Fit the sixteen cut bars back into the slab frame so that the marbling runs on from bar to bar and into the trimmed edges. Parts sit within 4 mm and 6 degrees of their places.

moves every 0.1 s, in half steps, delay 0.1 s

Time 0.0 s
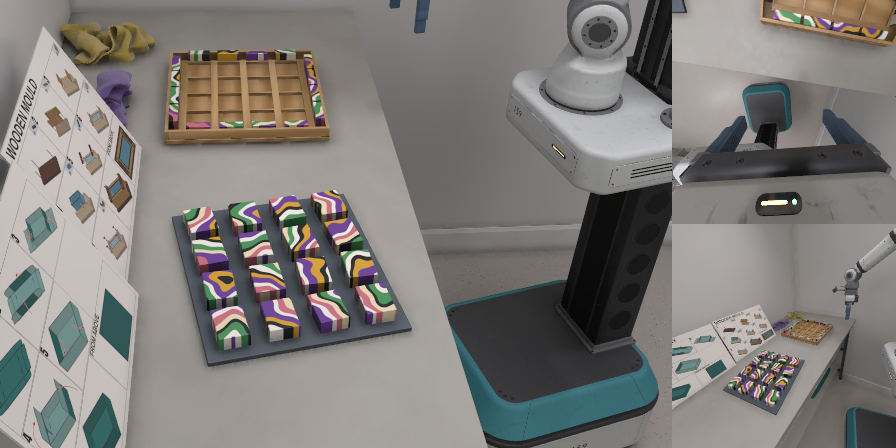C538 R548694659500600500467500594110e623582642

hold
B503500503
B511500511
B522500523
B532501536
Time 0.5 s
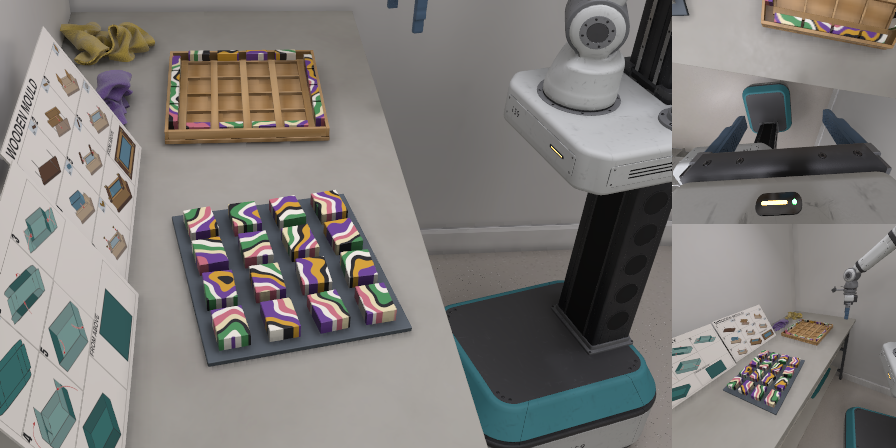C538 R546694657500600500466500594110e621582642

R496502496 B540501547
B545502557
R500500498 B547503562
B546503563
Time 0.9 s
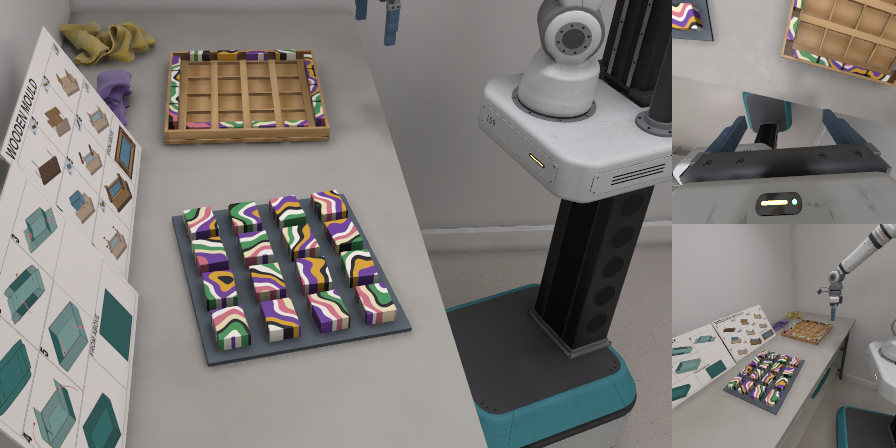C538 R529694640500600500458500591110e607582633

B542503560
B535505552
B526505540
B514506522
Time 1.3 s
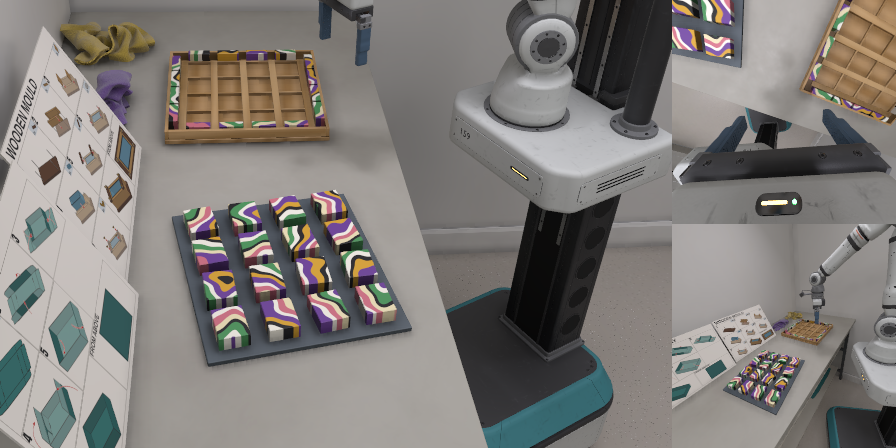C538 R514694619501600500446500584110e592582622

hold
R502498504
hold
hold
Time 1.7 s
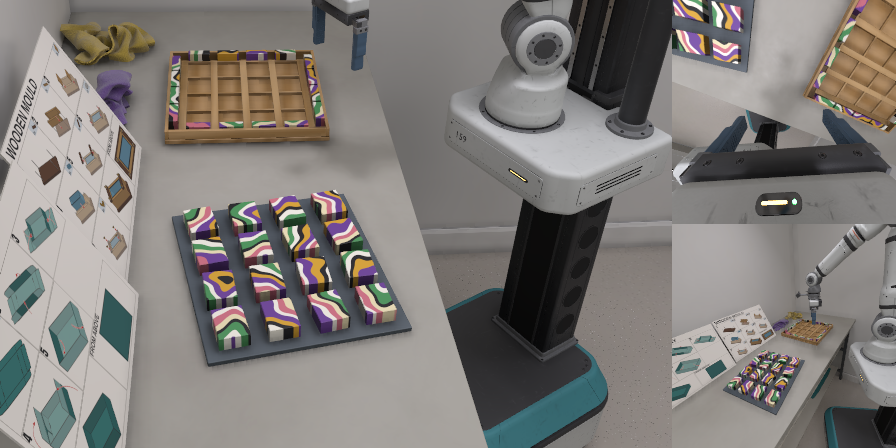C538 R513694616500600500444500583110e589582620

hold
hold
hold
R500500500
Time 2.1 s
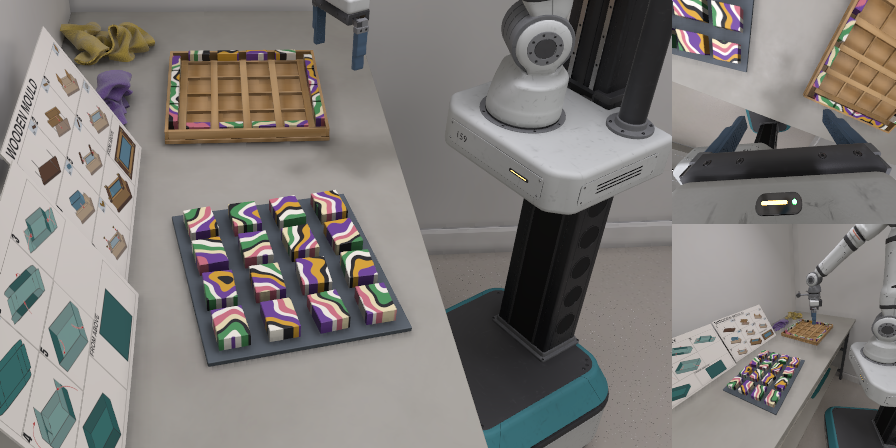C538 R513694617500600500444500583110e589582620

hold
hold
R500500496500498500460 B500500500
R497504490500496500460
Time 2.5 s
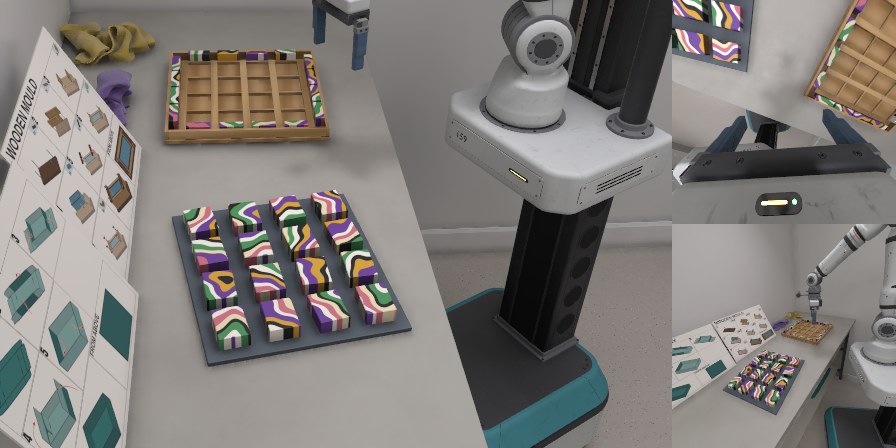C538 R513694617500600500444500583110e589582620

R497508478500488500460
R491512462500482500460
R486518443500472500462
R485524429500462500500
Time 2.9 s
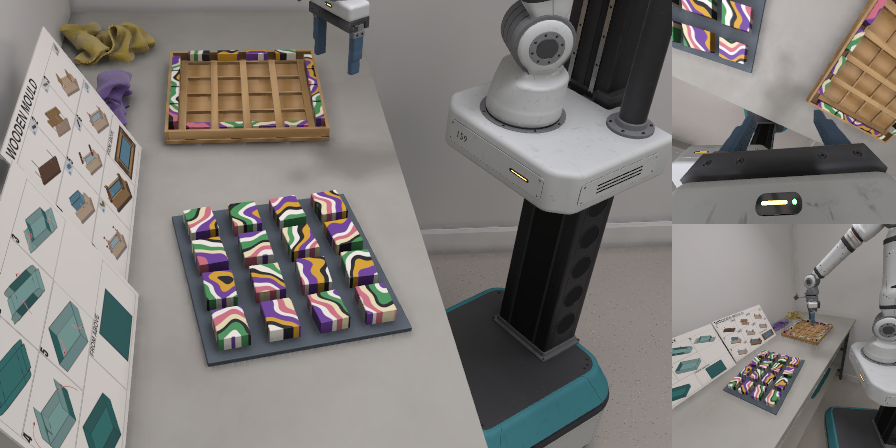C538 R512696611501600500436500577080e588582619

R482532411500454500500
R479536399500448500500
R479538393498446500500
R479540393498446500500
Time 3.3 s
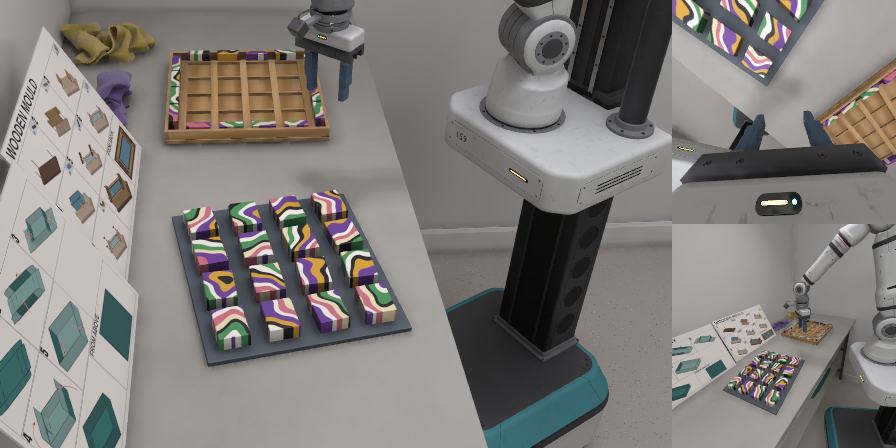C538 R508703592501600501414500551055e578584614

R477542393498446500500
R477542393498446500500
R477548391498444502500
R479552393498446502500
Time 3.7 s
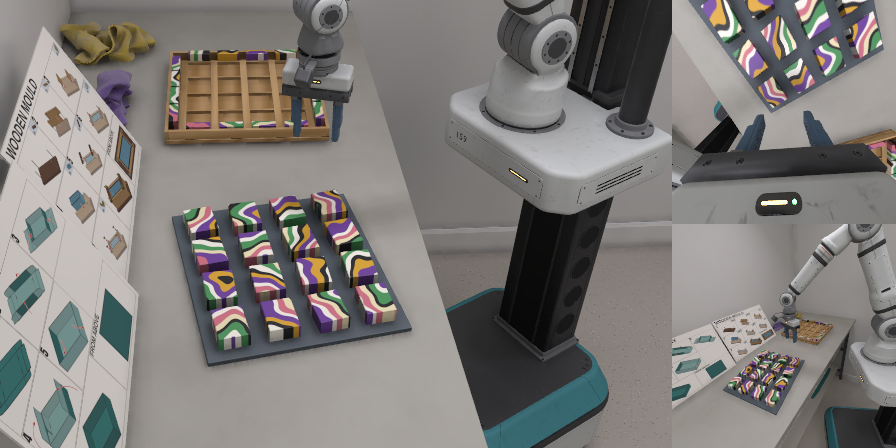C538 R503711570501600501401501514055e567590603

R481558403498450500500
R482558415498456500500
R483556433500466500500
R488550447500474500500
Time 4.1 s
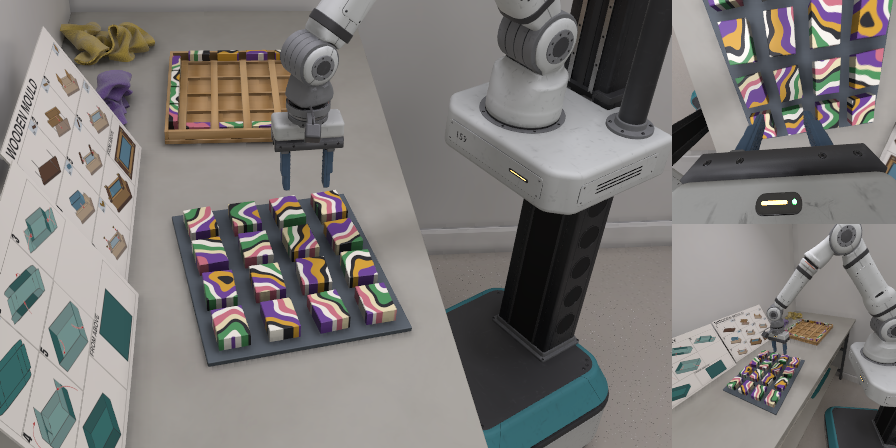C538 R500723550500600500402500480055e556598589

R492538464498482500500
R495526478498488502500
R499514490
hold
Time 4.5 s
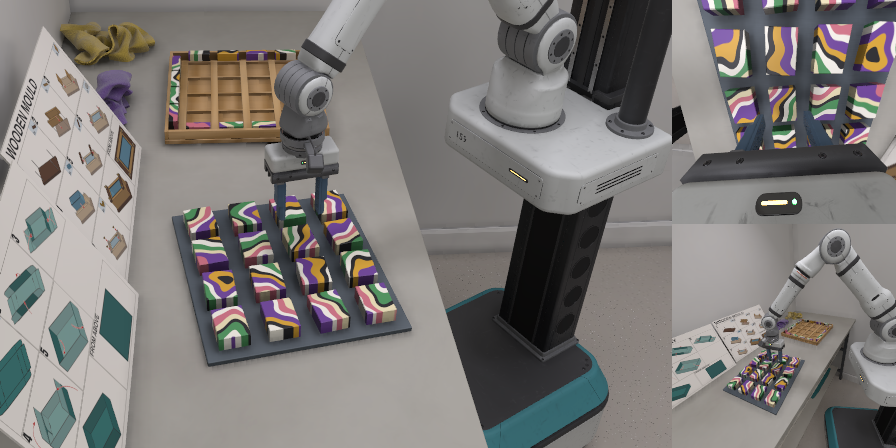C538 R498731544500600500405500468055e551605582

hold
R498498502
hold
hold
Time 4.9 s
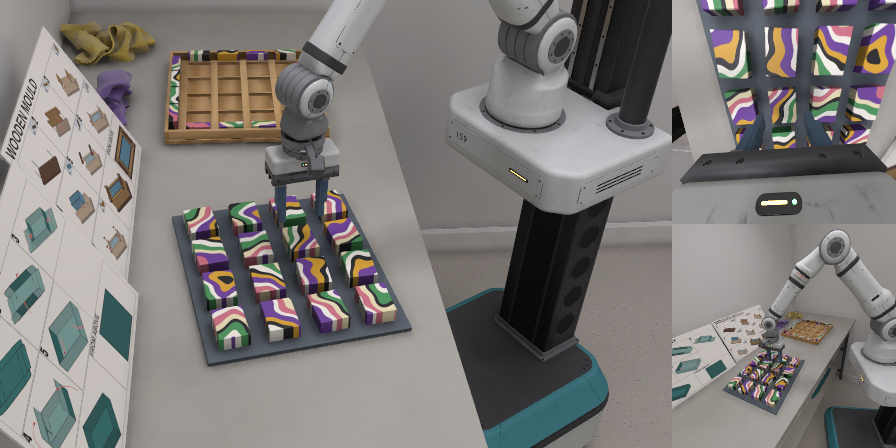C538 R498731544500600500405500468055e551605582

hold
R500516504
R500536506
R500548504
R500546502
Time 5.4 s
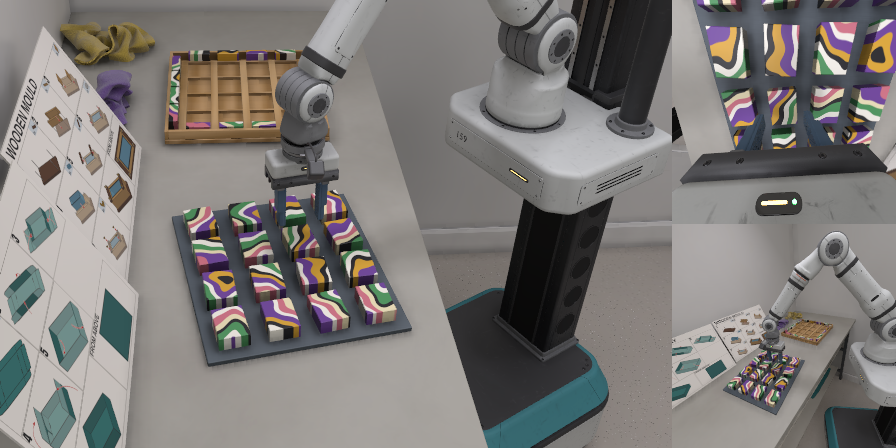C538 R498735544500600500405500468055e549607581

R502542500
R502536500
R500528500
R500518500
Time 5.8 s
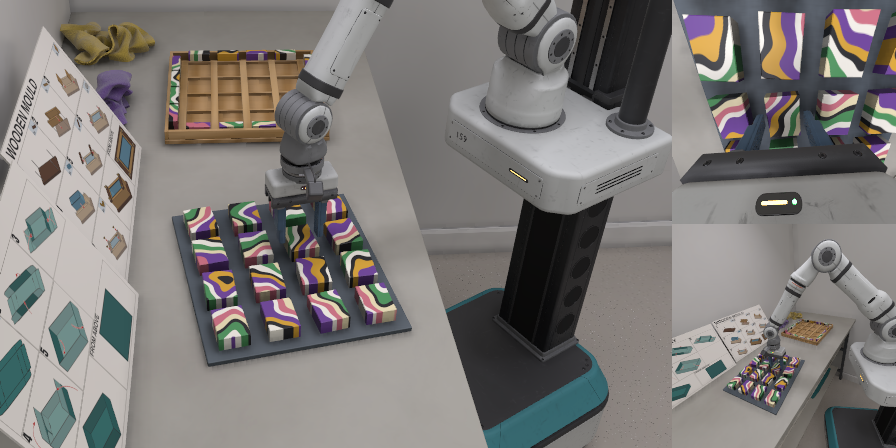C538 R498744544500600500405500468055e545612578

R500510500
R500506500
hold
hold
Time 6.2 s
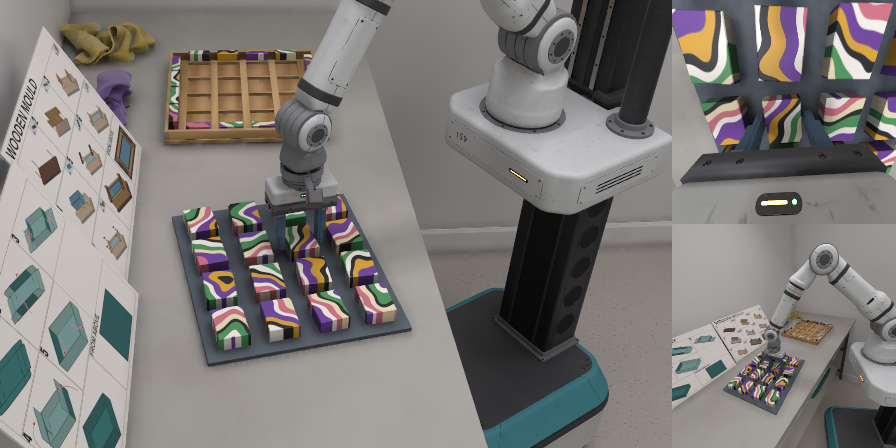C538 R498747544500600500405500468055e544613577

R500498500500500500494
hold
R500500500500500500494
R500500500500500500494
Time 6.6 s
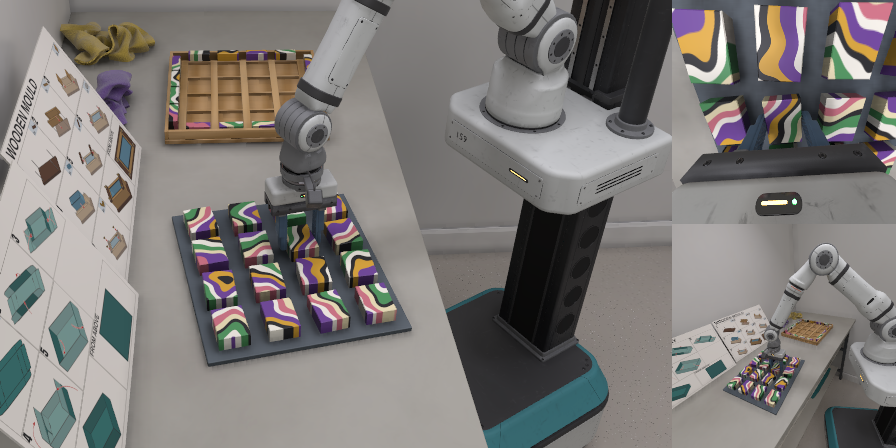C538 R498747544500600500405500468049e544613577

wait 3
R500500500500500500494
hold
hold
R502488500
R502476502
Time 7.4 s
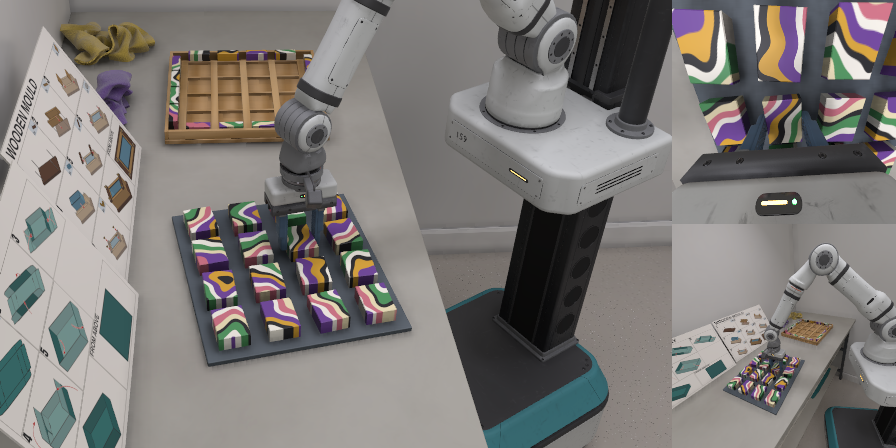C538 R498747544500600500405500468047e544613577

R500460502
R500450502
R498448504
R497450510
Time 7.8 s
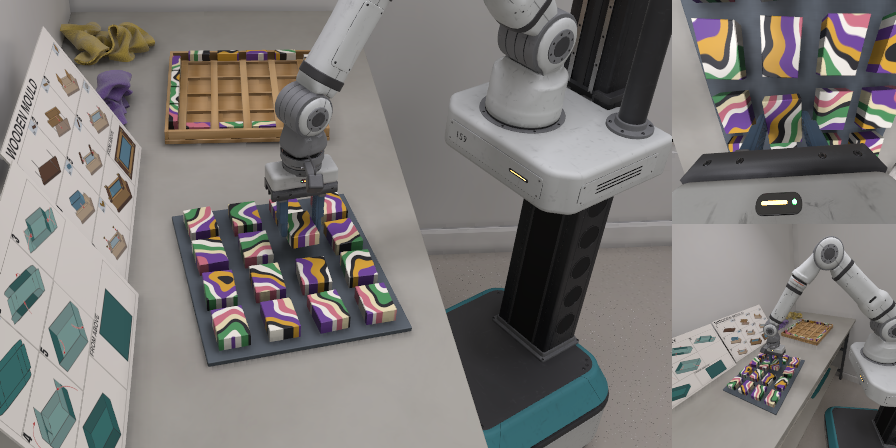C538 R498738544500600500405500468047e547609579

R490456527500502500500
R483464545
R475474568500504500500
R468484586
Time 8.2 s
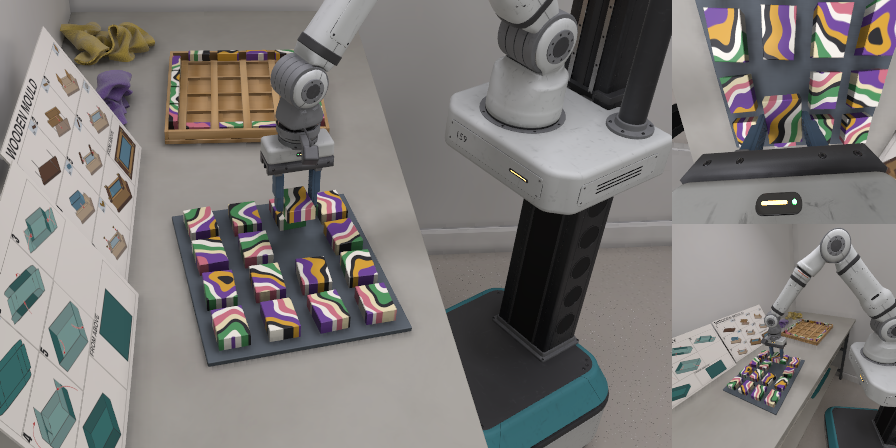C538 R495730551500600500405500469047e550604585

R459490607500504500500
R454494623500506500500
R451496630500506500500
R451498630502504500500
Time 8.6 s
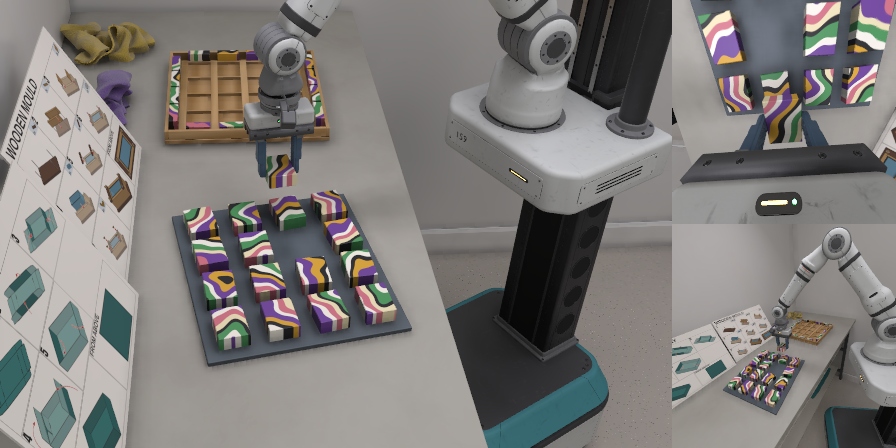C538 R487728574500600499404500473047e547602596

R451500630502504500500
R451500630502506500500
R451498630
R450500628502504502500
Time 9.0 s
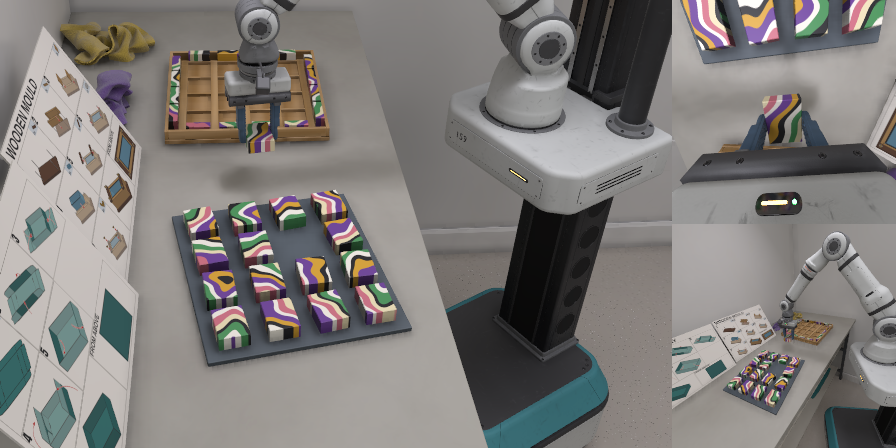C538 R477728601501600499403500477047e542603609

R450500628502506502500
R451498630500506500500
R451498630500506500500
R451500630
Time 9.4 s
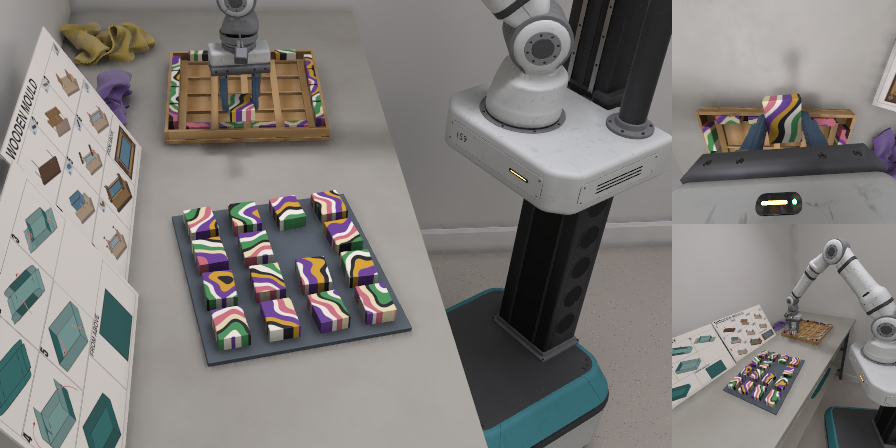C538 R466728628500600499402500480047e537606622

R450500628502504500500
R450500628502506500500
R450498628502506502500
R452500627502506502500
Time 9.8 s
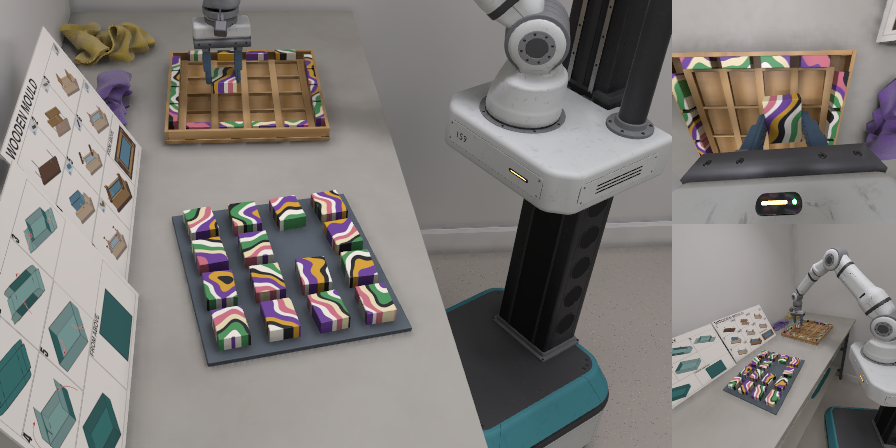C538 R456728654501600500401501484047e531614636

R452502627500506500500
R452508625500504500500
R456514615500504500500
R463518601502504502500
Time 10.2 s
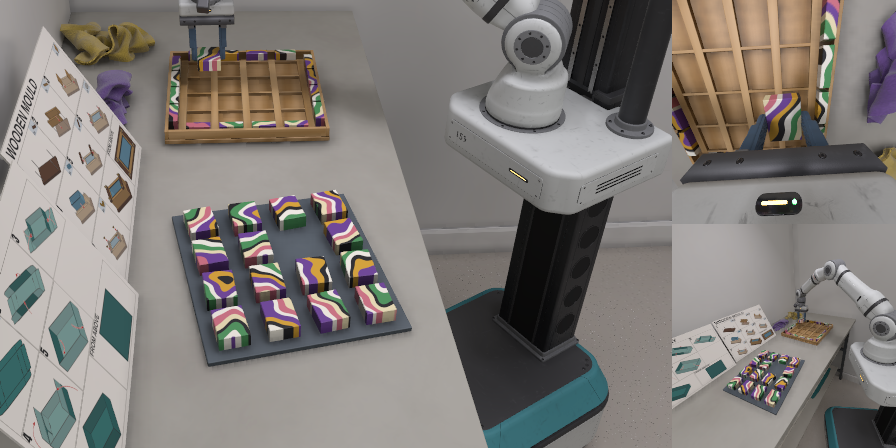C538 R446729681501600499401501487048e524626649

R469520582502504502500
R476518564
R483514541500502500500
R490510525
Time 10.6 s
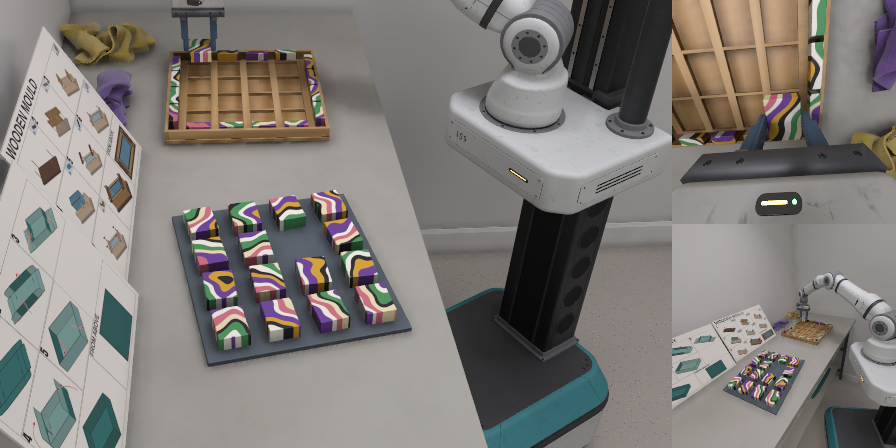C538 R440734698500600500401500489047e519644660

R495506510
hold
R500498500
hold
hold
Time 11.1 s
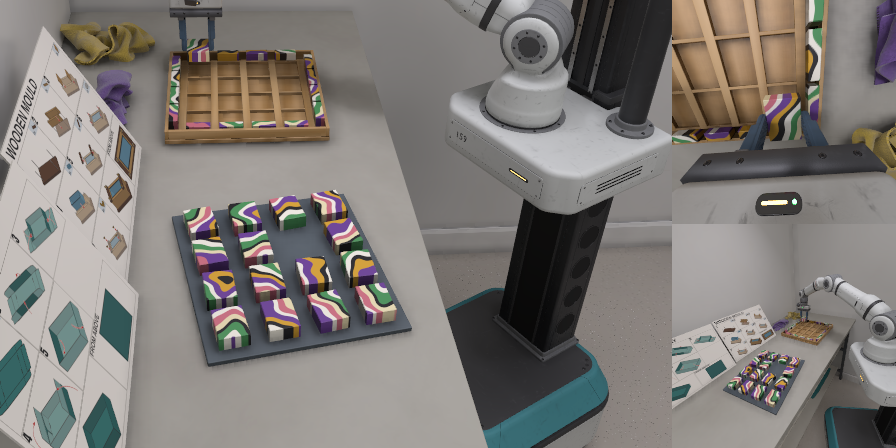C538 R439734699500600500401500490047e519646661

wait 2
R502508496
R504518494
R502528496500502500500
R500532498
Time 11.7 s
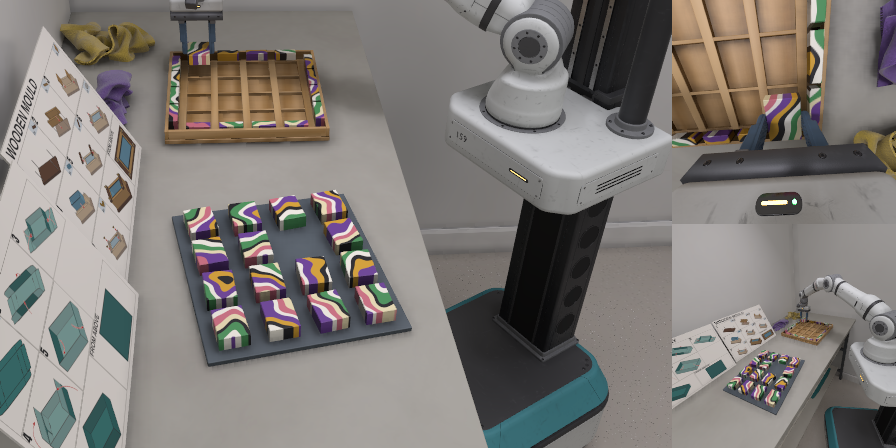C538 R439737698500600500401500490047e518646661

R500532500
R500526500
R500520500
R500514500
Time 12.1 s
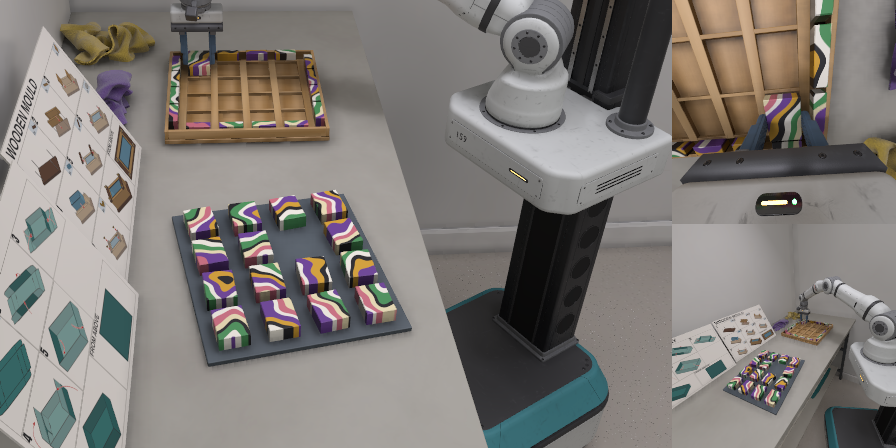C538 R439743698500600500400500491047e517649661

R500506500
hold
hold
R500500500500500500510
R500500500500500500508
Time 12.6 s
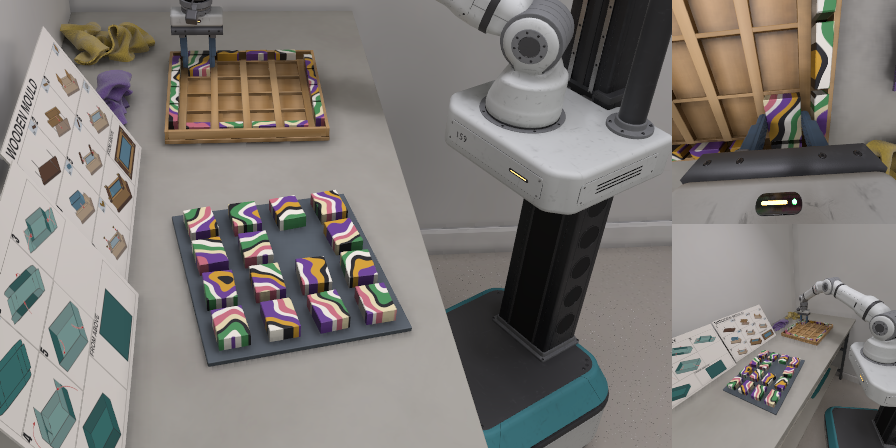C538 R439744698500600500400500491047e517650661

hold
hold
hold
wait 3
R502484500
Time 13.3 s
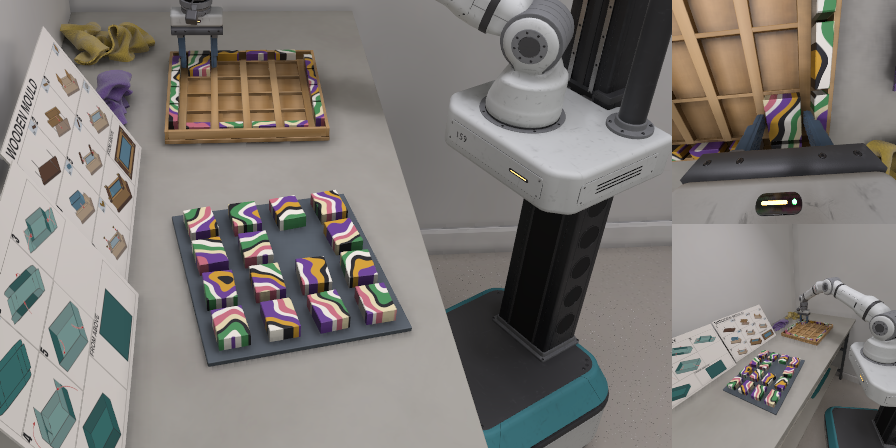C538 R439744698500600500400500491055e517650661

R502470500
R502462496
R505466490
R510470477500498500500
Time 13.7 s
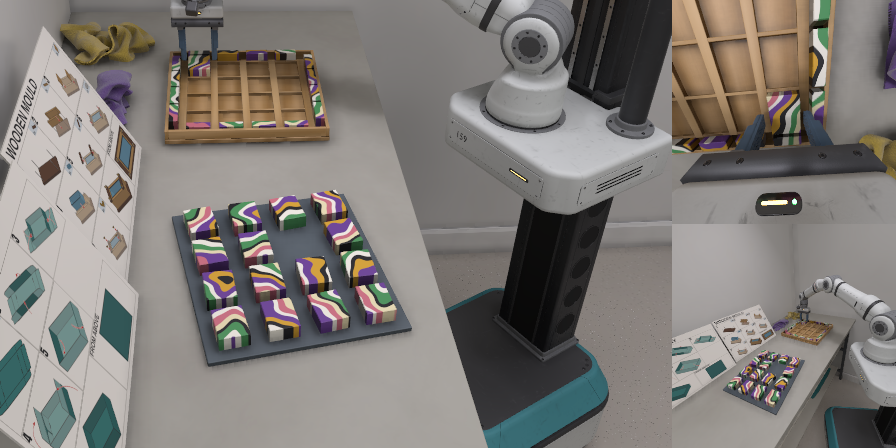C538 R440738697500600500400500491055e518645660

R521476460
R532482440500496500500
R541488423
R548492405500496500500
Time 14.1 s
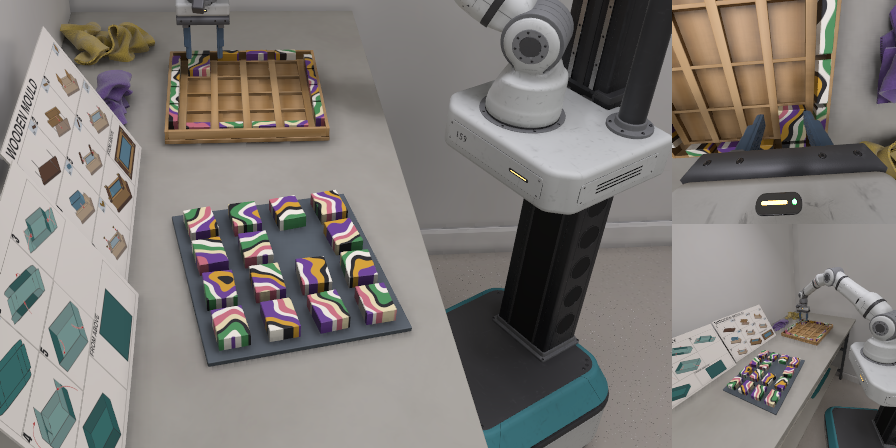C538 R445734688500600500401500489055e521636656

R555494394500496500500
R558498386500494500500
R560500386
R558500386500496498500
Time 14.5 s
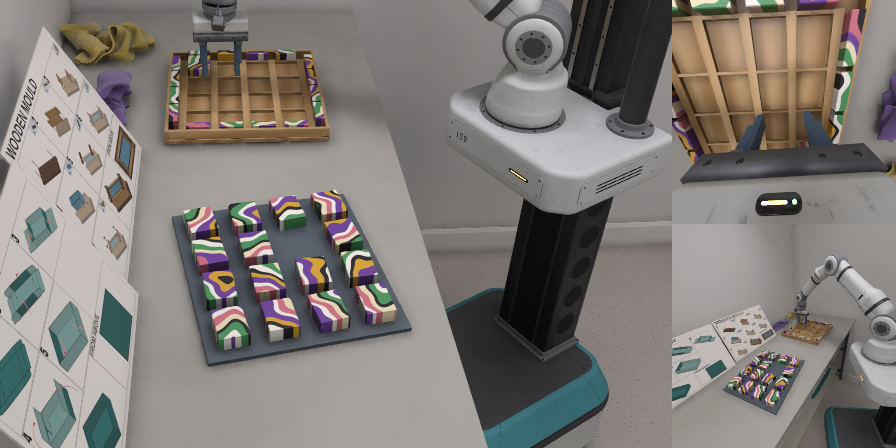C538 R456733666499600500401500485055e527620645

R559500388498494498500
R558500386498494500500
R560500386500494500500
R560500386
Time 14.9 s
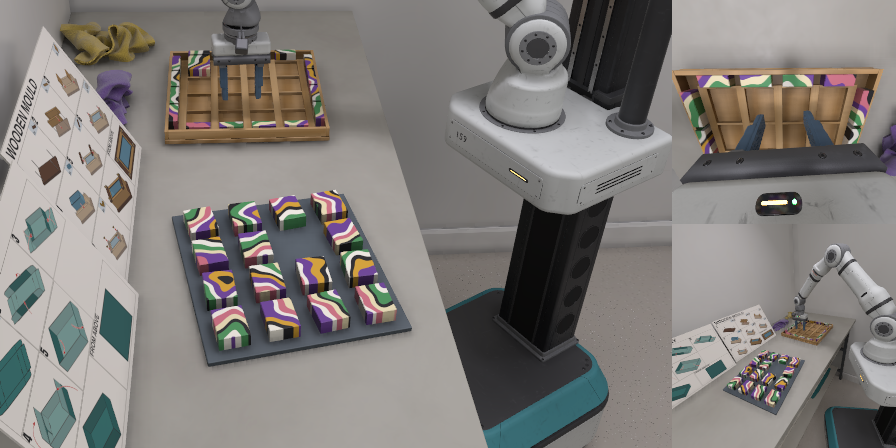C538 R468733642499600500402499482055e534610633

R559500388498496498500
R559500388498494498500
R558500386
R558500386500496500500
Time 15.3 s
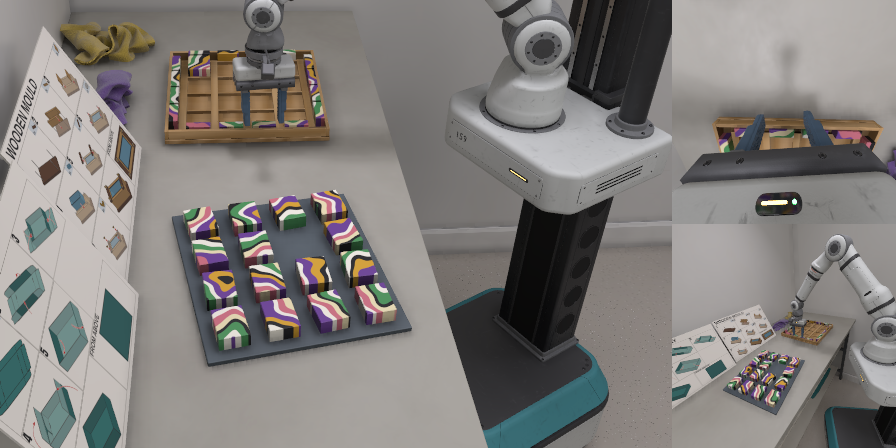C538 R481733619500600500402500478055e540603621

R558500386498494500500
R559498388498494500500
R560500386498494498500
R558500386
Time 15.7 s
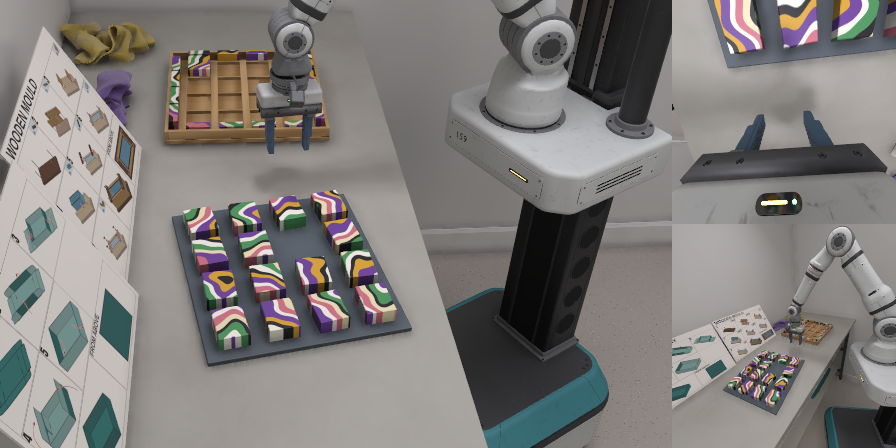C538 R493733595499600500403500475055e546599609

R558502386500496500500
R558504386500494500500
R559508388498494500500
R553512396498496498500
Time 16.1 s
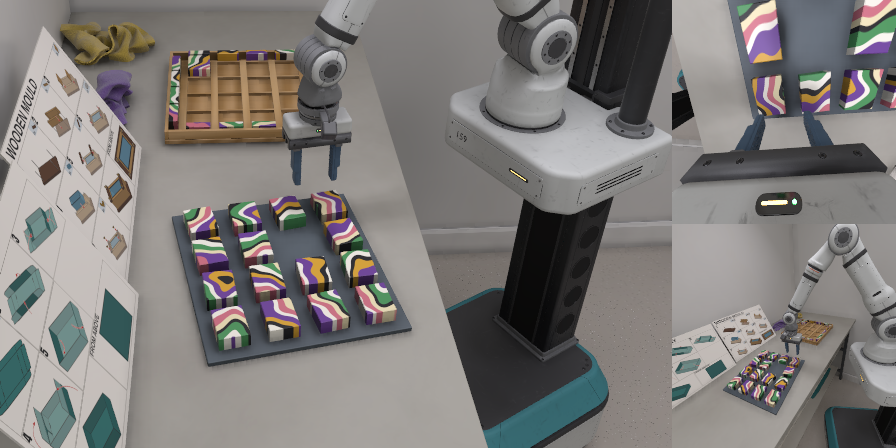C538 R506734571500600501404500471055e553598596

R546516409498496498500
R537520425
R528520444500498500500
R520516463500498500500
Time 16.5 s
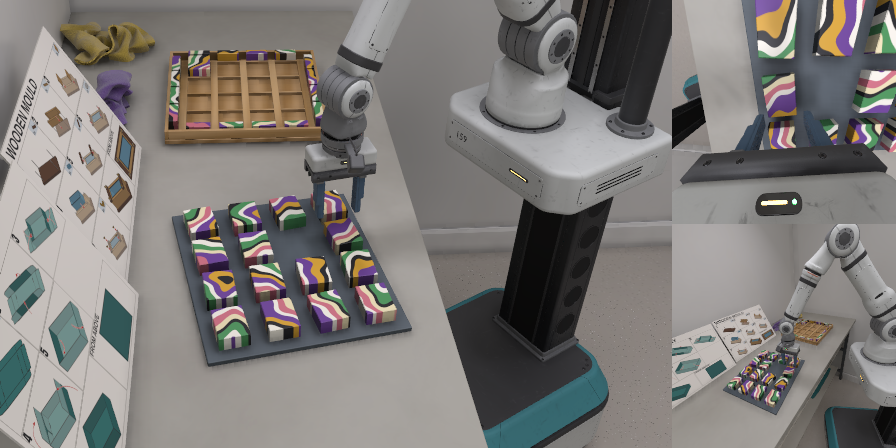C538 R515738554500600500405500469055e556600585

R512512477
R505506490
hold
hold
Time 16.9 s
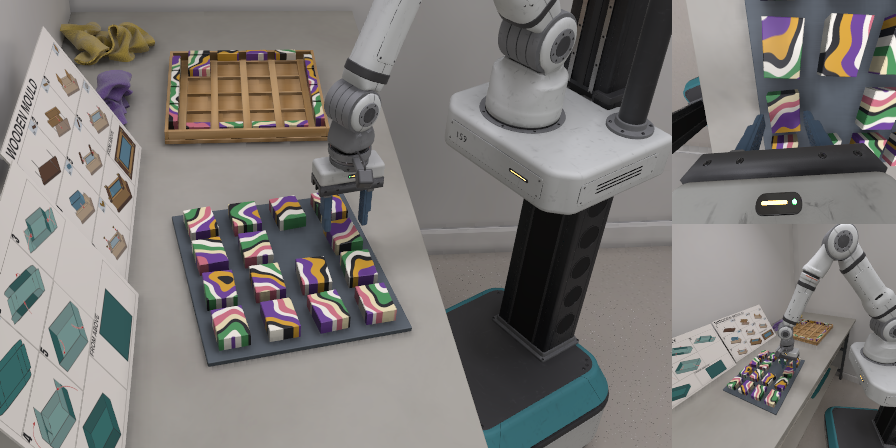C538 R517740549500600500405500468055e556602581

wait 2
R498508500
R498520500
R498528500
R500530500
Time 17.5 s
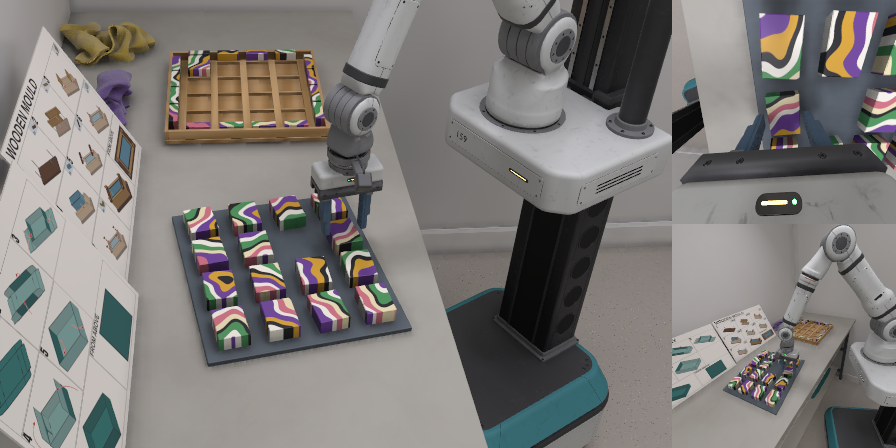C538 R517742550500600500405500468055e555603580

R500522500
R502514500
R500506498
R500502500
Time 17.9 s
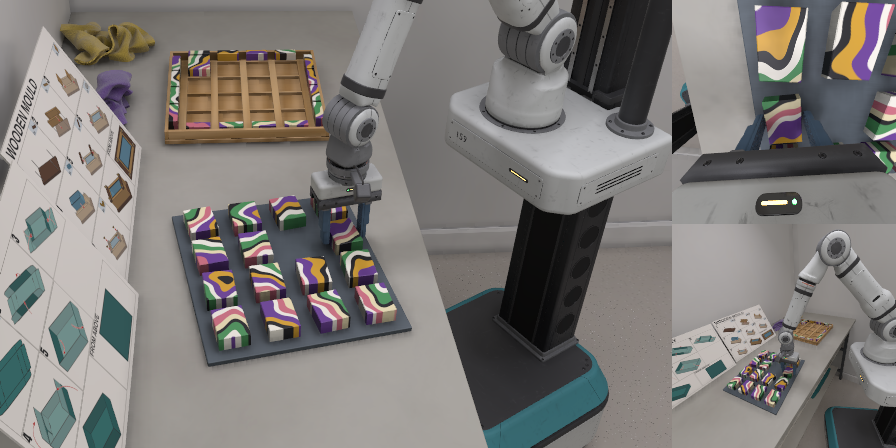C538 R517747549500600500405500468055e552606578

hold
R500500500500500500494
hold
hold
R500498502500500500494
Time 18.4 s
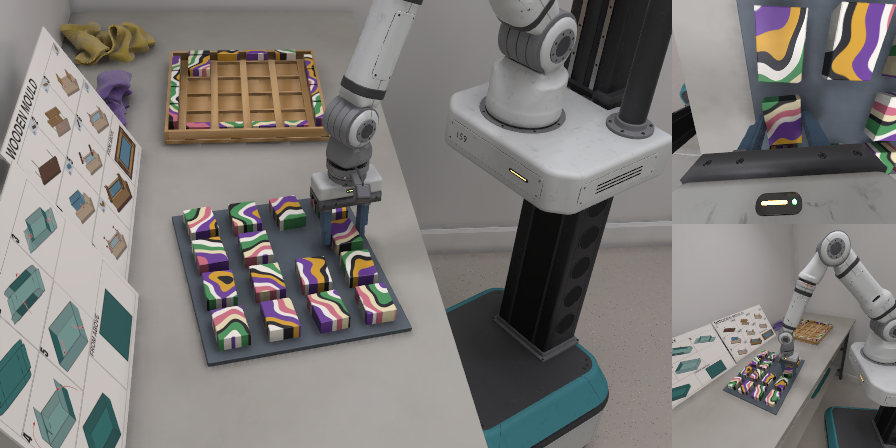C538 R517747549500600500405500468049e552606578

hold
hold
hold
R500500500498500500494
hold
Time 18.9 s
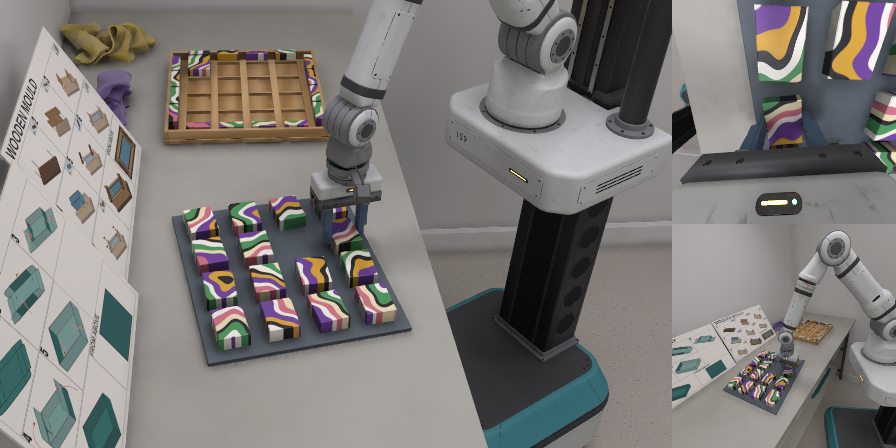C538 R517747549500600500405500468048e552606578

R500500500500500500500
hold
hold
R502488500
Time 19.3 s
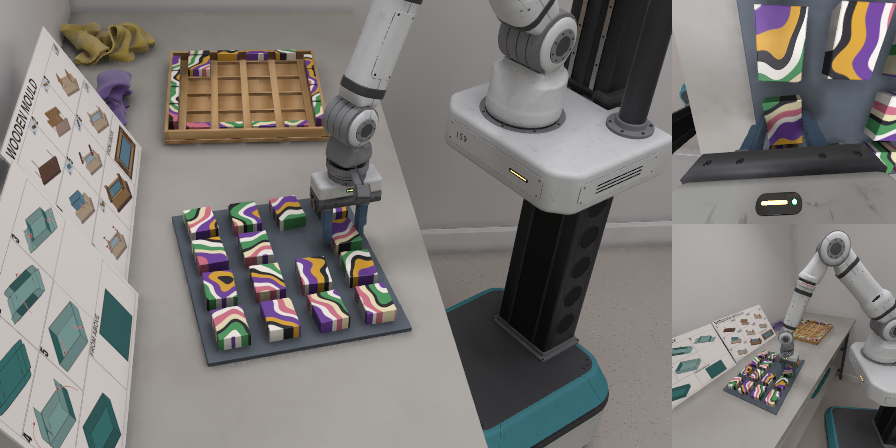C538 R517747549500600500405500468047e552606578

R502476500
R500460500
R500452502
R498450504
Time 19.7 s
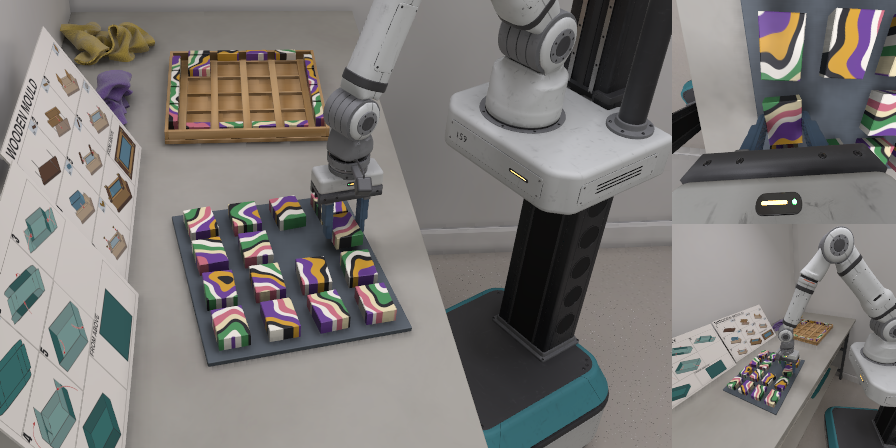C538 R517742549500600500405500468047e554604580

R497456512
R490464525
R483472543500502500500
R472480566500504500500
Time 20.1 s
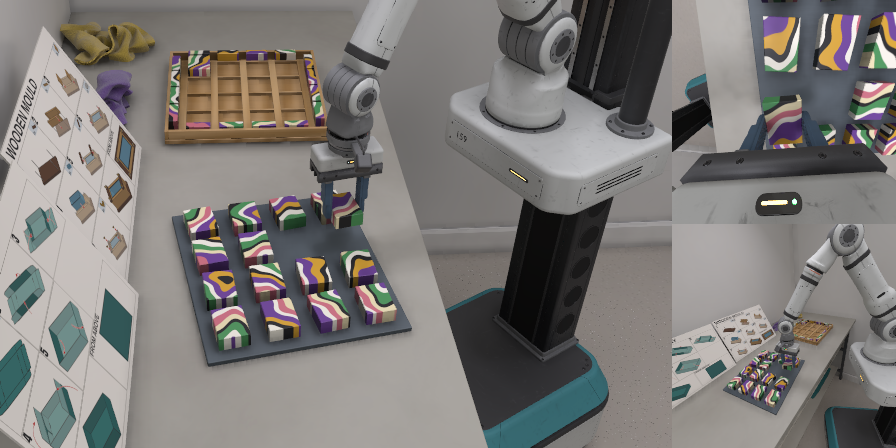C538 R515733553500600500405500468047e559598587

R466486586500504500500
R457490605502504500500
R452494618502504500500
R450498626502506500500
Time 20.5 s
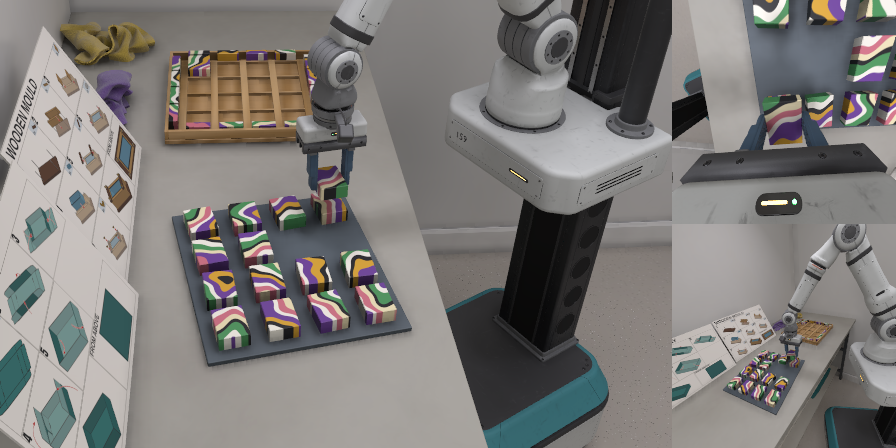C538 R508730572500600500404500471047e556596598

R448500628500506500500
R448500626500506502500
R448500626502506502500
R450500626502506500500
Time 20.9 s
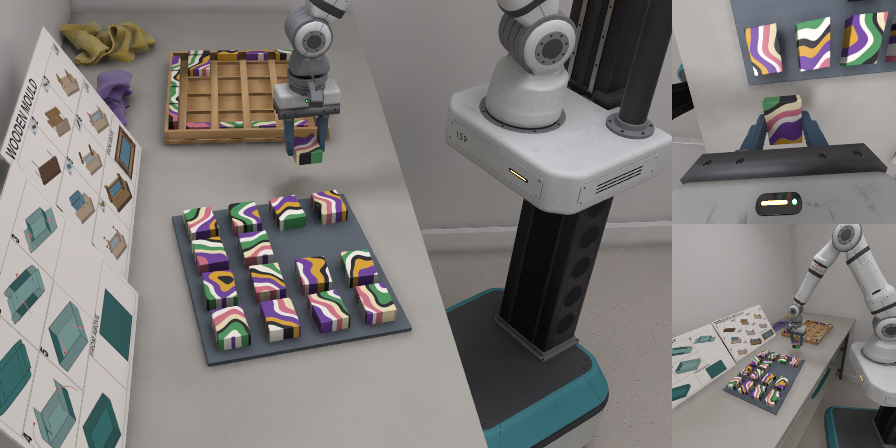C538 R498730594500600499403500475047e552596608

R448498626502504500500
R448500628502504500500
R448500628502506500500
R448500626502506502500
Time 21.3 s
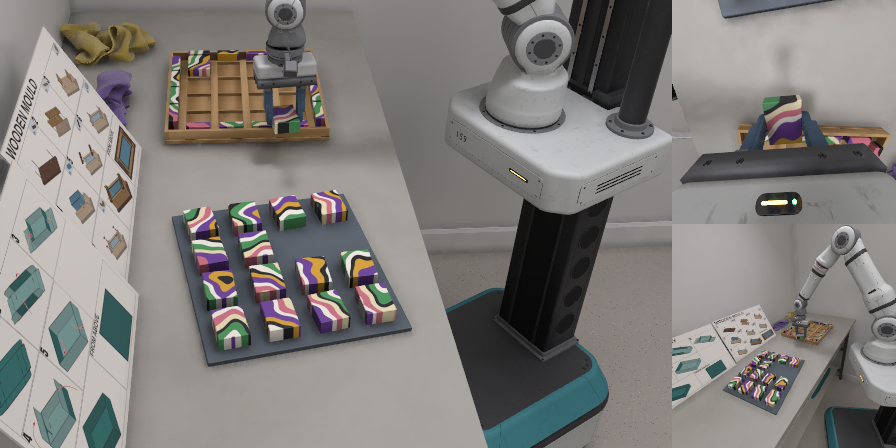C538 R488730620500600499402500478047e547598621

R448500626502506502500
R448498626502506500500
R446498626
R446500626500504500500
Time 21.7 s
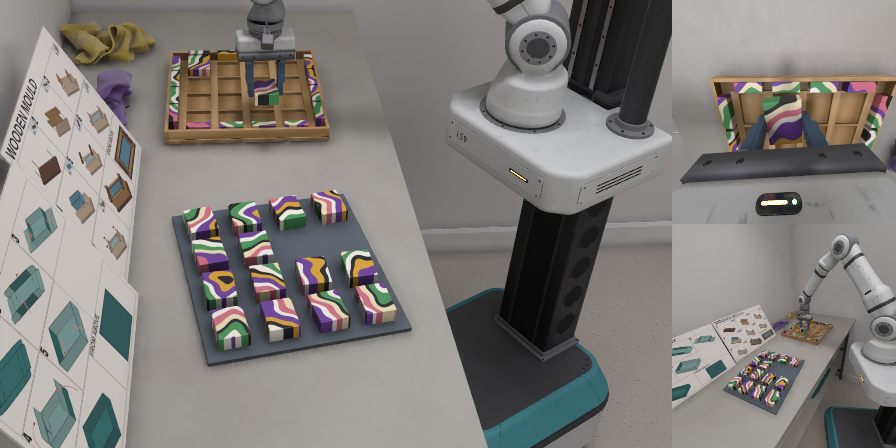C538 R478730646500600500401500483047e541604633

R448500626500506502500
R448504626502506502500
R450508622502506500500
R453514611502506500500
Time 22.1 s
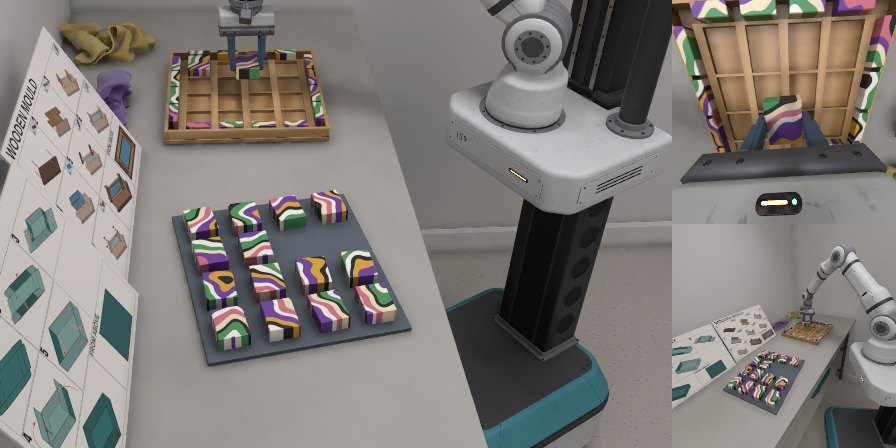C538 R467730673500600499401500486047e535613647

R459518599
R469520578500504502500
R476518560
R483514541
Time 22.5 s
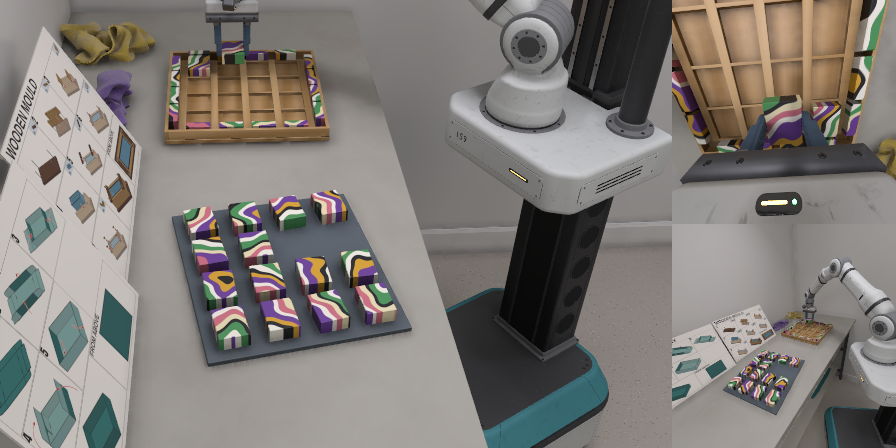C538 R458734693500600499401500490047e529625658

R488510525
R495506510
hold
hold
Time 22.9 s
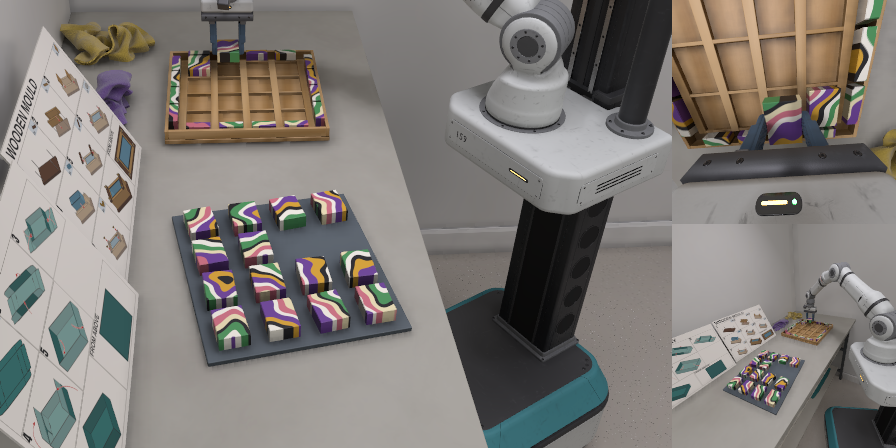C538 R455736700500600500400500490047e527631661

hold
hold
R500506500
R500516500
R500528500
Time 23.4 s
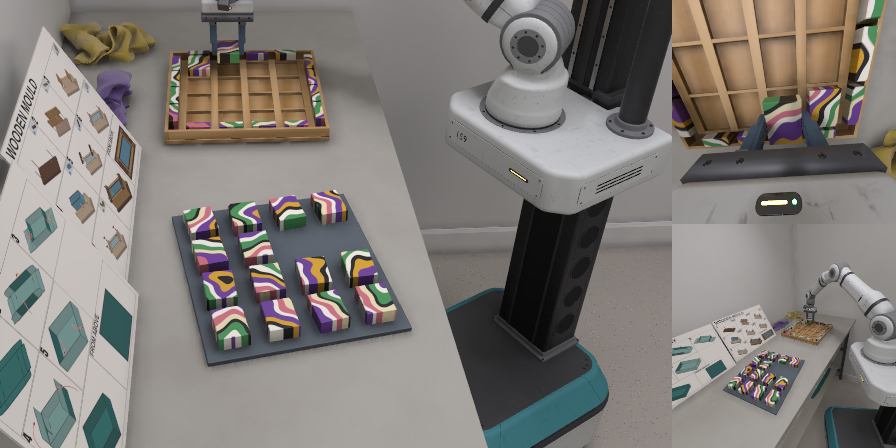C538 R456737699500600500400500490047e527631661

R500532500
R500530500
R500526500
R500520500
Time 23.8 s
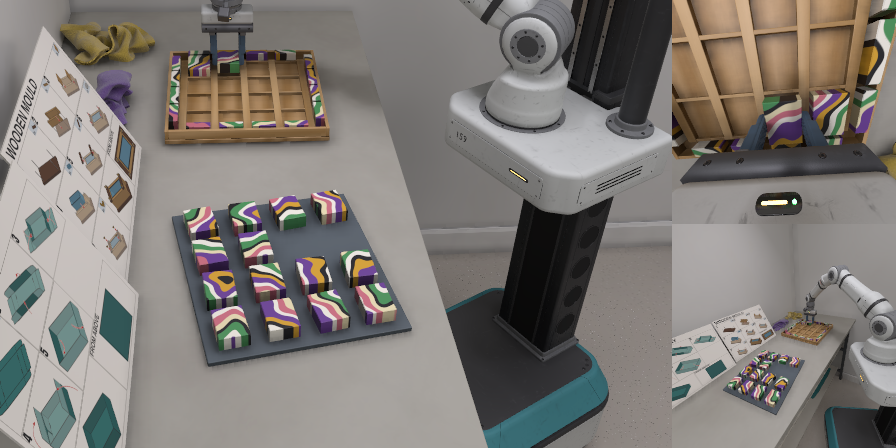C538 R455743700500600500400500490047e525634662

R502514500
hold
R500502500
hold
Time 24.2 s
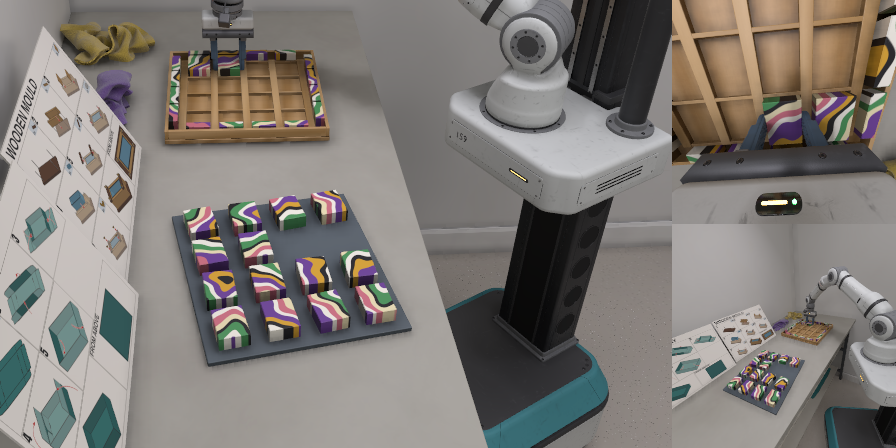C538 R456746699500600500400500490047e524636663

hold
R500500500500500500510
R500500500500500500508
hold
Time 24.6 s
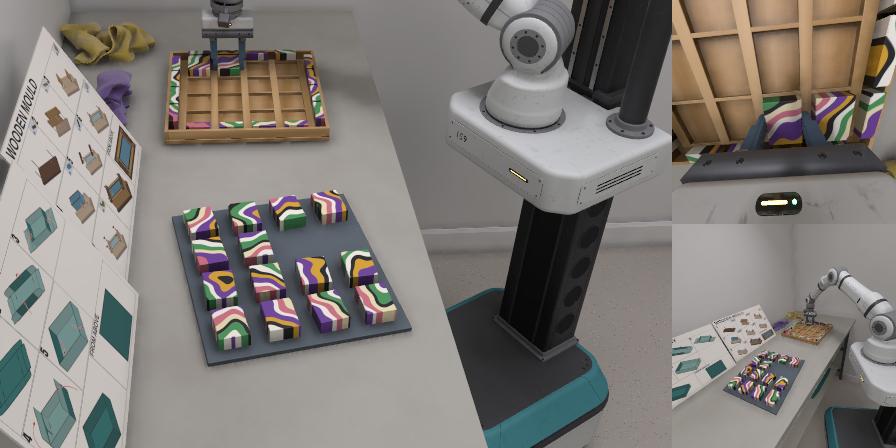C538 R455746700500600500400500490055e524636663

hold
hold
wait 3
R500486500
R500470500
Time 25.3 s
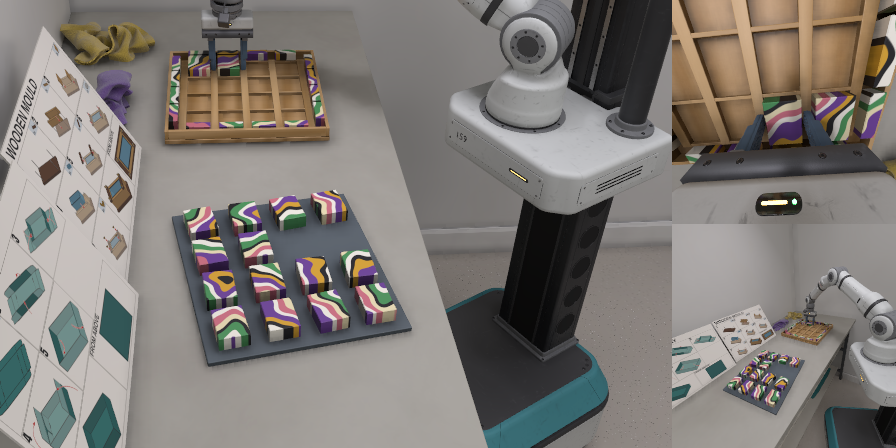C538 R456745700500600500400500490055e524635663

R502458496
R503458488
R502462472
R503468454
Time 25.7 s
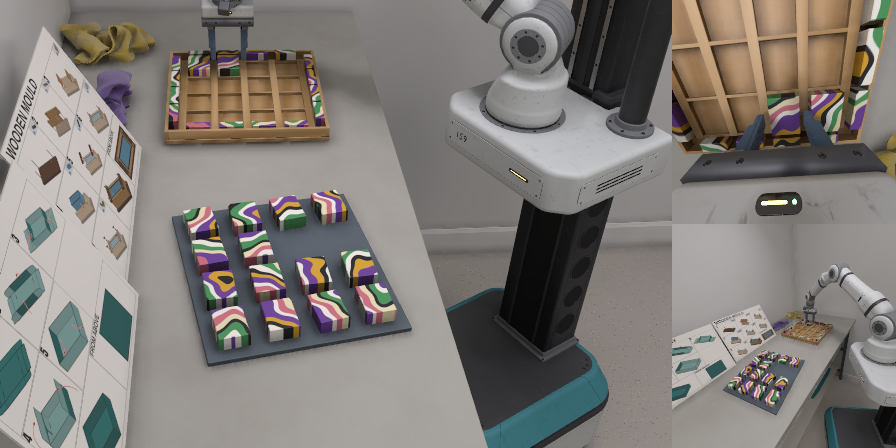C538 R456738698500600500400500490055e526631661

R505478427500498500500
R508486405
R510490385500496500500
R509494371500496500500
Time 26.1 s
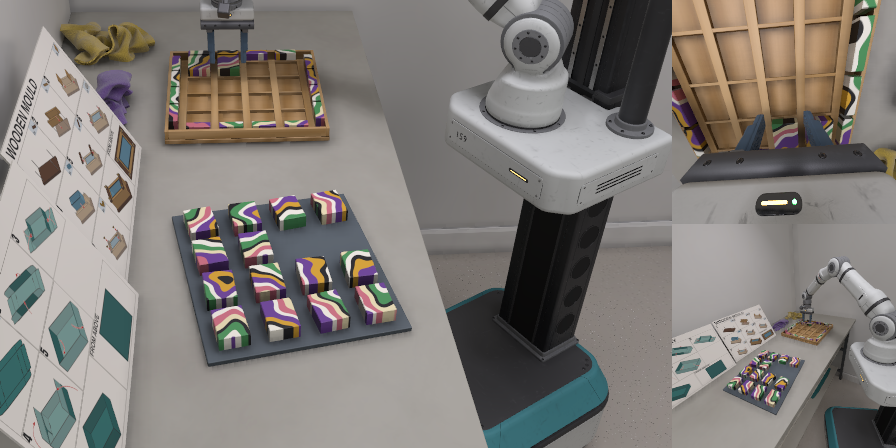C538 R457734682500600500401500489055e528623653

R511498363500496500500
R511500363
R513500363500496498500
R511498363498496500500
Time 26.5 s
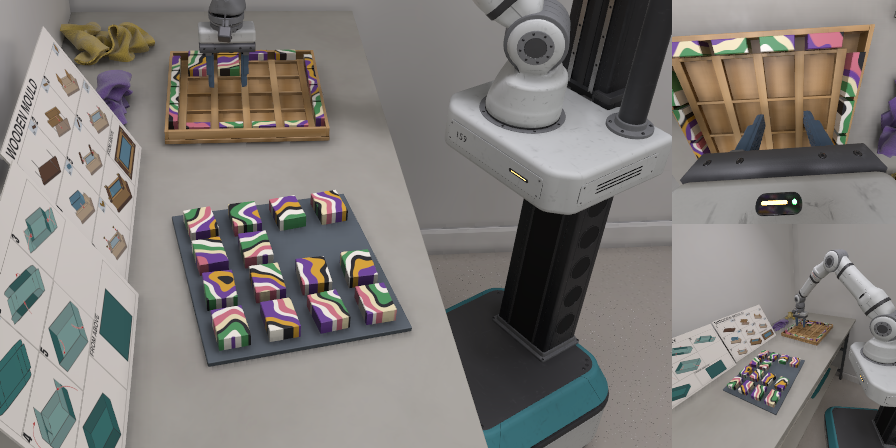C538 R460733650500600501401500486055e530614635

R511498363498496500500
R511500363498496500500
R513500363
R513500363500496500500
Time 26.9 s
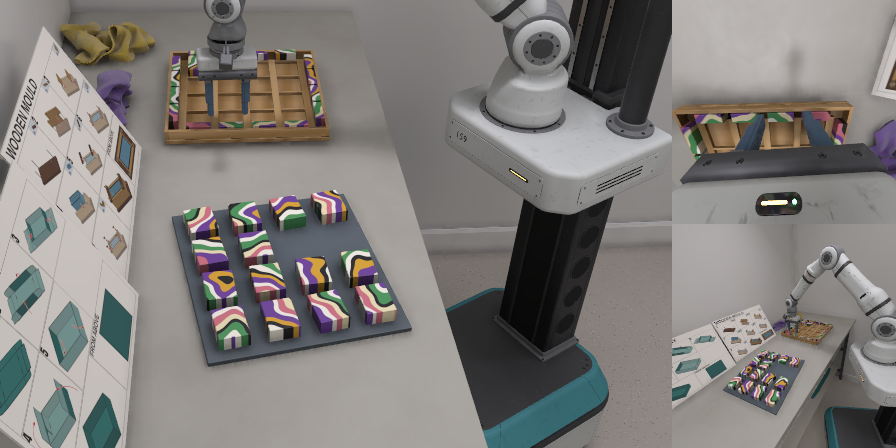C538 R462733625500600500401500484055e531612624

R511500365500496500500
R511500363498496500500
R511500363498496498500
R513500363
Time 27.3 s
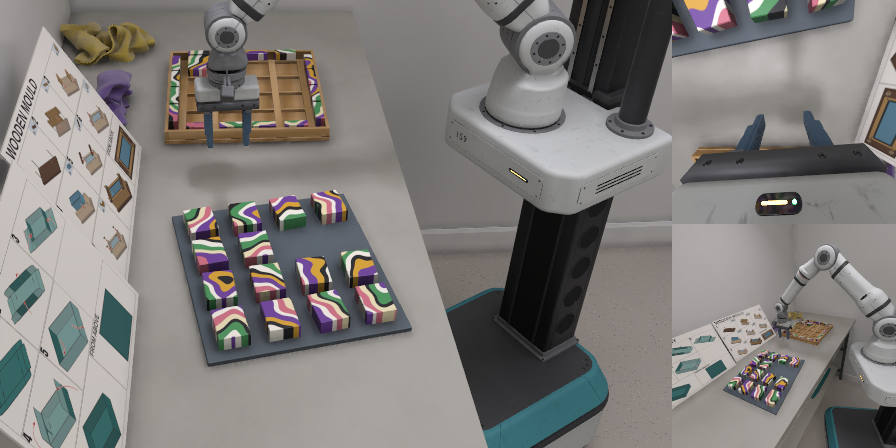C538 R464733596500600500402500481055e532611610

R511500363500496500500
R511498365
R511498365498496500500
R513500365498496500500
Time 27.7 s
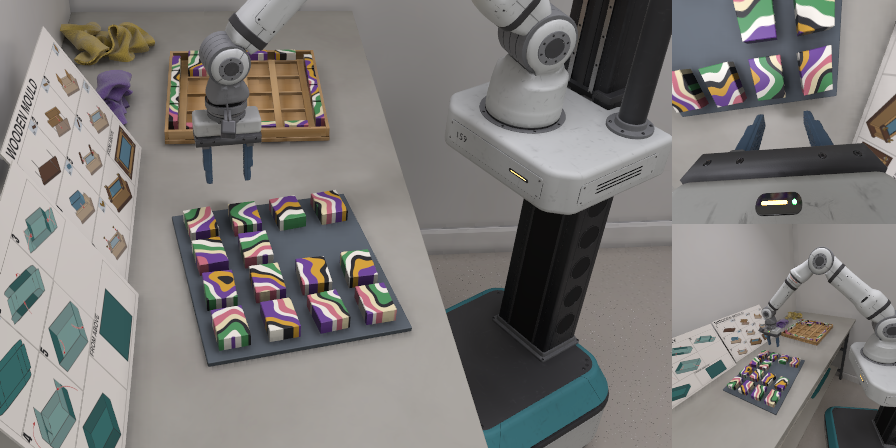C538 R466733568500600501402500479055e533614595

R513500363498496500500
R513500363498496500500
R511498363498496500500
R511500365
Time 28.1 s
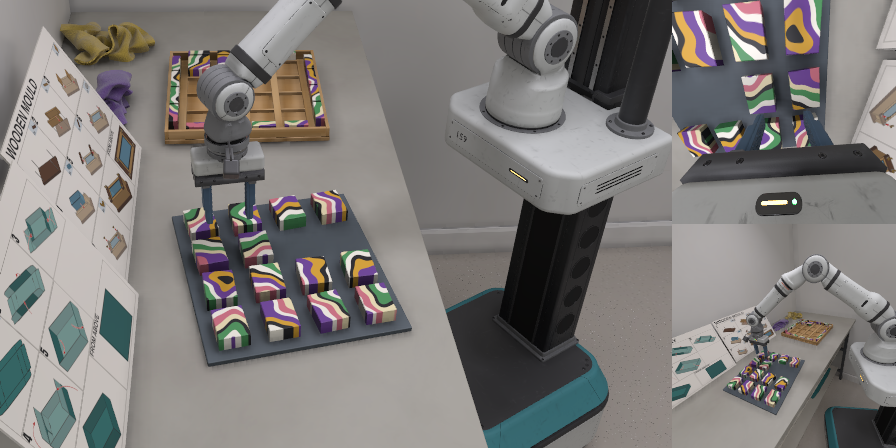C538 R469733539500600500403500476055e535620581

R513504365500496500500
R513508365
R510512377498496500500
R509518393
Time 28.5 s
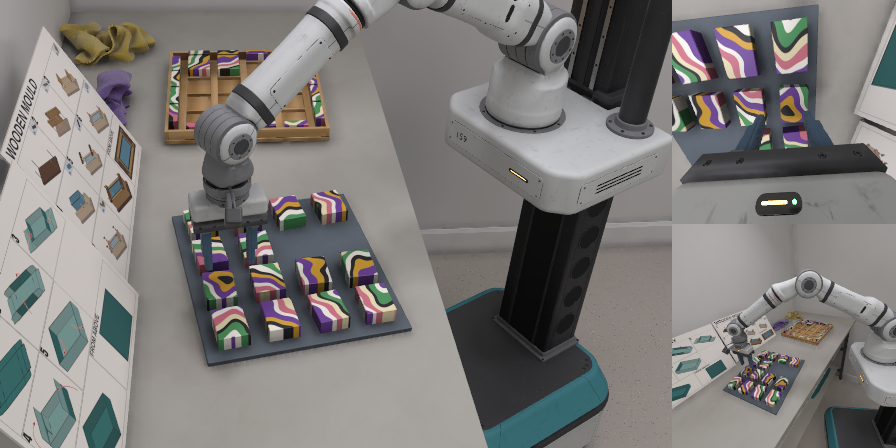C538 R471734511500600501404500474055e536632566

R506520415498498500500
R507520431
R505514454
R502510472500498500500
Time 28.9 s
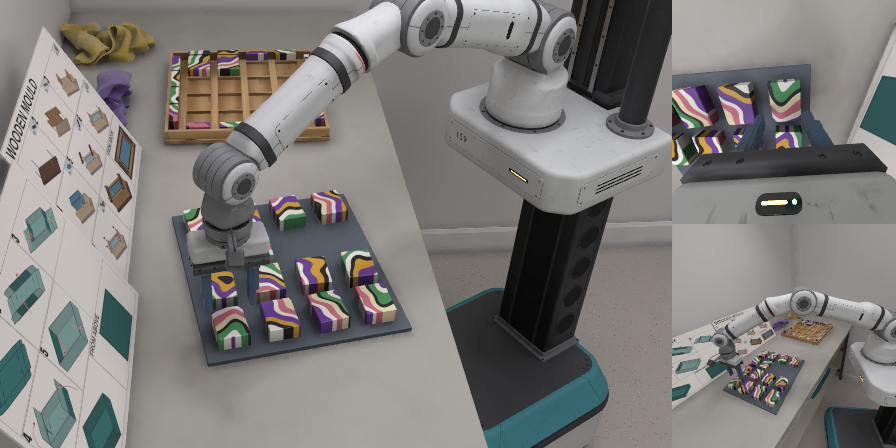C538 R473738494500600500404500472055e536646556

hold
R500502498
hold
hold
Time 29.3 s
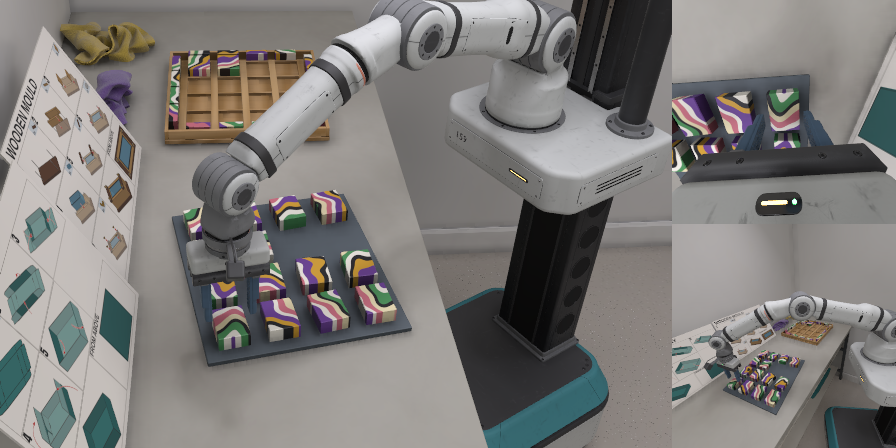C538 R473739492500600500404500472055e536651553

hold
R500510498
R500520498
R500530498
R500532498
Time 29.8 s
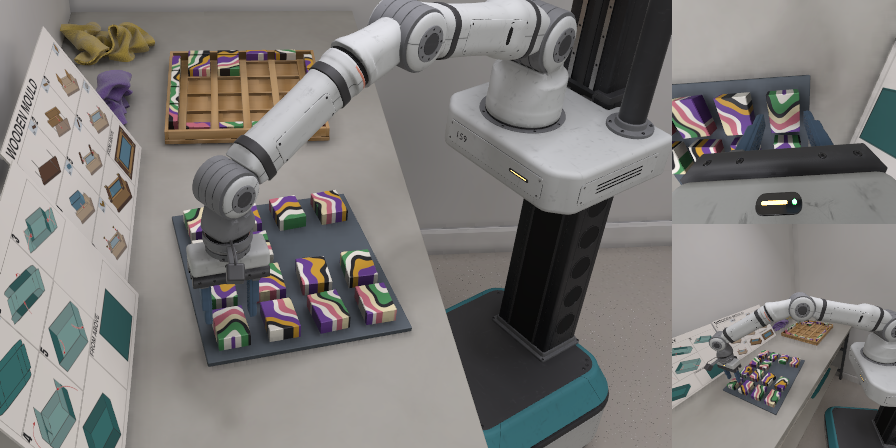C538 R473741492500600500404500472055e535652553

R500524500
R500514500
hold
hold
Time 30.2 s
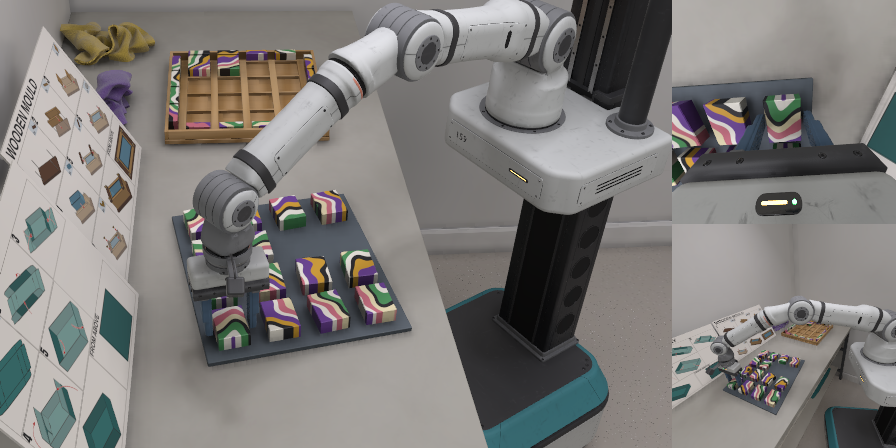C538 R473746491500600500404500472055e535655552

R500500500500500500494
hold
hold
hold
R502498500500500500494
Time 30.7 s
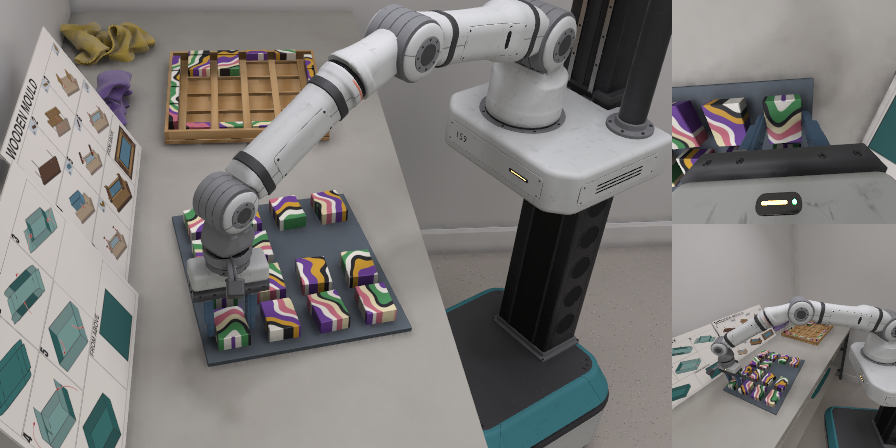C538 R473747491500600500404500472049e535655552

hold
hold
hold
R500500500498500500494
R500498500
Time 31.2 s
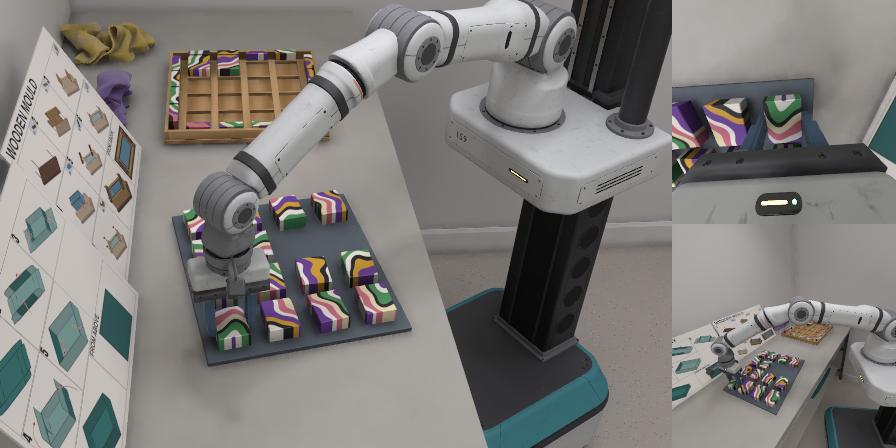C538 R473747491500600500404500472048e535655552

R500488502
R500476502
R500462502
R500452502
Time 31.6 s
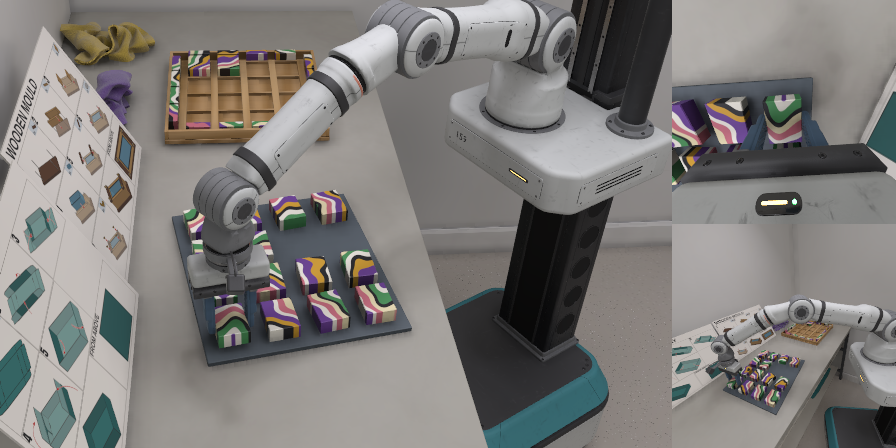C538 R473745491500600500404500472047e535653553

R500450504
R501454512
R500462528502502500500
R501470548
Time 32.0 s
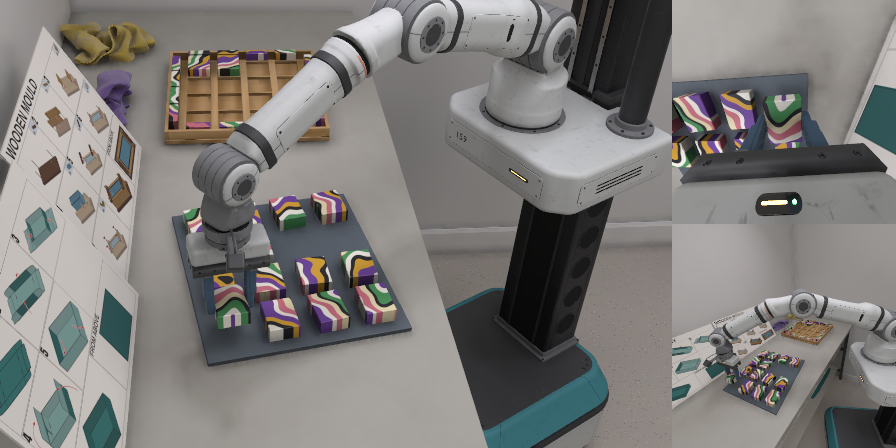C538 R473735492500600500404500472047e536647555

R501478572500502500500
R498484594500502500500
R498490616500504500500
R499494630
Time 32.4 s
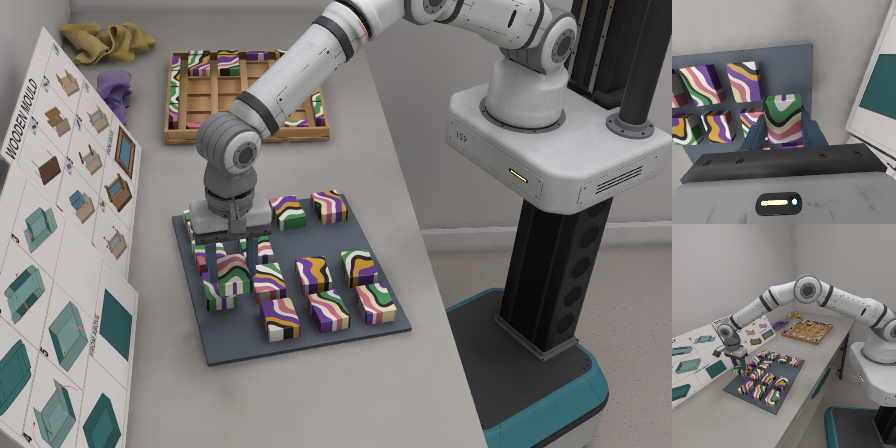C538 R473730509500600500404500473047e537630566

R501496638500504500500
R501498640
R499500638502504500500
R497500638502504500500
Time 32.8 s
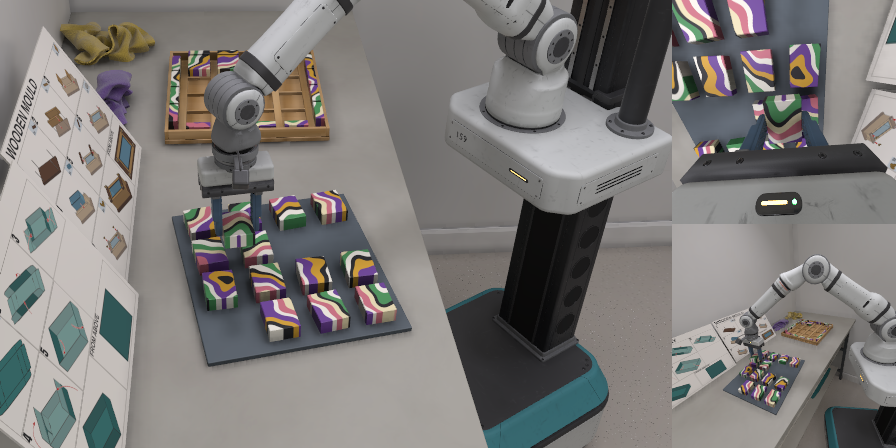C538 R473730534500600499403500476047e538619577

R499498638502504500500
R499498638
R499498636502504500500
R499500636
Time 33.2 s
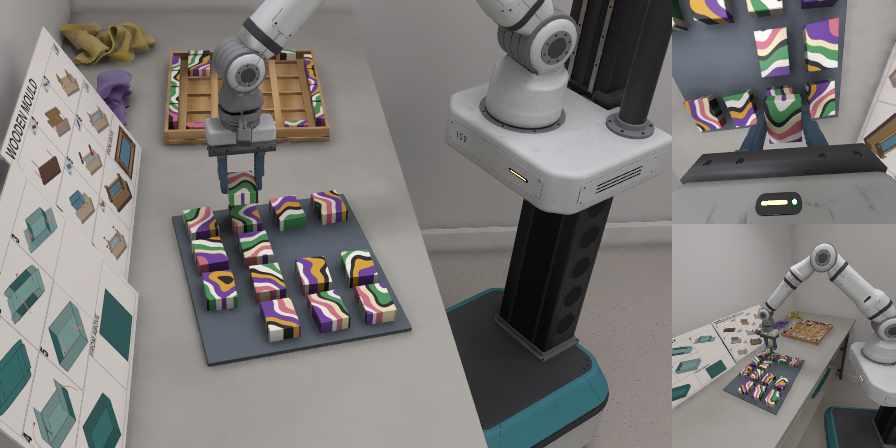C538 R472730567500600500402500478047e538609595

R499500638500504500500
R499500638500504500500
R499498638
R499498638502504500500
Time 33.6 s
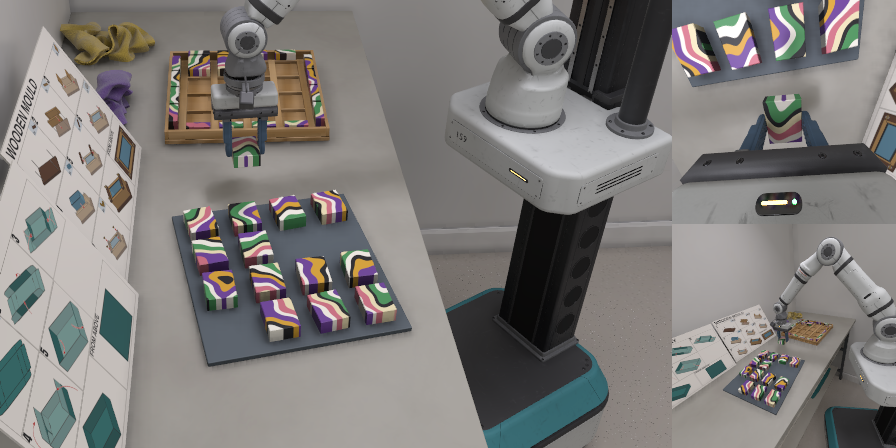C538 R472730592500600499402500481047e538606606

R499498638
R499500638502504500500
R499500638502504500500
R499500638
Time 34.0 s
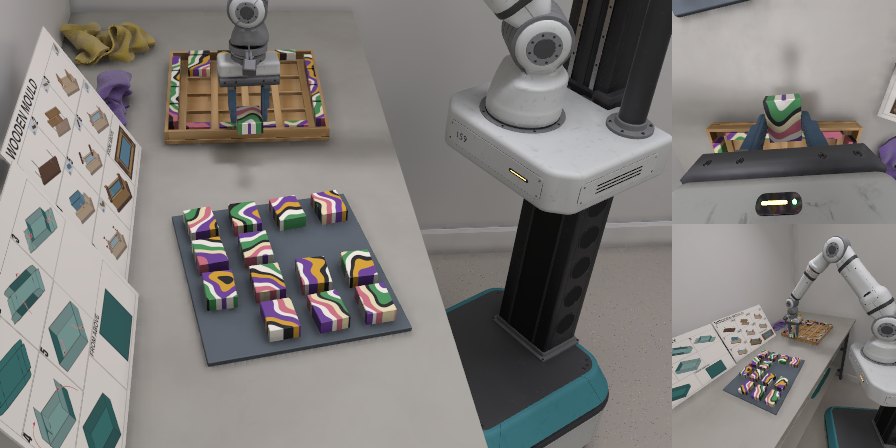C538 R472730621500600500401500483048e538605621

R499500638500504500500
R499500638
R499498638502504500500
R499498636502504500500
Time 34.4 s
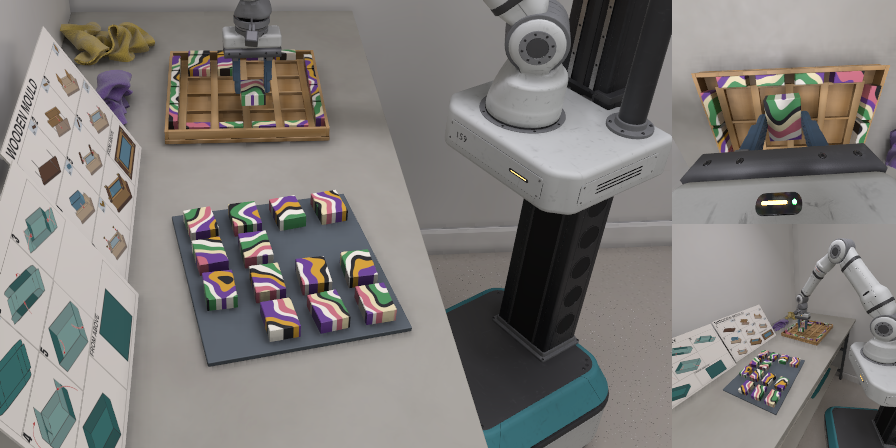C538 R472730653500600499401500486047e538607639

R499502636502504500500
R499508636
R500514624502502500500
R499516608500504500500
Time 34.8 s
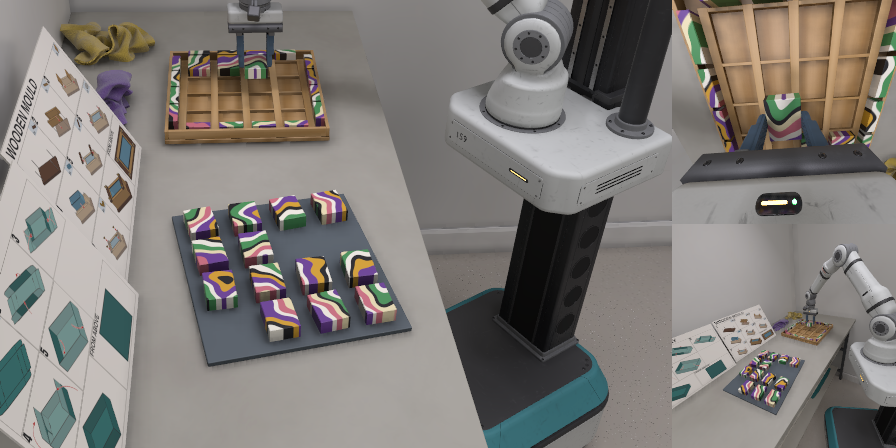C538 R472731681500600500401500488047e537613653

R498518586
R499520568
R499516546
R500510528502502500500
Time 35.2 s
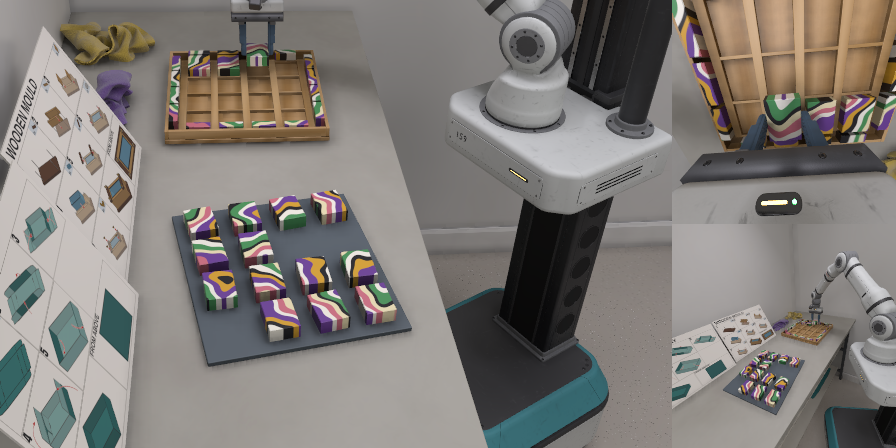C538 R472735697500600499401500490047e536619660

R499504512
hold
hold
hold
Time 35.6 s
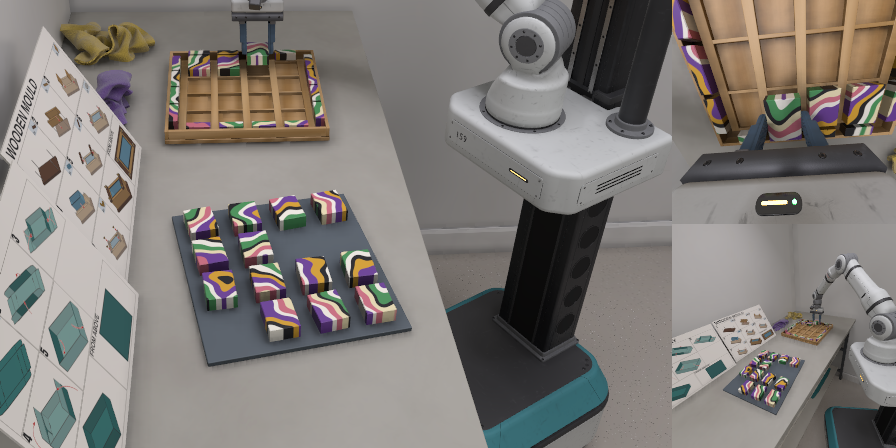C538 R472736701500600500400500491047e535621662

hold
R500506500502498502500
R500514502504498502500
R502522502
R500526502502500500500
R500524500
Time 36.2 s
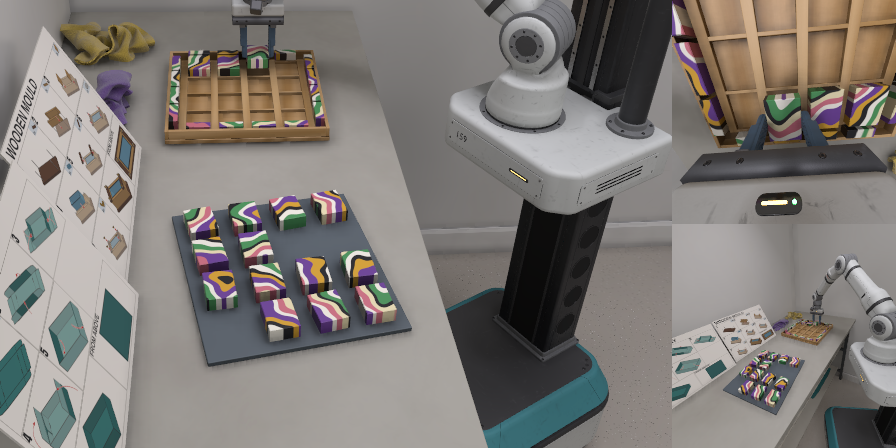C538 R472740701500600502401500490047e534622663

R500520500
R500516500
R500512500
hold
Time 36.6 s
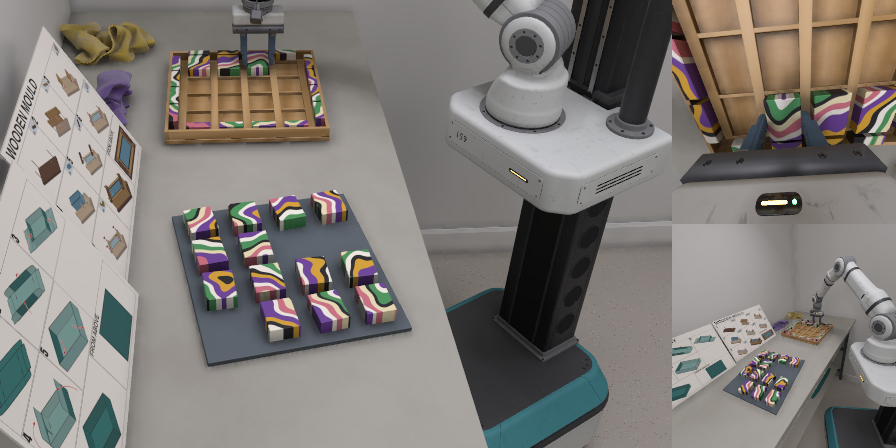C538 R472743701500600502401500490047e533624663

hold
R500502500500500500510
R500502500500500500508
hold
hold
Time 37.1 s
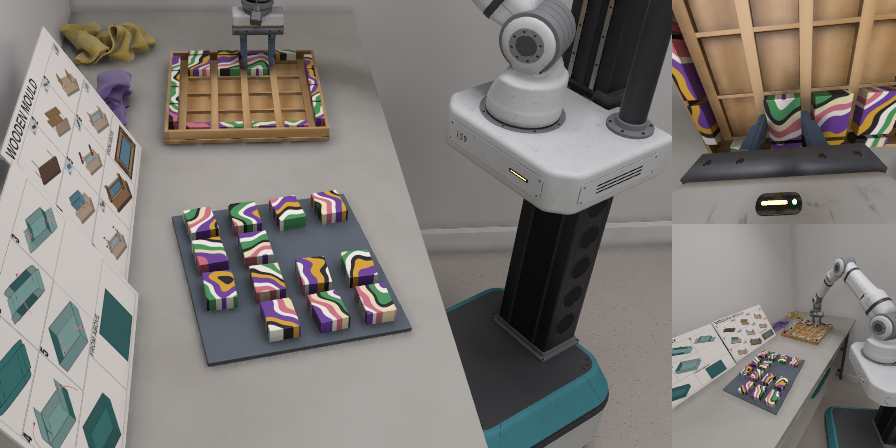C538 R472744701500600502401500490050e532624663

hold
hold
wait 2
R500484500
R500468498
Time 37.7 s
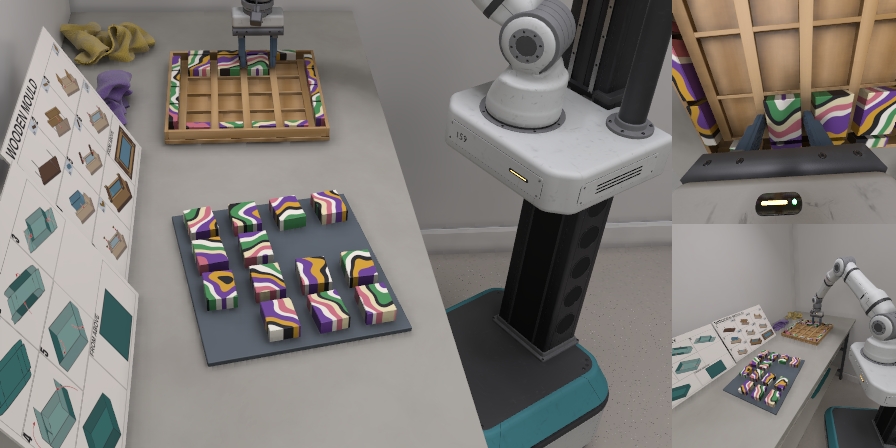C538 R472744701500600502401500490055e532624663

R502462494
R501468488
R502472474
R505478454
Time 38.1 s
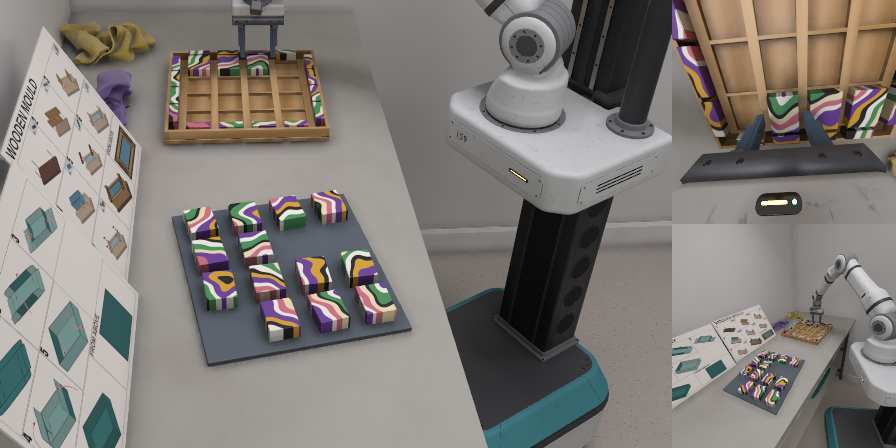C538 R472737700500600502401500490055e535620661

R507482429500498500500
R510490407
R510494387500498500500
R511496373500496500500
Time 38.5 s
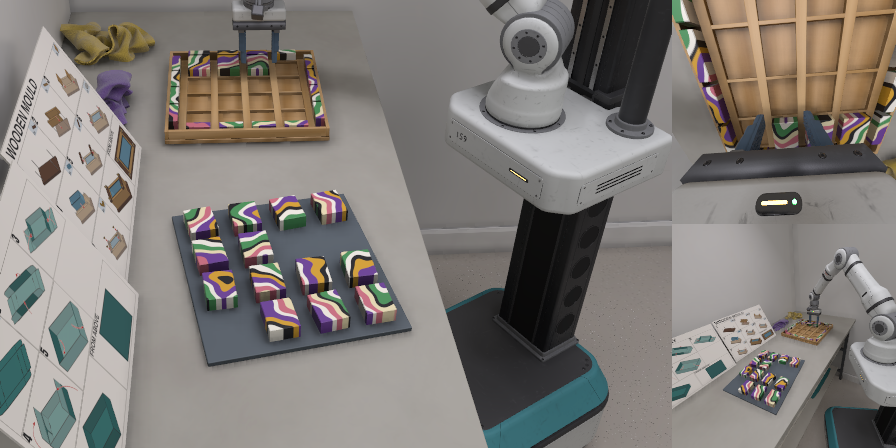C538 R474734684500600502401500489055e537614654

R513498367
R513500365498496500500
R513500365
R513500365498496500500
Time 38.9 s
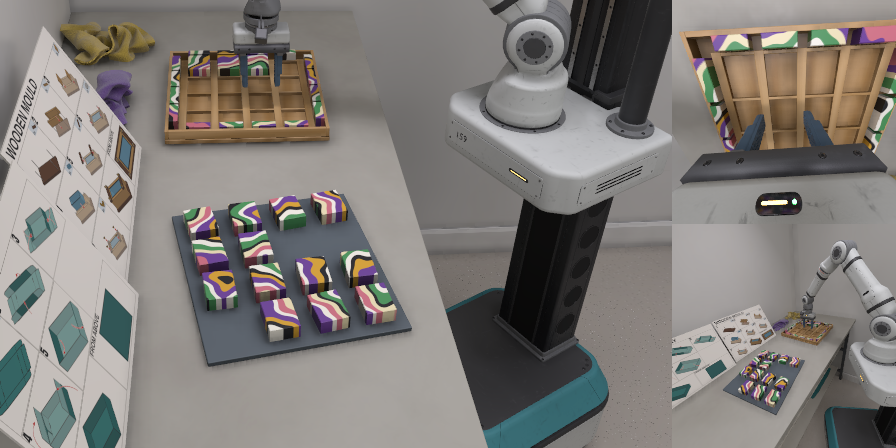C538 R476734656499600503401500486055e538607640

R513500365
R513500365498496498500
R511500365
R511500365498496500500
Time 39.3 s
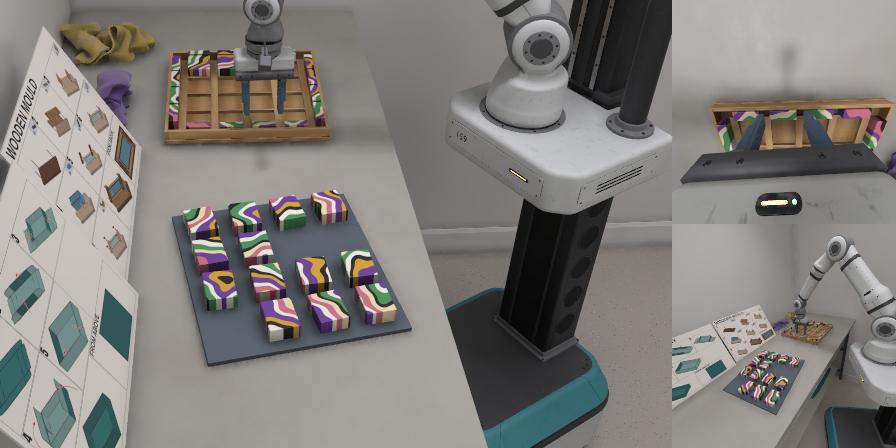C538 R479734628500600502401500484055e540604625

R513498365
R513498365498498500500
R513500365498496500500
R513502365
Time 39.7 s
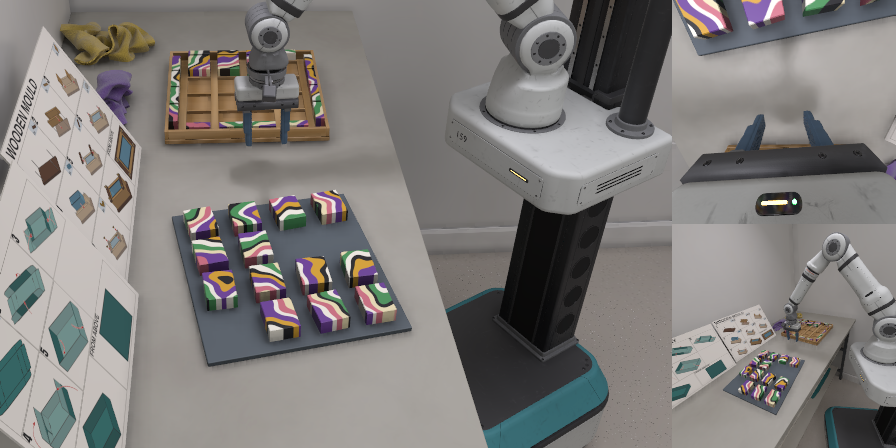C538 R482733600499600502402500482055e541603611

R513500365498496500500
R513498365
R513500367498498498500
R513500367498496498500
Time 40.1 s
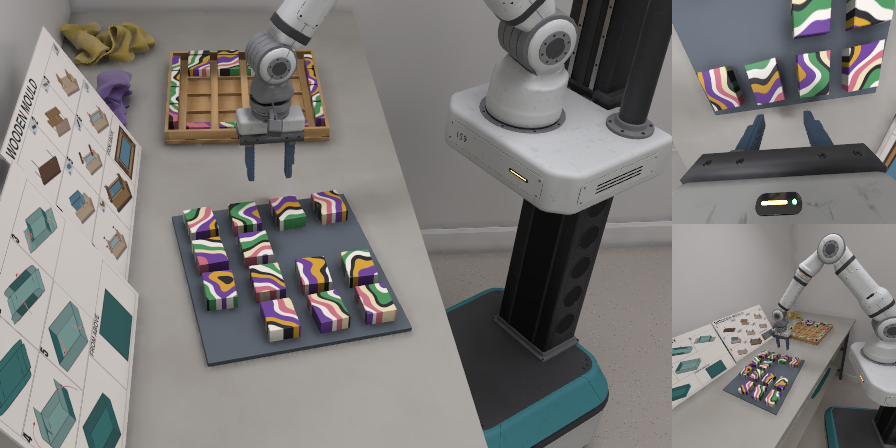C538 R484733572499600502402500479055e543605597

R511500365
R513500365498496500500
R513500365
R513500367498496500500
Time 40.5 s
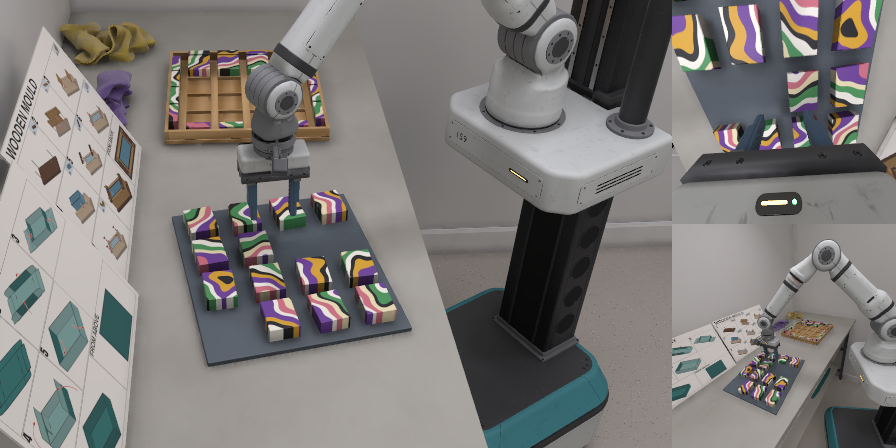C538 R487734543500600501403500477055e544610582

R513502367
R513506369498498500500
R512514379498498500500
R511518393498496500500
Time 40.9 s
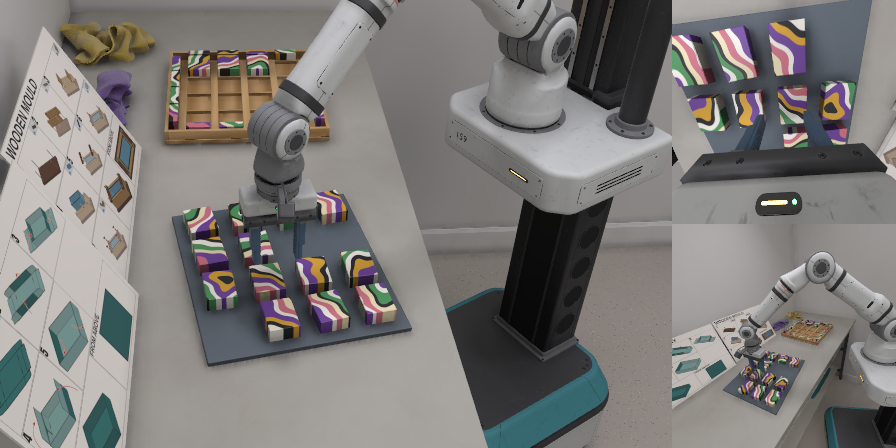C538 R490735516500600501403500475055e545619568

R508520415
R508518433
R505516456
R502510472
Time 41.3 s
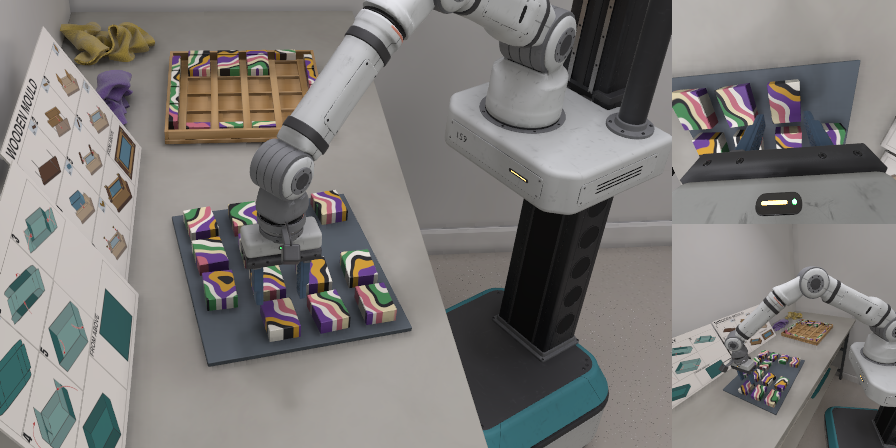C538 R491739499500600501404500474055e545629558

R499504488
hold
hold
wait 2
R500510502
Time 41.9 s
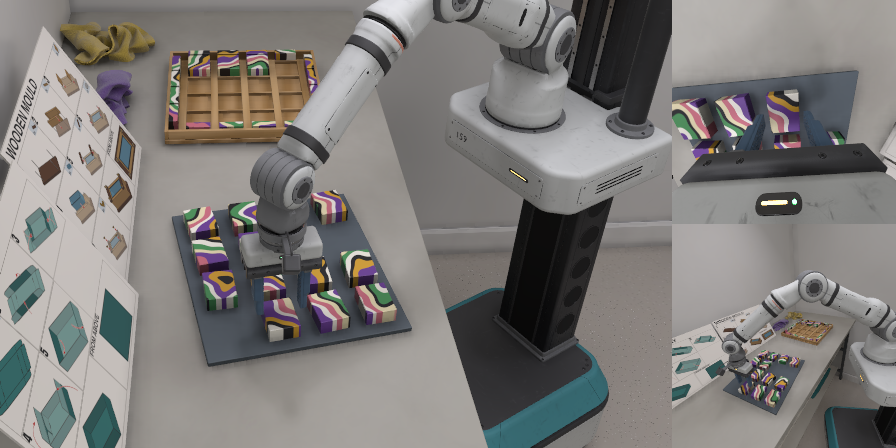C538 R491740497500600500403500474055e545632555

R500520502500498500500
R500528502
R500528500
R500524502
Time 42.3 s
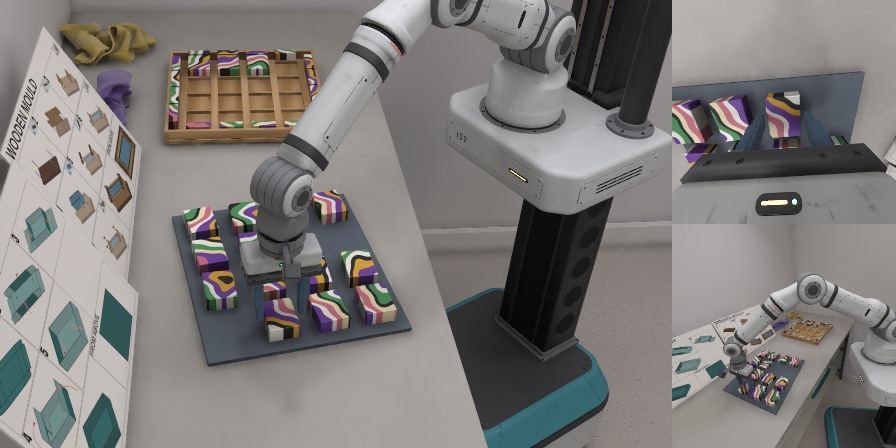C538 R491744497500600500404500473055e544634555

R500514500
R500506500
hold
hold
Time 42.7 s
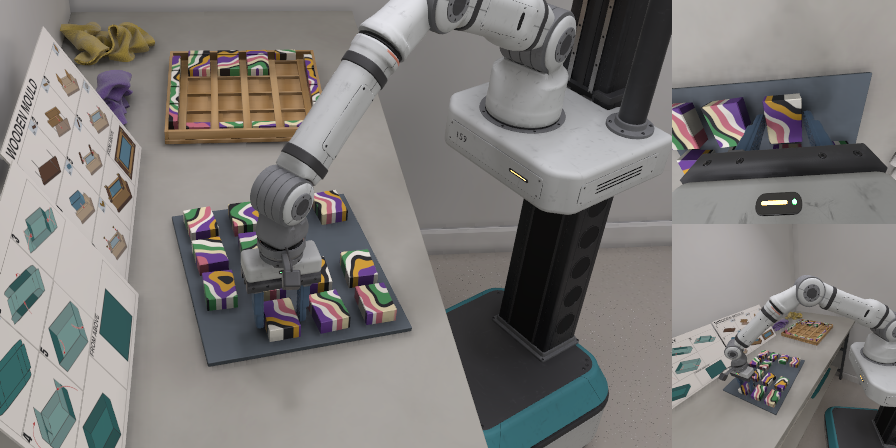C538 R491747497500600500404500473055e544636554

R500498500500500500494
hold
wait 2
R500500500500500500494
hold
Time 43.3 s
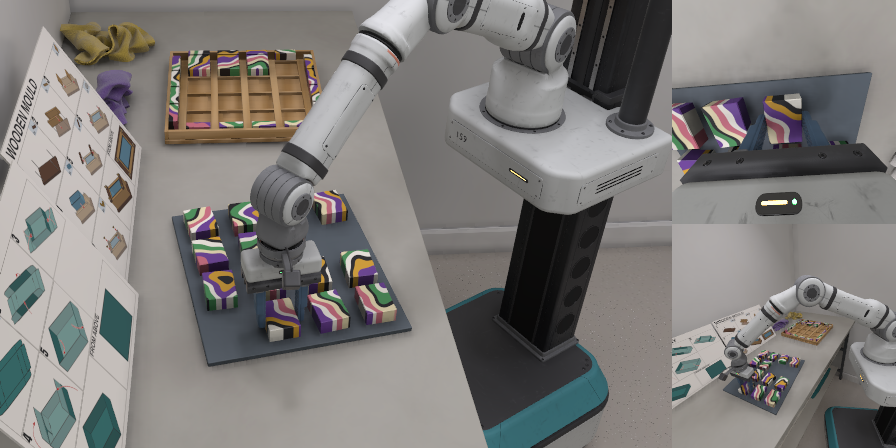C538 R491747497500600500404500473049e544636554

hold
hold
R500490502500500500494
R500476502
R500460500
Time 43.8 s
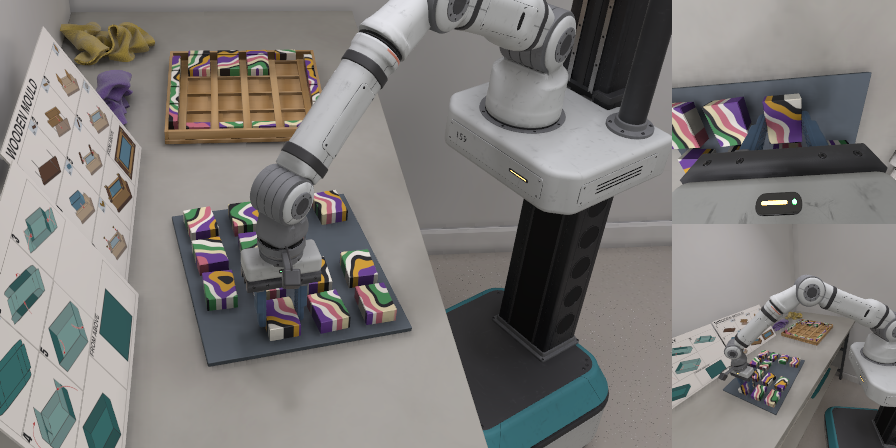C538 R491745497500600500404500473047e544635555

R500450500
R500450506500502500500
R501454512500506500500
R502464530500514500500
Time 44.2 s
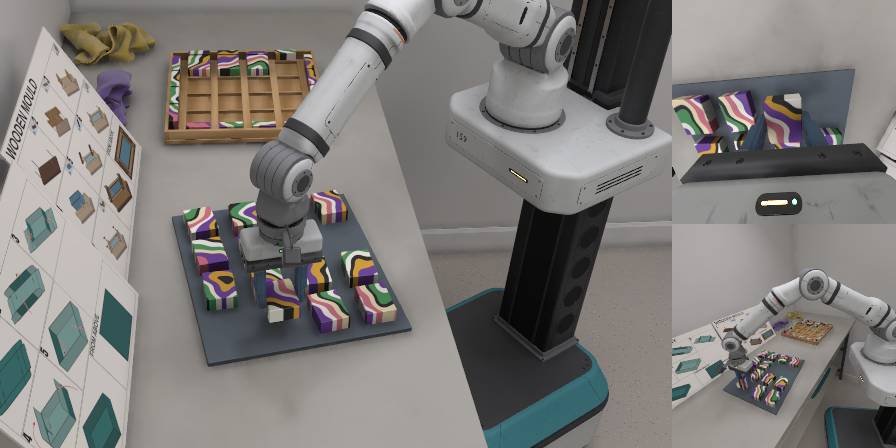C538 R491736498500600500403500474047e546631556

R499470546500522500500
R499478572500532500500
R498484592500542498500
R498490614500552498500
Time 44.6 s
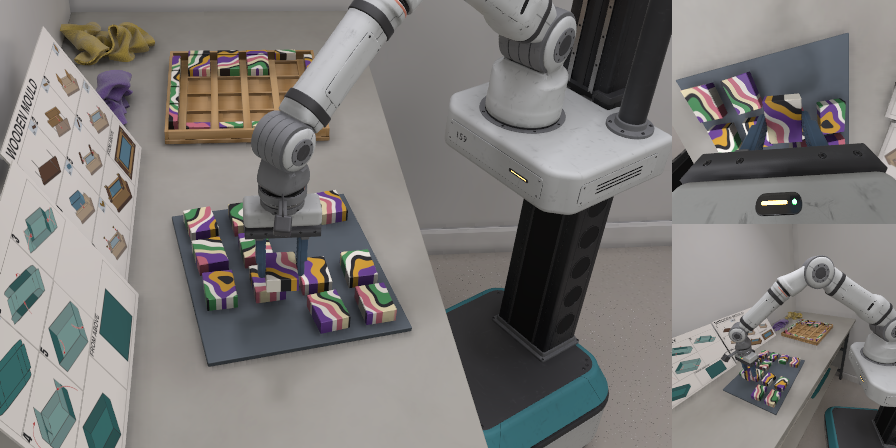C538 R491730512500600500400500497047e547619566

R497494629500558500500
R499498636500562500500
R499498636502562500500
R497500636502562500500
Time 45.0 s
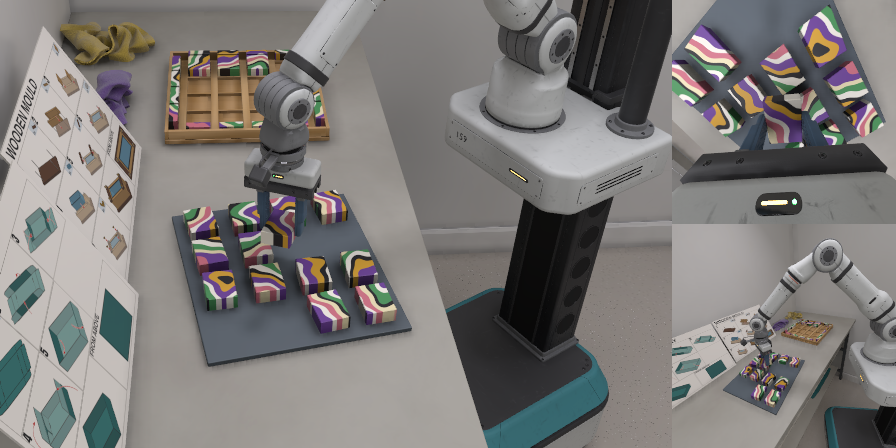C538 R491730536500600499406500534047e547611576

R497500635502562500500
R499500636500562500500
R497498636500562500500
R497498636500564500500
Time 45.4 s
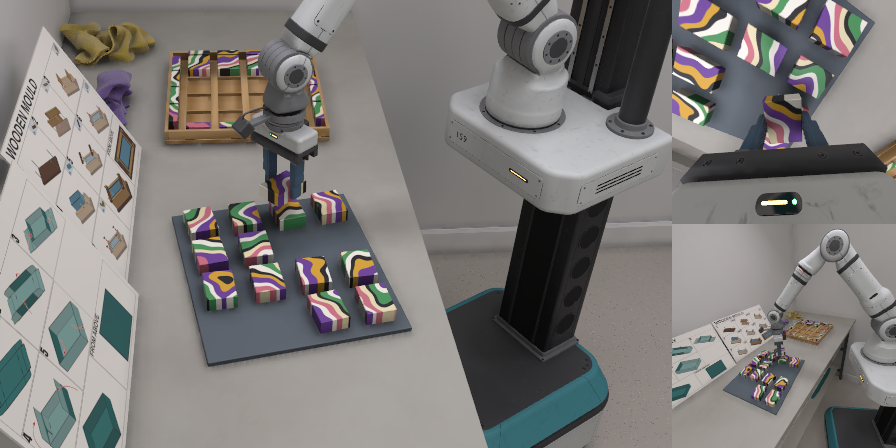C538 R490730564500600499430500572047e548603591

R497500635502564498500
R497500636502562498500
R497500636502562500500
R497498636502562500500
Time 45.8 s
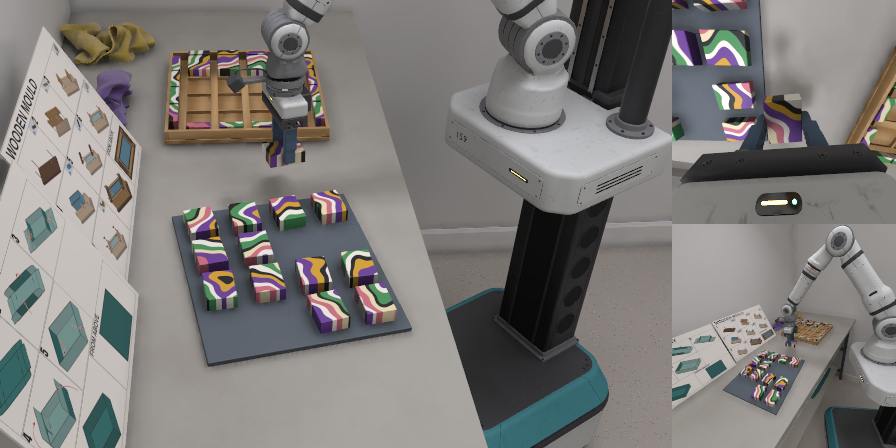C538 R490730592500600500470501595047e547599605

R497498636502562500500
R497500636500562500500
R497500636500562500500
R495498637502562500500
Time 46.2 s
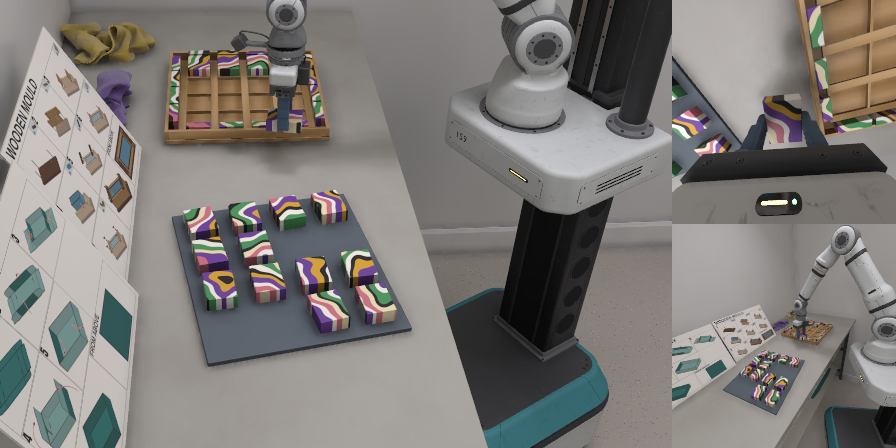C538 R490730620500600499515501599047e548598619

R495498637502562500500
R495500637502562500500
R497500636502562500500
R495498637502562500500
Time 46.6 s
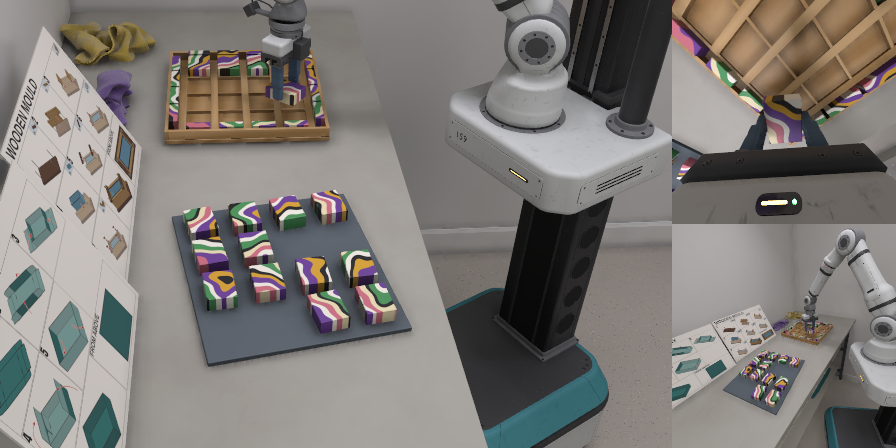C538 R489730652500600500561500579047e547600636

R495500637502562500500
R497504638500562500500
R497508636500560500500
R496512625502556500500
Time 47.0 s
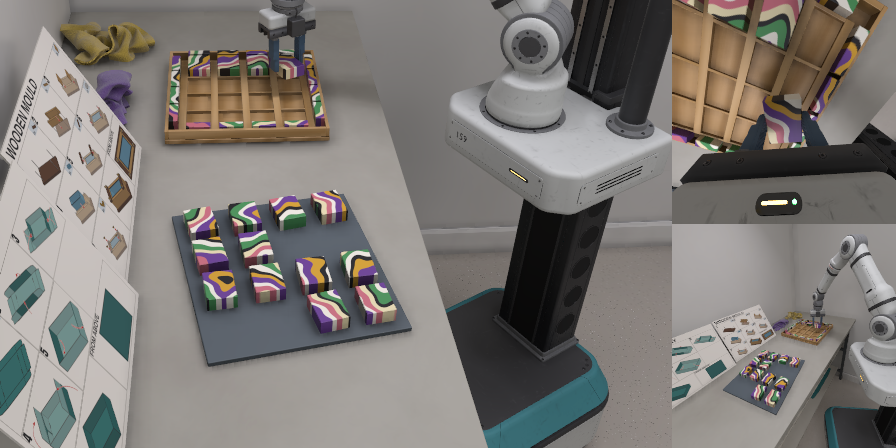C538 R489730677500600499587500549047e546603647

R495516609502550500500
R498520584502540500500
R498520566502530500500
R499516544502520500500
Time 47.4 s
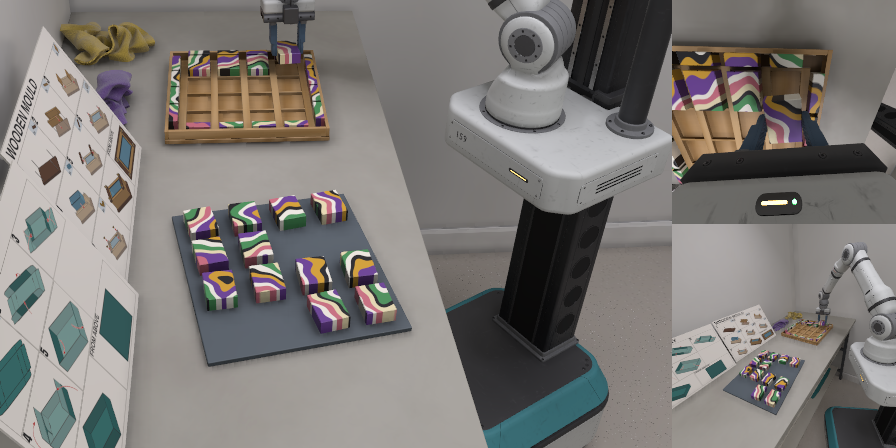C538 R488734698500600500598500518047e544610659

R498510528500512502500
R499504512500506502500
R500500504
hold
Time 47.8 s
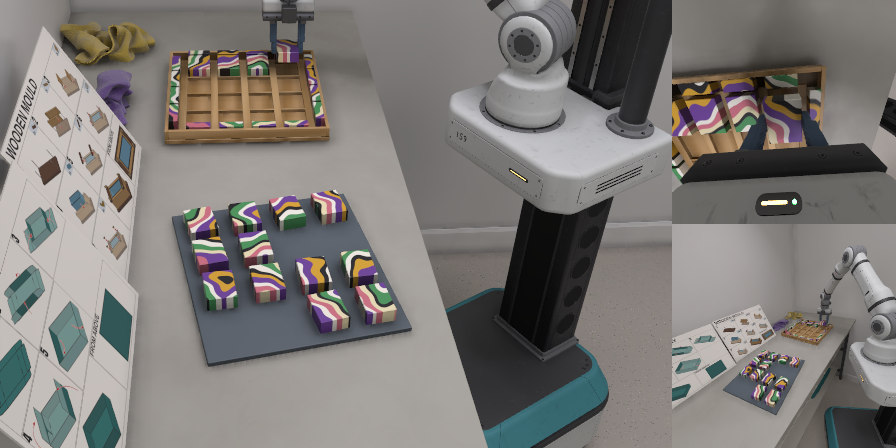C538 R488736703500600500600500510047e543613663

hold
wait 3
R500508500
R500516500
R498526500
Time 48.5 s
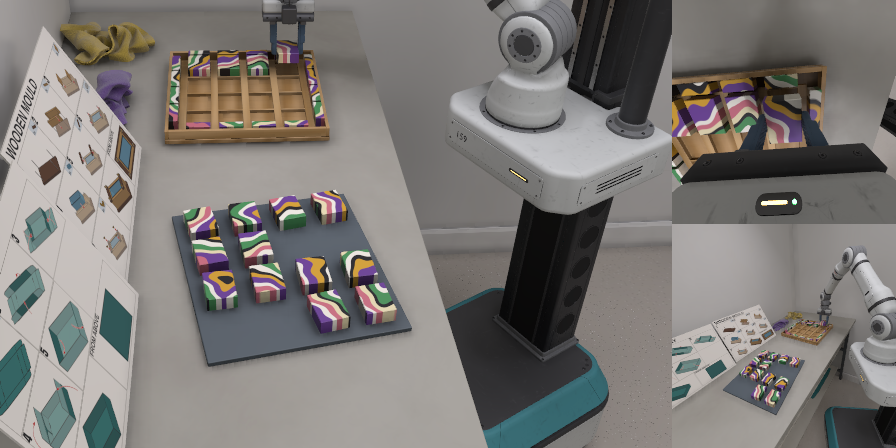C538 R488737703500600500600500510047e543613664

R498532500
R500532500
R500526500
R500520500
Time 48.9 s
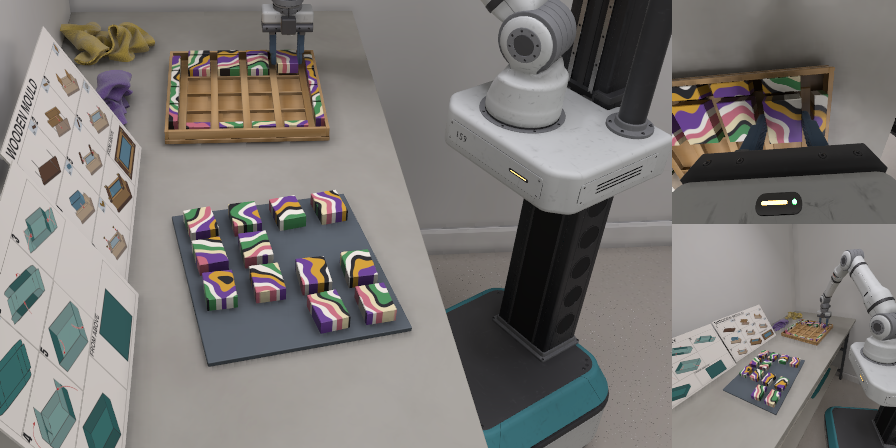C538 R488743703500600500600500510047e541617665

R500512500
R500506500
hold
hold
R500504500500500500510
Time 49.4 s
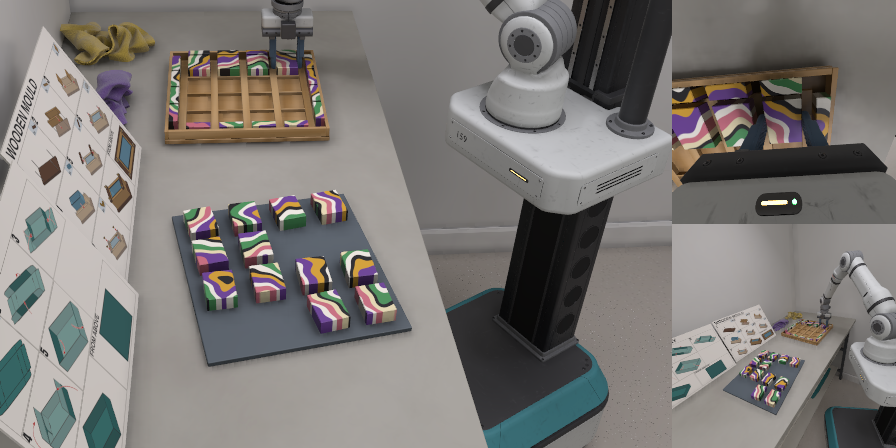C538 R488745703500600500600500510047e540618666

R500504500500500500508
hold
hold
hold
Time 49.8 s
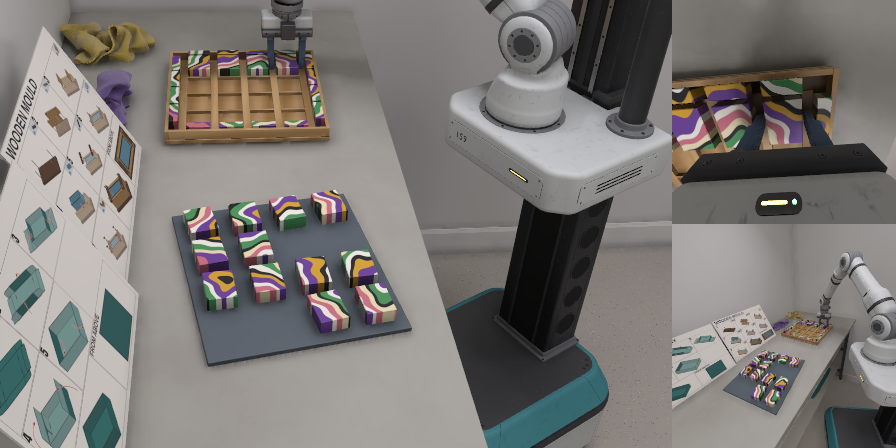C538 R488746703500600500600500510055e539618666

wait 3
R502484500
R502470498
R502460496
R501460488
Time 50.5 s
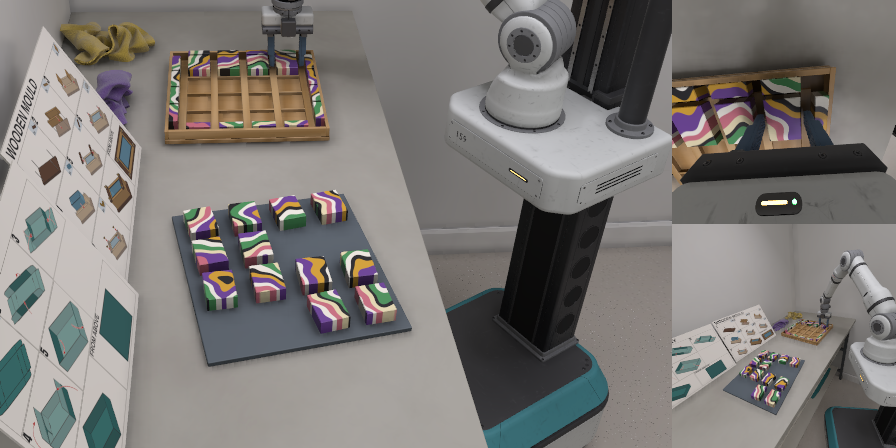C538 R488743703500600500600500510055e541617665

R504466474500498500500
R507472455
R511480431500496500500
R516486409500496500500
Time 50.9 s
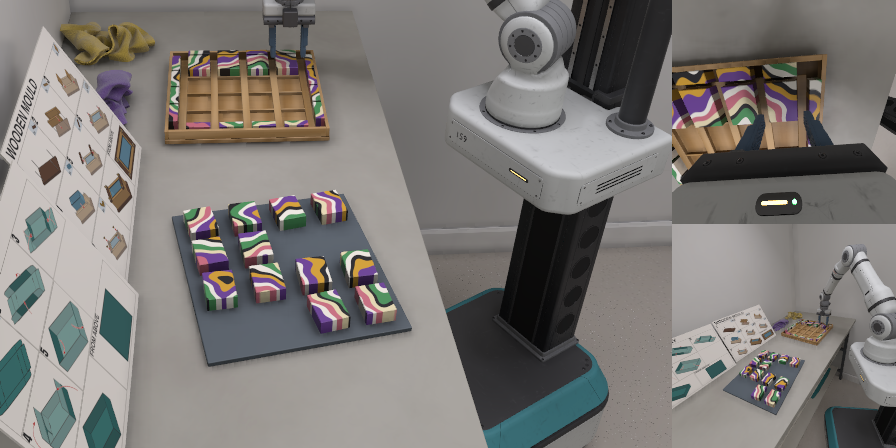C538 R489736698500600500599500511055e544611661

R519492389500494500500
R522496374498494500500
R523498368498494500500
R523500366498494500500
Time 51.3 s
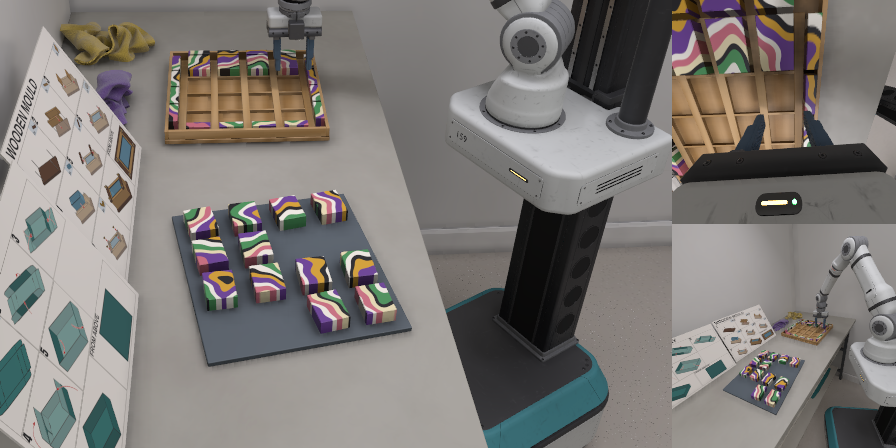C538 R493734676500600500599500515055e547603649

R523500366500494498500
R521500366500494498500
R521500366498492500500
R523500366498492500500
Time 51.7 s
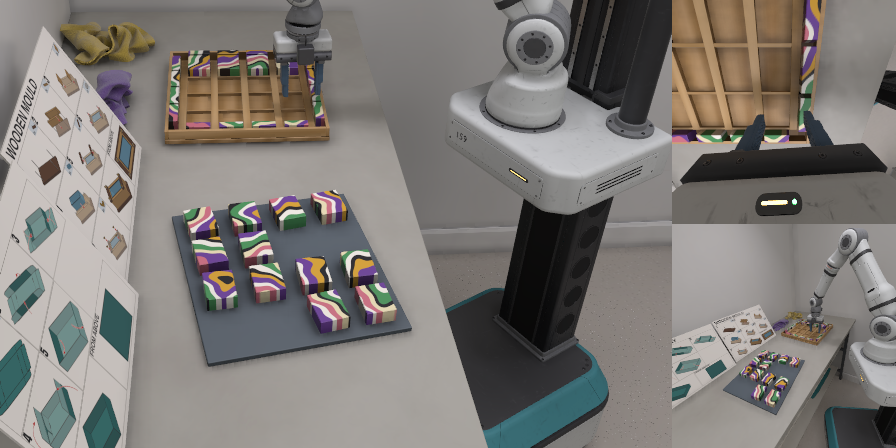C538 R498734648500600501598500519055e549598634

R523500368498494500500
R521500366498494500500
R523500366498494500500
R523500366498494500500
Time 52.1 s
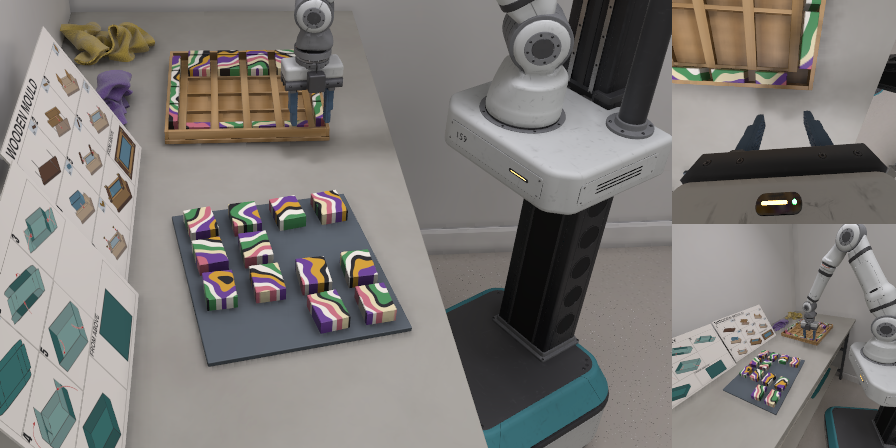C538 R502734620500600500597500524055e551595620

R521504366498494500500
R521508368498494500500
R520514378498494500500
R517518393498494498500
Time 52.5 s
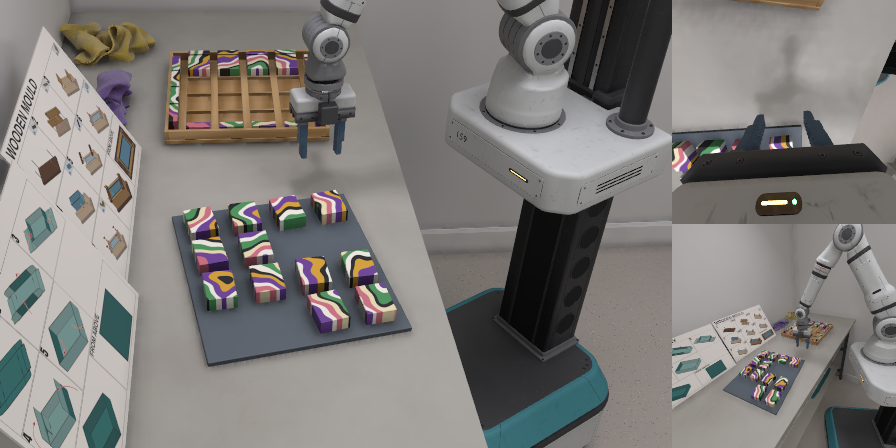C538 R507734593500600500596500528055e553595606

R512520413
R509520431500496500500
R507516453
R504510472
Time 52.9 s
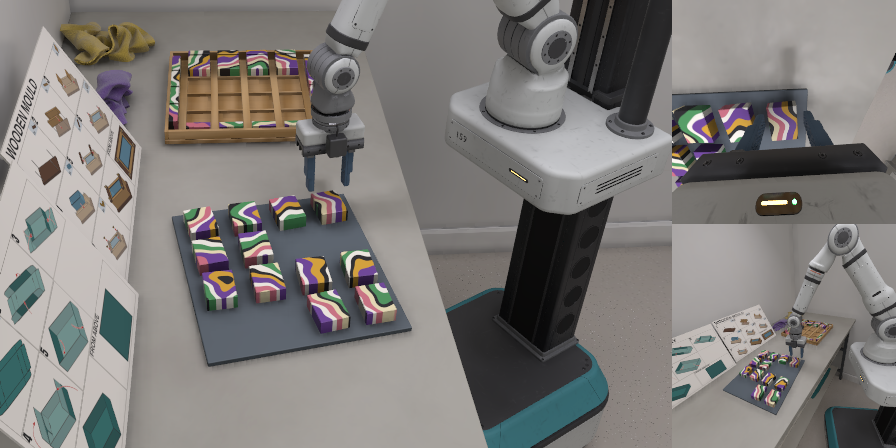C538 R510738574500600501595500531055e552599595

R499506488
R500502496
hold
hold
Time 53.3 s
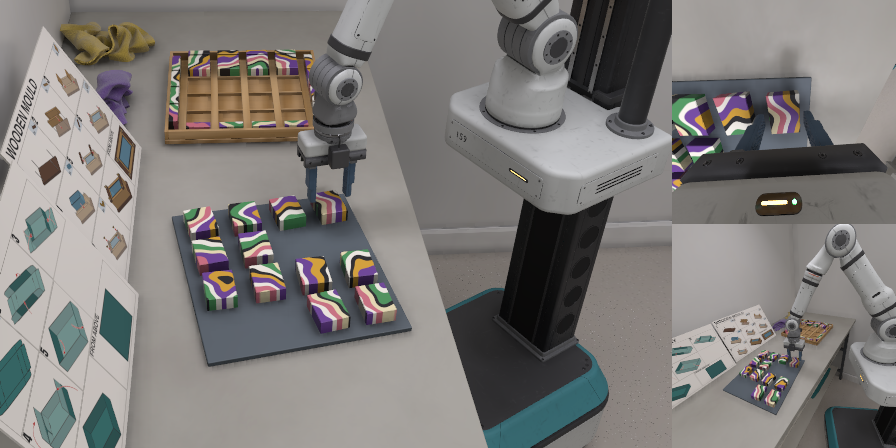C538 R511740571500600501595500532055e552600592

hold
R500508500
R500518498
R500526498
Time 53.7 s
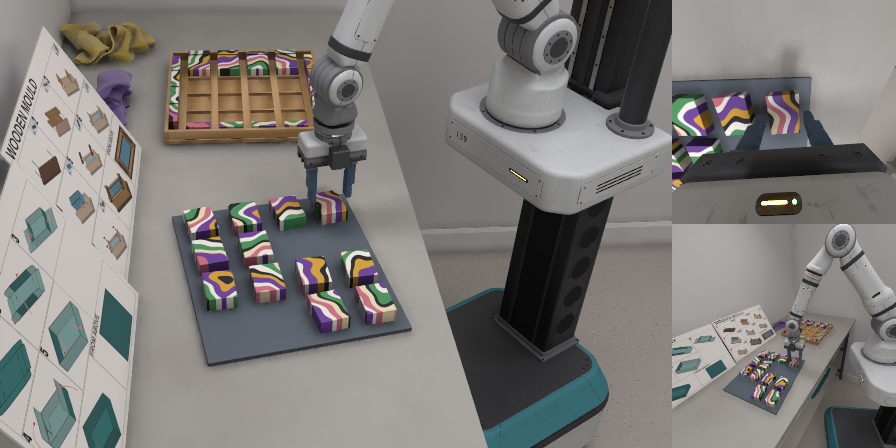C538 R511741571500600500595500532055e551600592

R500528498
R500522500
R502514500
R502506500
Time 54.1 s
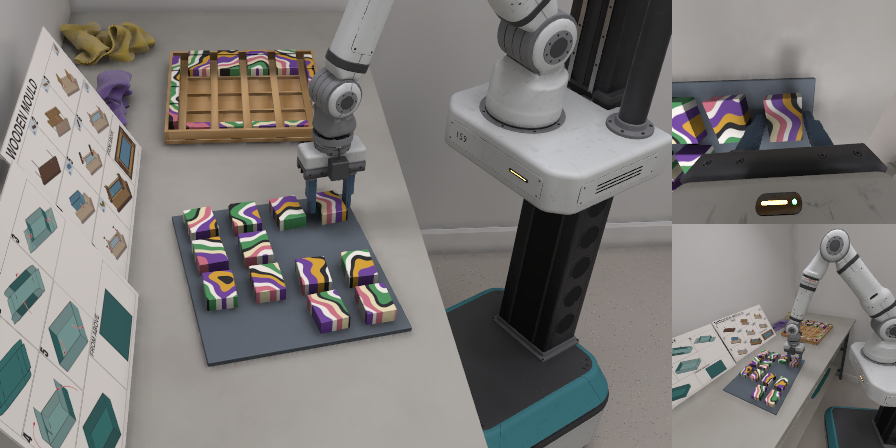C538 R511746570500600500595500532055e548603590

hold
hold
R500500500498502500494
hold
R500500502500500500500
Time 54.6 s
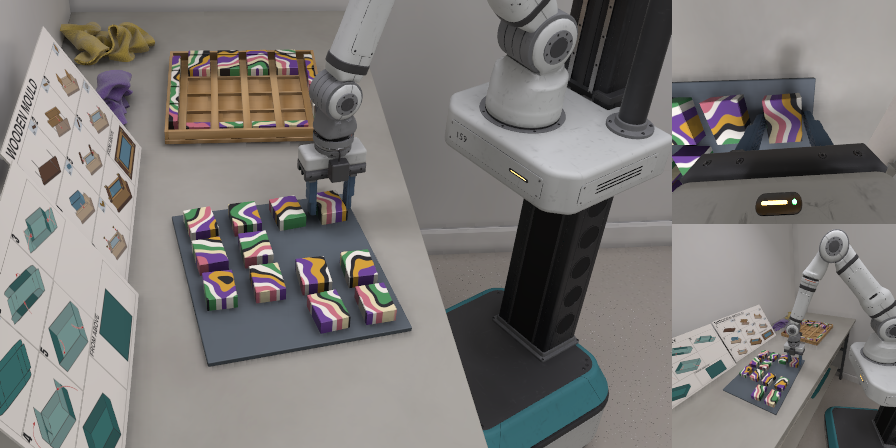C538 R511747570500600500595500531055e547604590

R500498500500500500494
R500498500500500500494
hold
hold
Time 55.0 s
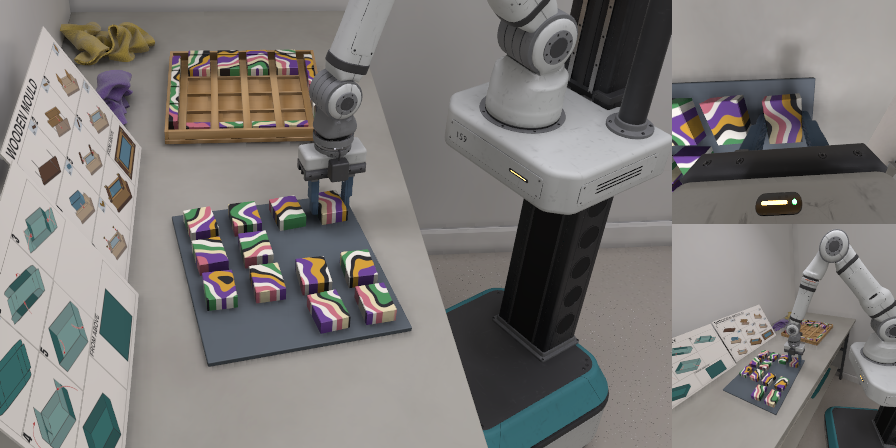C538 R511747570500600500595500531048e547604590

R500500500500500500494
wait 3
R500488500
R500476500
R500462500
R500456502
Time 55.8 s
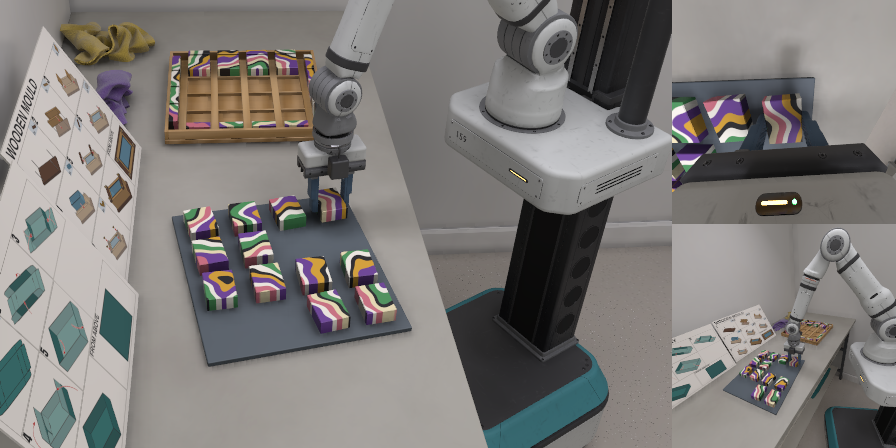C538 R511744570500600500595500531047e549603591

R498454504500498500500
R495456510500492500500
R488464523500482500500
R476470538500472500500
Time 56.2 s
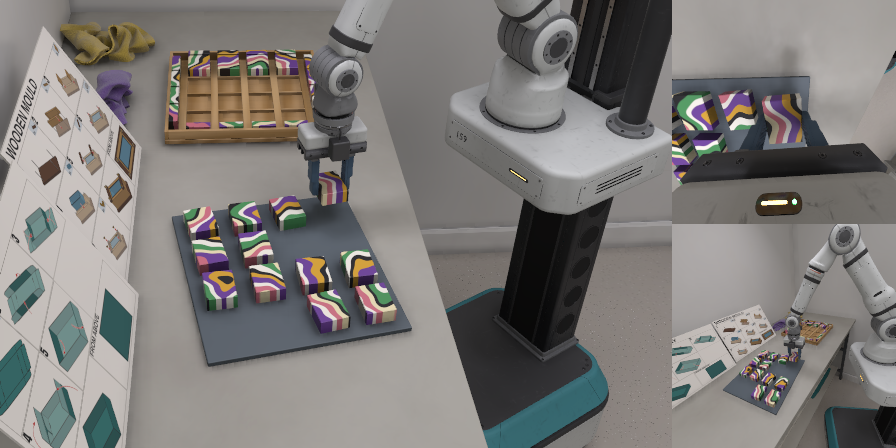C538 R511735571500600500594500533047e555597595

R464480559502458500500
R451484575502444500500
R440492592502430500500
R433494605500420500500
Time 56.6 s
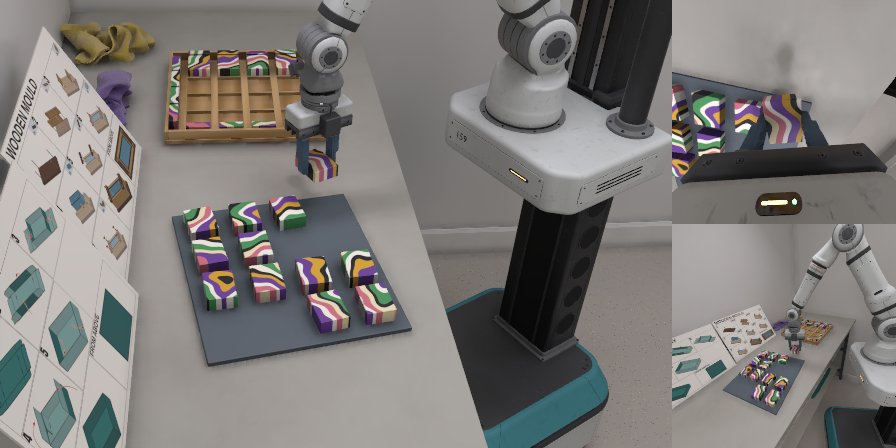C538 R504731582500600500581500559047e554596602

R431498611502416500500
R429498611502414502500
R429500611502414502500
R427500611502414500500
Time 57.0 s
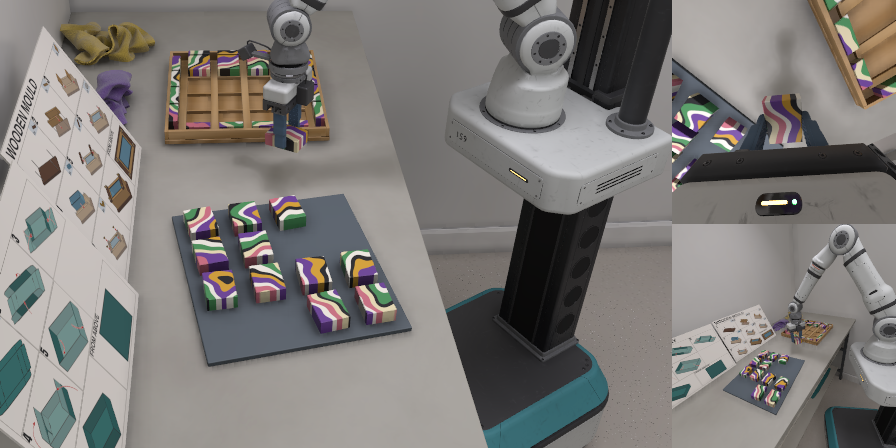C538 R489730604500600500534500594047e547598613

R429500611502416500500
R429498611502416500500
R429498611500414502500
R429500611500414502500
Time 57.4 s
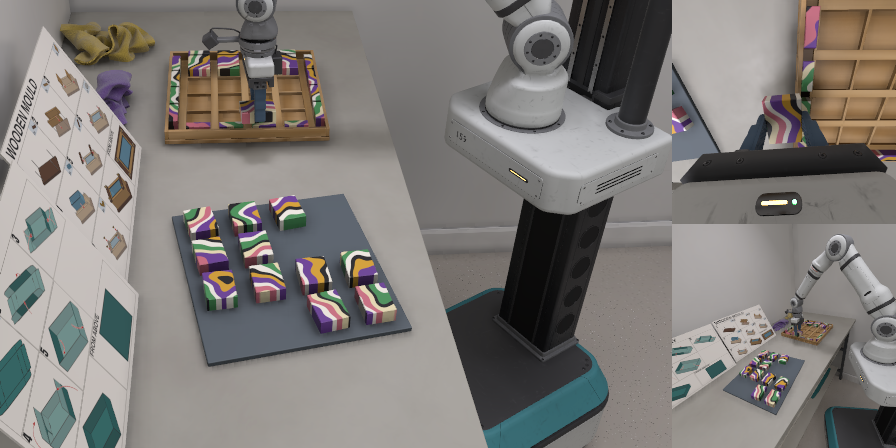C538 R475730627501600500475500597047e539604624

R429500609502414502500
R431500609502414500500
R431502609502416500500
R431508609502418502500
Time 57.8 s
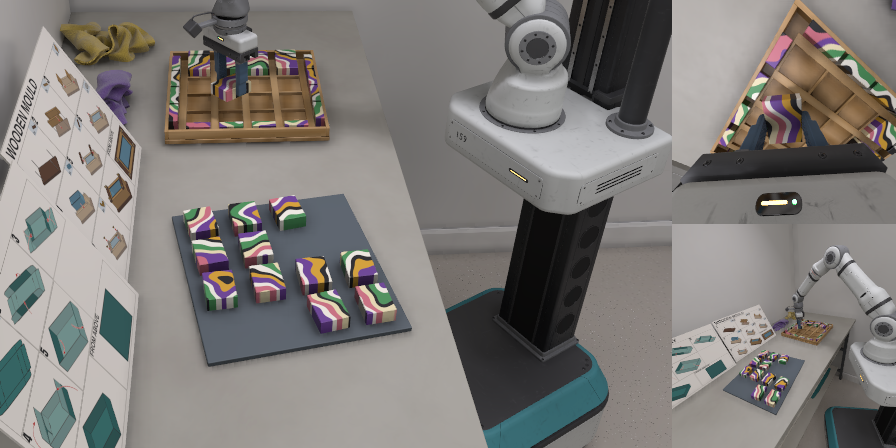C538 R458730653501600499419501558047e529616638

R436514598500424502500
R444518586500432502500
R455518569502444502500
R466518554502456500500
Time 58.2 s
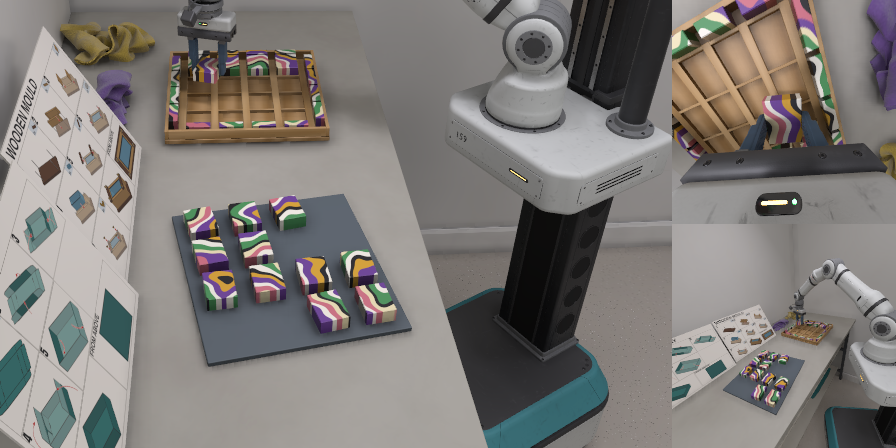C538 R447733671500600499401500515047e523627646

R476514534500470500500
R485512521500482500500
R493504511
R498500502
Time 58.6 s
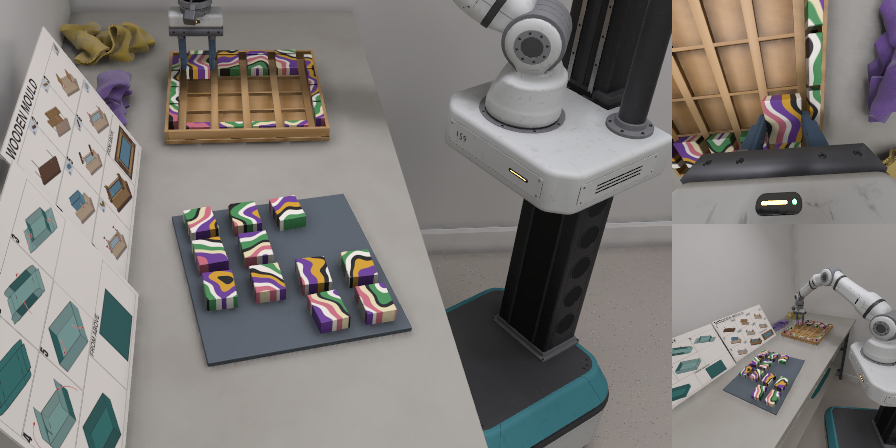C538 R441737680501600500400501491047e519636651

R500498500500500502500
hold
hold
hold
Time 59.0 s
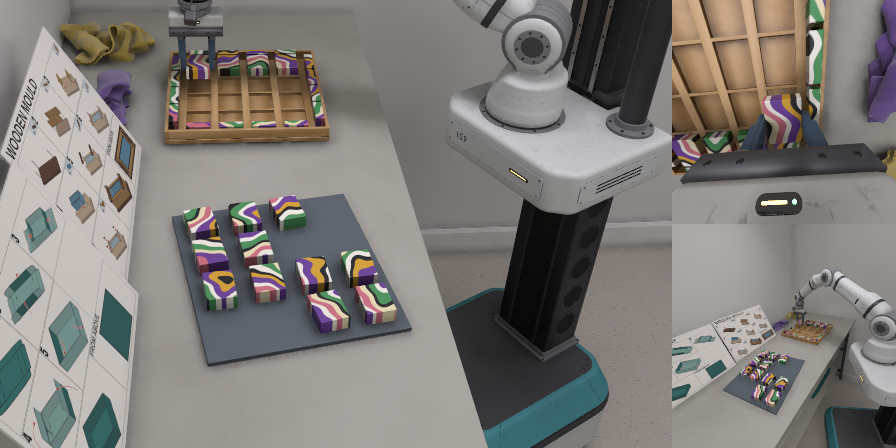C538 R441736680500600500400500490047e519636651

R500508498
R500516498
R500528500
R500532500
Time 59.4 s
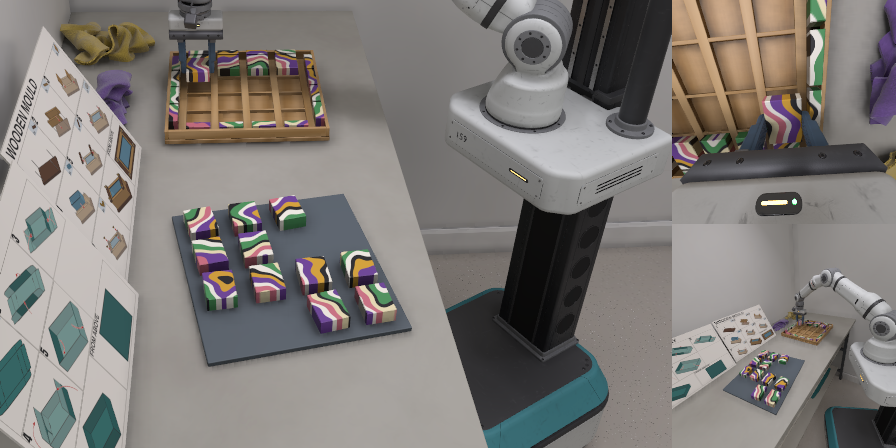C538 R441739680500600500400500490047e519636651

R500532500
R500526500
R500518500
R500514500
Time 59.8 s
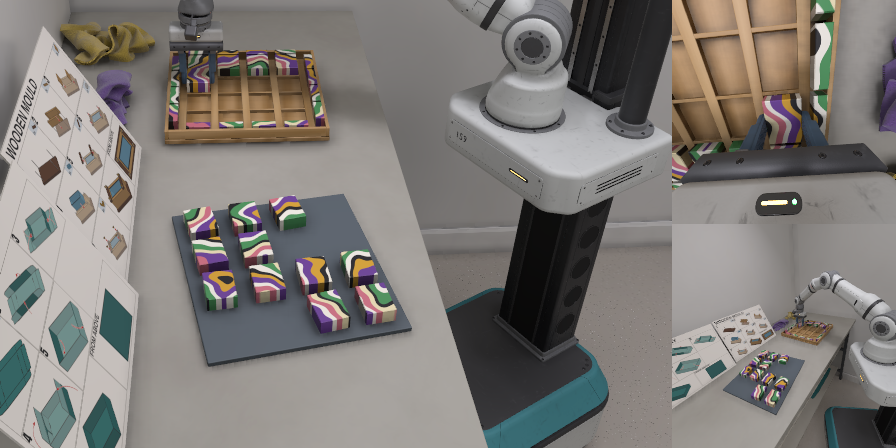C538 R441745680500600500400500490048e517640652

R500508500
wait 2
R500502500500500500510
R500502500500500500508
hold
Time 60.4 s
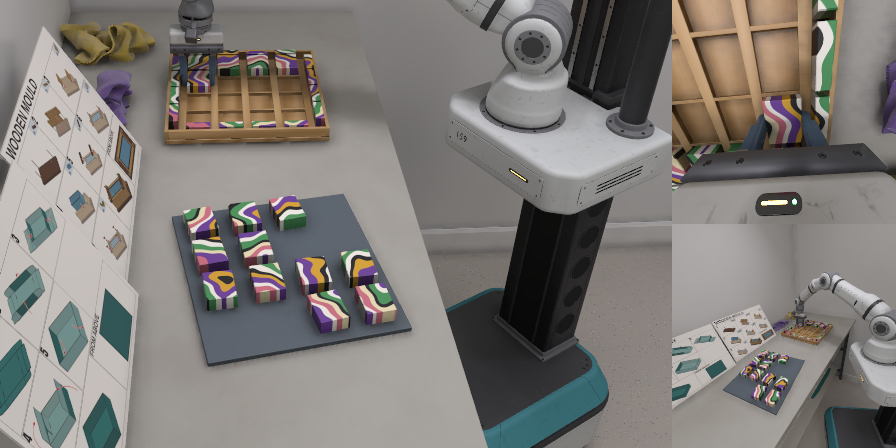C538 R441746680500600500400500490047e517641652

hold
hold
hold
R502486500
R502470500
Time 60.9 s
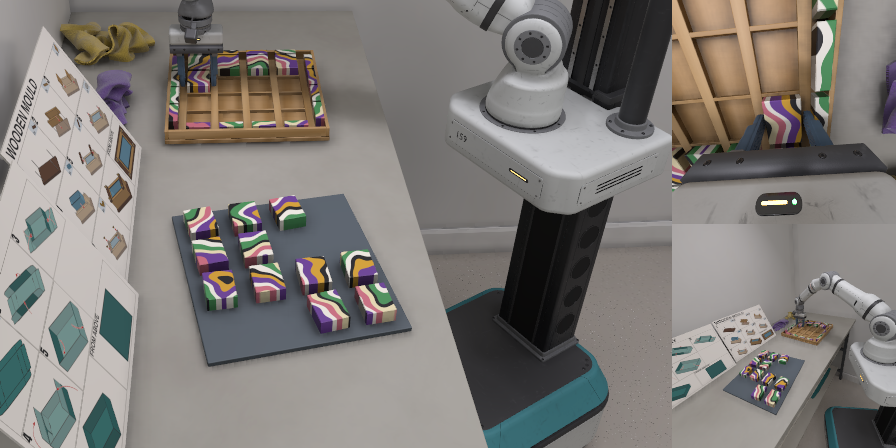C538 R441746680500600500400500490055e517641652

R502458496
R503458490
R506462476
R511468459500498500500
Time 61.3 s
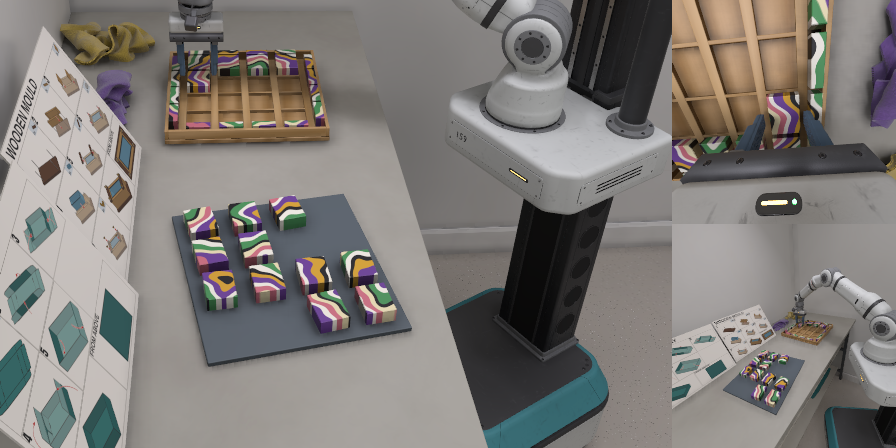C538 R441738678500600500400500490055e519636651

R518476437
R523484418500496500500
R527492398
R530494386500496498500
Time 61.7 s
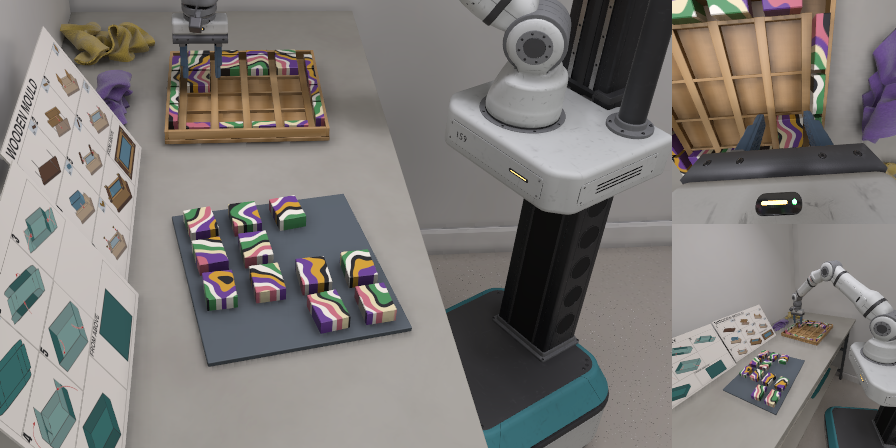C538 R445734664499600500401499488055e522627644

R534498381500496498500
R534500379500494500500
R534500379
R534498379498496500500
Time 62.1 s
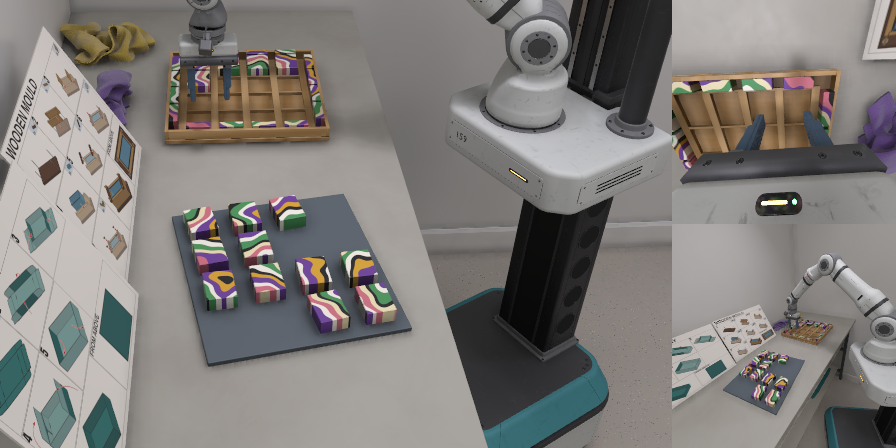C538 R452733639500600501401500485055e526619632

R534500381498496498500
R534500381498494498500
R532500380500494500500
R532498380
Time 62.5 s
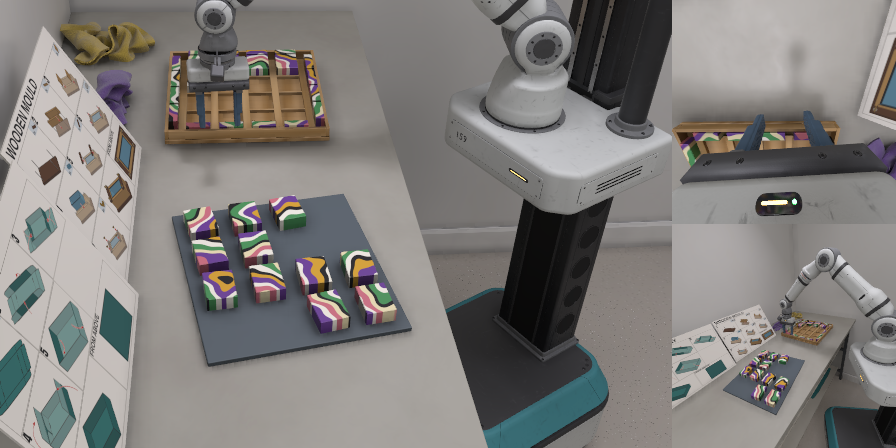C538 R459733615500600500402500482055e529614619

R534500379500496500500
R534500379498496500500
R534504379498496500500
R532508384498496498500
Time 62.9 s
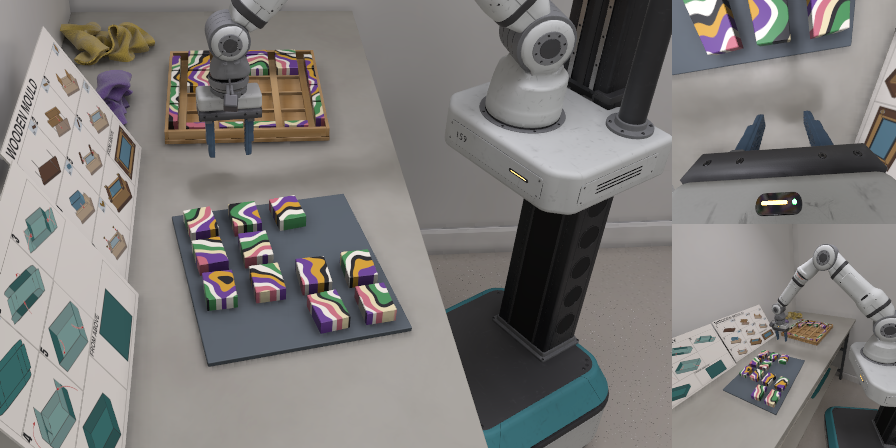C538 R466733589499600500402500479055e533611606

R531514394500494498500
R526518404
R521520422
R516518441498498500500
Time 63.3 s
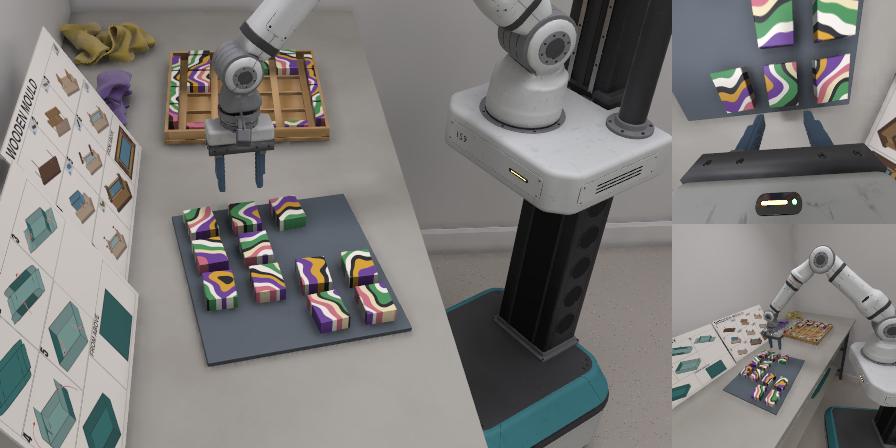C538 R472736568500600501403500476055e535613594

R511516461
R508510475
hold
hold
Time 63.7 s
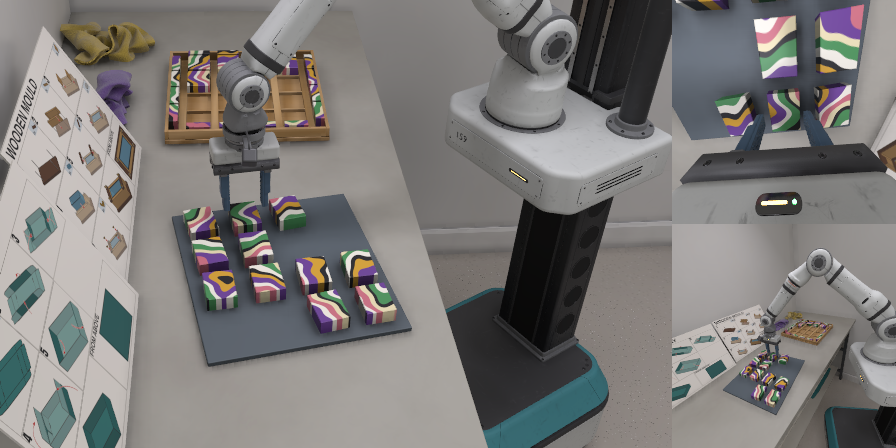C538 R474739560500600500403500475055e535615589

R500500500
hold
hold
R498510502
R496520502
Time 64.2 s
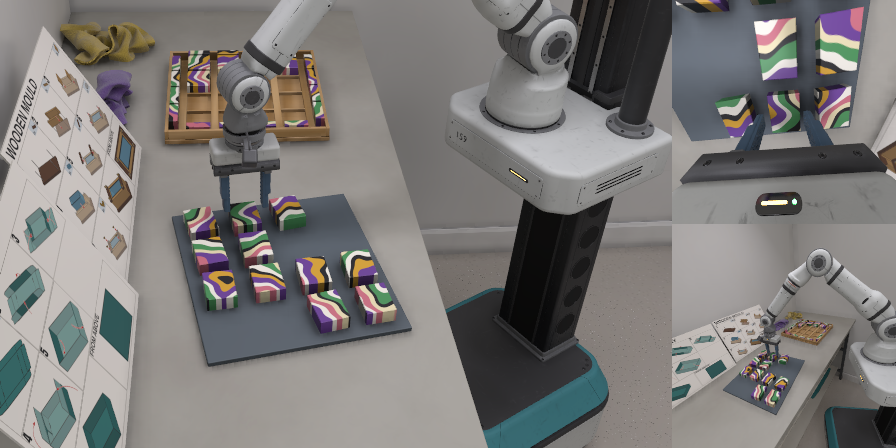C538 R474739560500600500403500475055e535615588

R498528502
R500530500
R500522500
R500514500
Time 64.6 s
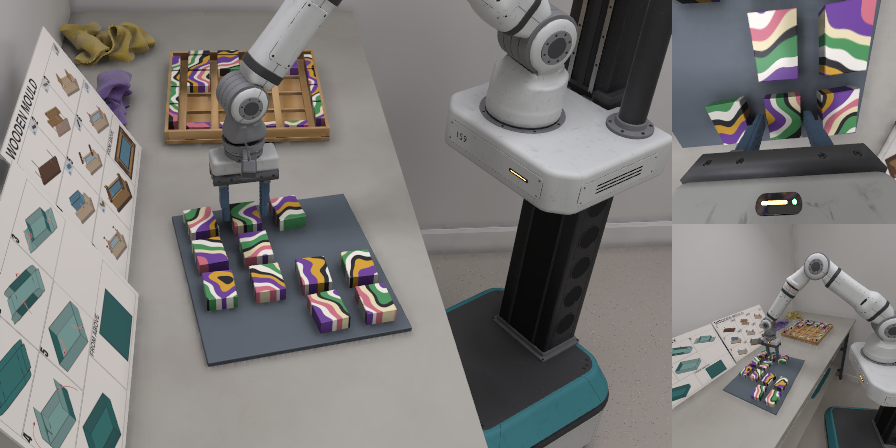C538 R474745560500600500403500475055e533618587

R500506500
hold
hold
R500500500500500500494
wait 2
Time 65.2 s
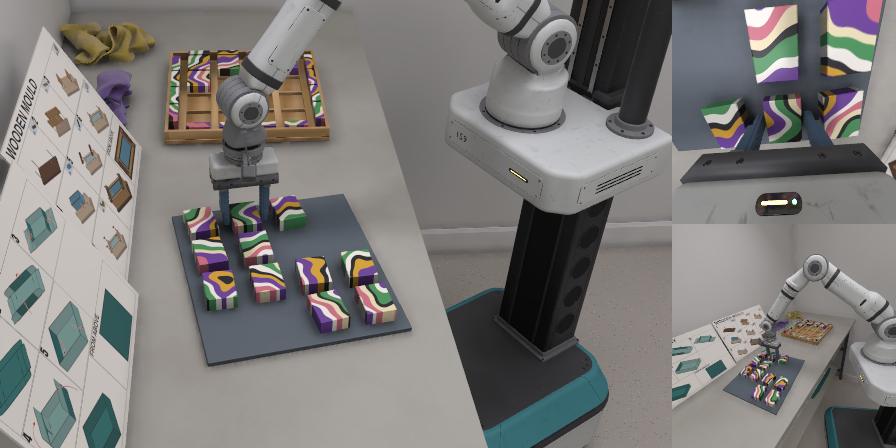C538 R474747560500600500403500475055e532620587

R500498502500500500494
hold
R500498500500500500494
hold
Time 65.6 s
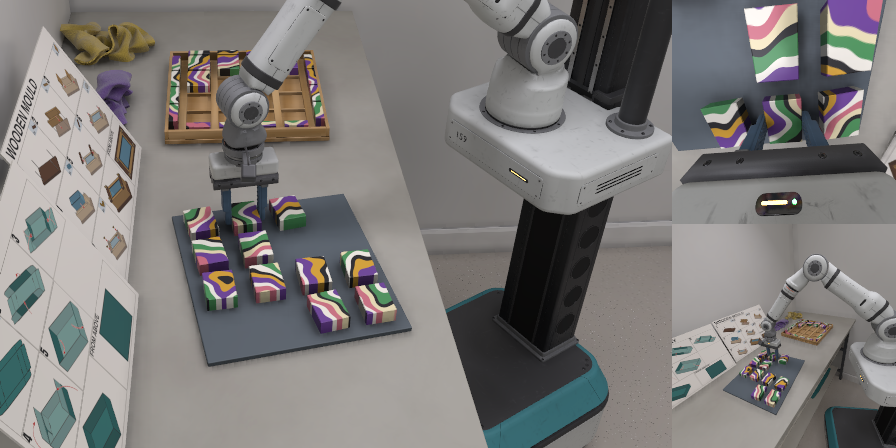C538 R474747560500600500403500475048e532620587

R500500500500500500494
hold
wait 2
R500488500
R502476500
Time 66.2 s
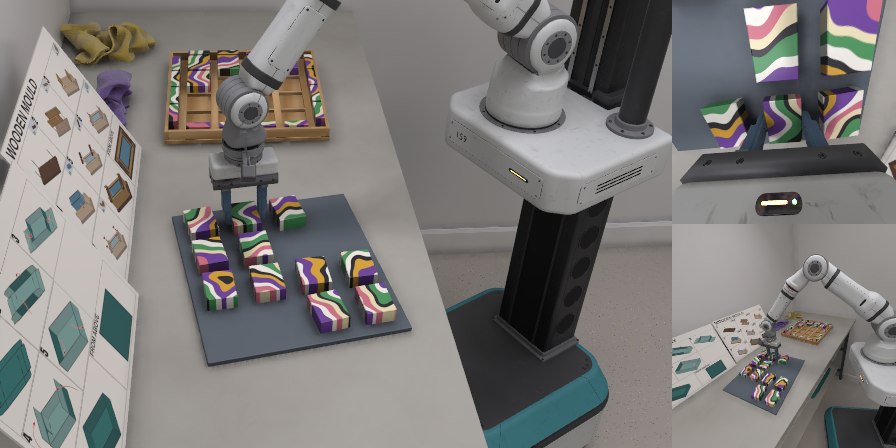C538 R474747560500600500403500475047e532620587

R502460500
R502454502
R500452506
R499456512
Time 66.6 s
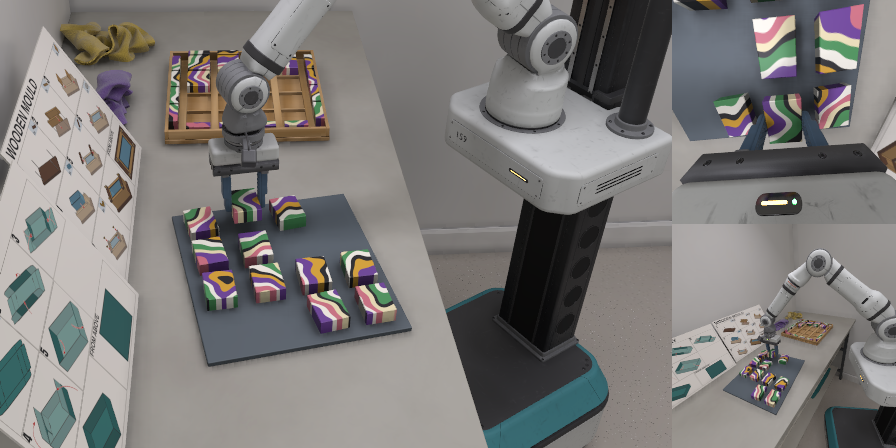C538 R474739561500600500403500475047e535616588

R496462528
R493470547500502500500
R489478571
R488486593500504500500
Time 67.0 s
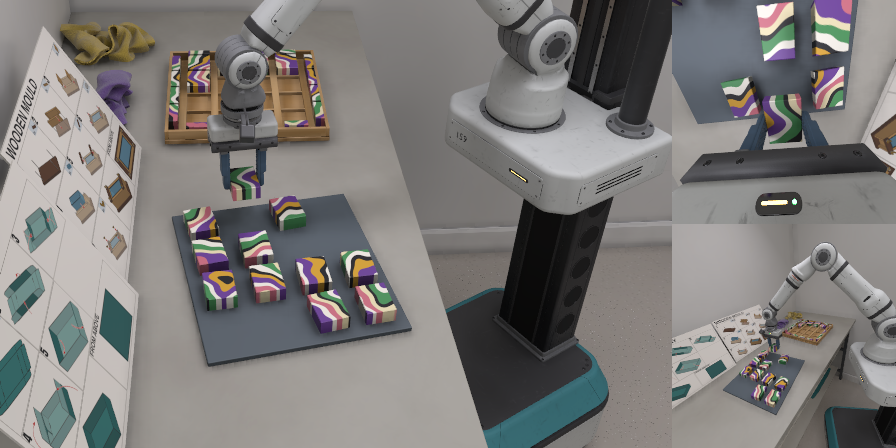C538 R472731570500600500403500476047e538610595

R486492615500504500500
R483494629502504500500
R481496636502504500500
R481498636502506500500
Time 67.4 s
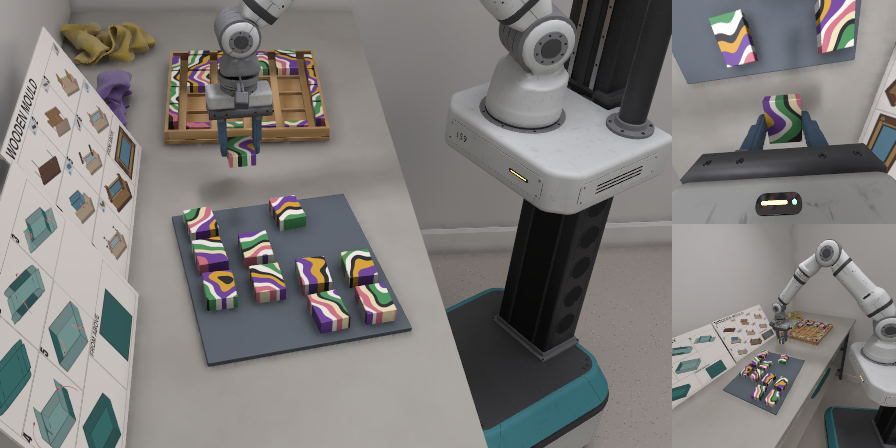C538 R470730592500600500402500479047e537608605

R481500636500506500500
R481500636500506500500
R481498636
R481498636502504502500
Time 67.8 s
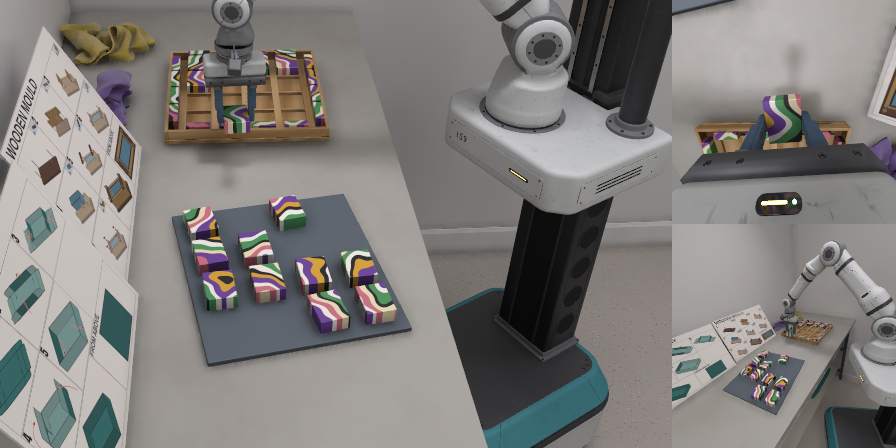C538 R466730620501600499401500483047e535608619

R483500635502506502500
R483500635502506500500
R481504636502504500500
R481508634502504500500
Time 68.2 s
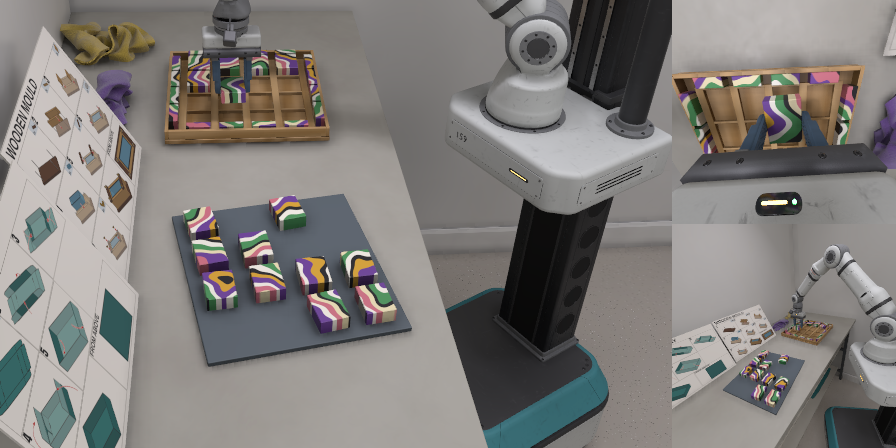C538 R462730648500600500401500486047e533611633

R484514623500504500500
R485516607500504500500
R488518585500504500500
R490518565502504500500
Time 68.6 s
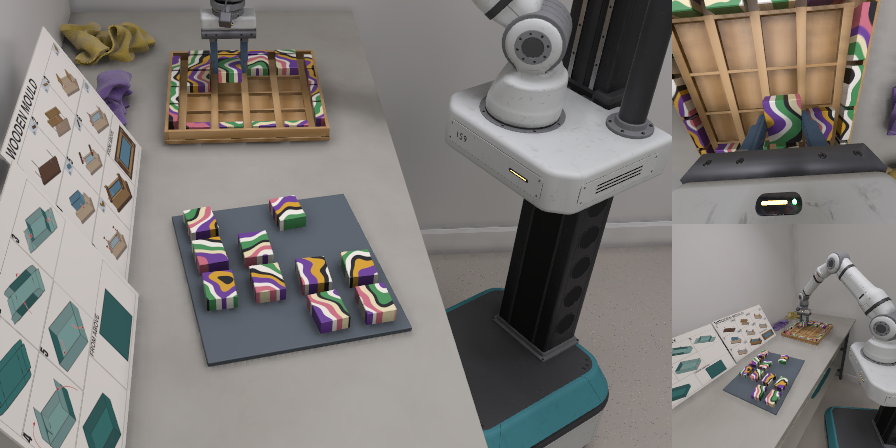C538 R458733675501600499401500489047e529620648

R495516544
R498512528
R499504512
hold
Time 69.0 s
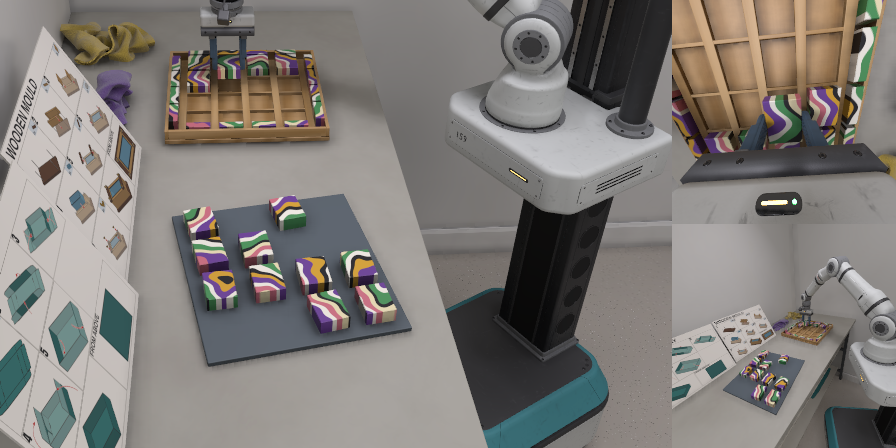C538 R457736681500600500400500490047e528623652

hold
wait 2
R500508500
R500518500
R500528502
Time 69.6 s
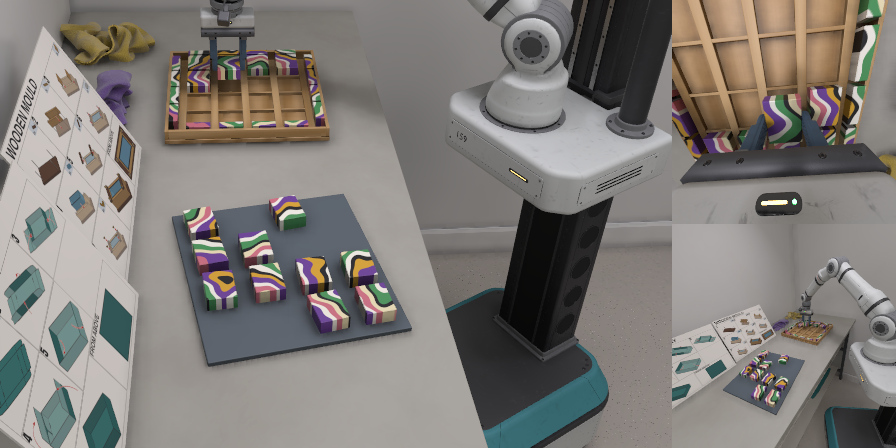C538 R457737681500600500400500490047e527623652

R500530500
R500528500
R500526500
R500520500
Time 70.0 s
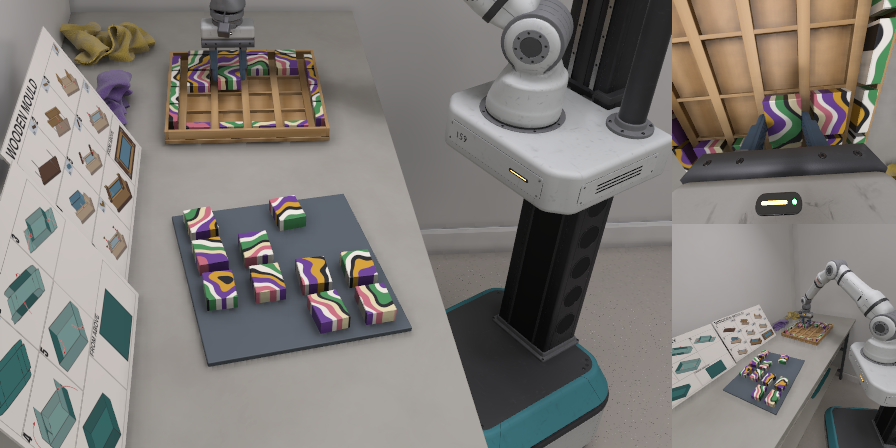C538 R457743681500600500400500490047e525627653

R500514500
R500506500
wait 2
R500502500500500500510
R500502500500500500508
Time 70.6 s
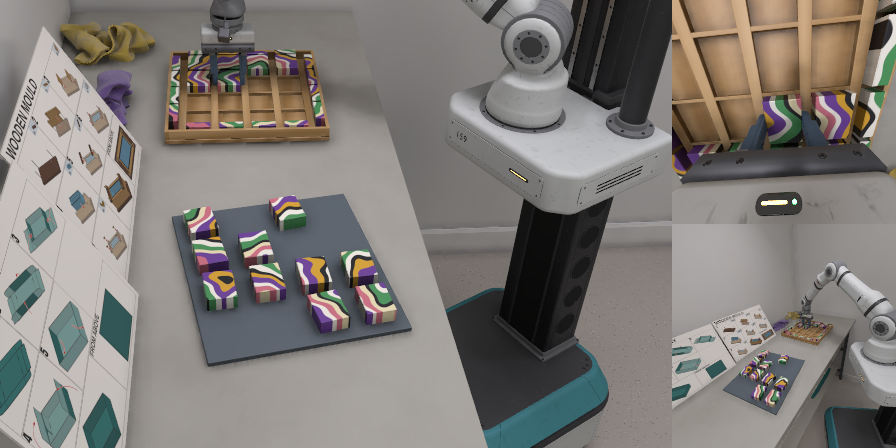C538 R457746681500600500400500490047e524628653

hold
hold
hold
hold
R500484500
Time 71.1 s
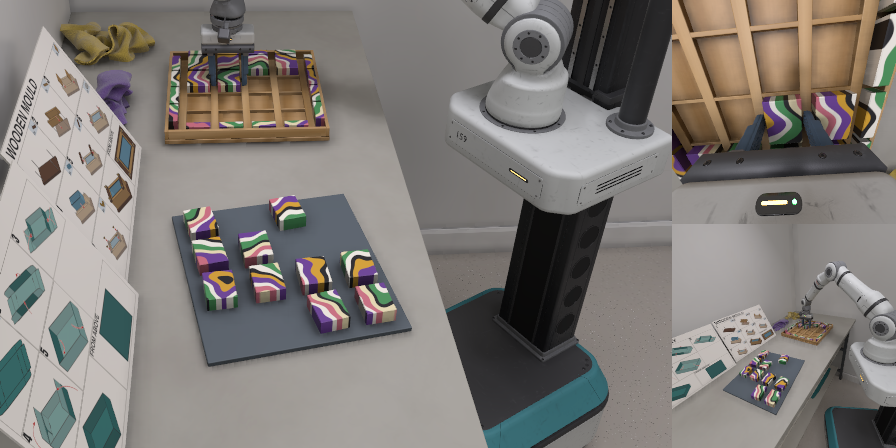C538 R457746681500600500400500490055e524629653

R500468500
R502458496
R501460488
R502466474
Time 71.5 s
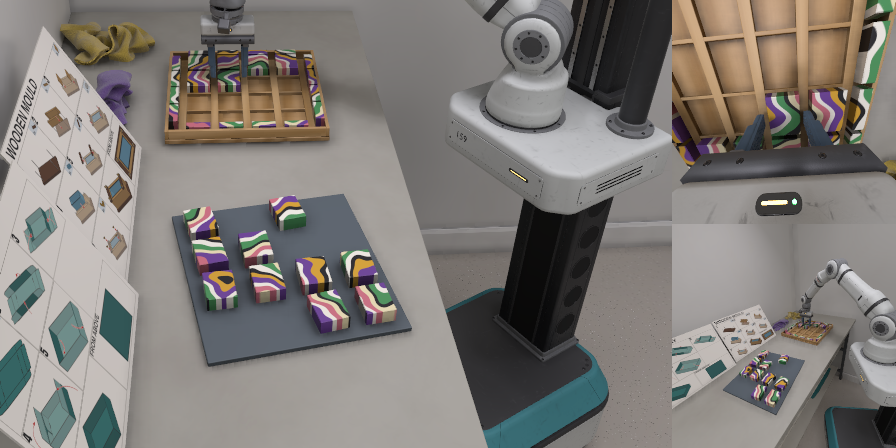C538 R457740681500600500400500490055e526626652

R503470456
R503478432
R504486412500498500500
R507492391
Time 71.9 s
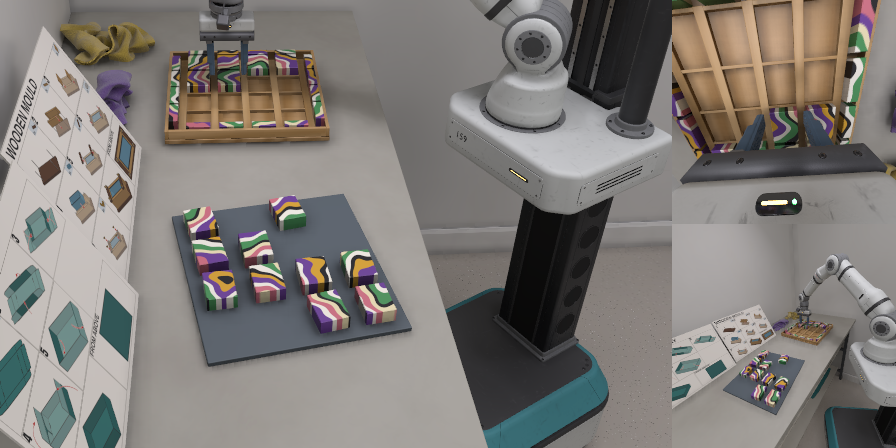C538 R458734670500600500400500490055e528620647

R508494379500498500500
R507496371498496500500
R507500371
R507500371
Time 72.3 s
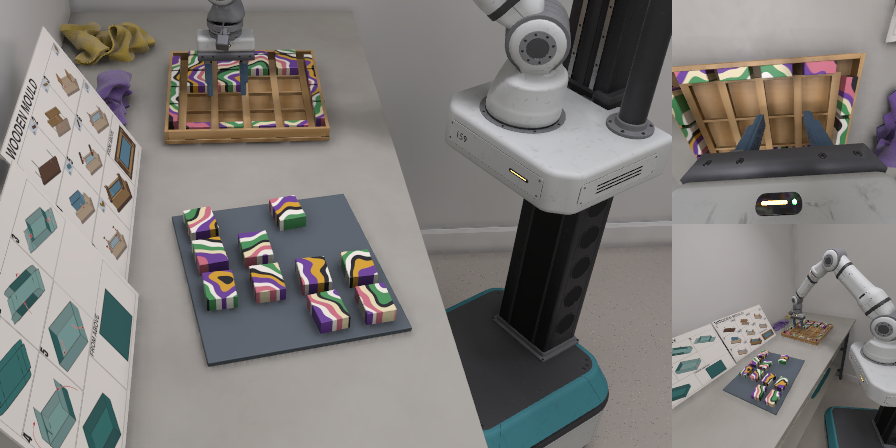C538 R459733645500600500401500488055e530615635

R507500371500498500500
R507500371
R507500371500496500500
R507500371
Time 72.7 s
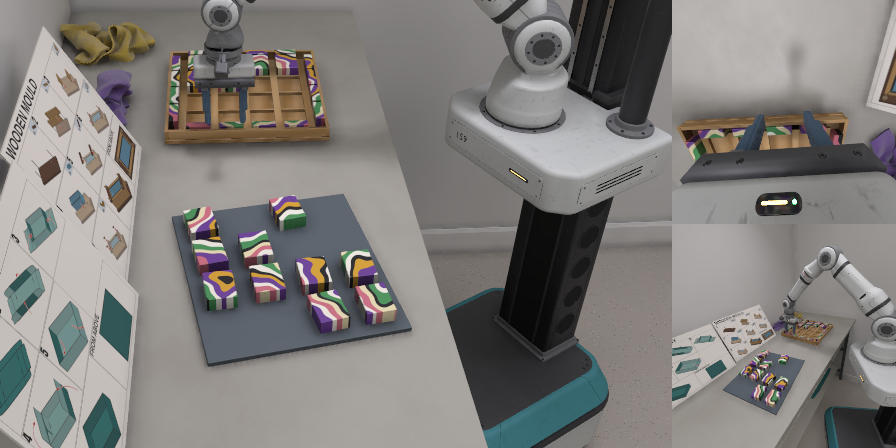C538 R461733615500600501401500486055e531612617

R507498371498498500500
R507498371498498500500
R507500373
R507500371498496500500
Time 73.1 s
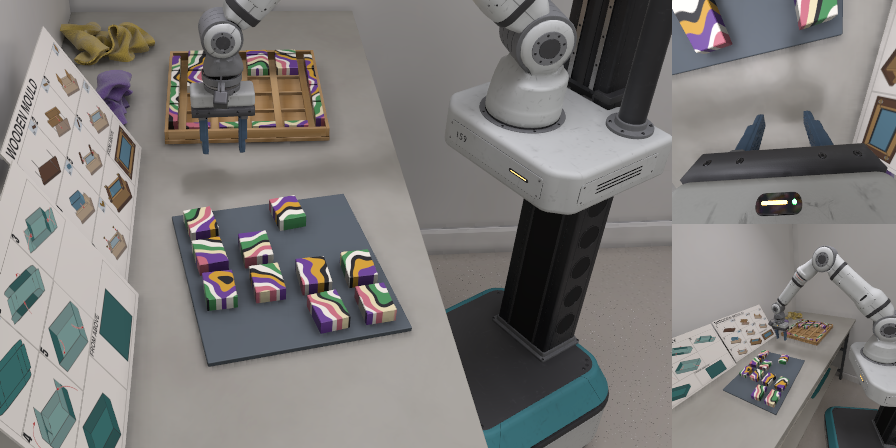C538 R462733591500600500401500485055e531613607

R507500371
R507500371
R509498373500498500500
R509500373500496500500
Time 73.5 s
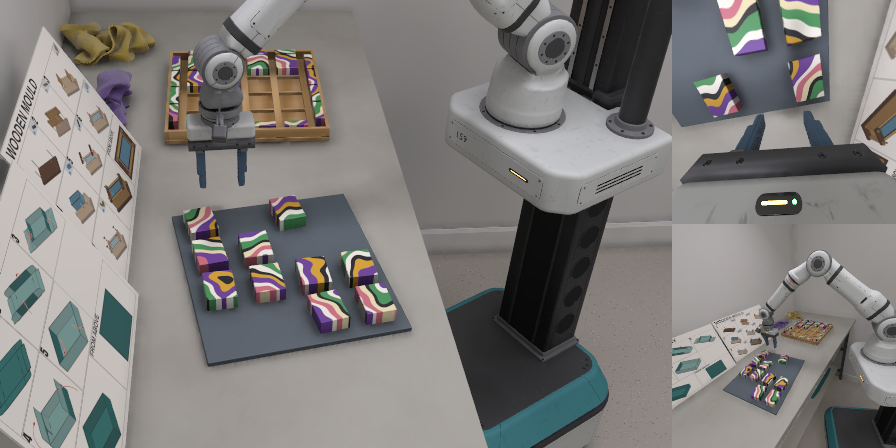C538 R464733564500600500401500483055e532616593

R507500371
R507504371498498500500
R507508373498498500500
R508512385
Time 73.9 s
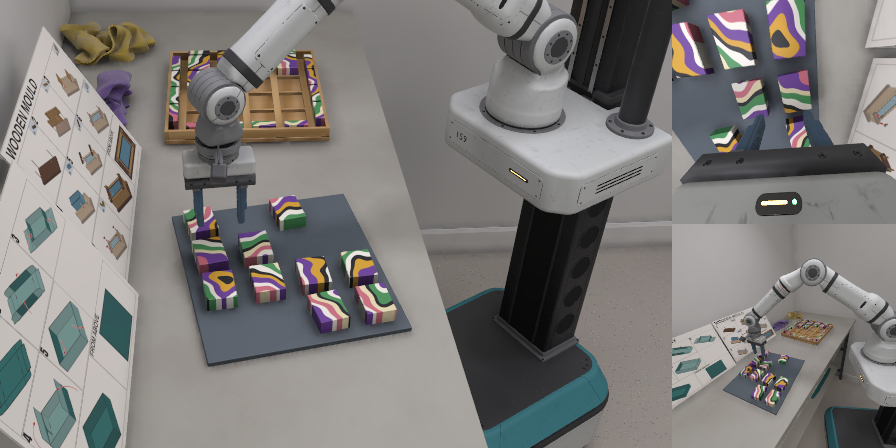C538 R466734538500600500402500481055e533623579

R507516399500498500500
R505520420
R504520438498498500500
R501516458
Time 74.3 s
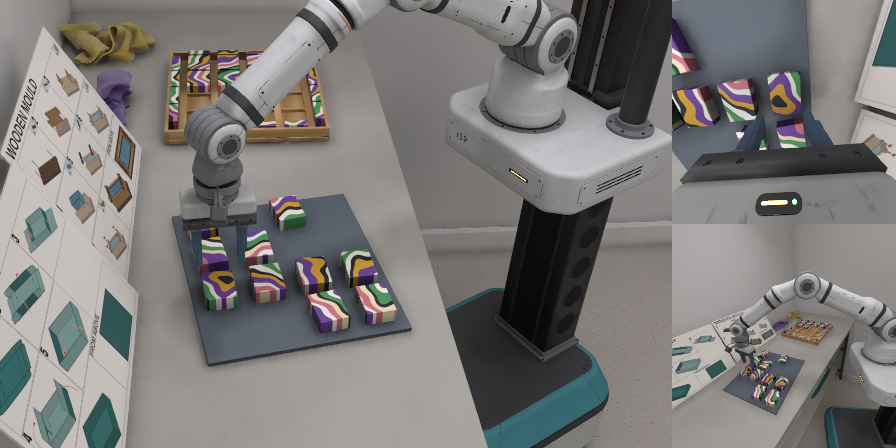C538 R467738518500600501402500480055e533634568

R500510474
R501504488
hold
hold
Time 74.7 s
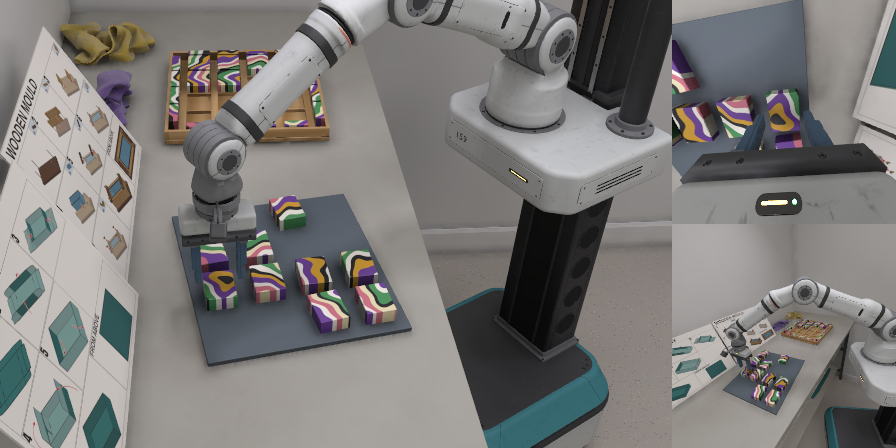C538 R467740513500600500402500480055e533638564

hold
hold
R500510500
R500520500
R500528500
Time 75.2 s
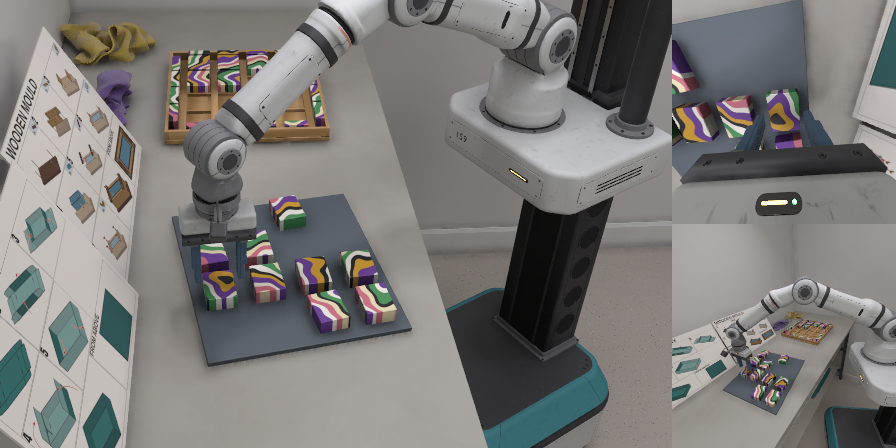C538 R467741513500600500402500480055e532639564

R498528500
R500522500
R500514500
R500506500
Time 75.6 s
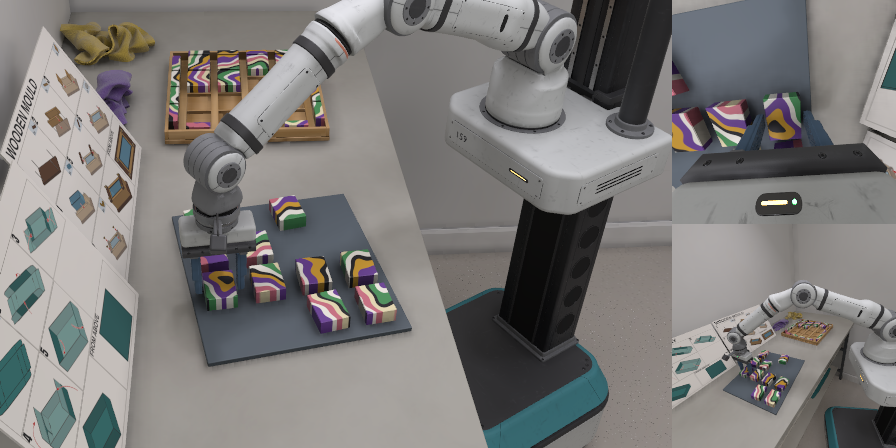C538 R467746513500600500402500480055e531642563

hold
hold
R500500500500500500494
hold
hold
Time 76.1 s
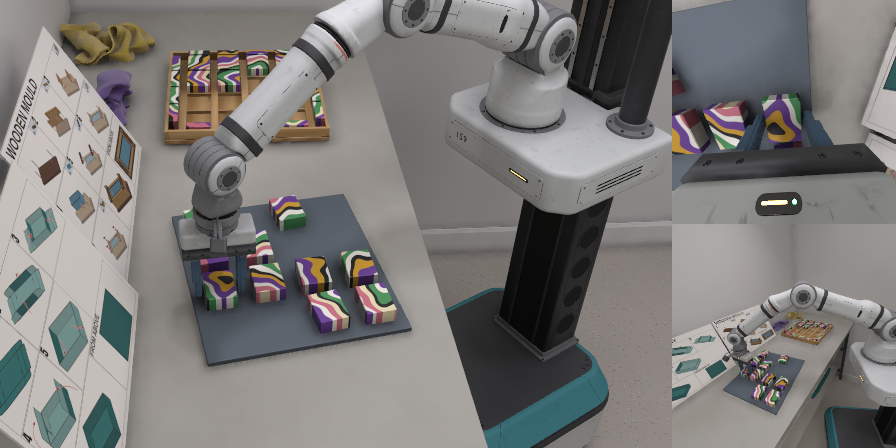C538 R467747513500600500402500480055e531642563

hold
R502498502500500500494
hold
hold
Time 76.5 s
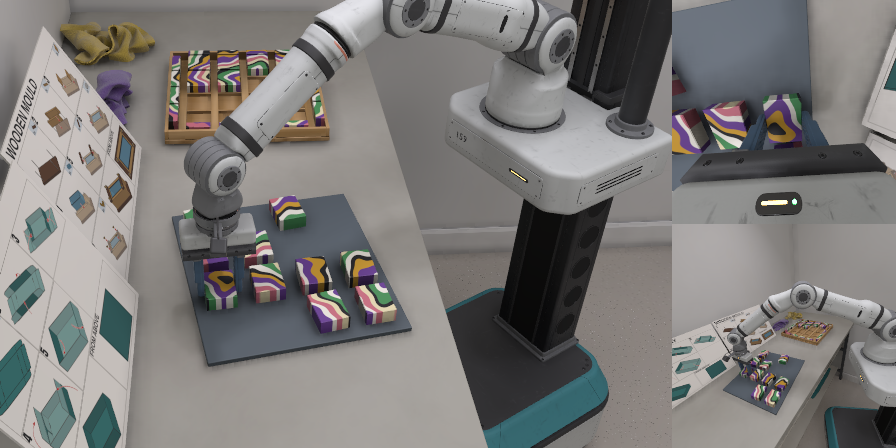C538 R467747513500600500402500480048e531642563

hold
R500488500500500500494
R500476500
R500460500
R500452502
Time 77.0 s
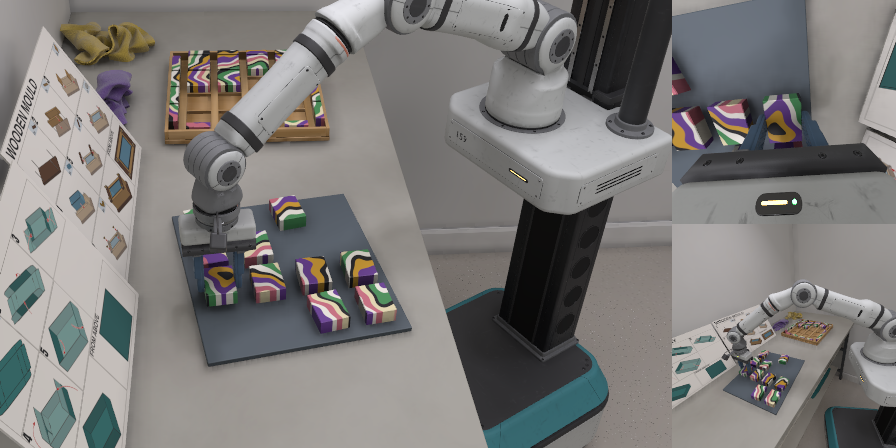C538 R467742513500600500402500480047e532640564

R500450504500502500500
R501456512500506500500
R502464526500514500500
R503470544500524500500
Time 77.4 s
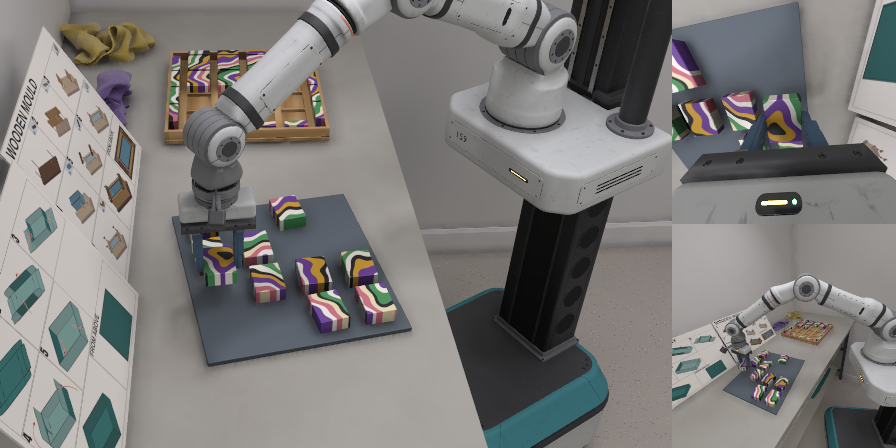C538 R467733515500600500401500484047e534633567

R503478568500536500500
R504484590500548498500
R503490610500560498500
R504494624500568500500
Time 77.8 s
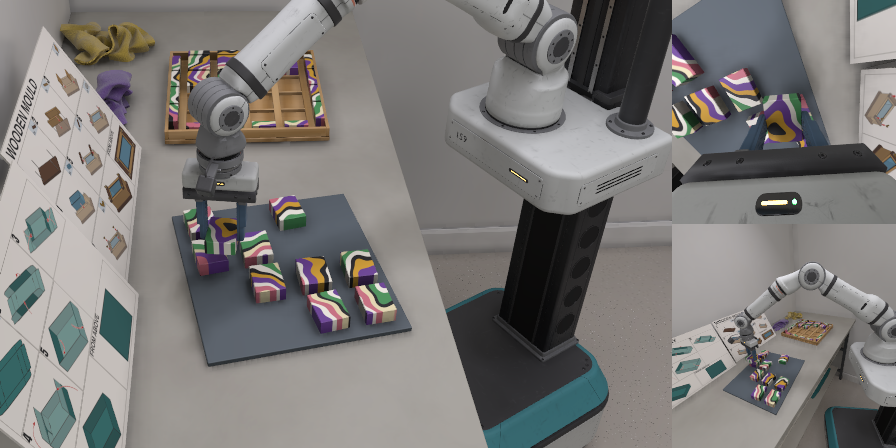C538 R467730530500600499401500512047e535626573

R505496630502570500500
R505498630502570500500
R505500630502570498500
R507500630500572498500
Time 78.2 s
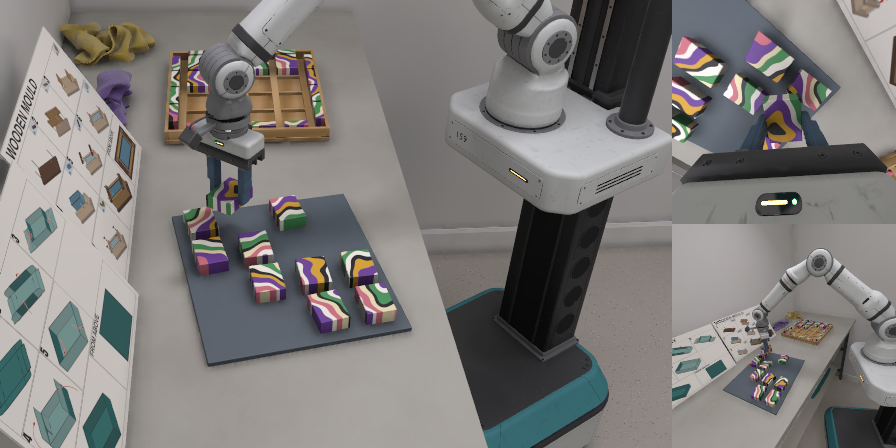C538 R468730556500600500419500559047e536615587

R505498630500572500500
R505498630500570500500
R505500630502570500500
R505500630502572500500
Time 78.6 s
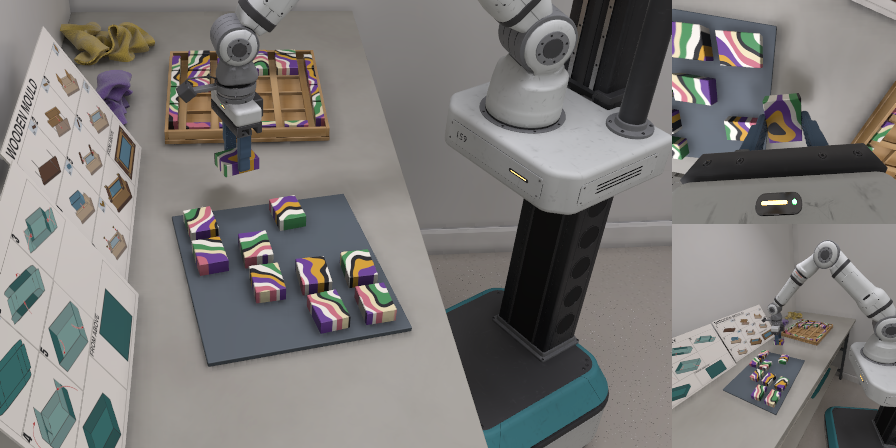C538 R470730584500600499459501591047e537609601

R505500630502572500500
R505498630500570500500
R507498630500570500500
R507498630500570500500
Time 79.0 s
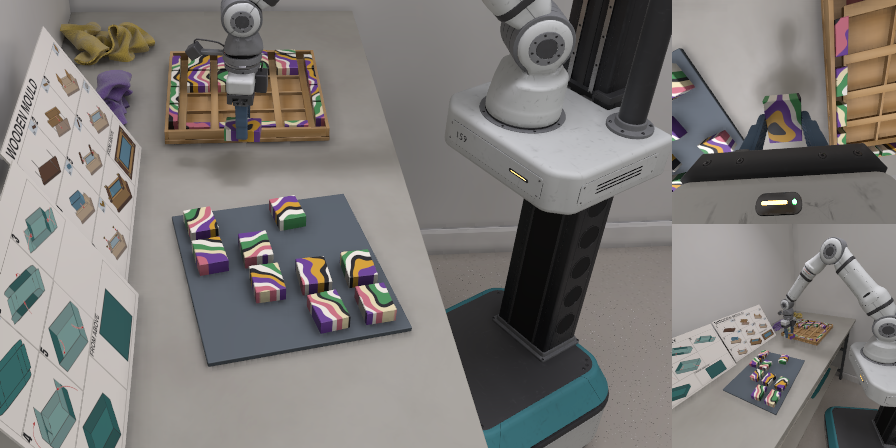C538 R471730611500600500509500600047e537606614

R505500630502570500500
R505500630502572500500
R505500630502572500500
R505498630500570500500
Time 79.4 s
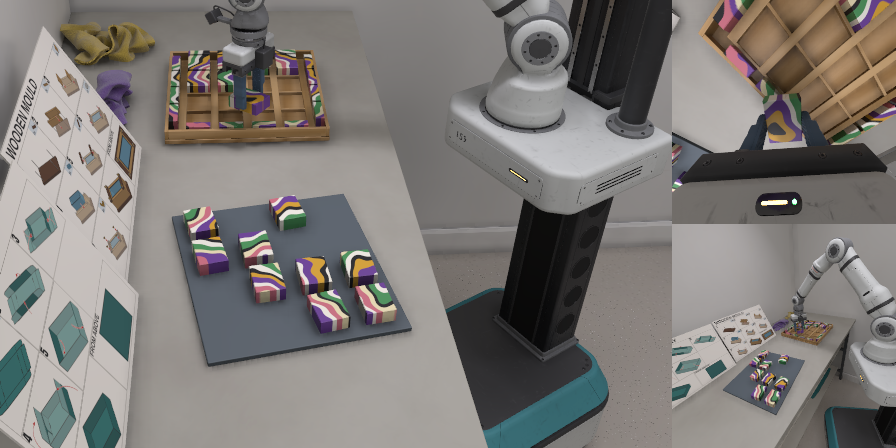C538 R472730638500600500558500582047e538605627

R505502630500570500500
R505508628500570500500
R504514616502564500500
R505518602502556500500
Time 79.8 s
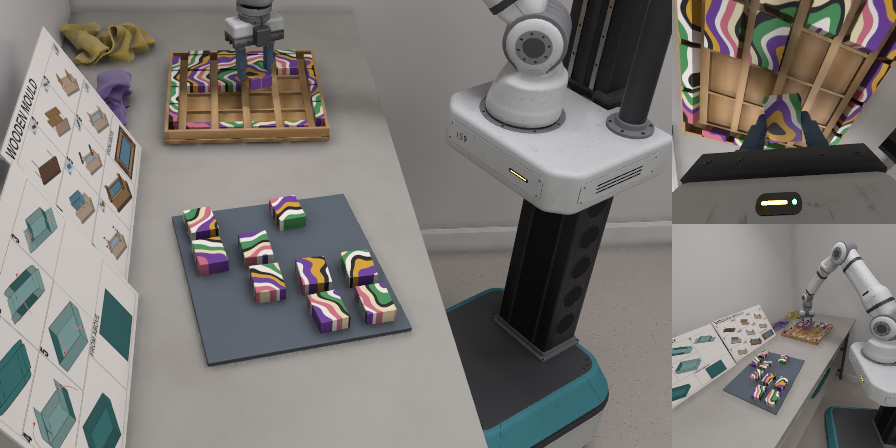C538 R473731665500600499590500543047e538608641

R504520582502546500500
R502518564500536500500
R501514544500524500500
R502510526500514500500
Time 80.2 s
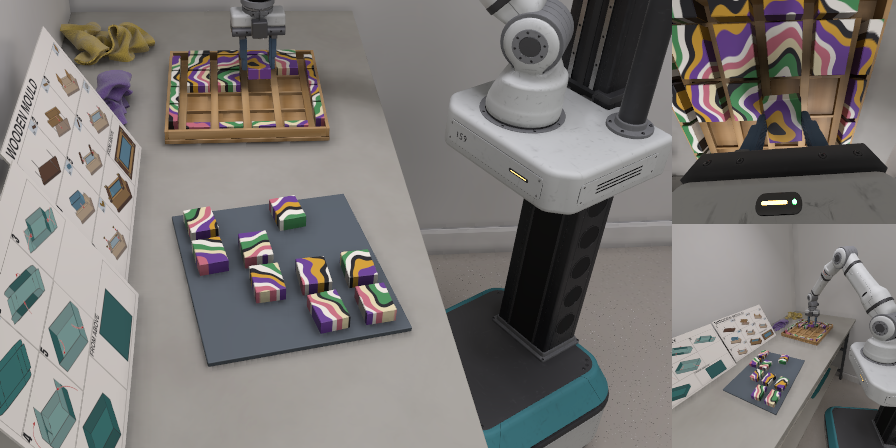C538 R473735682500600500599500512047e536614652

R501506512
hold
hold
hold
hold
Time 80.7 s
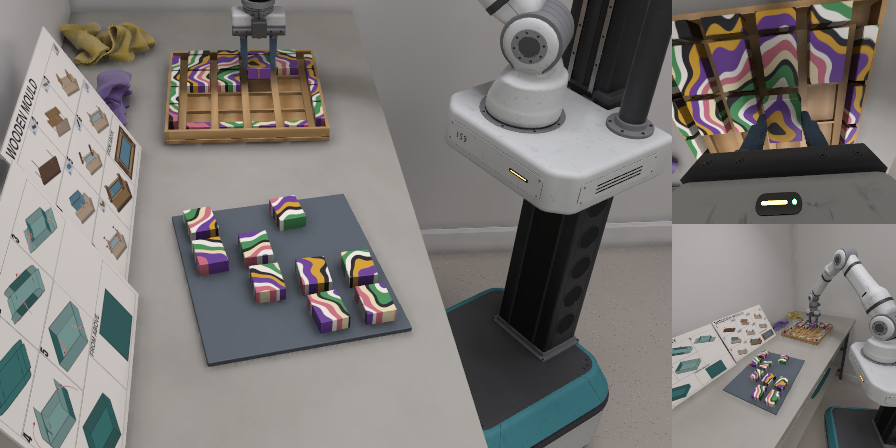C538 R473736683500600500600500510047e536615653

R500508502504500502500
R500518502506500502500
R500528502506500502500
R500532502
R500534500
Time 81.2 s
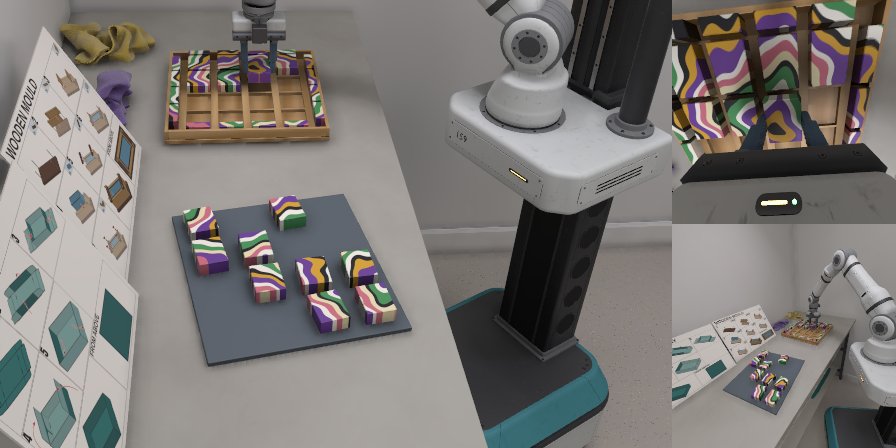C538 R473740683499600503600500509047e534617653

R500528500
R500520500
R500520500
hold
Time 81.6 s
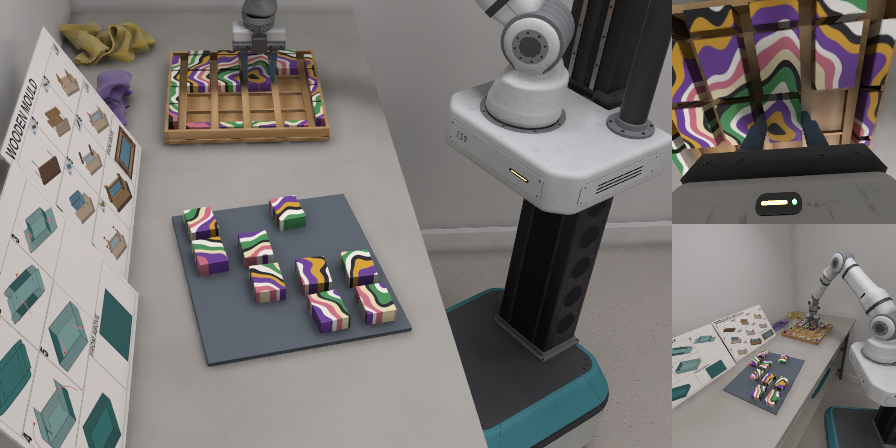C538 R473744683499600504600500510048e532618654

hold
R500504502
R500494502
R500490502
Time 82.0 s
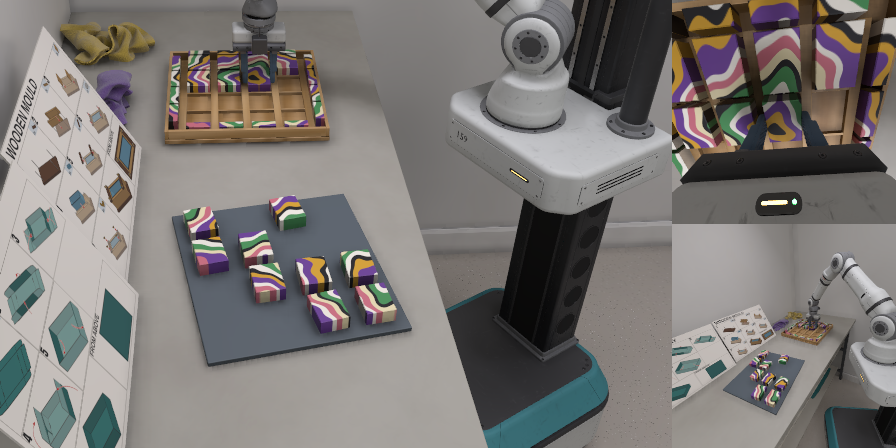C538 R473744683499600504600500510047e533618654

hold
hold
hold
hold
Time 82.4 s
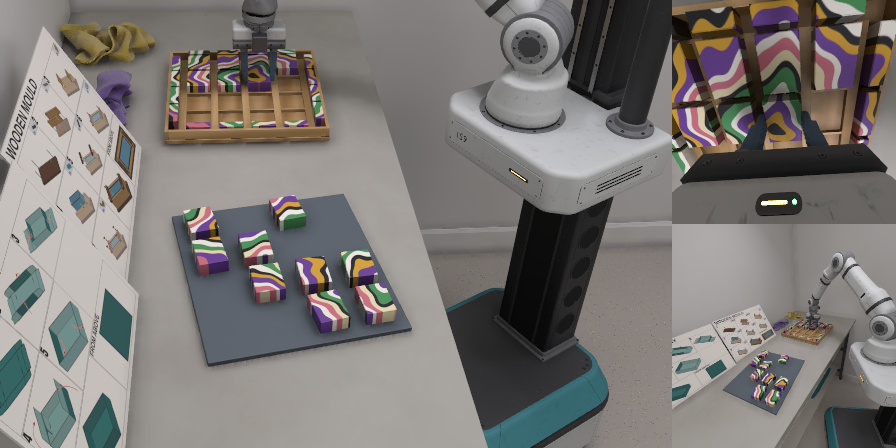C538 R473743684499600503600500509047e533618654

hold
hold
R500504498490500499500
R500506498484500497500
R500510500486500499500
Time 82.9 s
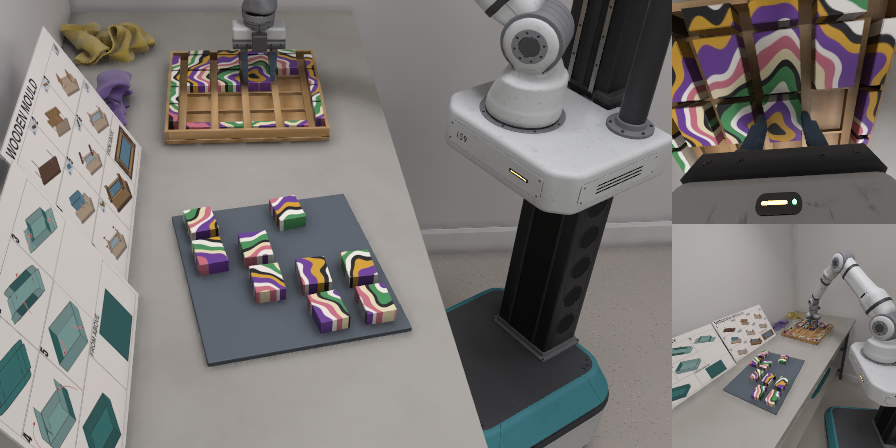C538 R473744683501600497600500510048e532619655

R500512500
R500516502
R500514502
hold
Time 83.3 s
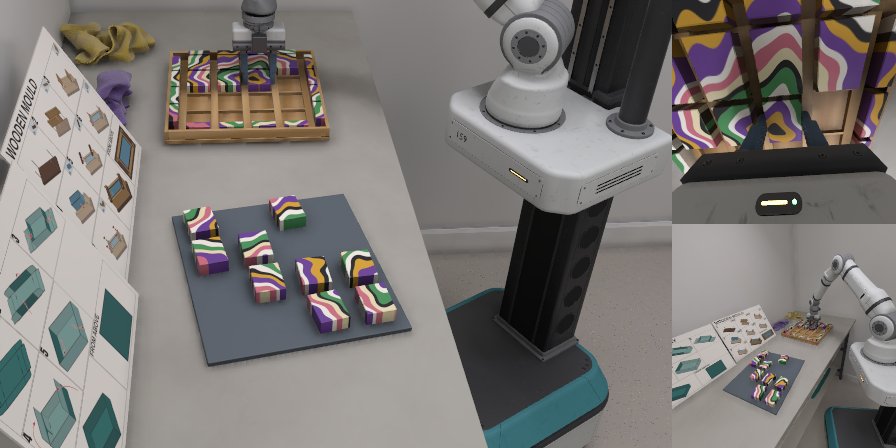C538 R473745683500600494600500509048e532620657

hold
R500496502
R500486502
R500484502
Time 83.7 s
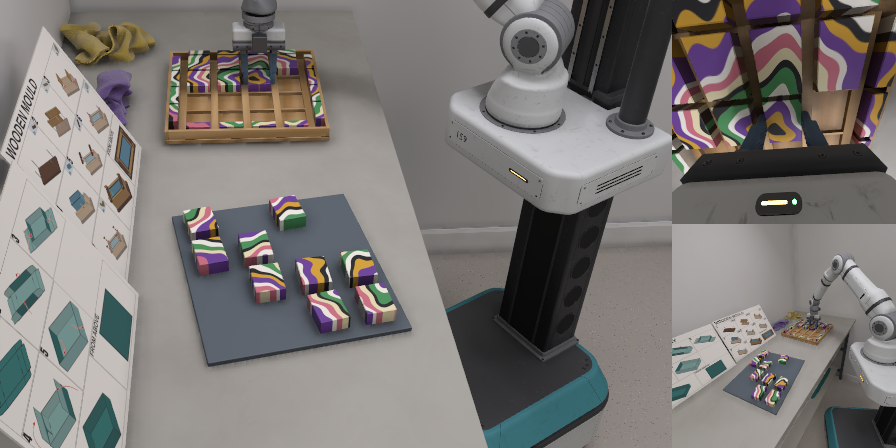C538 R473745683501600494600500509047e532620657

hold
hold
hold
R500498498
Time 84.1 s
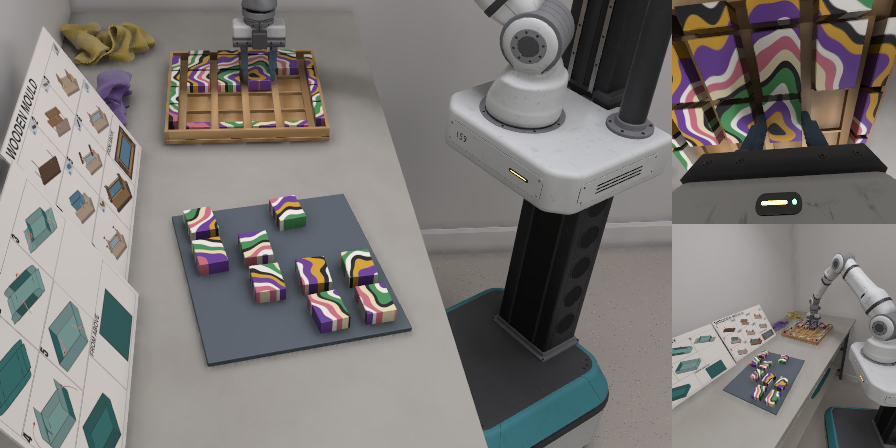C538 R474744683500600495600500509047e533619656

hold
hold
hold
R500502498498500500500
R502504498496502498500
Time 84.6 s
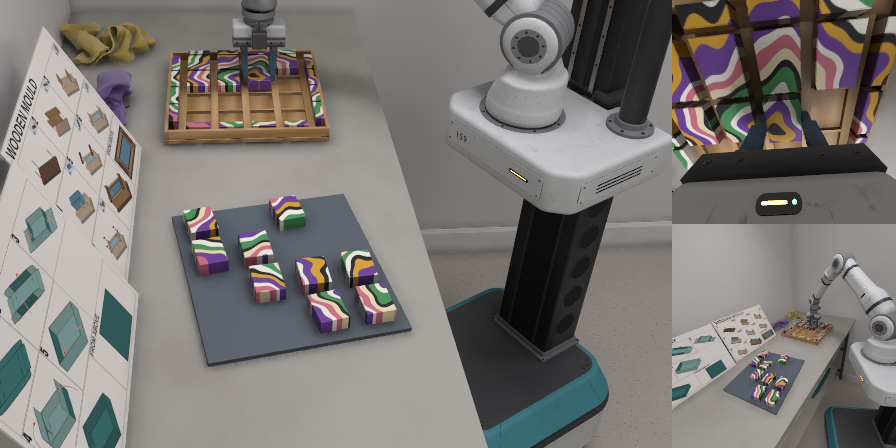C538 R473743683500600495600500509047e533619656

R502508498
R500508500498500500500
R500508500
R500506500
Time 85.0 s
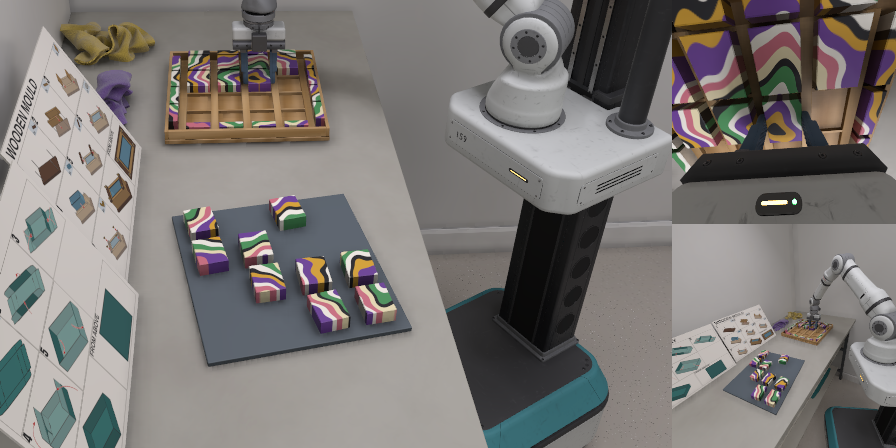C538 R474745683501600493600500509047e532620657

hold
hold
R500504500500500500510
R500504500500500500508
hold
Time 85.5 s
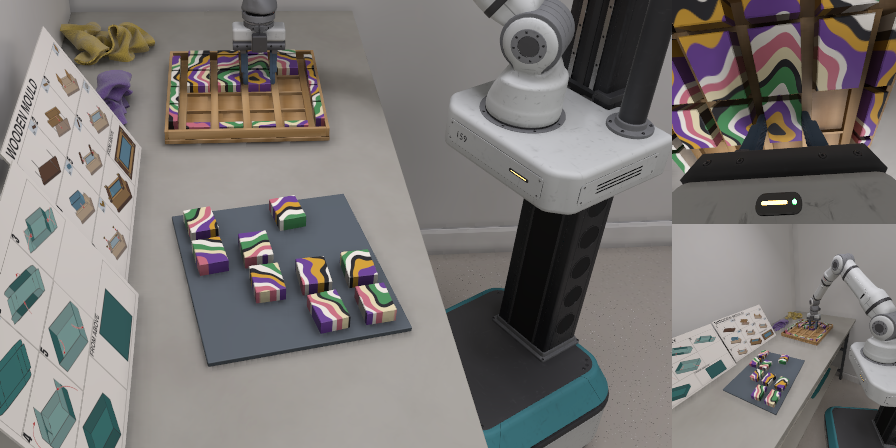C538 R474745683501600493600500509047e532621657

hold
hold
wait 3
R500484500
R502468498
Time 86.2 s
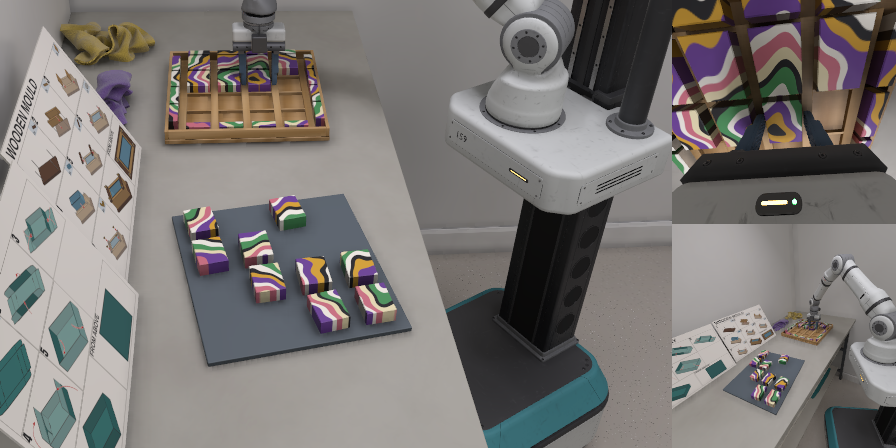C538 R474746683501600493600500509055e532621657

R502458494
R503460488
R504466474
R509470457500498500500
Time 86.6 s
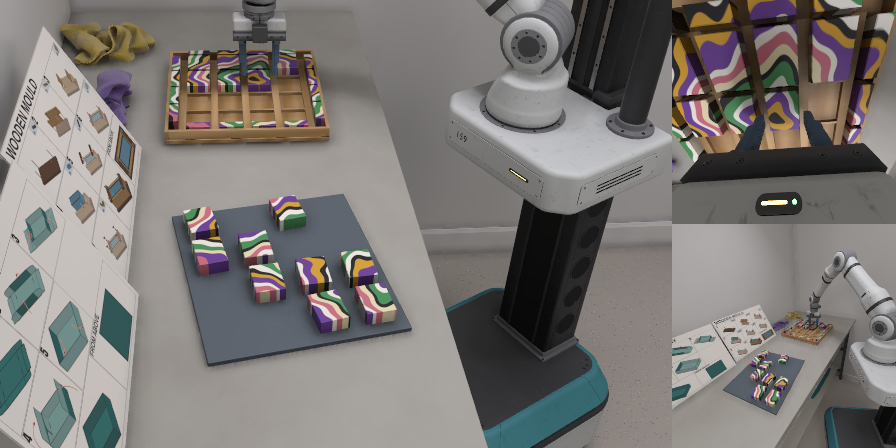C538 R474739682500600493600500509055e535616655

R514478435500496500500
R516486413500496500500
R521492392502496500500
R524496378502496500500
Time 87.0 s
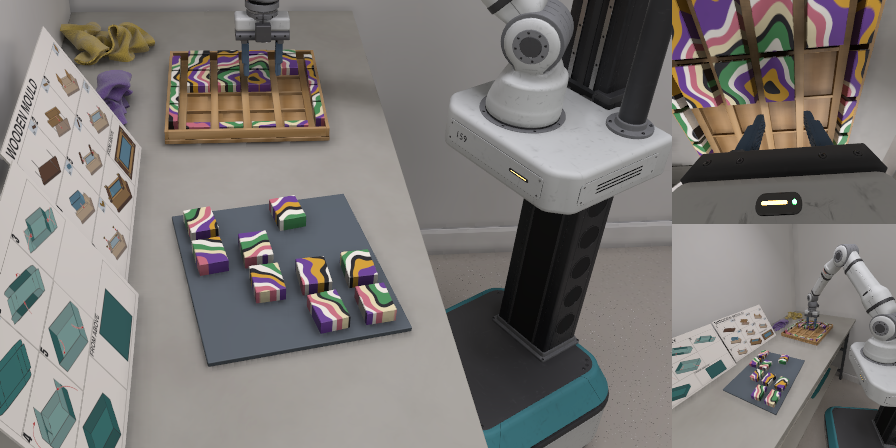C538 R476734669500600493599500511055e538610647

R525498372500496500500
R525500372500494500500
R525500372500494500500
R527500372500494500500
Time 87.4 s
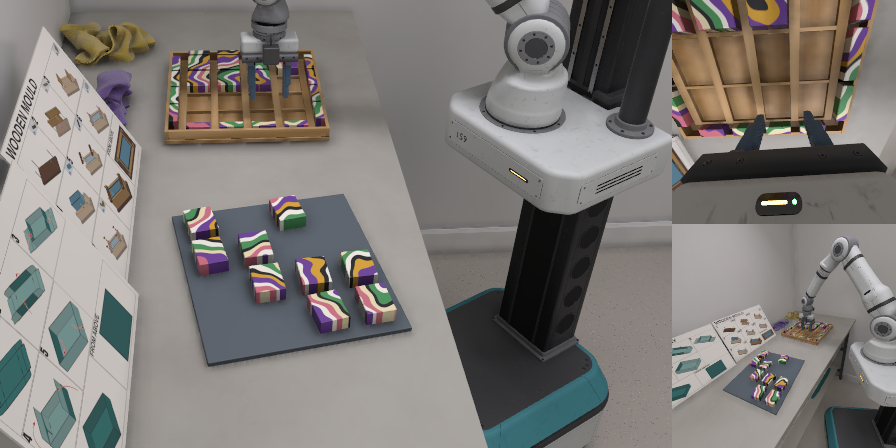C538 R481733643500600495599500514055e541604634

R527500372500496500500
R525498372500496500500
R523498372500496500500
R525500372500494500500
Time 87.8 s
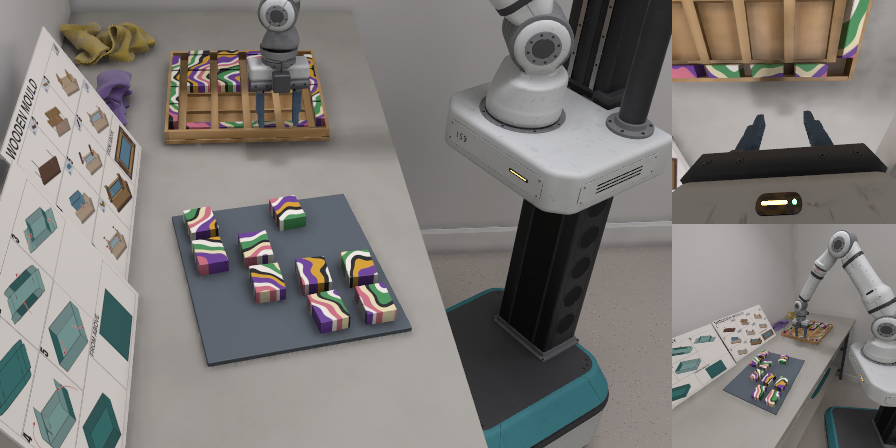C538 R487733616500600496598500518055e544600620

R525500372500494500500
R525500372500496500500
R525498372500496500500
R525500372500494500500
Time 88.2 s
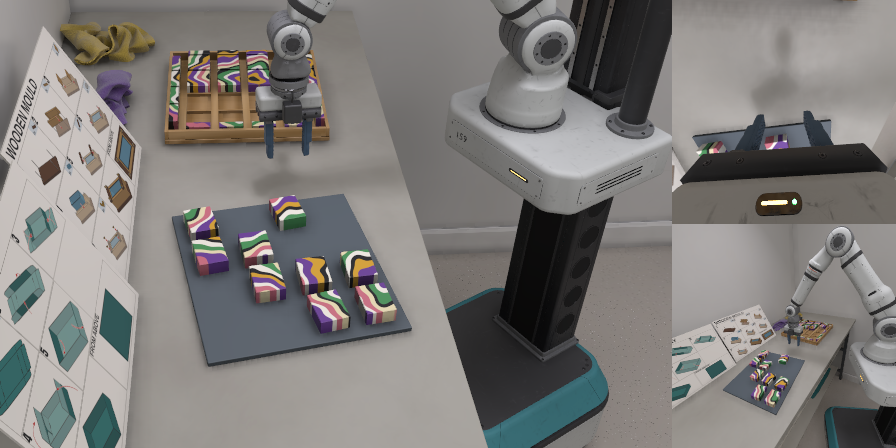C538 R492733590500600497598500521055e547600606

R525500372500494500500
R525500372500496500500
R525498372500496500500
R523498372500494500500
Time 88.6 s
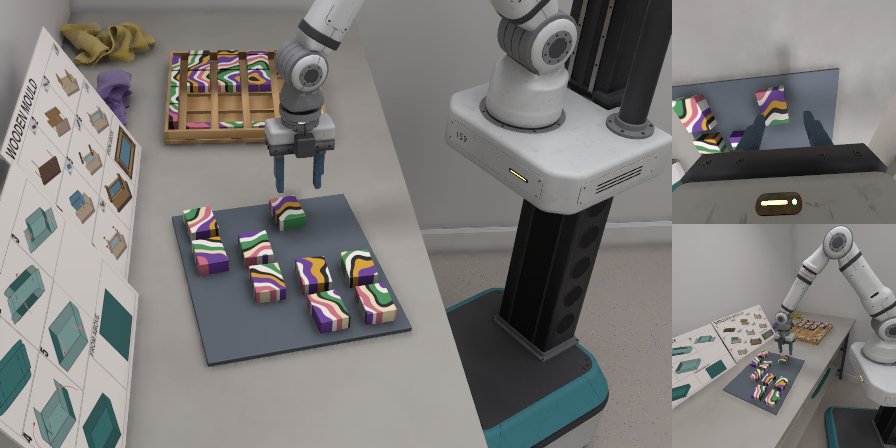C538 R498733563500600498597500525055e549602592

R525500372
R525502372500496500500
R525504372500494500500
R526506374500494500500
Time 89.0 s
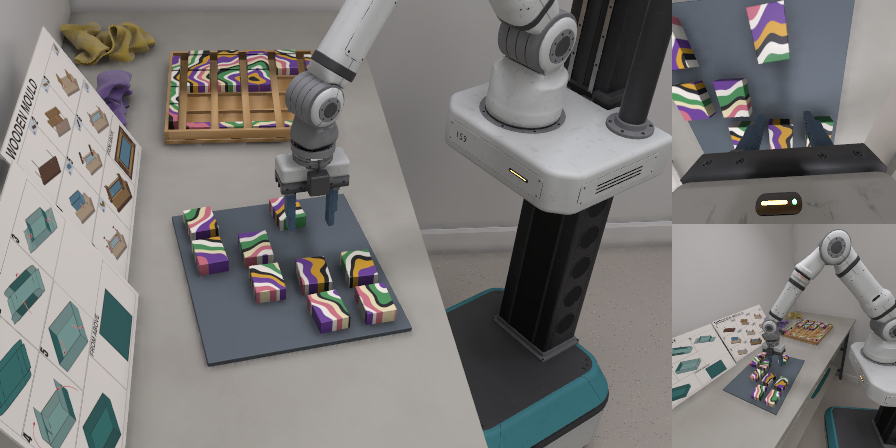C538 R503733537500600499596500528055e552606578

R522512384500496500500
R519516398500496500500
R517520421
R514520439498498500500
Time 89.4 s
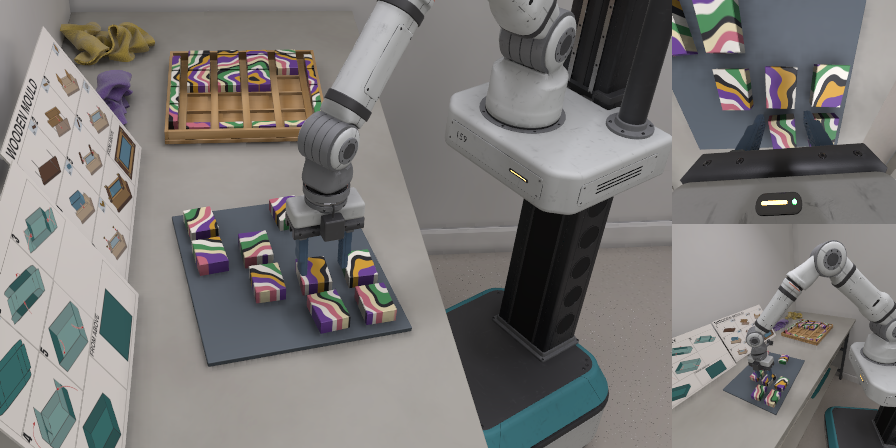C538 R508736512500600500595500532055e554615564

R509516459
R504510474
R501504488
hold
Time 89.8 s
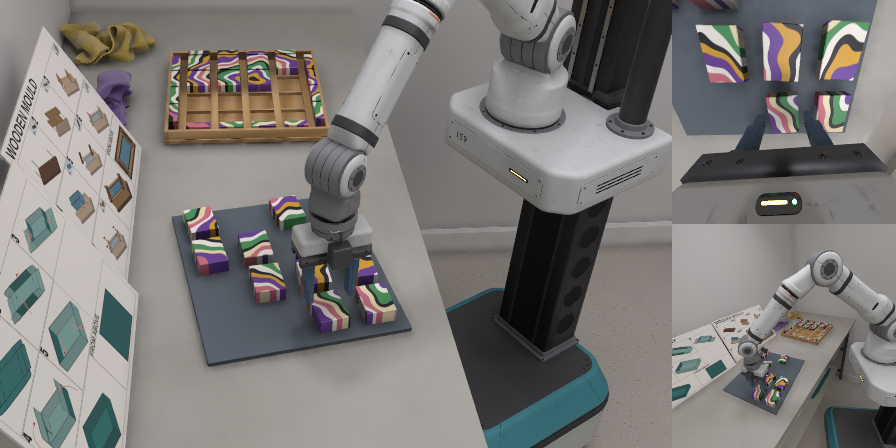C538 R510739502500600500595500532055e554620558

hold
hold
R500500500
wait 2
R500510500
R500520498
R500530498
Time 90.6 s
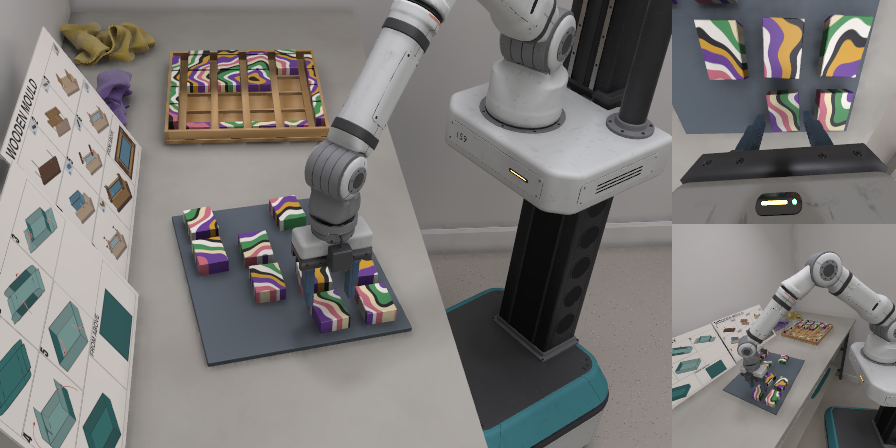C538 R510741502500600500595500532055e554621557

R502530498
R502524500
R500514500
R500506500
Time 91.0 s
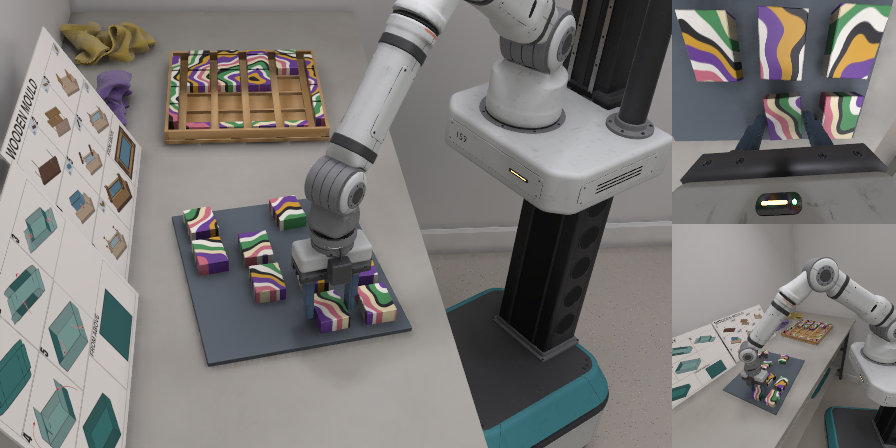C538 R510746502500600500595500532055e553624556

hold
R500500500500500500494
hold
hold
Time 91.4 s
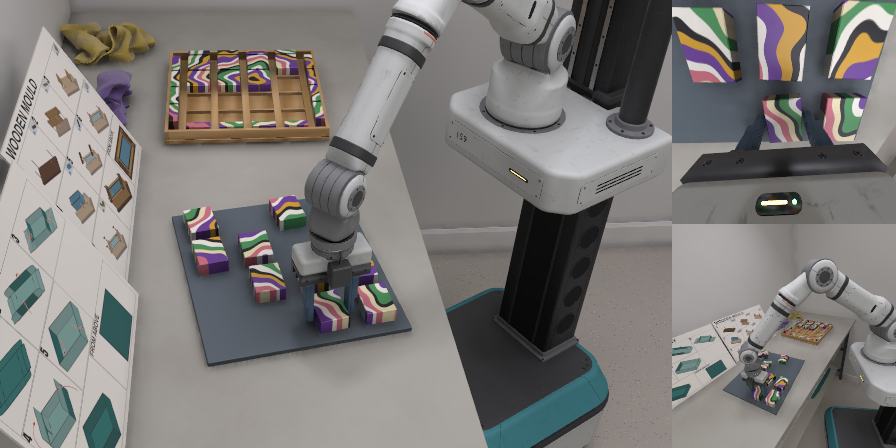C538 R510747502500600500595500532054e553624556

R500498500500500500494
hold
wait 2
R500498502500500500494
hold
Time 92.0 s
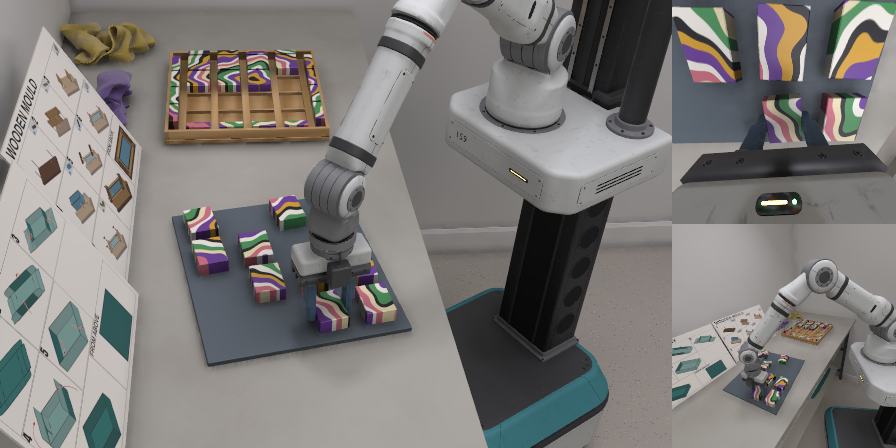C538 R510747502500600500595500532048e552624556

hold
hold
R500490500
R502476500
R502462500
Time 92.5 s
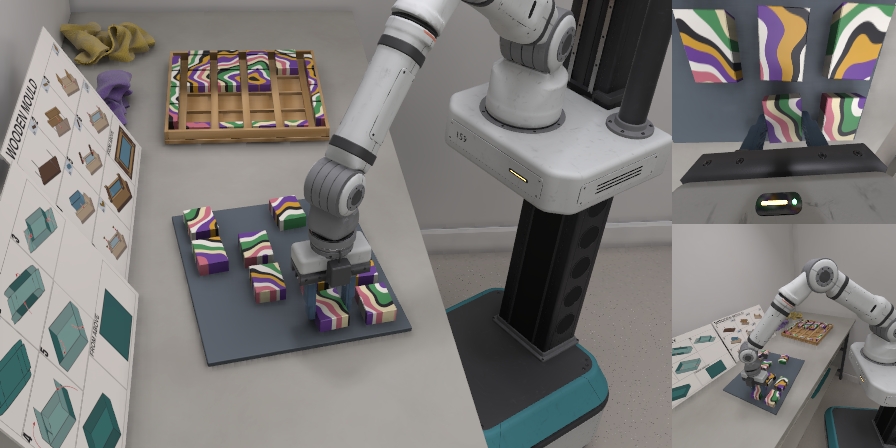C538 R510744502500600500595500532047e553623556

R502454502
R498452506500498500500
R499456512500494500500
R498464526502488500500
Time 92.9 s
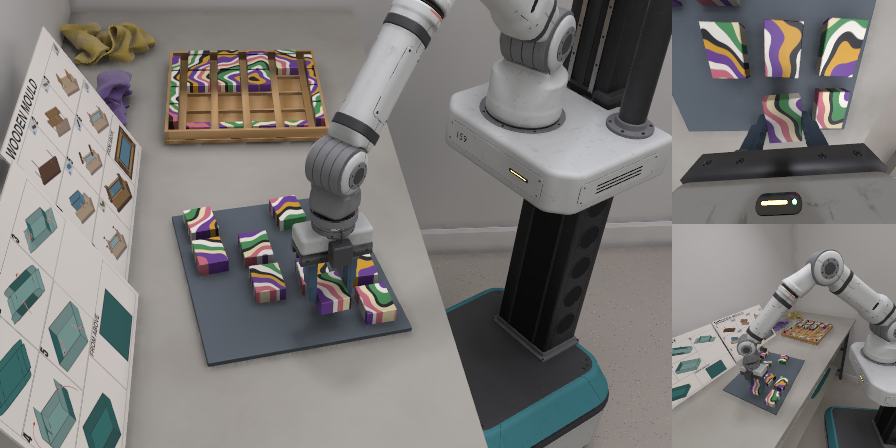C538 R510736502500600500594500533047e555619559

R495472544502480500500
R490478567500470500500
R490484589500460500500
R489490609500452500500
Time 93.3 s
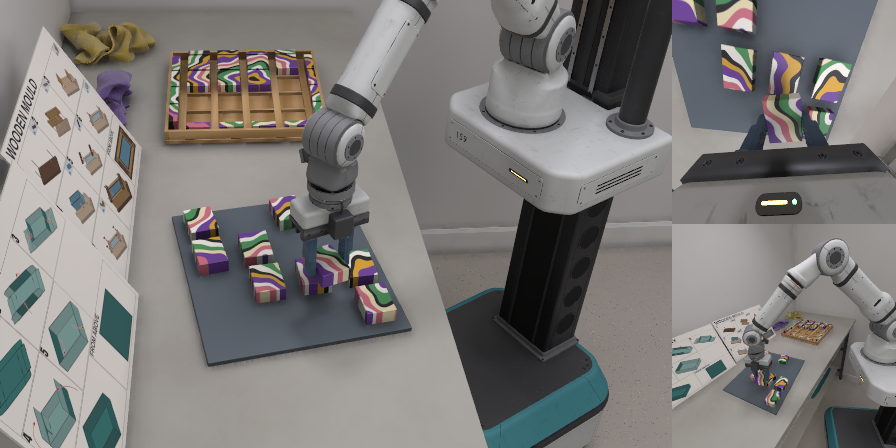C538 R508731516500600500585500553047e556610568

R488494623500444500500
R487498629502442500500
R485500631502440500500
R485500629502440500500
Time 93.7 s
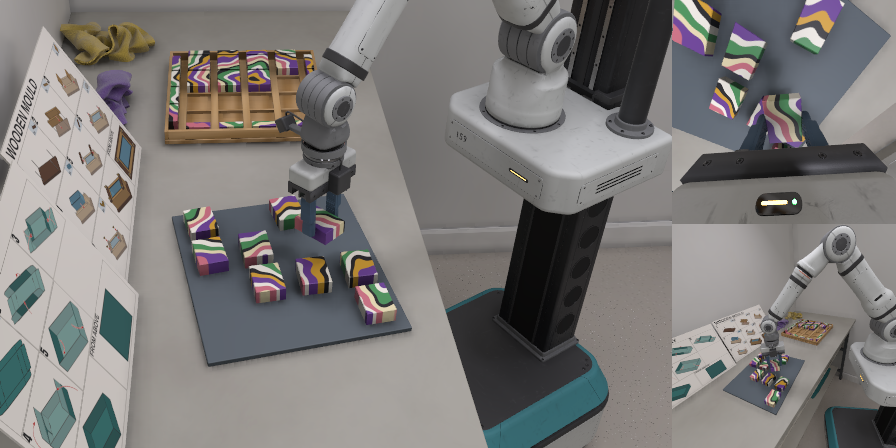C538 R506730538500600500561500579047e555604578

R485500629502440500500
R485498629502440500500
R487500629502440500500
R487500631502442502500
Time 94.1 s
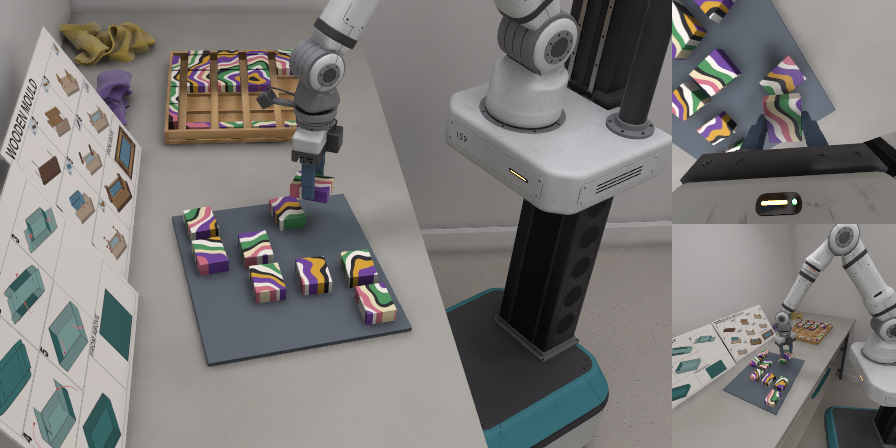C538 R503730565501600500522500597047e554599592

R485500631500442502500
R485498629502440500500
R485498629502440500500
R485500631502440500500
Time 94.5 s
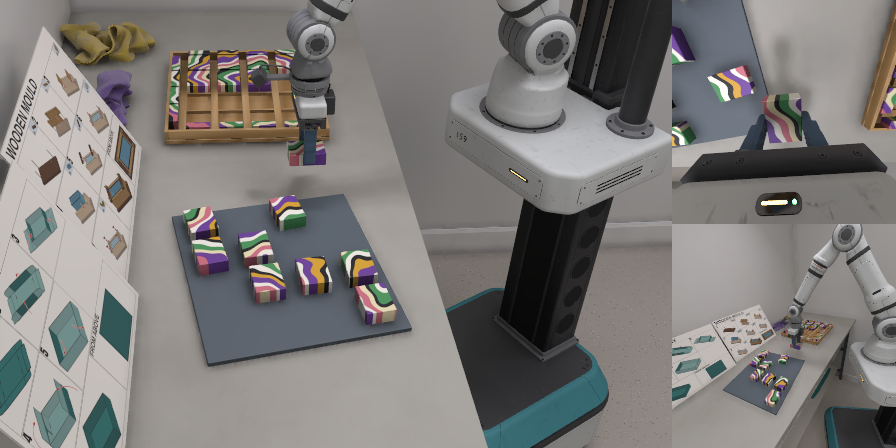C538 R500730592500600500480500598047e553596605

R485500631502440500500
R485500631502440500500
R485500629502440500500
R485500631502440500500
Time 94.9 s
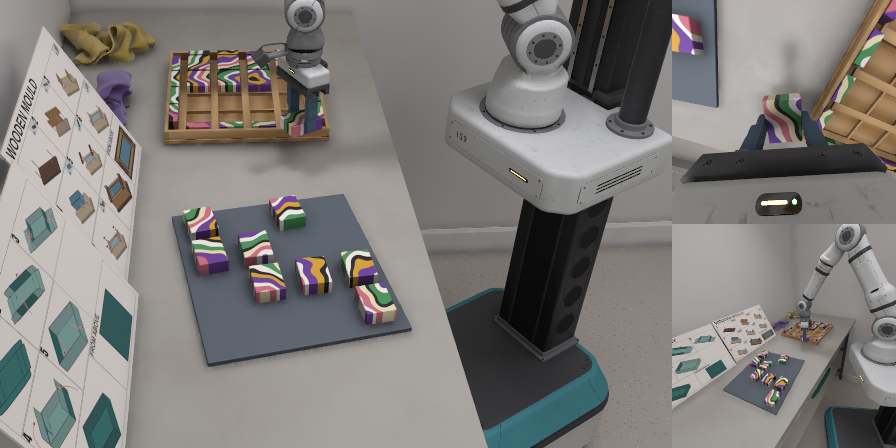C538 R497730619500600499441501581047e552595618

R483500631502440500500
R483498631502440500500
R483500631502440502500
R485504631502442500500
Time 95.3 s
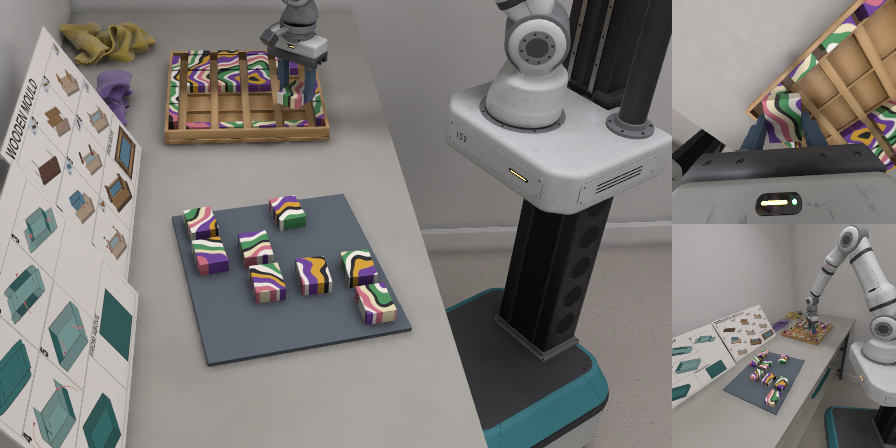C538 R494730646500600500413501549047e550597632

R485508629502442500500
R484512619502446500500
R487516605502452500500
R488520585502462500500
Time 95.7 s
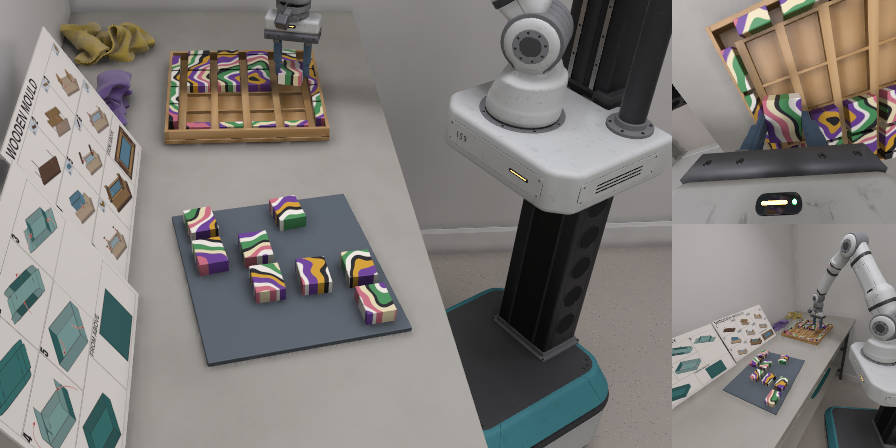C538 R491732674500600500400500507047e546603648

R490520565500470500500
R493516545500480500500
R496510526500488500500
R499506512
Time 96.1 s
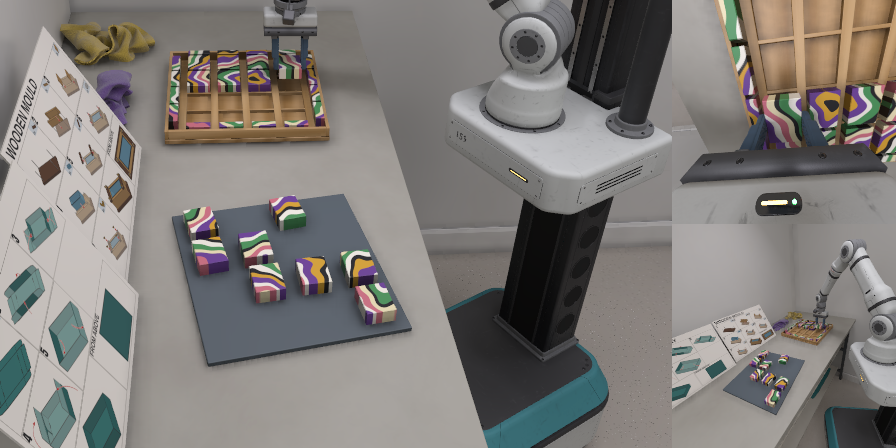C538 R490736684501600500400500492047e544607653

R500502504502498502500
hold
R500498498500500500500
hold
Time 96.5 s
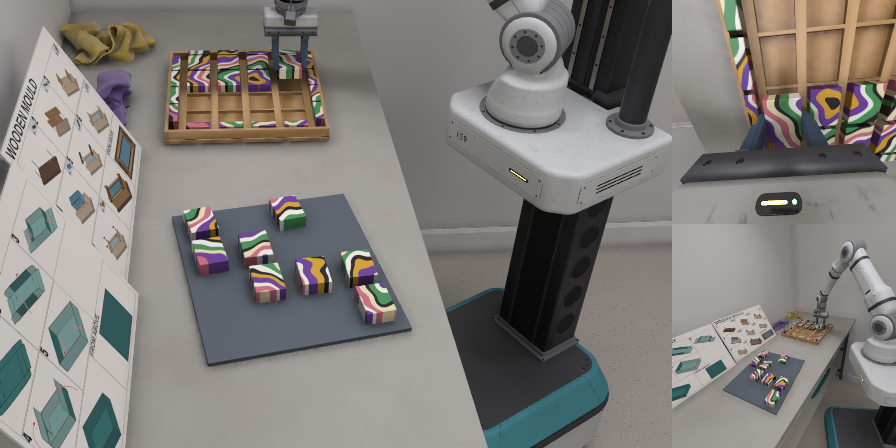C538 R490736685500600501400500490047e544607654

hold
hold
R500506500
R500516500
R500528500
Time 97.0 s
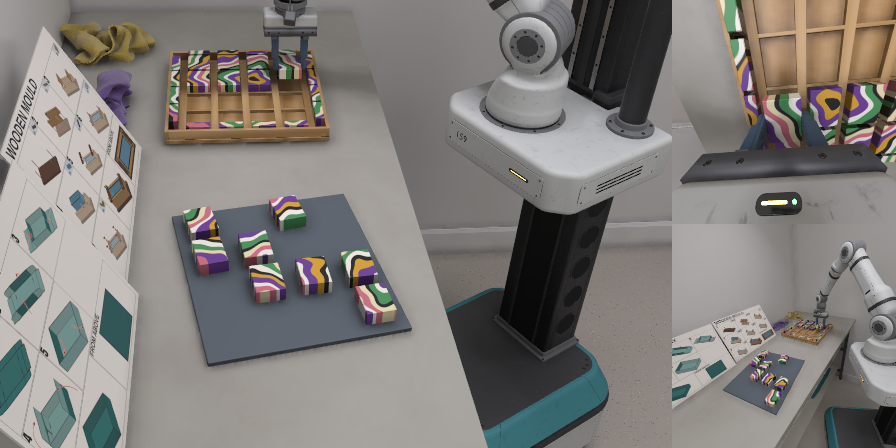C538 R490737685500600500400500490047e544608654

R500532500
R500532500
R500526500
R500520500
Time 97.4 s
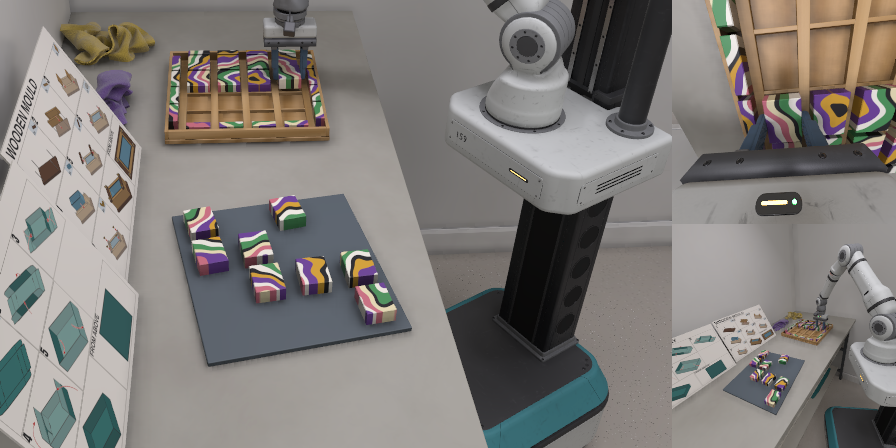C538 R490743685500600500400500490047e541611656

R500514500
R500506500
hold
hold
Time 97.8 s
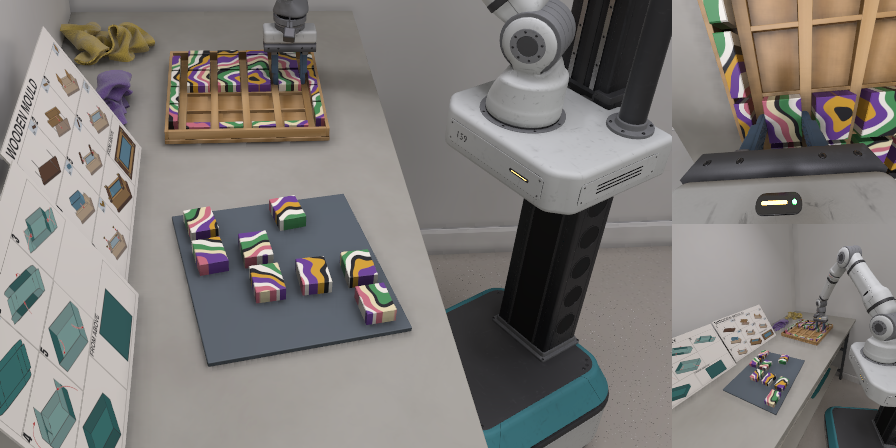C538 R490745685500600500400500490047e539613657

R500506500500500500510
R500506500500500500508
hold
hold
hold
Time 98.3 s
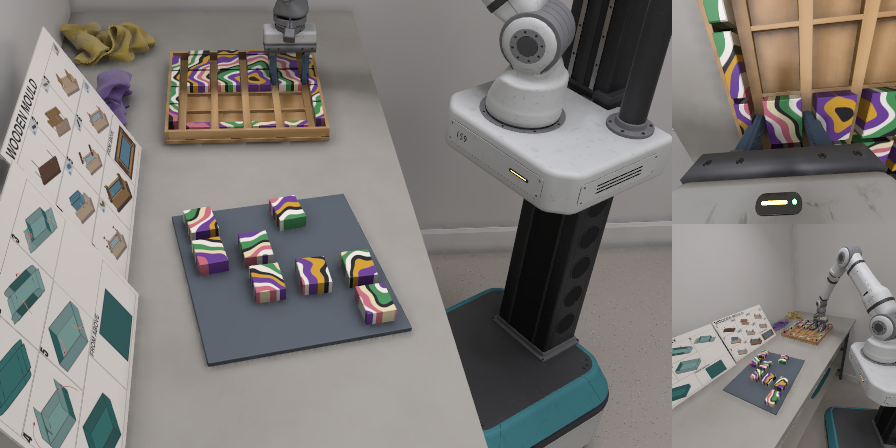C538 R490746685500600500400500490056e539613657

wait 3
R500488500
R500472498
R502458496
R501456488
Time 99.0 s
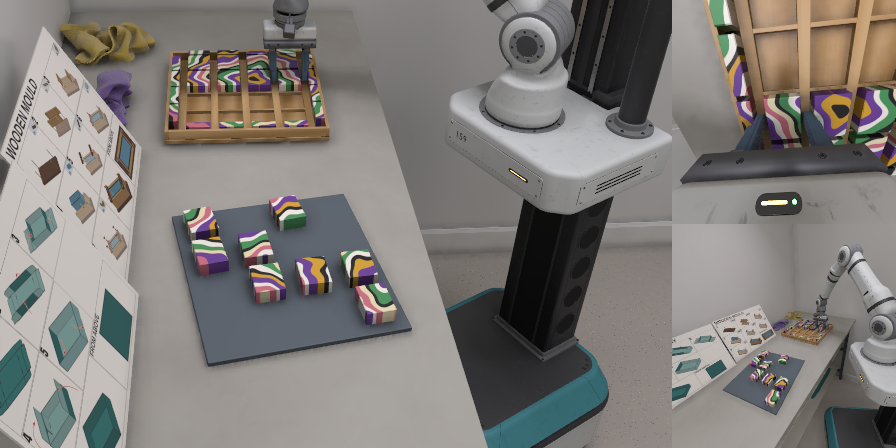C538 R490742684500600500400500490055e540611656

R502462472
R503470454
R505478431500498500500
R508486409
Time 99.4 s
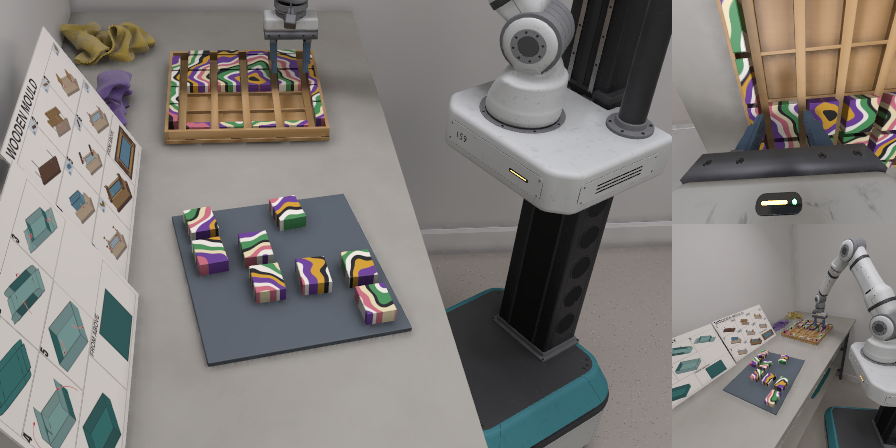C538 R491734675500600500401500490055e545604649

R510492387498498500500
R511494373498496500500
R511498367
R511500365500498500500
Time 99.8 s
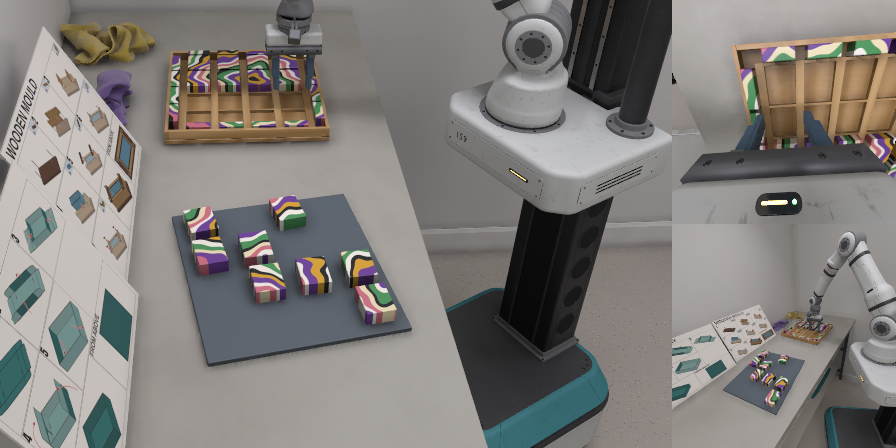C538 R493733654500600500401500488055e547600639

R511500365500498500500
R513500365498496500500
R513500365
R511500365498498500500
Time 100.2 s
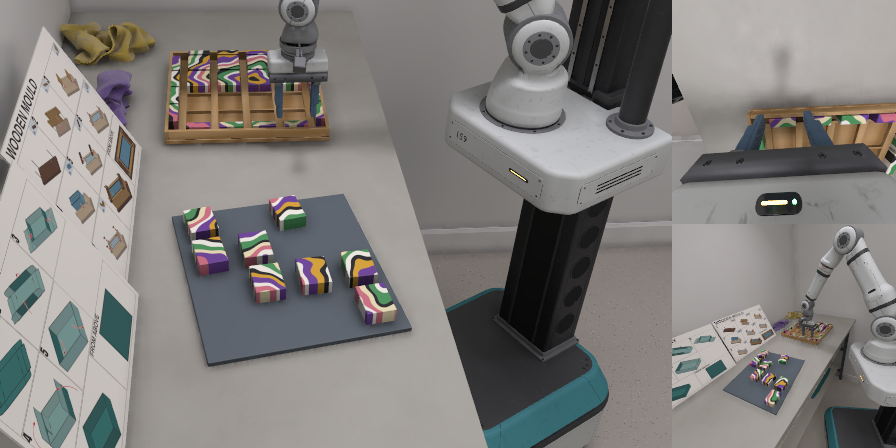C538 R495733626500600500401500486055e548598625

R511500365
R511500365498496500500
R511500365
R511500363498496498500
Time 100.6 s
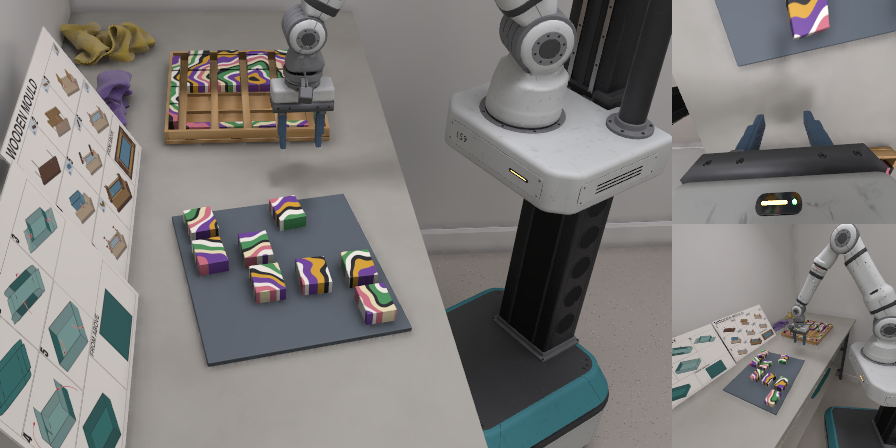C538 R498733598499600500401500484055e549597611

R511500363
R511500363500498500500
R511500365500498500500
R511500365498496500500
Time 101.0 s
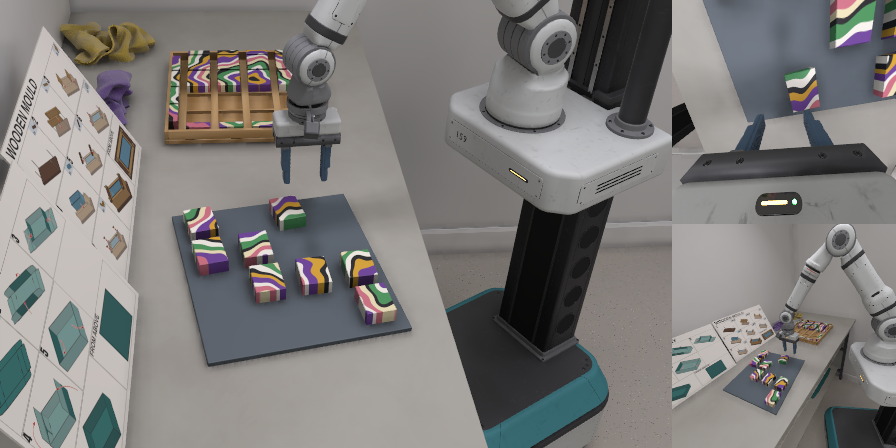C538 R501733566500600501402500482055e551600592

R511502365
R511508367498498500500
R510514377498498500500
R509518393
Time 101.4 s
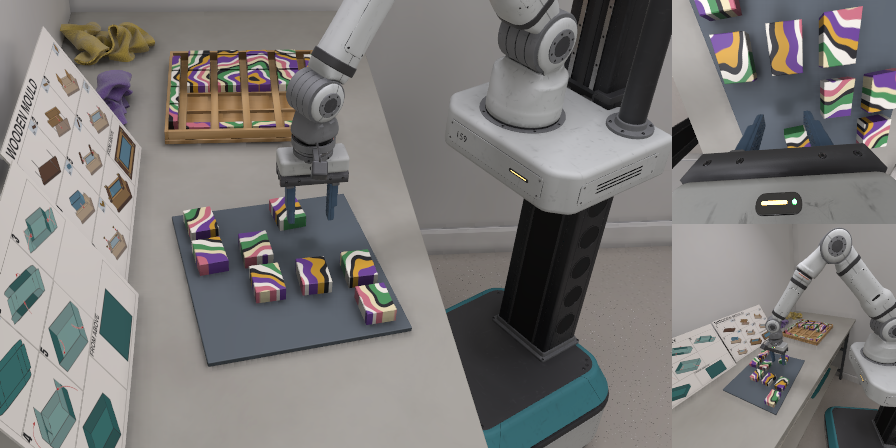C538 R503734542500600501402500481055e552605582

R506518413498498500500
R506518433
R503516456
R502512472
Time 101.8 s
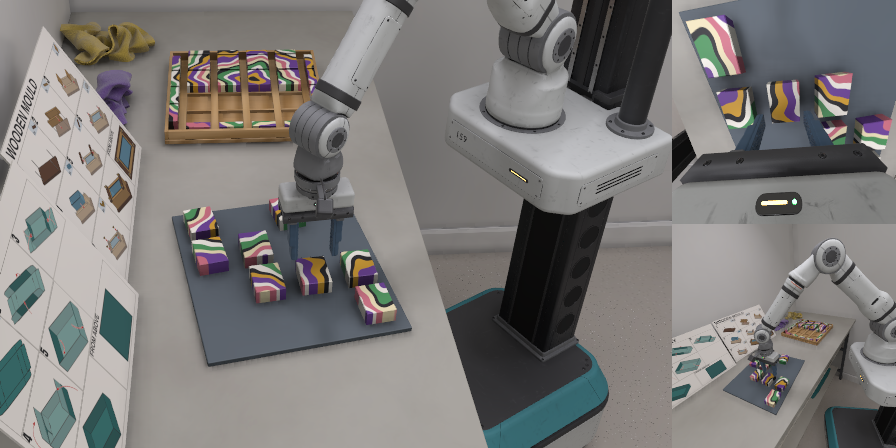C538 R504738525500600500402500479055e551612571

hold
hold
R500500500500498500500
hold
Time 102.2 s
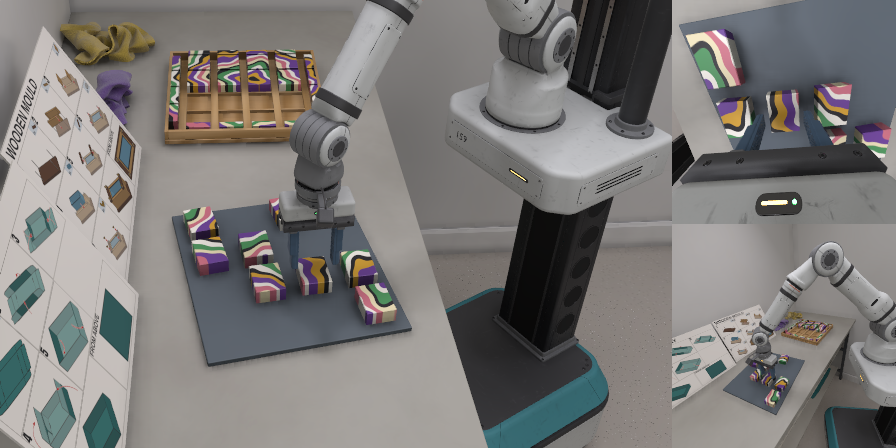C538 R504739523500600500402500479055e551613569

hold
R500510502500502500500
R500520504
R498528504
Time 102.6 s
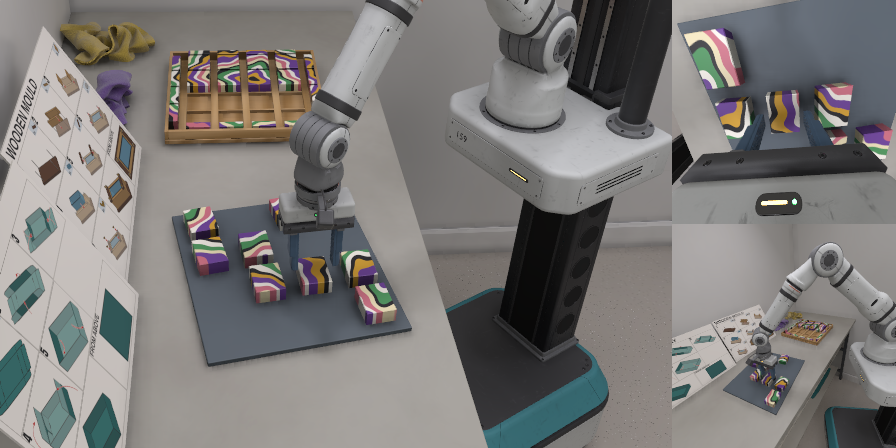C538 R504741523500600500402500480055e551614568

R498528502
R500522500
R500514500
R500506500
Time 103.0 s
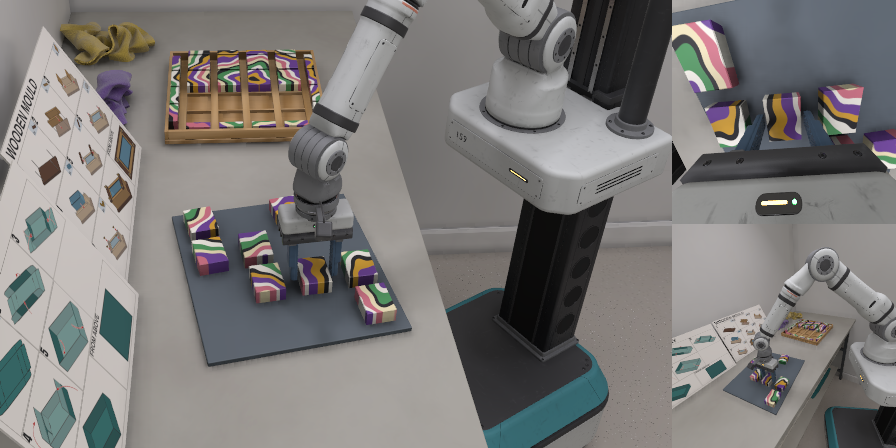C538 R504746523500600500402500480055e549617567

hold
hold
R502500500500500500494
hold
hold
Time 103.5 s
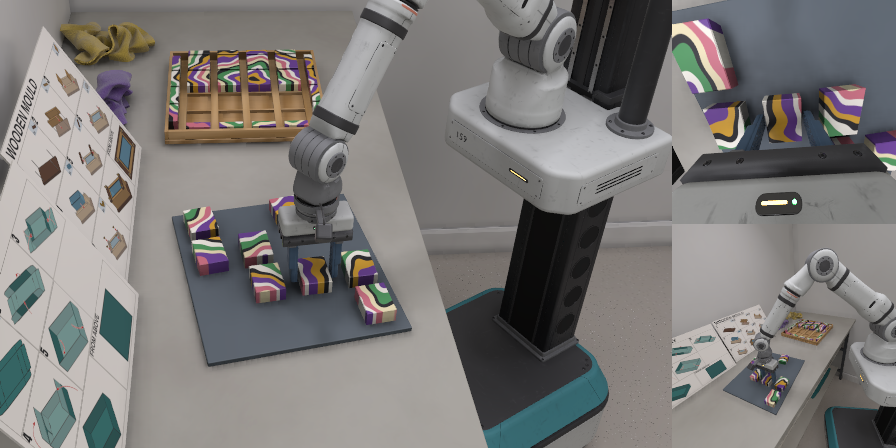C538 R504747523500600500402500480055e548617566

hold
R500498500500500500494
hold
hold
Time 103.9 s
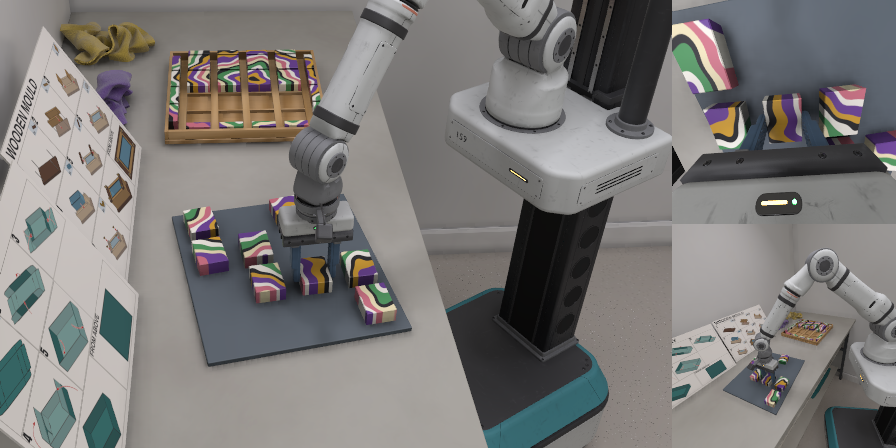C538 R504747523500600500402500480048e548617566

hold
R500500500500500500494
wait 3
R500488500
R500476500
R500462502
R500454502
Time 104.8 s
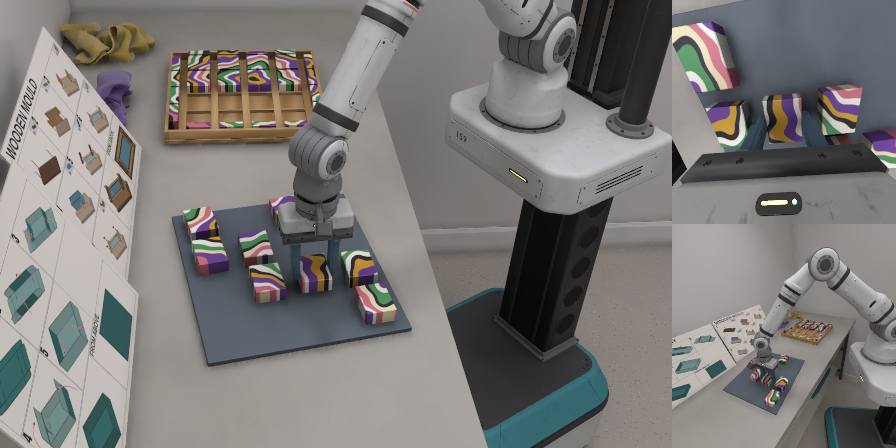C538 R504744523500600500402500480047e549616567

R498452506500504500500
R497454510500508500500
R490462527500516500500
R481470543500528500500
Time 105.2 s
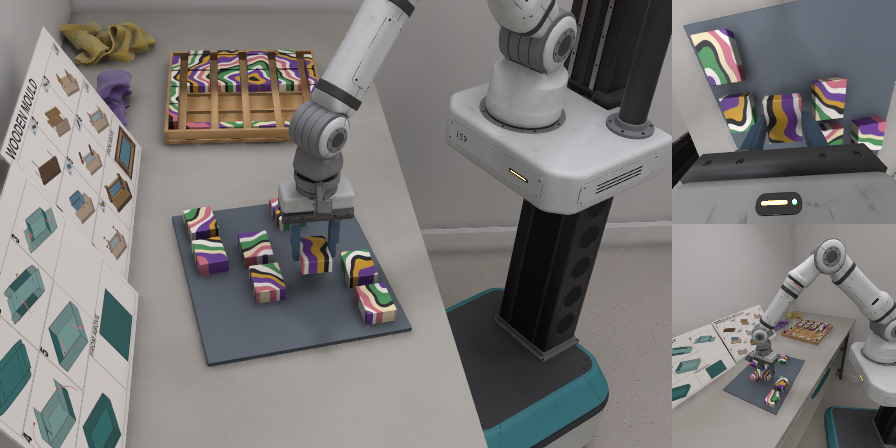C538 R503734525500600500401500483047e552610572

R470478566500544498500
R462484585500558498500
R453492605500570500500
R448496620500580500500
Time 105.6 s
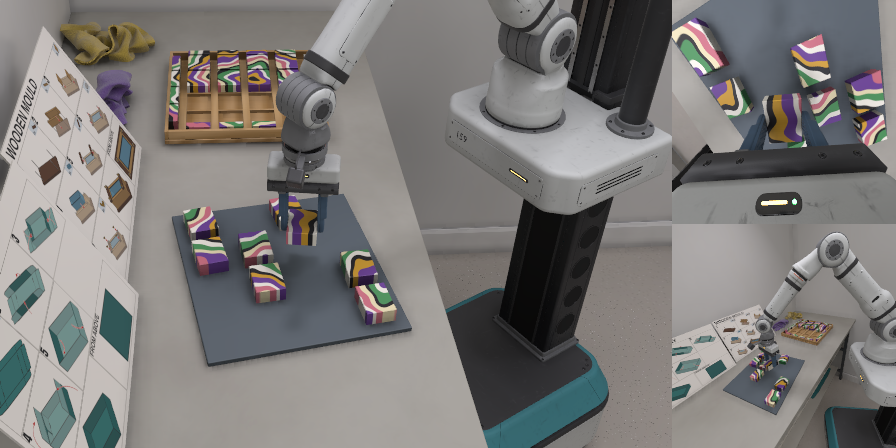C538 R498730537501600500401501512047e551607579

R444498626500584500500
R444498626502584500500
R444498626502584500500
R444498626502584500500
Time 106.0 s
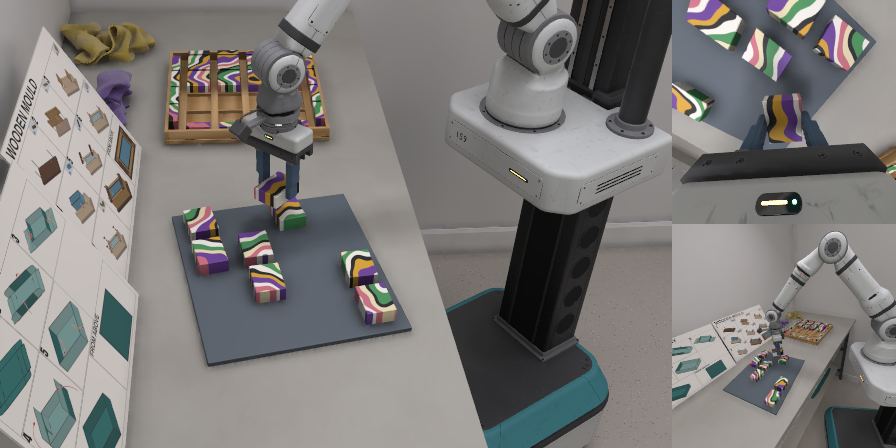C538 R485730565500600500429501571047e544604595

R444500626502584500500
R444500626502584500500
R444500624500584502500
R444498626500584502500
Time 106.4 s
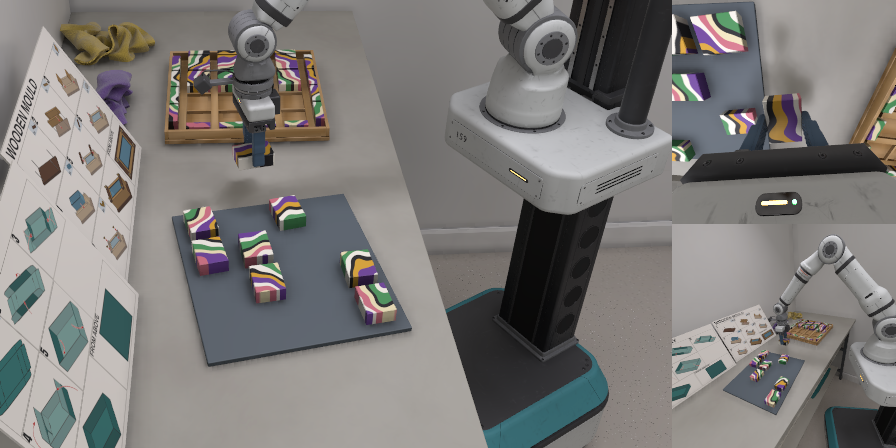C538 R475730588501600500475500597047e540605605

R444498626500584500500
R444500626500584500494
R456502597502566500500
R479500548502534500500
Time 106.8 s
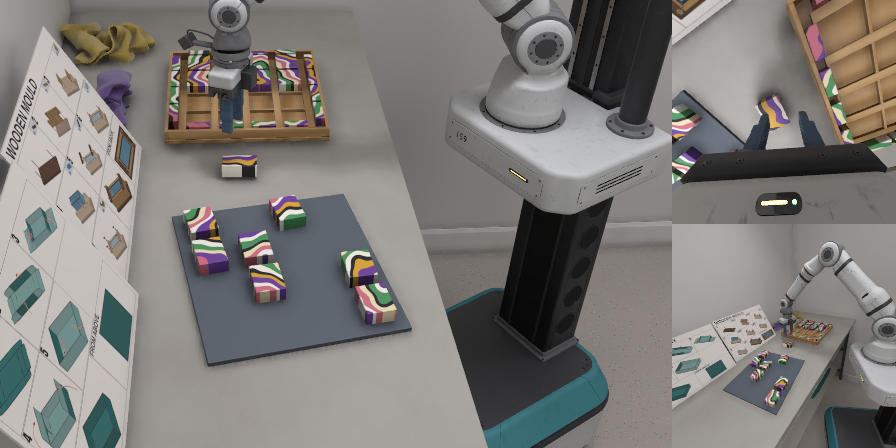C538 R463730615500600499536501593040e534609618

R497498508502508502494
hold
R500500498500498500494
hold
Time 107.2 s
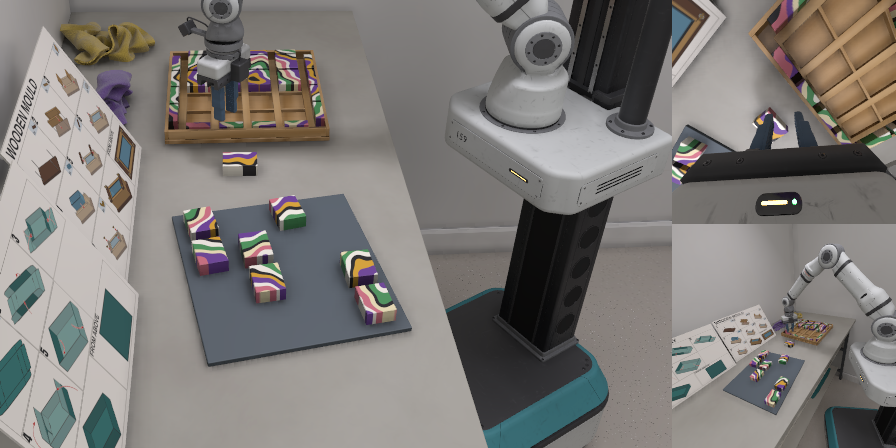C538 R461730621500600500549500587030e532610620

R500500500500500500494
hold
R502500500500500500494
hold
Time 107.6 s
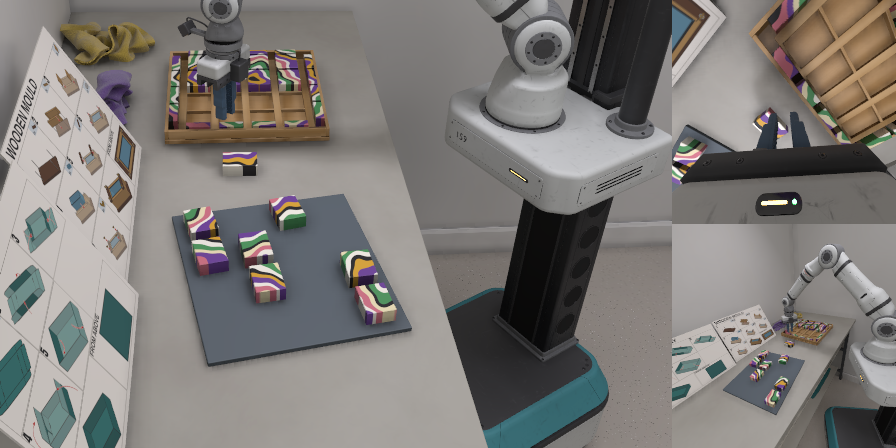C538 R461730621500600500549500587018e532610621

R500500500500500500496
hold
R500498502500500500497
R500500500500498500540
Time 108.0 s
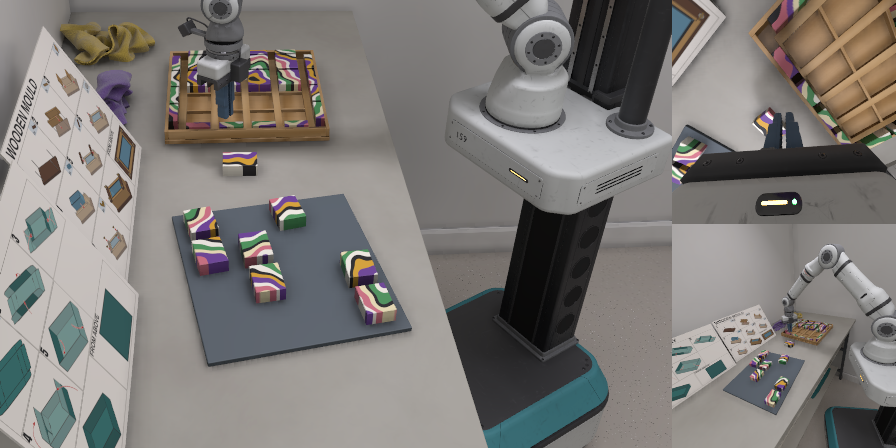C538 R461730621500600500549500587005e532610621

R502500496500496500540
R505502490500490500540
R509506481500478500540
R516512471500464500539
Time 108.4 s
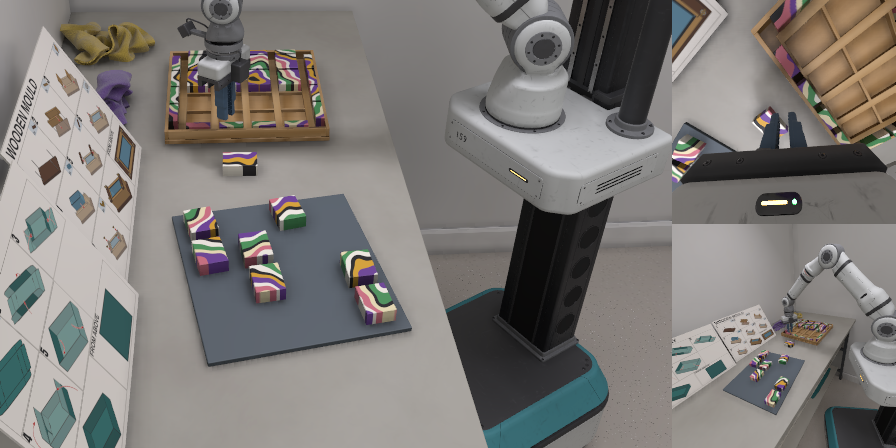C538 R461730620500600500546500589017e532610620

R521520456500450500500
R525522450500442500500
R523522454500448500500
R518518467500460500500
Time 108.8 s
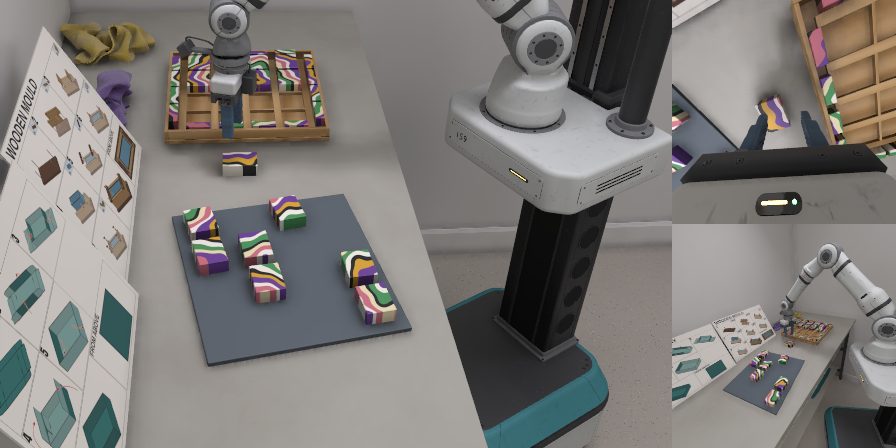C538 R465734612500600500515500599053e533610616

R511514479500474500500
R507510487500484500500
R504506494
hold
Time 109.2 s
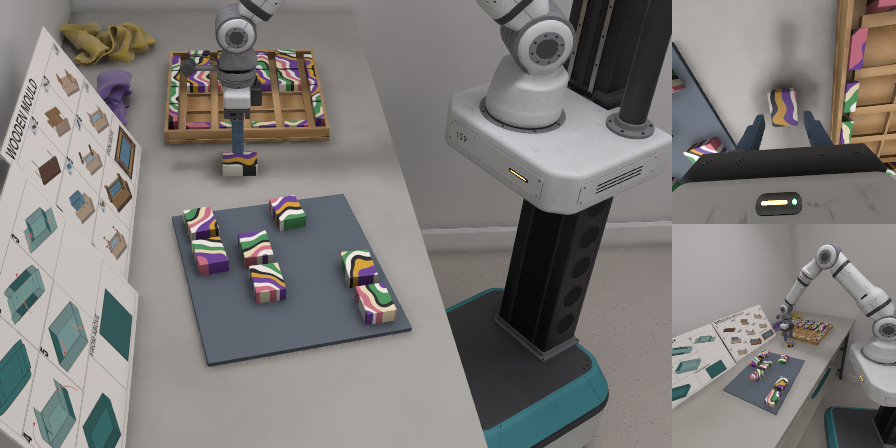C538 R468737606500600500493500600056e533611613

hold
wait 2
R502520502
R502540502
R502548502
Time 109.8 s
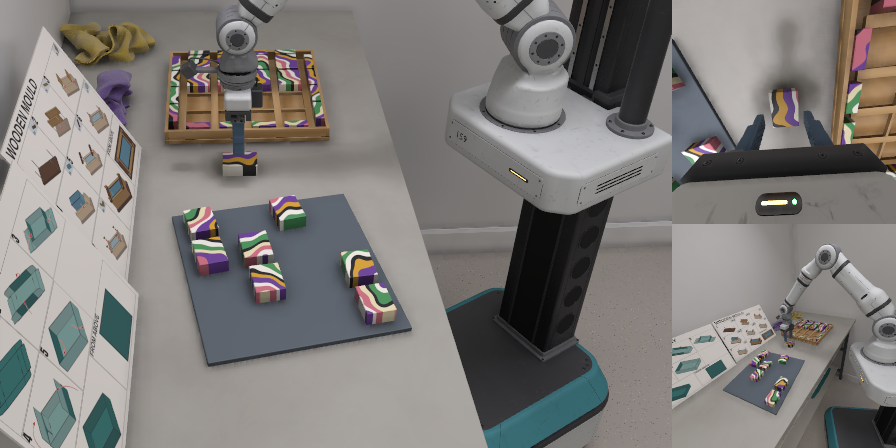C538 R469740606500600500492500600056e530613613

R500540500
R502530500
R500520500
R500514500
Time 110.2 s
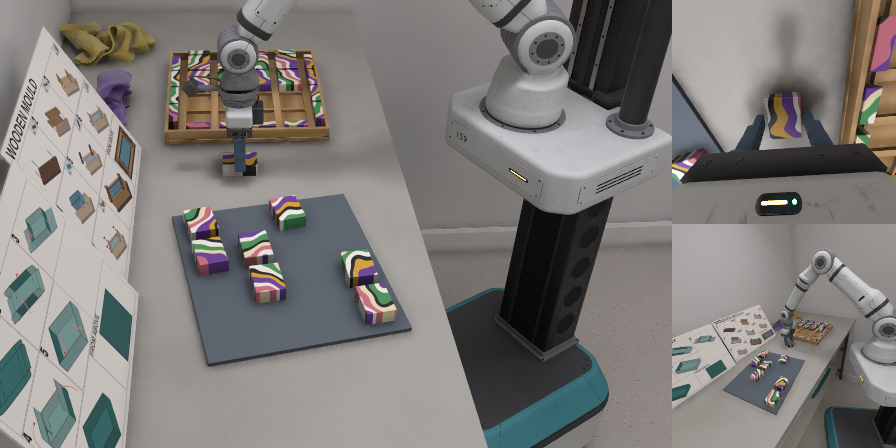C538 R469747606500600500492500600056e527616612

R500508500
R500504500
hold
R500500500498500500494
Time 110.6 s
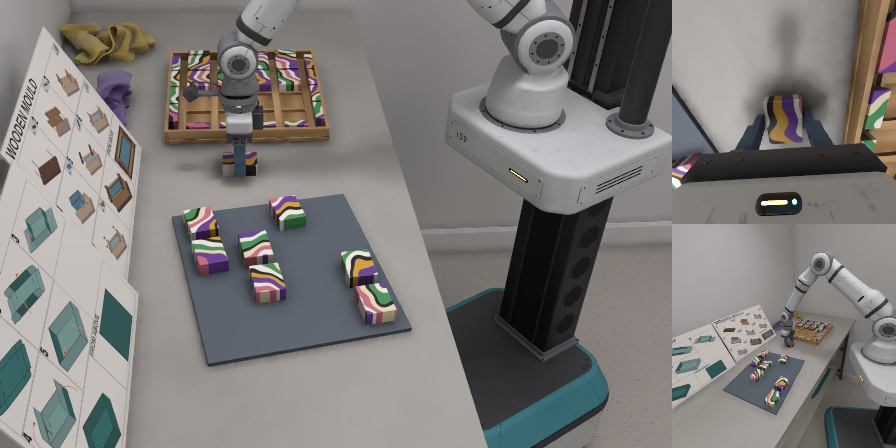C538 R469749606500600500492500600056e527617612

hold
hold
R500498500500498500494
hold
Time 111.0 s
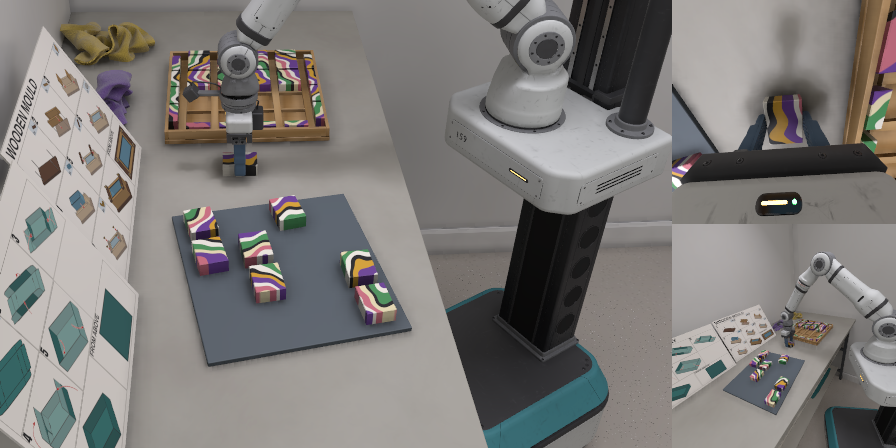C538 R469749606500600499492501600050e526617613

R500498500500500500494
hold
R500500500500500500494
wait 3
R500488502
R502474502
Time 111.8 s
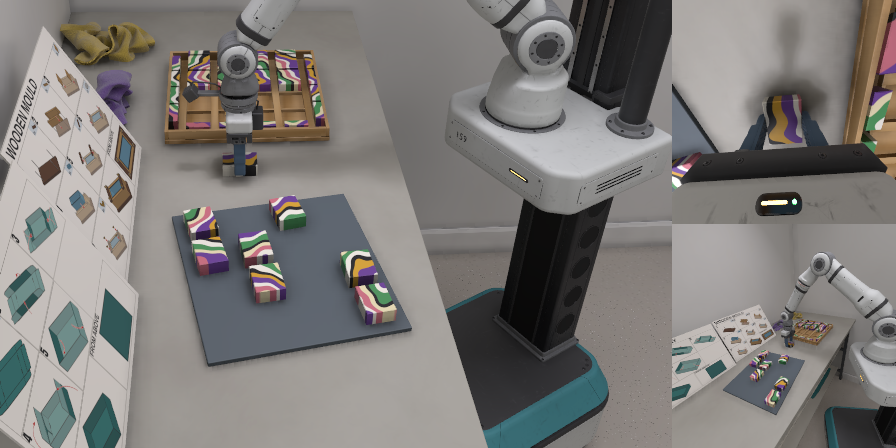C538 R469749606500600499492501600047e526617613

R502452500
R502436500
R498436504502504500500
R495450510502508500500
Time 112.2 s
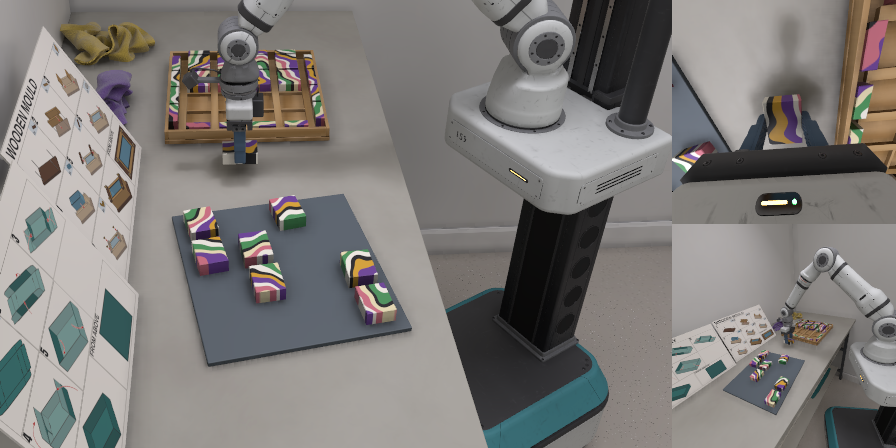C538 R469740606500600499492501600047e531612613

R490464525500520498500
R483470539498532500500
R472480560500548500500
R463486579500562500500
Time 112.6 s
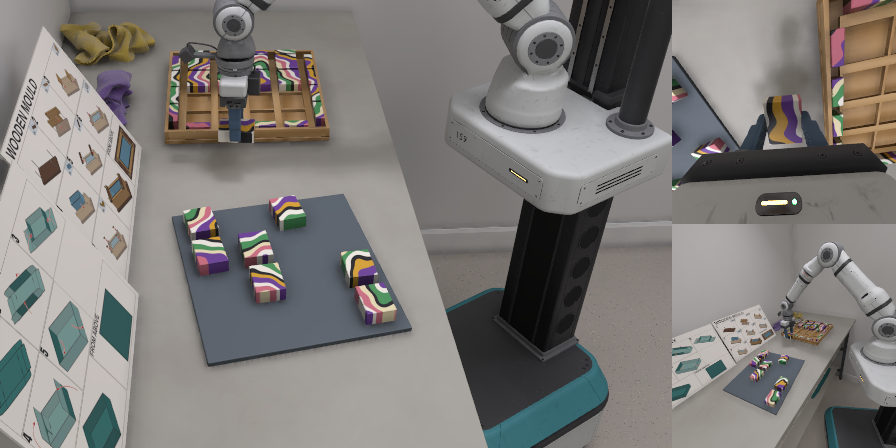C538 R466732611500600499506501600047e534609616

R454492597500578500500
R449494610500588500500
R448500616500594500500
R448508614502592500500
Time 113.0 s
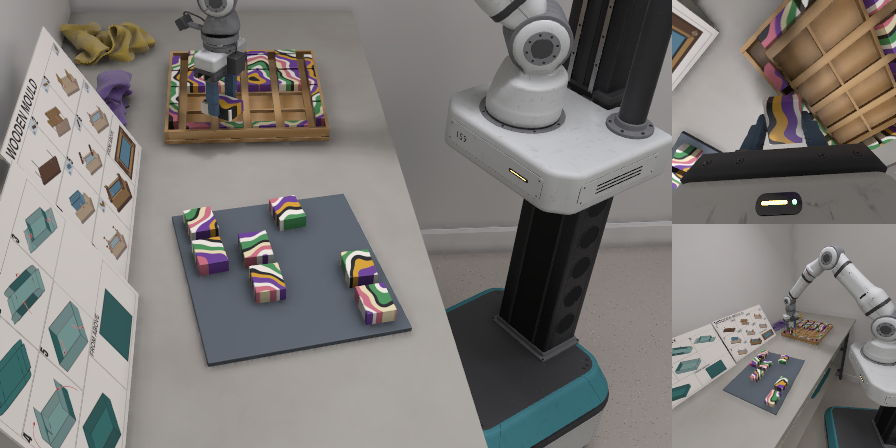C538 R458730630500600499556500583047e530613625

R451514604502584500500
R458516591502574502500
R467518572500562502500
R474518558500548502500
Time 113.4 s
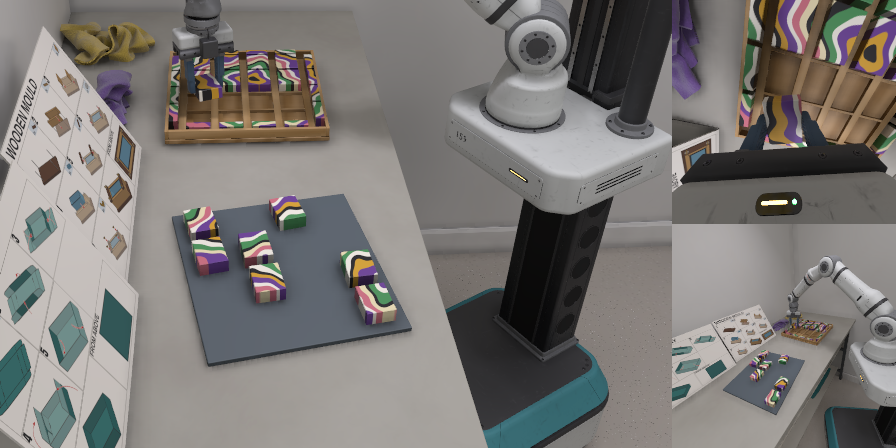C538 R447732652501600500593500536047e524622637

R483516539500532500500
R490510523500518500500
R495504510500508500500
hold
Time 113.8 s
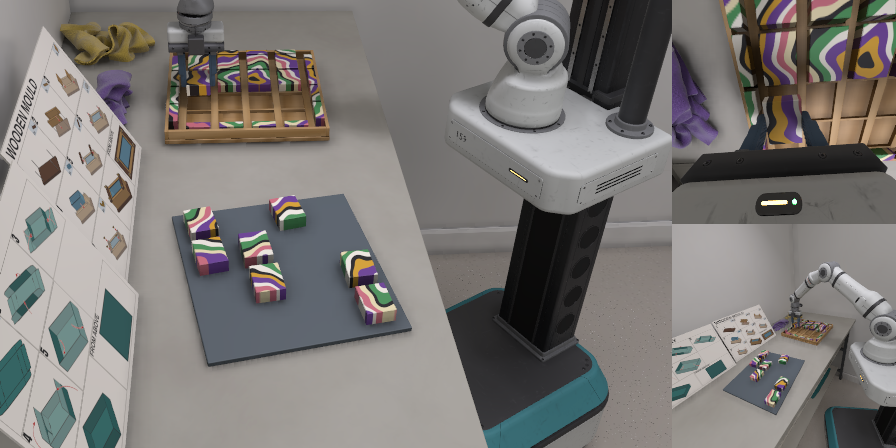C538 R443736661500600500599500511047e521629641

hold
hold
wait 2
R502506500
R502516500
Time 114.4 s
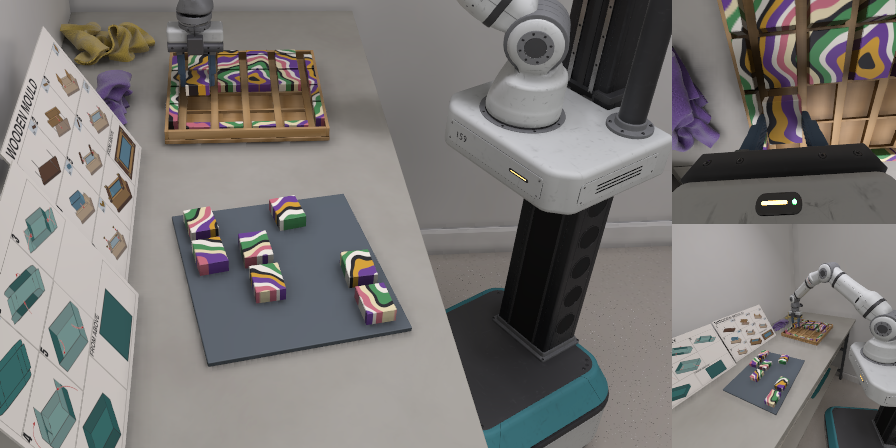C538 R443736661500600500600500510047e520629642

R500526500
R498532500
R500530500
R502526500
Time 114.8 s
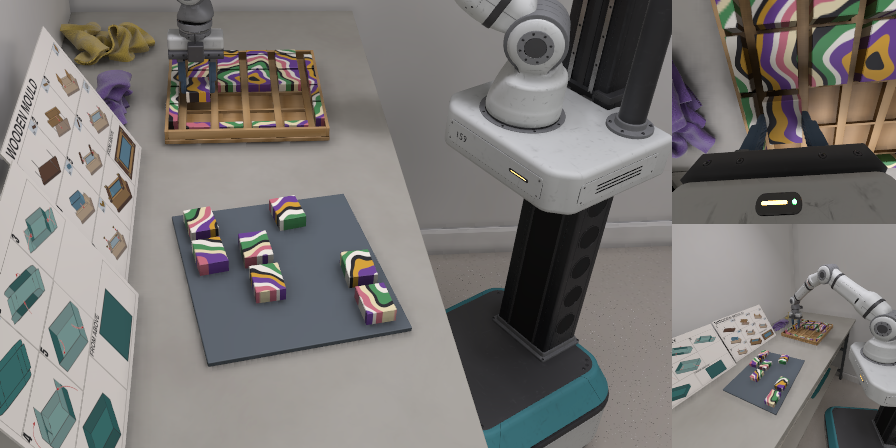C538 R443741661500600500600500510047e519632642

R500518500
R500514500
hold
hold
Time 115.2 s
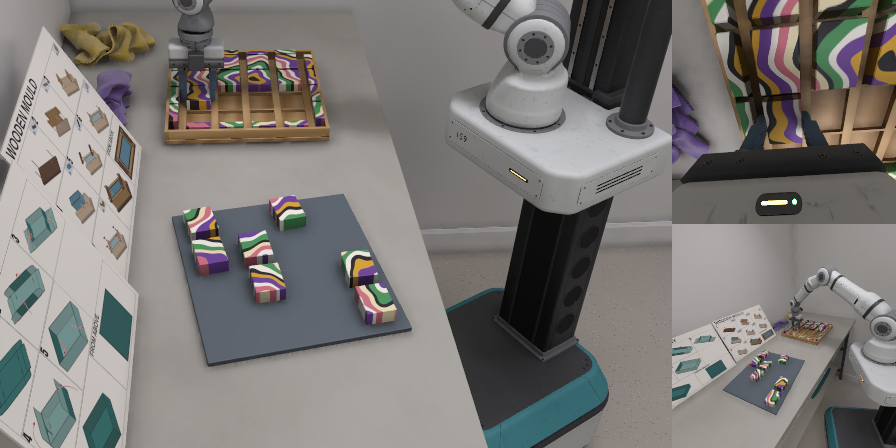C538 R443746661500600500600500510047e518634642

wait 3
R500500500500500500510
R500500500500500500508
hold
hold
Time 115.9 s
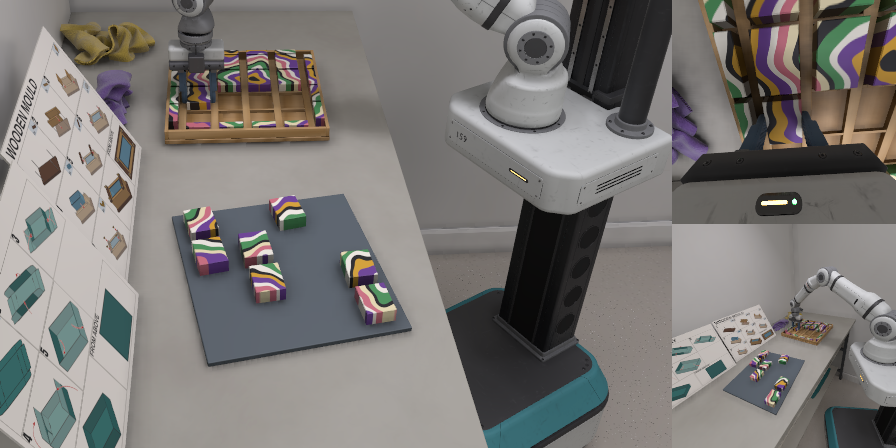C538 R443746661500600500600500510051e517634642

hold
hold
R500484500
R500468498
R502458496
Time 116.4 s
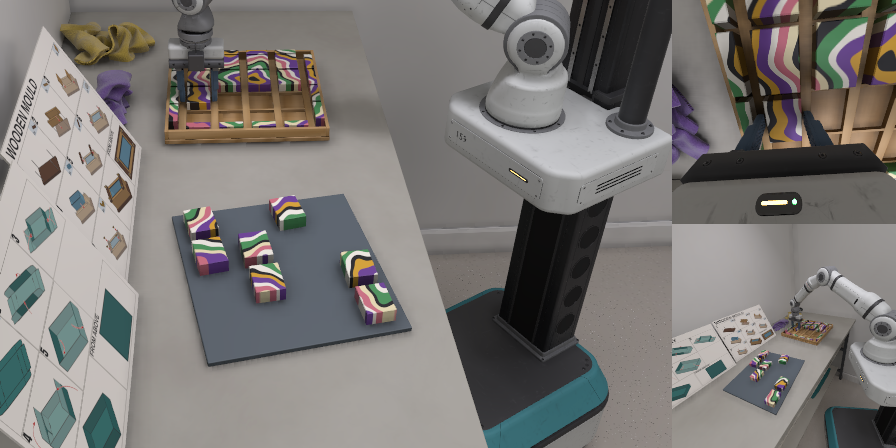C538 R443744661500600500600500510055e518634642

R507458489
R514464477
R523470460
R534480440500498500500
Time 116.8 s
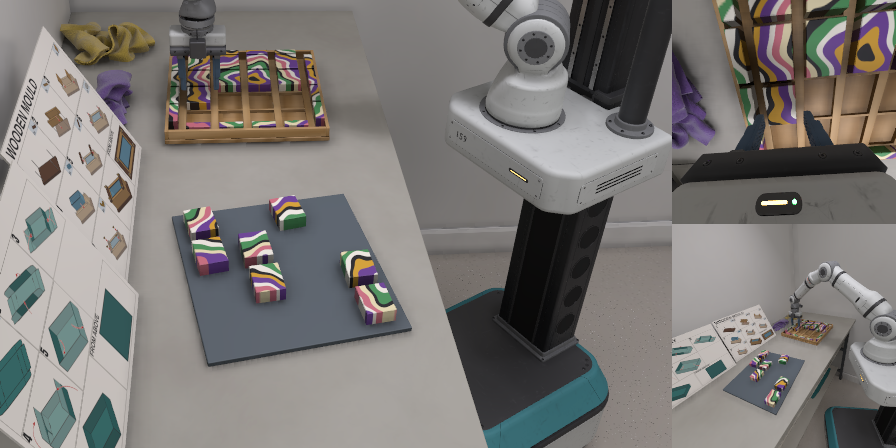C538 R445736658500600500600500510055e521628640

R545486419
R553492400500496500500
R561494388
R564498383500496500500
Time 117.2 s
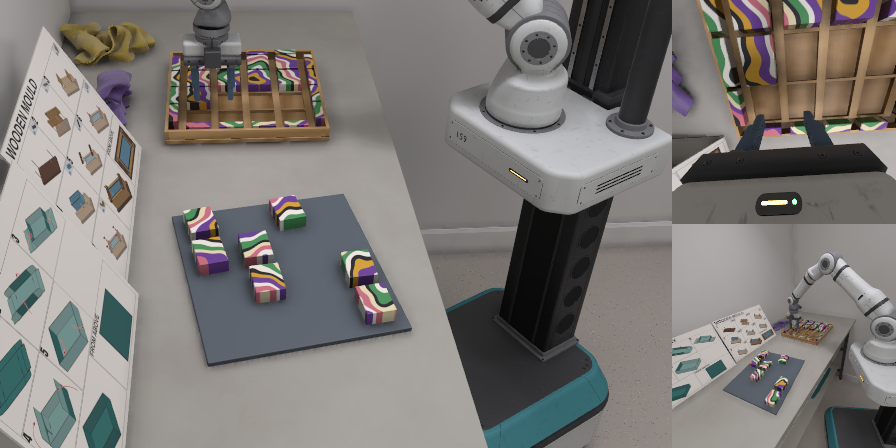C538 R455733640500600500599500512055e526618632

R566498381
R566500381
R564500381498496498500
R564500383
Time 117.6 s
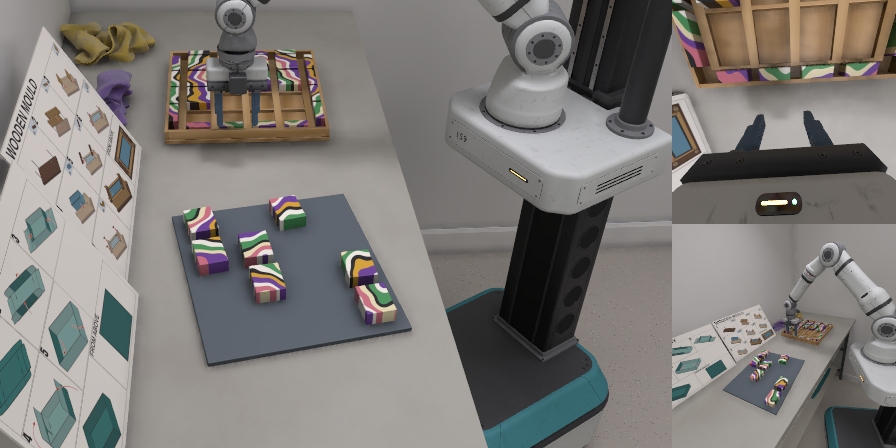C538 R468733616500600501599500513055e534609619

R564500383500496500500
R566500381
R566500381498496500500
R566500383498496498500
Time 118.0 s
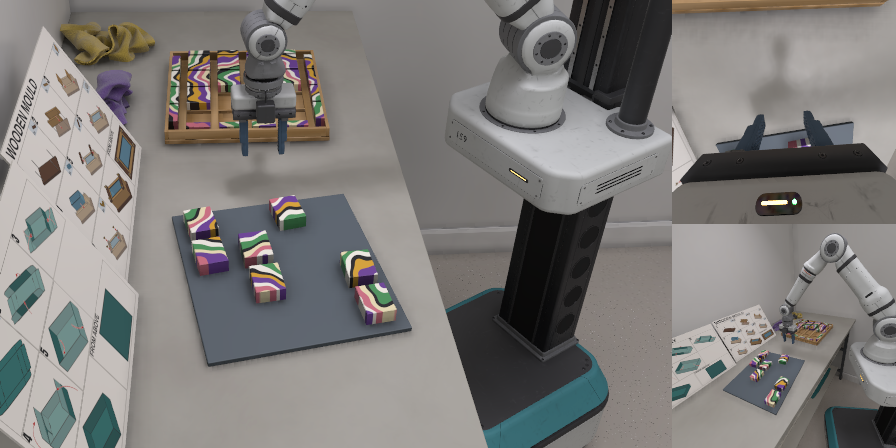C538 R482733591499600501599500516055e541604607

R564500383
R564500381500498500500
R564500381498496500500
R566498381
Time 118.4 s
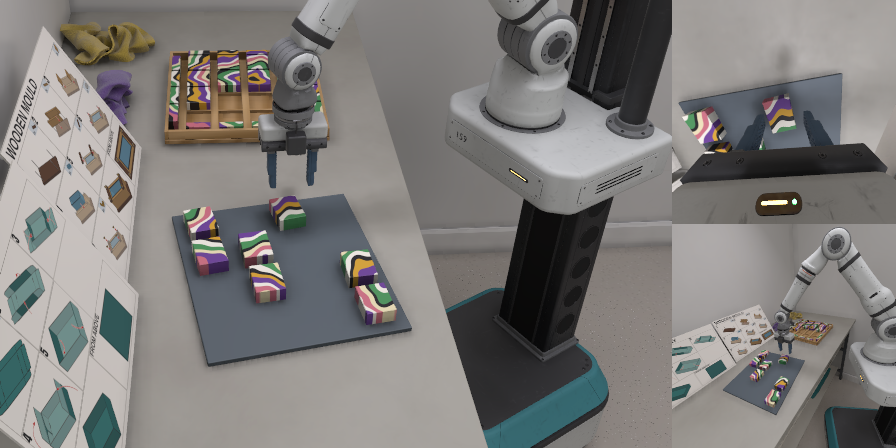C538 R496733566499600501598500518055e548602594

R566498383498496498500
R564500381
R564502381500496500500
R564504381
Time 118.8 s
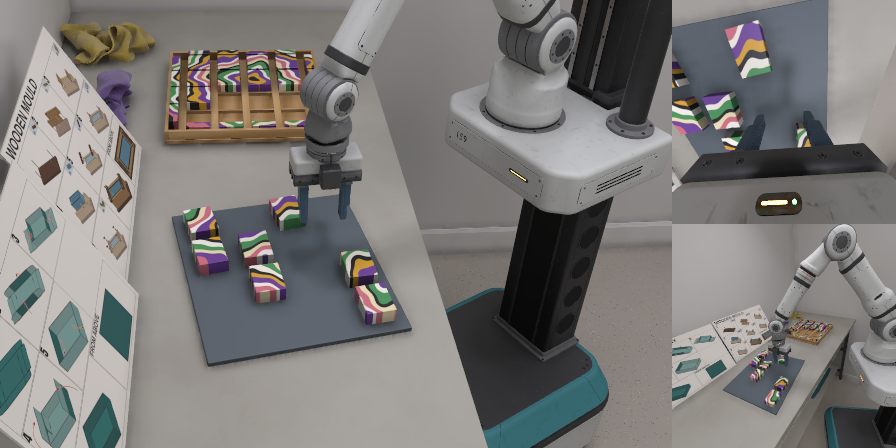C538 R511733539500600501598500521055e556603579

R564508383498496498500
R559512394498496498500
R552518408
R541520425
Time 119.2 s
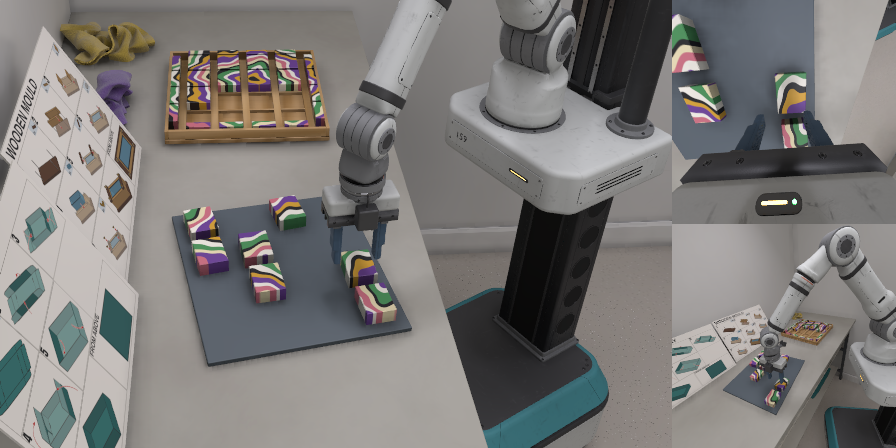C538 R522735519500600500597500523055e561606569

R532520442
R521514460498498500500
R512510475
hold
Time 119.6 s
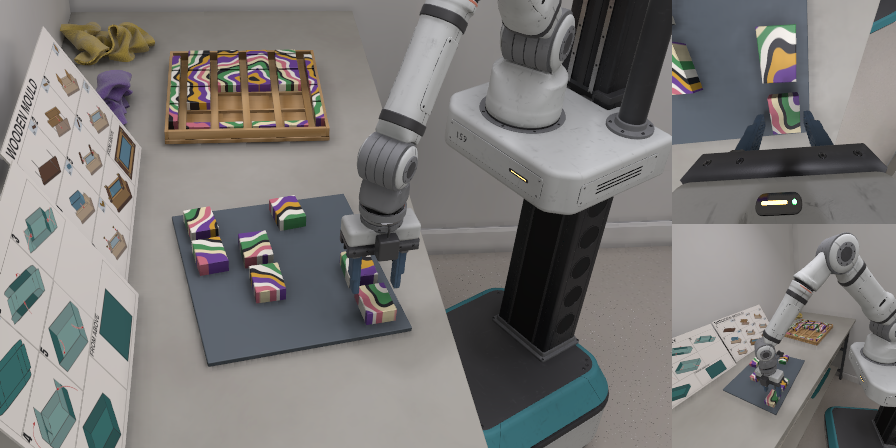C538 R528739508500600500597500524055e564611561

R502502498
hold
hold
hold
R500508500
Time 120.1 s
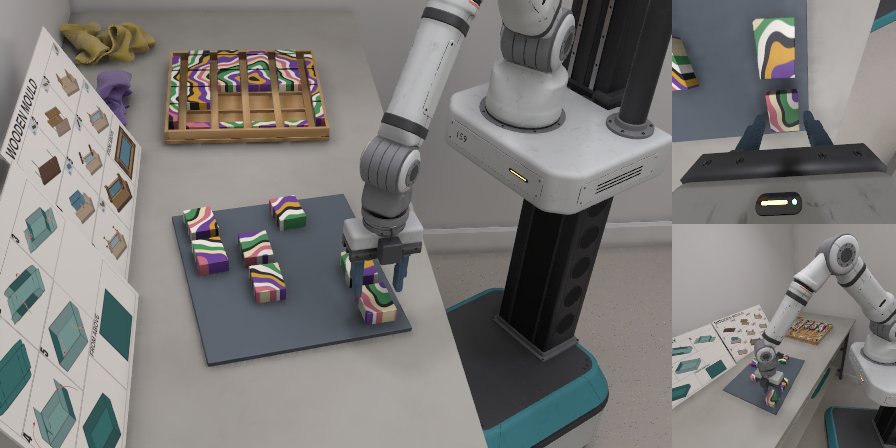C538 R529739507500600500597500524055e564612560

R500518498
R500528498
R500530498
R500524502
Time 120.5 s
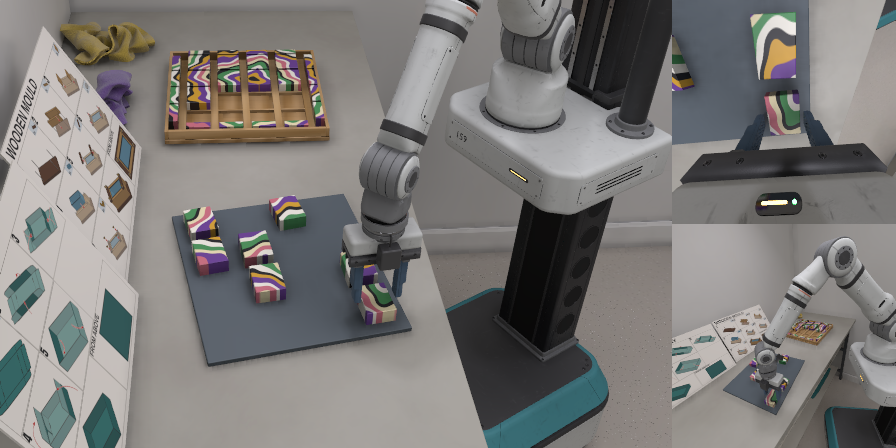C538 R529743507500600500597500524055e563614559

R500514500
hold
hold
R500500502500500500494
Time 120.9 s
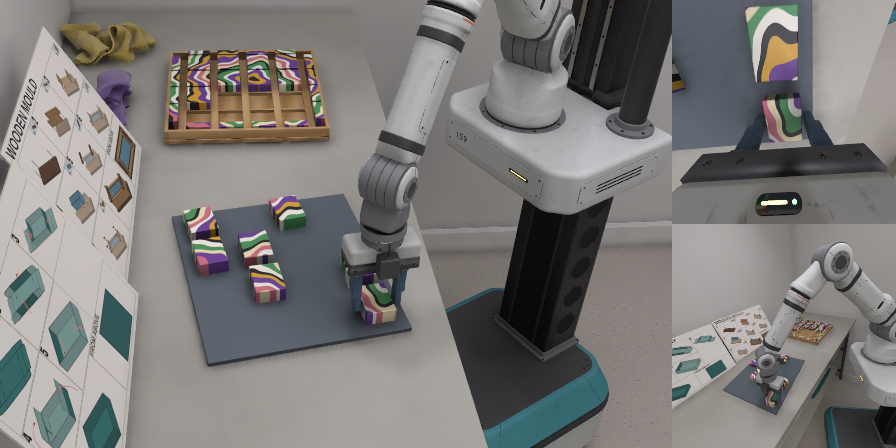C538 R529746507500600500597500524055e562616557

hold
hold
R500498500500500500494
hold
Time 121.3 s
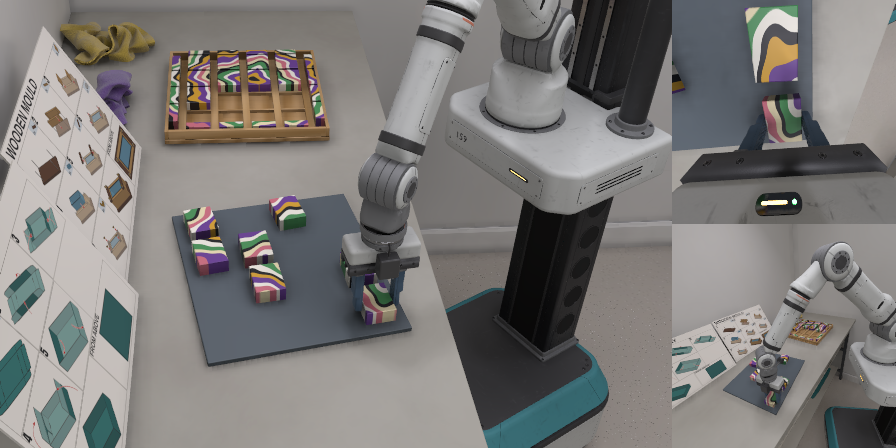C538 R529746507500600500597500524048e562616557

hold
hold
R500500500500500500494
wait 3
R500488500
R500476500
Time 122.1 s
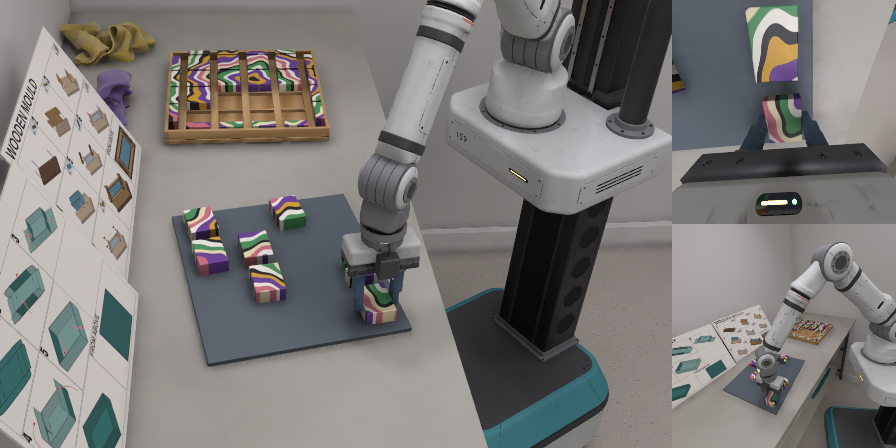C538 R528746507500600500597500524047e562616557

R502462500
R500454502
R498452504
R495456510
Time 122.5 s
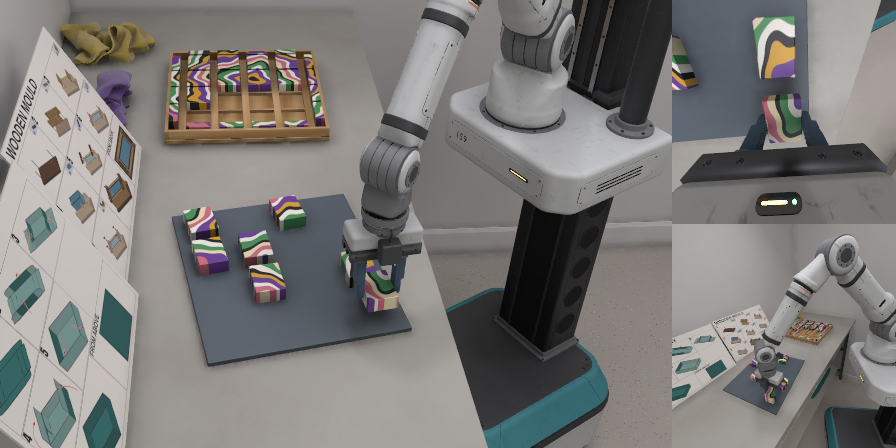C538 R528738507500600500597500524047e564612560

R490462525
R483468541502502500500
R474478564
R463486581500502500500
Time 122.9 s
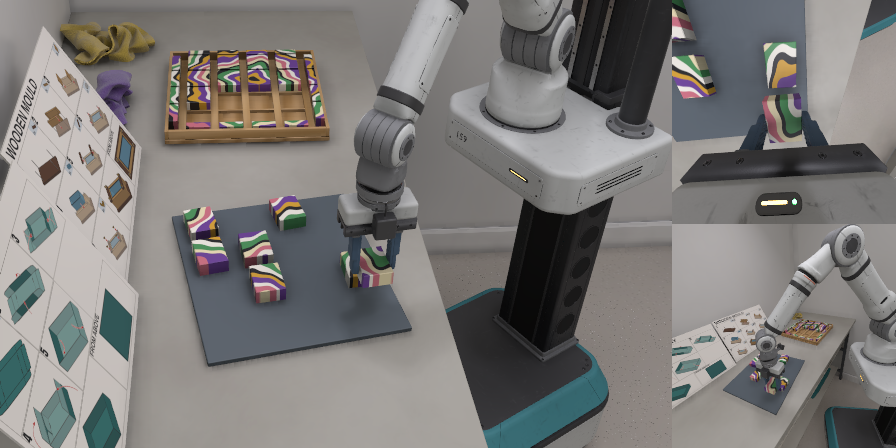C538 R525731515500600500597500523047e564605568

R455490599500502500500
R450494614500504500500
R448498620
R448500620502504500500
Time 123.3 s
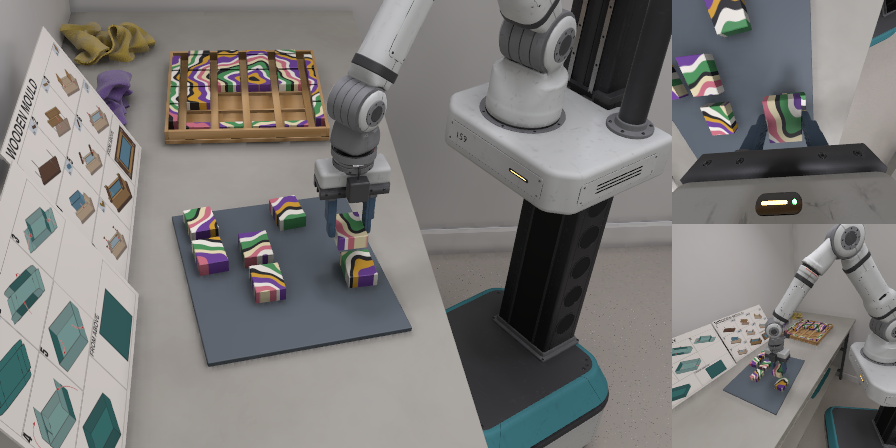C538 R515729538500600499598500521047e560600580

R448500620
R446498620
R446498620500504502500
R448500620
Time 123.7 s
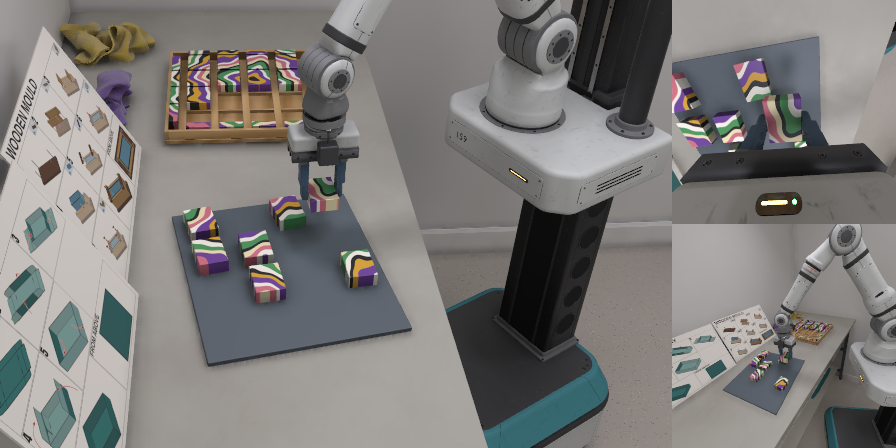C538 R505729559500600500598500520047e556599589

R448500620502504500500
R446498620
R444498620502502500500
R446500620500504502500
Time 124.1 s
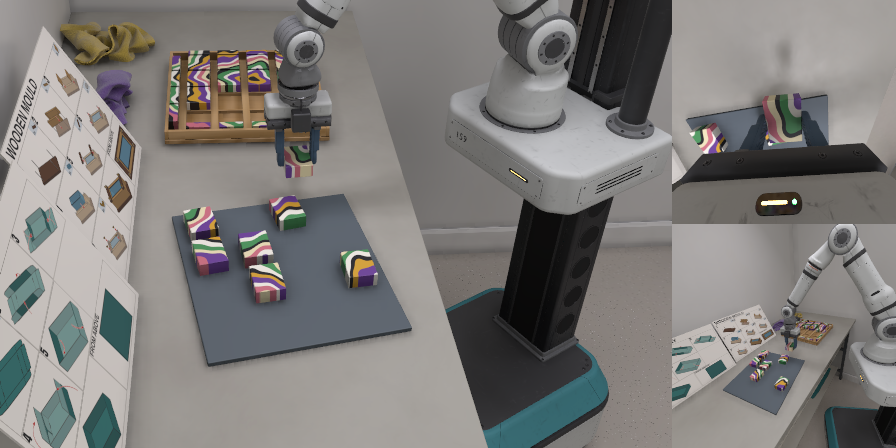C538 R494729584501600500599499517047e551598601

R446500620
R446500620502502500500
R446498620502504500500
R446498620
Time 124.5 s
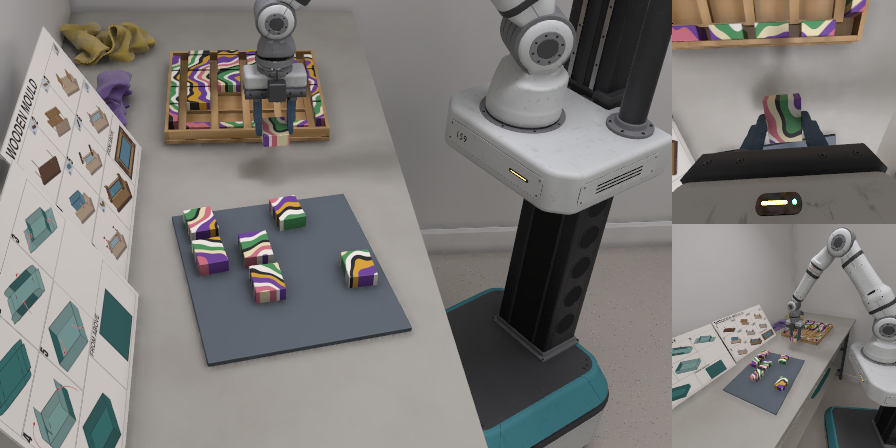C538 R484730609500600499599500515047e545600614

R446498620
R446500620502502500500
R446504620502504500500
R448508618502504500500
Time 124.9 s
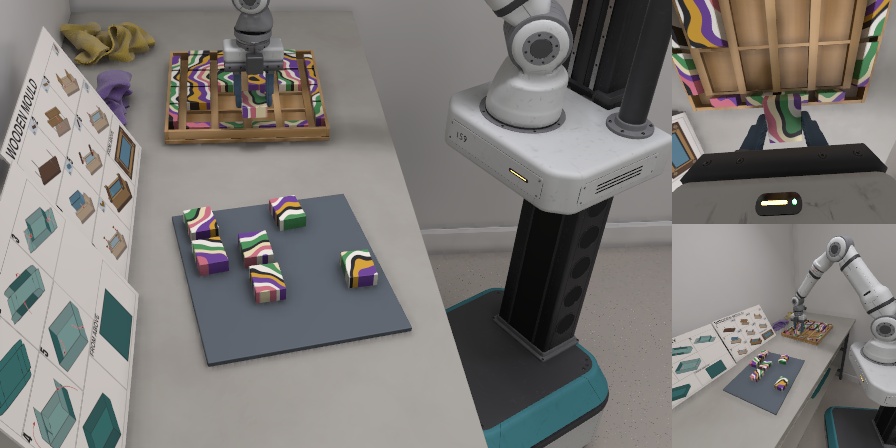C538 R473729634501600500599499513047e539604626

R451514608
R456518593500502502500
R465520575500502502500
R474518560
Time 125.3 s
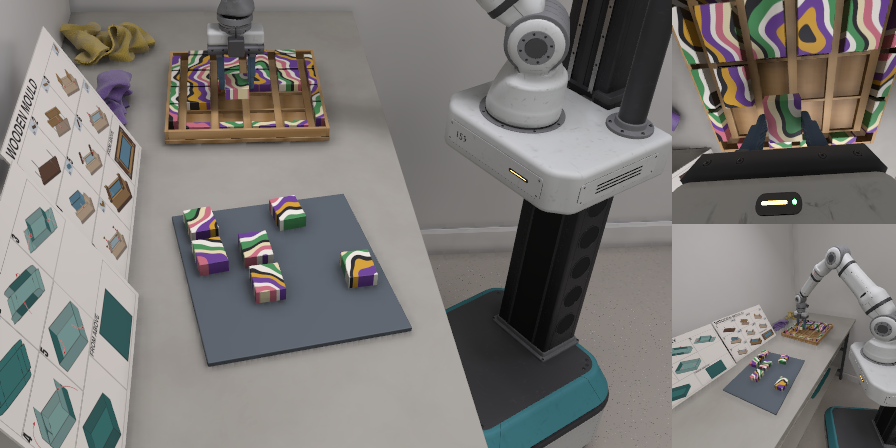C538 R463733655500600499599500511047e532612637

R483514539502502500500
R490510525
hold
R498500504
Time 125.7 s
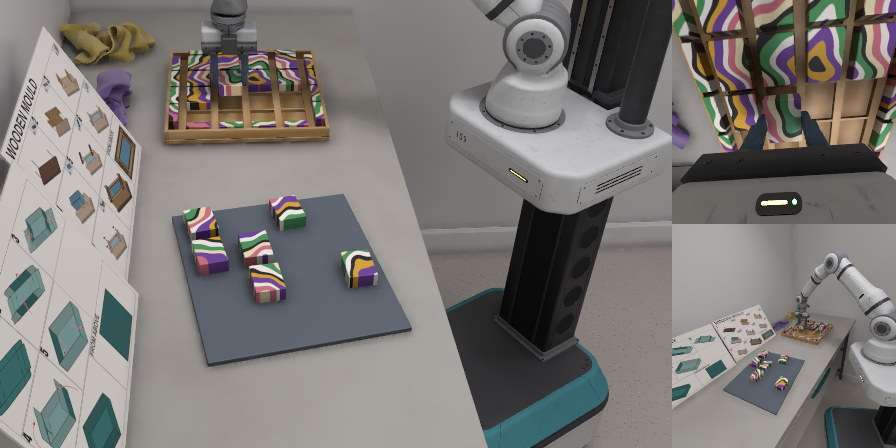C538 R460736663500600500600500510047e529618642

hold
hold
hold
R500508498
R500518498
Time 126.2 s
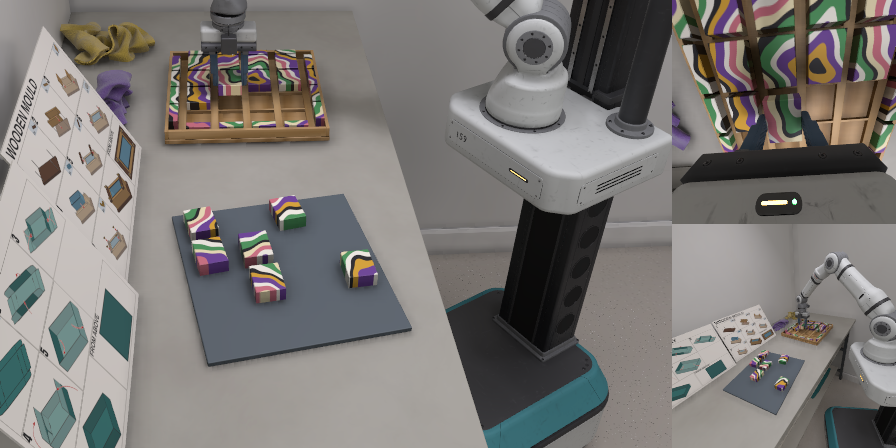C538 R459736663500600500600500510047e529618643

R500528500
R500532500
R500530500
R500526500
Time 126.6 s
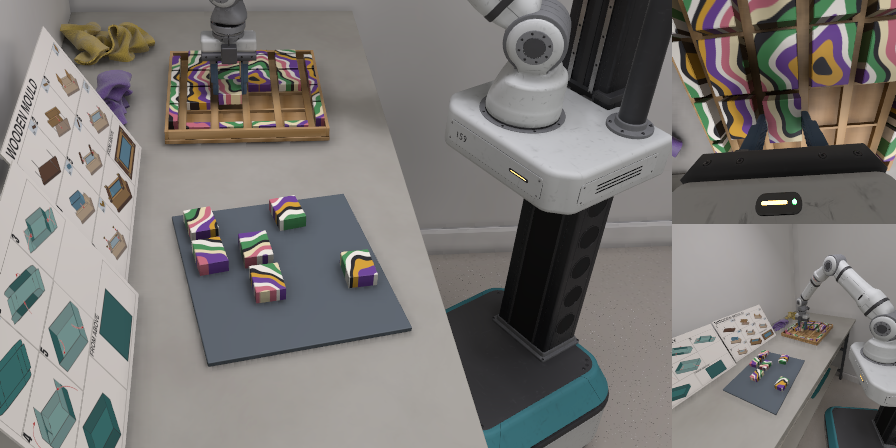C538 R459742663500600500600500510047e527621643

R500518500
R500512500
R500506500
hold
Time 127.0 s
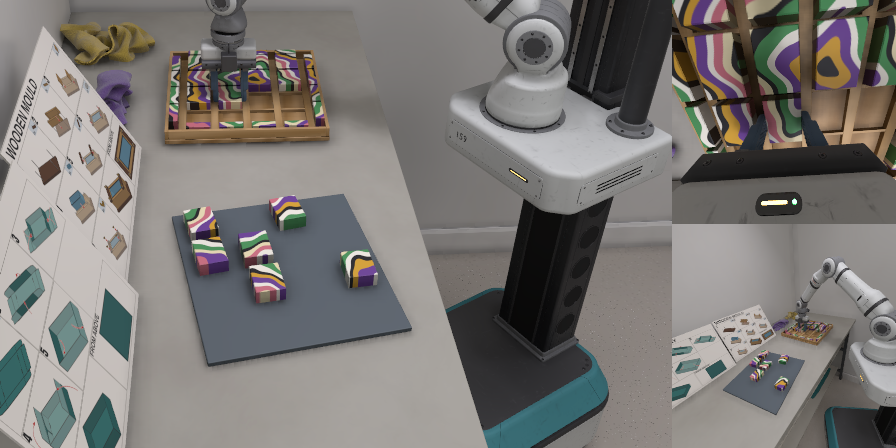C538 R459745663500600500600500510048e525623644

hold
R502504500500500500510
R502504500500500500508
hold
hold
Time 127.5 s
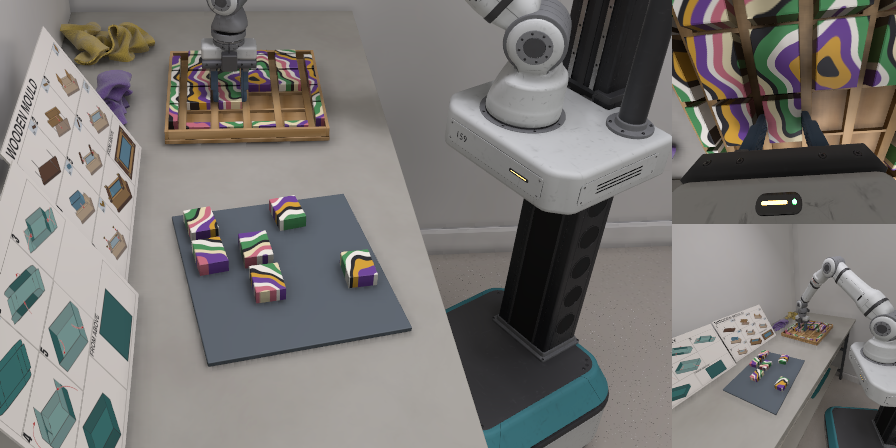C538 R459746663500600499600500510053e525623644

hold
hold
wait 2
R500484500
R500468500
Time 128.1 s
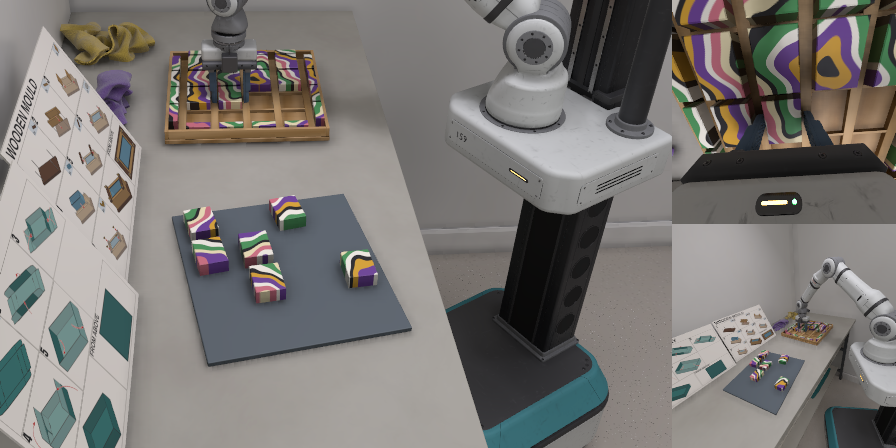C538 R460746663500600500600500510055e525623644

R500458496
R501460490
R504466474
R507470457500498500500
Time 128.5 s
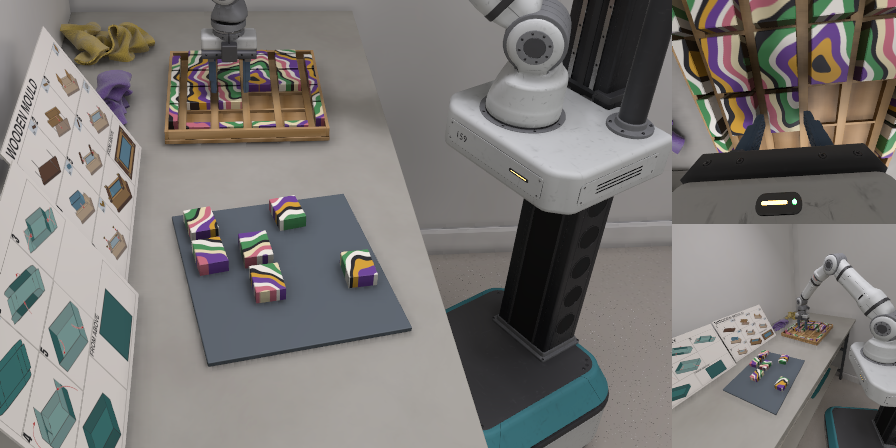C538 R460739662500600500600500510055e528619642

R512480435
R514486415500498500500
R519492394500496500500
R520494382500496500500
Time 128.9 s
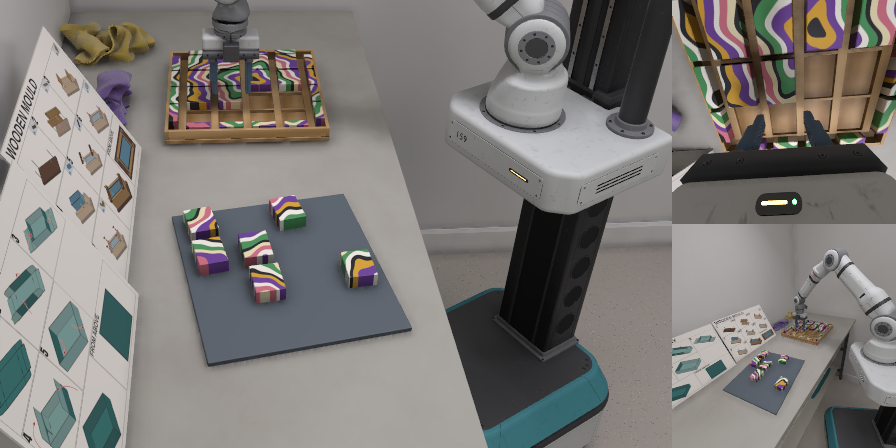C538 R462734650500600500599500511055e531614635

R522498376500496500500
R520500376500496498500
R520500376498496498500
R520500376498496500500
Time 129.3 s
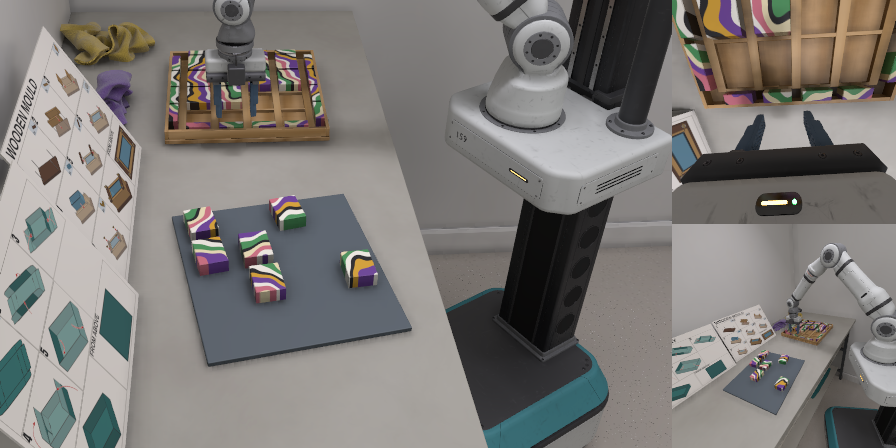C538 R466733624500600501599500514055e533610622

R522500376498494500500
R522500374
R522500374500496500500
R522500376500496500500
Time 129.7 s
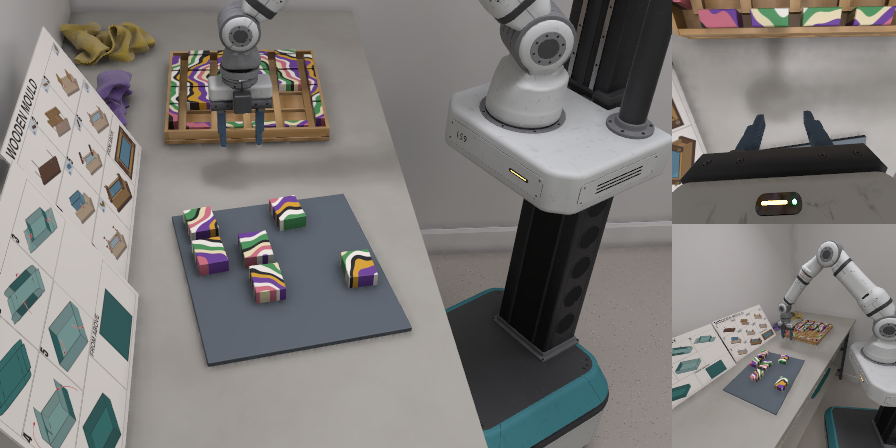C538 R470733599500600500599500517055e535608609

R522498376498496500500
R520500376498496500500
R522504376498496500500
R522508378500496500500
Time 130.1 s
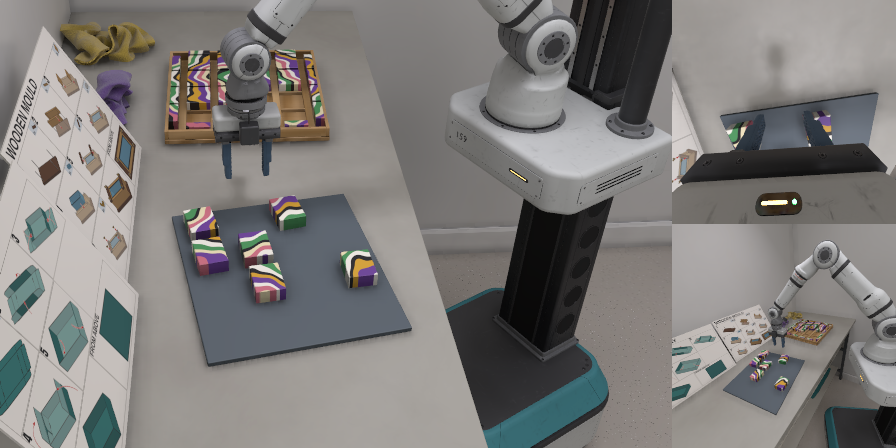C538 R475733573500600500598500520055e538610596

R519512389500496500500
R515518403498496500500
R513520421498496500500
R512520439
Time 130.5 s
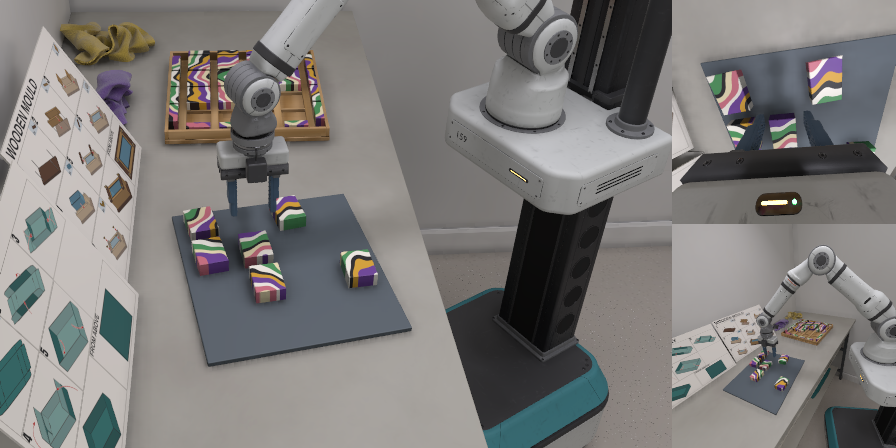C538 R478736549500600501597500523055e539614583

R507514459
R504510476
R501504490
hold
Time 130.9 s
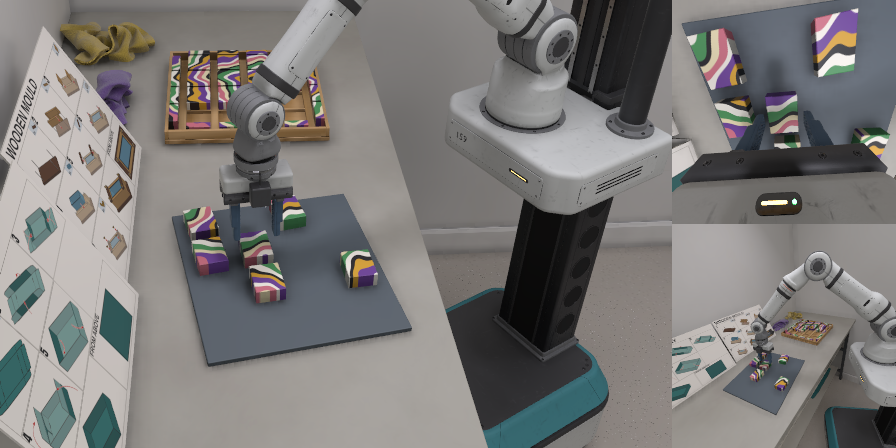C538 R480739540500600500597500524055e538618578

hold
R500500500
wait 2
R498510500
R498520498
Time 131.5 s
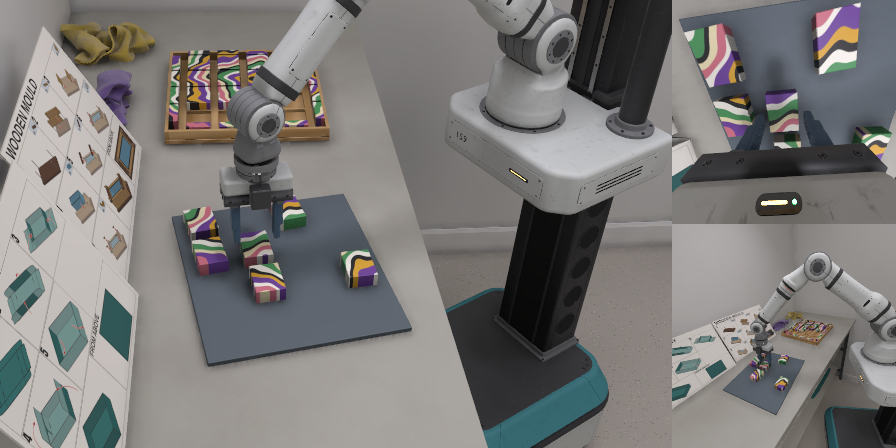C538 R480740539500600500597500524055e538618577

R498528498
R498528498
R500522502
R500514502
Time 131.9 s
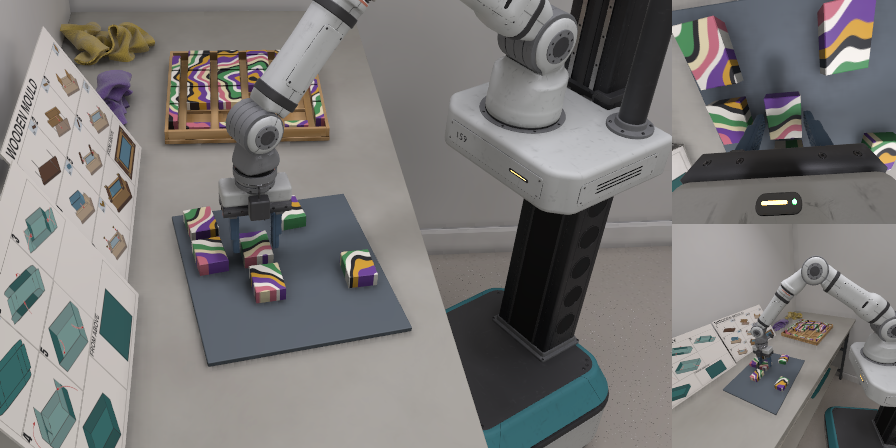C538 R480745539500600500597500524055e536622576

R500506500
hold
hold
R502500500500500500494
hold
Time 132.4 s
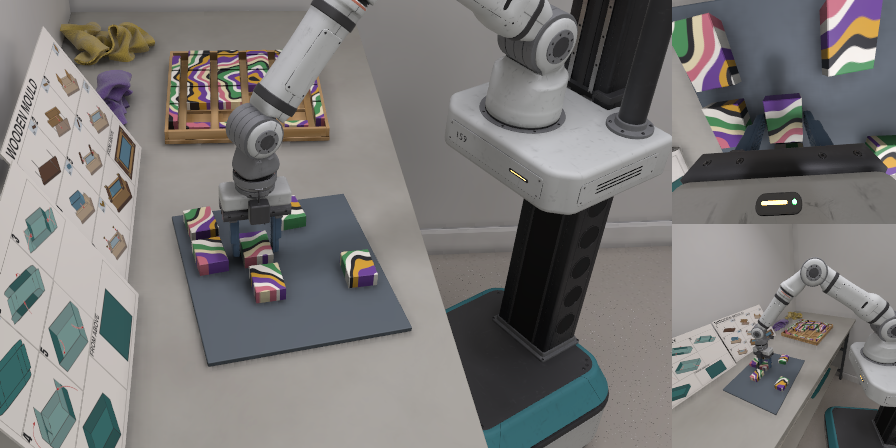C538 R480747539500600500597500524055e536623575

hold
R500498500500500500494
hold
R500498500500500500494
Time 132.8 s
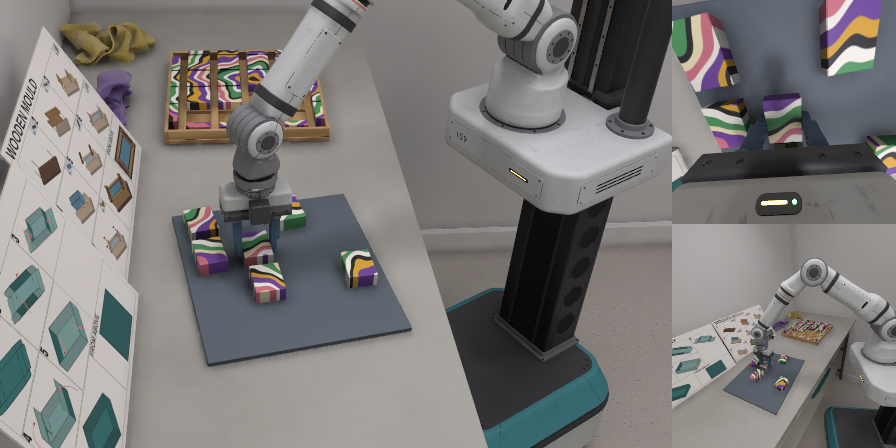C538 R480747539500600500597500524048e536623575

hold
R500500502500500500494
hold
hold
R500498500
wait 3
R500488500
R500476500
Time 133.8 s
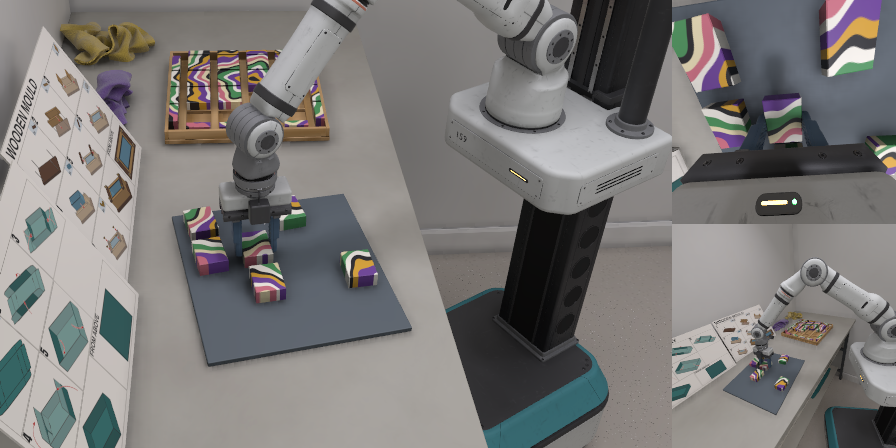C538 R480747539500600500597500524047e536623576

R502462500
R502454502
R500452506
R499454512
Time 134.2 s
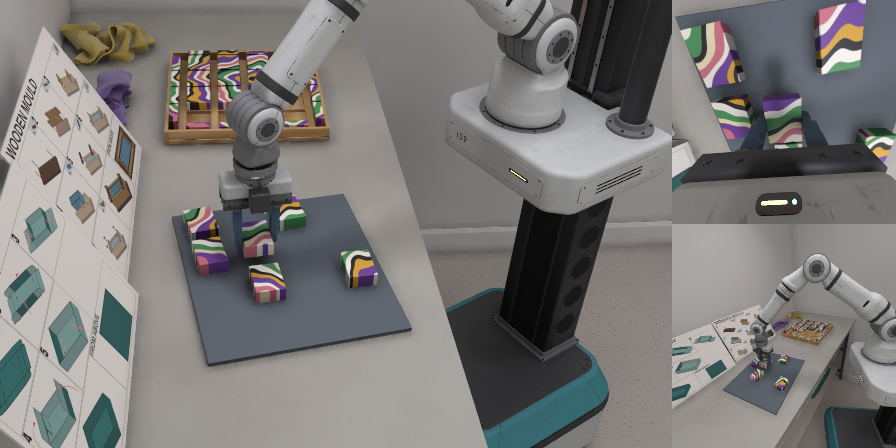C538 R480740539500600500597500524047e538619577

R500462526500502500500
R499468542
R498476566500502500500
R498484586500502500500
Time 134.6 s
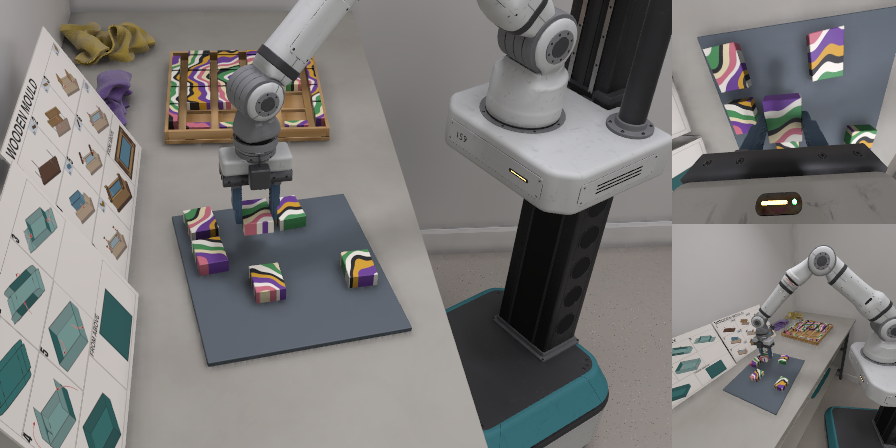C538 R480732544500600500597500523047e541613582

R497490606500504500500
R496494619
R494498625502504500500
R495500627502504500500
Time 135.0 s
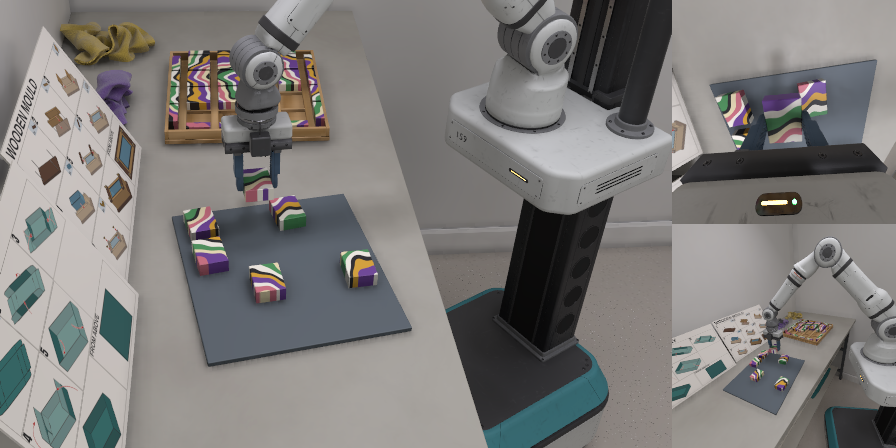C538 R479730565500600499598500521047e542607593

R496500627502504500500
R496498627500504500500
R496498627500504500500
R496498627502506500500
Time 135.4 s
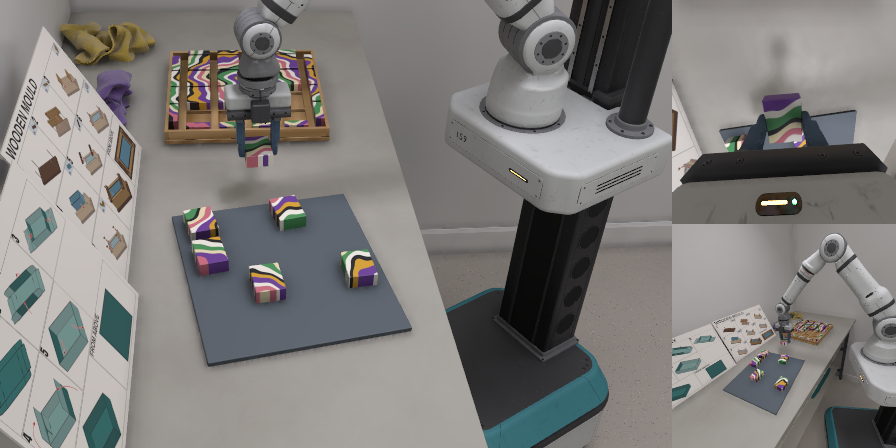C538 R478730591500600500598500518047e541604606

R496500627
R496500625502504500500
R494500625500504500500
R496500627500504500500
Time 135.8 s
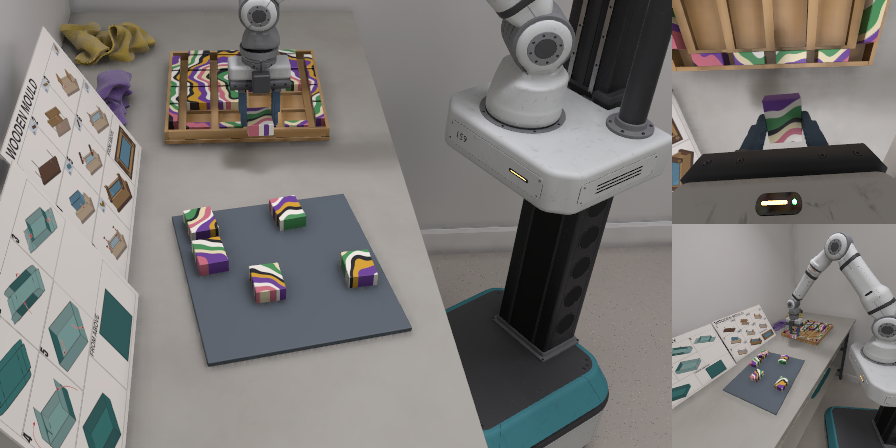C538 R477730617500600500599500515047e541602619

R496504627502504500500
R496508625502504500500
R496512613502504500500
R497516600
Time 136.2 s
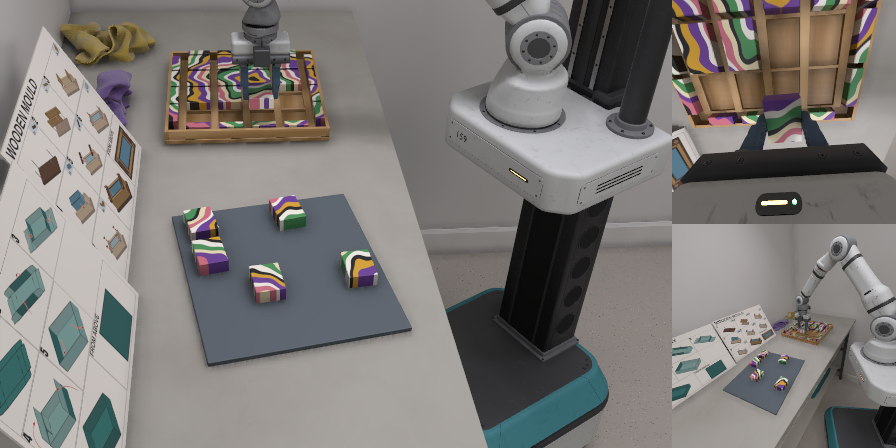C538 R477731643500600500599500512047e540604632

R497520580502502500500
R496520562500502500500
R499516540500502500500
R500510526
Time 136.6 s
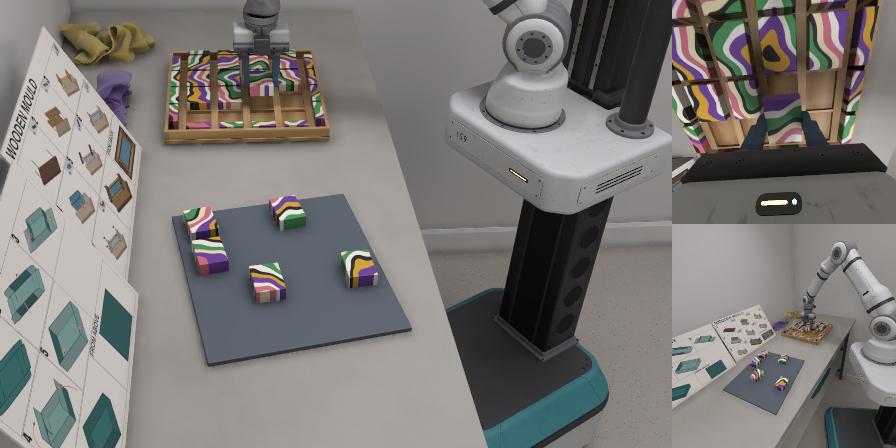C538 R476734661500600500599500510047e537608641

hold
R500500504
hold
hold
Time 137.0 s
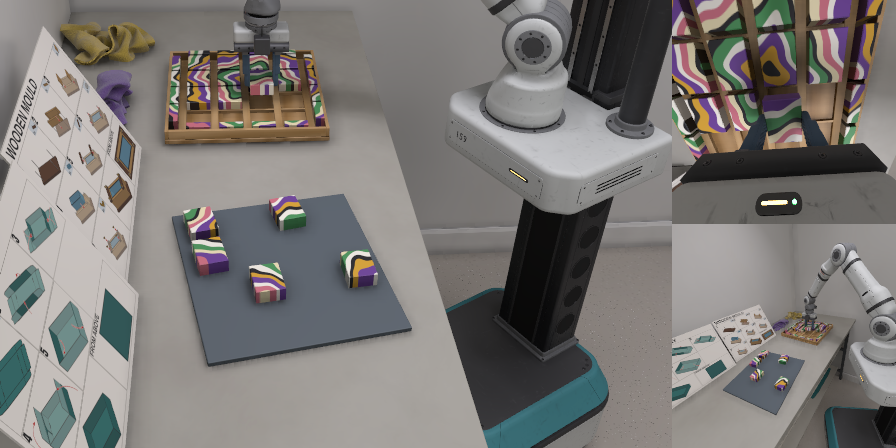C538 R476736664500600500600500510047e537609643

hold
R500508498
R500518498
R500528500
R500530500
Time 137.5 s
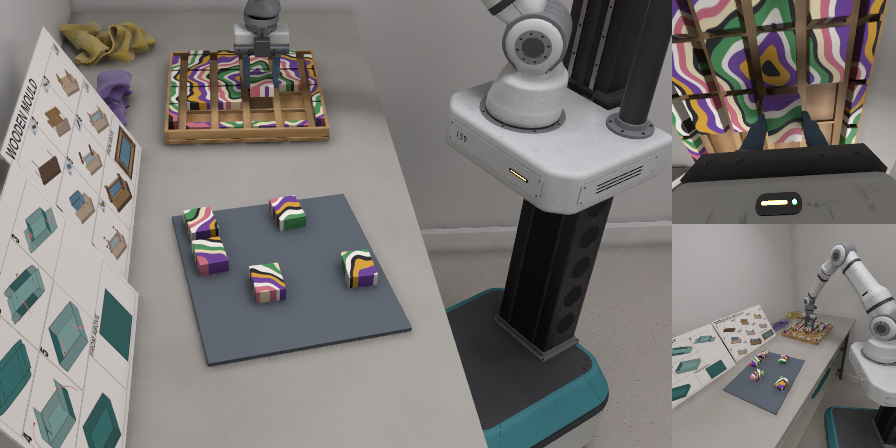C538 R476738664500600500600500510047e536610644

R500530500
R500526500
R500520500
R500514500
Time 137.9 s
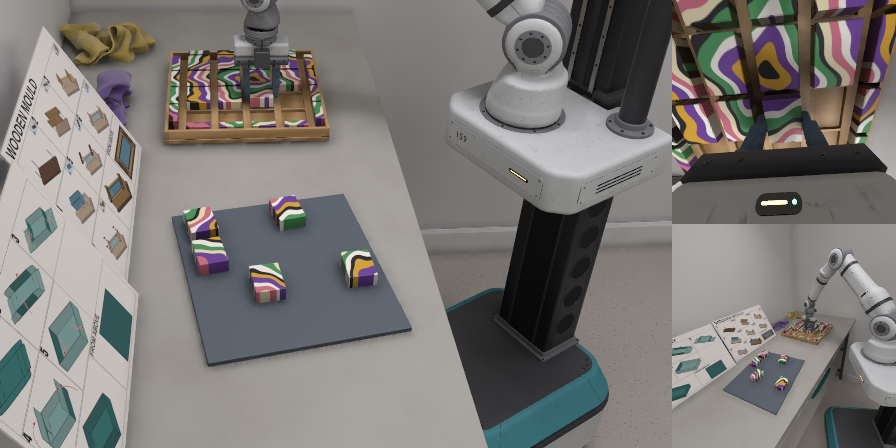C538 R476744664500600500600500510047e533614645

hold
hold
R500502500500500500510
R500502500500500500508
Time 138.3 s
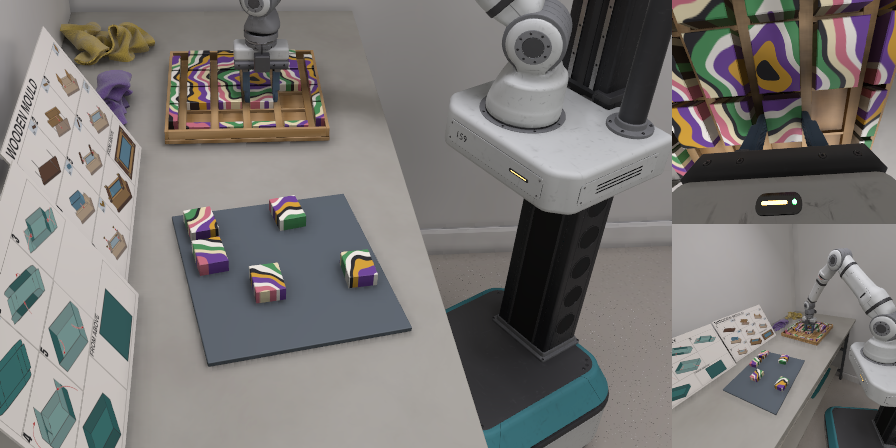C538 R476746664500600500600500510047e532615645

hold
hold
hold
hold
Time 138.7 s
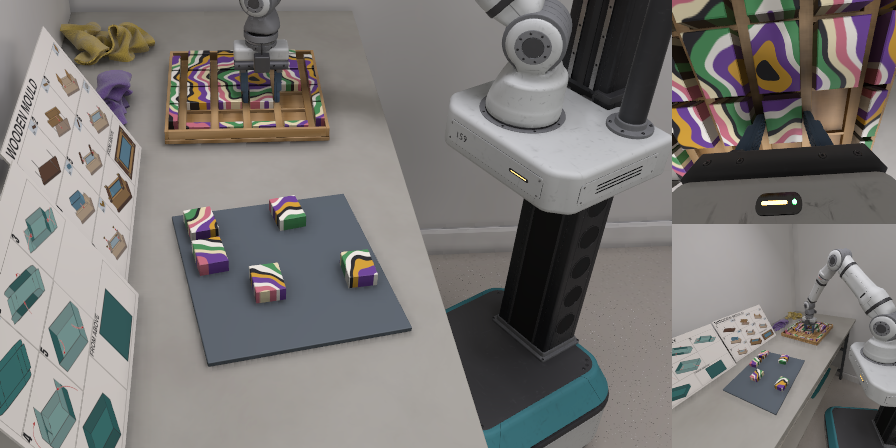C538 R476746664500600500600500510055e532615645

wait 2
R500484500
R500468500
R500458496
R499460490
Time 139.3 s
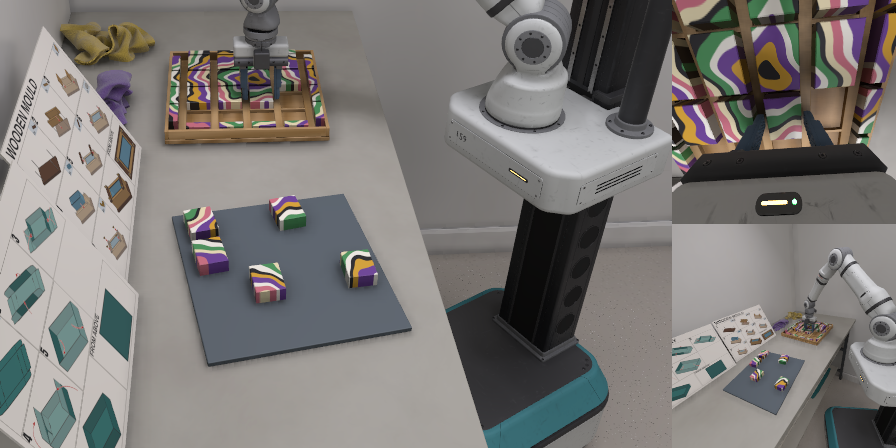C538 R476743664500600500600500510055e534613644

R494466474
R493472458500498500500
R488480435500496500500
R484486417500494500500
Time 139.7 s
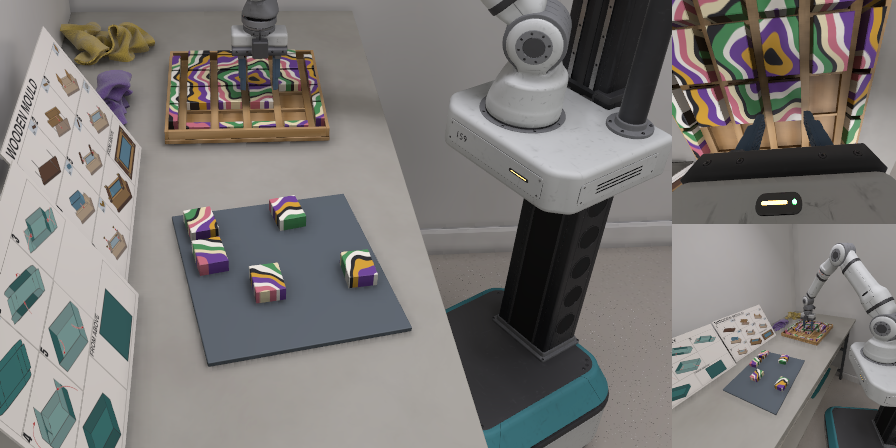C538 R475735659500600500599500510055e537609641

R481492397500494500500
R478494383500492500500
R478498377500492500500
R478500377498492500500
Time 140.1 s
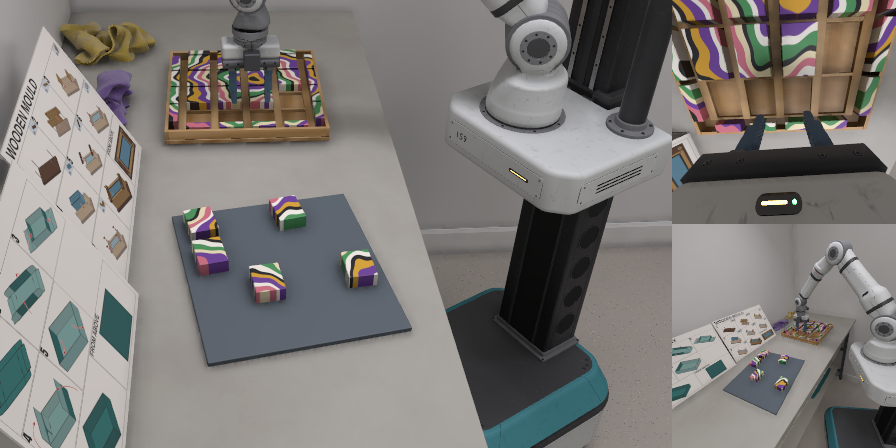C538 R471733639500600500599500515055e536608630

R478500379498492500500
R478498379498492500500
R478500377500492500500
R478500377500494500500
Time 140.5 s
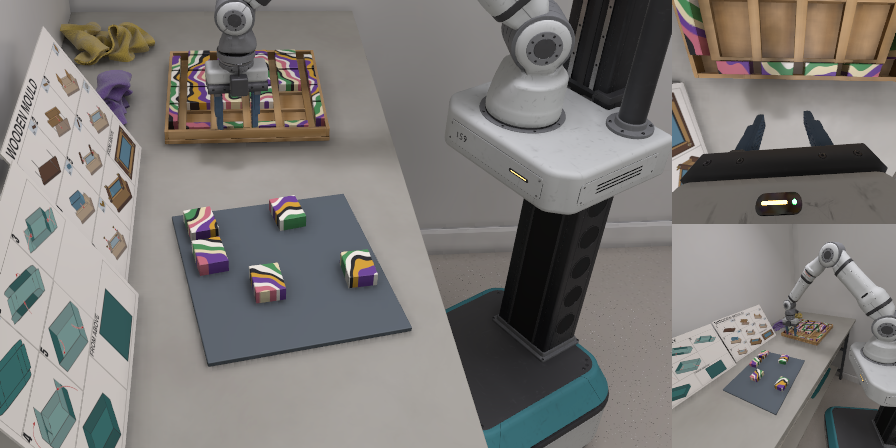C538 R466733610500600500598500521055e533610613

R478500377498494500500
R478500377498492500500
R478504377498492500500
R478508379500492500500
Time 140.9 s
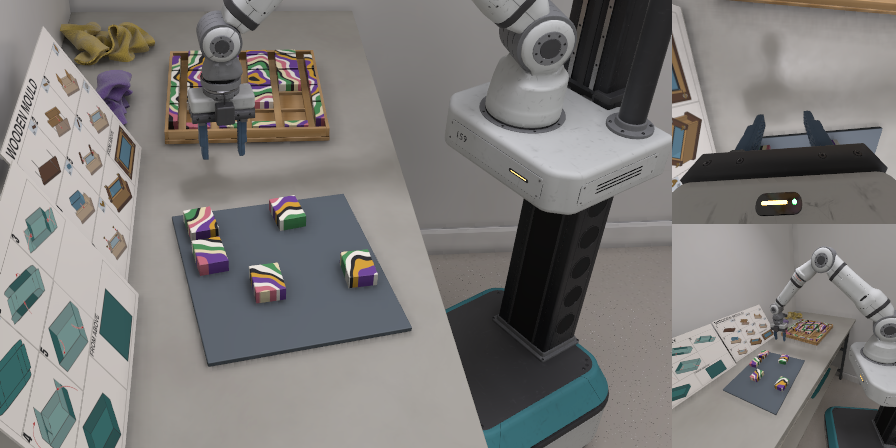C538 R461733585500600500596500526055e530616600

R481512391500492500500
R484516405498494500500
R485520423498496502500
R488520441498496502500
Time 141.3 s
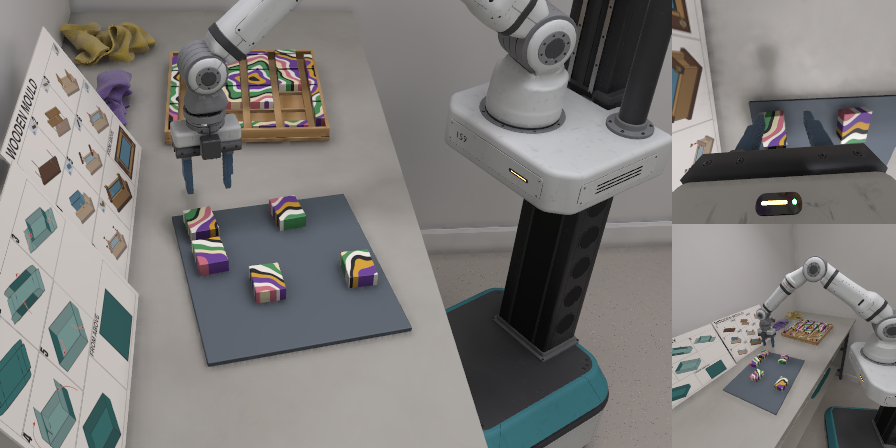C538 R457736565501600500595499531055e528622592

R493516458
R496510476
R497504488500500500500
hold
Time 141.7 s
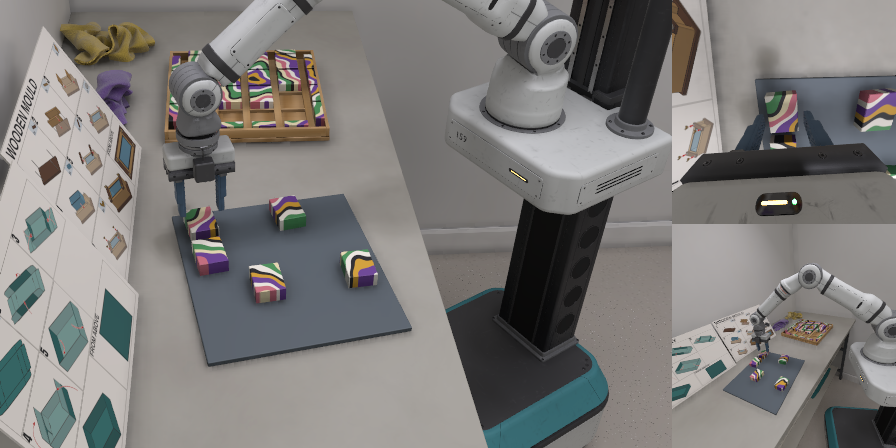C538 R456739555500600500595500533055e526627586

hold
R502500502
hold
hold
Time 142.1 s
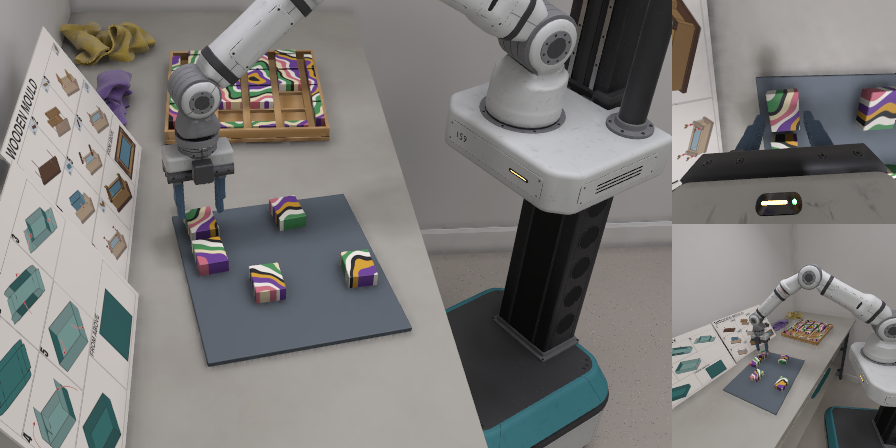C538 R455740555500600500595500532055e526628586

hold
R500510502
R500520502
R500528500
R500530500
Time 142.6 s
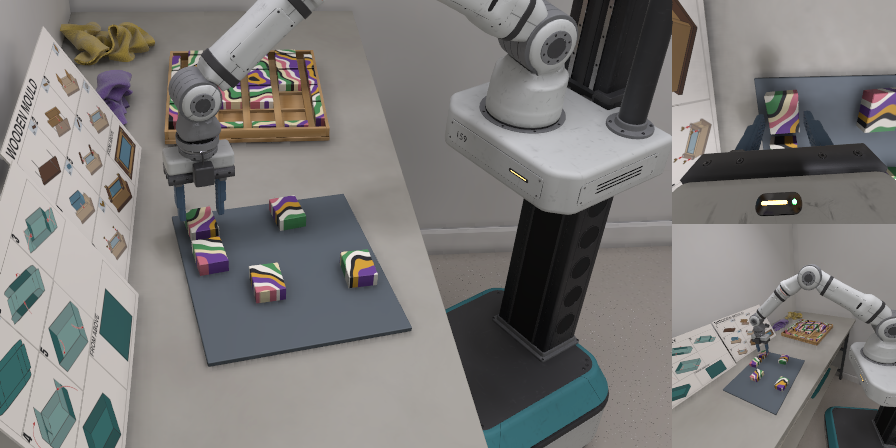C538 R456742555500600500595500532055e525630586

R500524500
R500514500
R500506500
hold
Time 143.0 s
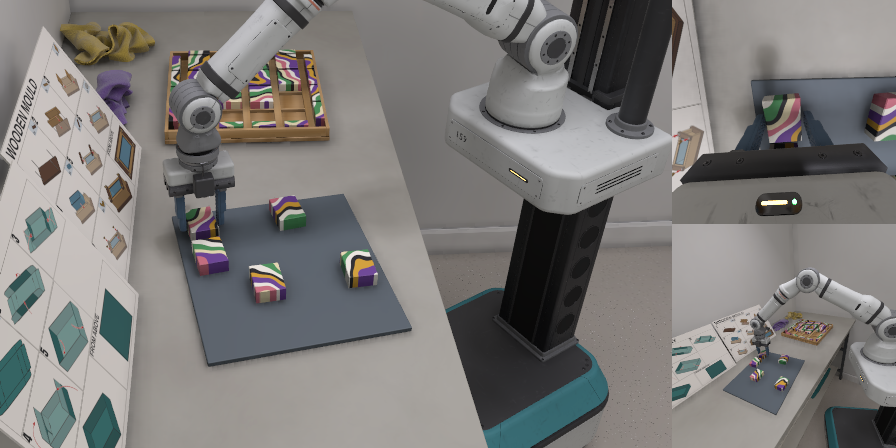C538 R455747555500600500595500532055e524632585

hold
R500500500500498500494
hold
hold
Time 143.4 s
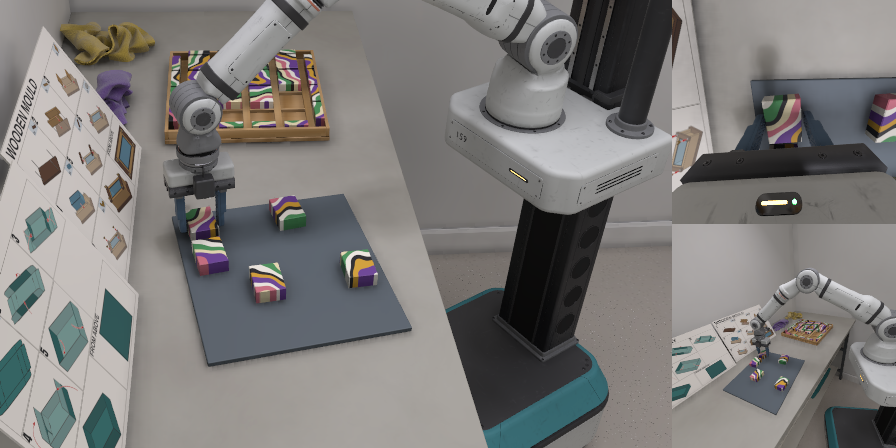C538 R455747555500600500594500533052e524632585

R500498500500500500494
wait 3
R500498500500500500494
hold
hold
R502488502
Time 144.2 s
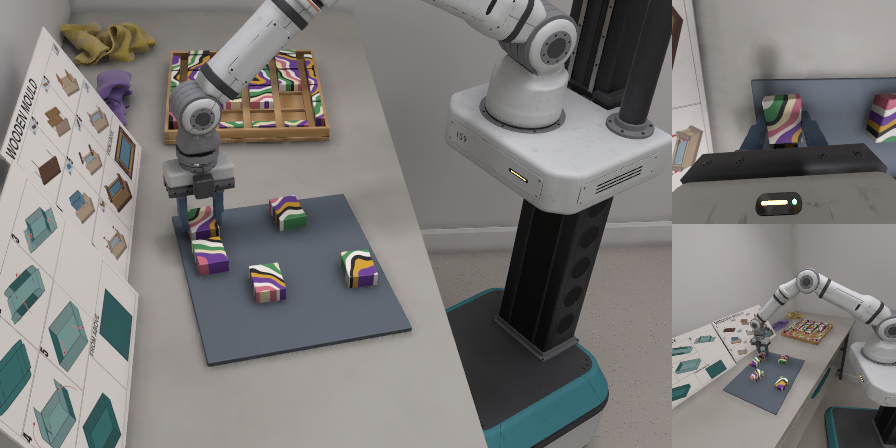C538 R455747555500600500594500533047e524632585

R502476502
R500462500
R500454500
R502450504
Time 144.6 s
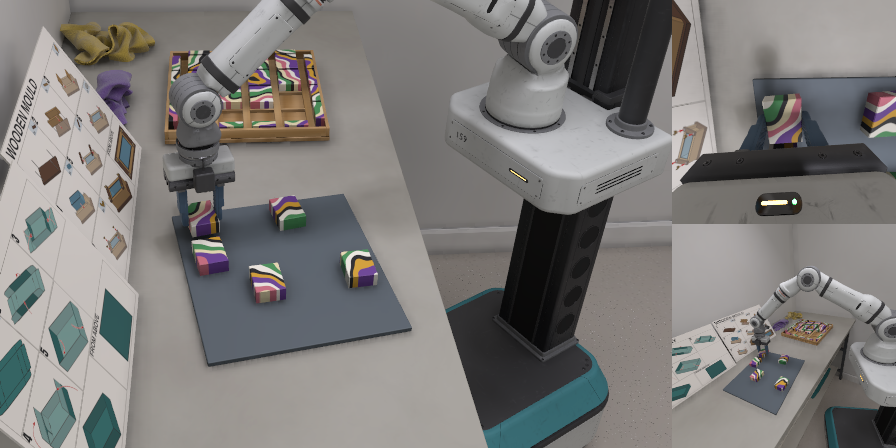C538 R456743555500600500594500533047e525629586

R505454512500502500500
R510460527
R515468543500502500500
R520476565500504500500
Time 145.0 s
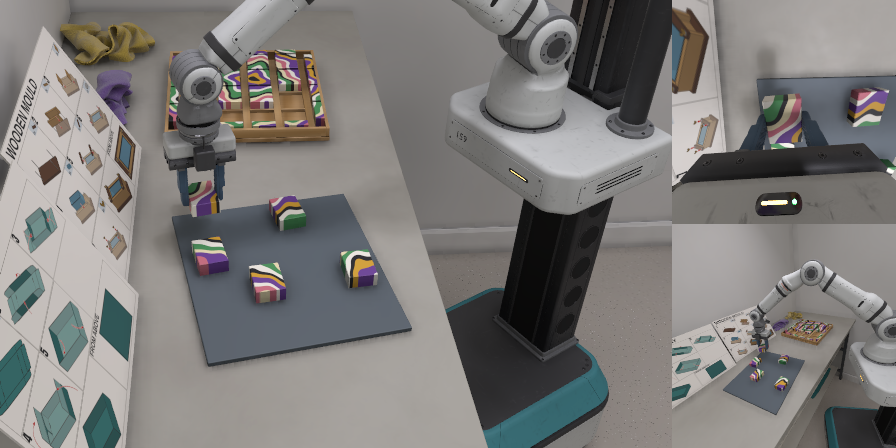C538 R456733558500600500595500532047e528623588

R528484584500506500500
R535490606500508498500
R538494618500508498500
R540498624500508500500
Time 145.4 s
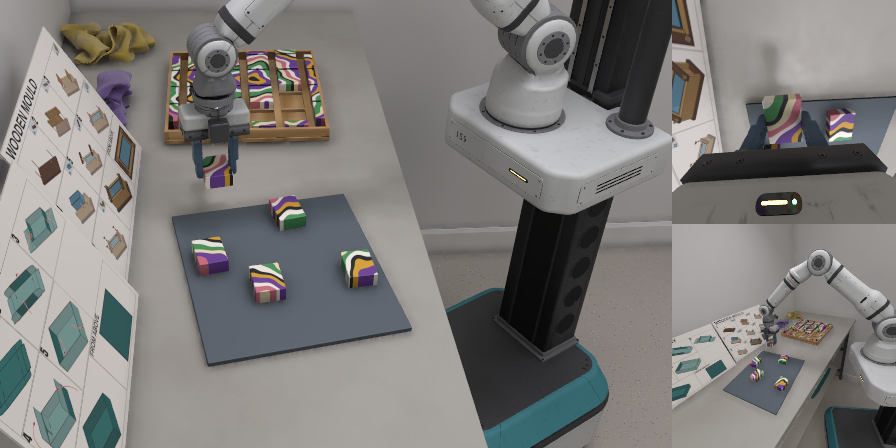C538 R462730574500600500596500529047e533614597

R541500626502506500500
R543498625502506500500
R541498626502508500500
R541500626502508500500
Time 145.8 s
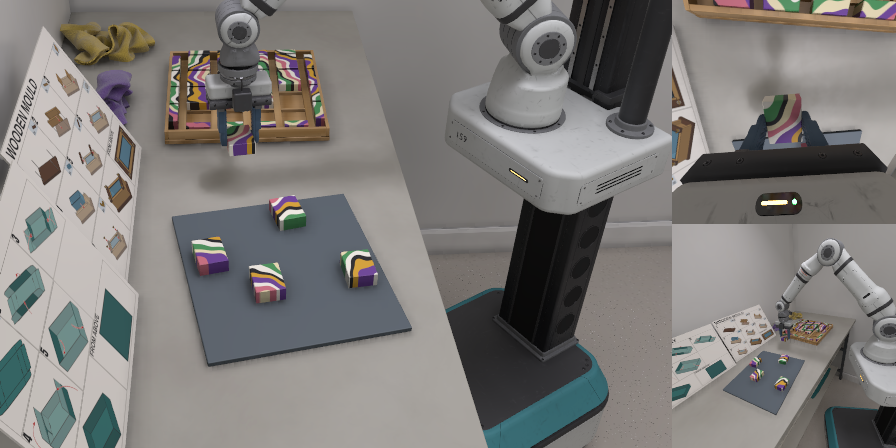C538 R471729603500600500597500523047e539605614

R540500624502508500500
R540500624500508498500
R543500625500508498500
R541504626502508500500
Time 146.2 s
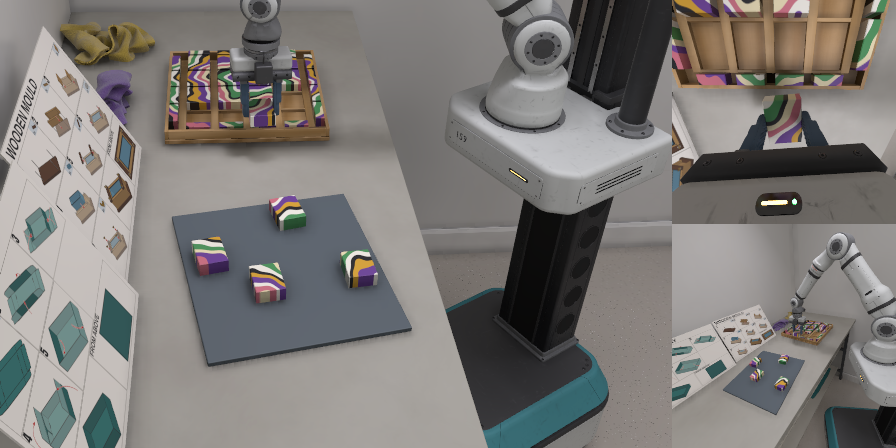C538 R479730626500600500598500518047e542602623

R538506624502508500500
R538512612502506500500
R533518598500506500500
R525522578502506500500
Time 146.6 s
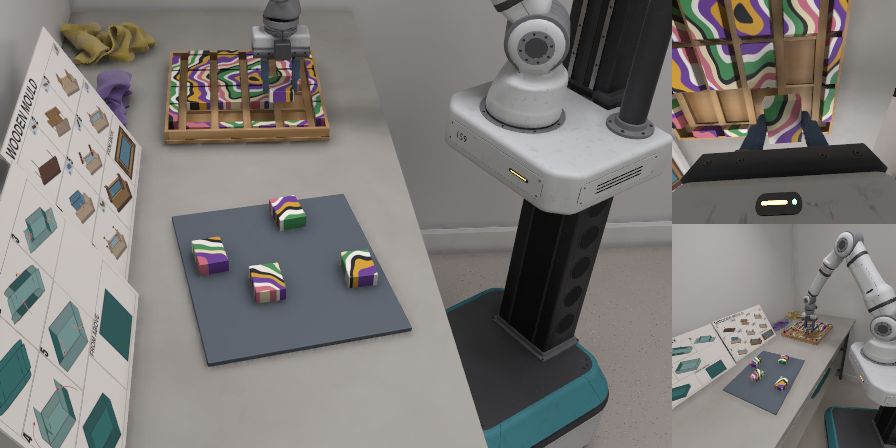C538 R488731654500600500599500512047e546601638

R518520563
R513514541502502500500
R508510526500502500500
R505506512
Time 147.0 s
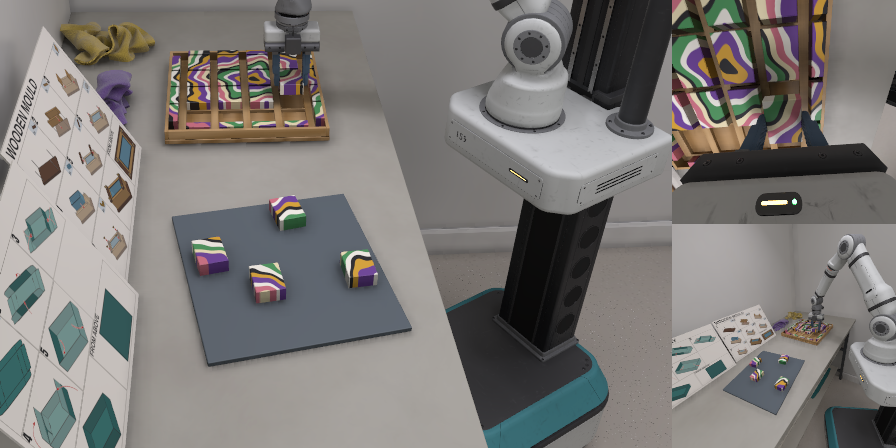C538 R492735665500600500600500510047e545603643

hold
hold
hold
hold
R498506500
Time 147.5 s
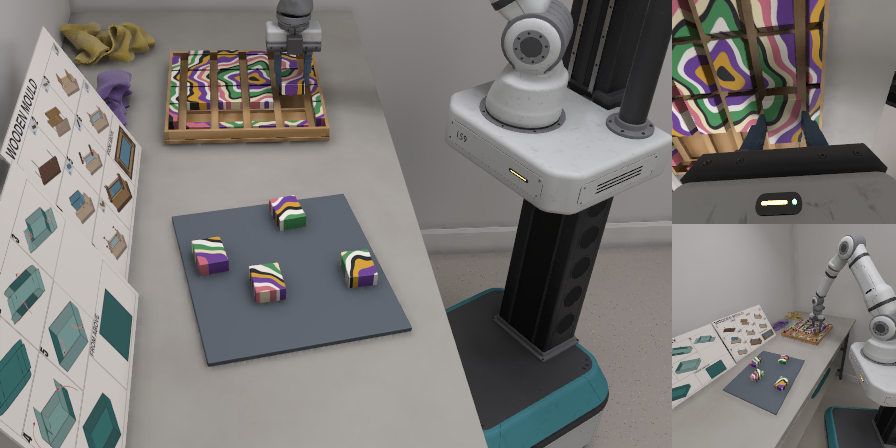C538 R492736666500600500600500509047e545603644

R498516500
R498526500
R500532500
R500532500
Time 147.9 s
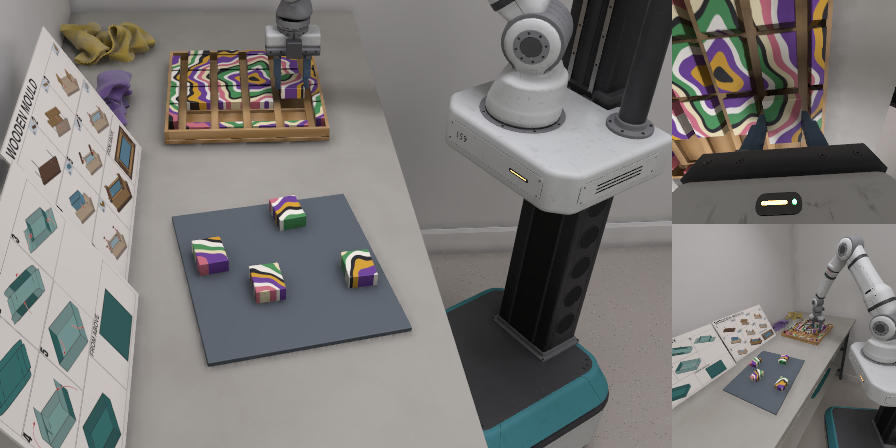C538 R492740666500600500600500509047e542606646

R500526500
R500518500
R502514500
hold
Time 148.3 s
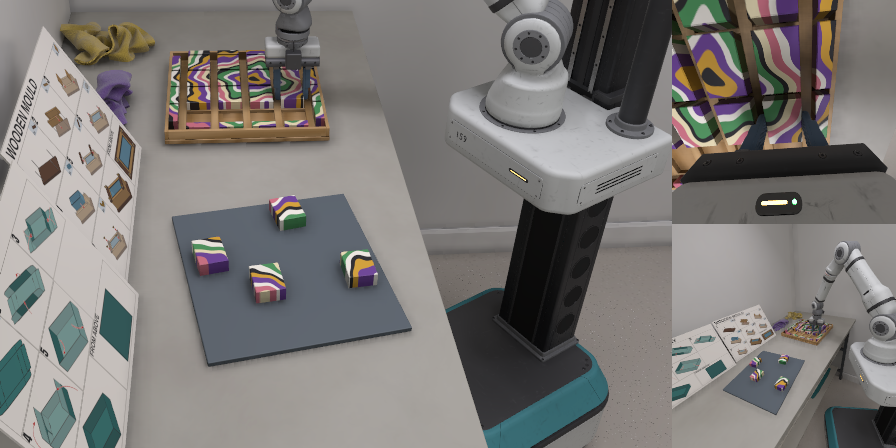C538 R492745666500600500600500509047e540608646

R500502500
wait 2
R500502500500500500510
R500502500500500500508
hold
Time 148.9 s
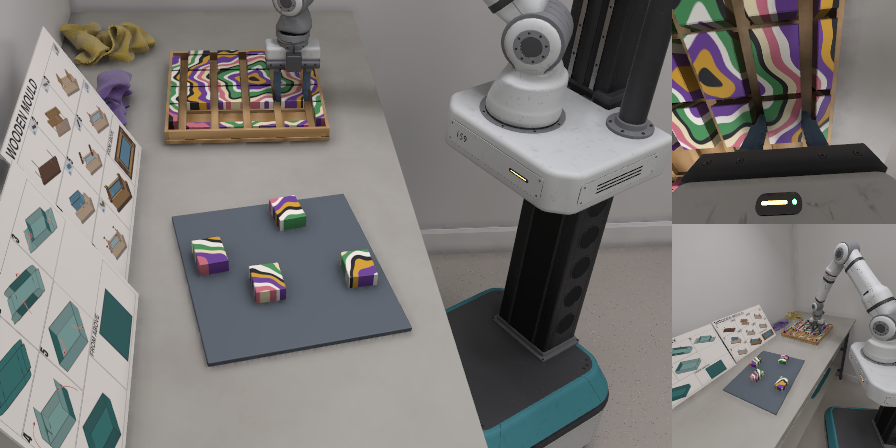C538 R492745666500600500600500509048e539608647

hold
hold
hold
R500484500
R500468500
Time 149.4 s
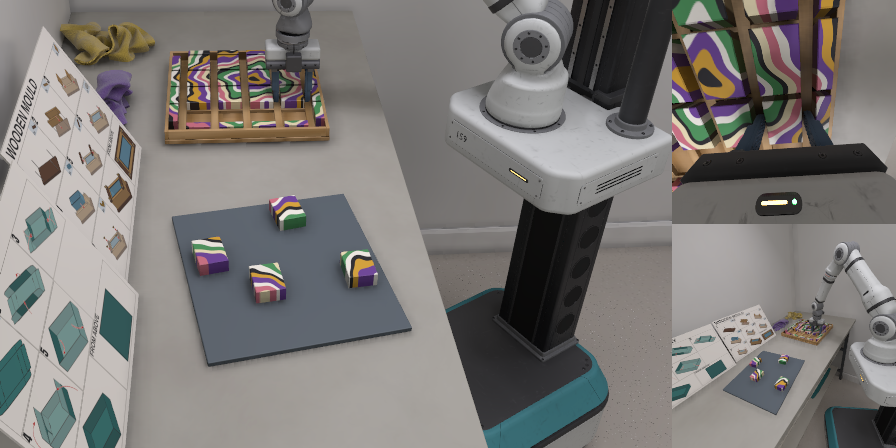C538 R492746666500600500600500509055e539609647

R500460496
R499462488
R492466472500498500500
R489472455
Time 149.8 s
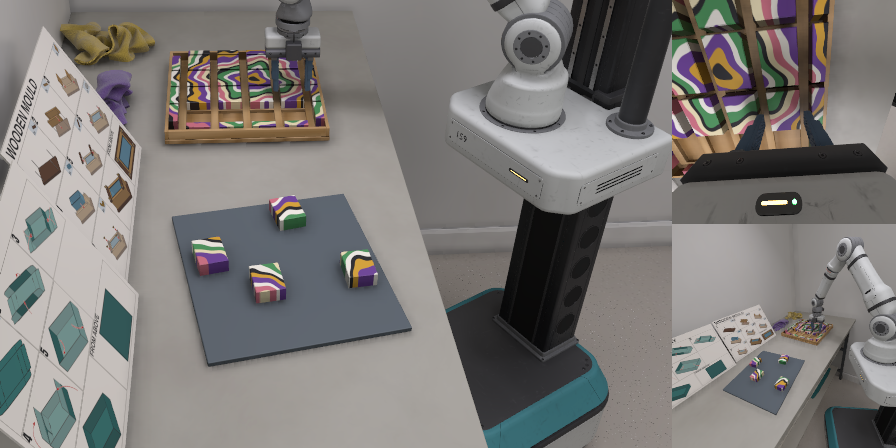C538 R492738664500600500600500509055e543605645

R483480431500496500500
R480486409500496500500
R474492387500494500500
R469494374498494500500
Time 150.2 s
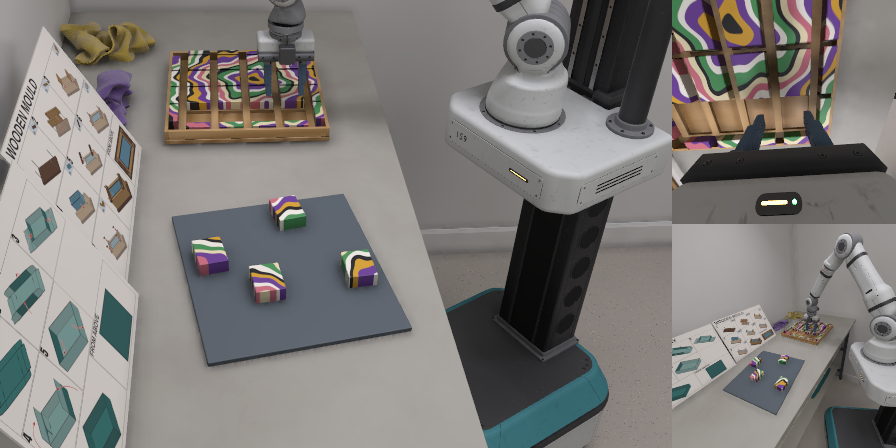C538 R488734649500600501599500512055e544602636

R469498368498494500500
R469500368498494500500
R469500366500494500500
R469500366500494500500
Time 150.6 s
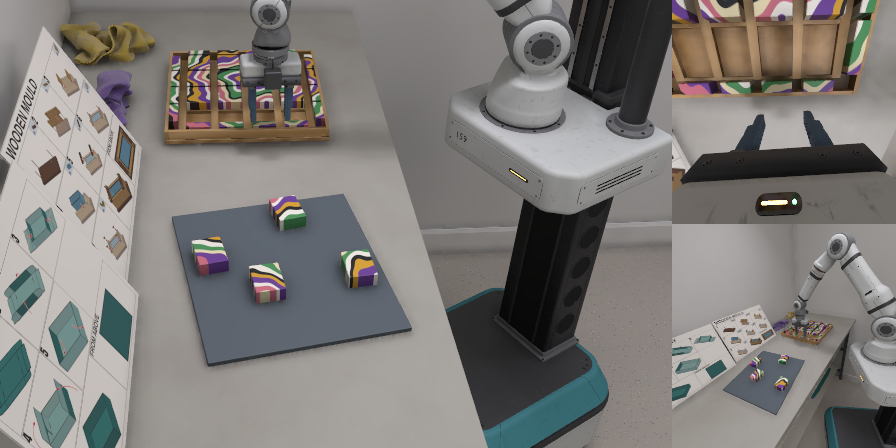C538 R482733622500600500599500517055e541602623

R469500366498494500500
R469498368498494500500
R469500368498494500500
R469500368498494500500
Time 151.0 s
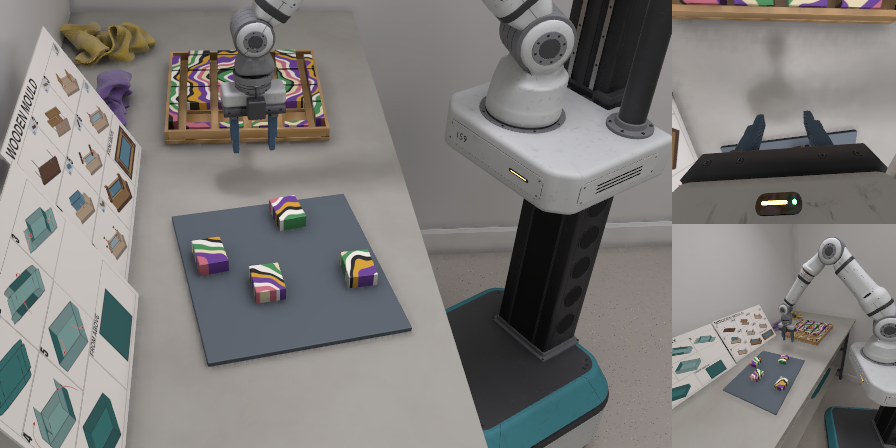C538 R475733594500600501598499521055e538606608

R469500368498494500500
R469500368498494502500
R471504366498494502500
R471508370500494500500
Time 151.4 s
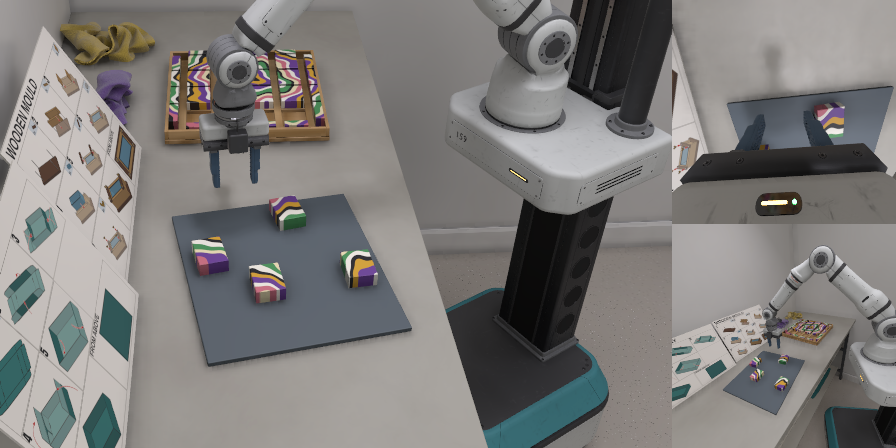C538 R469734566500600500597500525055e535613594

R472512382500494500500
R475516395
R480520417498496500500
R486520435
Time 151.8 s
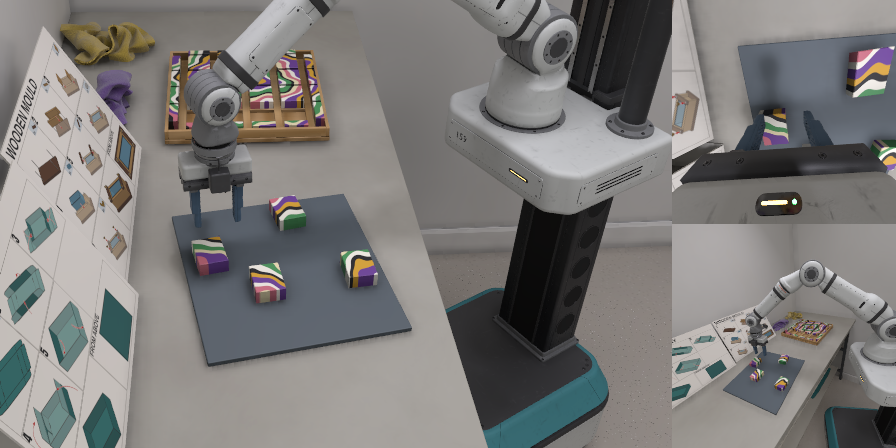C538 R463737542500600501596500528055e531624581

R489516457
R494510472
R497504488
hold
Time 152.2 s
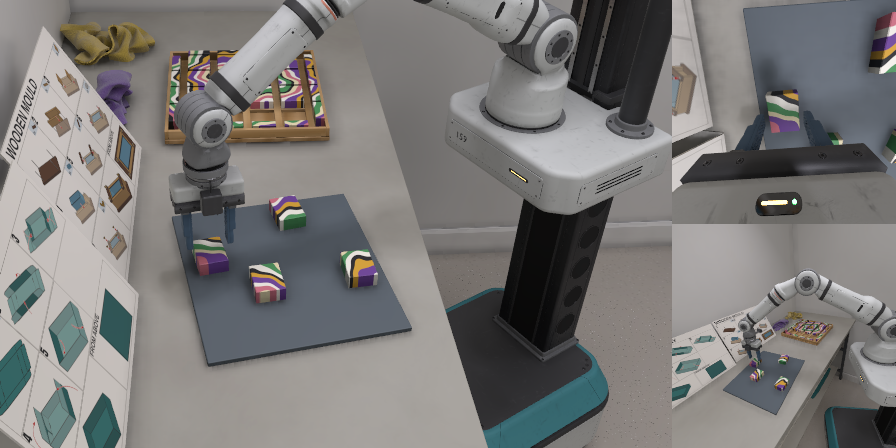C538 R461740534500600500596500529055e529632575

hold
R500498502500498500500
hold
hold
R500508500
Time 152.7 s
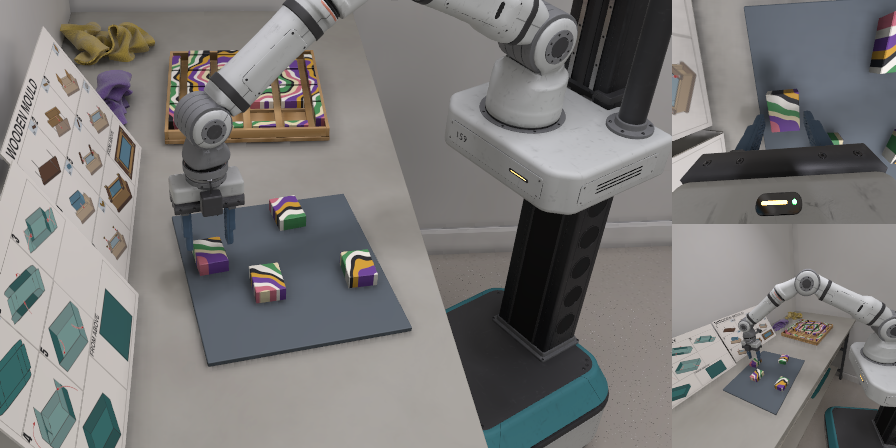C538 R461740534500600500595500530055e529632575

R502520500
R502528500
R500528500
R500522500
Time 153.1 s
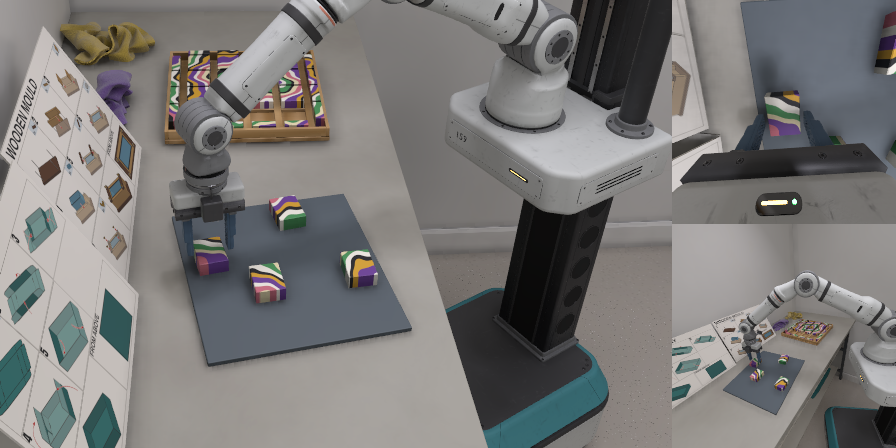C538 R461744534500600500595500530055e528635574

R500514500
R500506500
hold
hold
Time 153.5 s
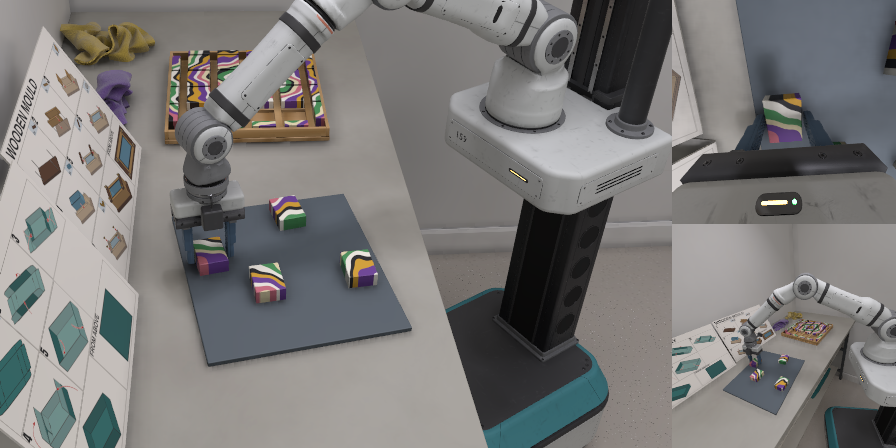C538 R461747534500600500595500530055e527636574

R500498500500498500494
hold
hold
R500500502500500500494
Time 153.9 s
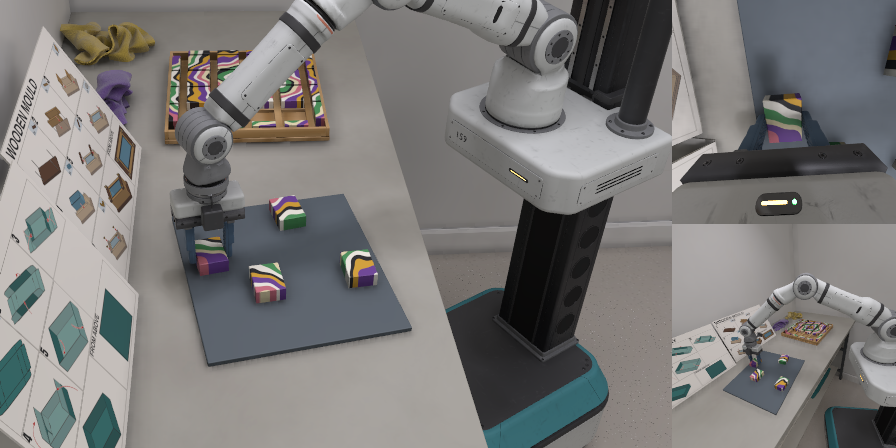C538 R461747534500600500595500531049e527636574

hold
hold
R500500500
R500500500500500500494
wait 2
R500490500
R500476500
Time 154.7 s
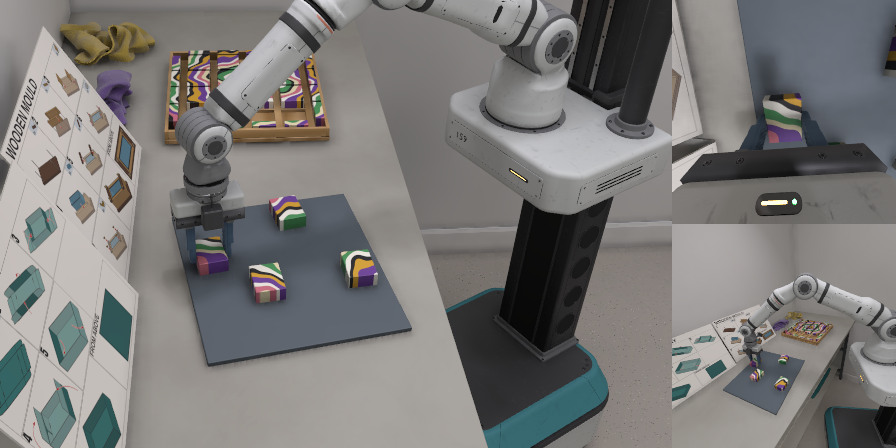C538 R461747534500600500595500531048e527636574

R502460500
R502450502
R500450504
R499454510500502500500
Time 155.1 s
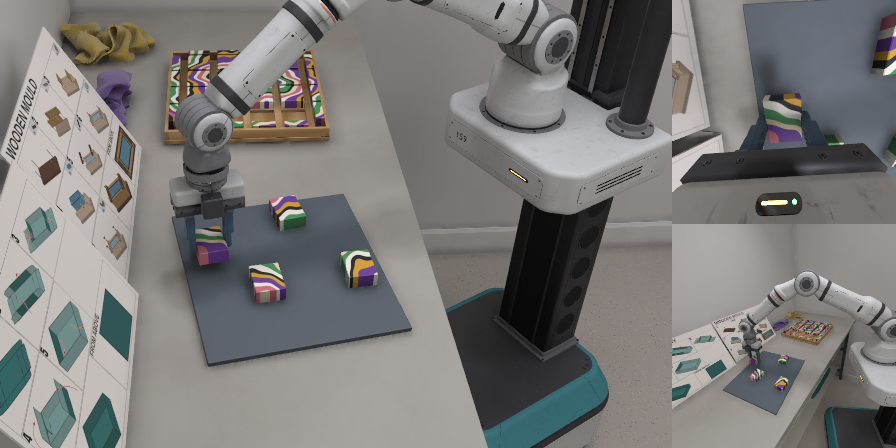C538 R461740534500600500595500531048e529632575

R498462526
R495468542500502500500
R490478565500504500500
R488486583500506500500
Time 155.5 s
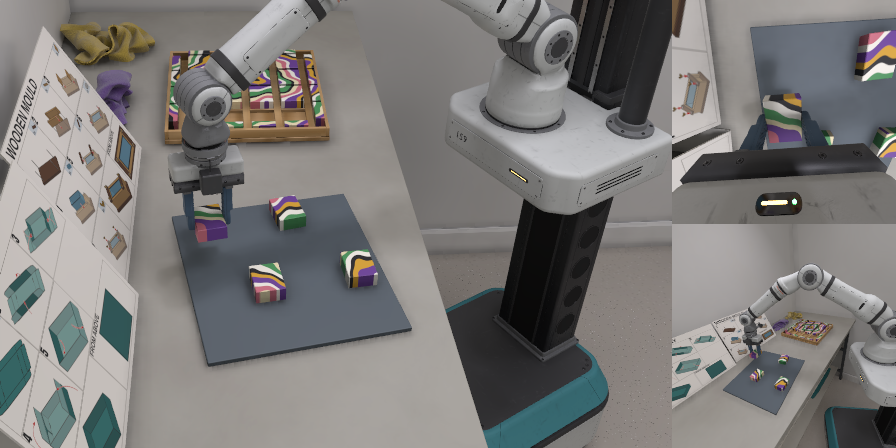C538 R461732539500600500595500530048e531626579

R485492603500506500500
R484494617500506500500
R482496623500506500500
R482498623502506500500
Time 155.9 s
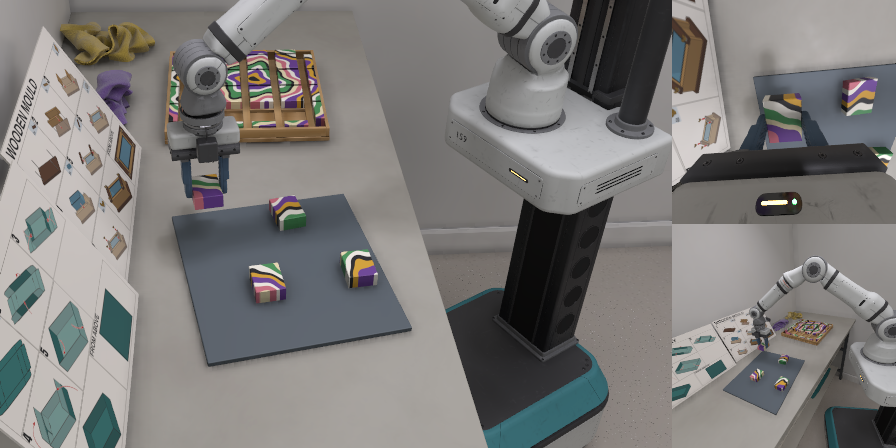C538 R457729559500600500597500526048e530620590

R480498622502506500500
R482500621502508500500
R482500623500508500500
R482498623500506500500
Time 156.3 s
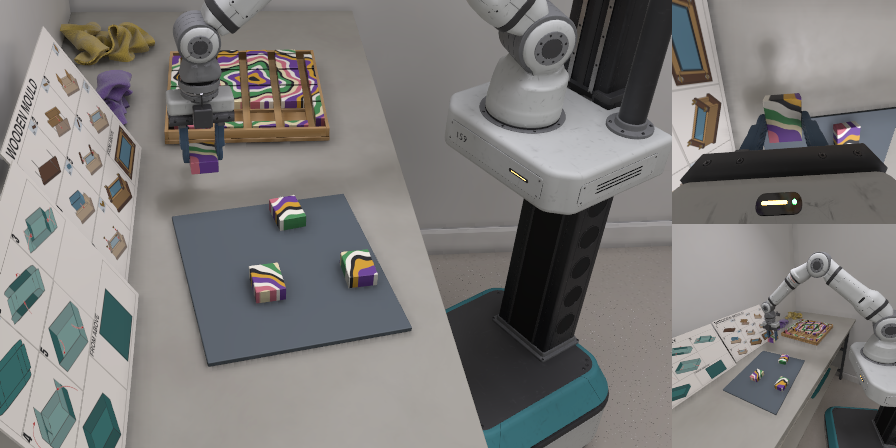C538 R454729584500600500598500521048e528617602

R482498623500506500500
R482500621502508500500
R482504621502508500500
R482508619502506500500
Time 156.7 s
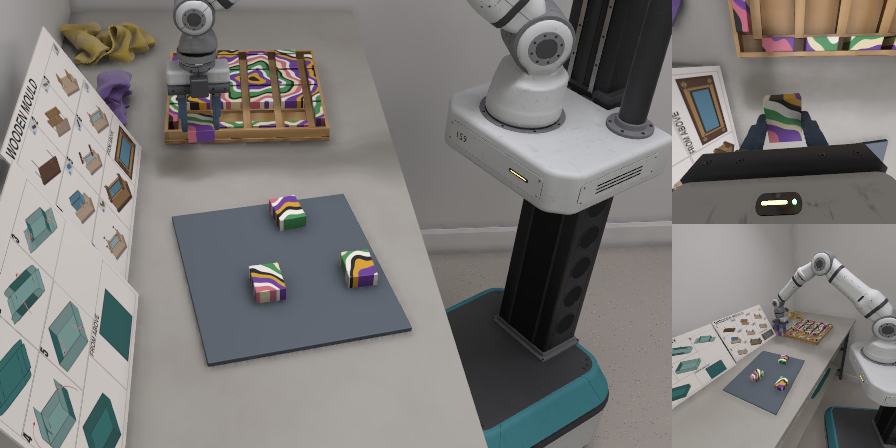C538 R449730613500600500599500515048e526618618

R485512611500506500500
R486518597500506500500
R489518579
R490520561502502502500
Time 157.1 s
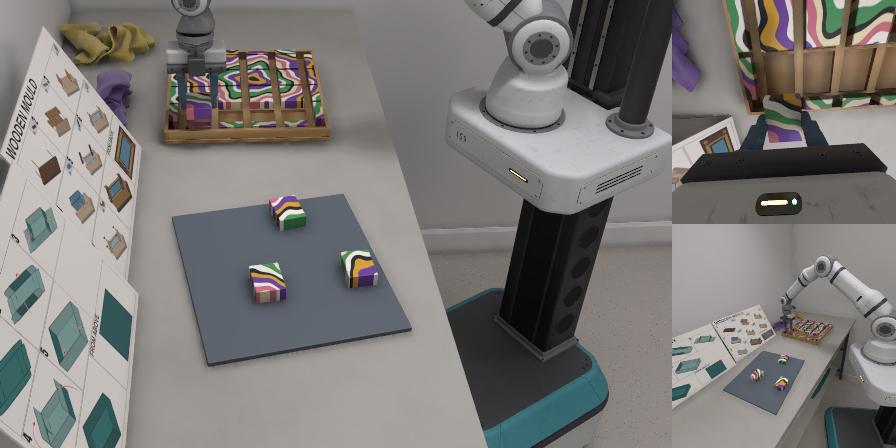C538 R447732633501600500599499511048e523621627

R493514541502502502500
R496510524500502500500
R499504510
hold
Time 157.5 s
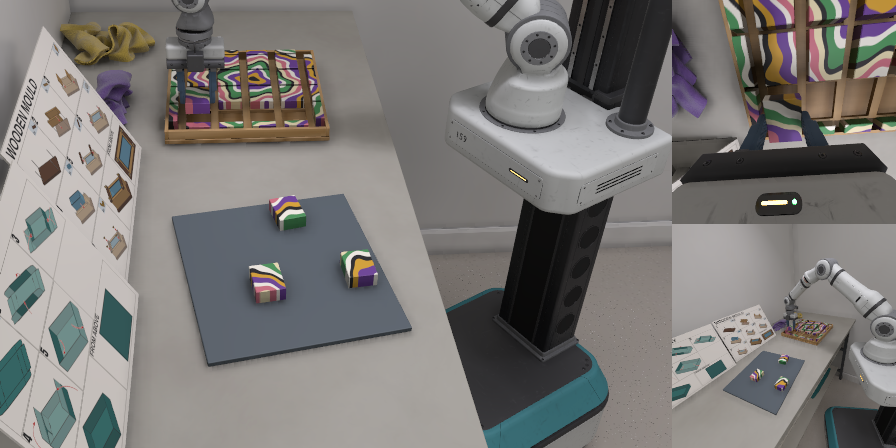C538 R445735643500600500600500510048e522624632

R502498500
hold
hold
hold
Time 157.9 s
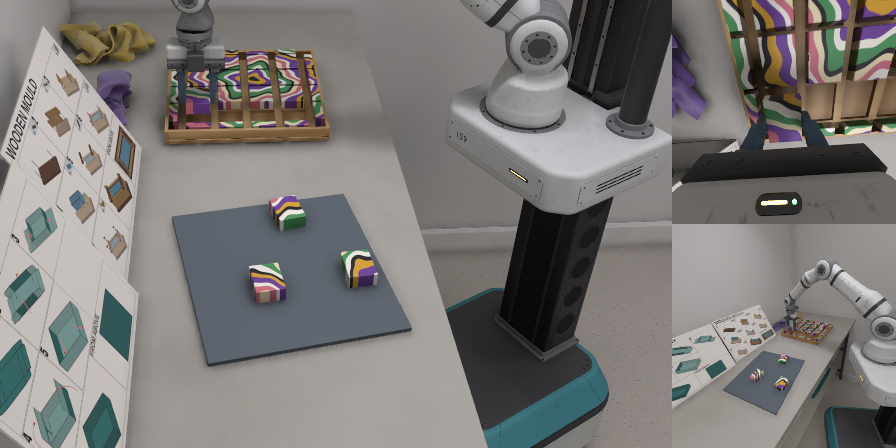C538 R445736643500600500600500510048e521624632

R500508500
R500518500
R498528500
R500530500
R500530500
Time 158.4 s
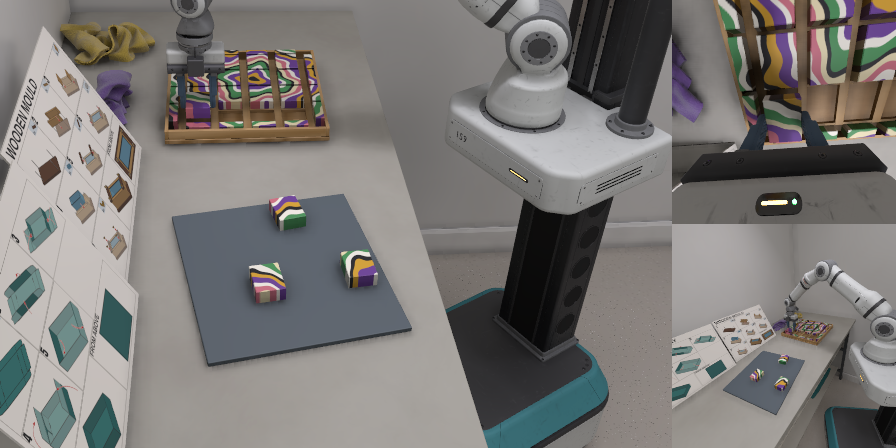C538 R445739643500600500600500510048e520626632

R500526500
R500520500
R500514500
R500506500
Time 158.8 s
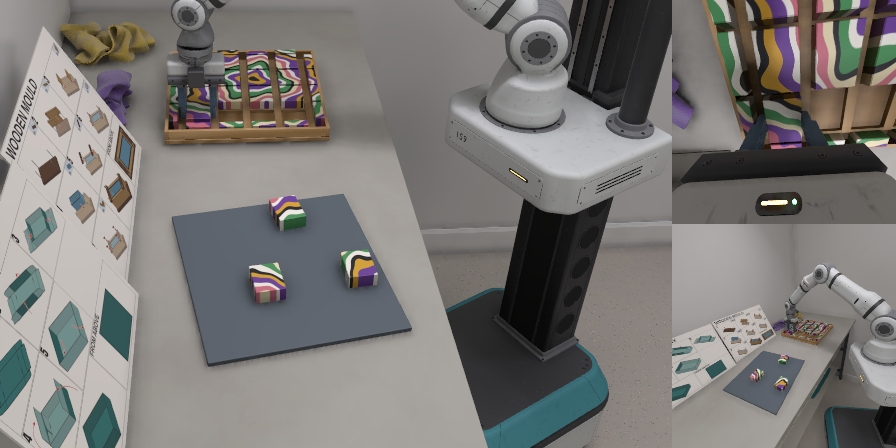C538 R445745643500600500600500510048e518629633

hold
hold
R500502500500500500510
R500502500500500502508
hold
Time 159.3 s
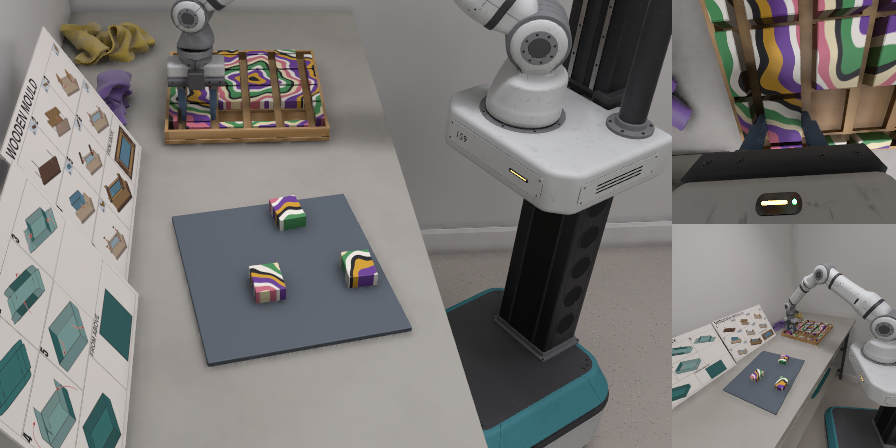C538 R445746643500600500600500510054e518630633

R500498500500500500500
hold
hold
hold
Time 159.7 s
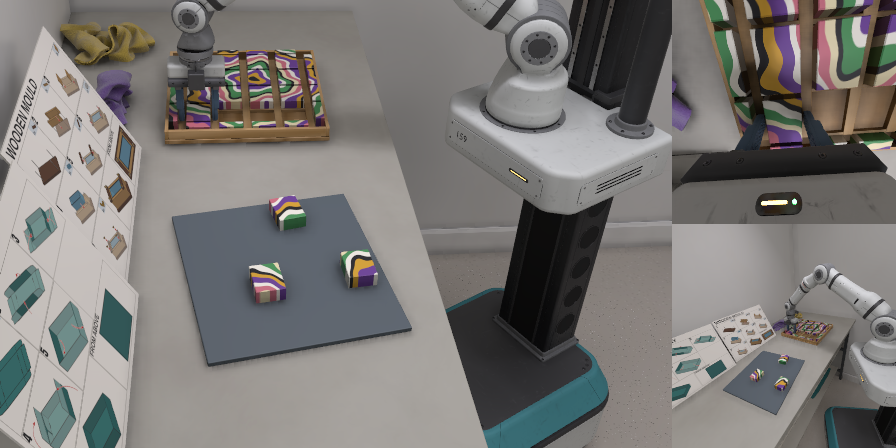C538 R445746643500600500600500510056e518630633

hold
R500484500
R502468500
R504460496
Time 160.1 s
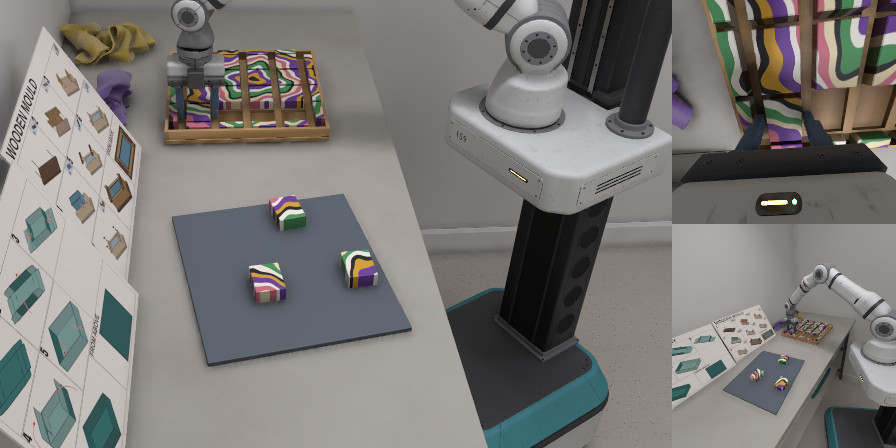C538 R445742643500600500600500510056e519628632

R505462490
R508468473
R513474457500498500500
R520480435
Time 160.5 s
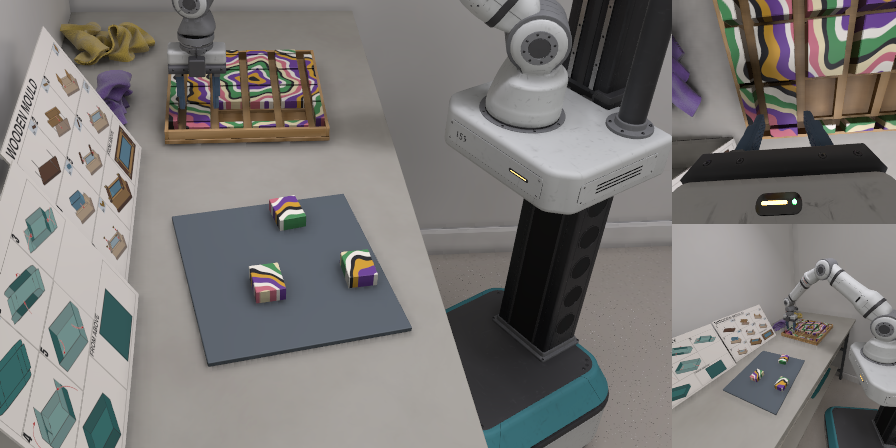C538 R446736639500600500599500510056e521624631

R528486414500498500500
R535492393500496500500
R538496381
R540498375500496500500
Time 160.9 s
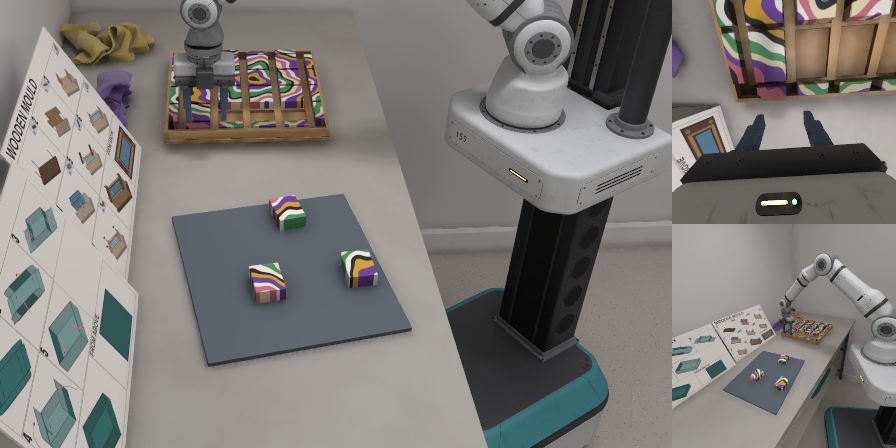C538 R452734621500600500599500512056e525618622

R542498373
R542500373498496498500
R542500375498496498500
R540500375498496500500
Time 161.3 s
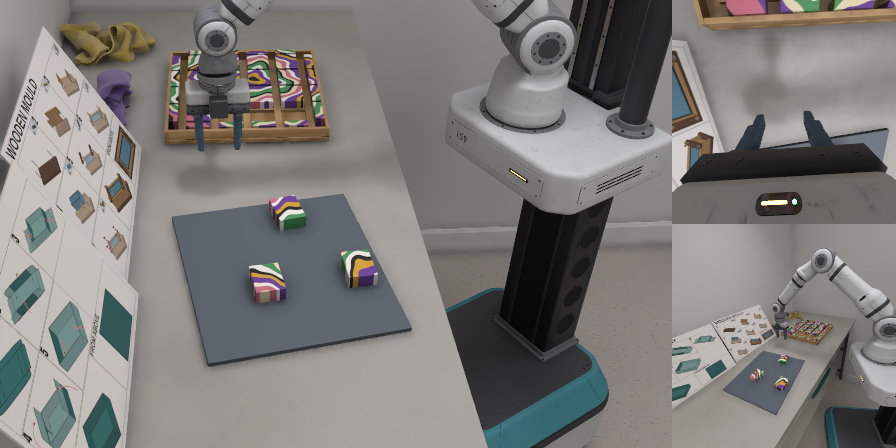C538 R461734594500600500599500515056e530614608

R542500375500496500500
R542500373500496500500
R540500373
R540498375498496500500
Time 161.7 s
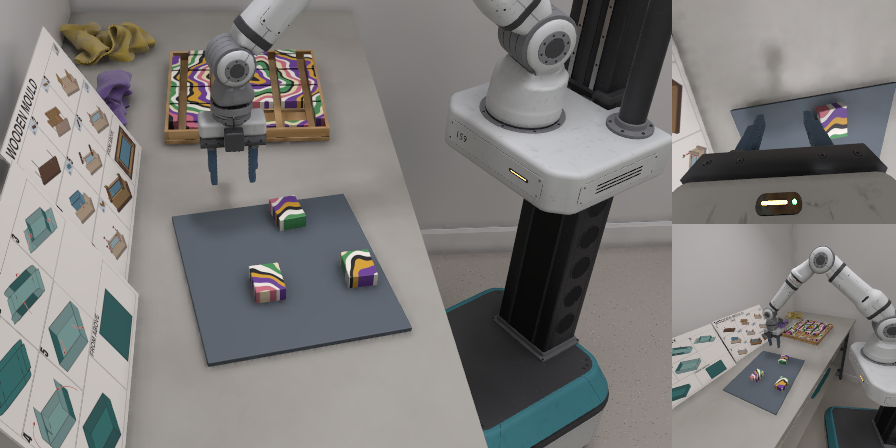C538 R469734568500600501598500517056e534613595

R542500375
R542504375498496500500
R540508375500496500500
R537512387500496498500
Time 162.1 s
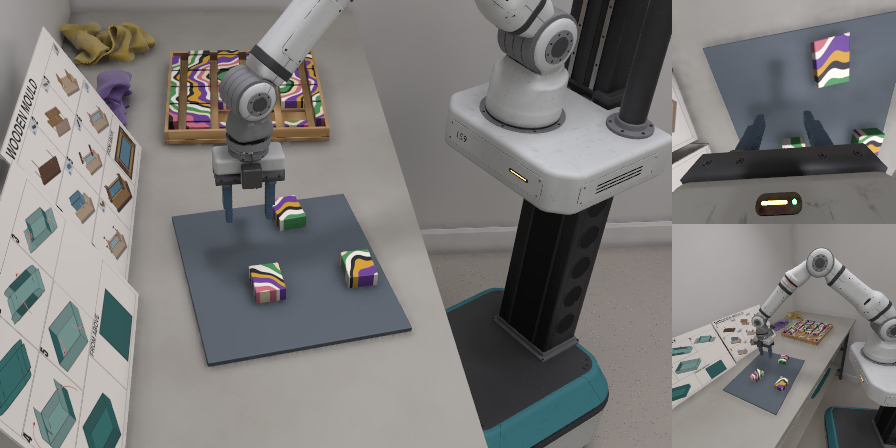C538 R478734542500600500598500520056e539615582

R533518402
R527520422498498500500
R520518439
R513514459498498500500
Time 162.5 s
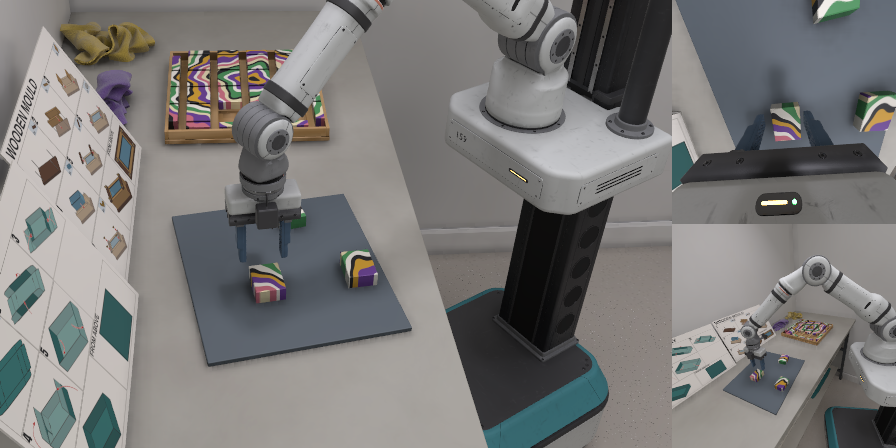C538 R484738522500600500598500522056e541621570

R508510473
R503506488
hold
hold
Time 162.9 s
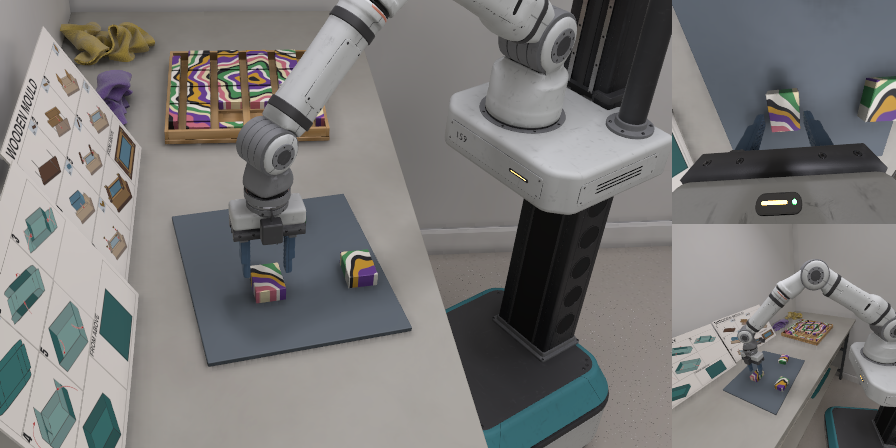C538 R485740517500600500597500523056e541624566

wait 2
R500508500
R500520500
R502528500
R502528500
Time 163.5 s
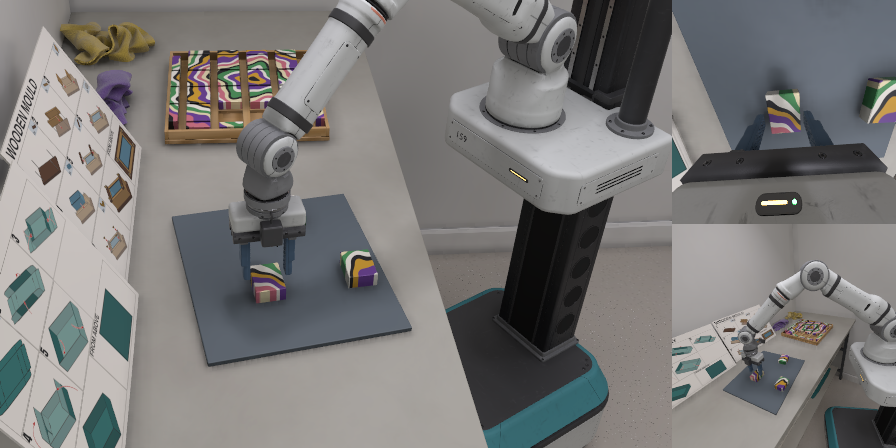C538 R485742517500600500597500523056e541625566

R500522502
R500514502
R500506500
hold
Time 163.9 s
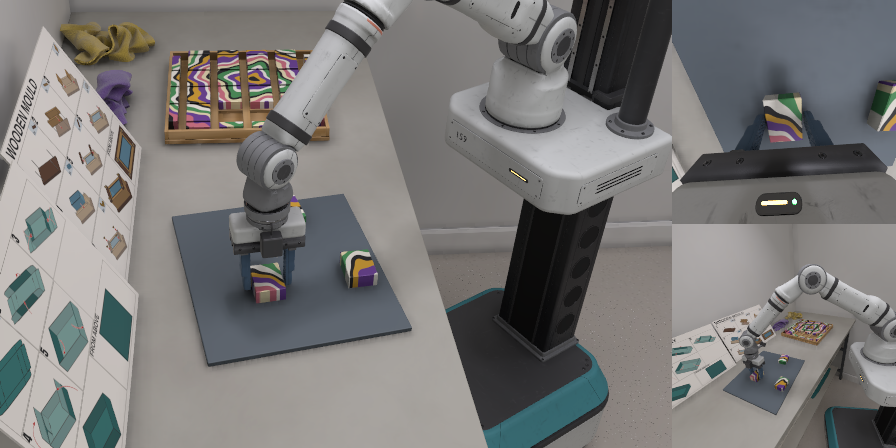C538 R485747518500600500597500523056e540628565

hold
R500500500500500500494
hold
R500500500500500500494
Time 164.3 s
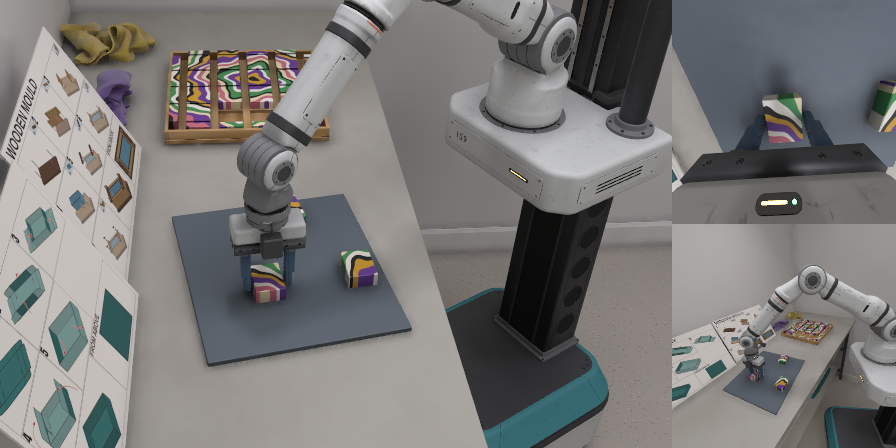C538 R486747517500600500597500523053e540628565

R500498502500500500494
hold
hold
R500500500500500500494
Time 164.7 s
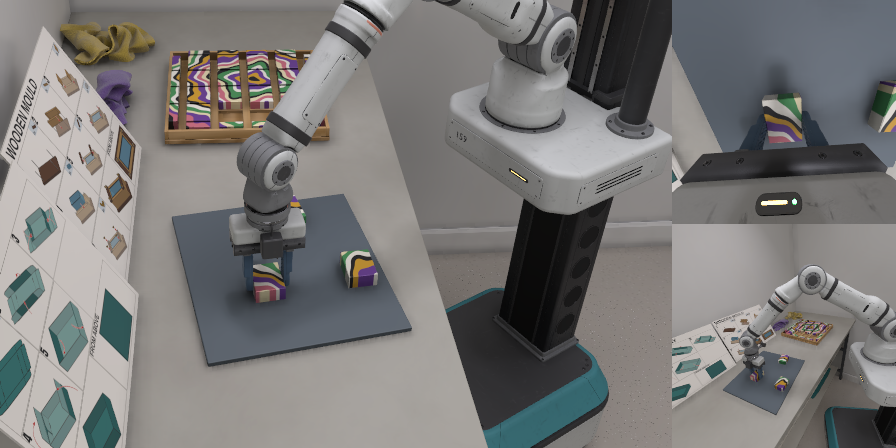C538 R485747518500600500597500523048e540628565

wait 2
R500488500
R500476500
R502460500
R502452502
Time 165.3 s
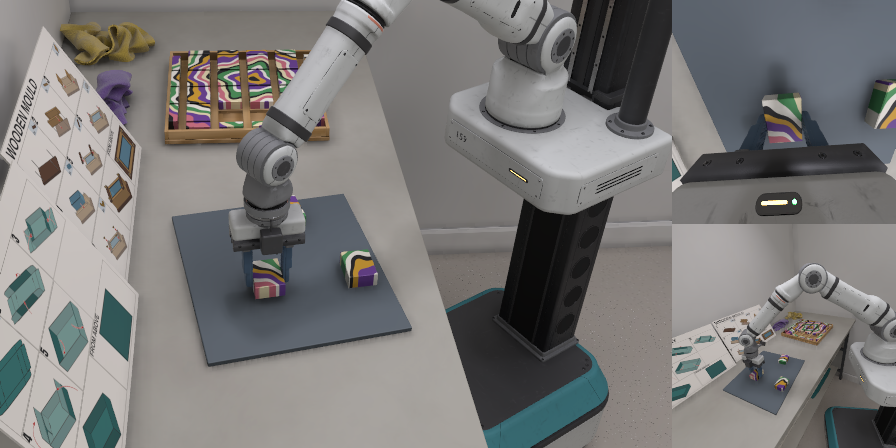C538 R485744518500600500597500523047e540627565

R500450504500496500500
R497456512500492500500
R496464526500482500500
R493470545502472500500
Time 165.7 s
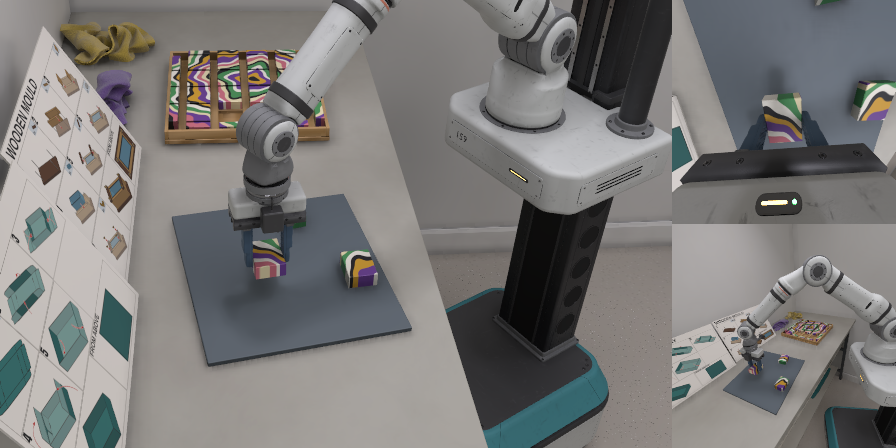C538 R485734519500600500596500527047e543621568

R486476567502456500500
R482484587500442500500
R479490610500428500500
R478494622500418500500
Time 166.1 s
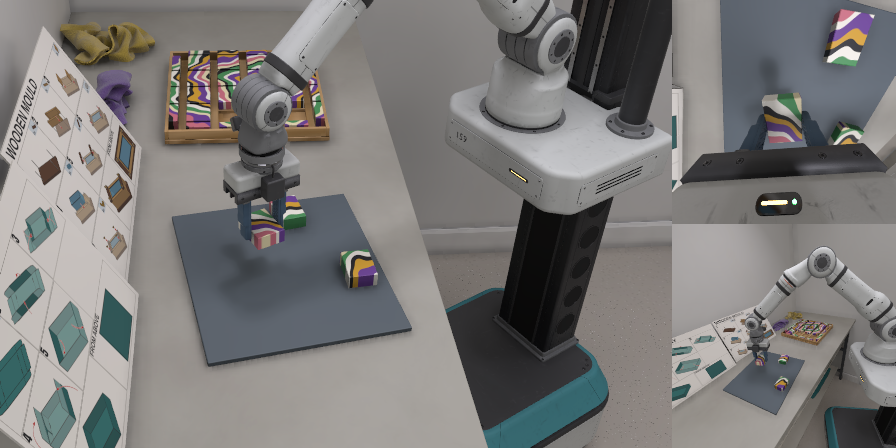C538 R482730534500600500581500558047e543615576

R477498628502414500500
R475500628502412500500
R475500630502412500500
R475498628500412500500
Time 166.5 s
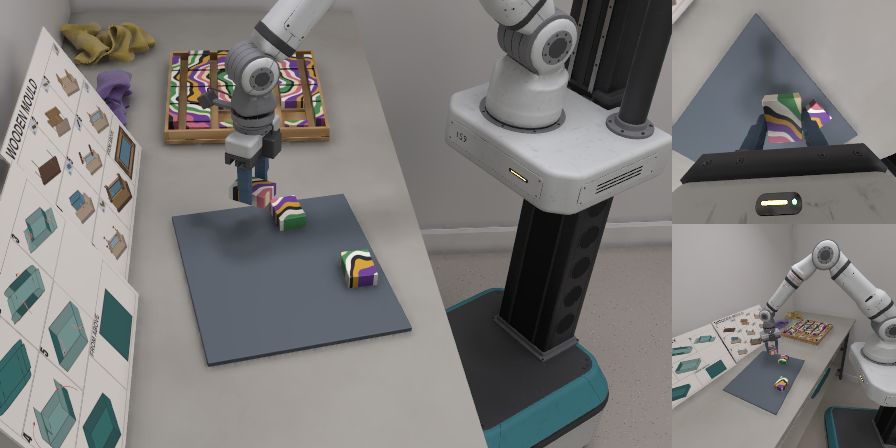C538 R477730561500600500533500595047e541610589

R477498628502412500500
R477498628502412502500
R477498628502414502500
R477500630502414500500
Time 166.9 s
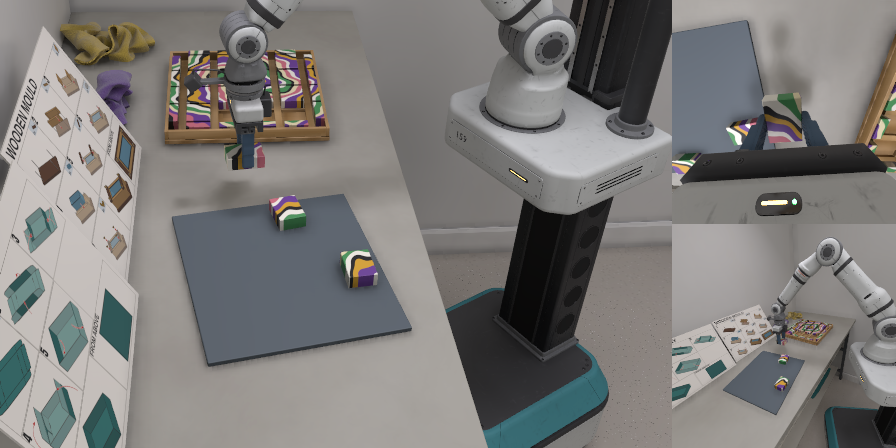C538 R472730591500600500464500593047e538607606

R475500630502412500500
R475500628500412500500
R477504628500412500500
R476508626502414500500
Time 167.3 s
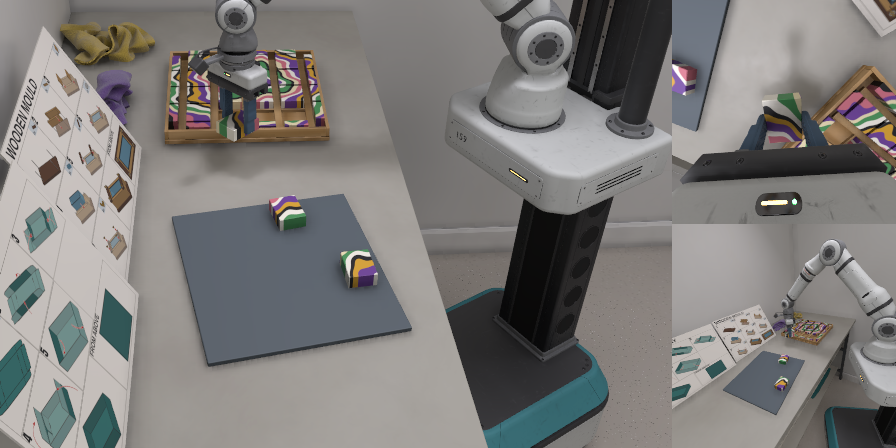C538 R467730617500600499416501554047e535608619

R478512616502420502500
R481516602502430502500
R485520581502444500500
R488520563502456500500
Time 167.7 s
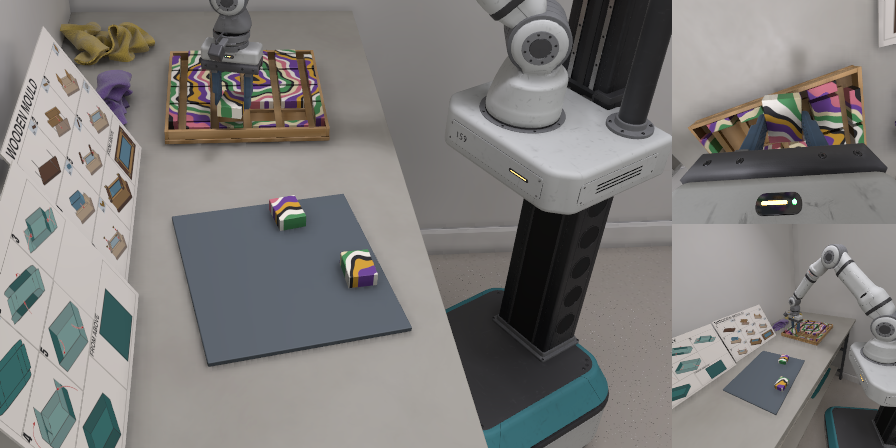C538 R463733637500600500401500511047e532611628

R491516543500470500500
R496508526500482500500
R499504512500490500500
hold
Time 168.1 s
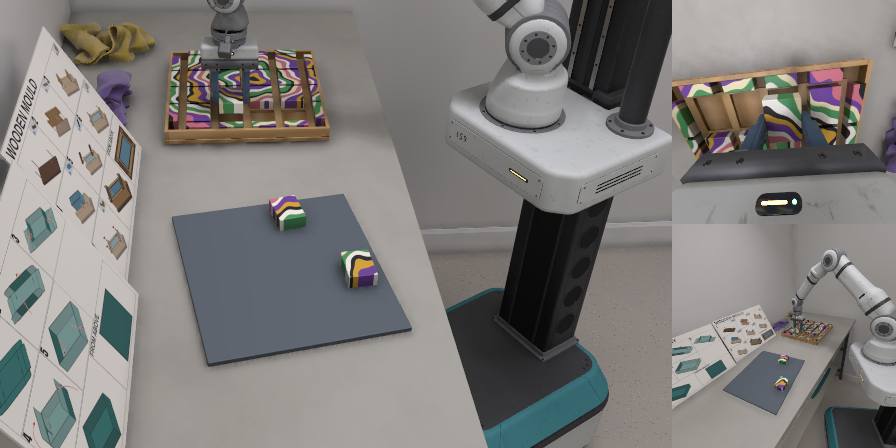C538 R461736645501600500400501491047e530614633

hold
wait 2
R498506500
R498516500
R498528500
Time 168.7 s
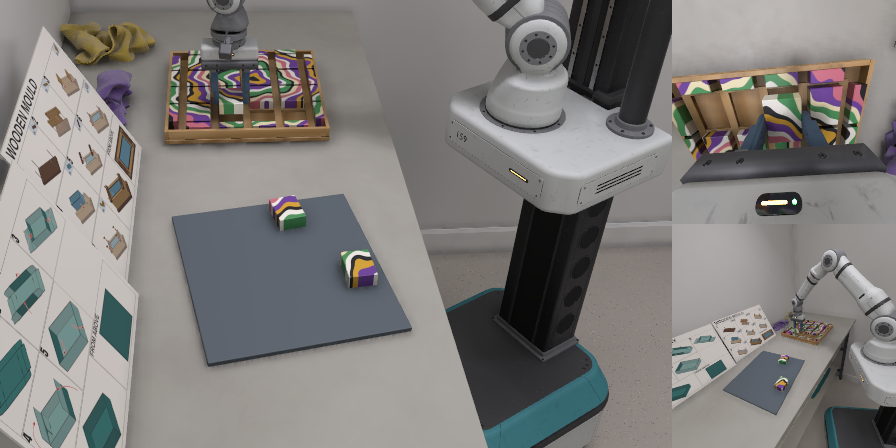C538 R461737646500600500400500490047e529615634

R500532500
R500530500
R500526500500500502500
R500520500
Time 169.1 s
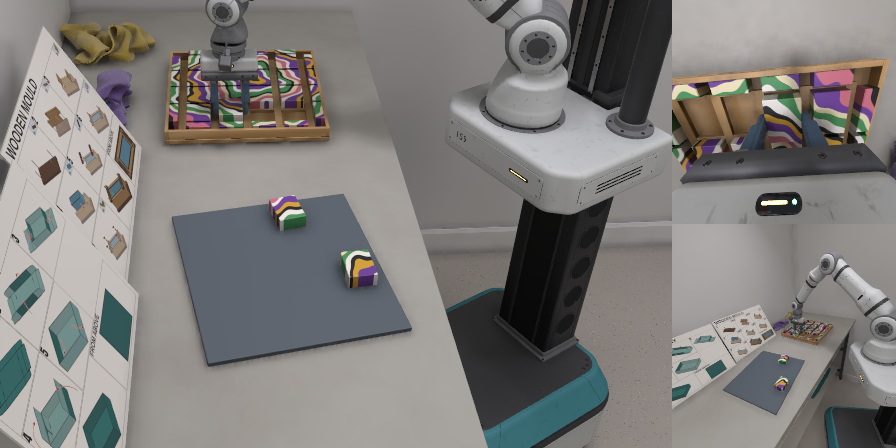C538 R461744646500600500400500490047e526619634

R502514500
hold
hold
R500502500500500500510
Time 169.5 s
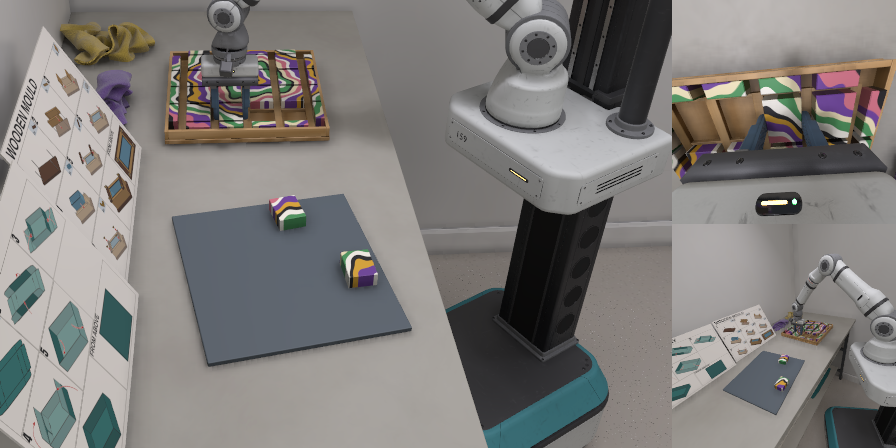C538 R461746645500600500400500491047e525620634

R500502500500500500508
hold
hold
hold
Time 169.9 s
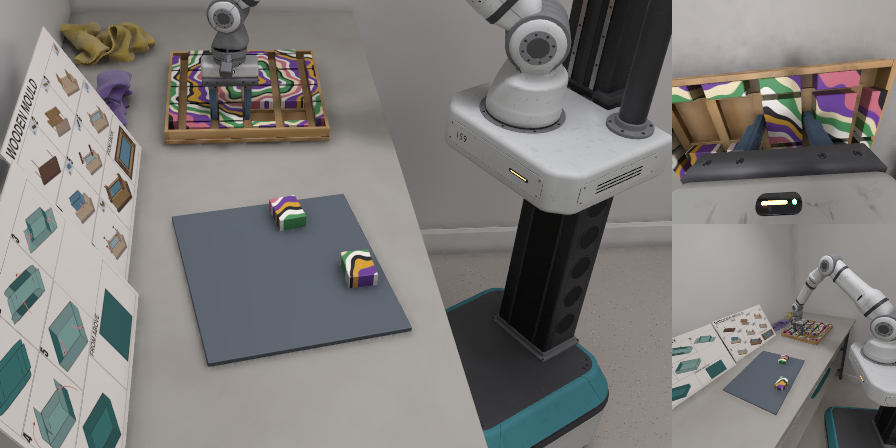C538 R461746645500600500400500490056e525620634

hold
R500484502
R500470500
R502458496
R505460490
R508464475500498500500
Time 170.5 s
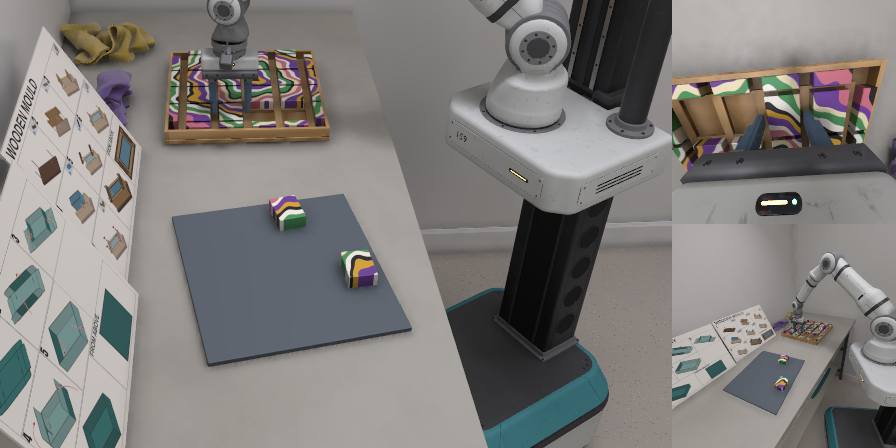C538 R461741645500600500400500490055e527617634

R515470459500496500500
R524478438500494500500
R533486420500494500500
R539492401500492498500
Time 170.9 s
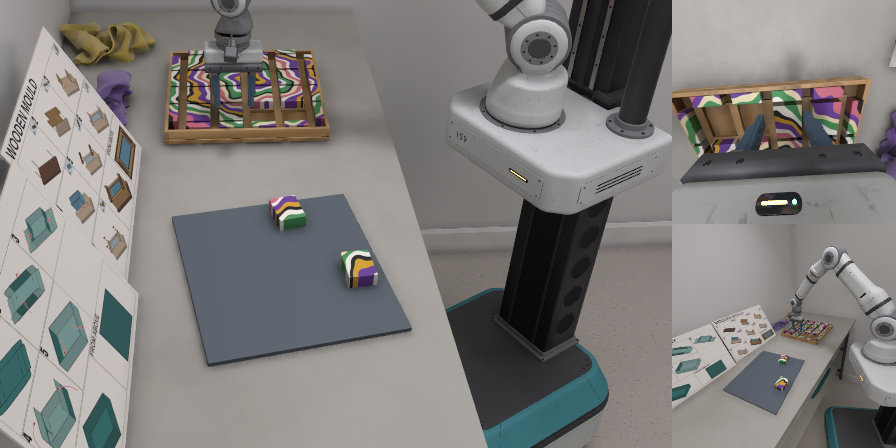C538 R464734637499600500401499488055e532611629

R543494389500490498500
R544498383500490500500
R544498383500490500500
R546500383498490500500
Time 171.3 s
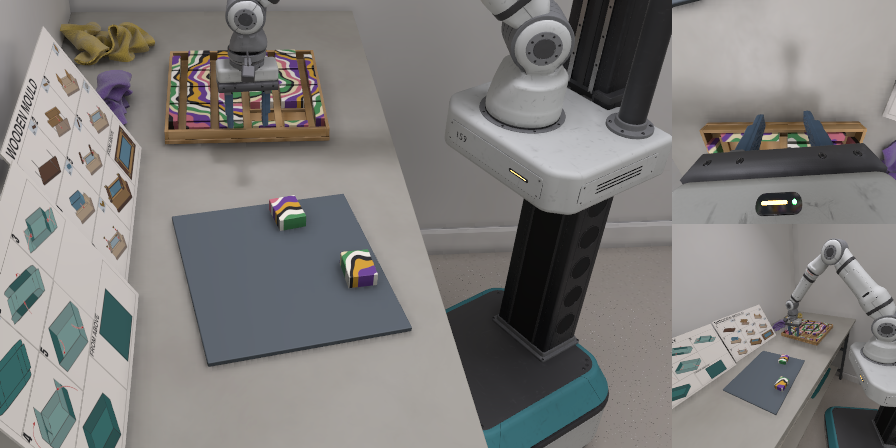C538 R473733615500600501402500482055e537606618

R546500383498490500500
R546504383498490500500
R544508383500490498500
R541514393500490498500
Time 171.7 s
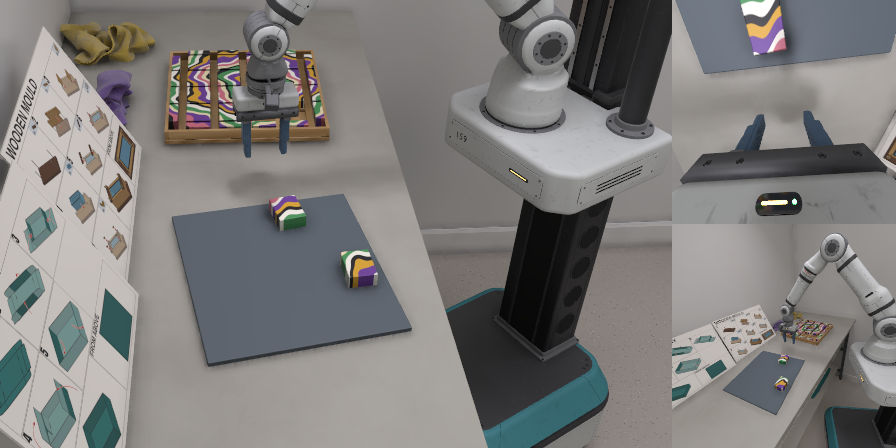C538 R482733591499600500403500475055e542604605

R536518405498492500500
R529520426498494500500
R522520442498494500500
R515516461
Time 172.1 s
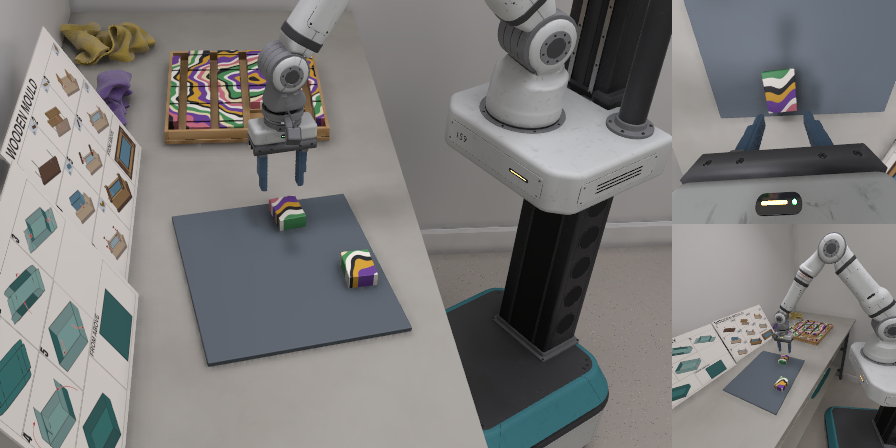C538 R490737571500600500405500469055e544605594

R510510475
R505504490
hold
hold
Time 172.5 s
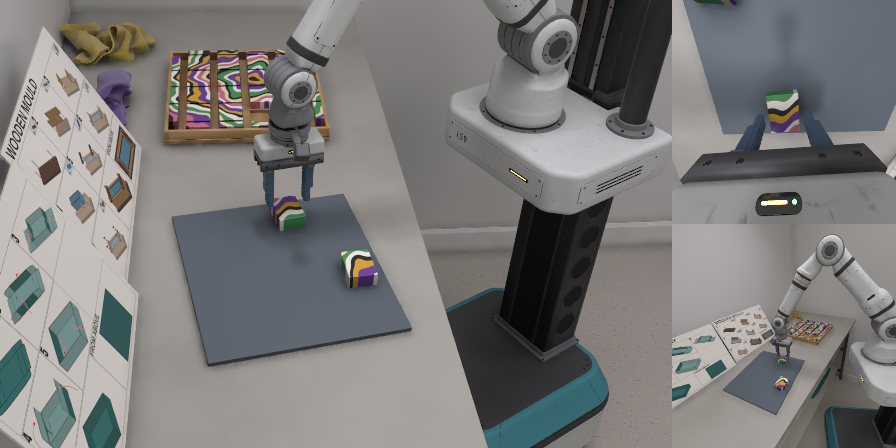C538 R492739565500600500405500467055e544606590

hold
hold
R500510502
R500520504
R500528504
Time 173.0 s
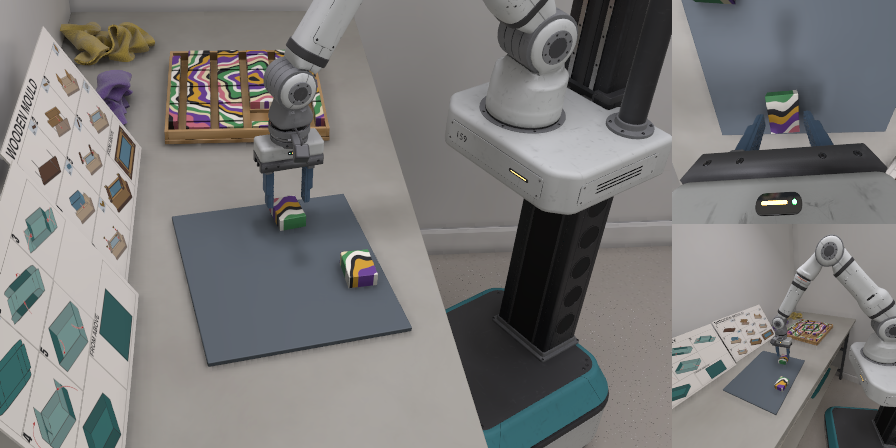C538 R492741565500600500405500467055e543607590

R498528502
R500524500
R500516500
hold
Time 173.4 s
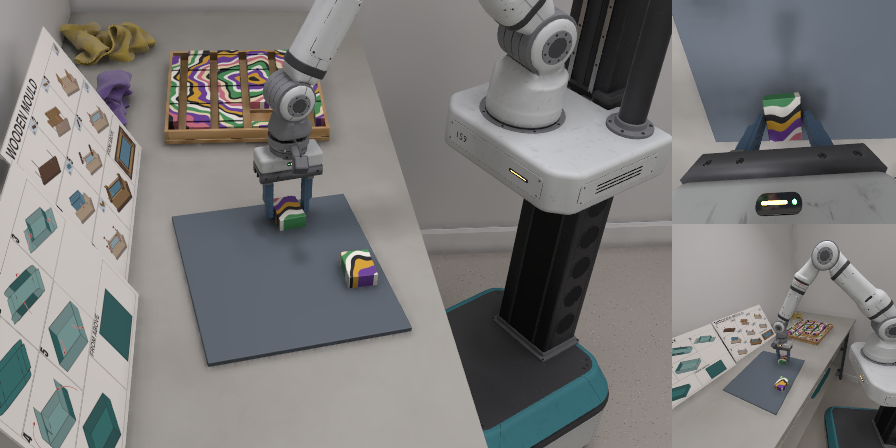C538 R492746566500600500405500467055e540610589

R500500500
R500498500500500500494
hold
R500500500
R500500500500500500494
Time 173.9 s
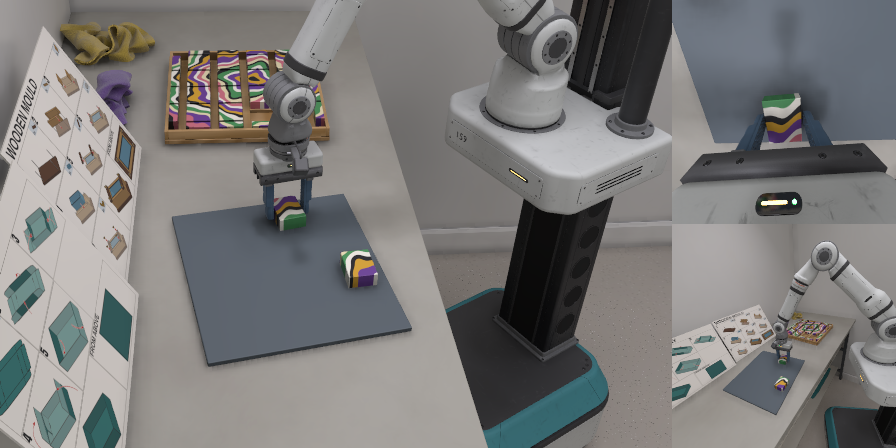C538 R492746565500600500405500467050e540610589

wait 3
R500500500500500500494
hold
hold
R500488500
R500476500
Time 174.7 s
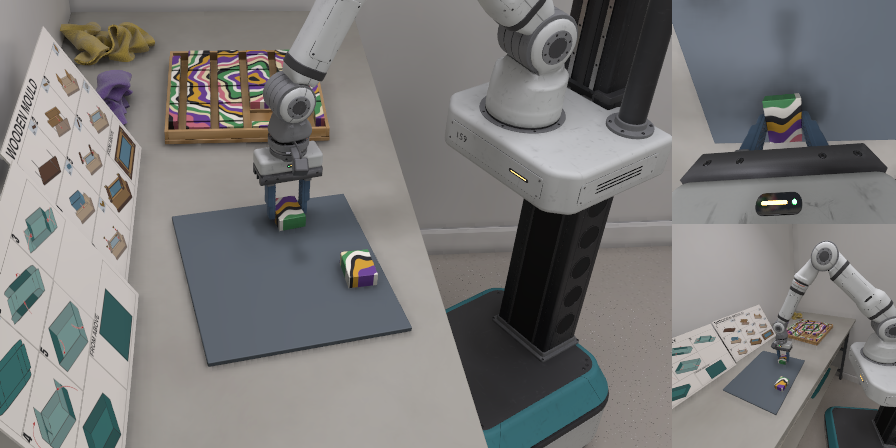C538 R492746565500600500405500467047e540610589

R502462500
R502454502
R500452506
R499456512
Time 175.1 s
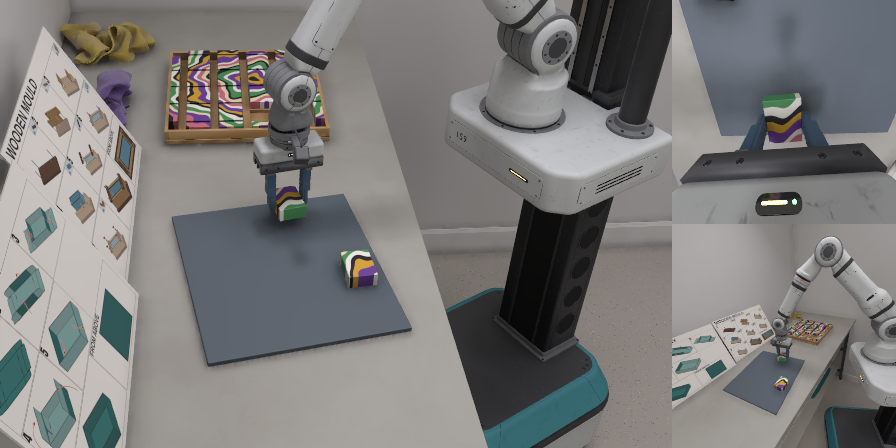C538 R492740565500600500405500467047e543607591

R496462524500502500500
R493470541500504500500
R488478563502506500500
R485484581502506500500
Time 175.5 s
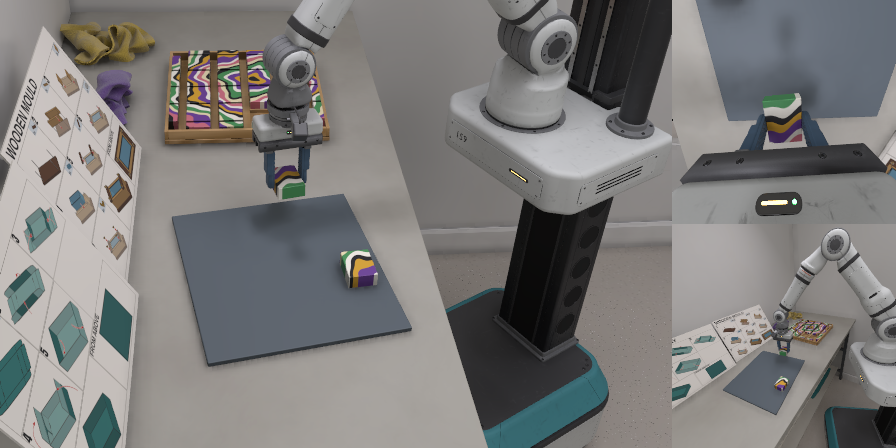C538 R491732570500600500405499469047e547602595

R483490599500508500500
R479494612500510500500
R478498620500510500500
R478498620502510500500
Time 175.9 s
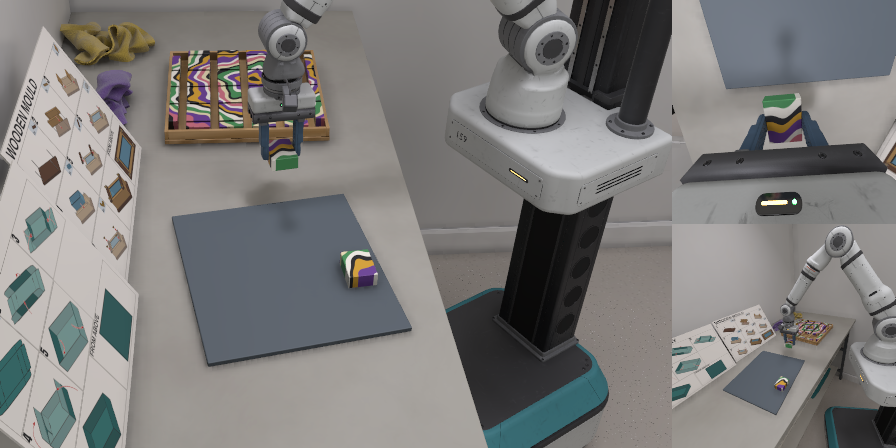C538 R488730590500600500403500474047e547600606

R480498620502510500500
R478500620502510500500
R478504620500510500500
R478508616500510500500
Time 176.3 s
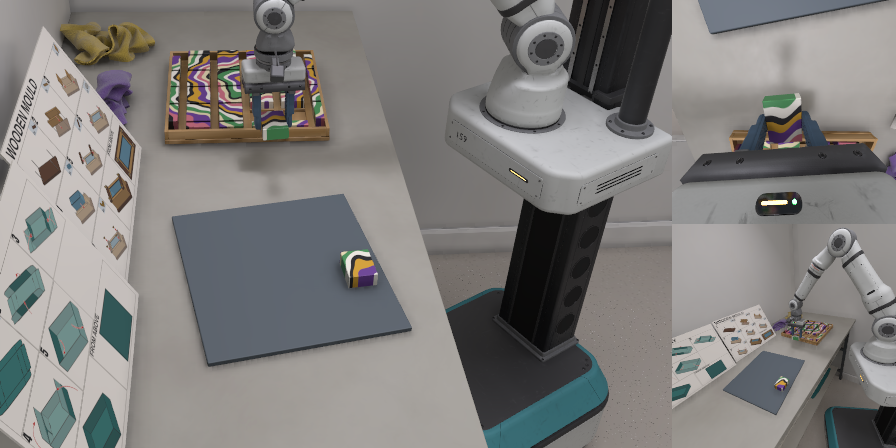C538 R484729615500600500402500481047e544600618

R481512608502508500500
R484518593502508500500
R487520575
R490520559500506500500
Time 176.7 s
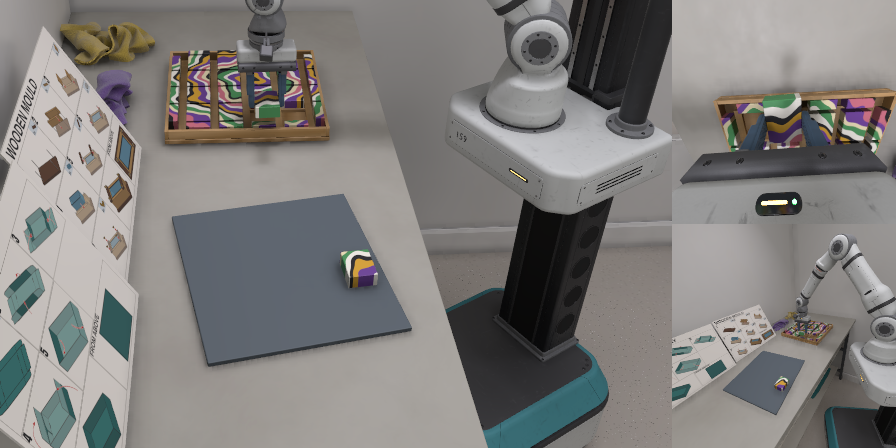C538 R479732637500600500401500487047e541603629

R493514541
R496510524
R497504510
hold
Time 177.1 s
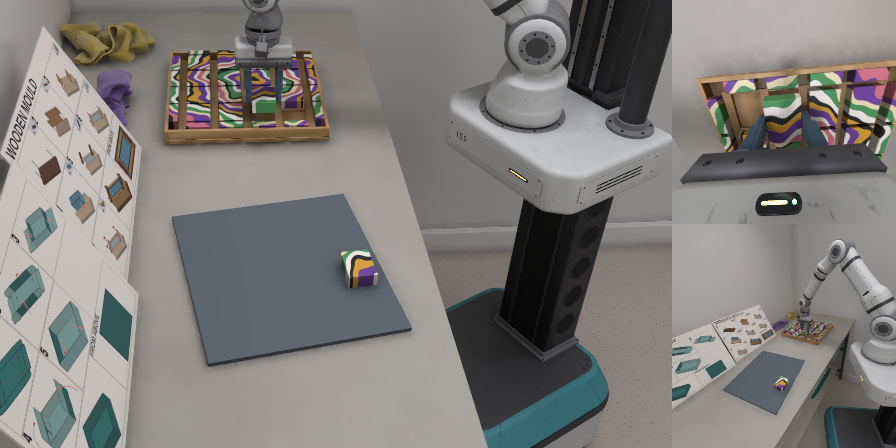C538 R478735646500600499400500490047e538606634

hold
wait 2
R502508500
R502518500
R500528500
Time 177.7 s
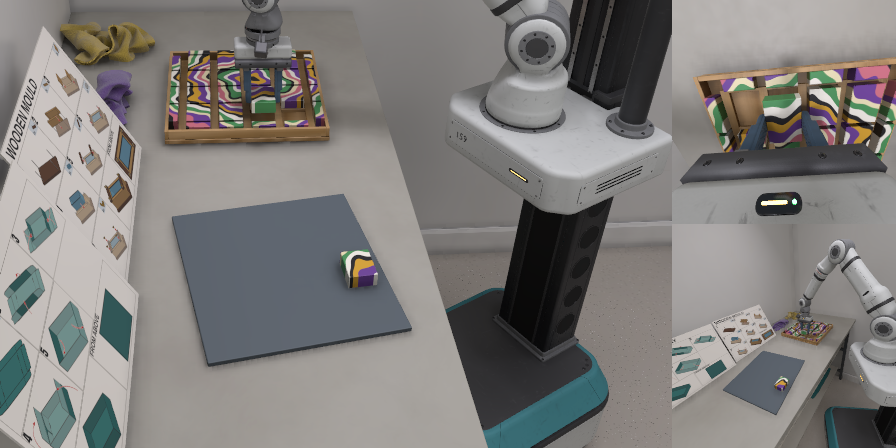C538 R478736647500600500400500490047e537607634

R498530500
R500530500
R500526500
R500520500
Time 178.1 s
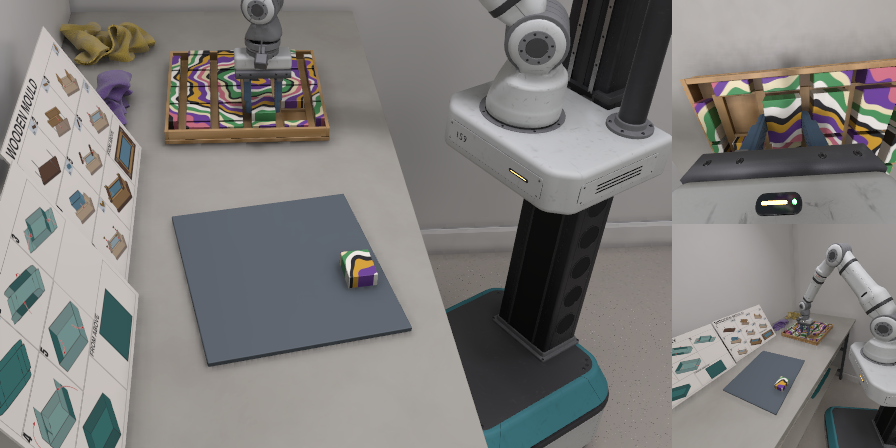C538 R478742647501600500400500490047e534610635

R500512500
R500506500
R500502500
hold
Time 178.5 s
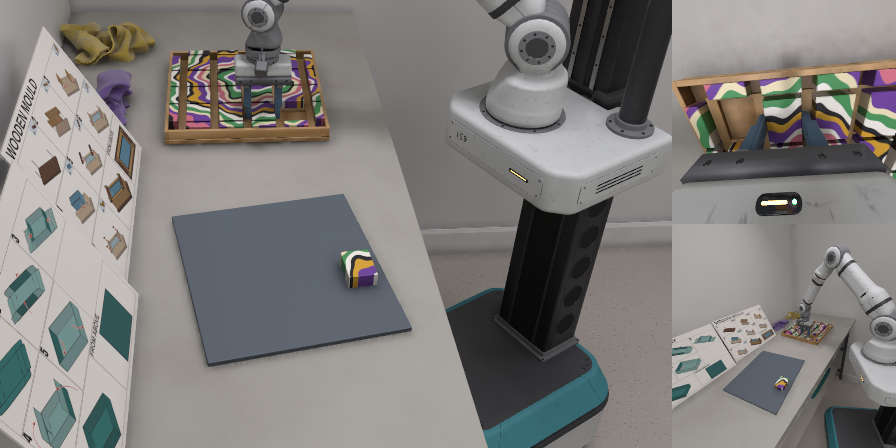C538 R478745647500600500400500490047e532612635

hold
R500502500502500500510
R500502500502500500508
hold
hold
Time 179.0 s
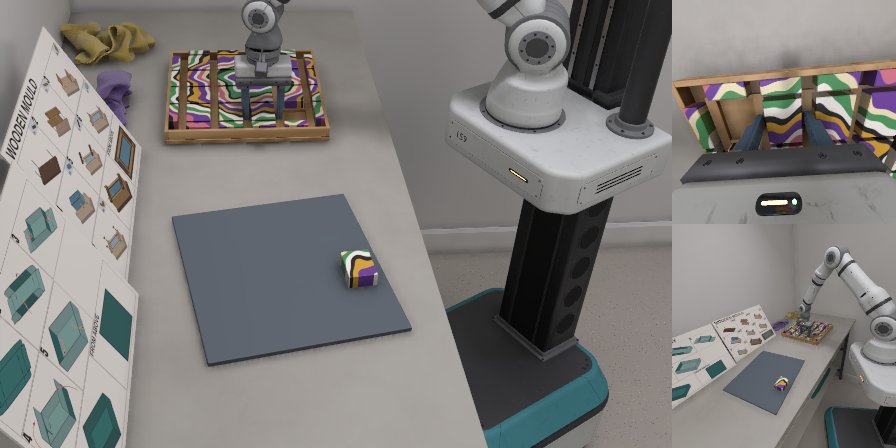C538 R478746647500600500400500490057e532612635

hold
hold
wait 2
R502484500
R502468500
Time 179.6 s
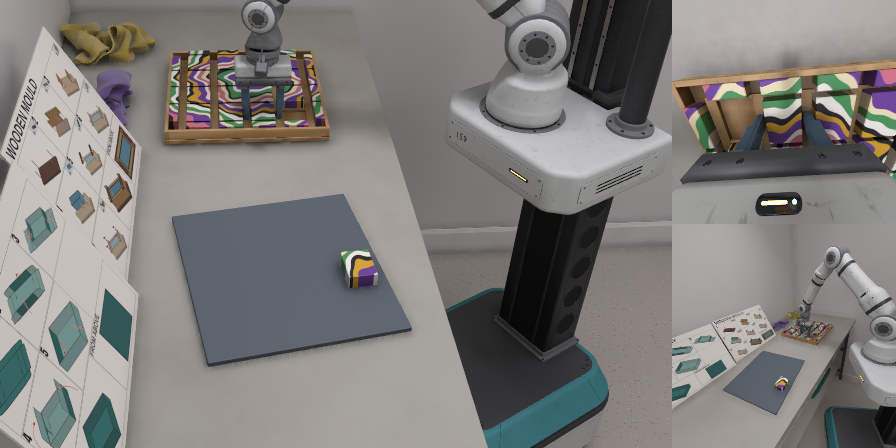C538 R478745647500600500400500490055e532612635

R502460496
R505462490
R510466475
R515472459
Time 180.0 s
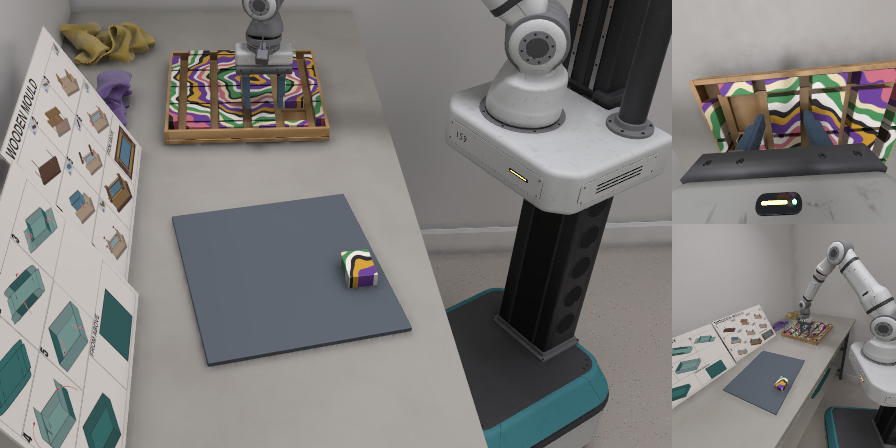C538 R479737644500600500400500490055e538606633

R524480438
R529486420498498500500
R537492399
R542496387500496500500
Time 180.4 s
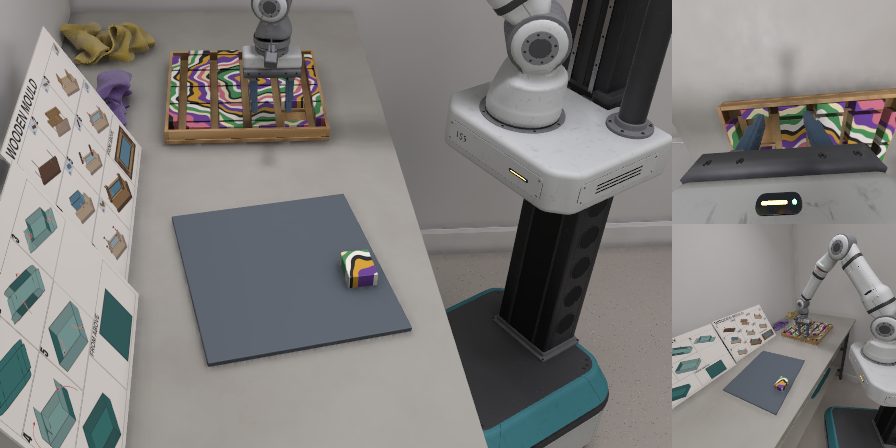C538 R485734628500600500401500489055e543601624

R544498381
R544498381
R544500381498498500500
R546500381498496498500
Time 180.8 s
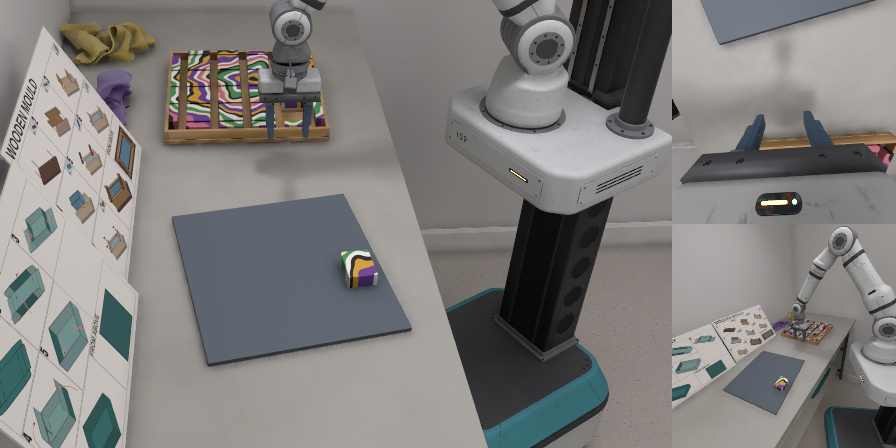C538 R493733607500600501401500488055e546599615

R546500381498496498500
R544500381498496500500
R544500381
R544500379498498500500
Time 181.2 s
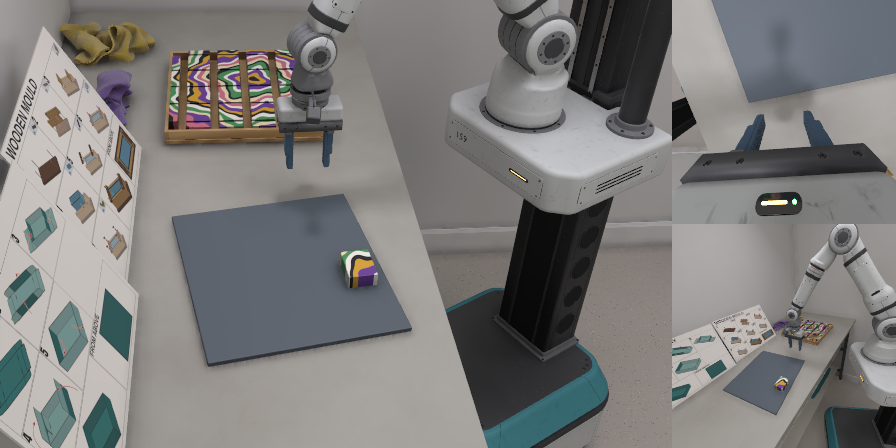C538 R502733582500600500401500485055e551598602

R544500379500498498500
R544500381500496498500
R544502381498496500500
R544508383
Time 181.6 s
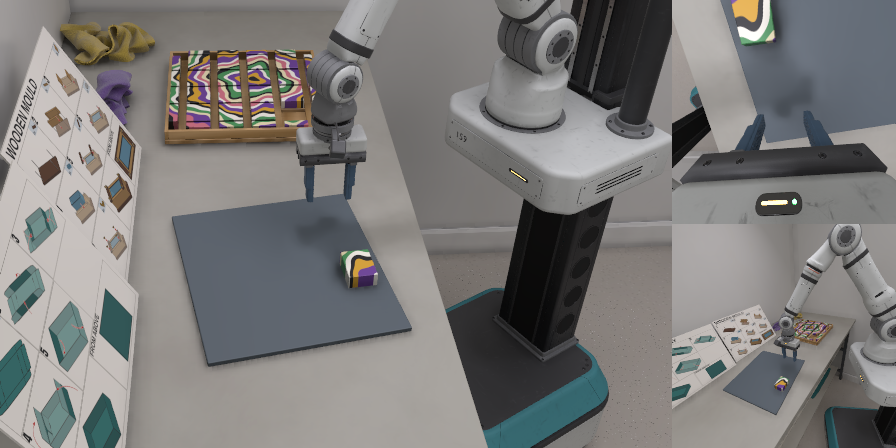C538 R511733557500600501401500483055e556599589

R541514391498498500500
R534518404
R527520422498498498500
R522520440
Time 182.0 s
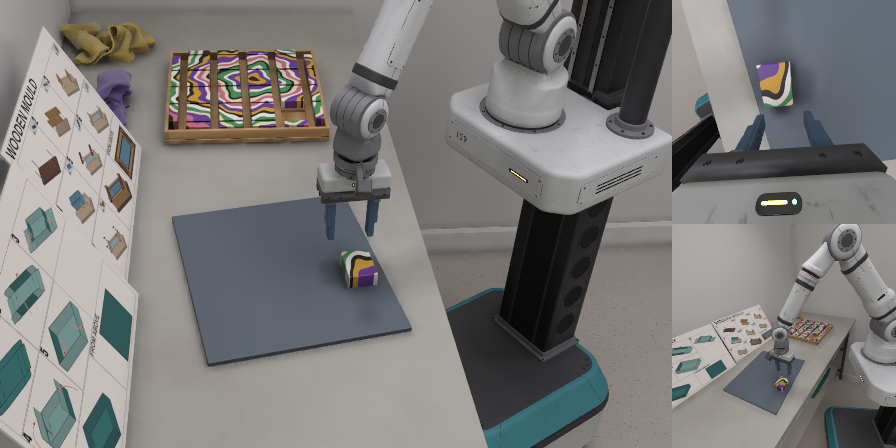C538 R519736536500600500402500482055e559602577

R515516461500498500500
R508510475
R503504488
hold
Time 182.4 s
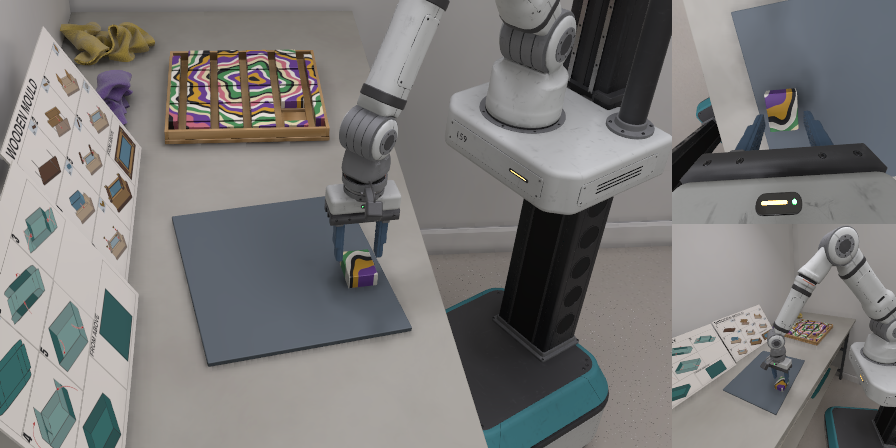C538 R522739528500600501402500480055e560606571

hold
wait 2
R502510502
R504522502
R502530502
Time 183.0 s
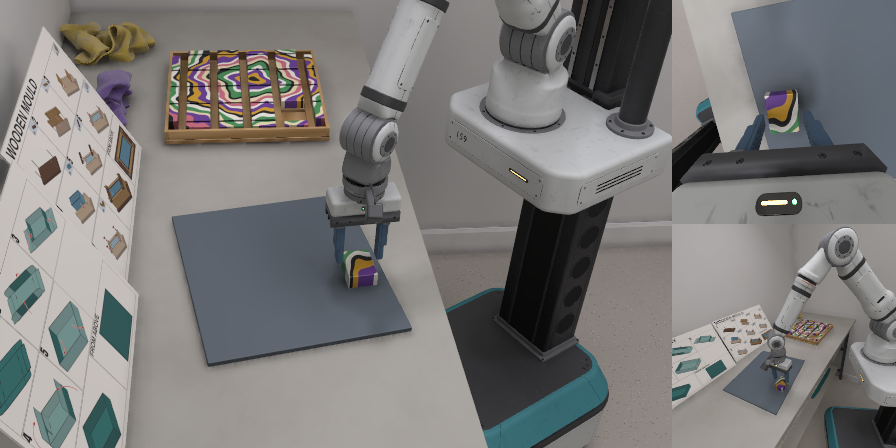C538 R522741528500600500402500480055e559607570

R500532500
R500524500
R500516500
hold
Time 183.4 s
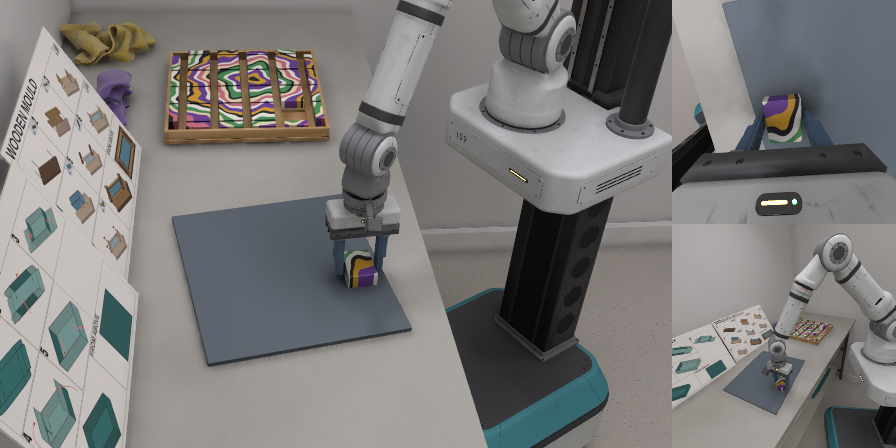C538 R523747528500600500402500480055e557610567

hold
R500500500500500500494
hold
R500500500500500500494
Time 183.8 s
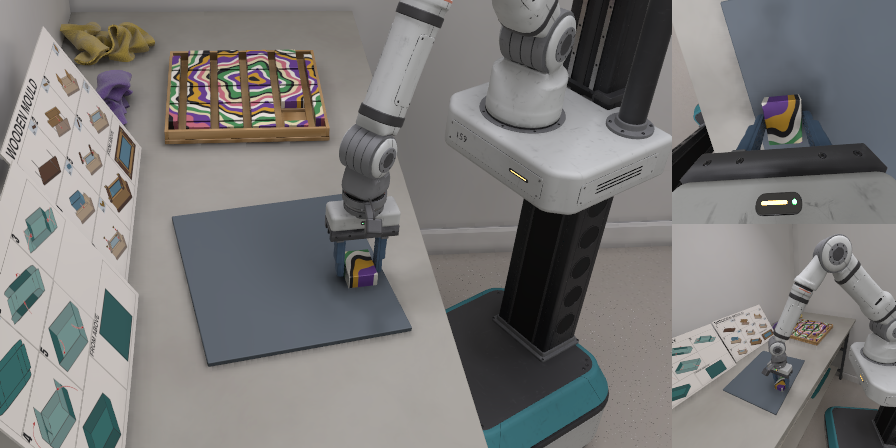C538 R523747528500600500402500480050e557610567

R500498500500500500494
hold
hold
R500500500498500500494
hold
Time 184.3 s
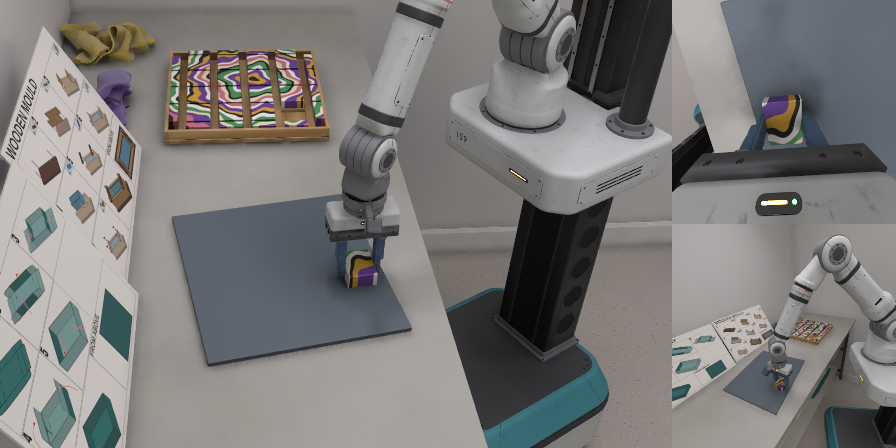C538 R523747528500600500402500480048e557610567

hold
hold
R502488502
R502476502
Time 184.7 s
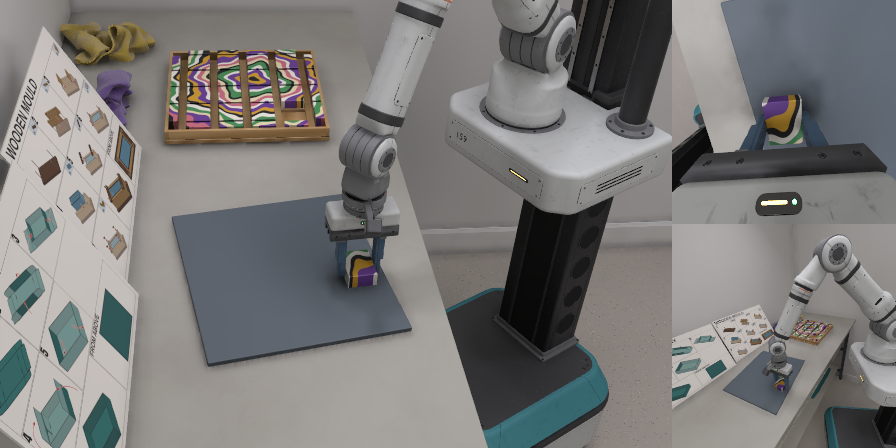C538 R523747528500600500402500480047e557610567

R500460500
R500450500
R498448504502504500500
R499454512502510500500
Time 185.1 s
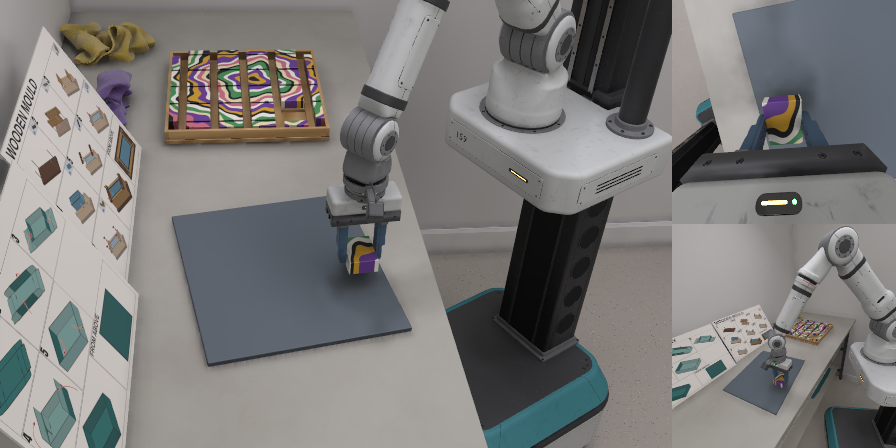C538 R523739528500600500402500481047e560606570

R494462524500520500500
R491468541500530500500
R486476563500548500500
R479484582500564500500
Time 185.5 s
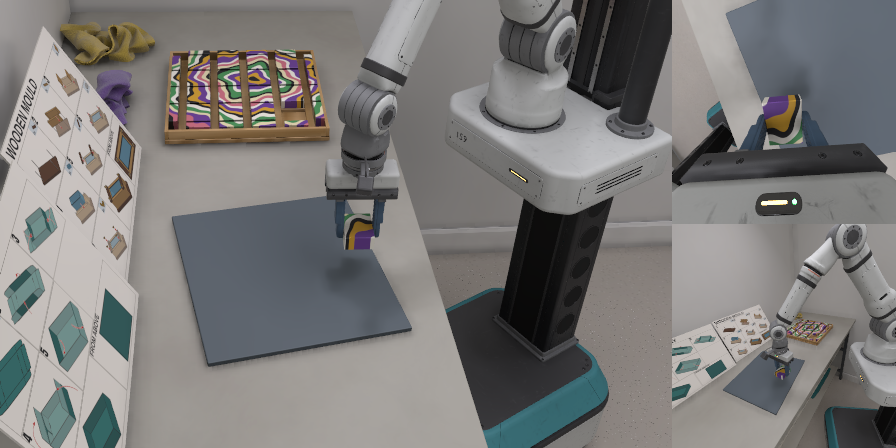C538 R521731535500600500400500498047e562601577

R475490602500578500500
R472496614500586500500
R472498620500592500500
R472498620500594500500
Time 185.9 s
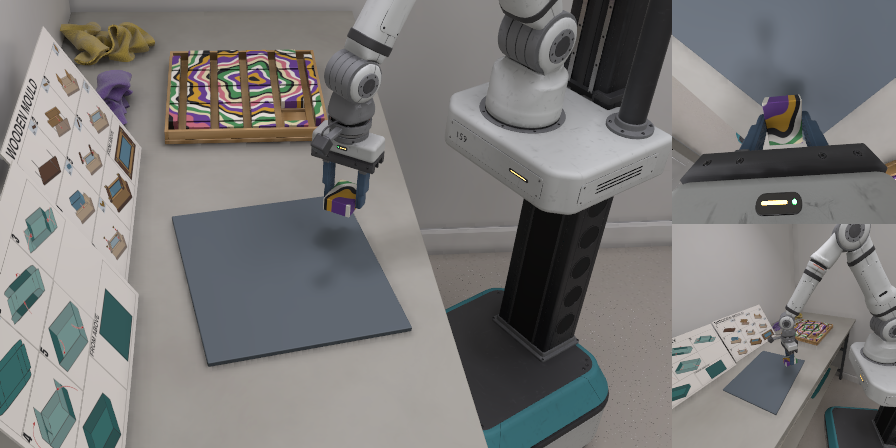C538 R516729556500600500415500553047e561596588

R472500620502594500500
R470500620502592500500
R470500622500592500500
R470500622500594500500
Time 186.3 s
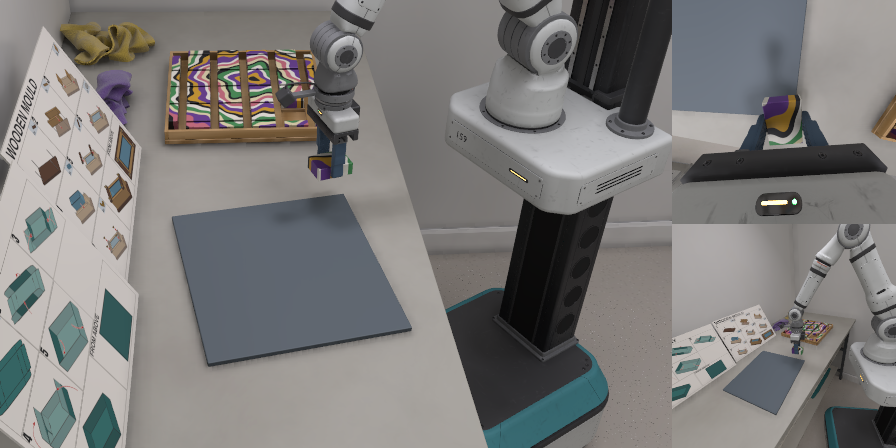C538 R510729581500600500467500594047e559594600

R470498622500594500500
R470498620502594500500
R470500620502592500500
R470500622502592500500
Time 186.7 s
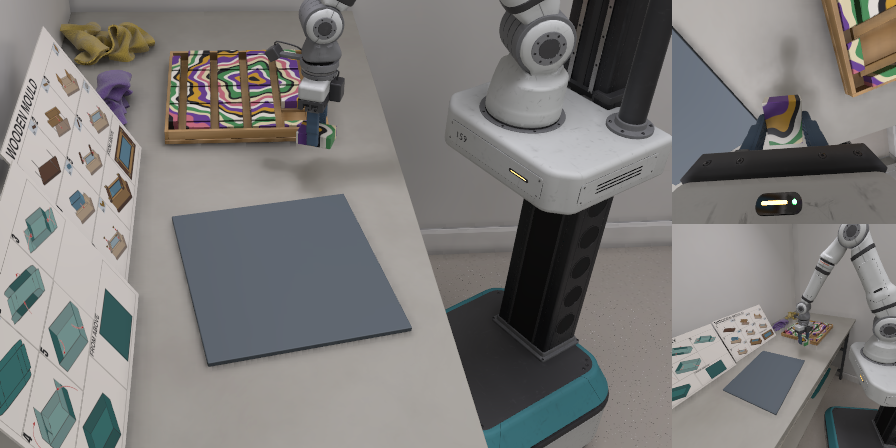C538 R504729606500600499534500594047e556593612

R470504622500594500500
R472508620500592500500
R473514610502584500500
R474516596502574500500
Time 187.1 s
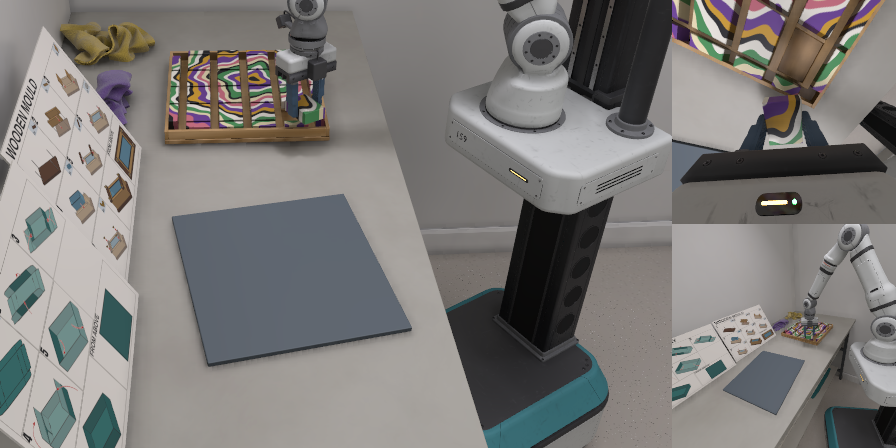C538 R498730631500600499585500553047e552595624

R479520578502560500500
R484520561502546500500
R489516541502530500500
R494510524500518500500
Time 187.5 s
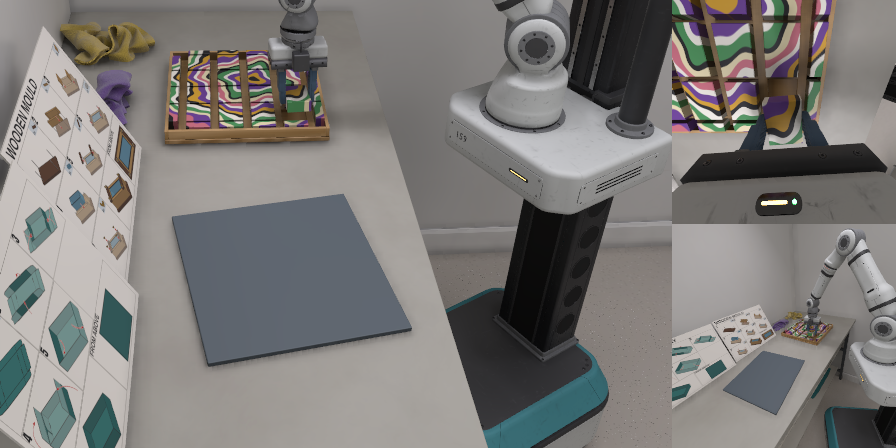C538 R495735646500600500599500515047e547599633

R497504510500508502500
hold
R500500500
R500500500500500500500
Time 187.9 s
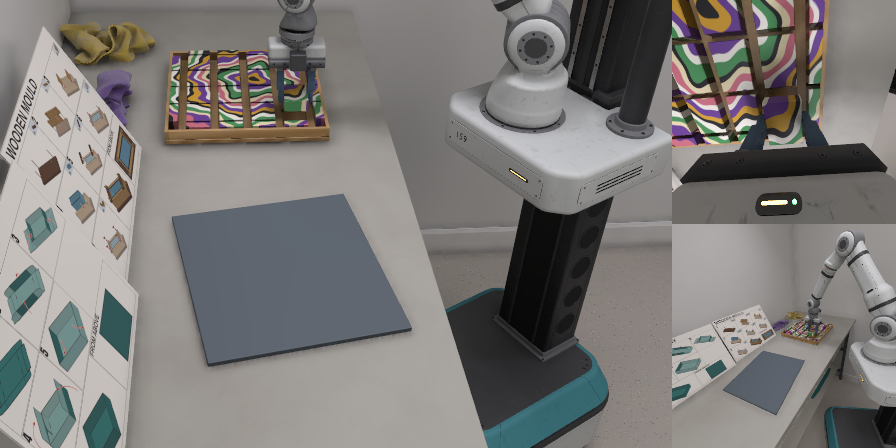C538 R494736648500600500600500510047e546600635

hold
hold
R500508500
R500516498
R500526498
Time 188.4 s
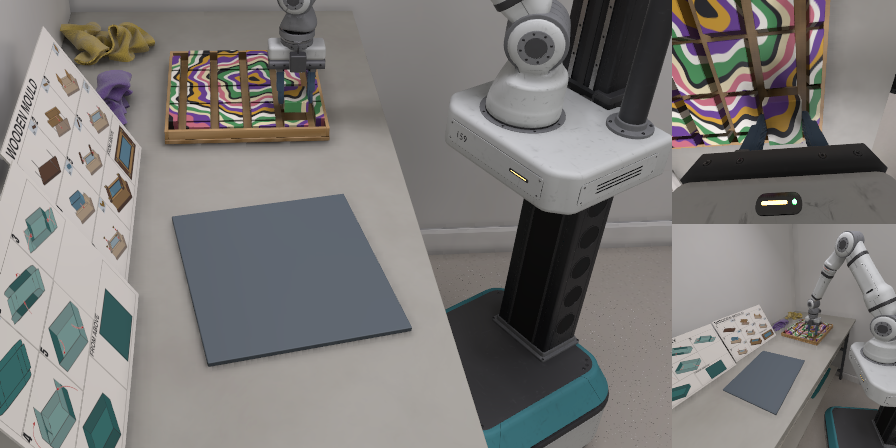C538 R494737648500600500600500510047e545601635

R500532500
R500532502
R500526500
R500518500
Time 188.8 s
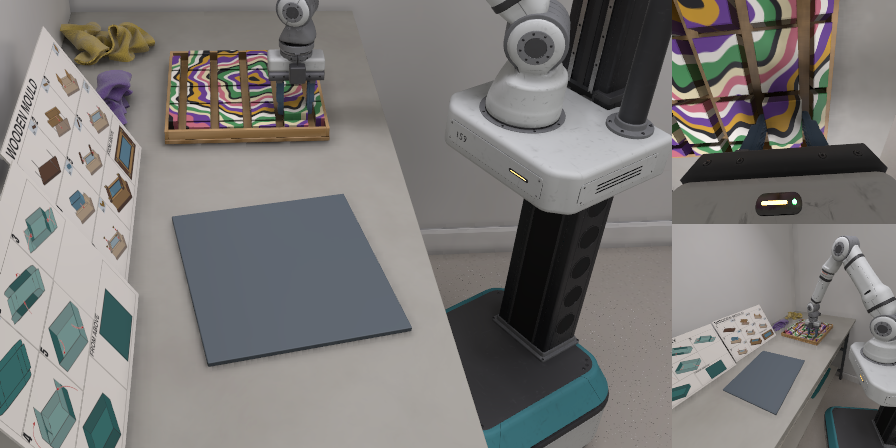C538 R494743648500600500600500510047e541604636

R500514500
hold
R500504498
hold
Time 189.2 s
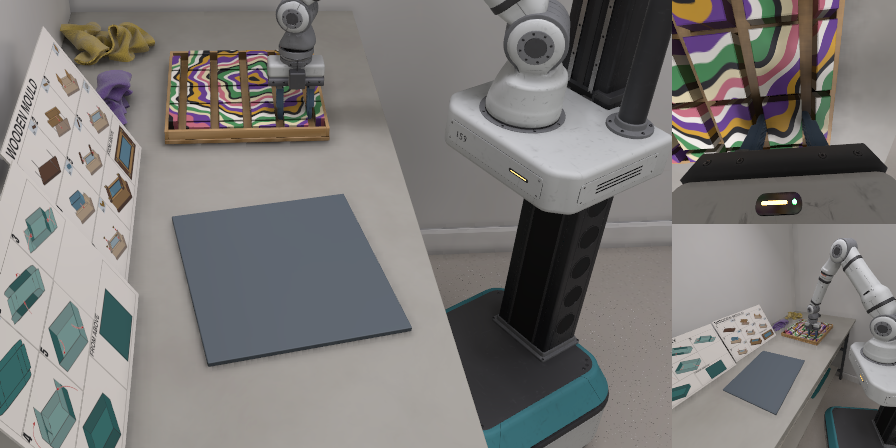C538 R494746648500600500600500509047e539606637

hold
R500500498500500500510
R500500498500500500508
hold
hold
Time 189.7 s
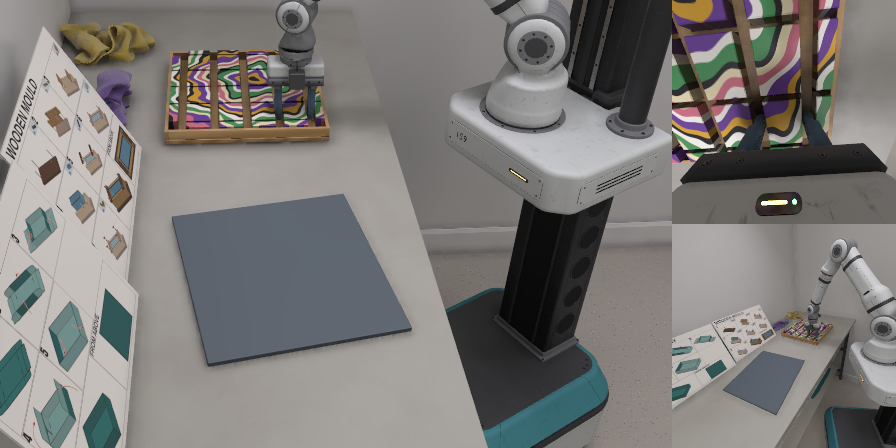C538 R494746648500600500600500509057e539606636

hold
hold
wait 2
R500486500
R500472500
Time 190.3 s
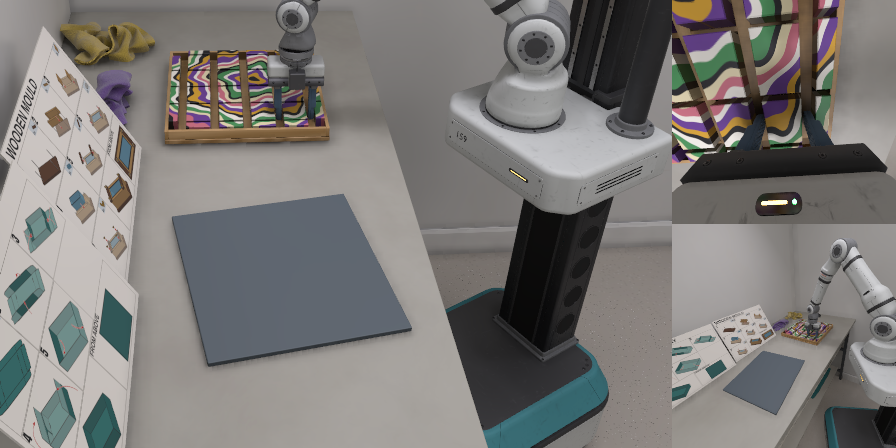C538 R494746648500600500600500509056e539606636

R504454500
R506444500
R510432497
R518426495
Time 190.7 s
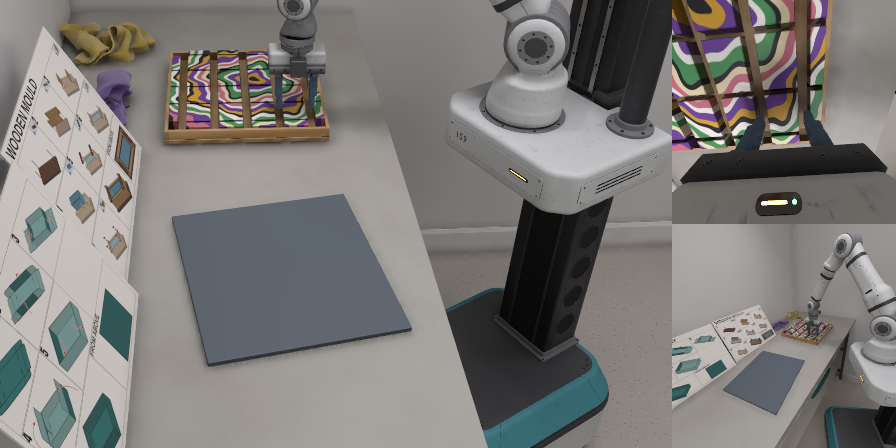C538 R494737648500600500600500509055e545601635

R526426494
R534432492
R536440492
R536450492
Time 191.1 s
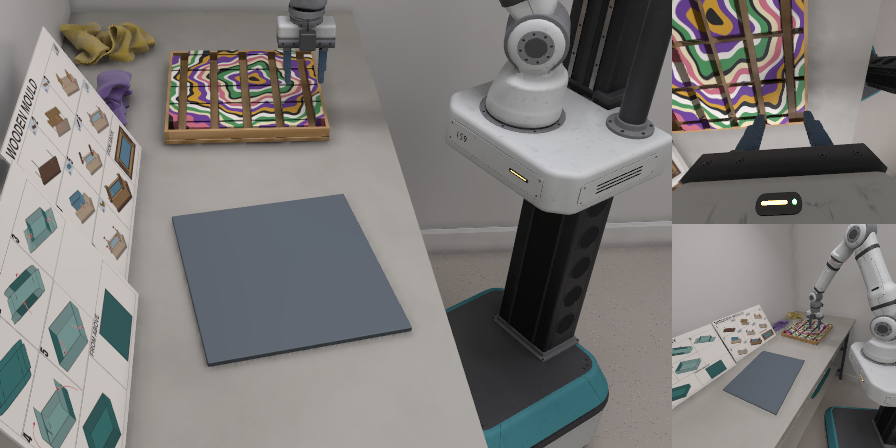C538 R499722647499600500600500509055e558592632

R530464492
R524476494
R514486497
R508492497
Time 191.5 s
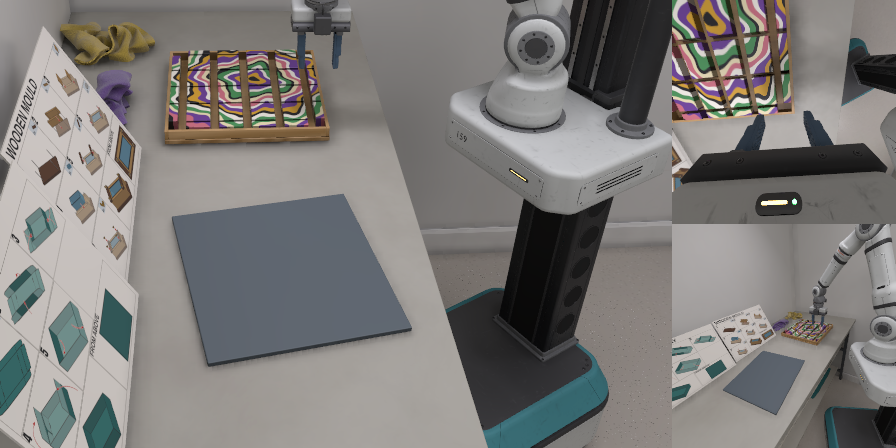C538 R506714645500600500600500509055e568588629

hold
R502500500
hold
hold
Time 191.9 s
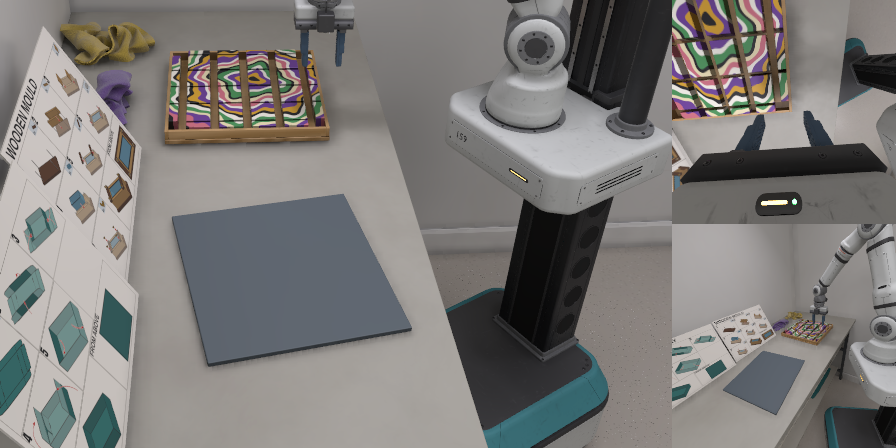C538 R507713645500600500600500509055e570587629

hold
hold
hold
hold
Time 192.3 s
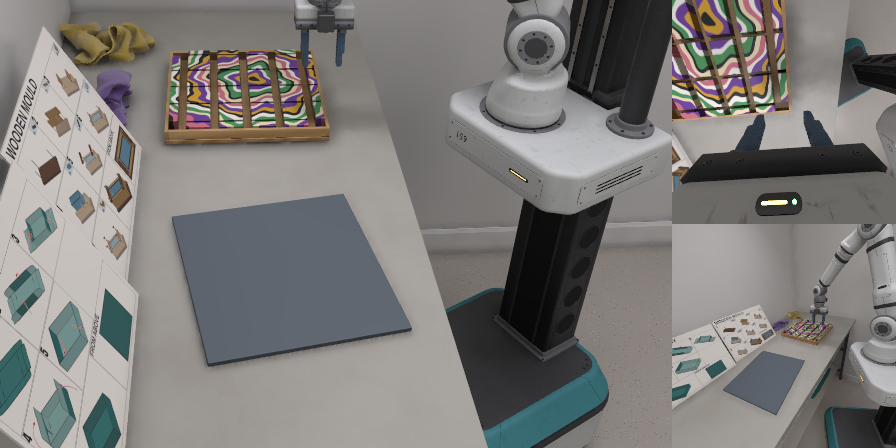C538 R507713645500600500600500509055e570587629

hold
hold
hold
hold
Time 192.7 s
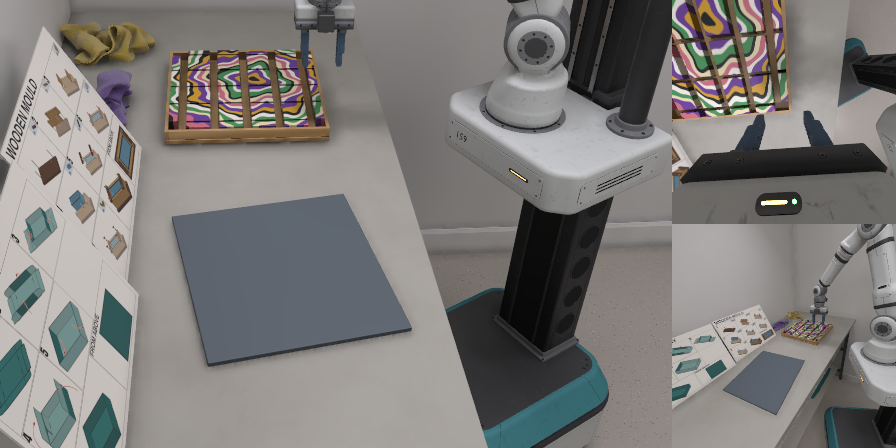C538 R507713645500600500600500509055e570587629

done
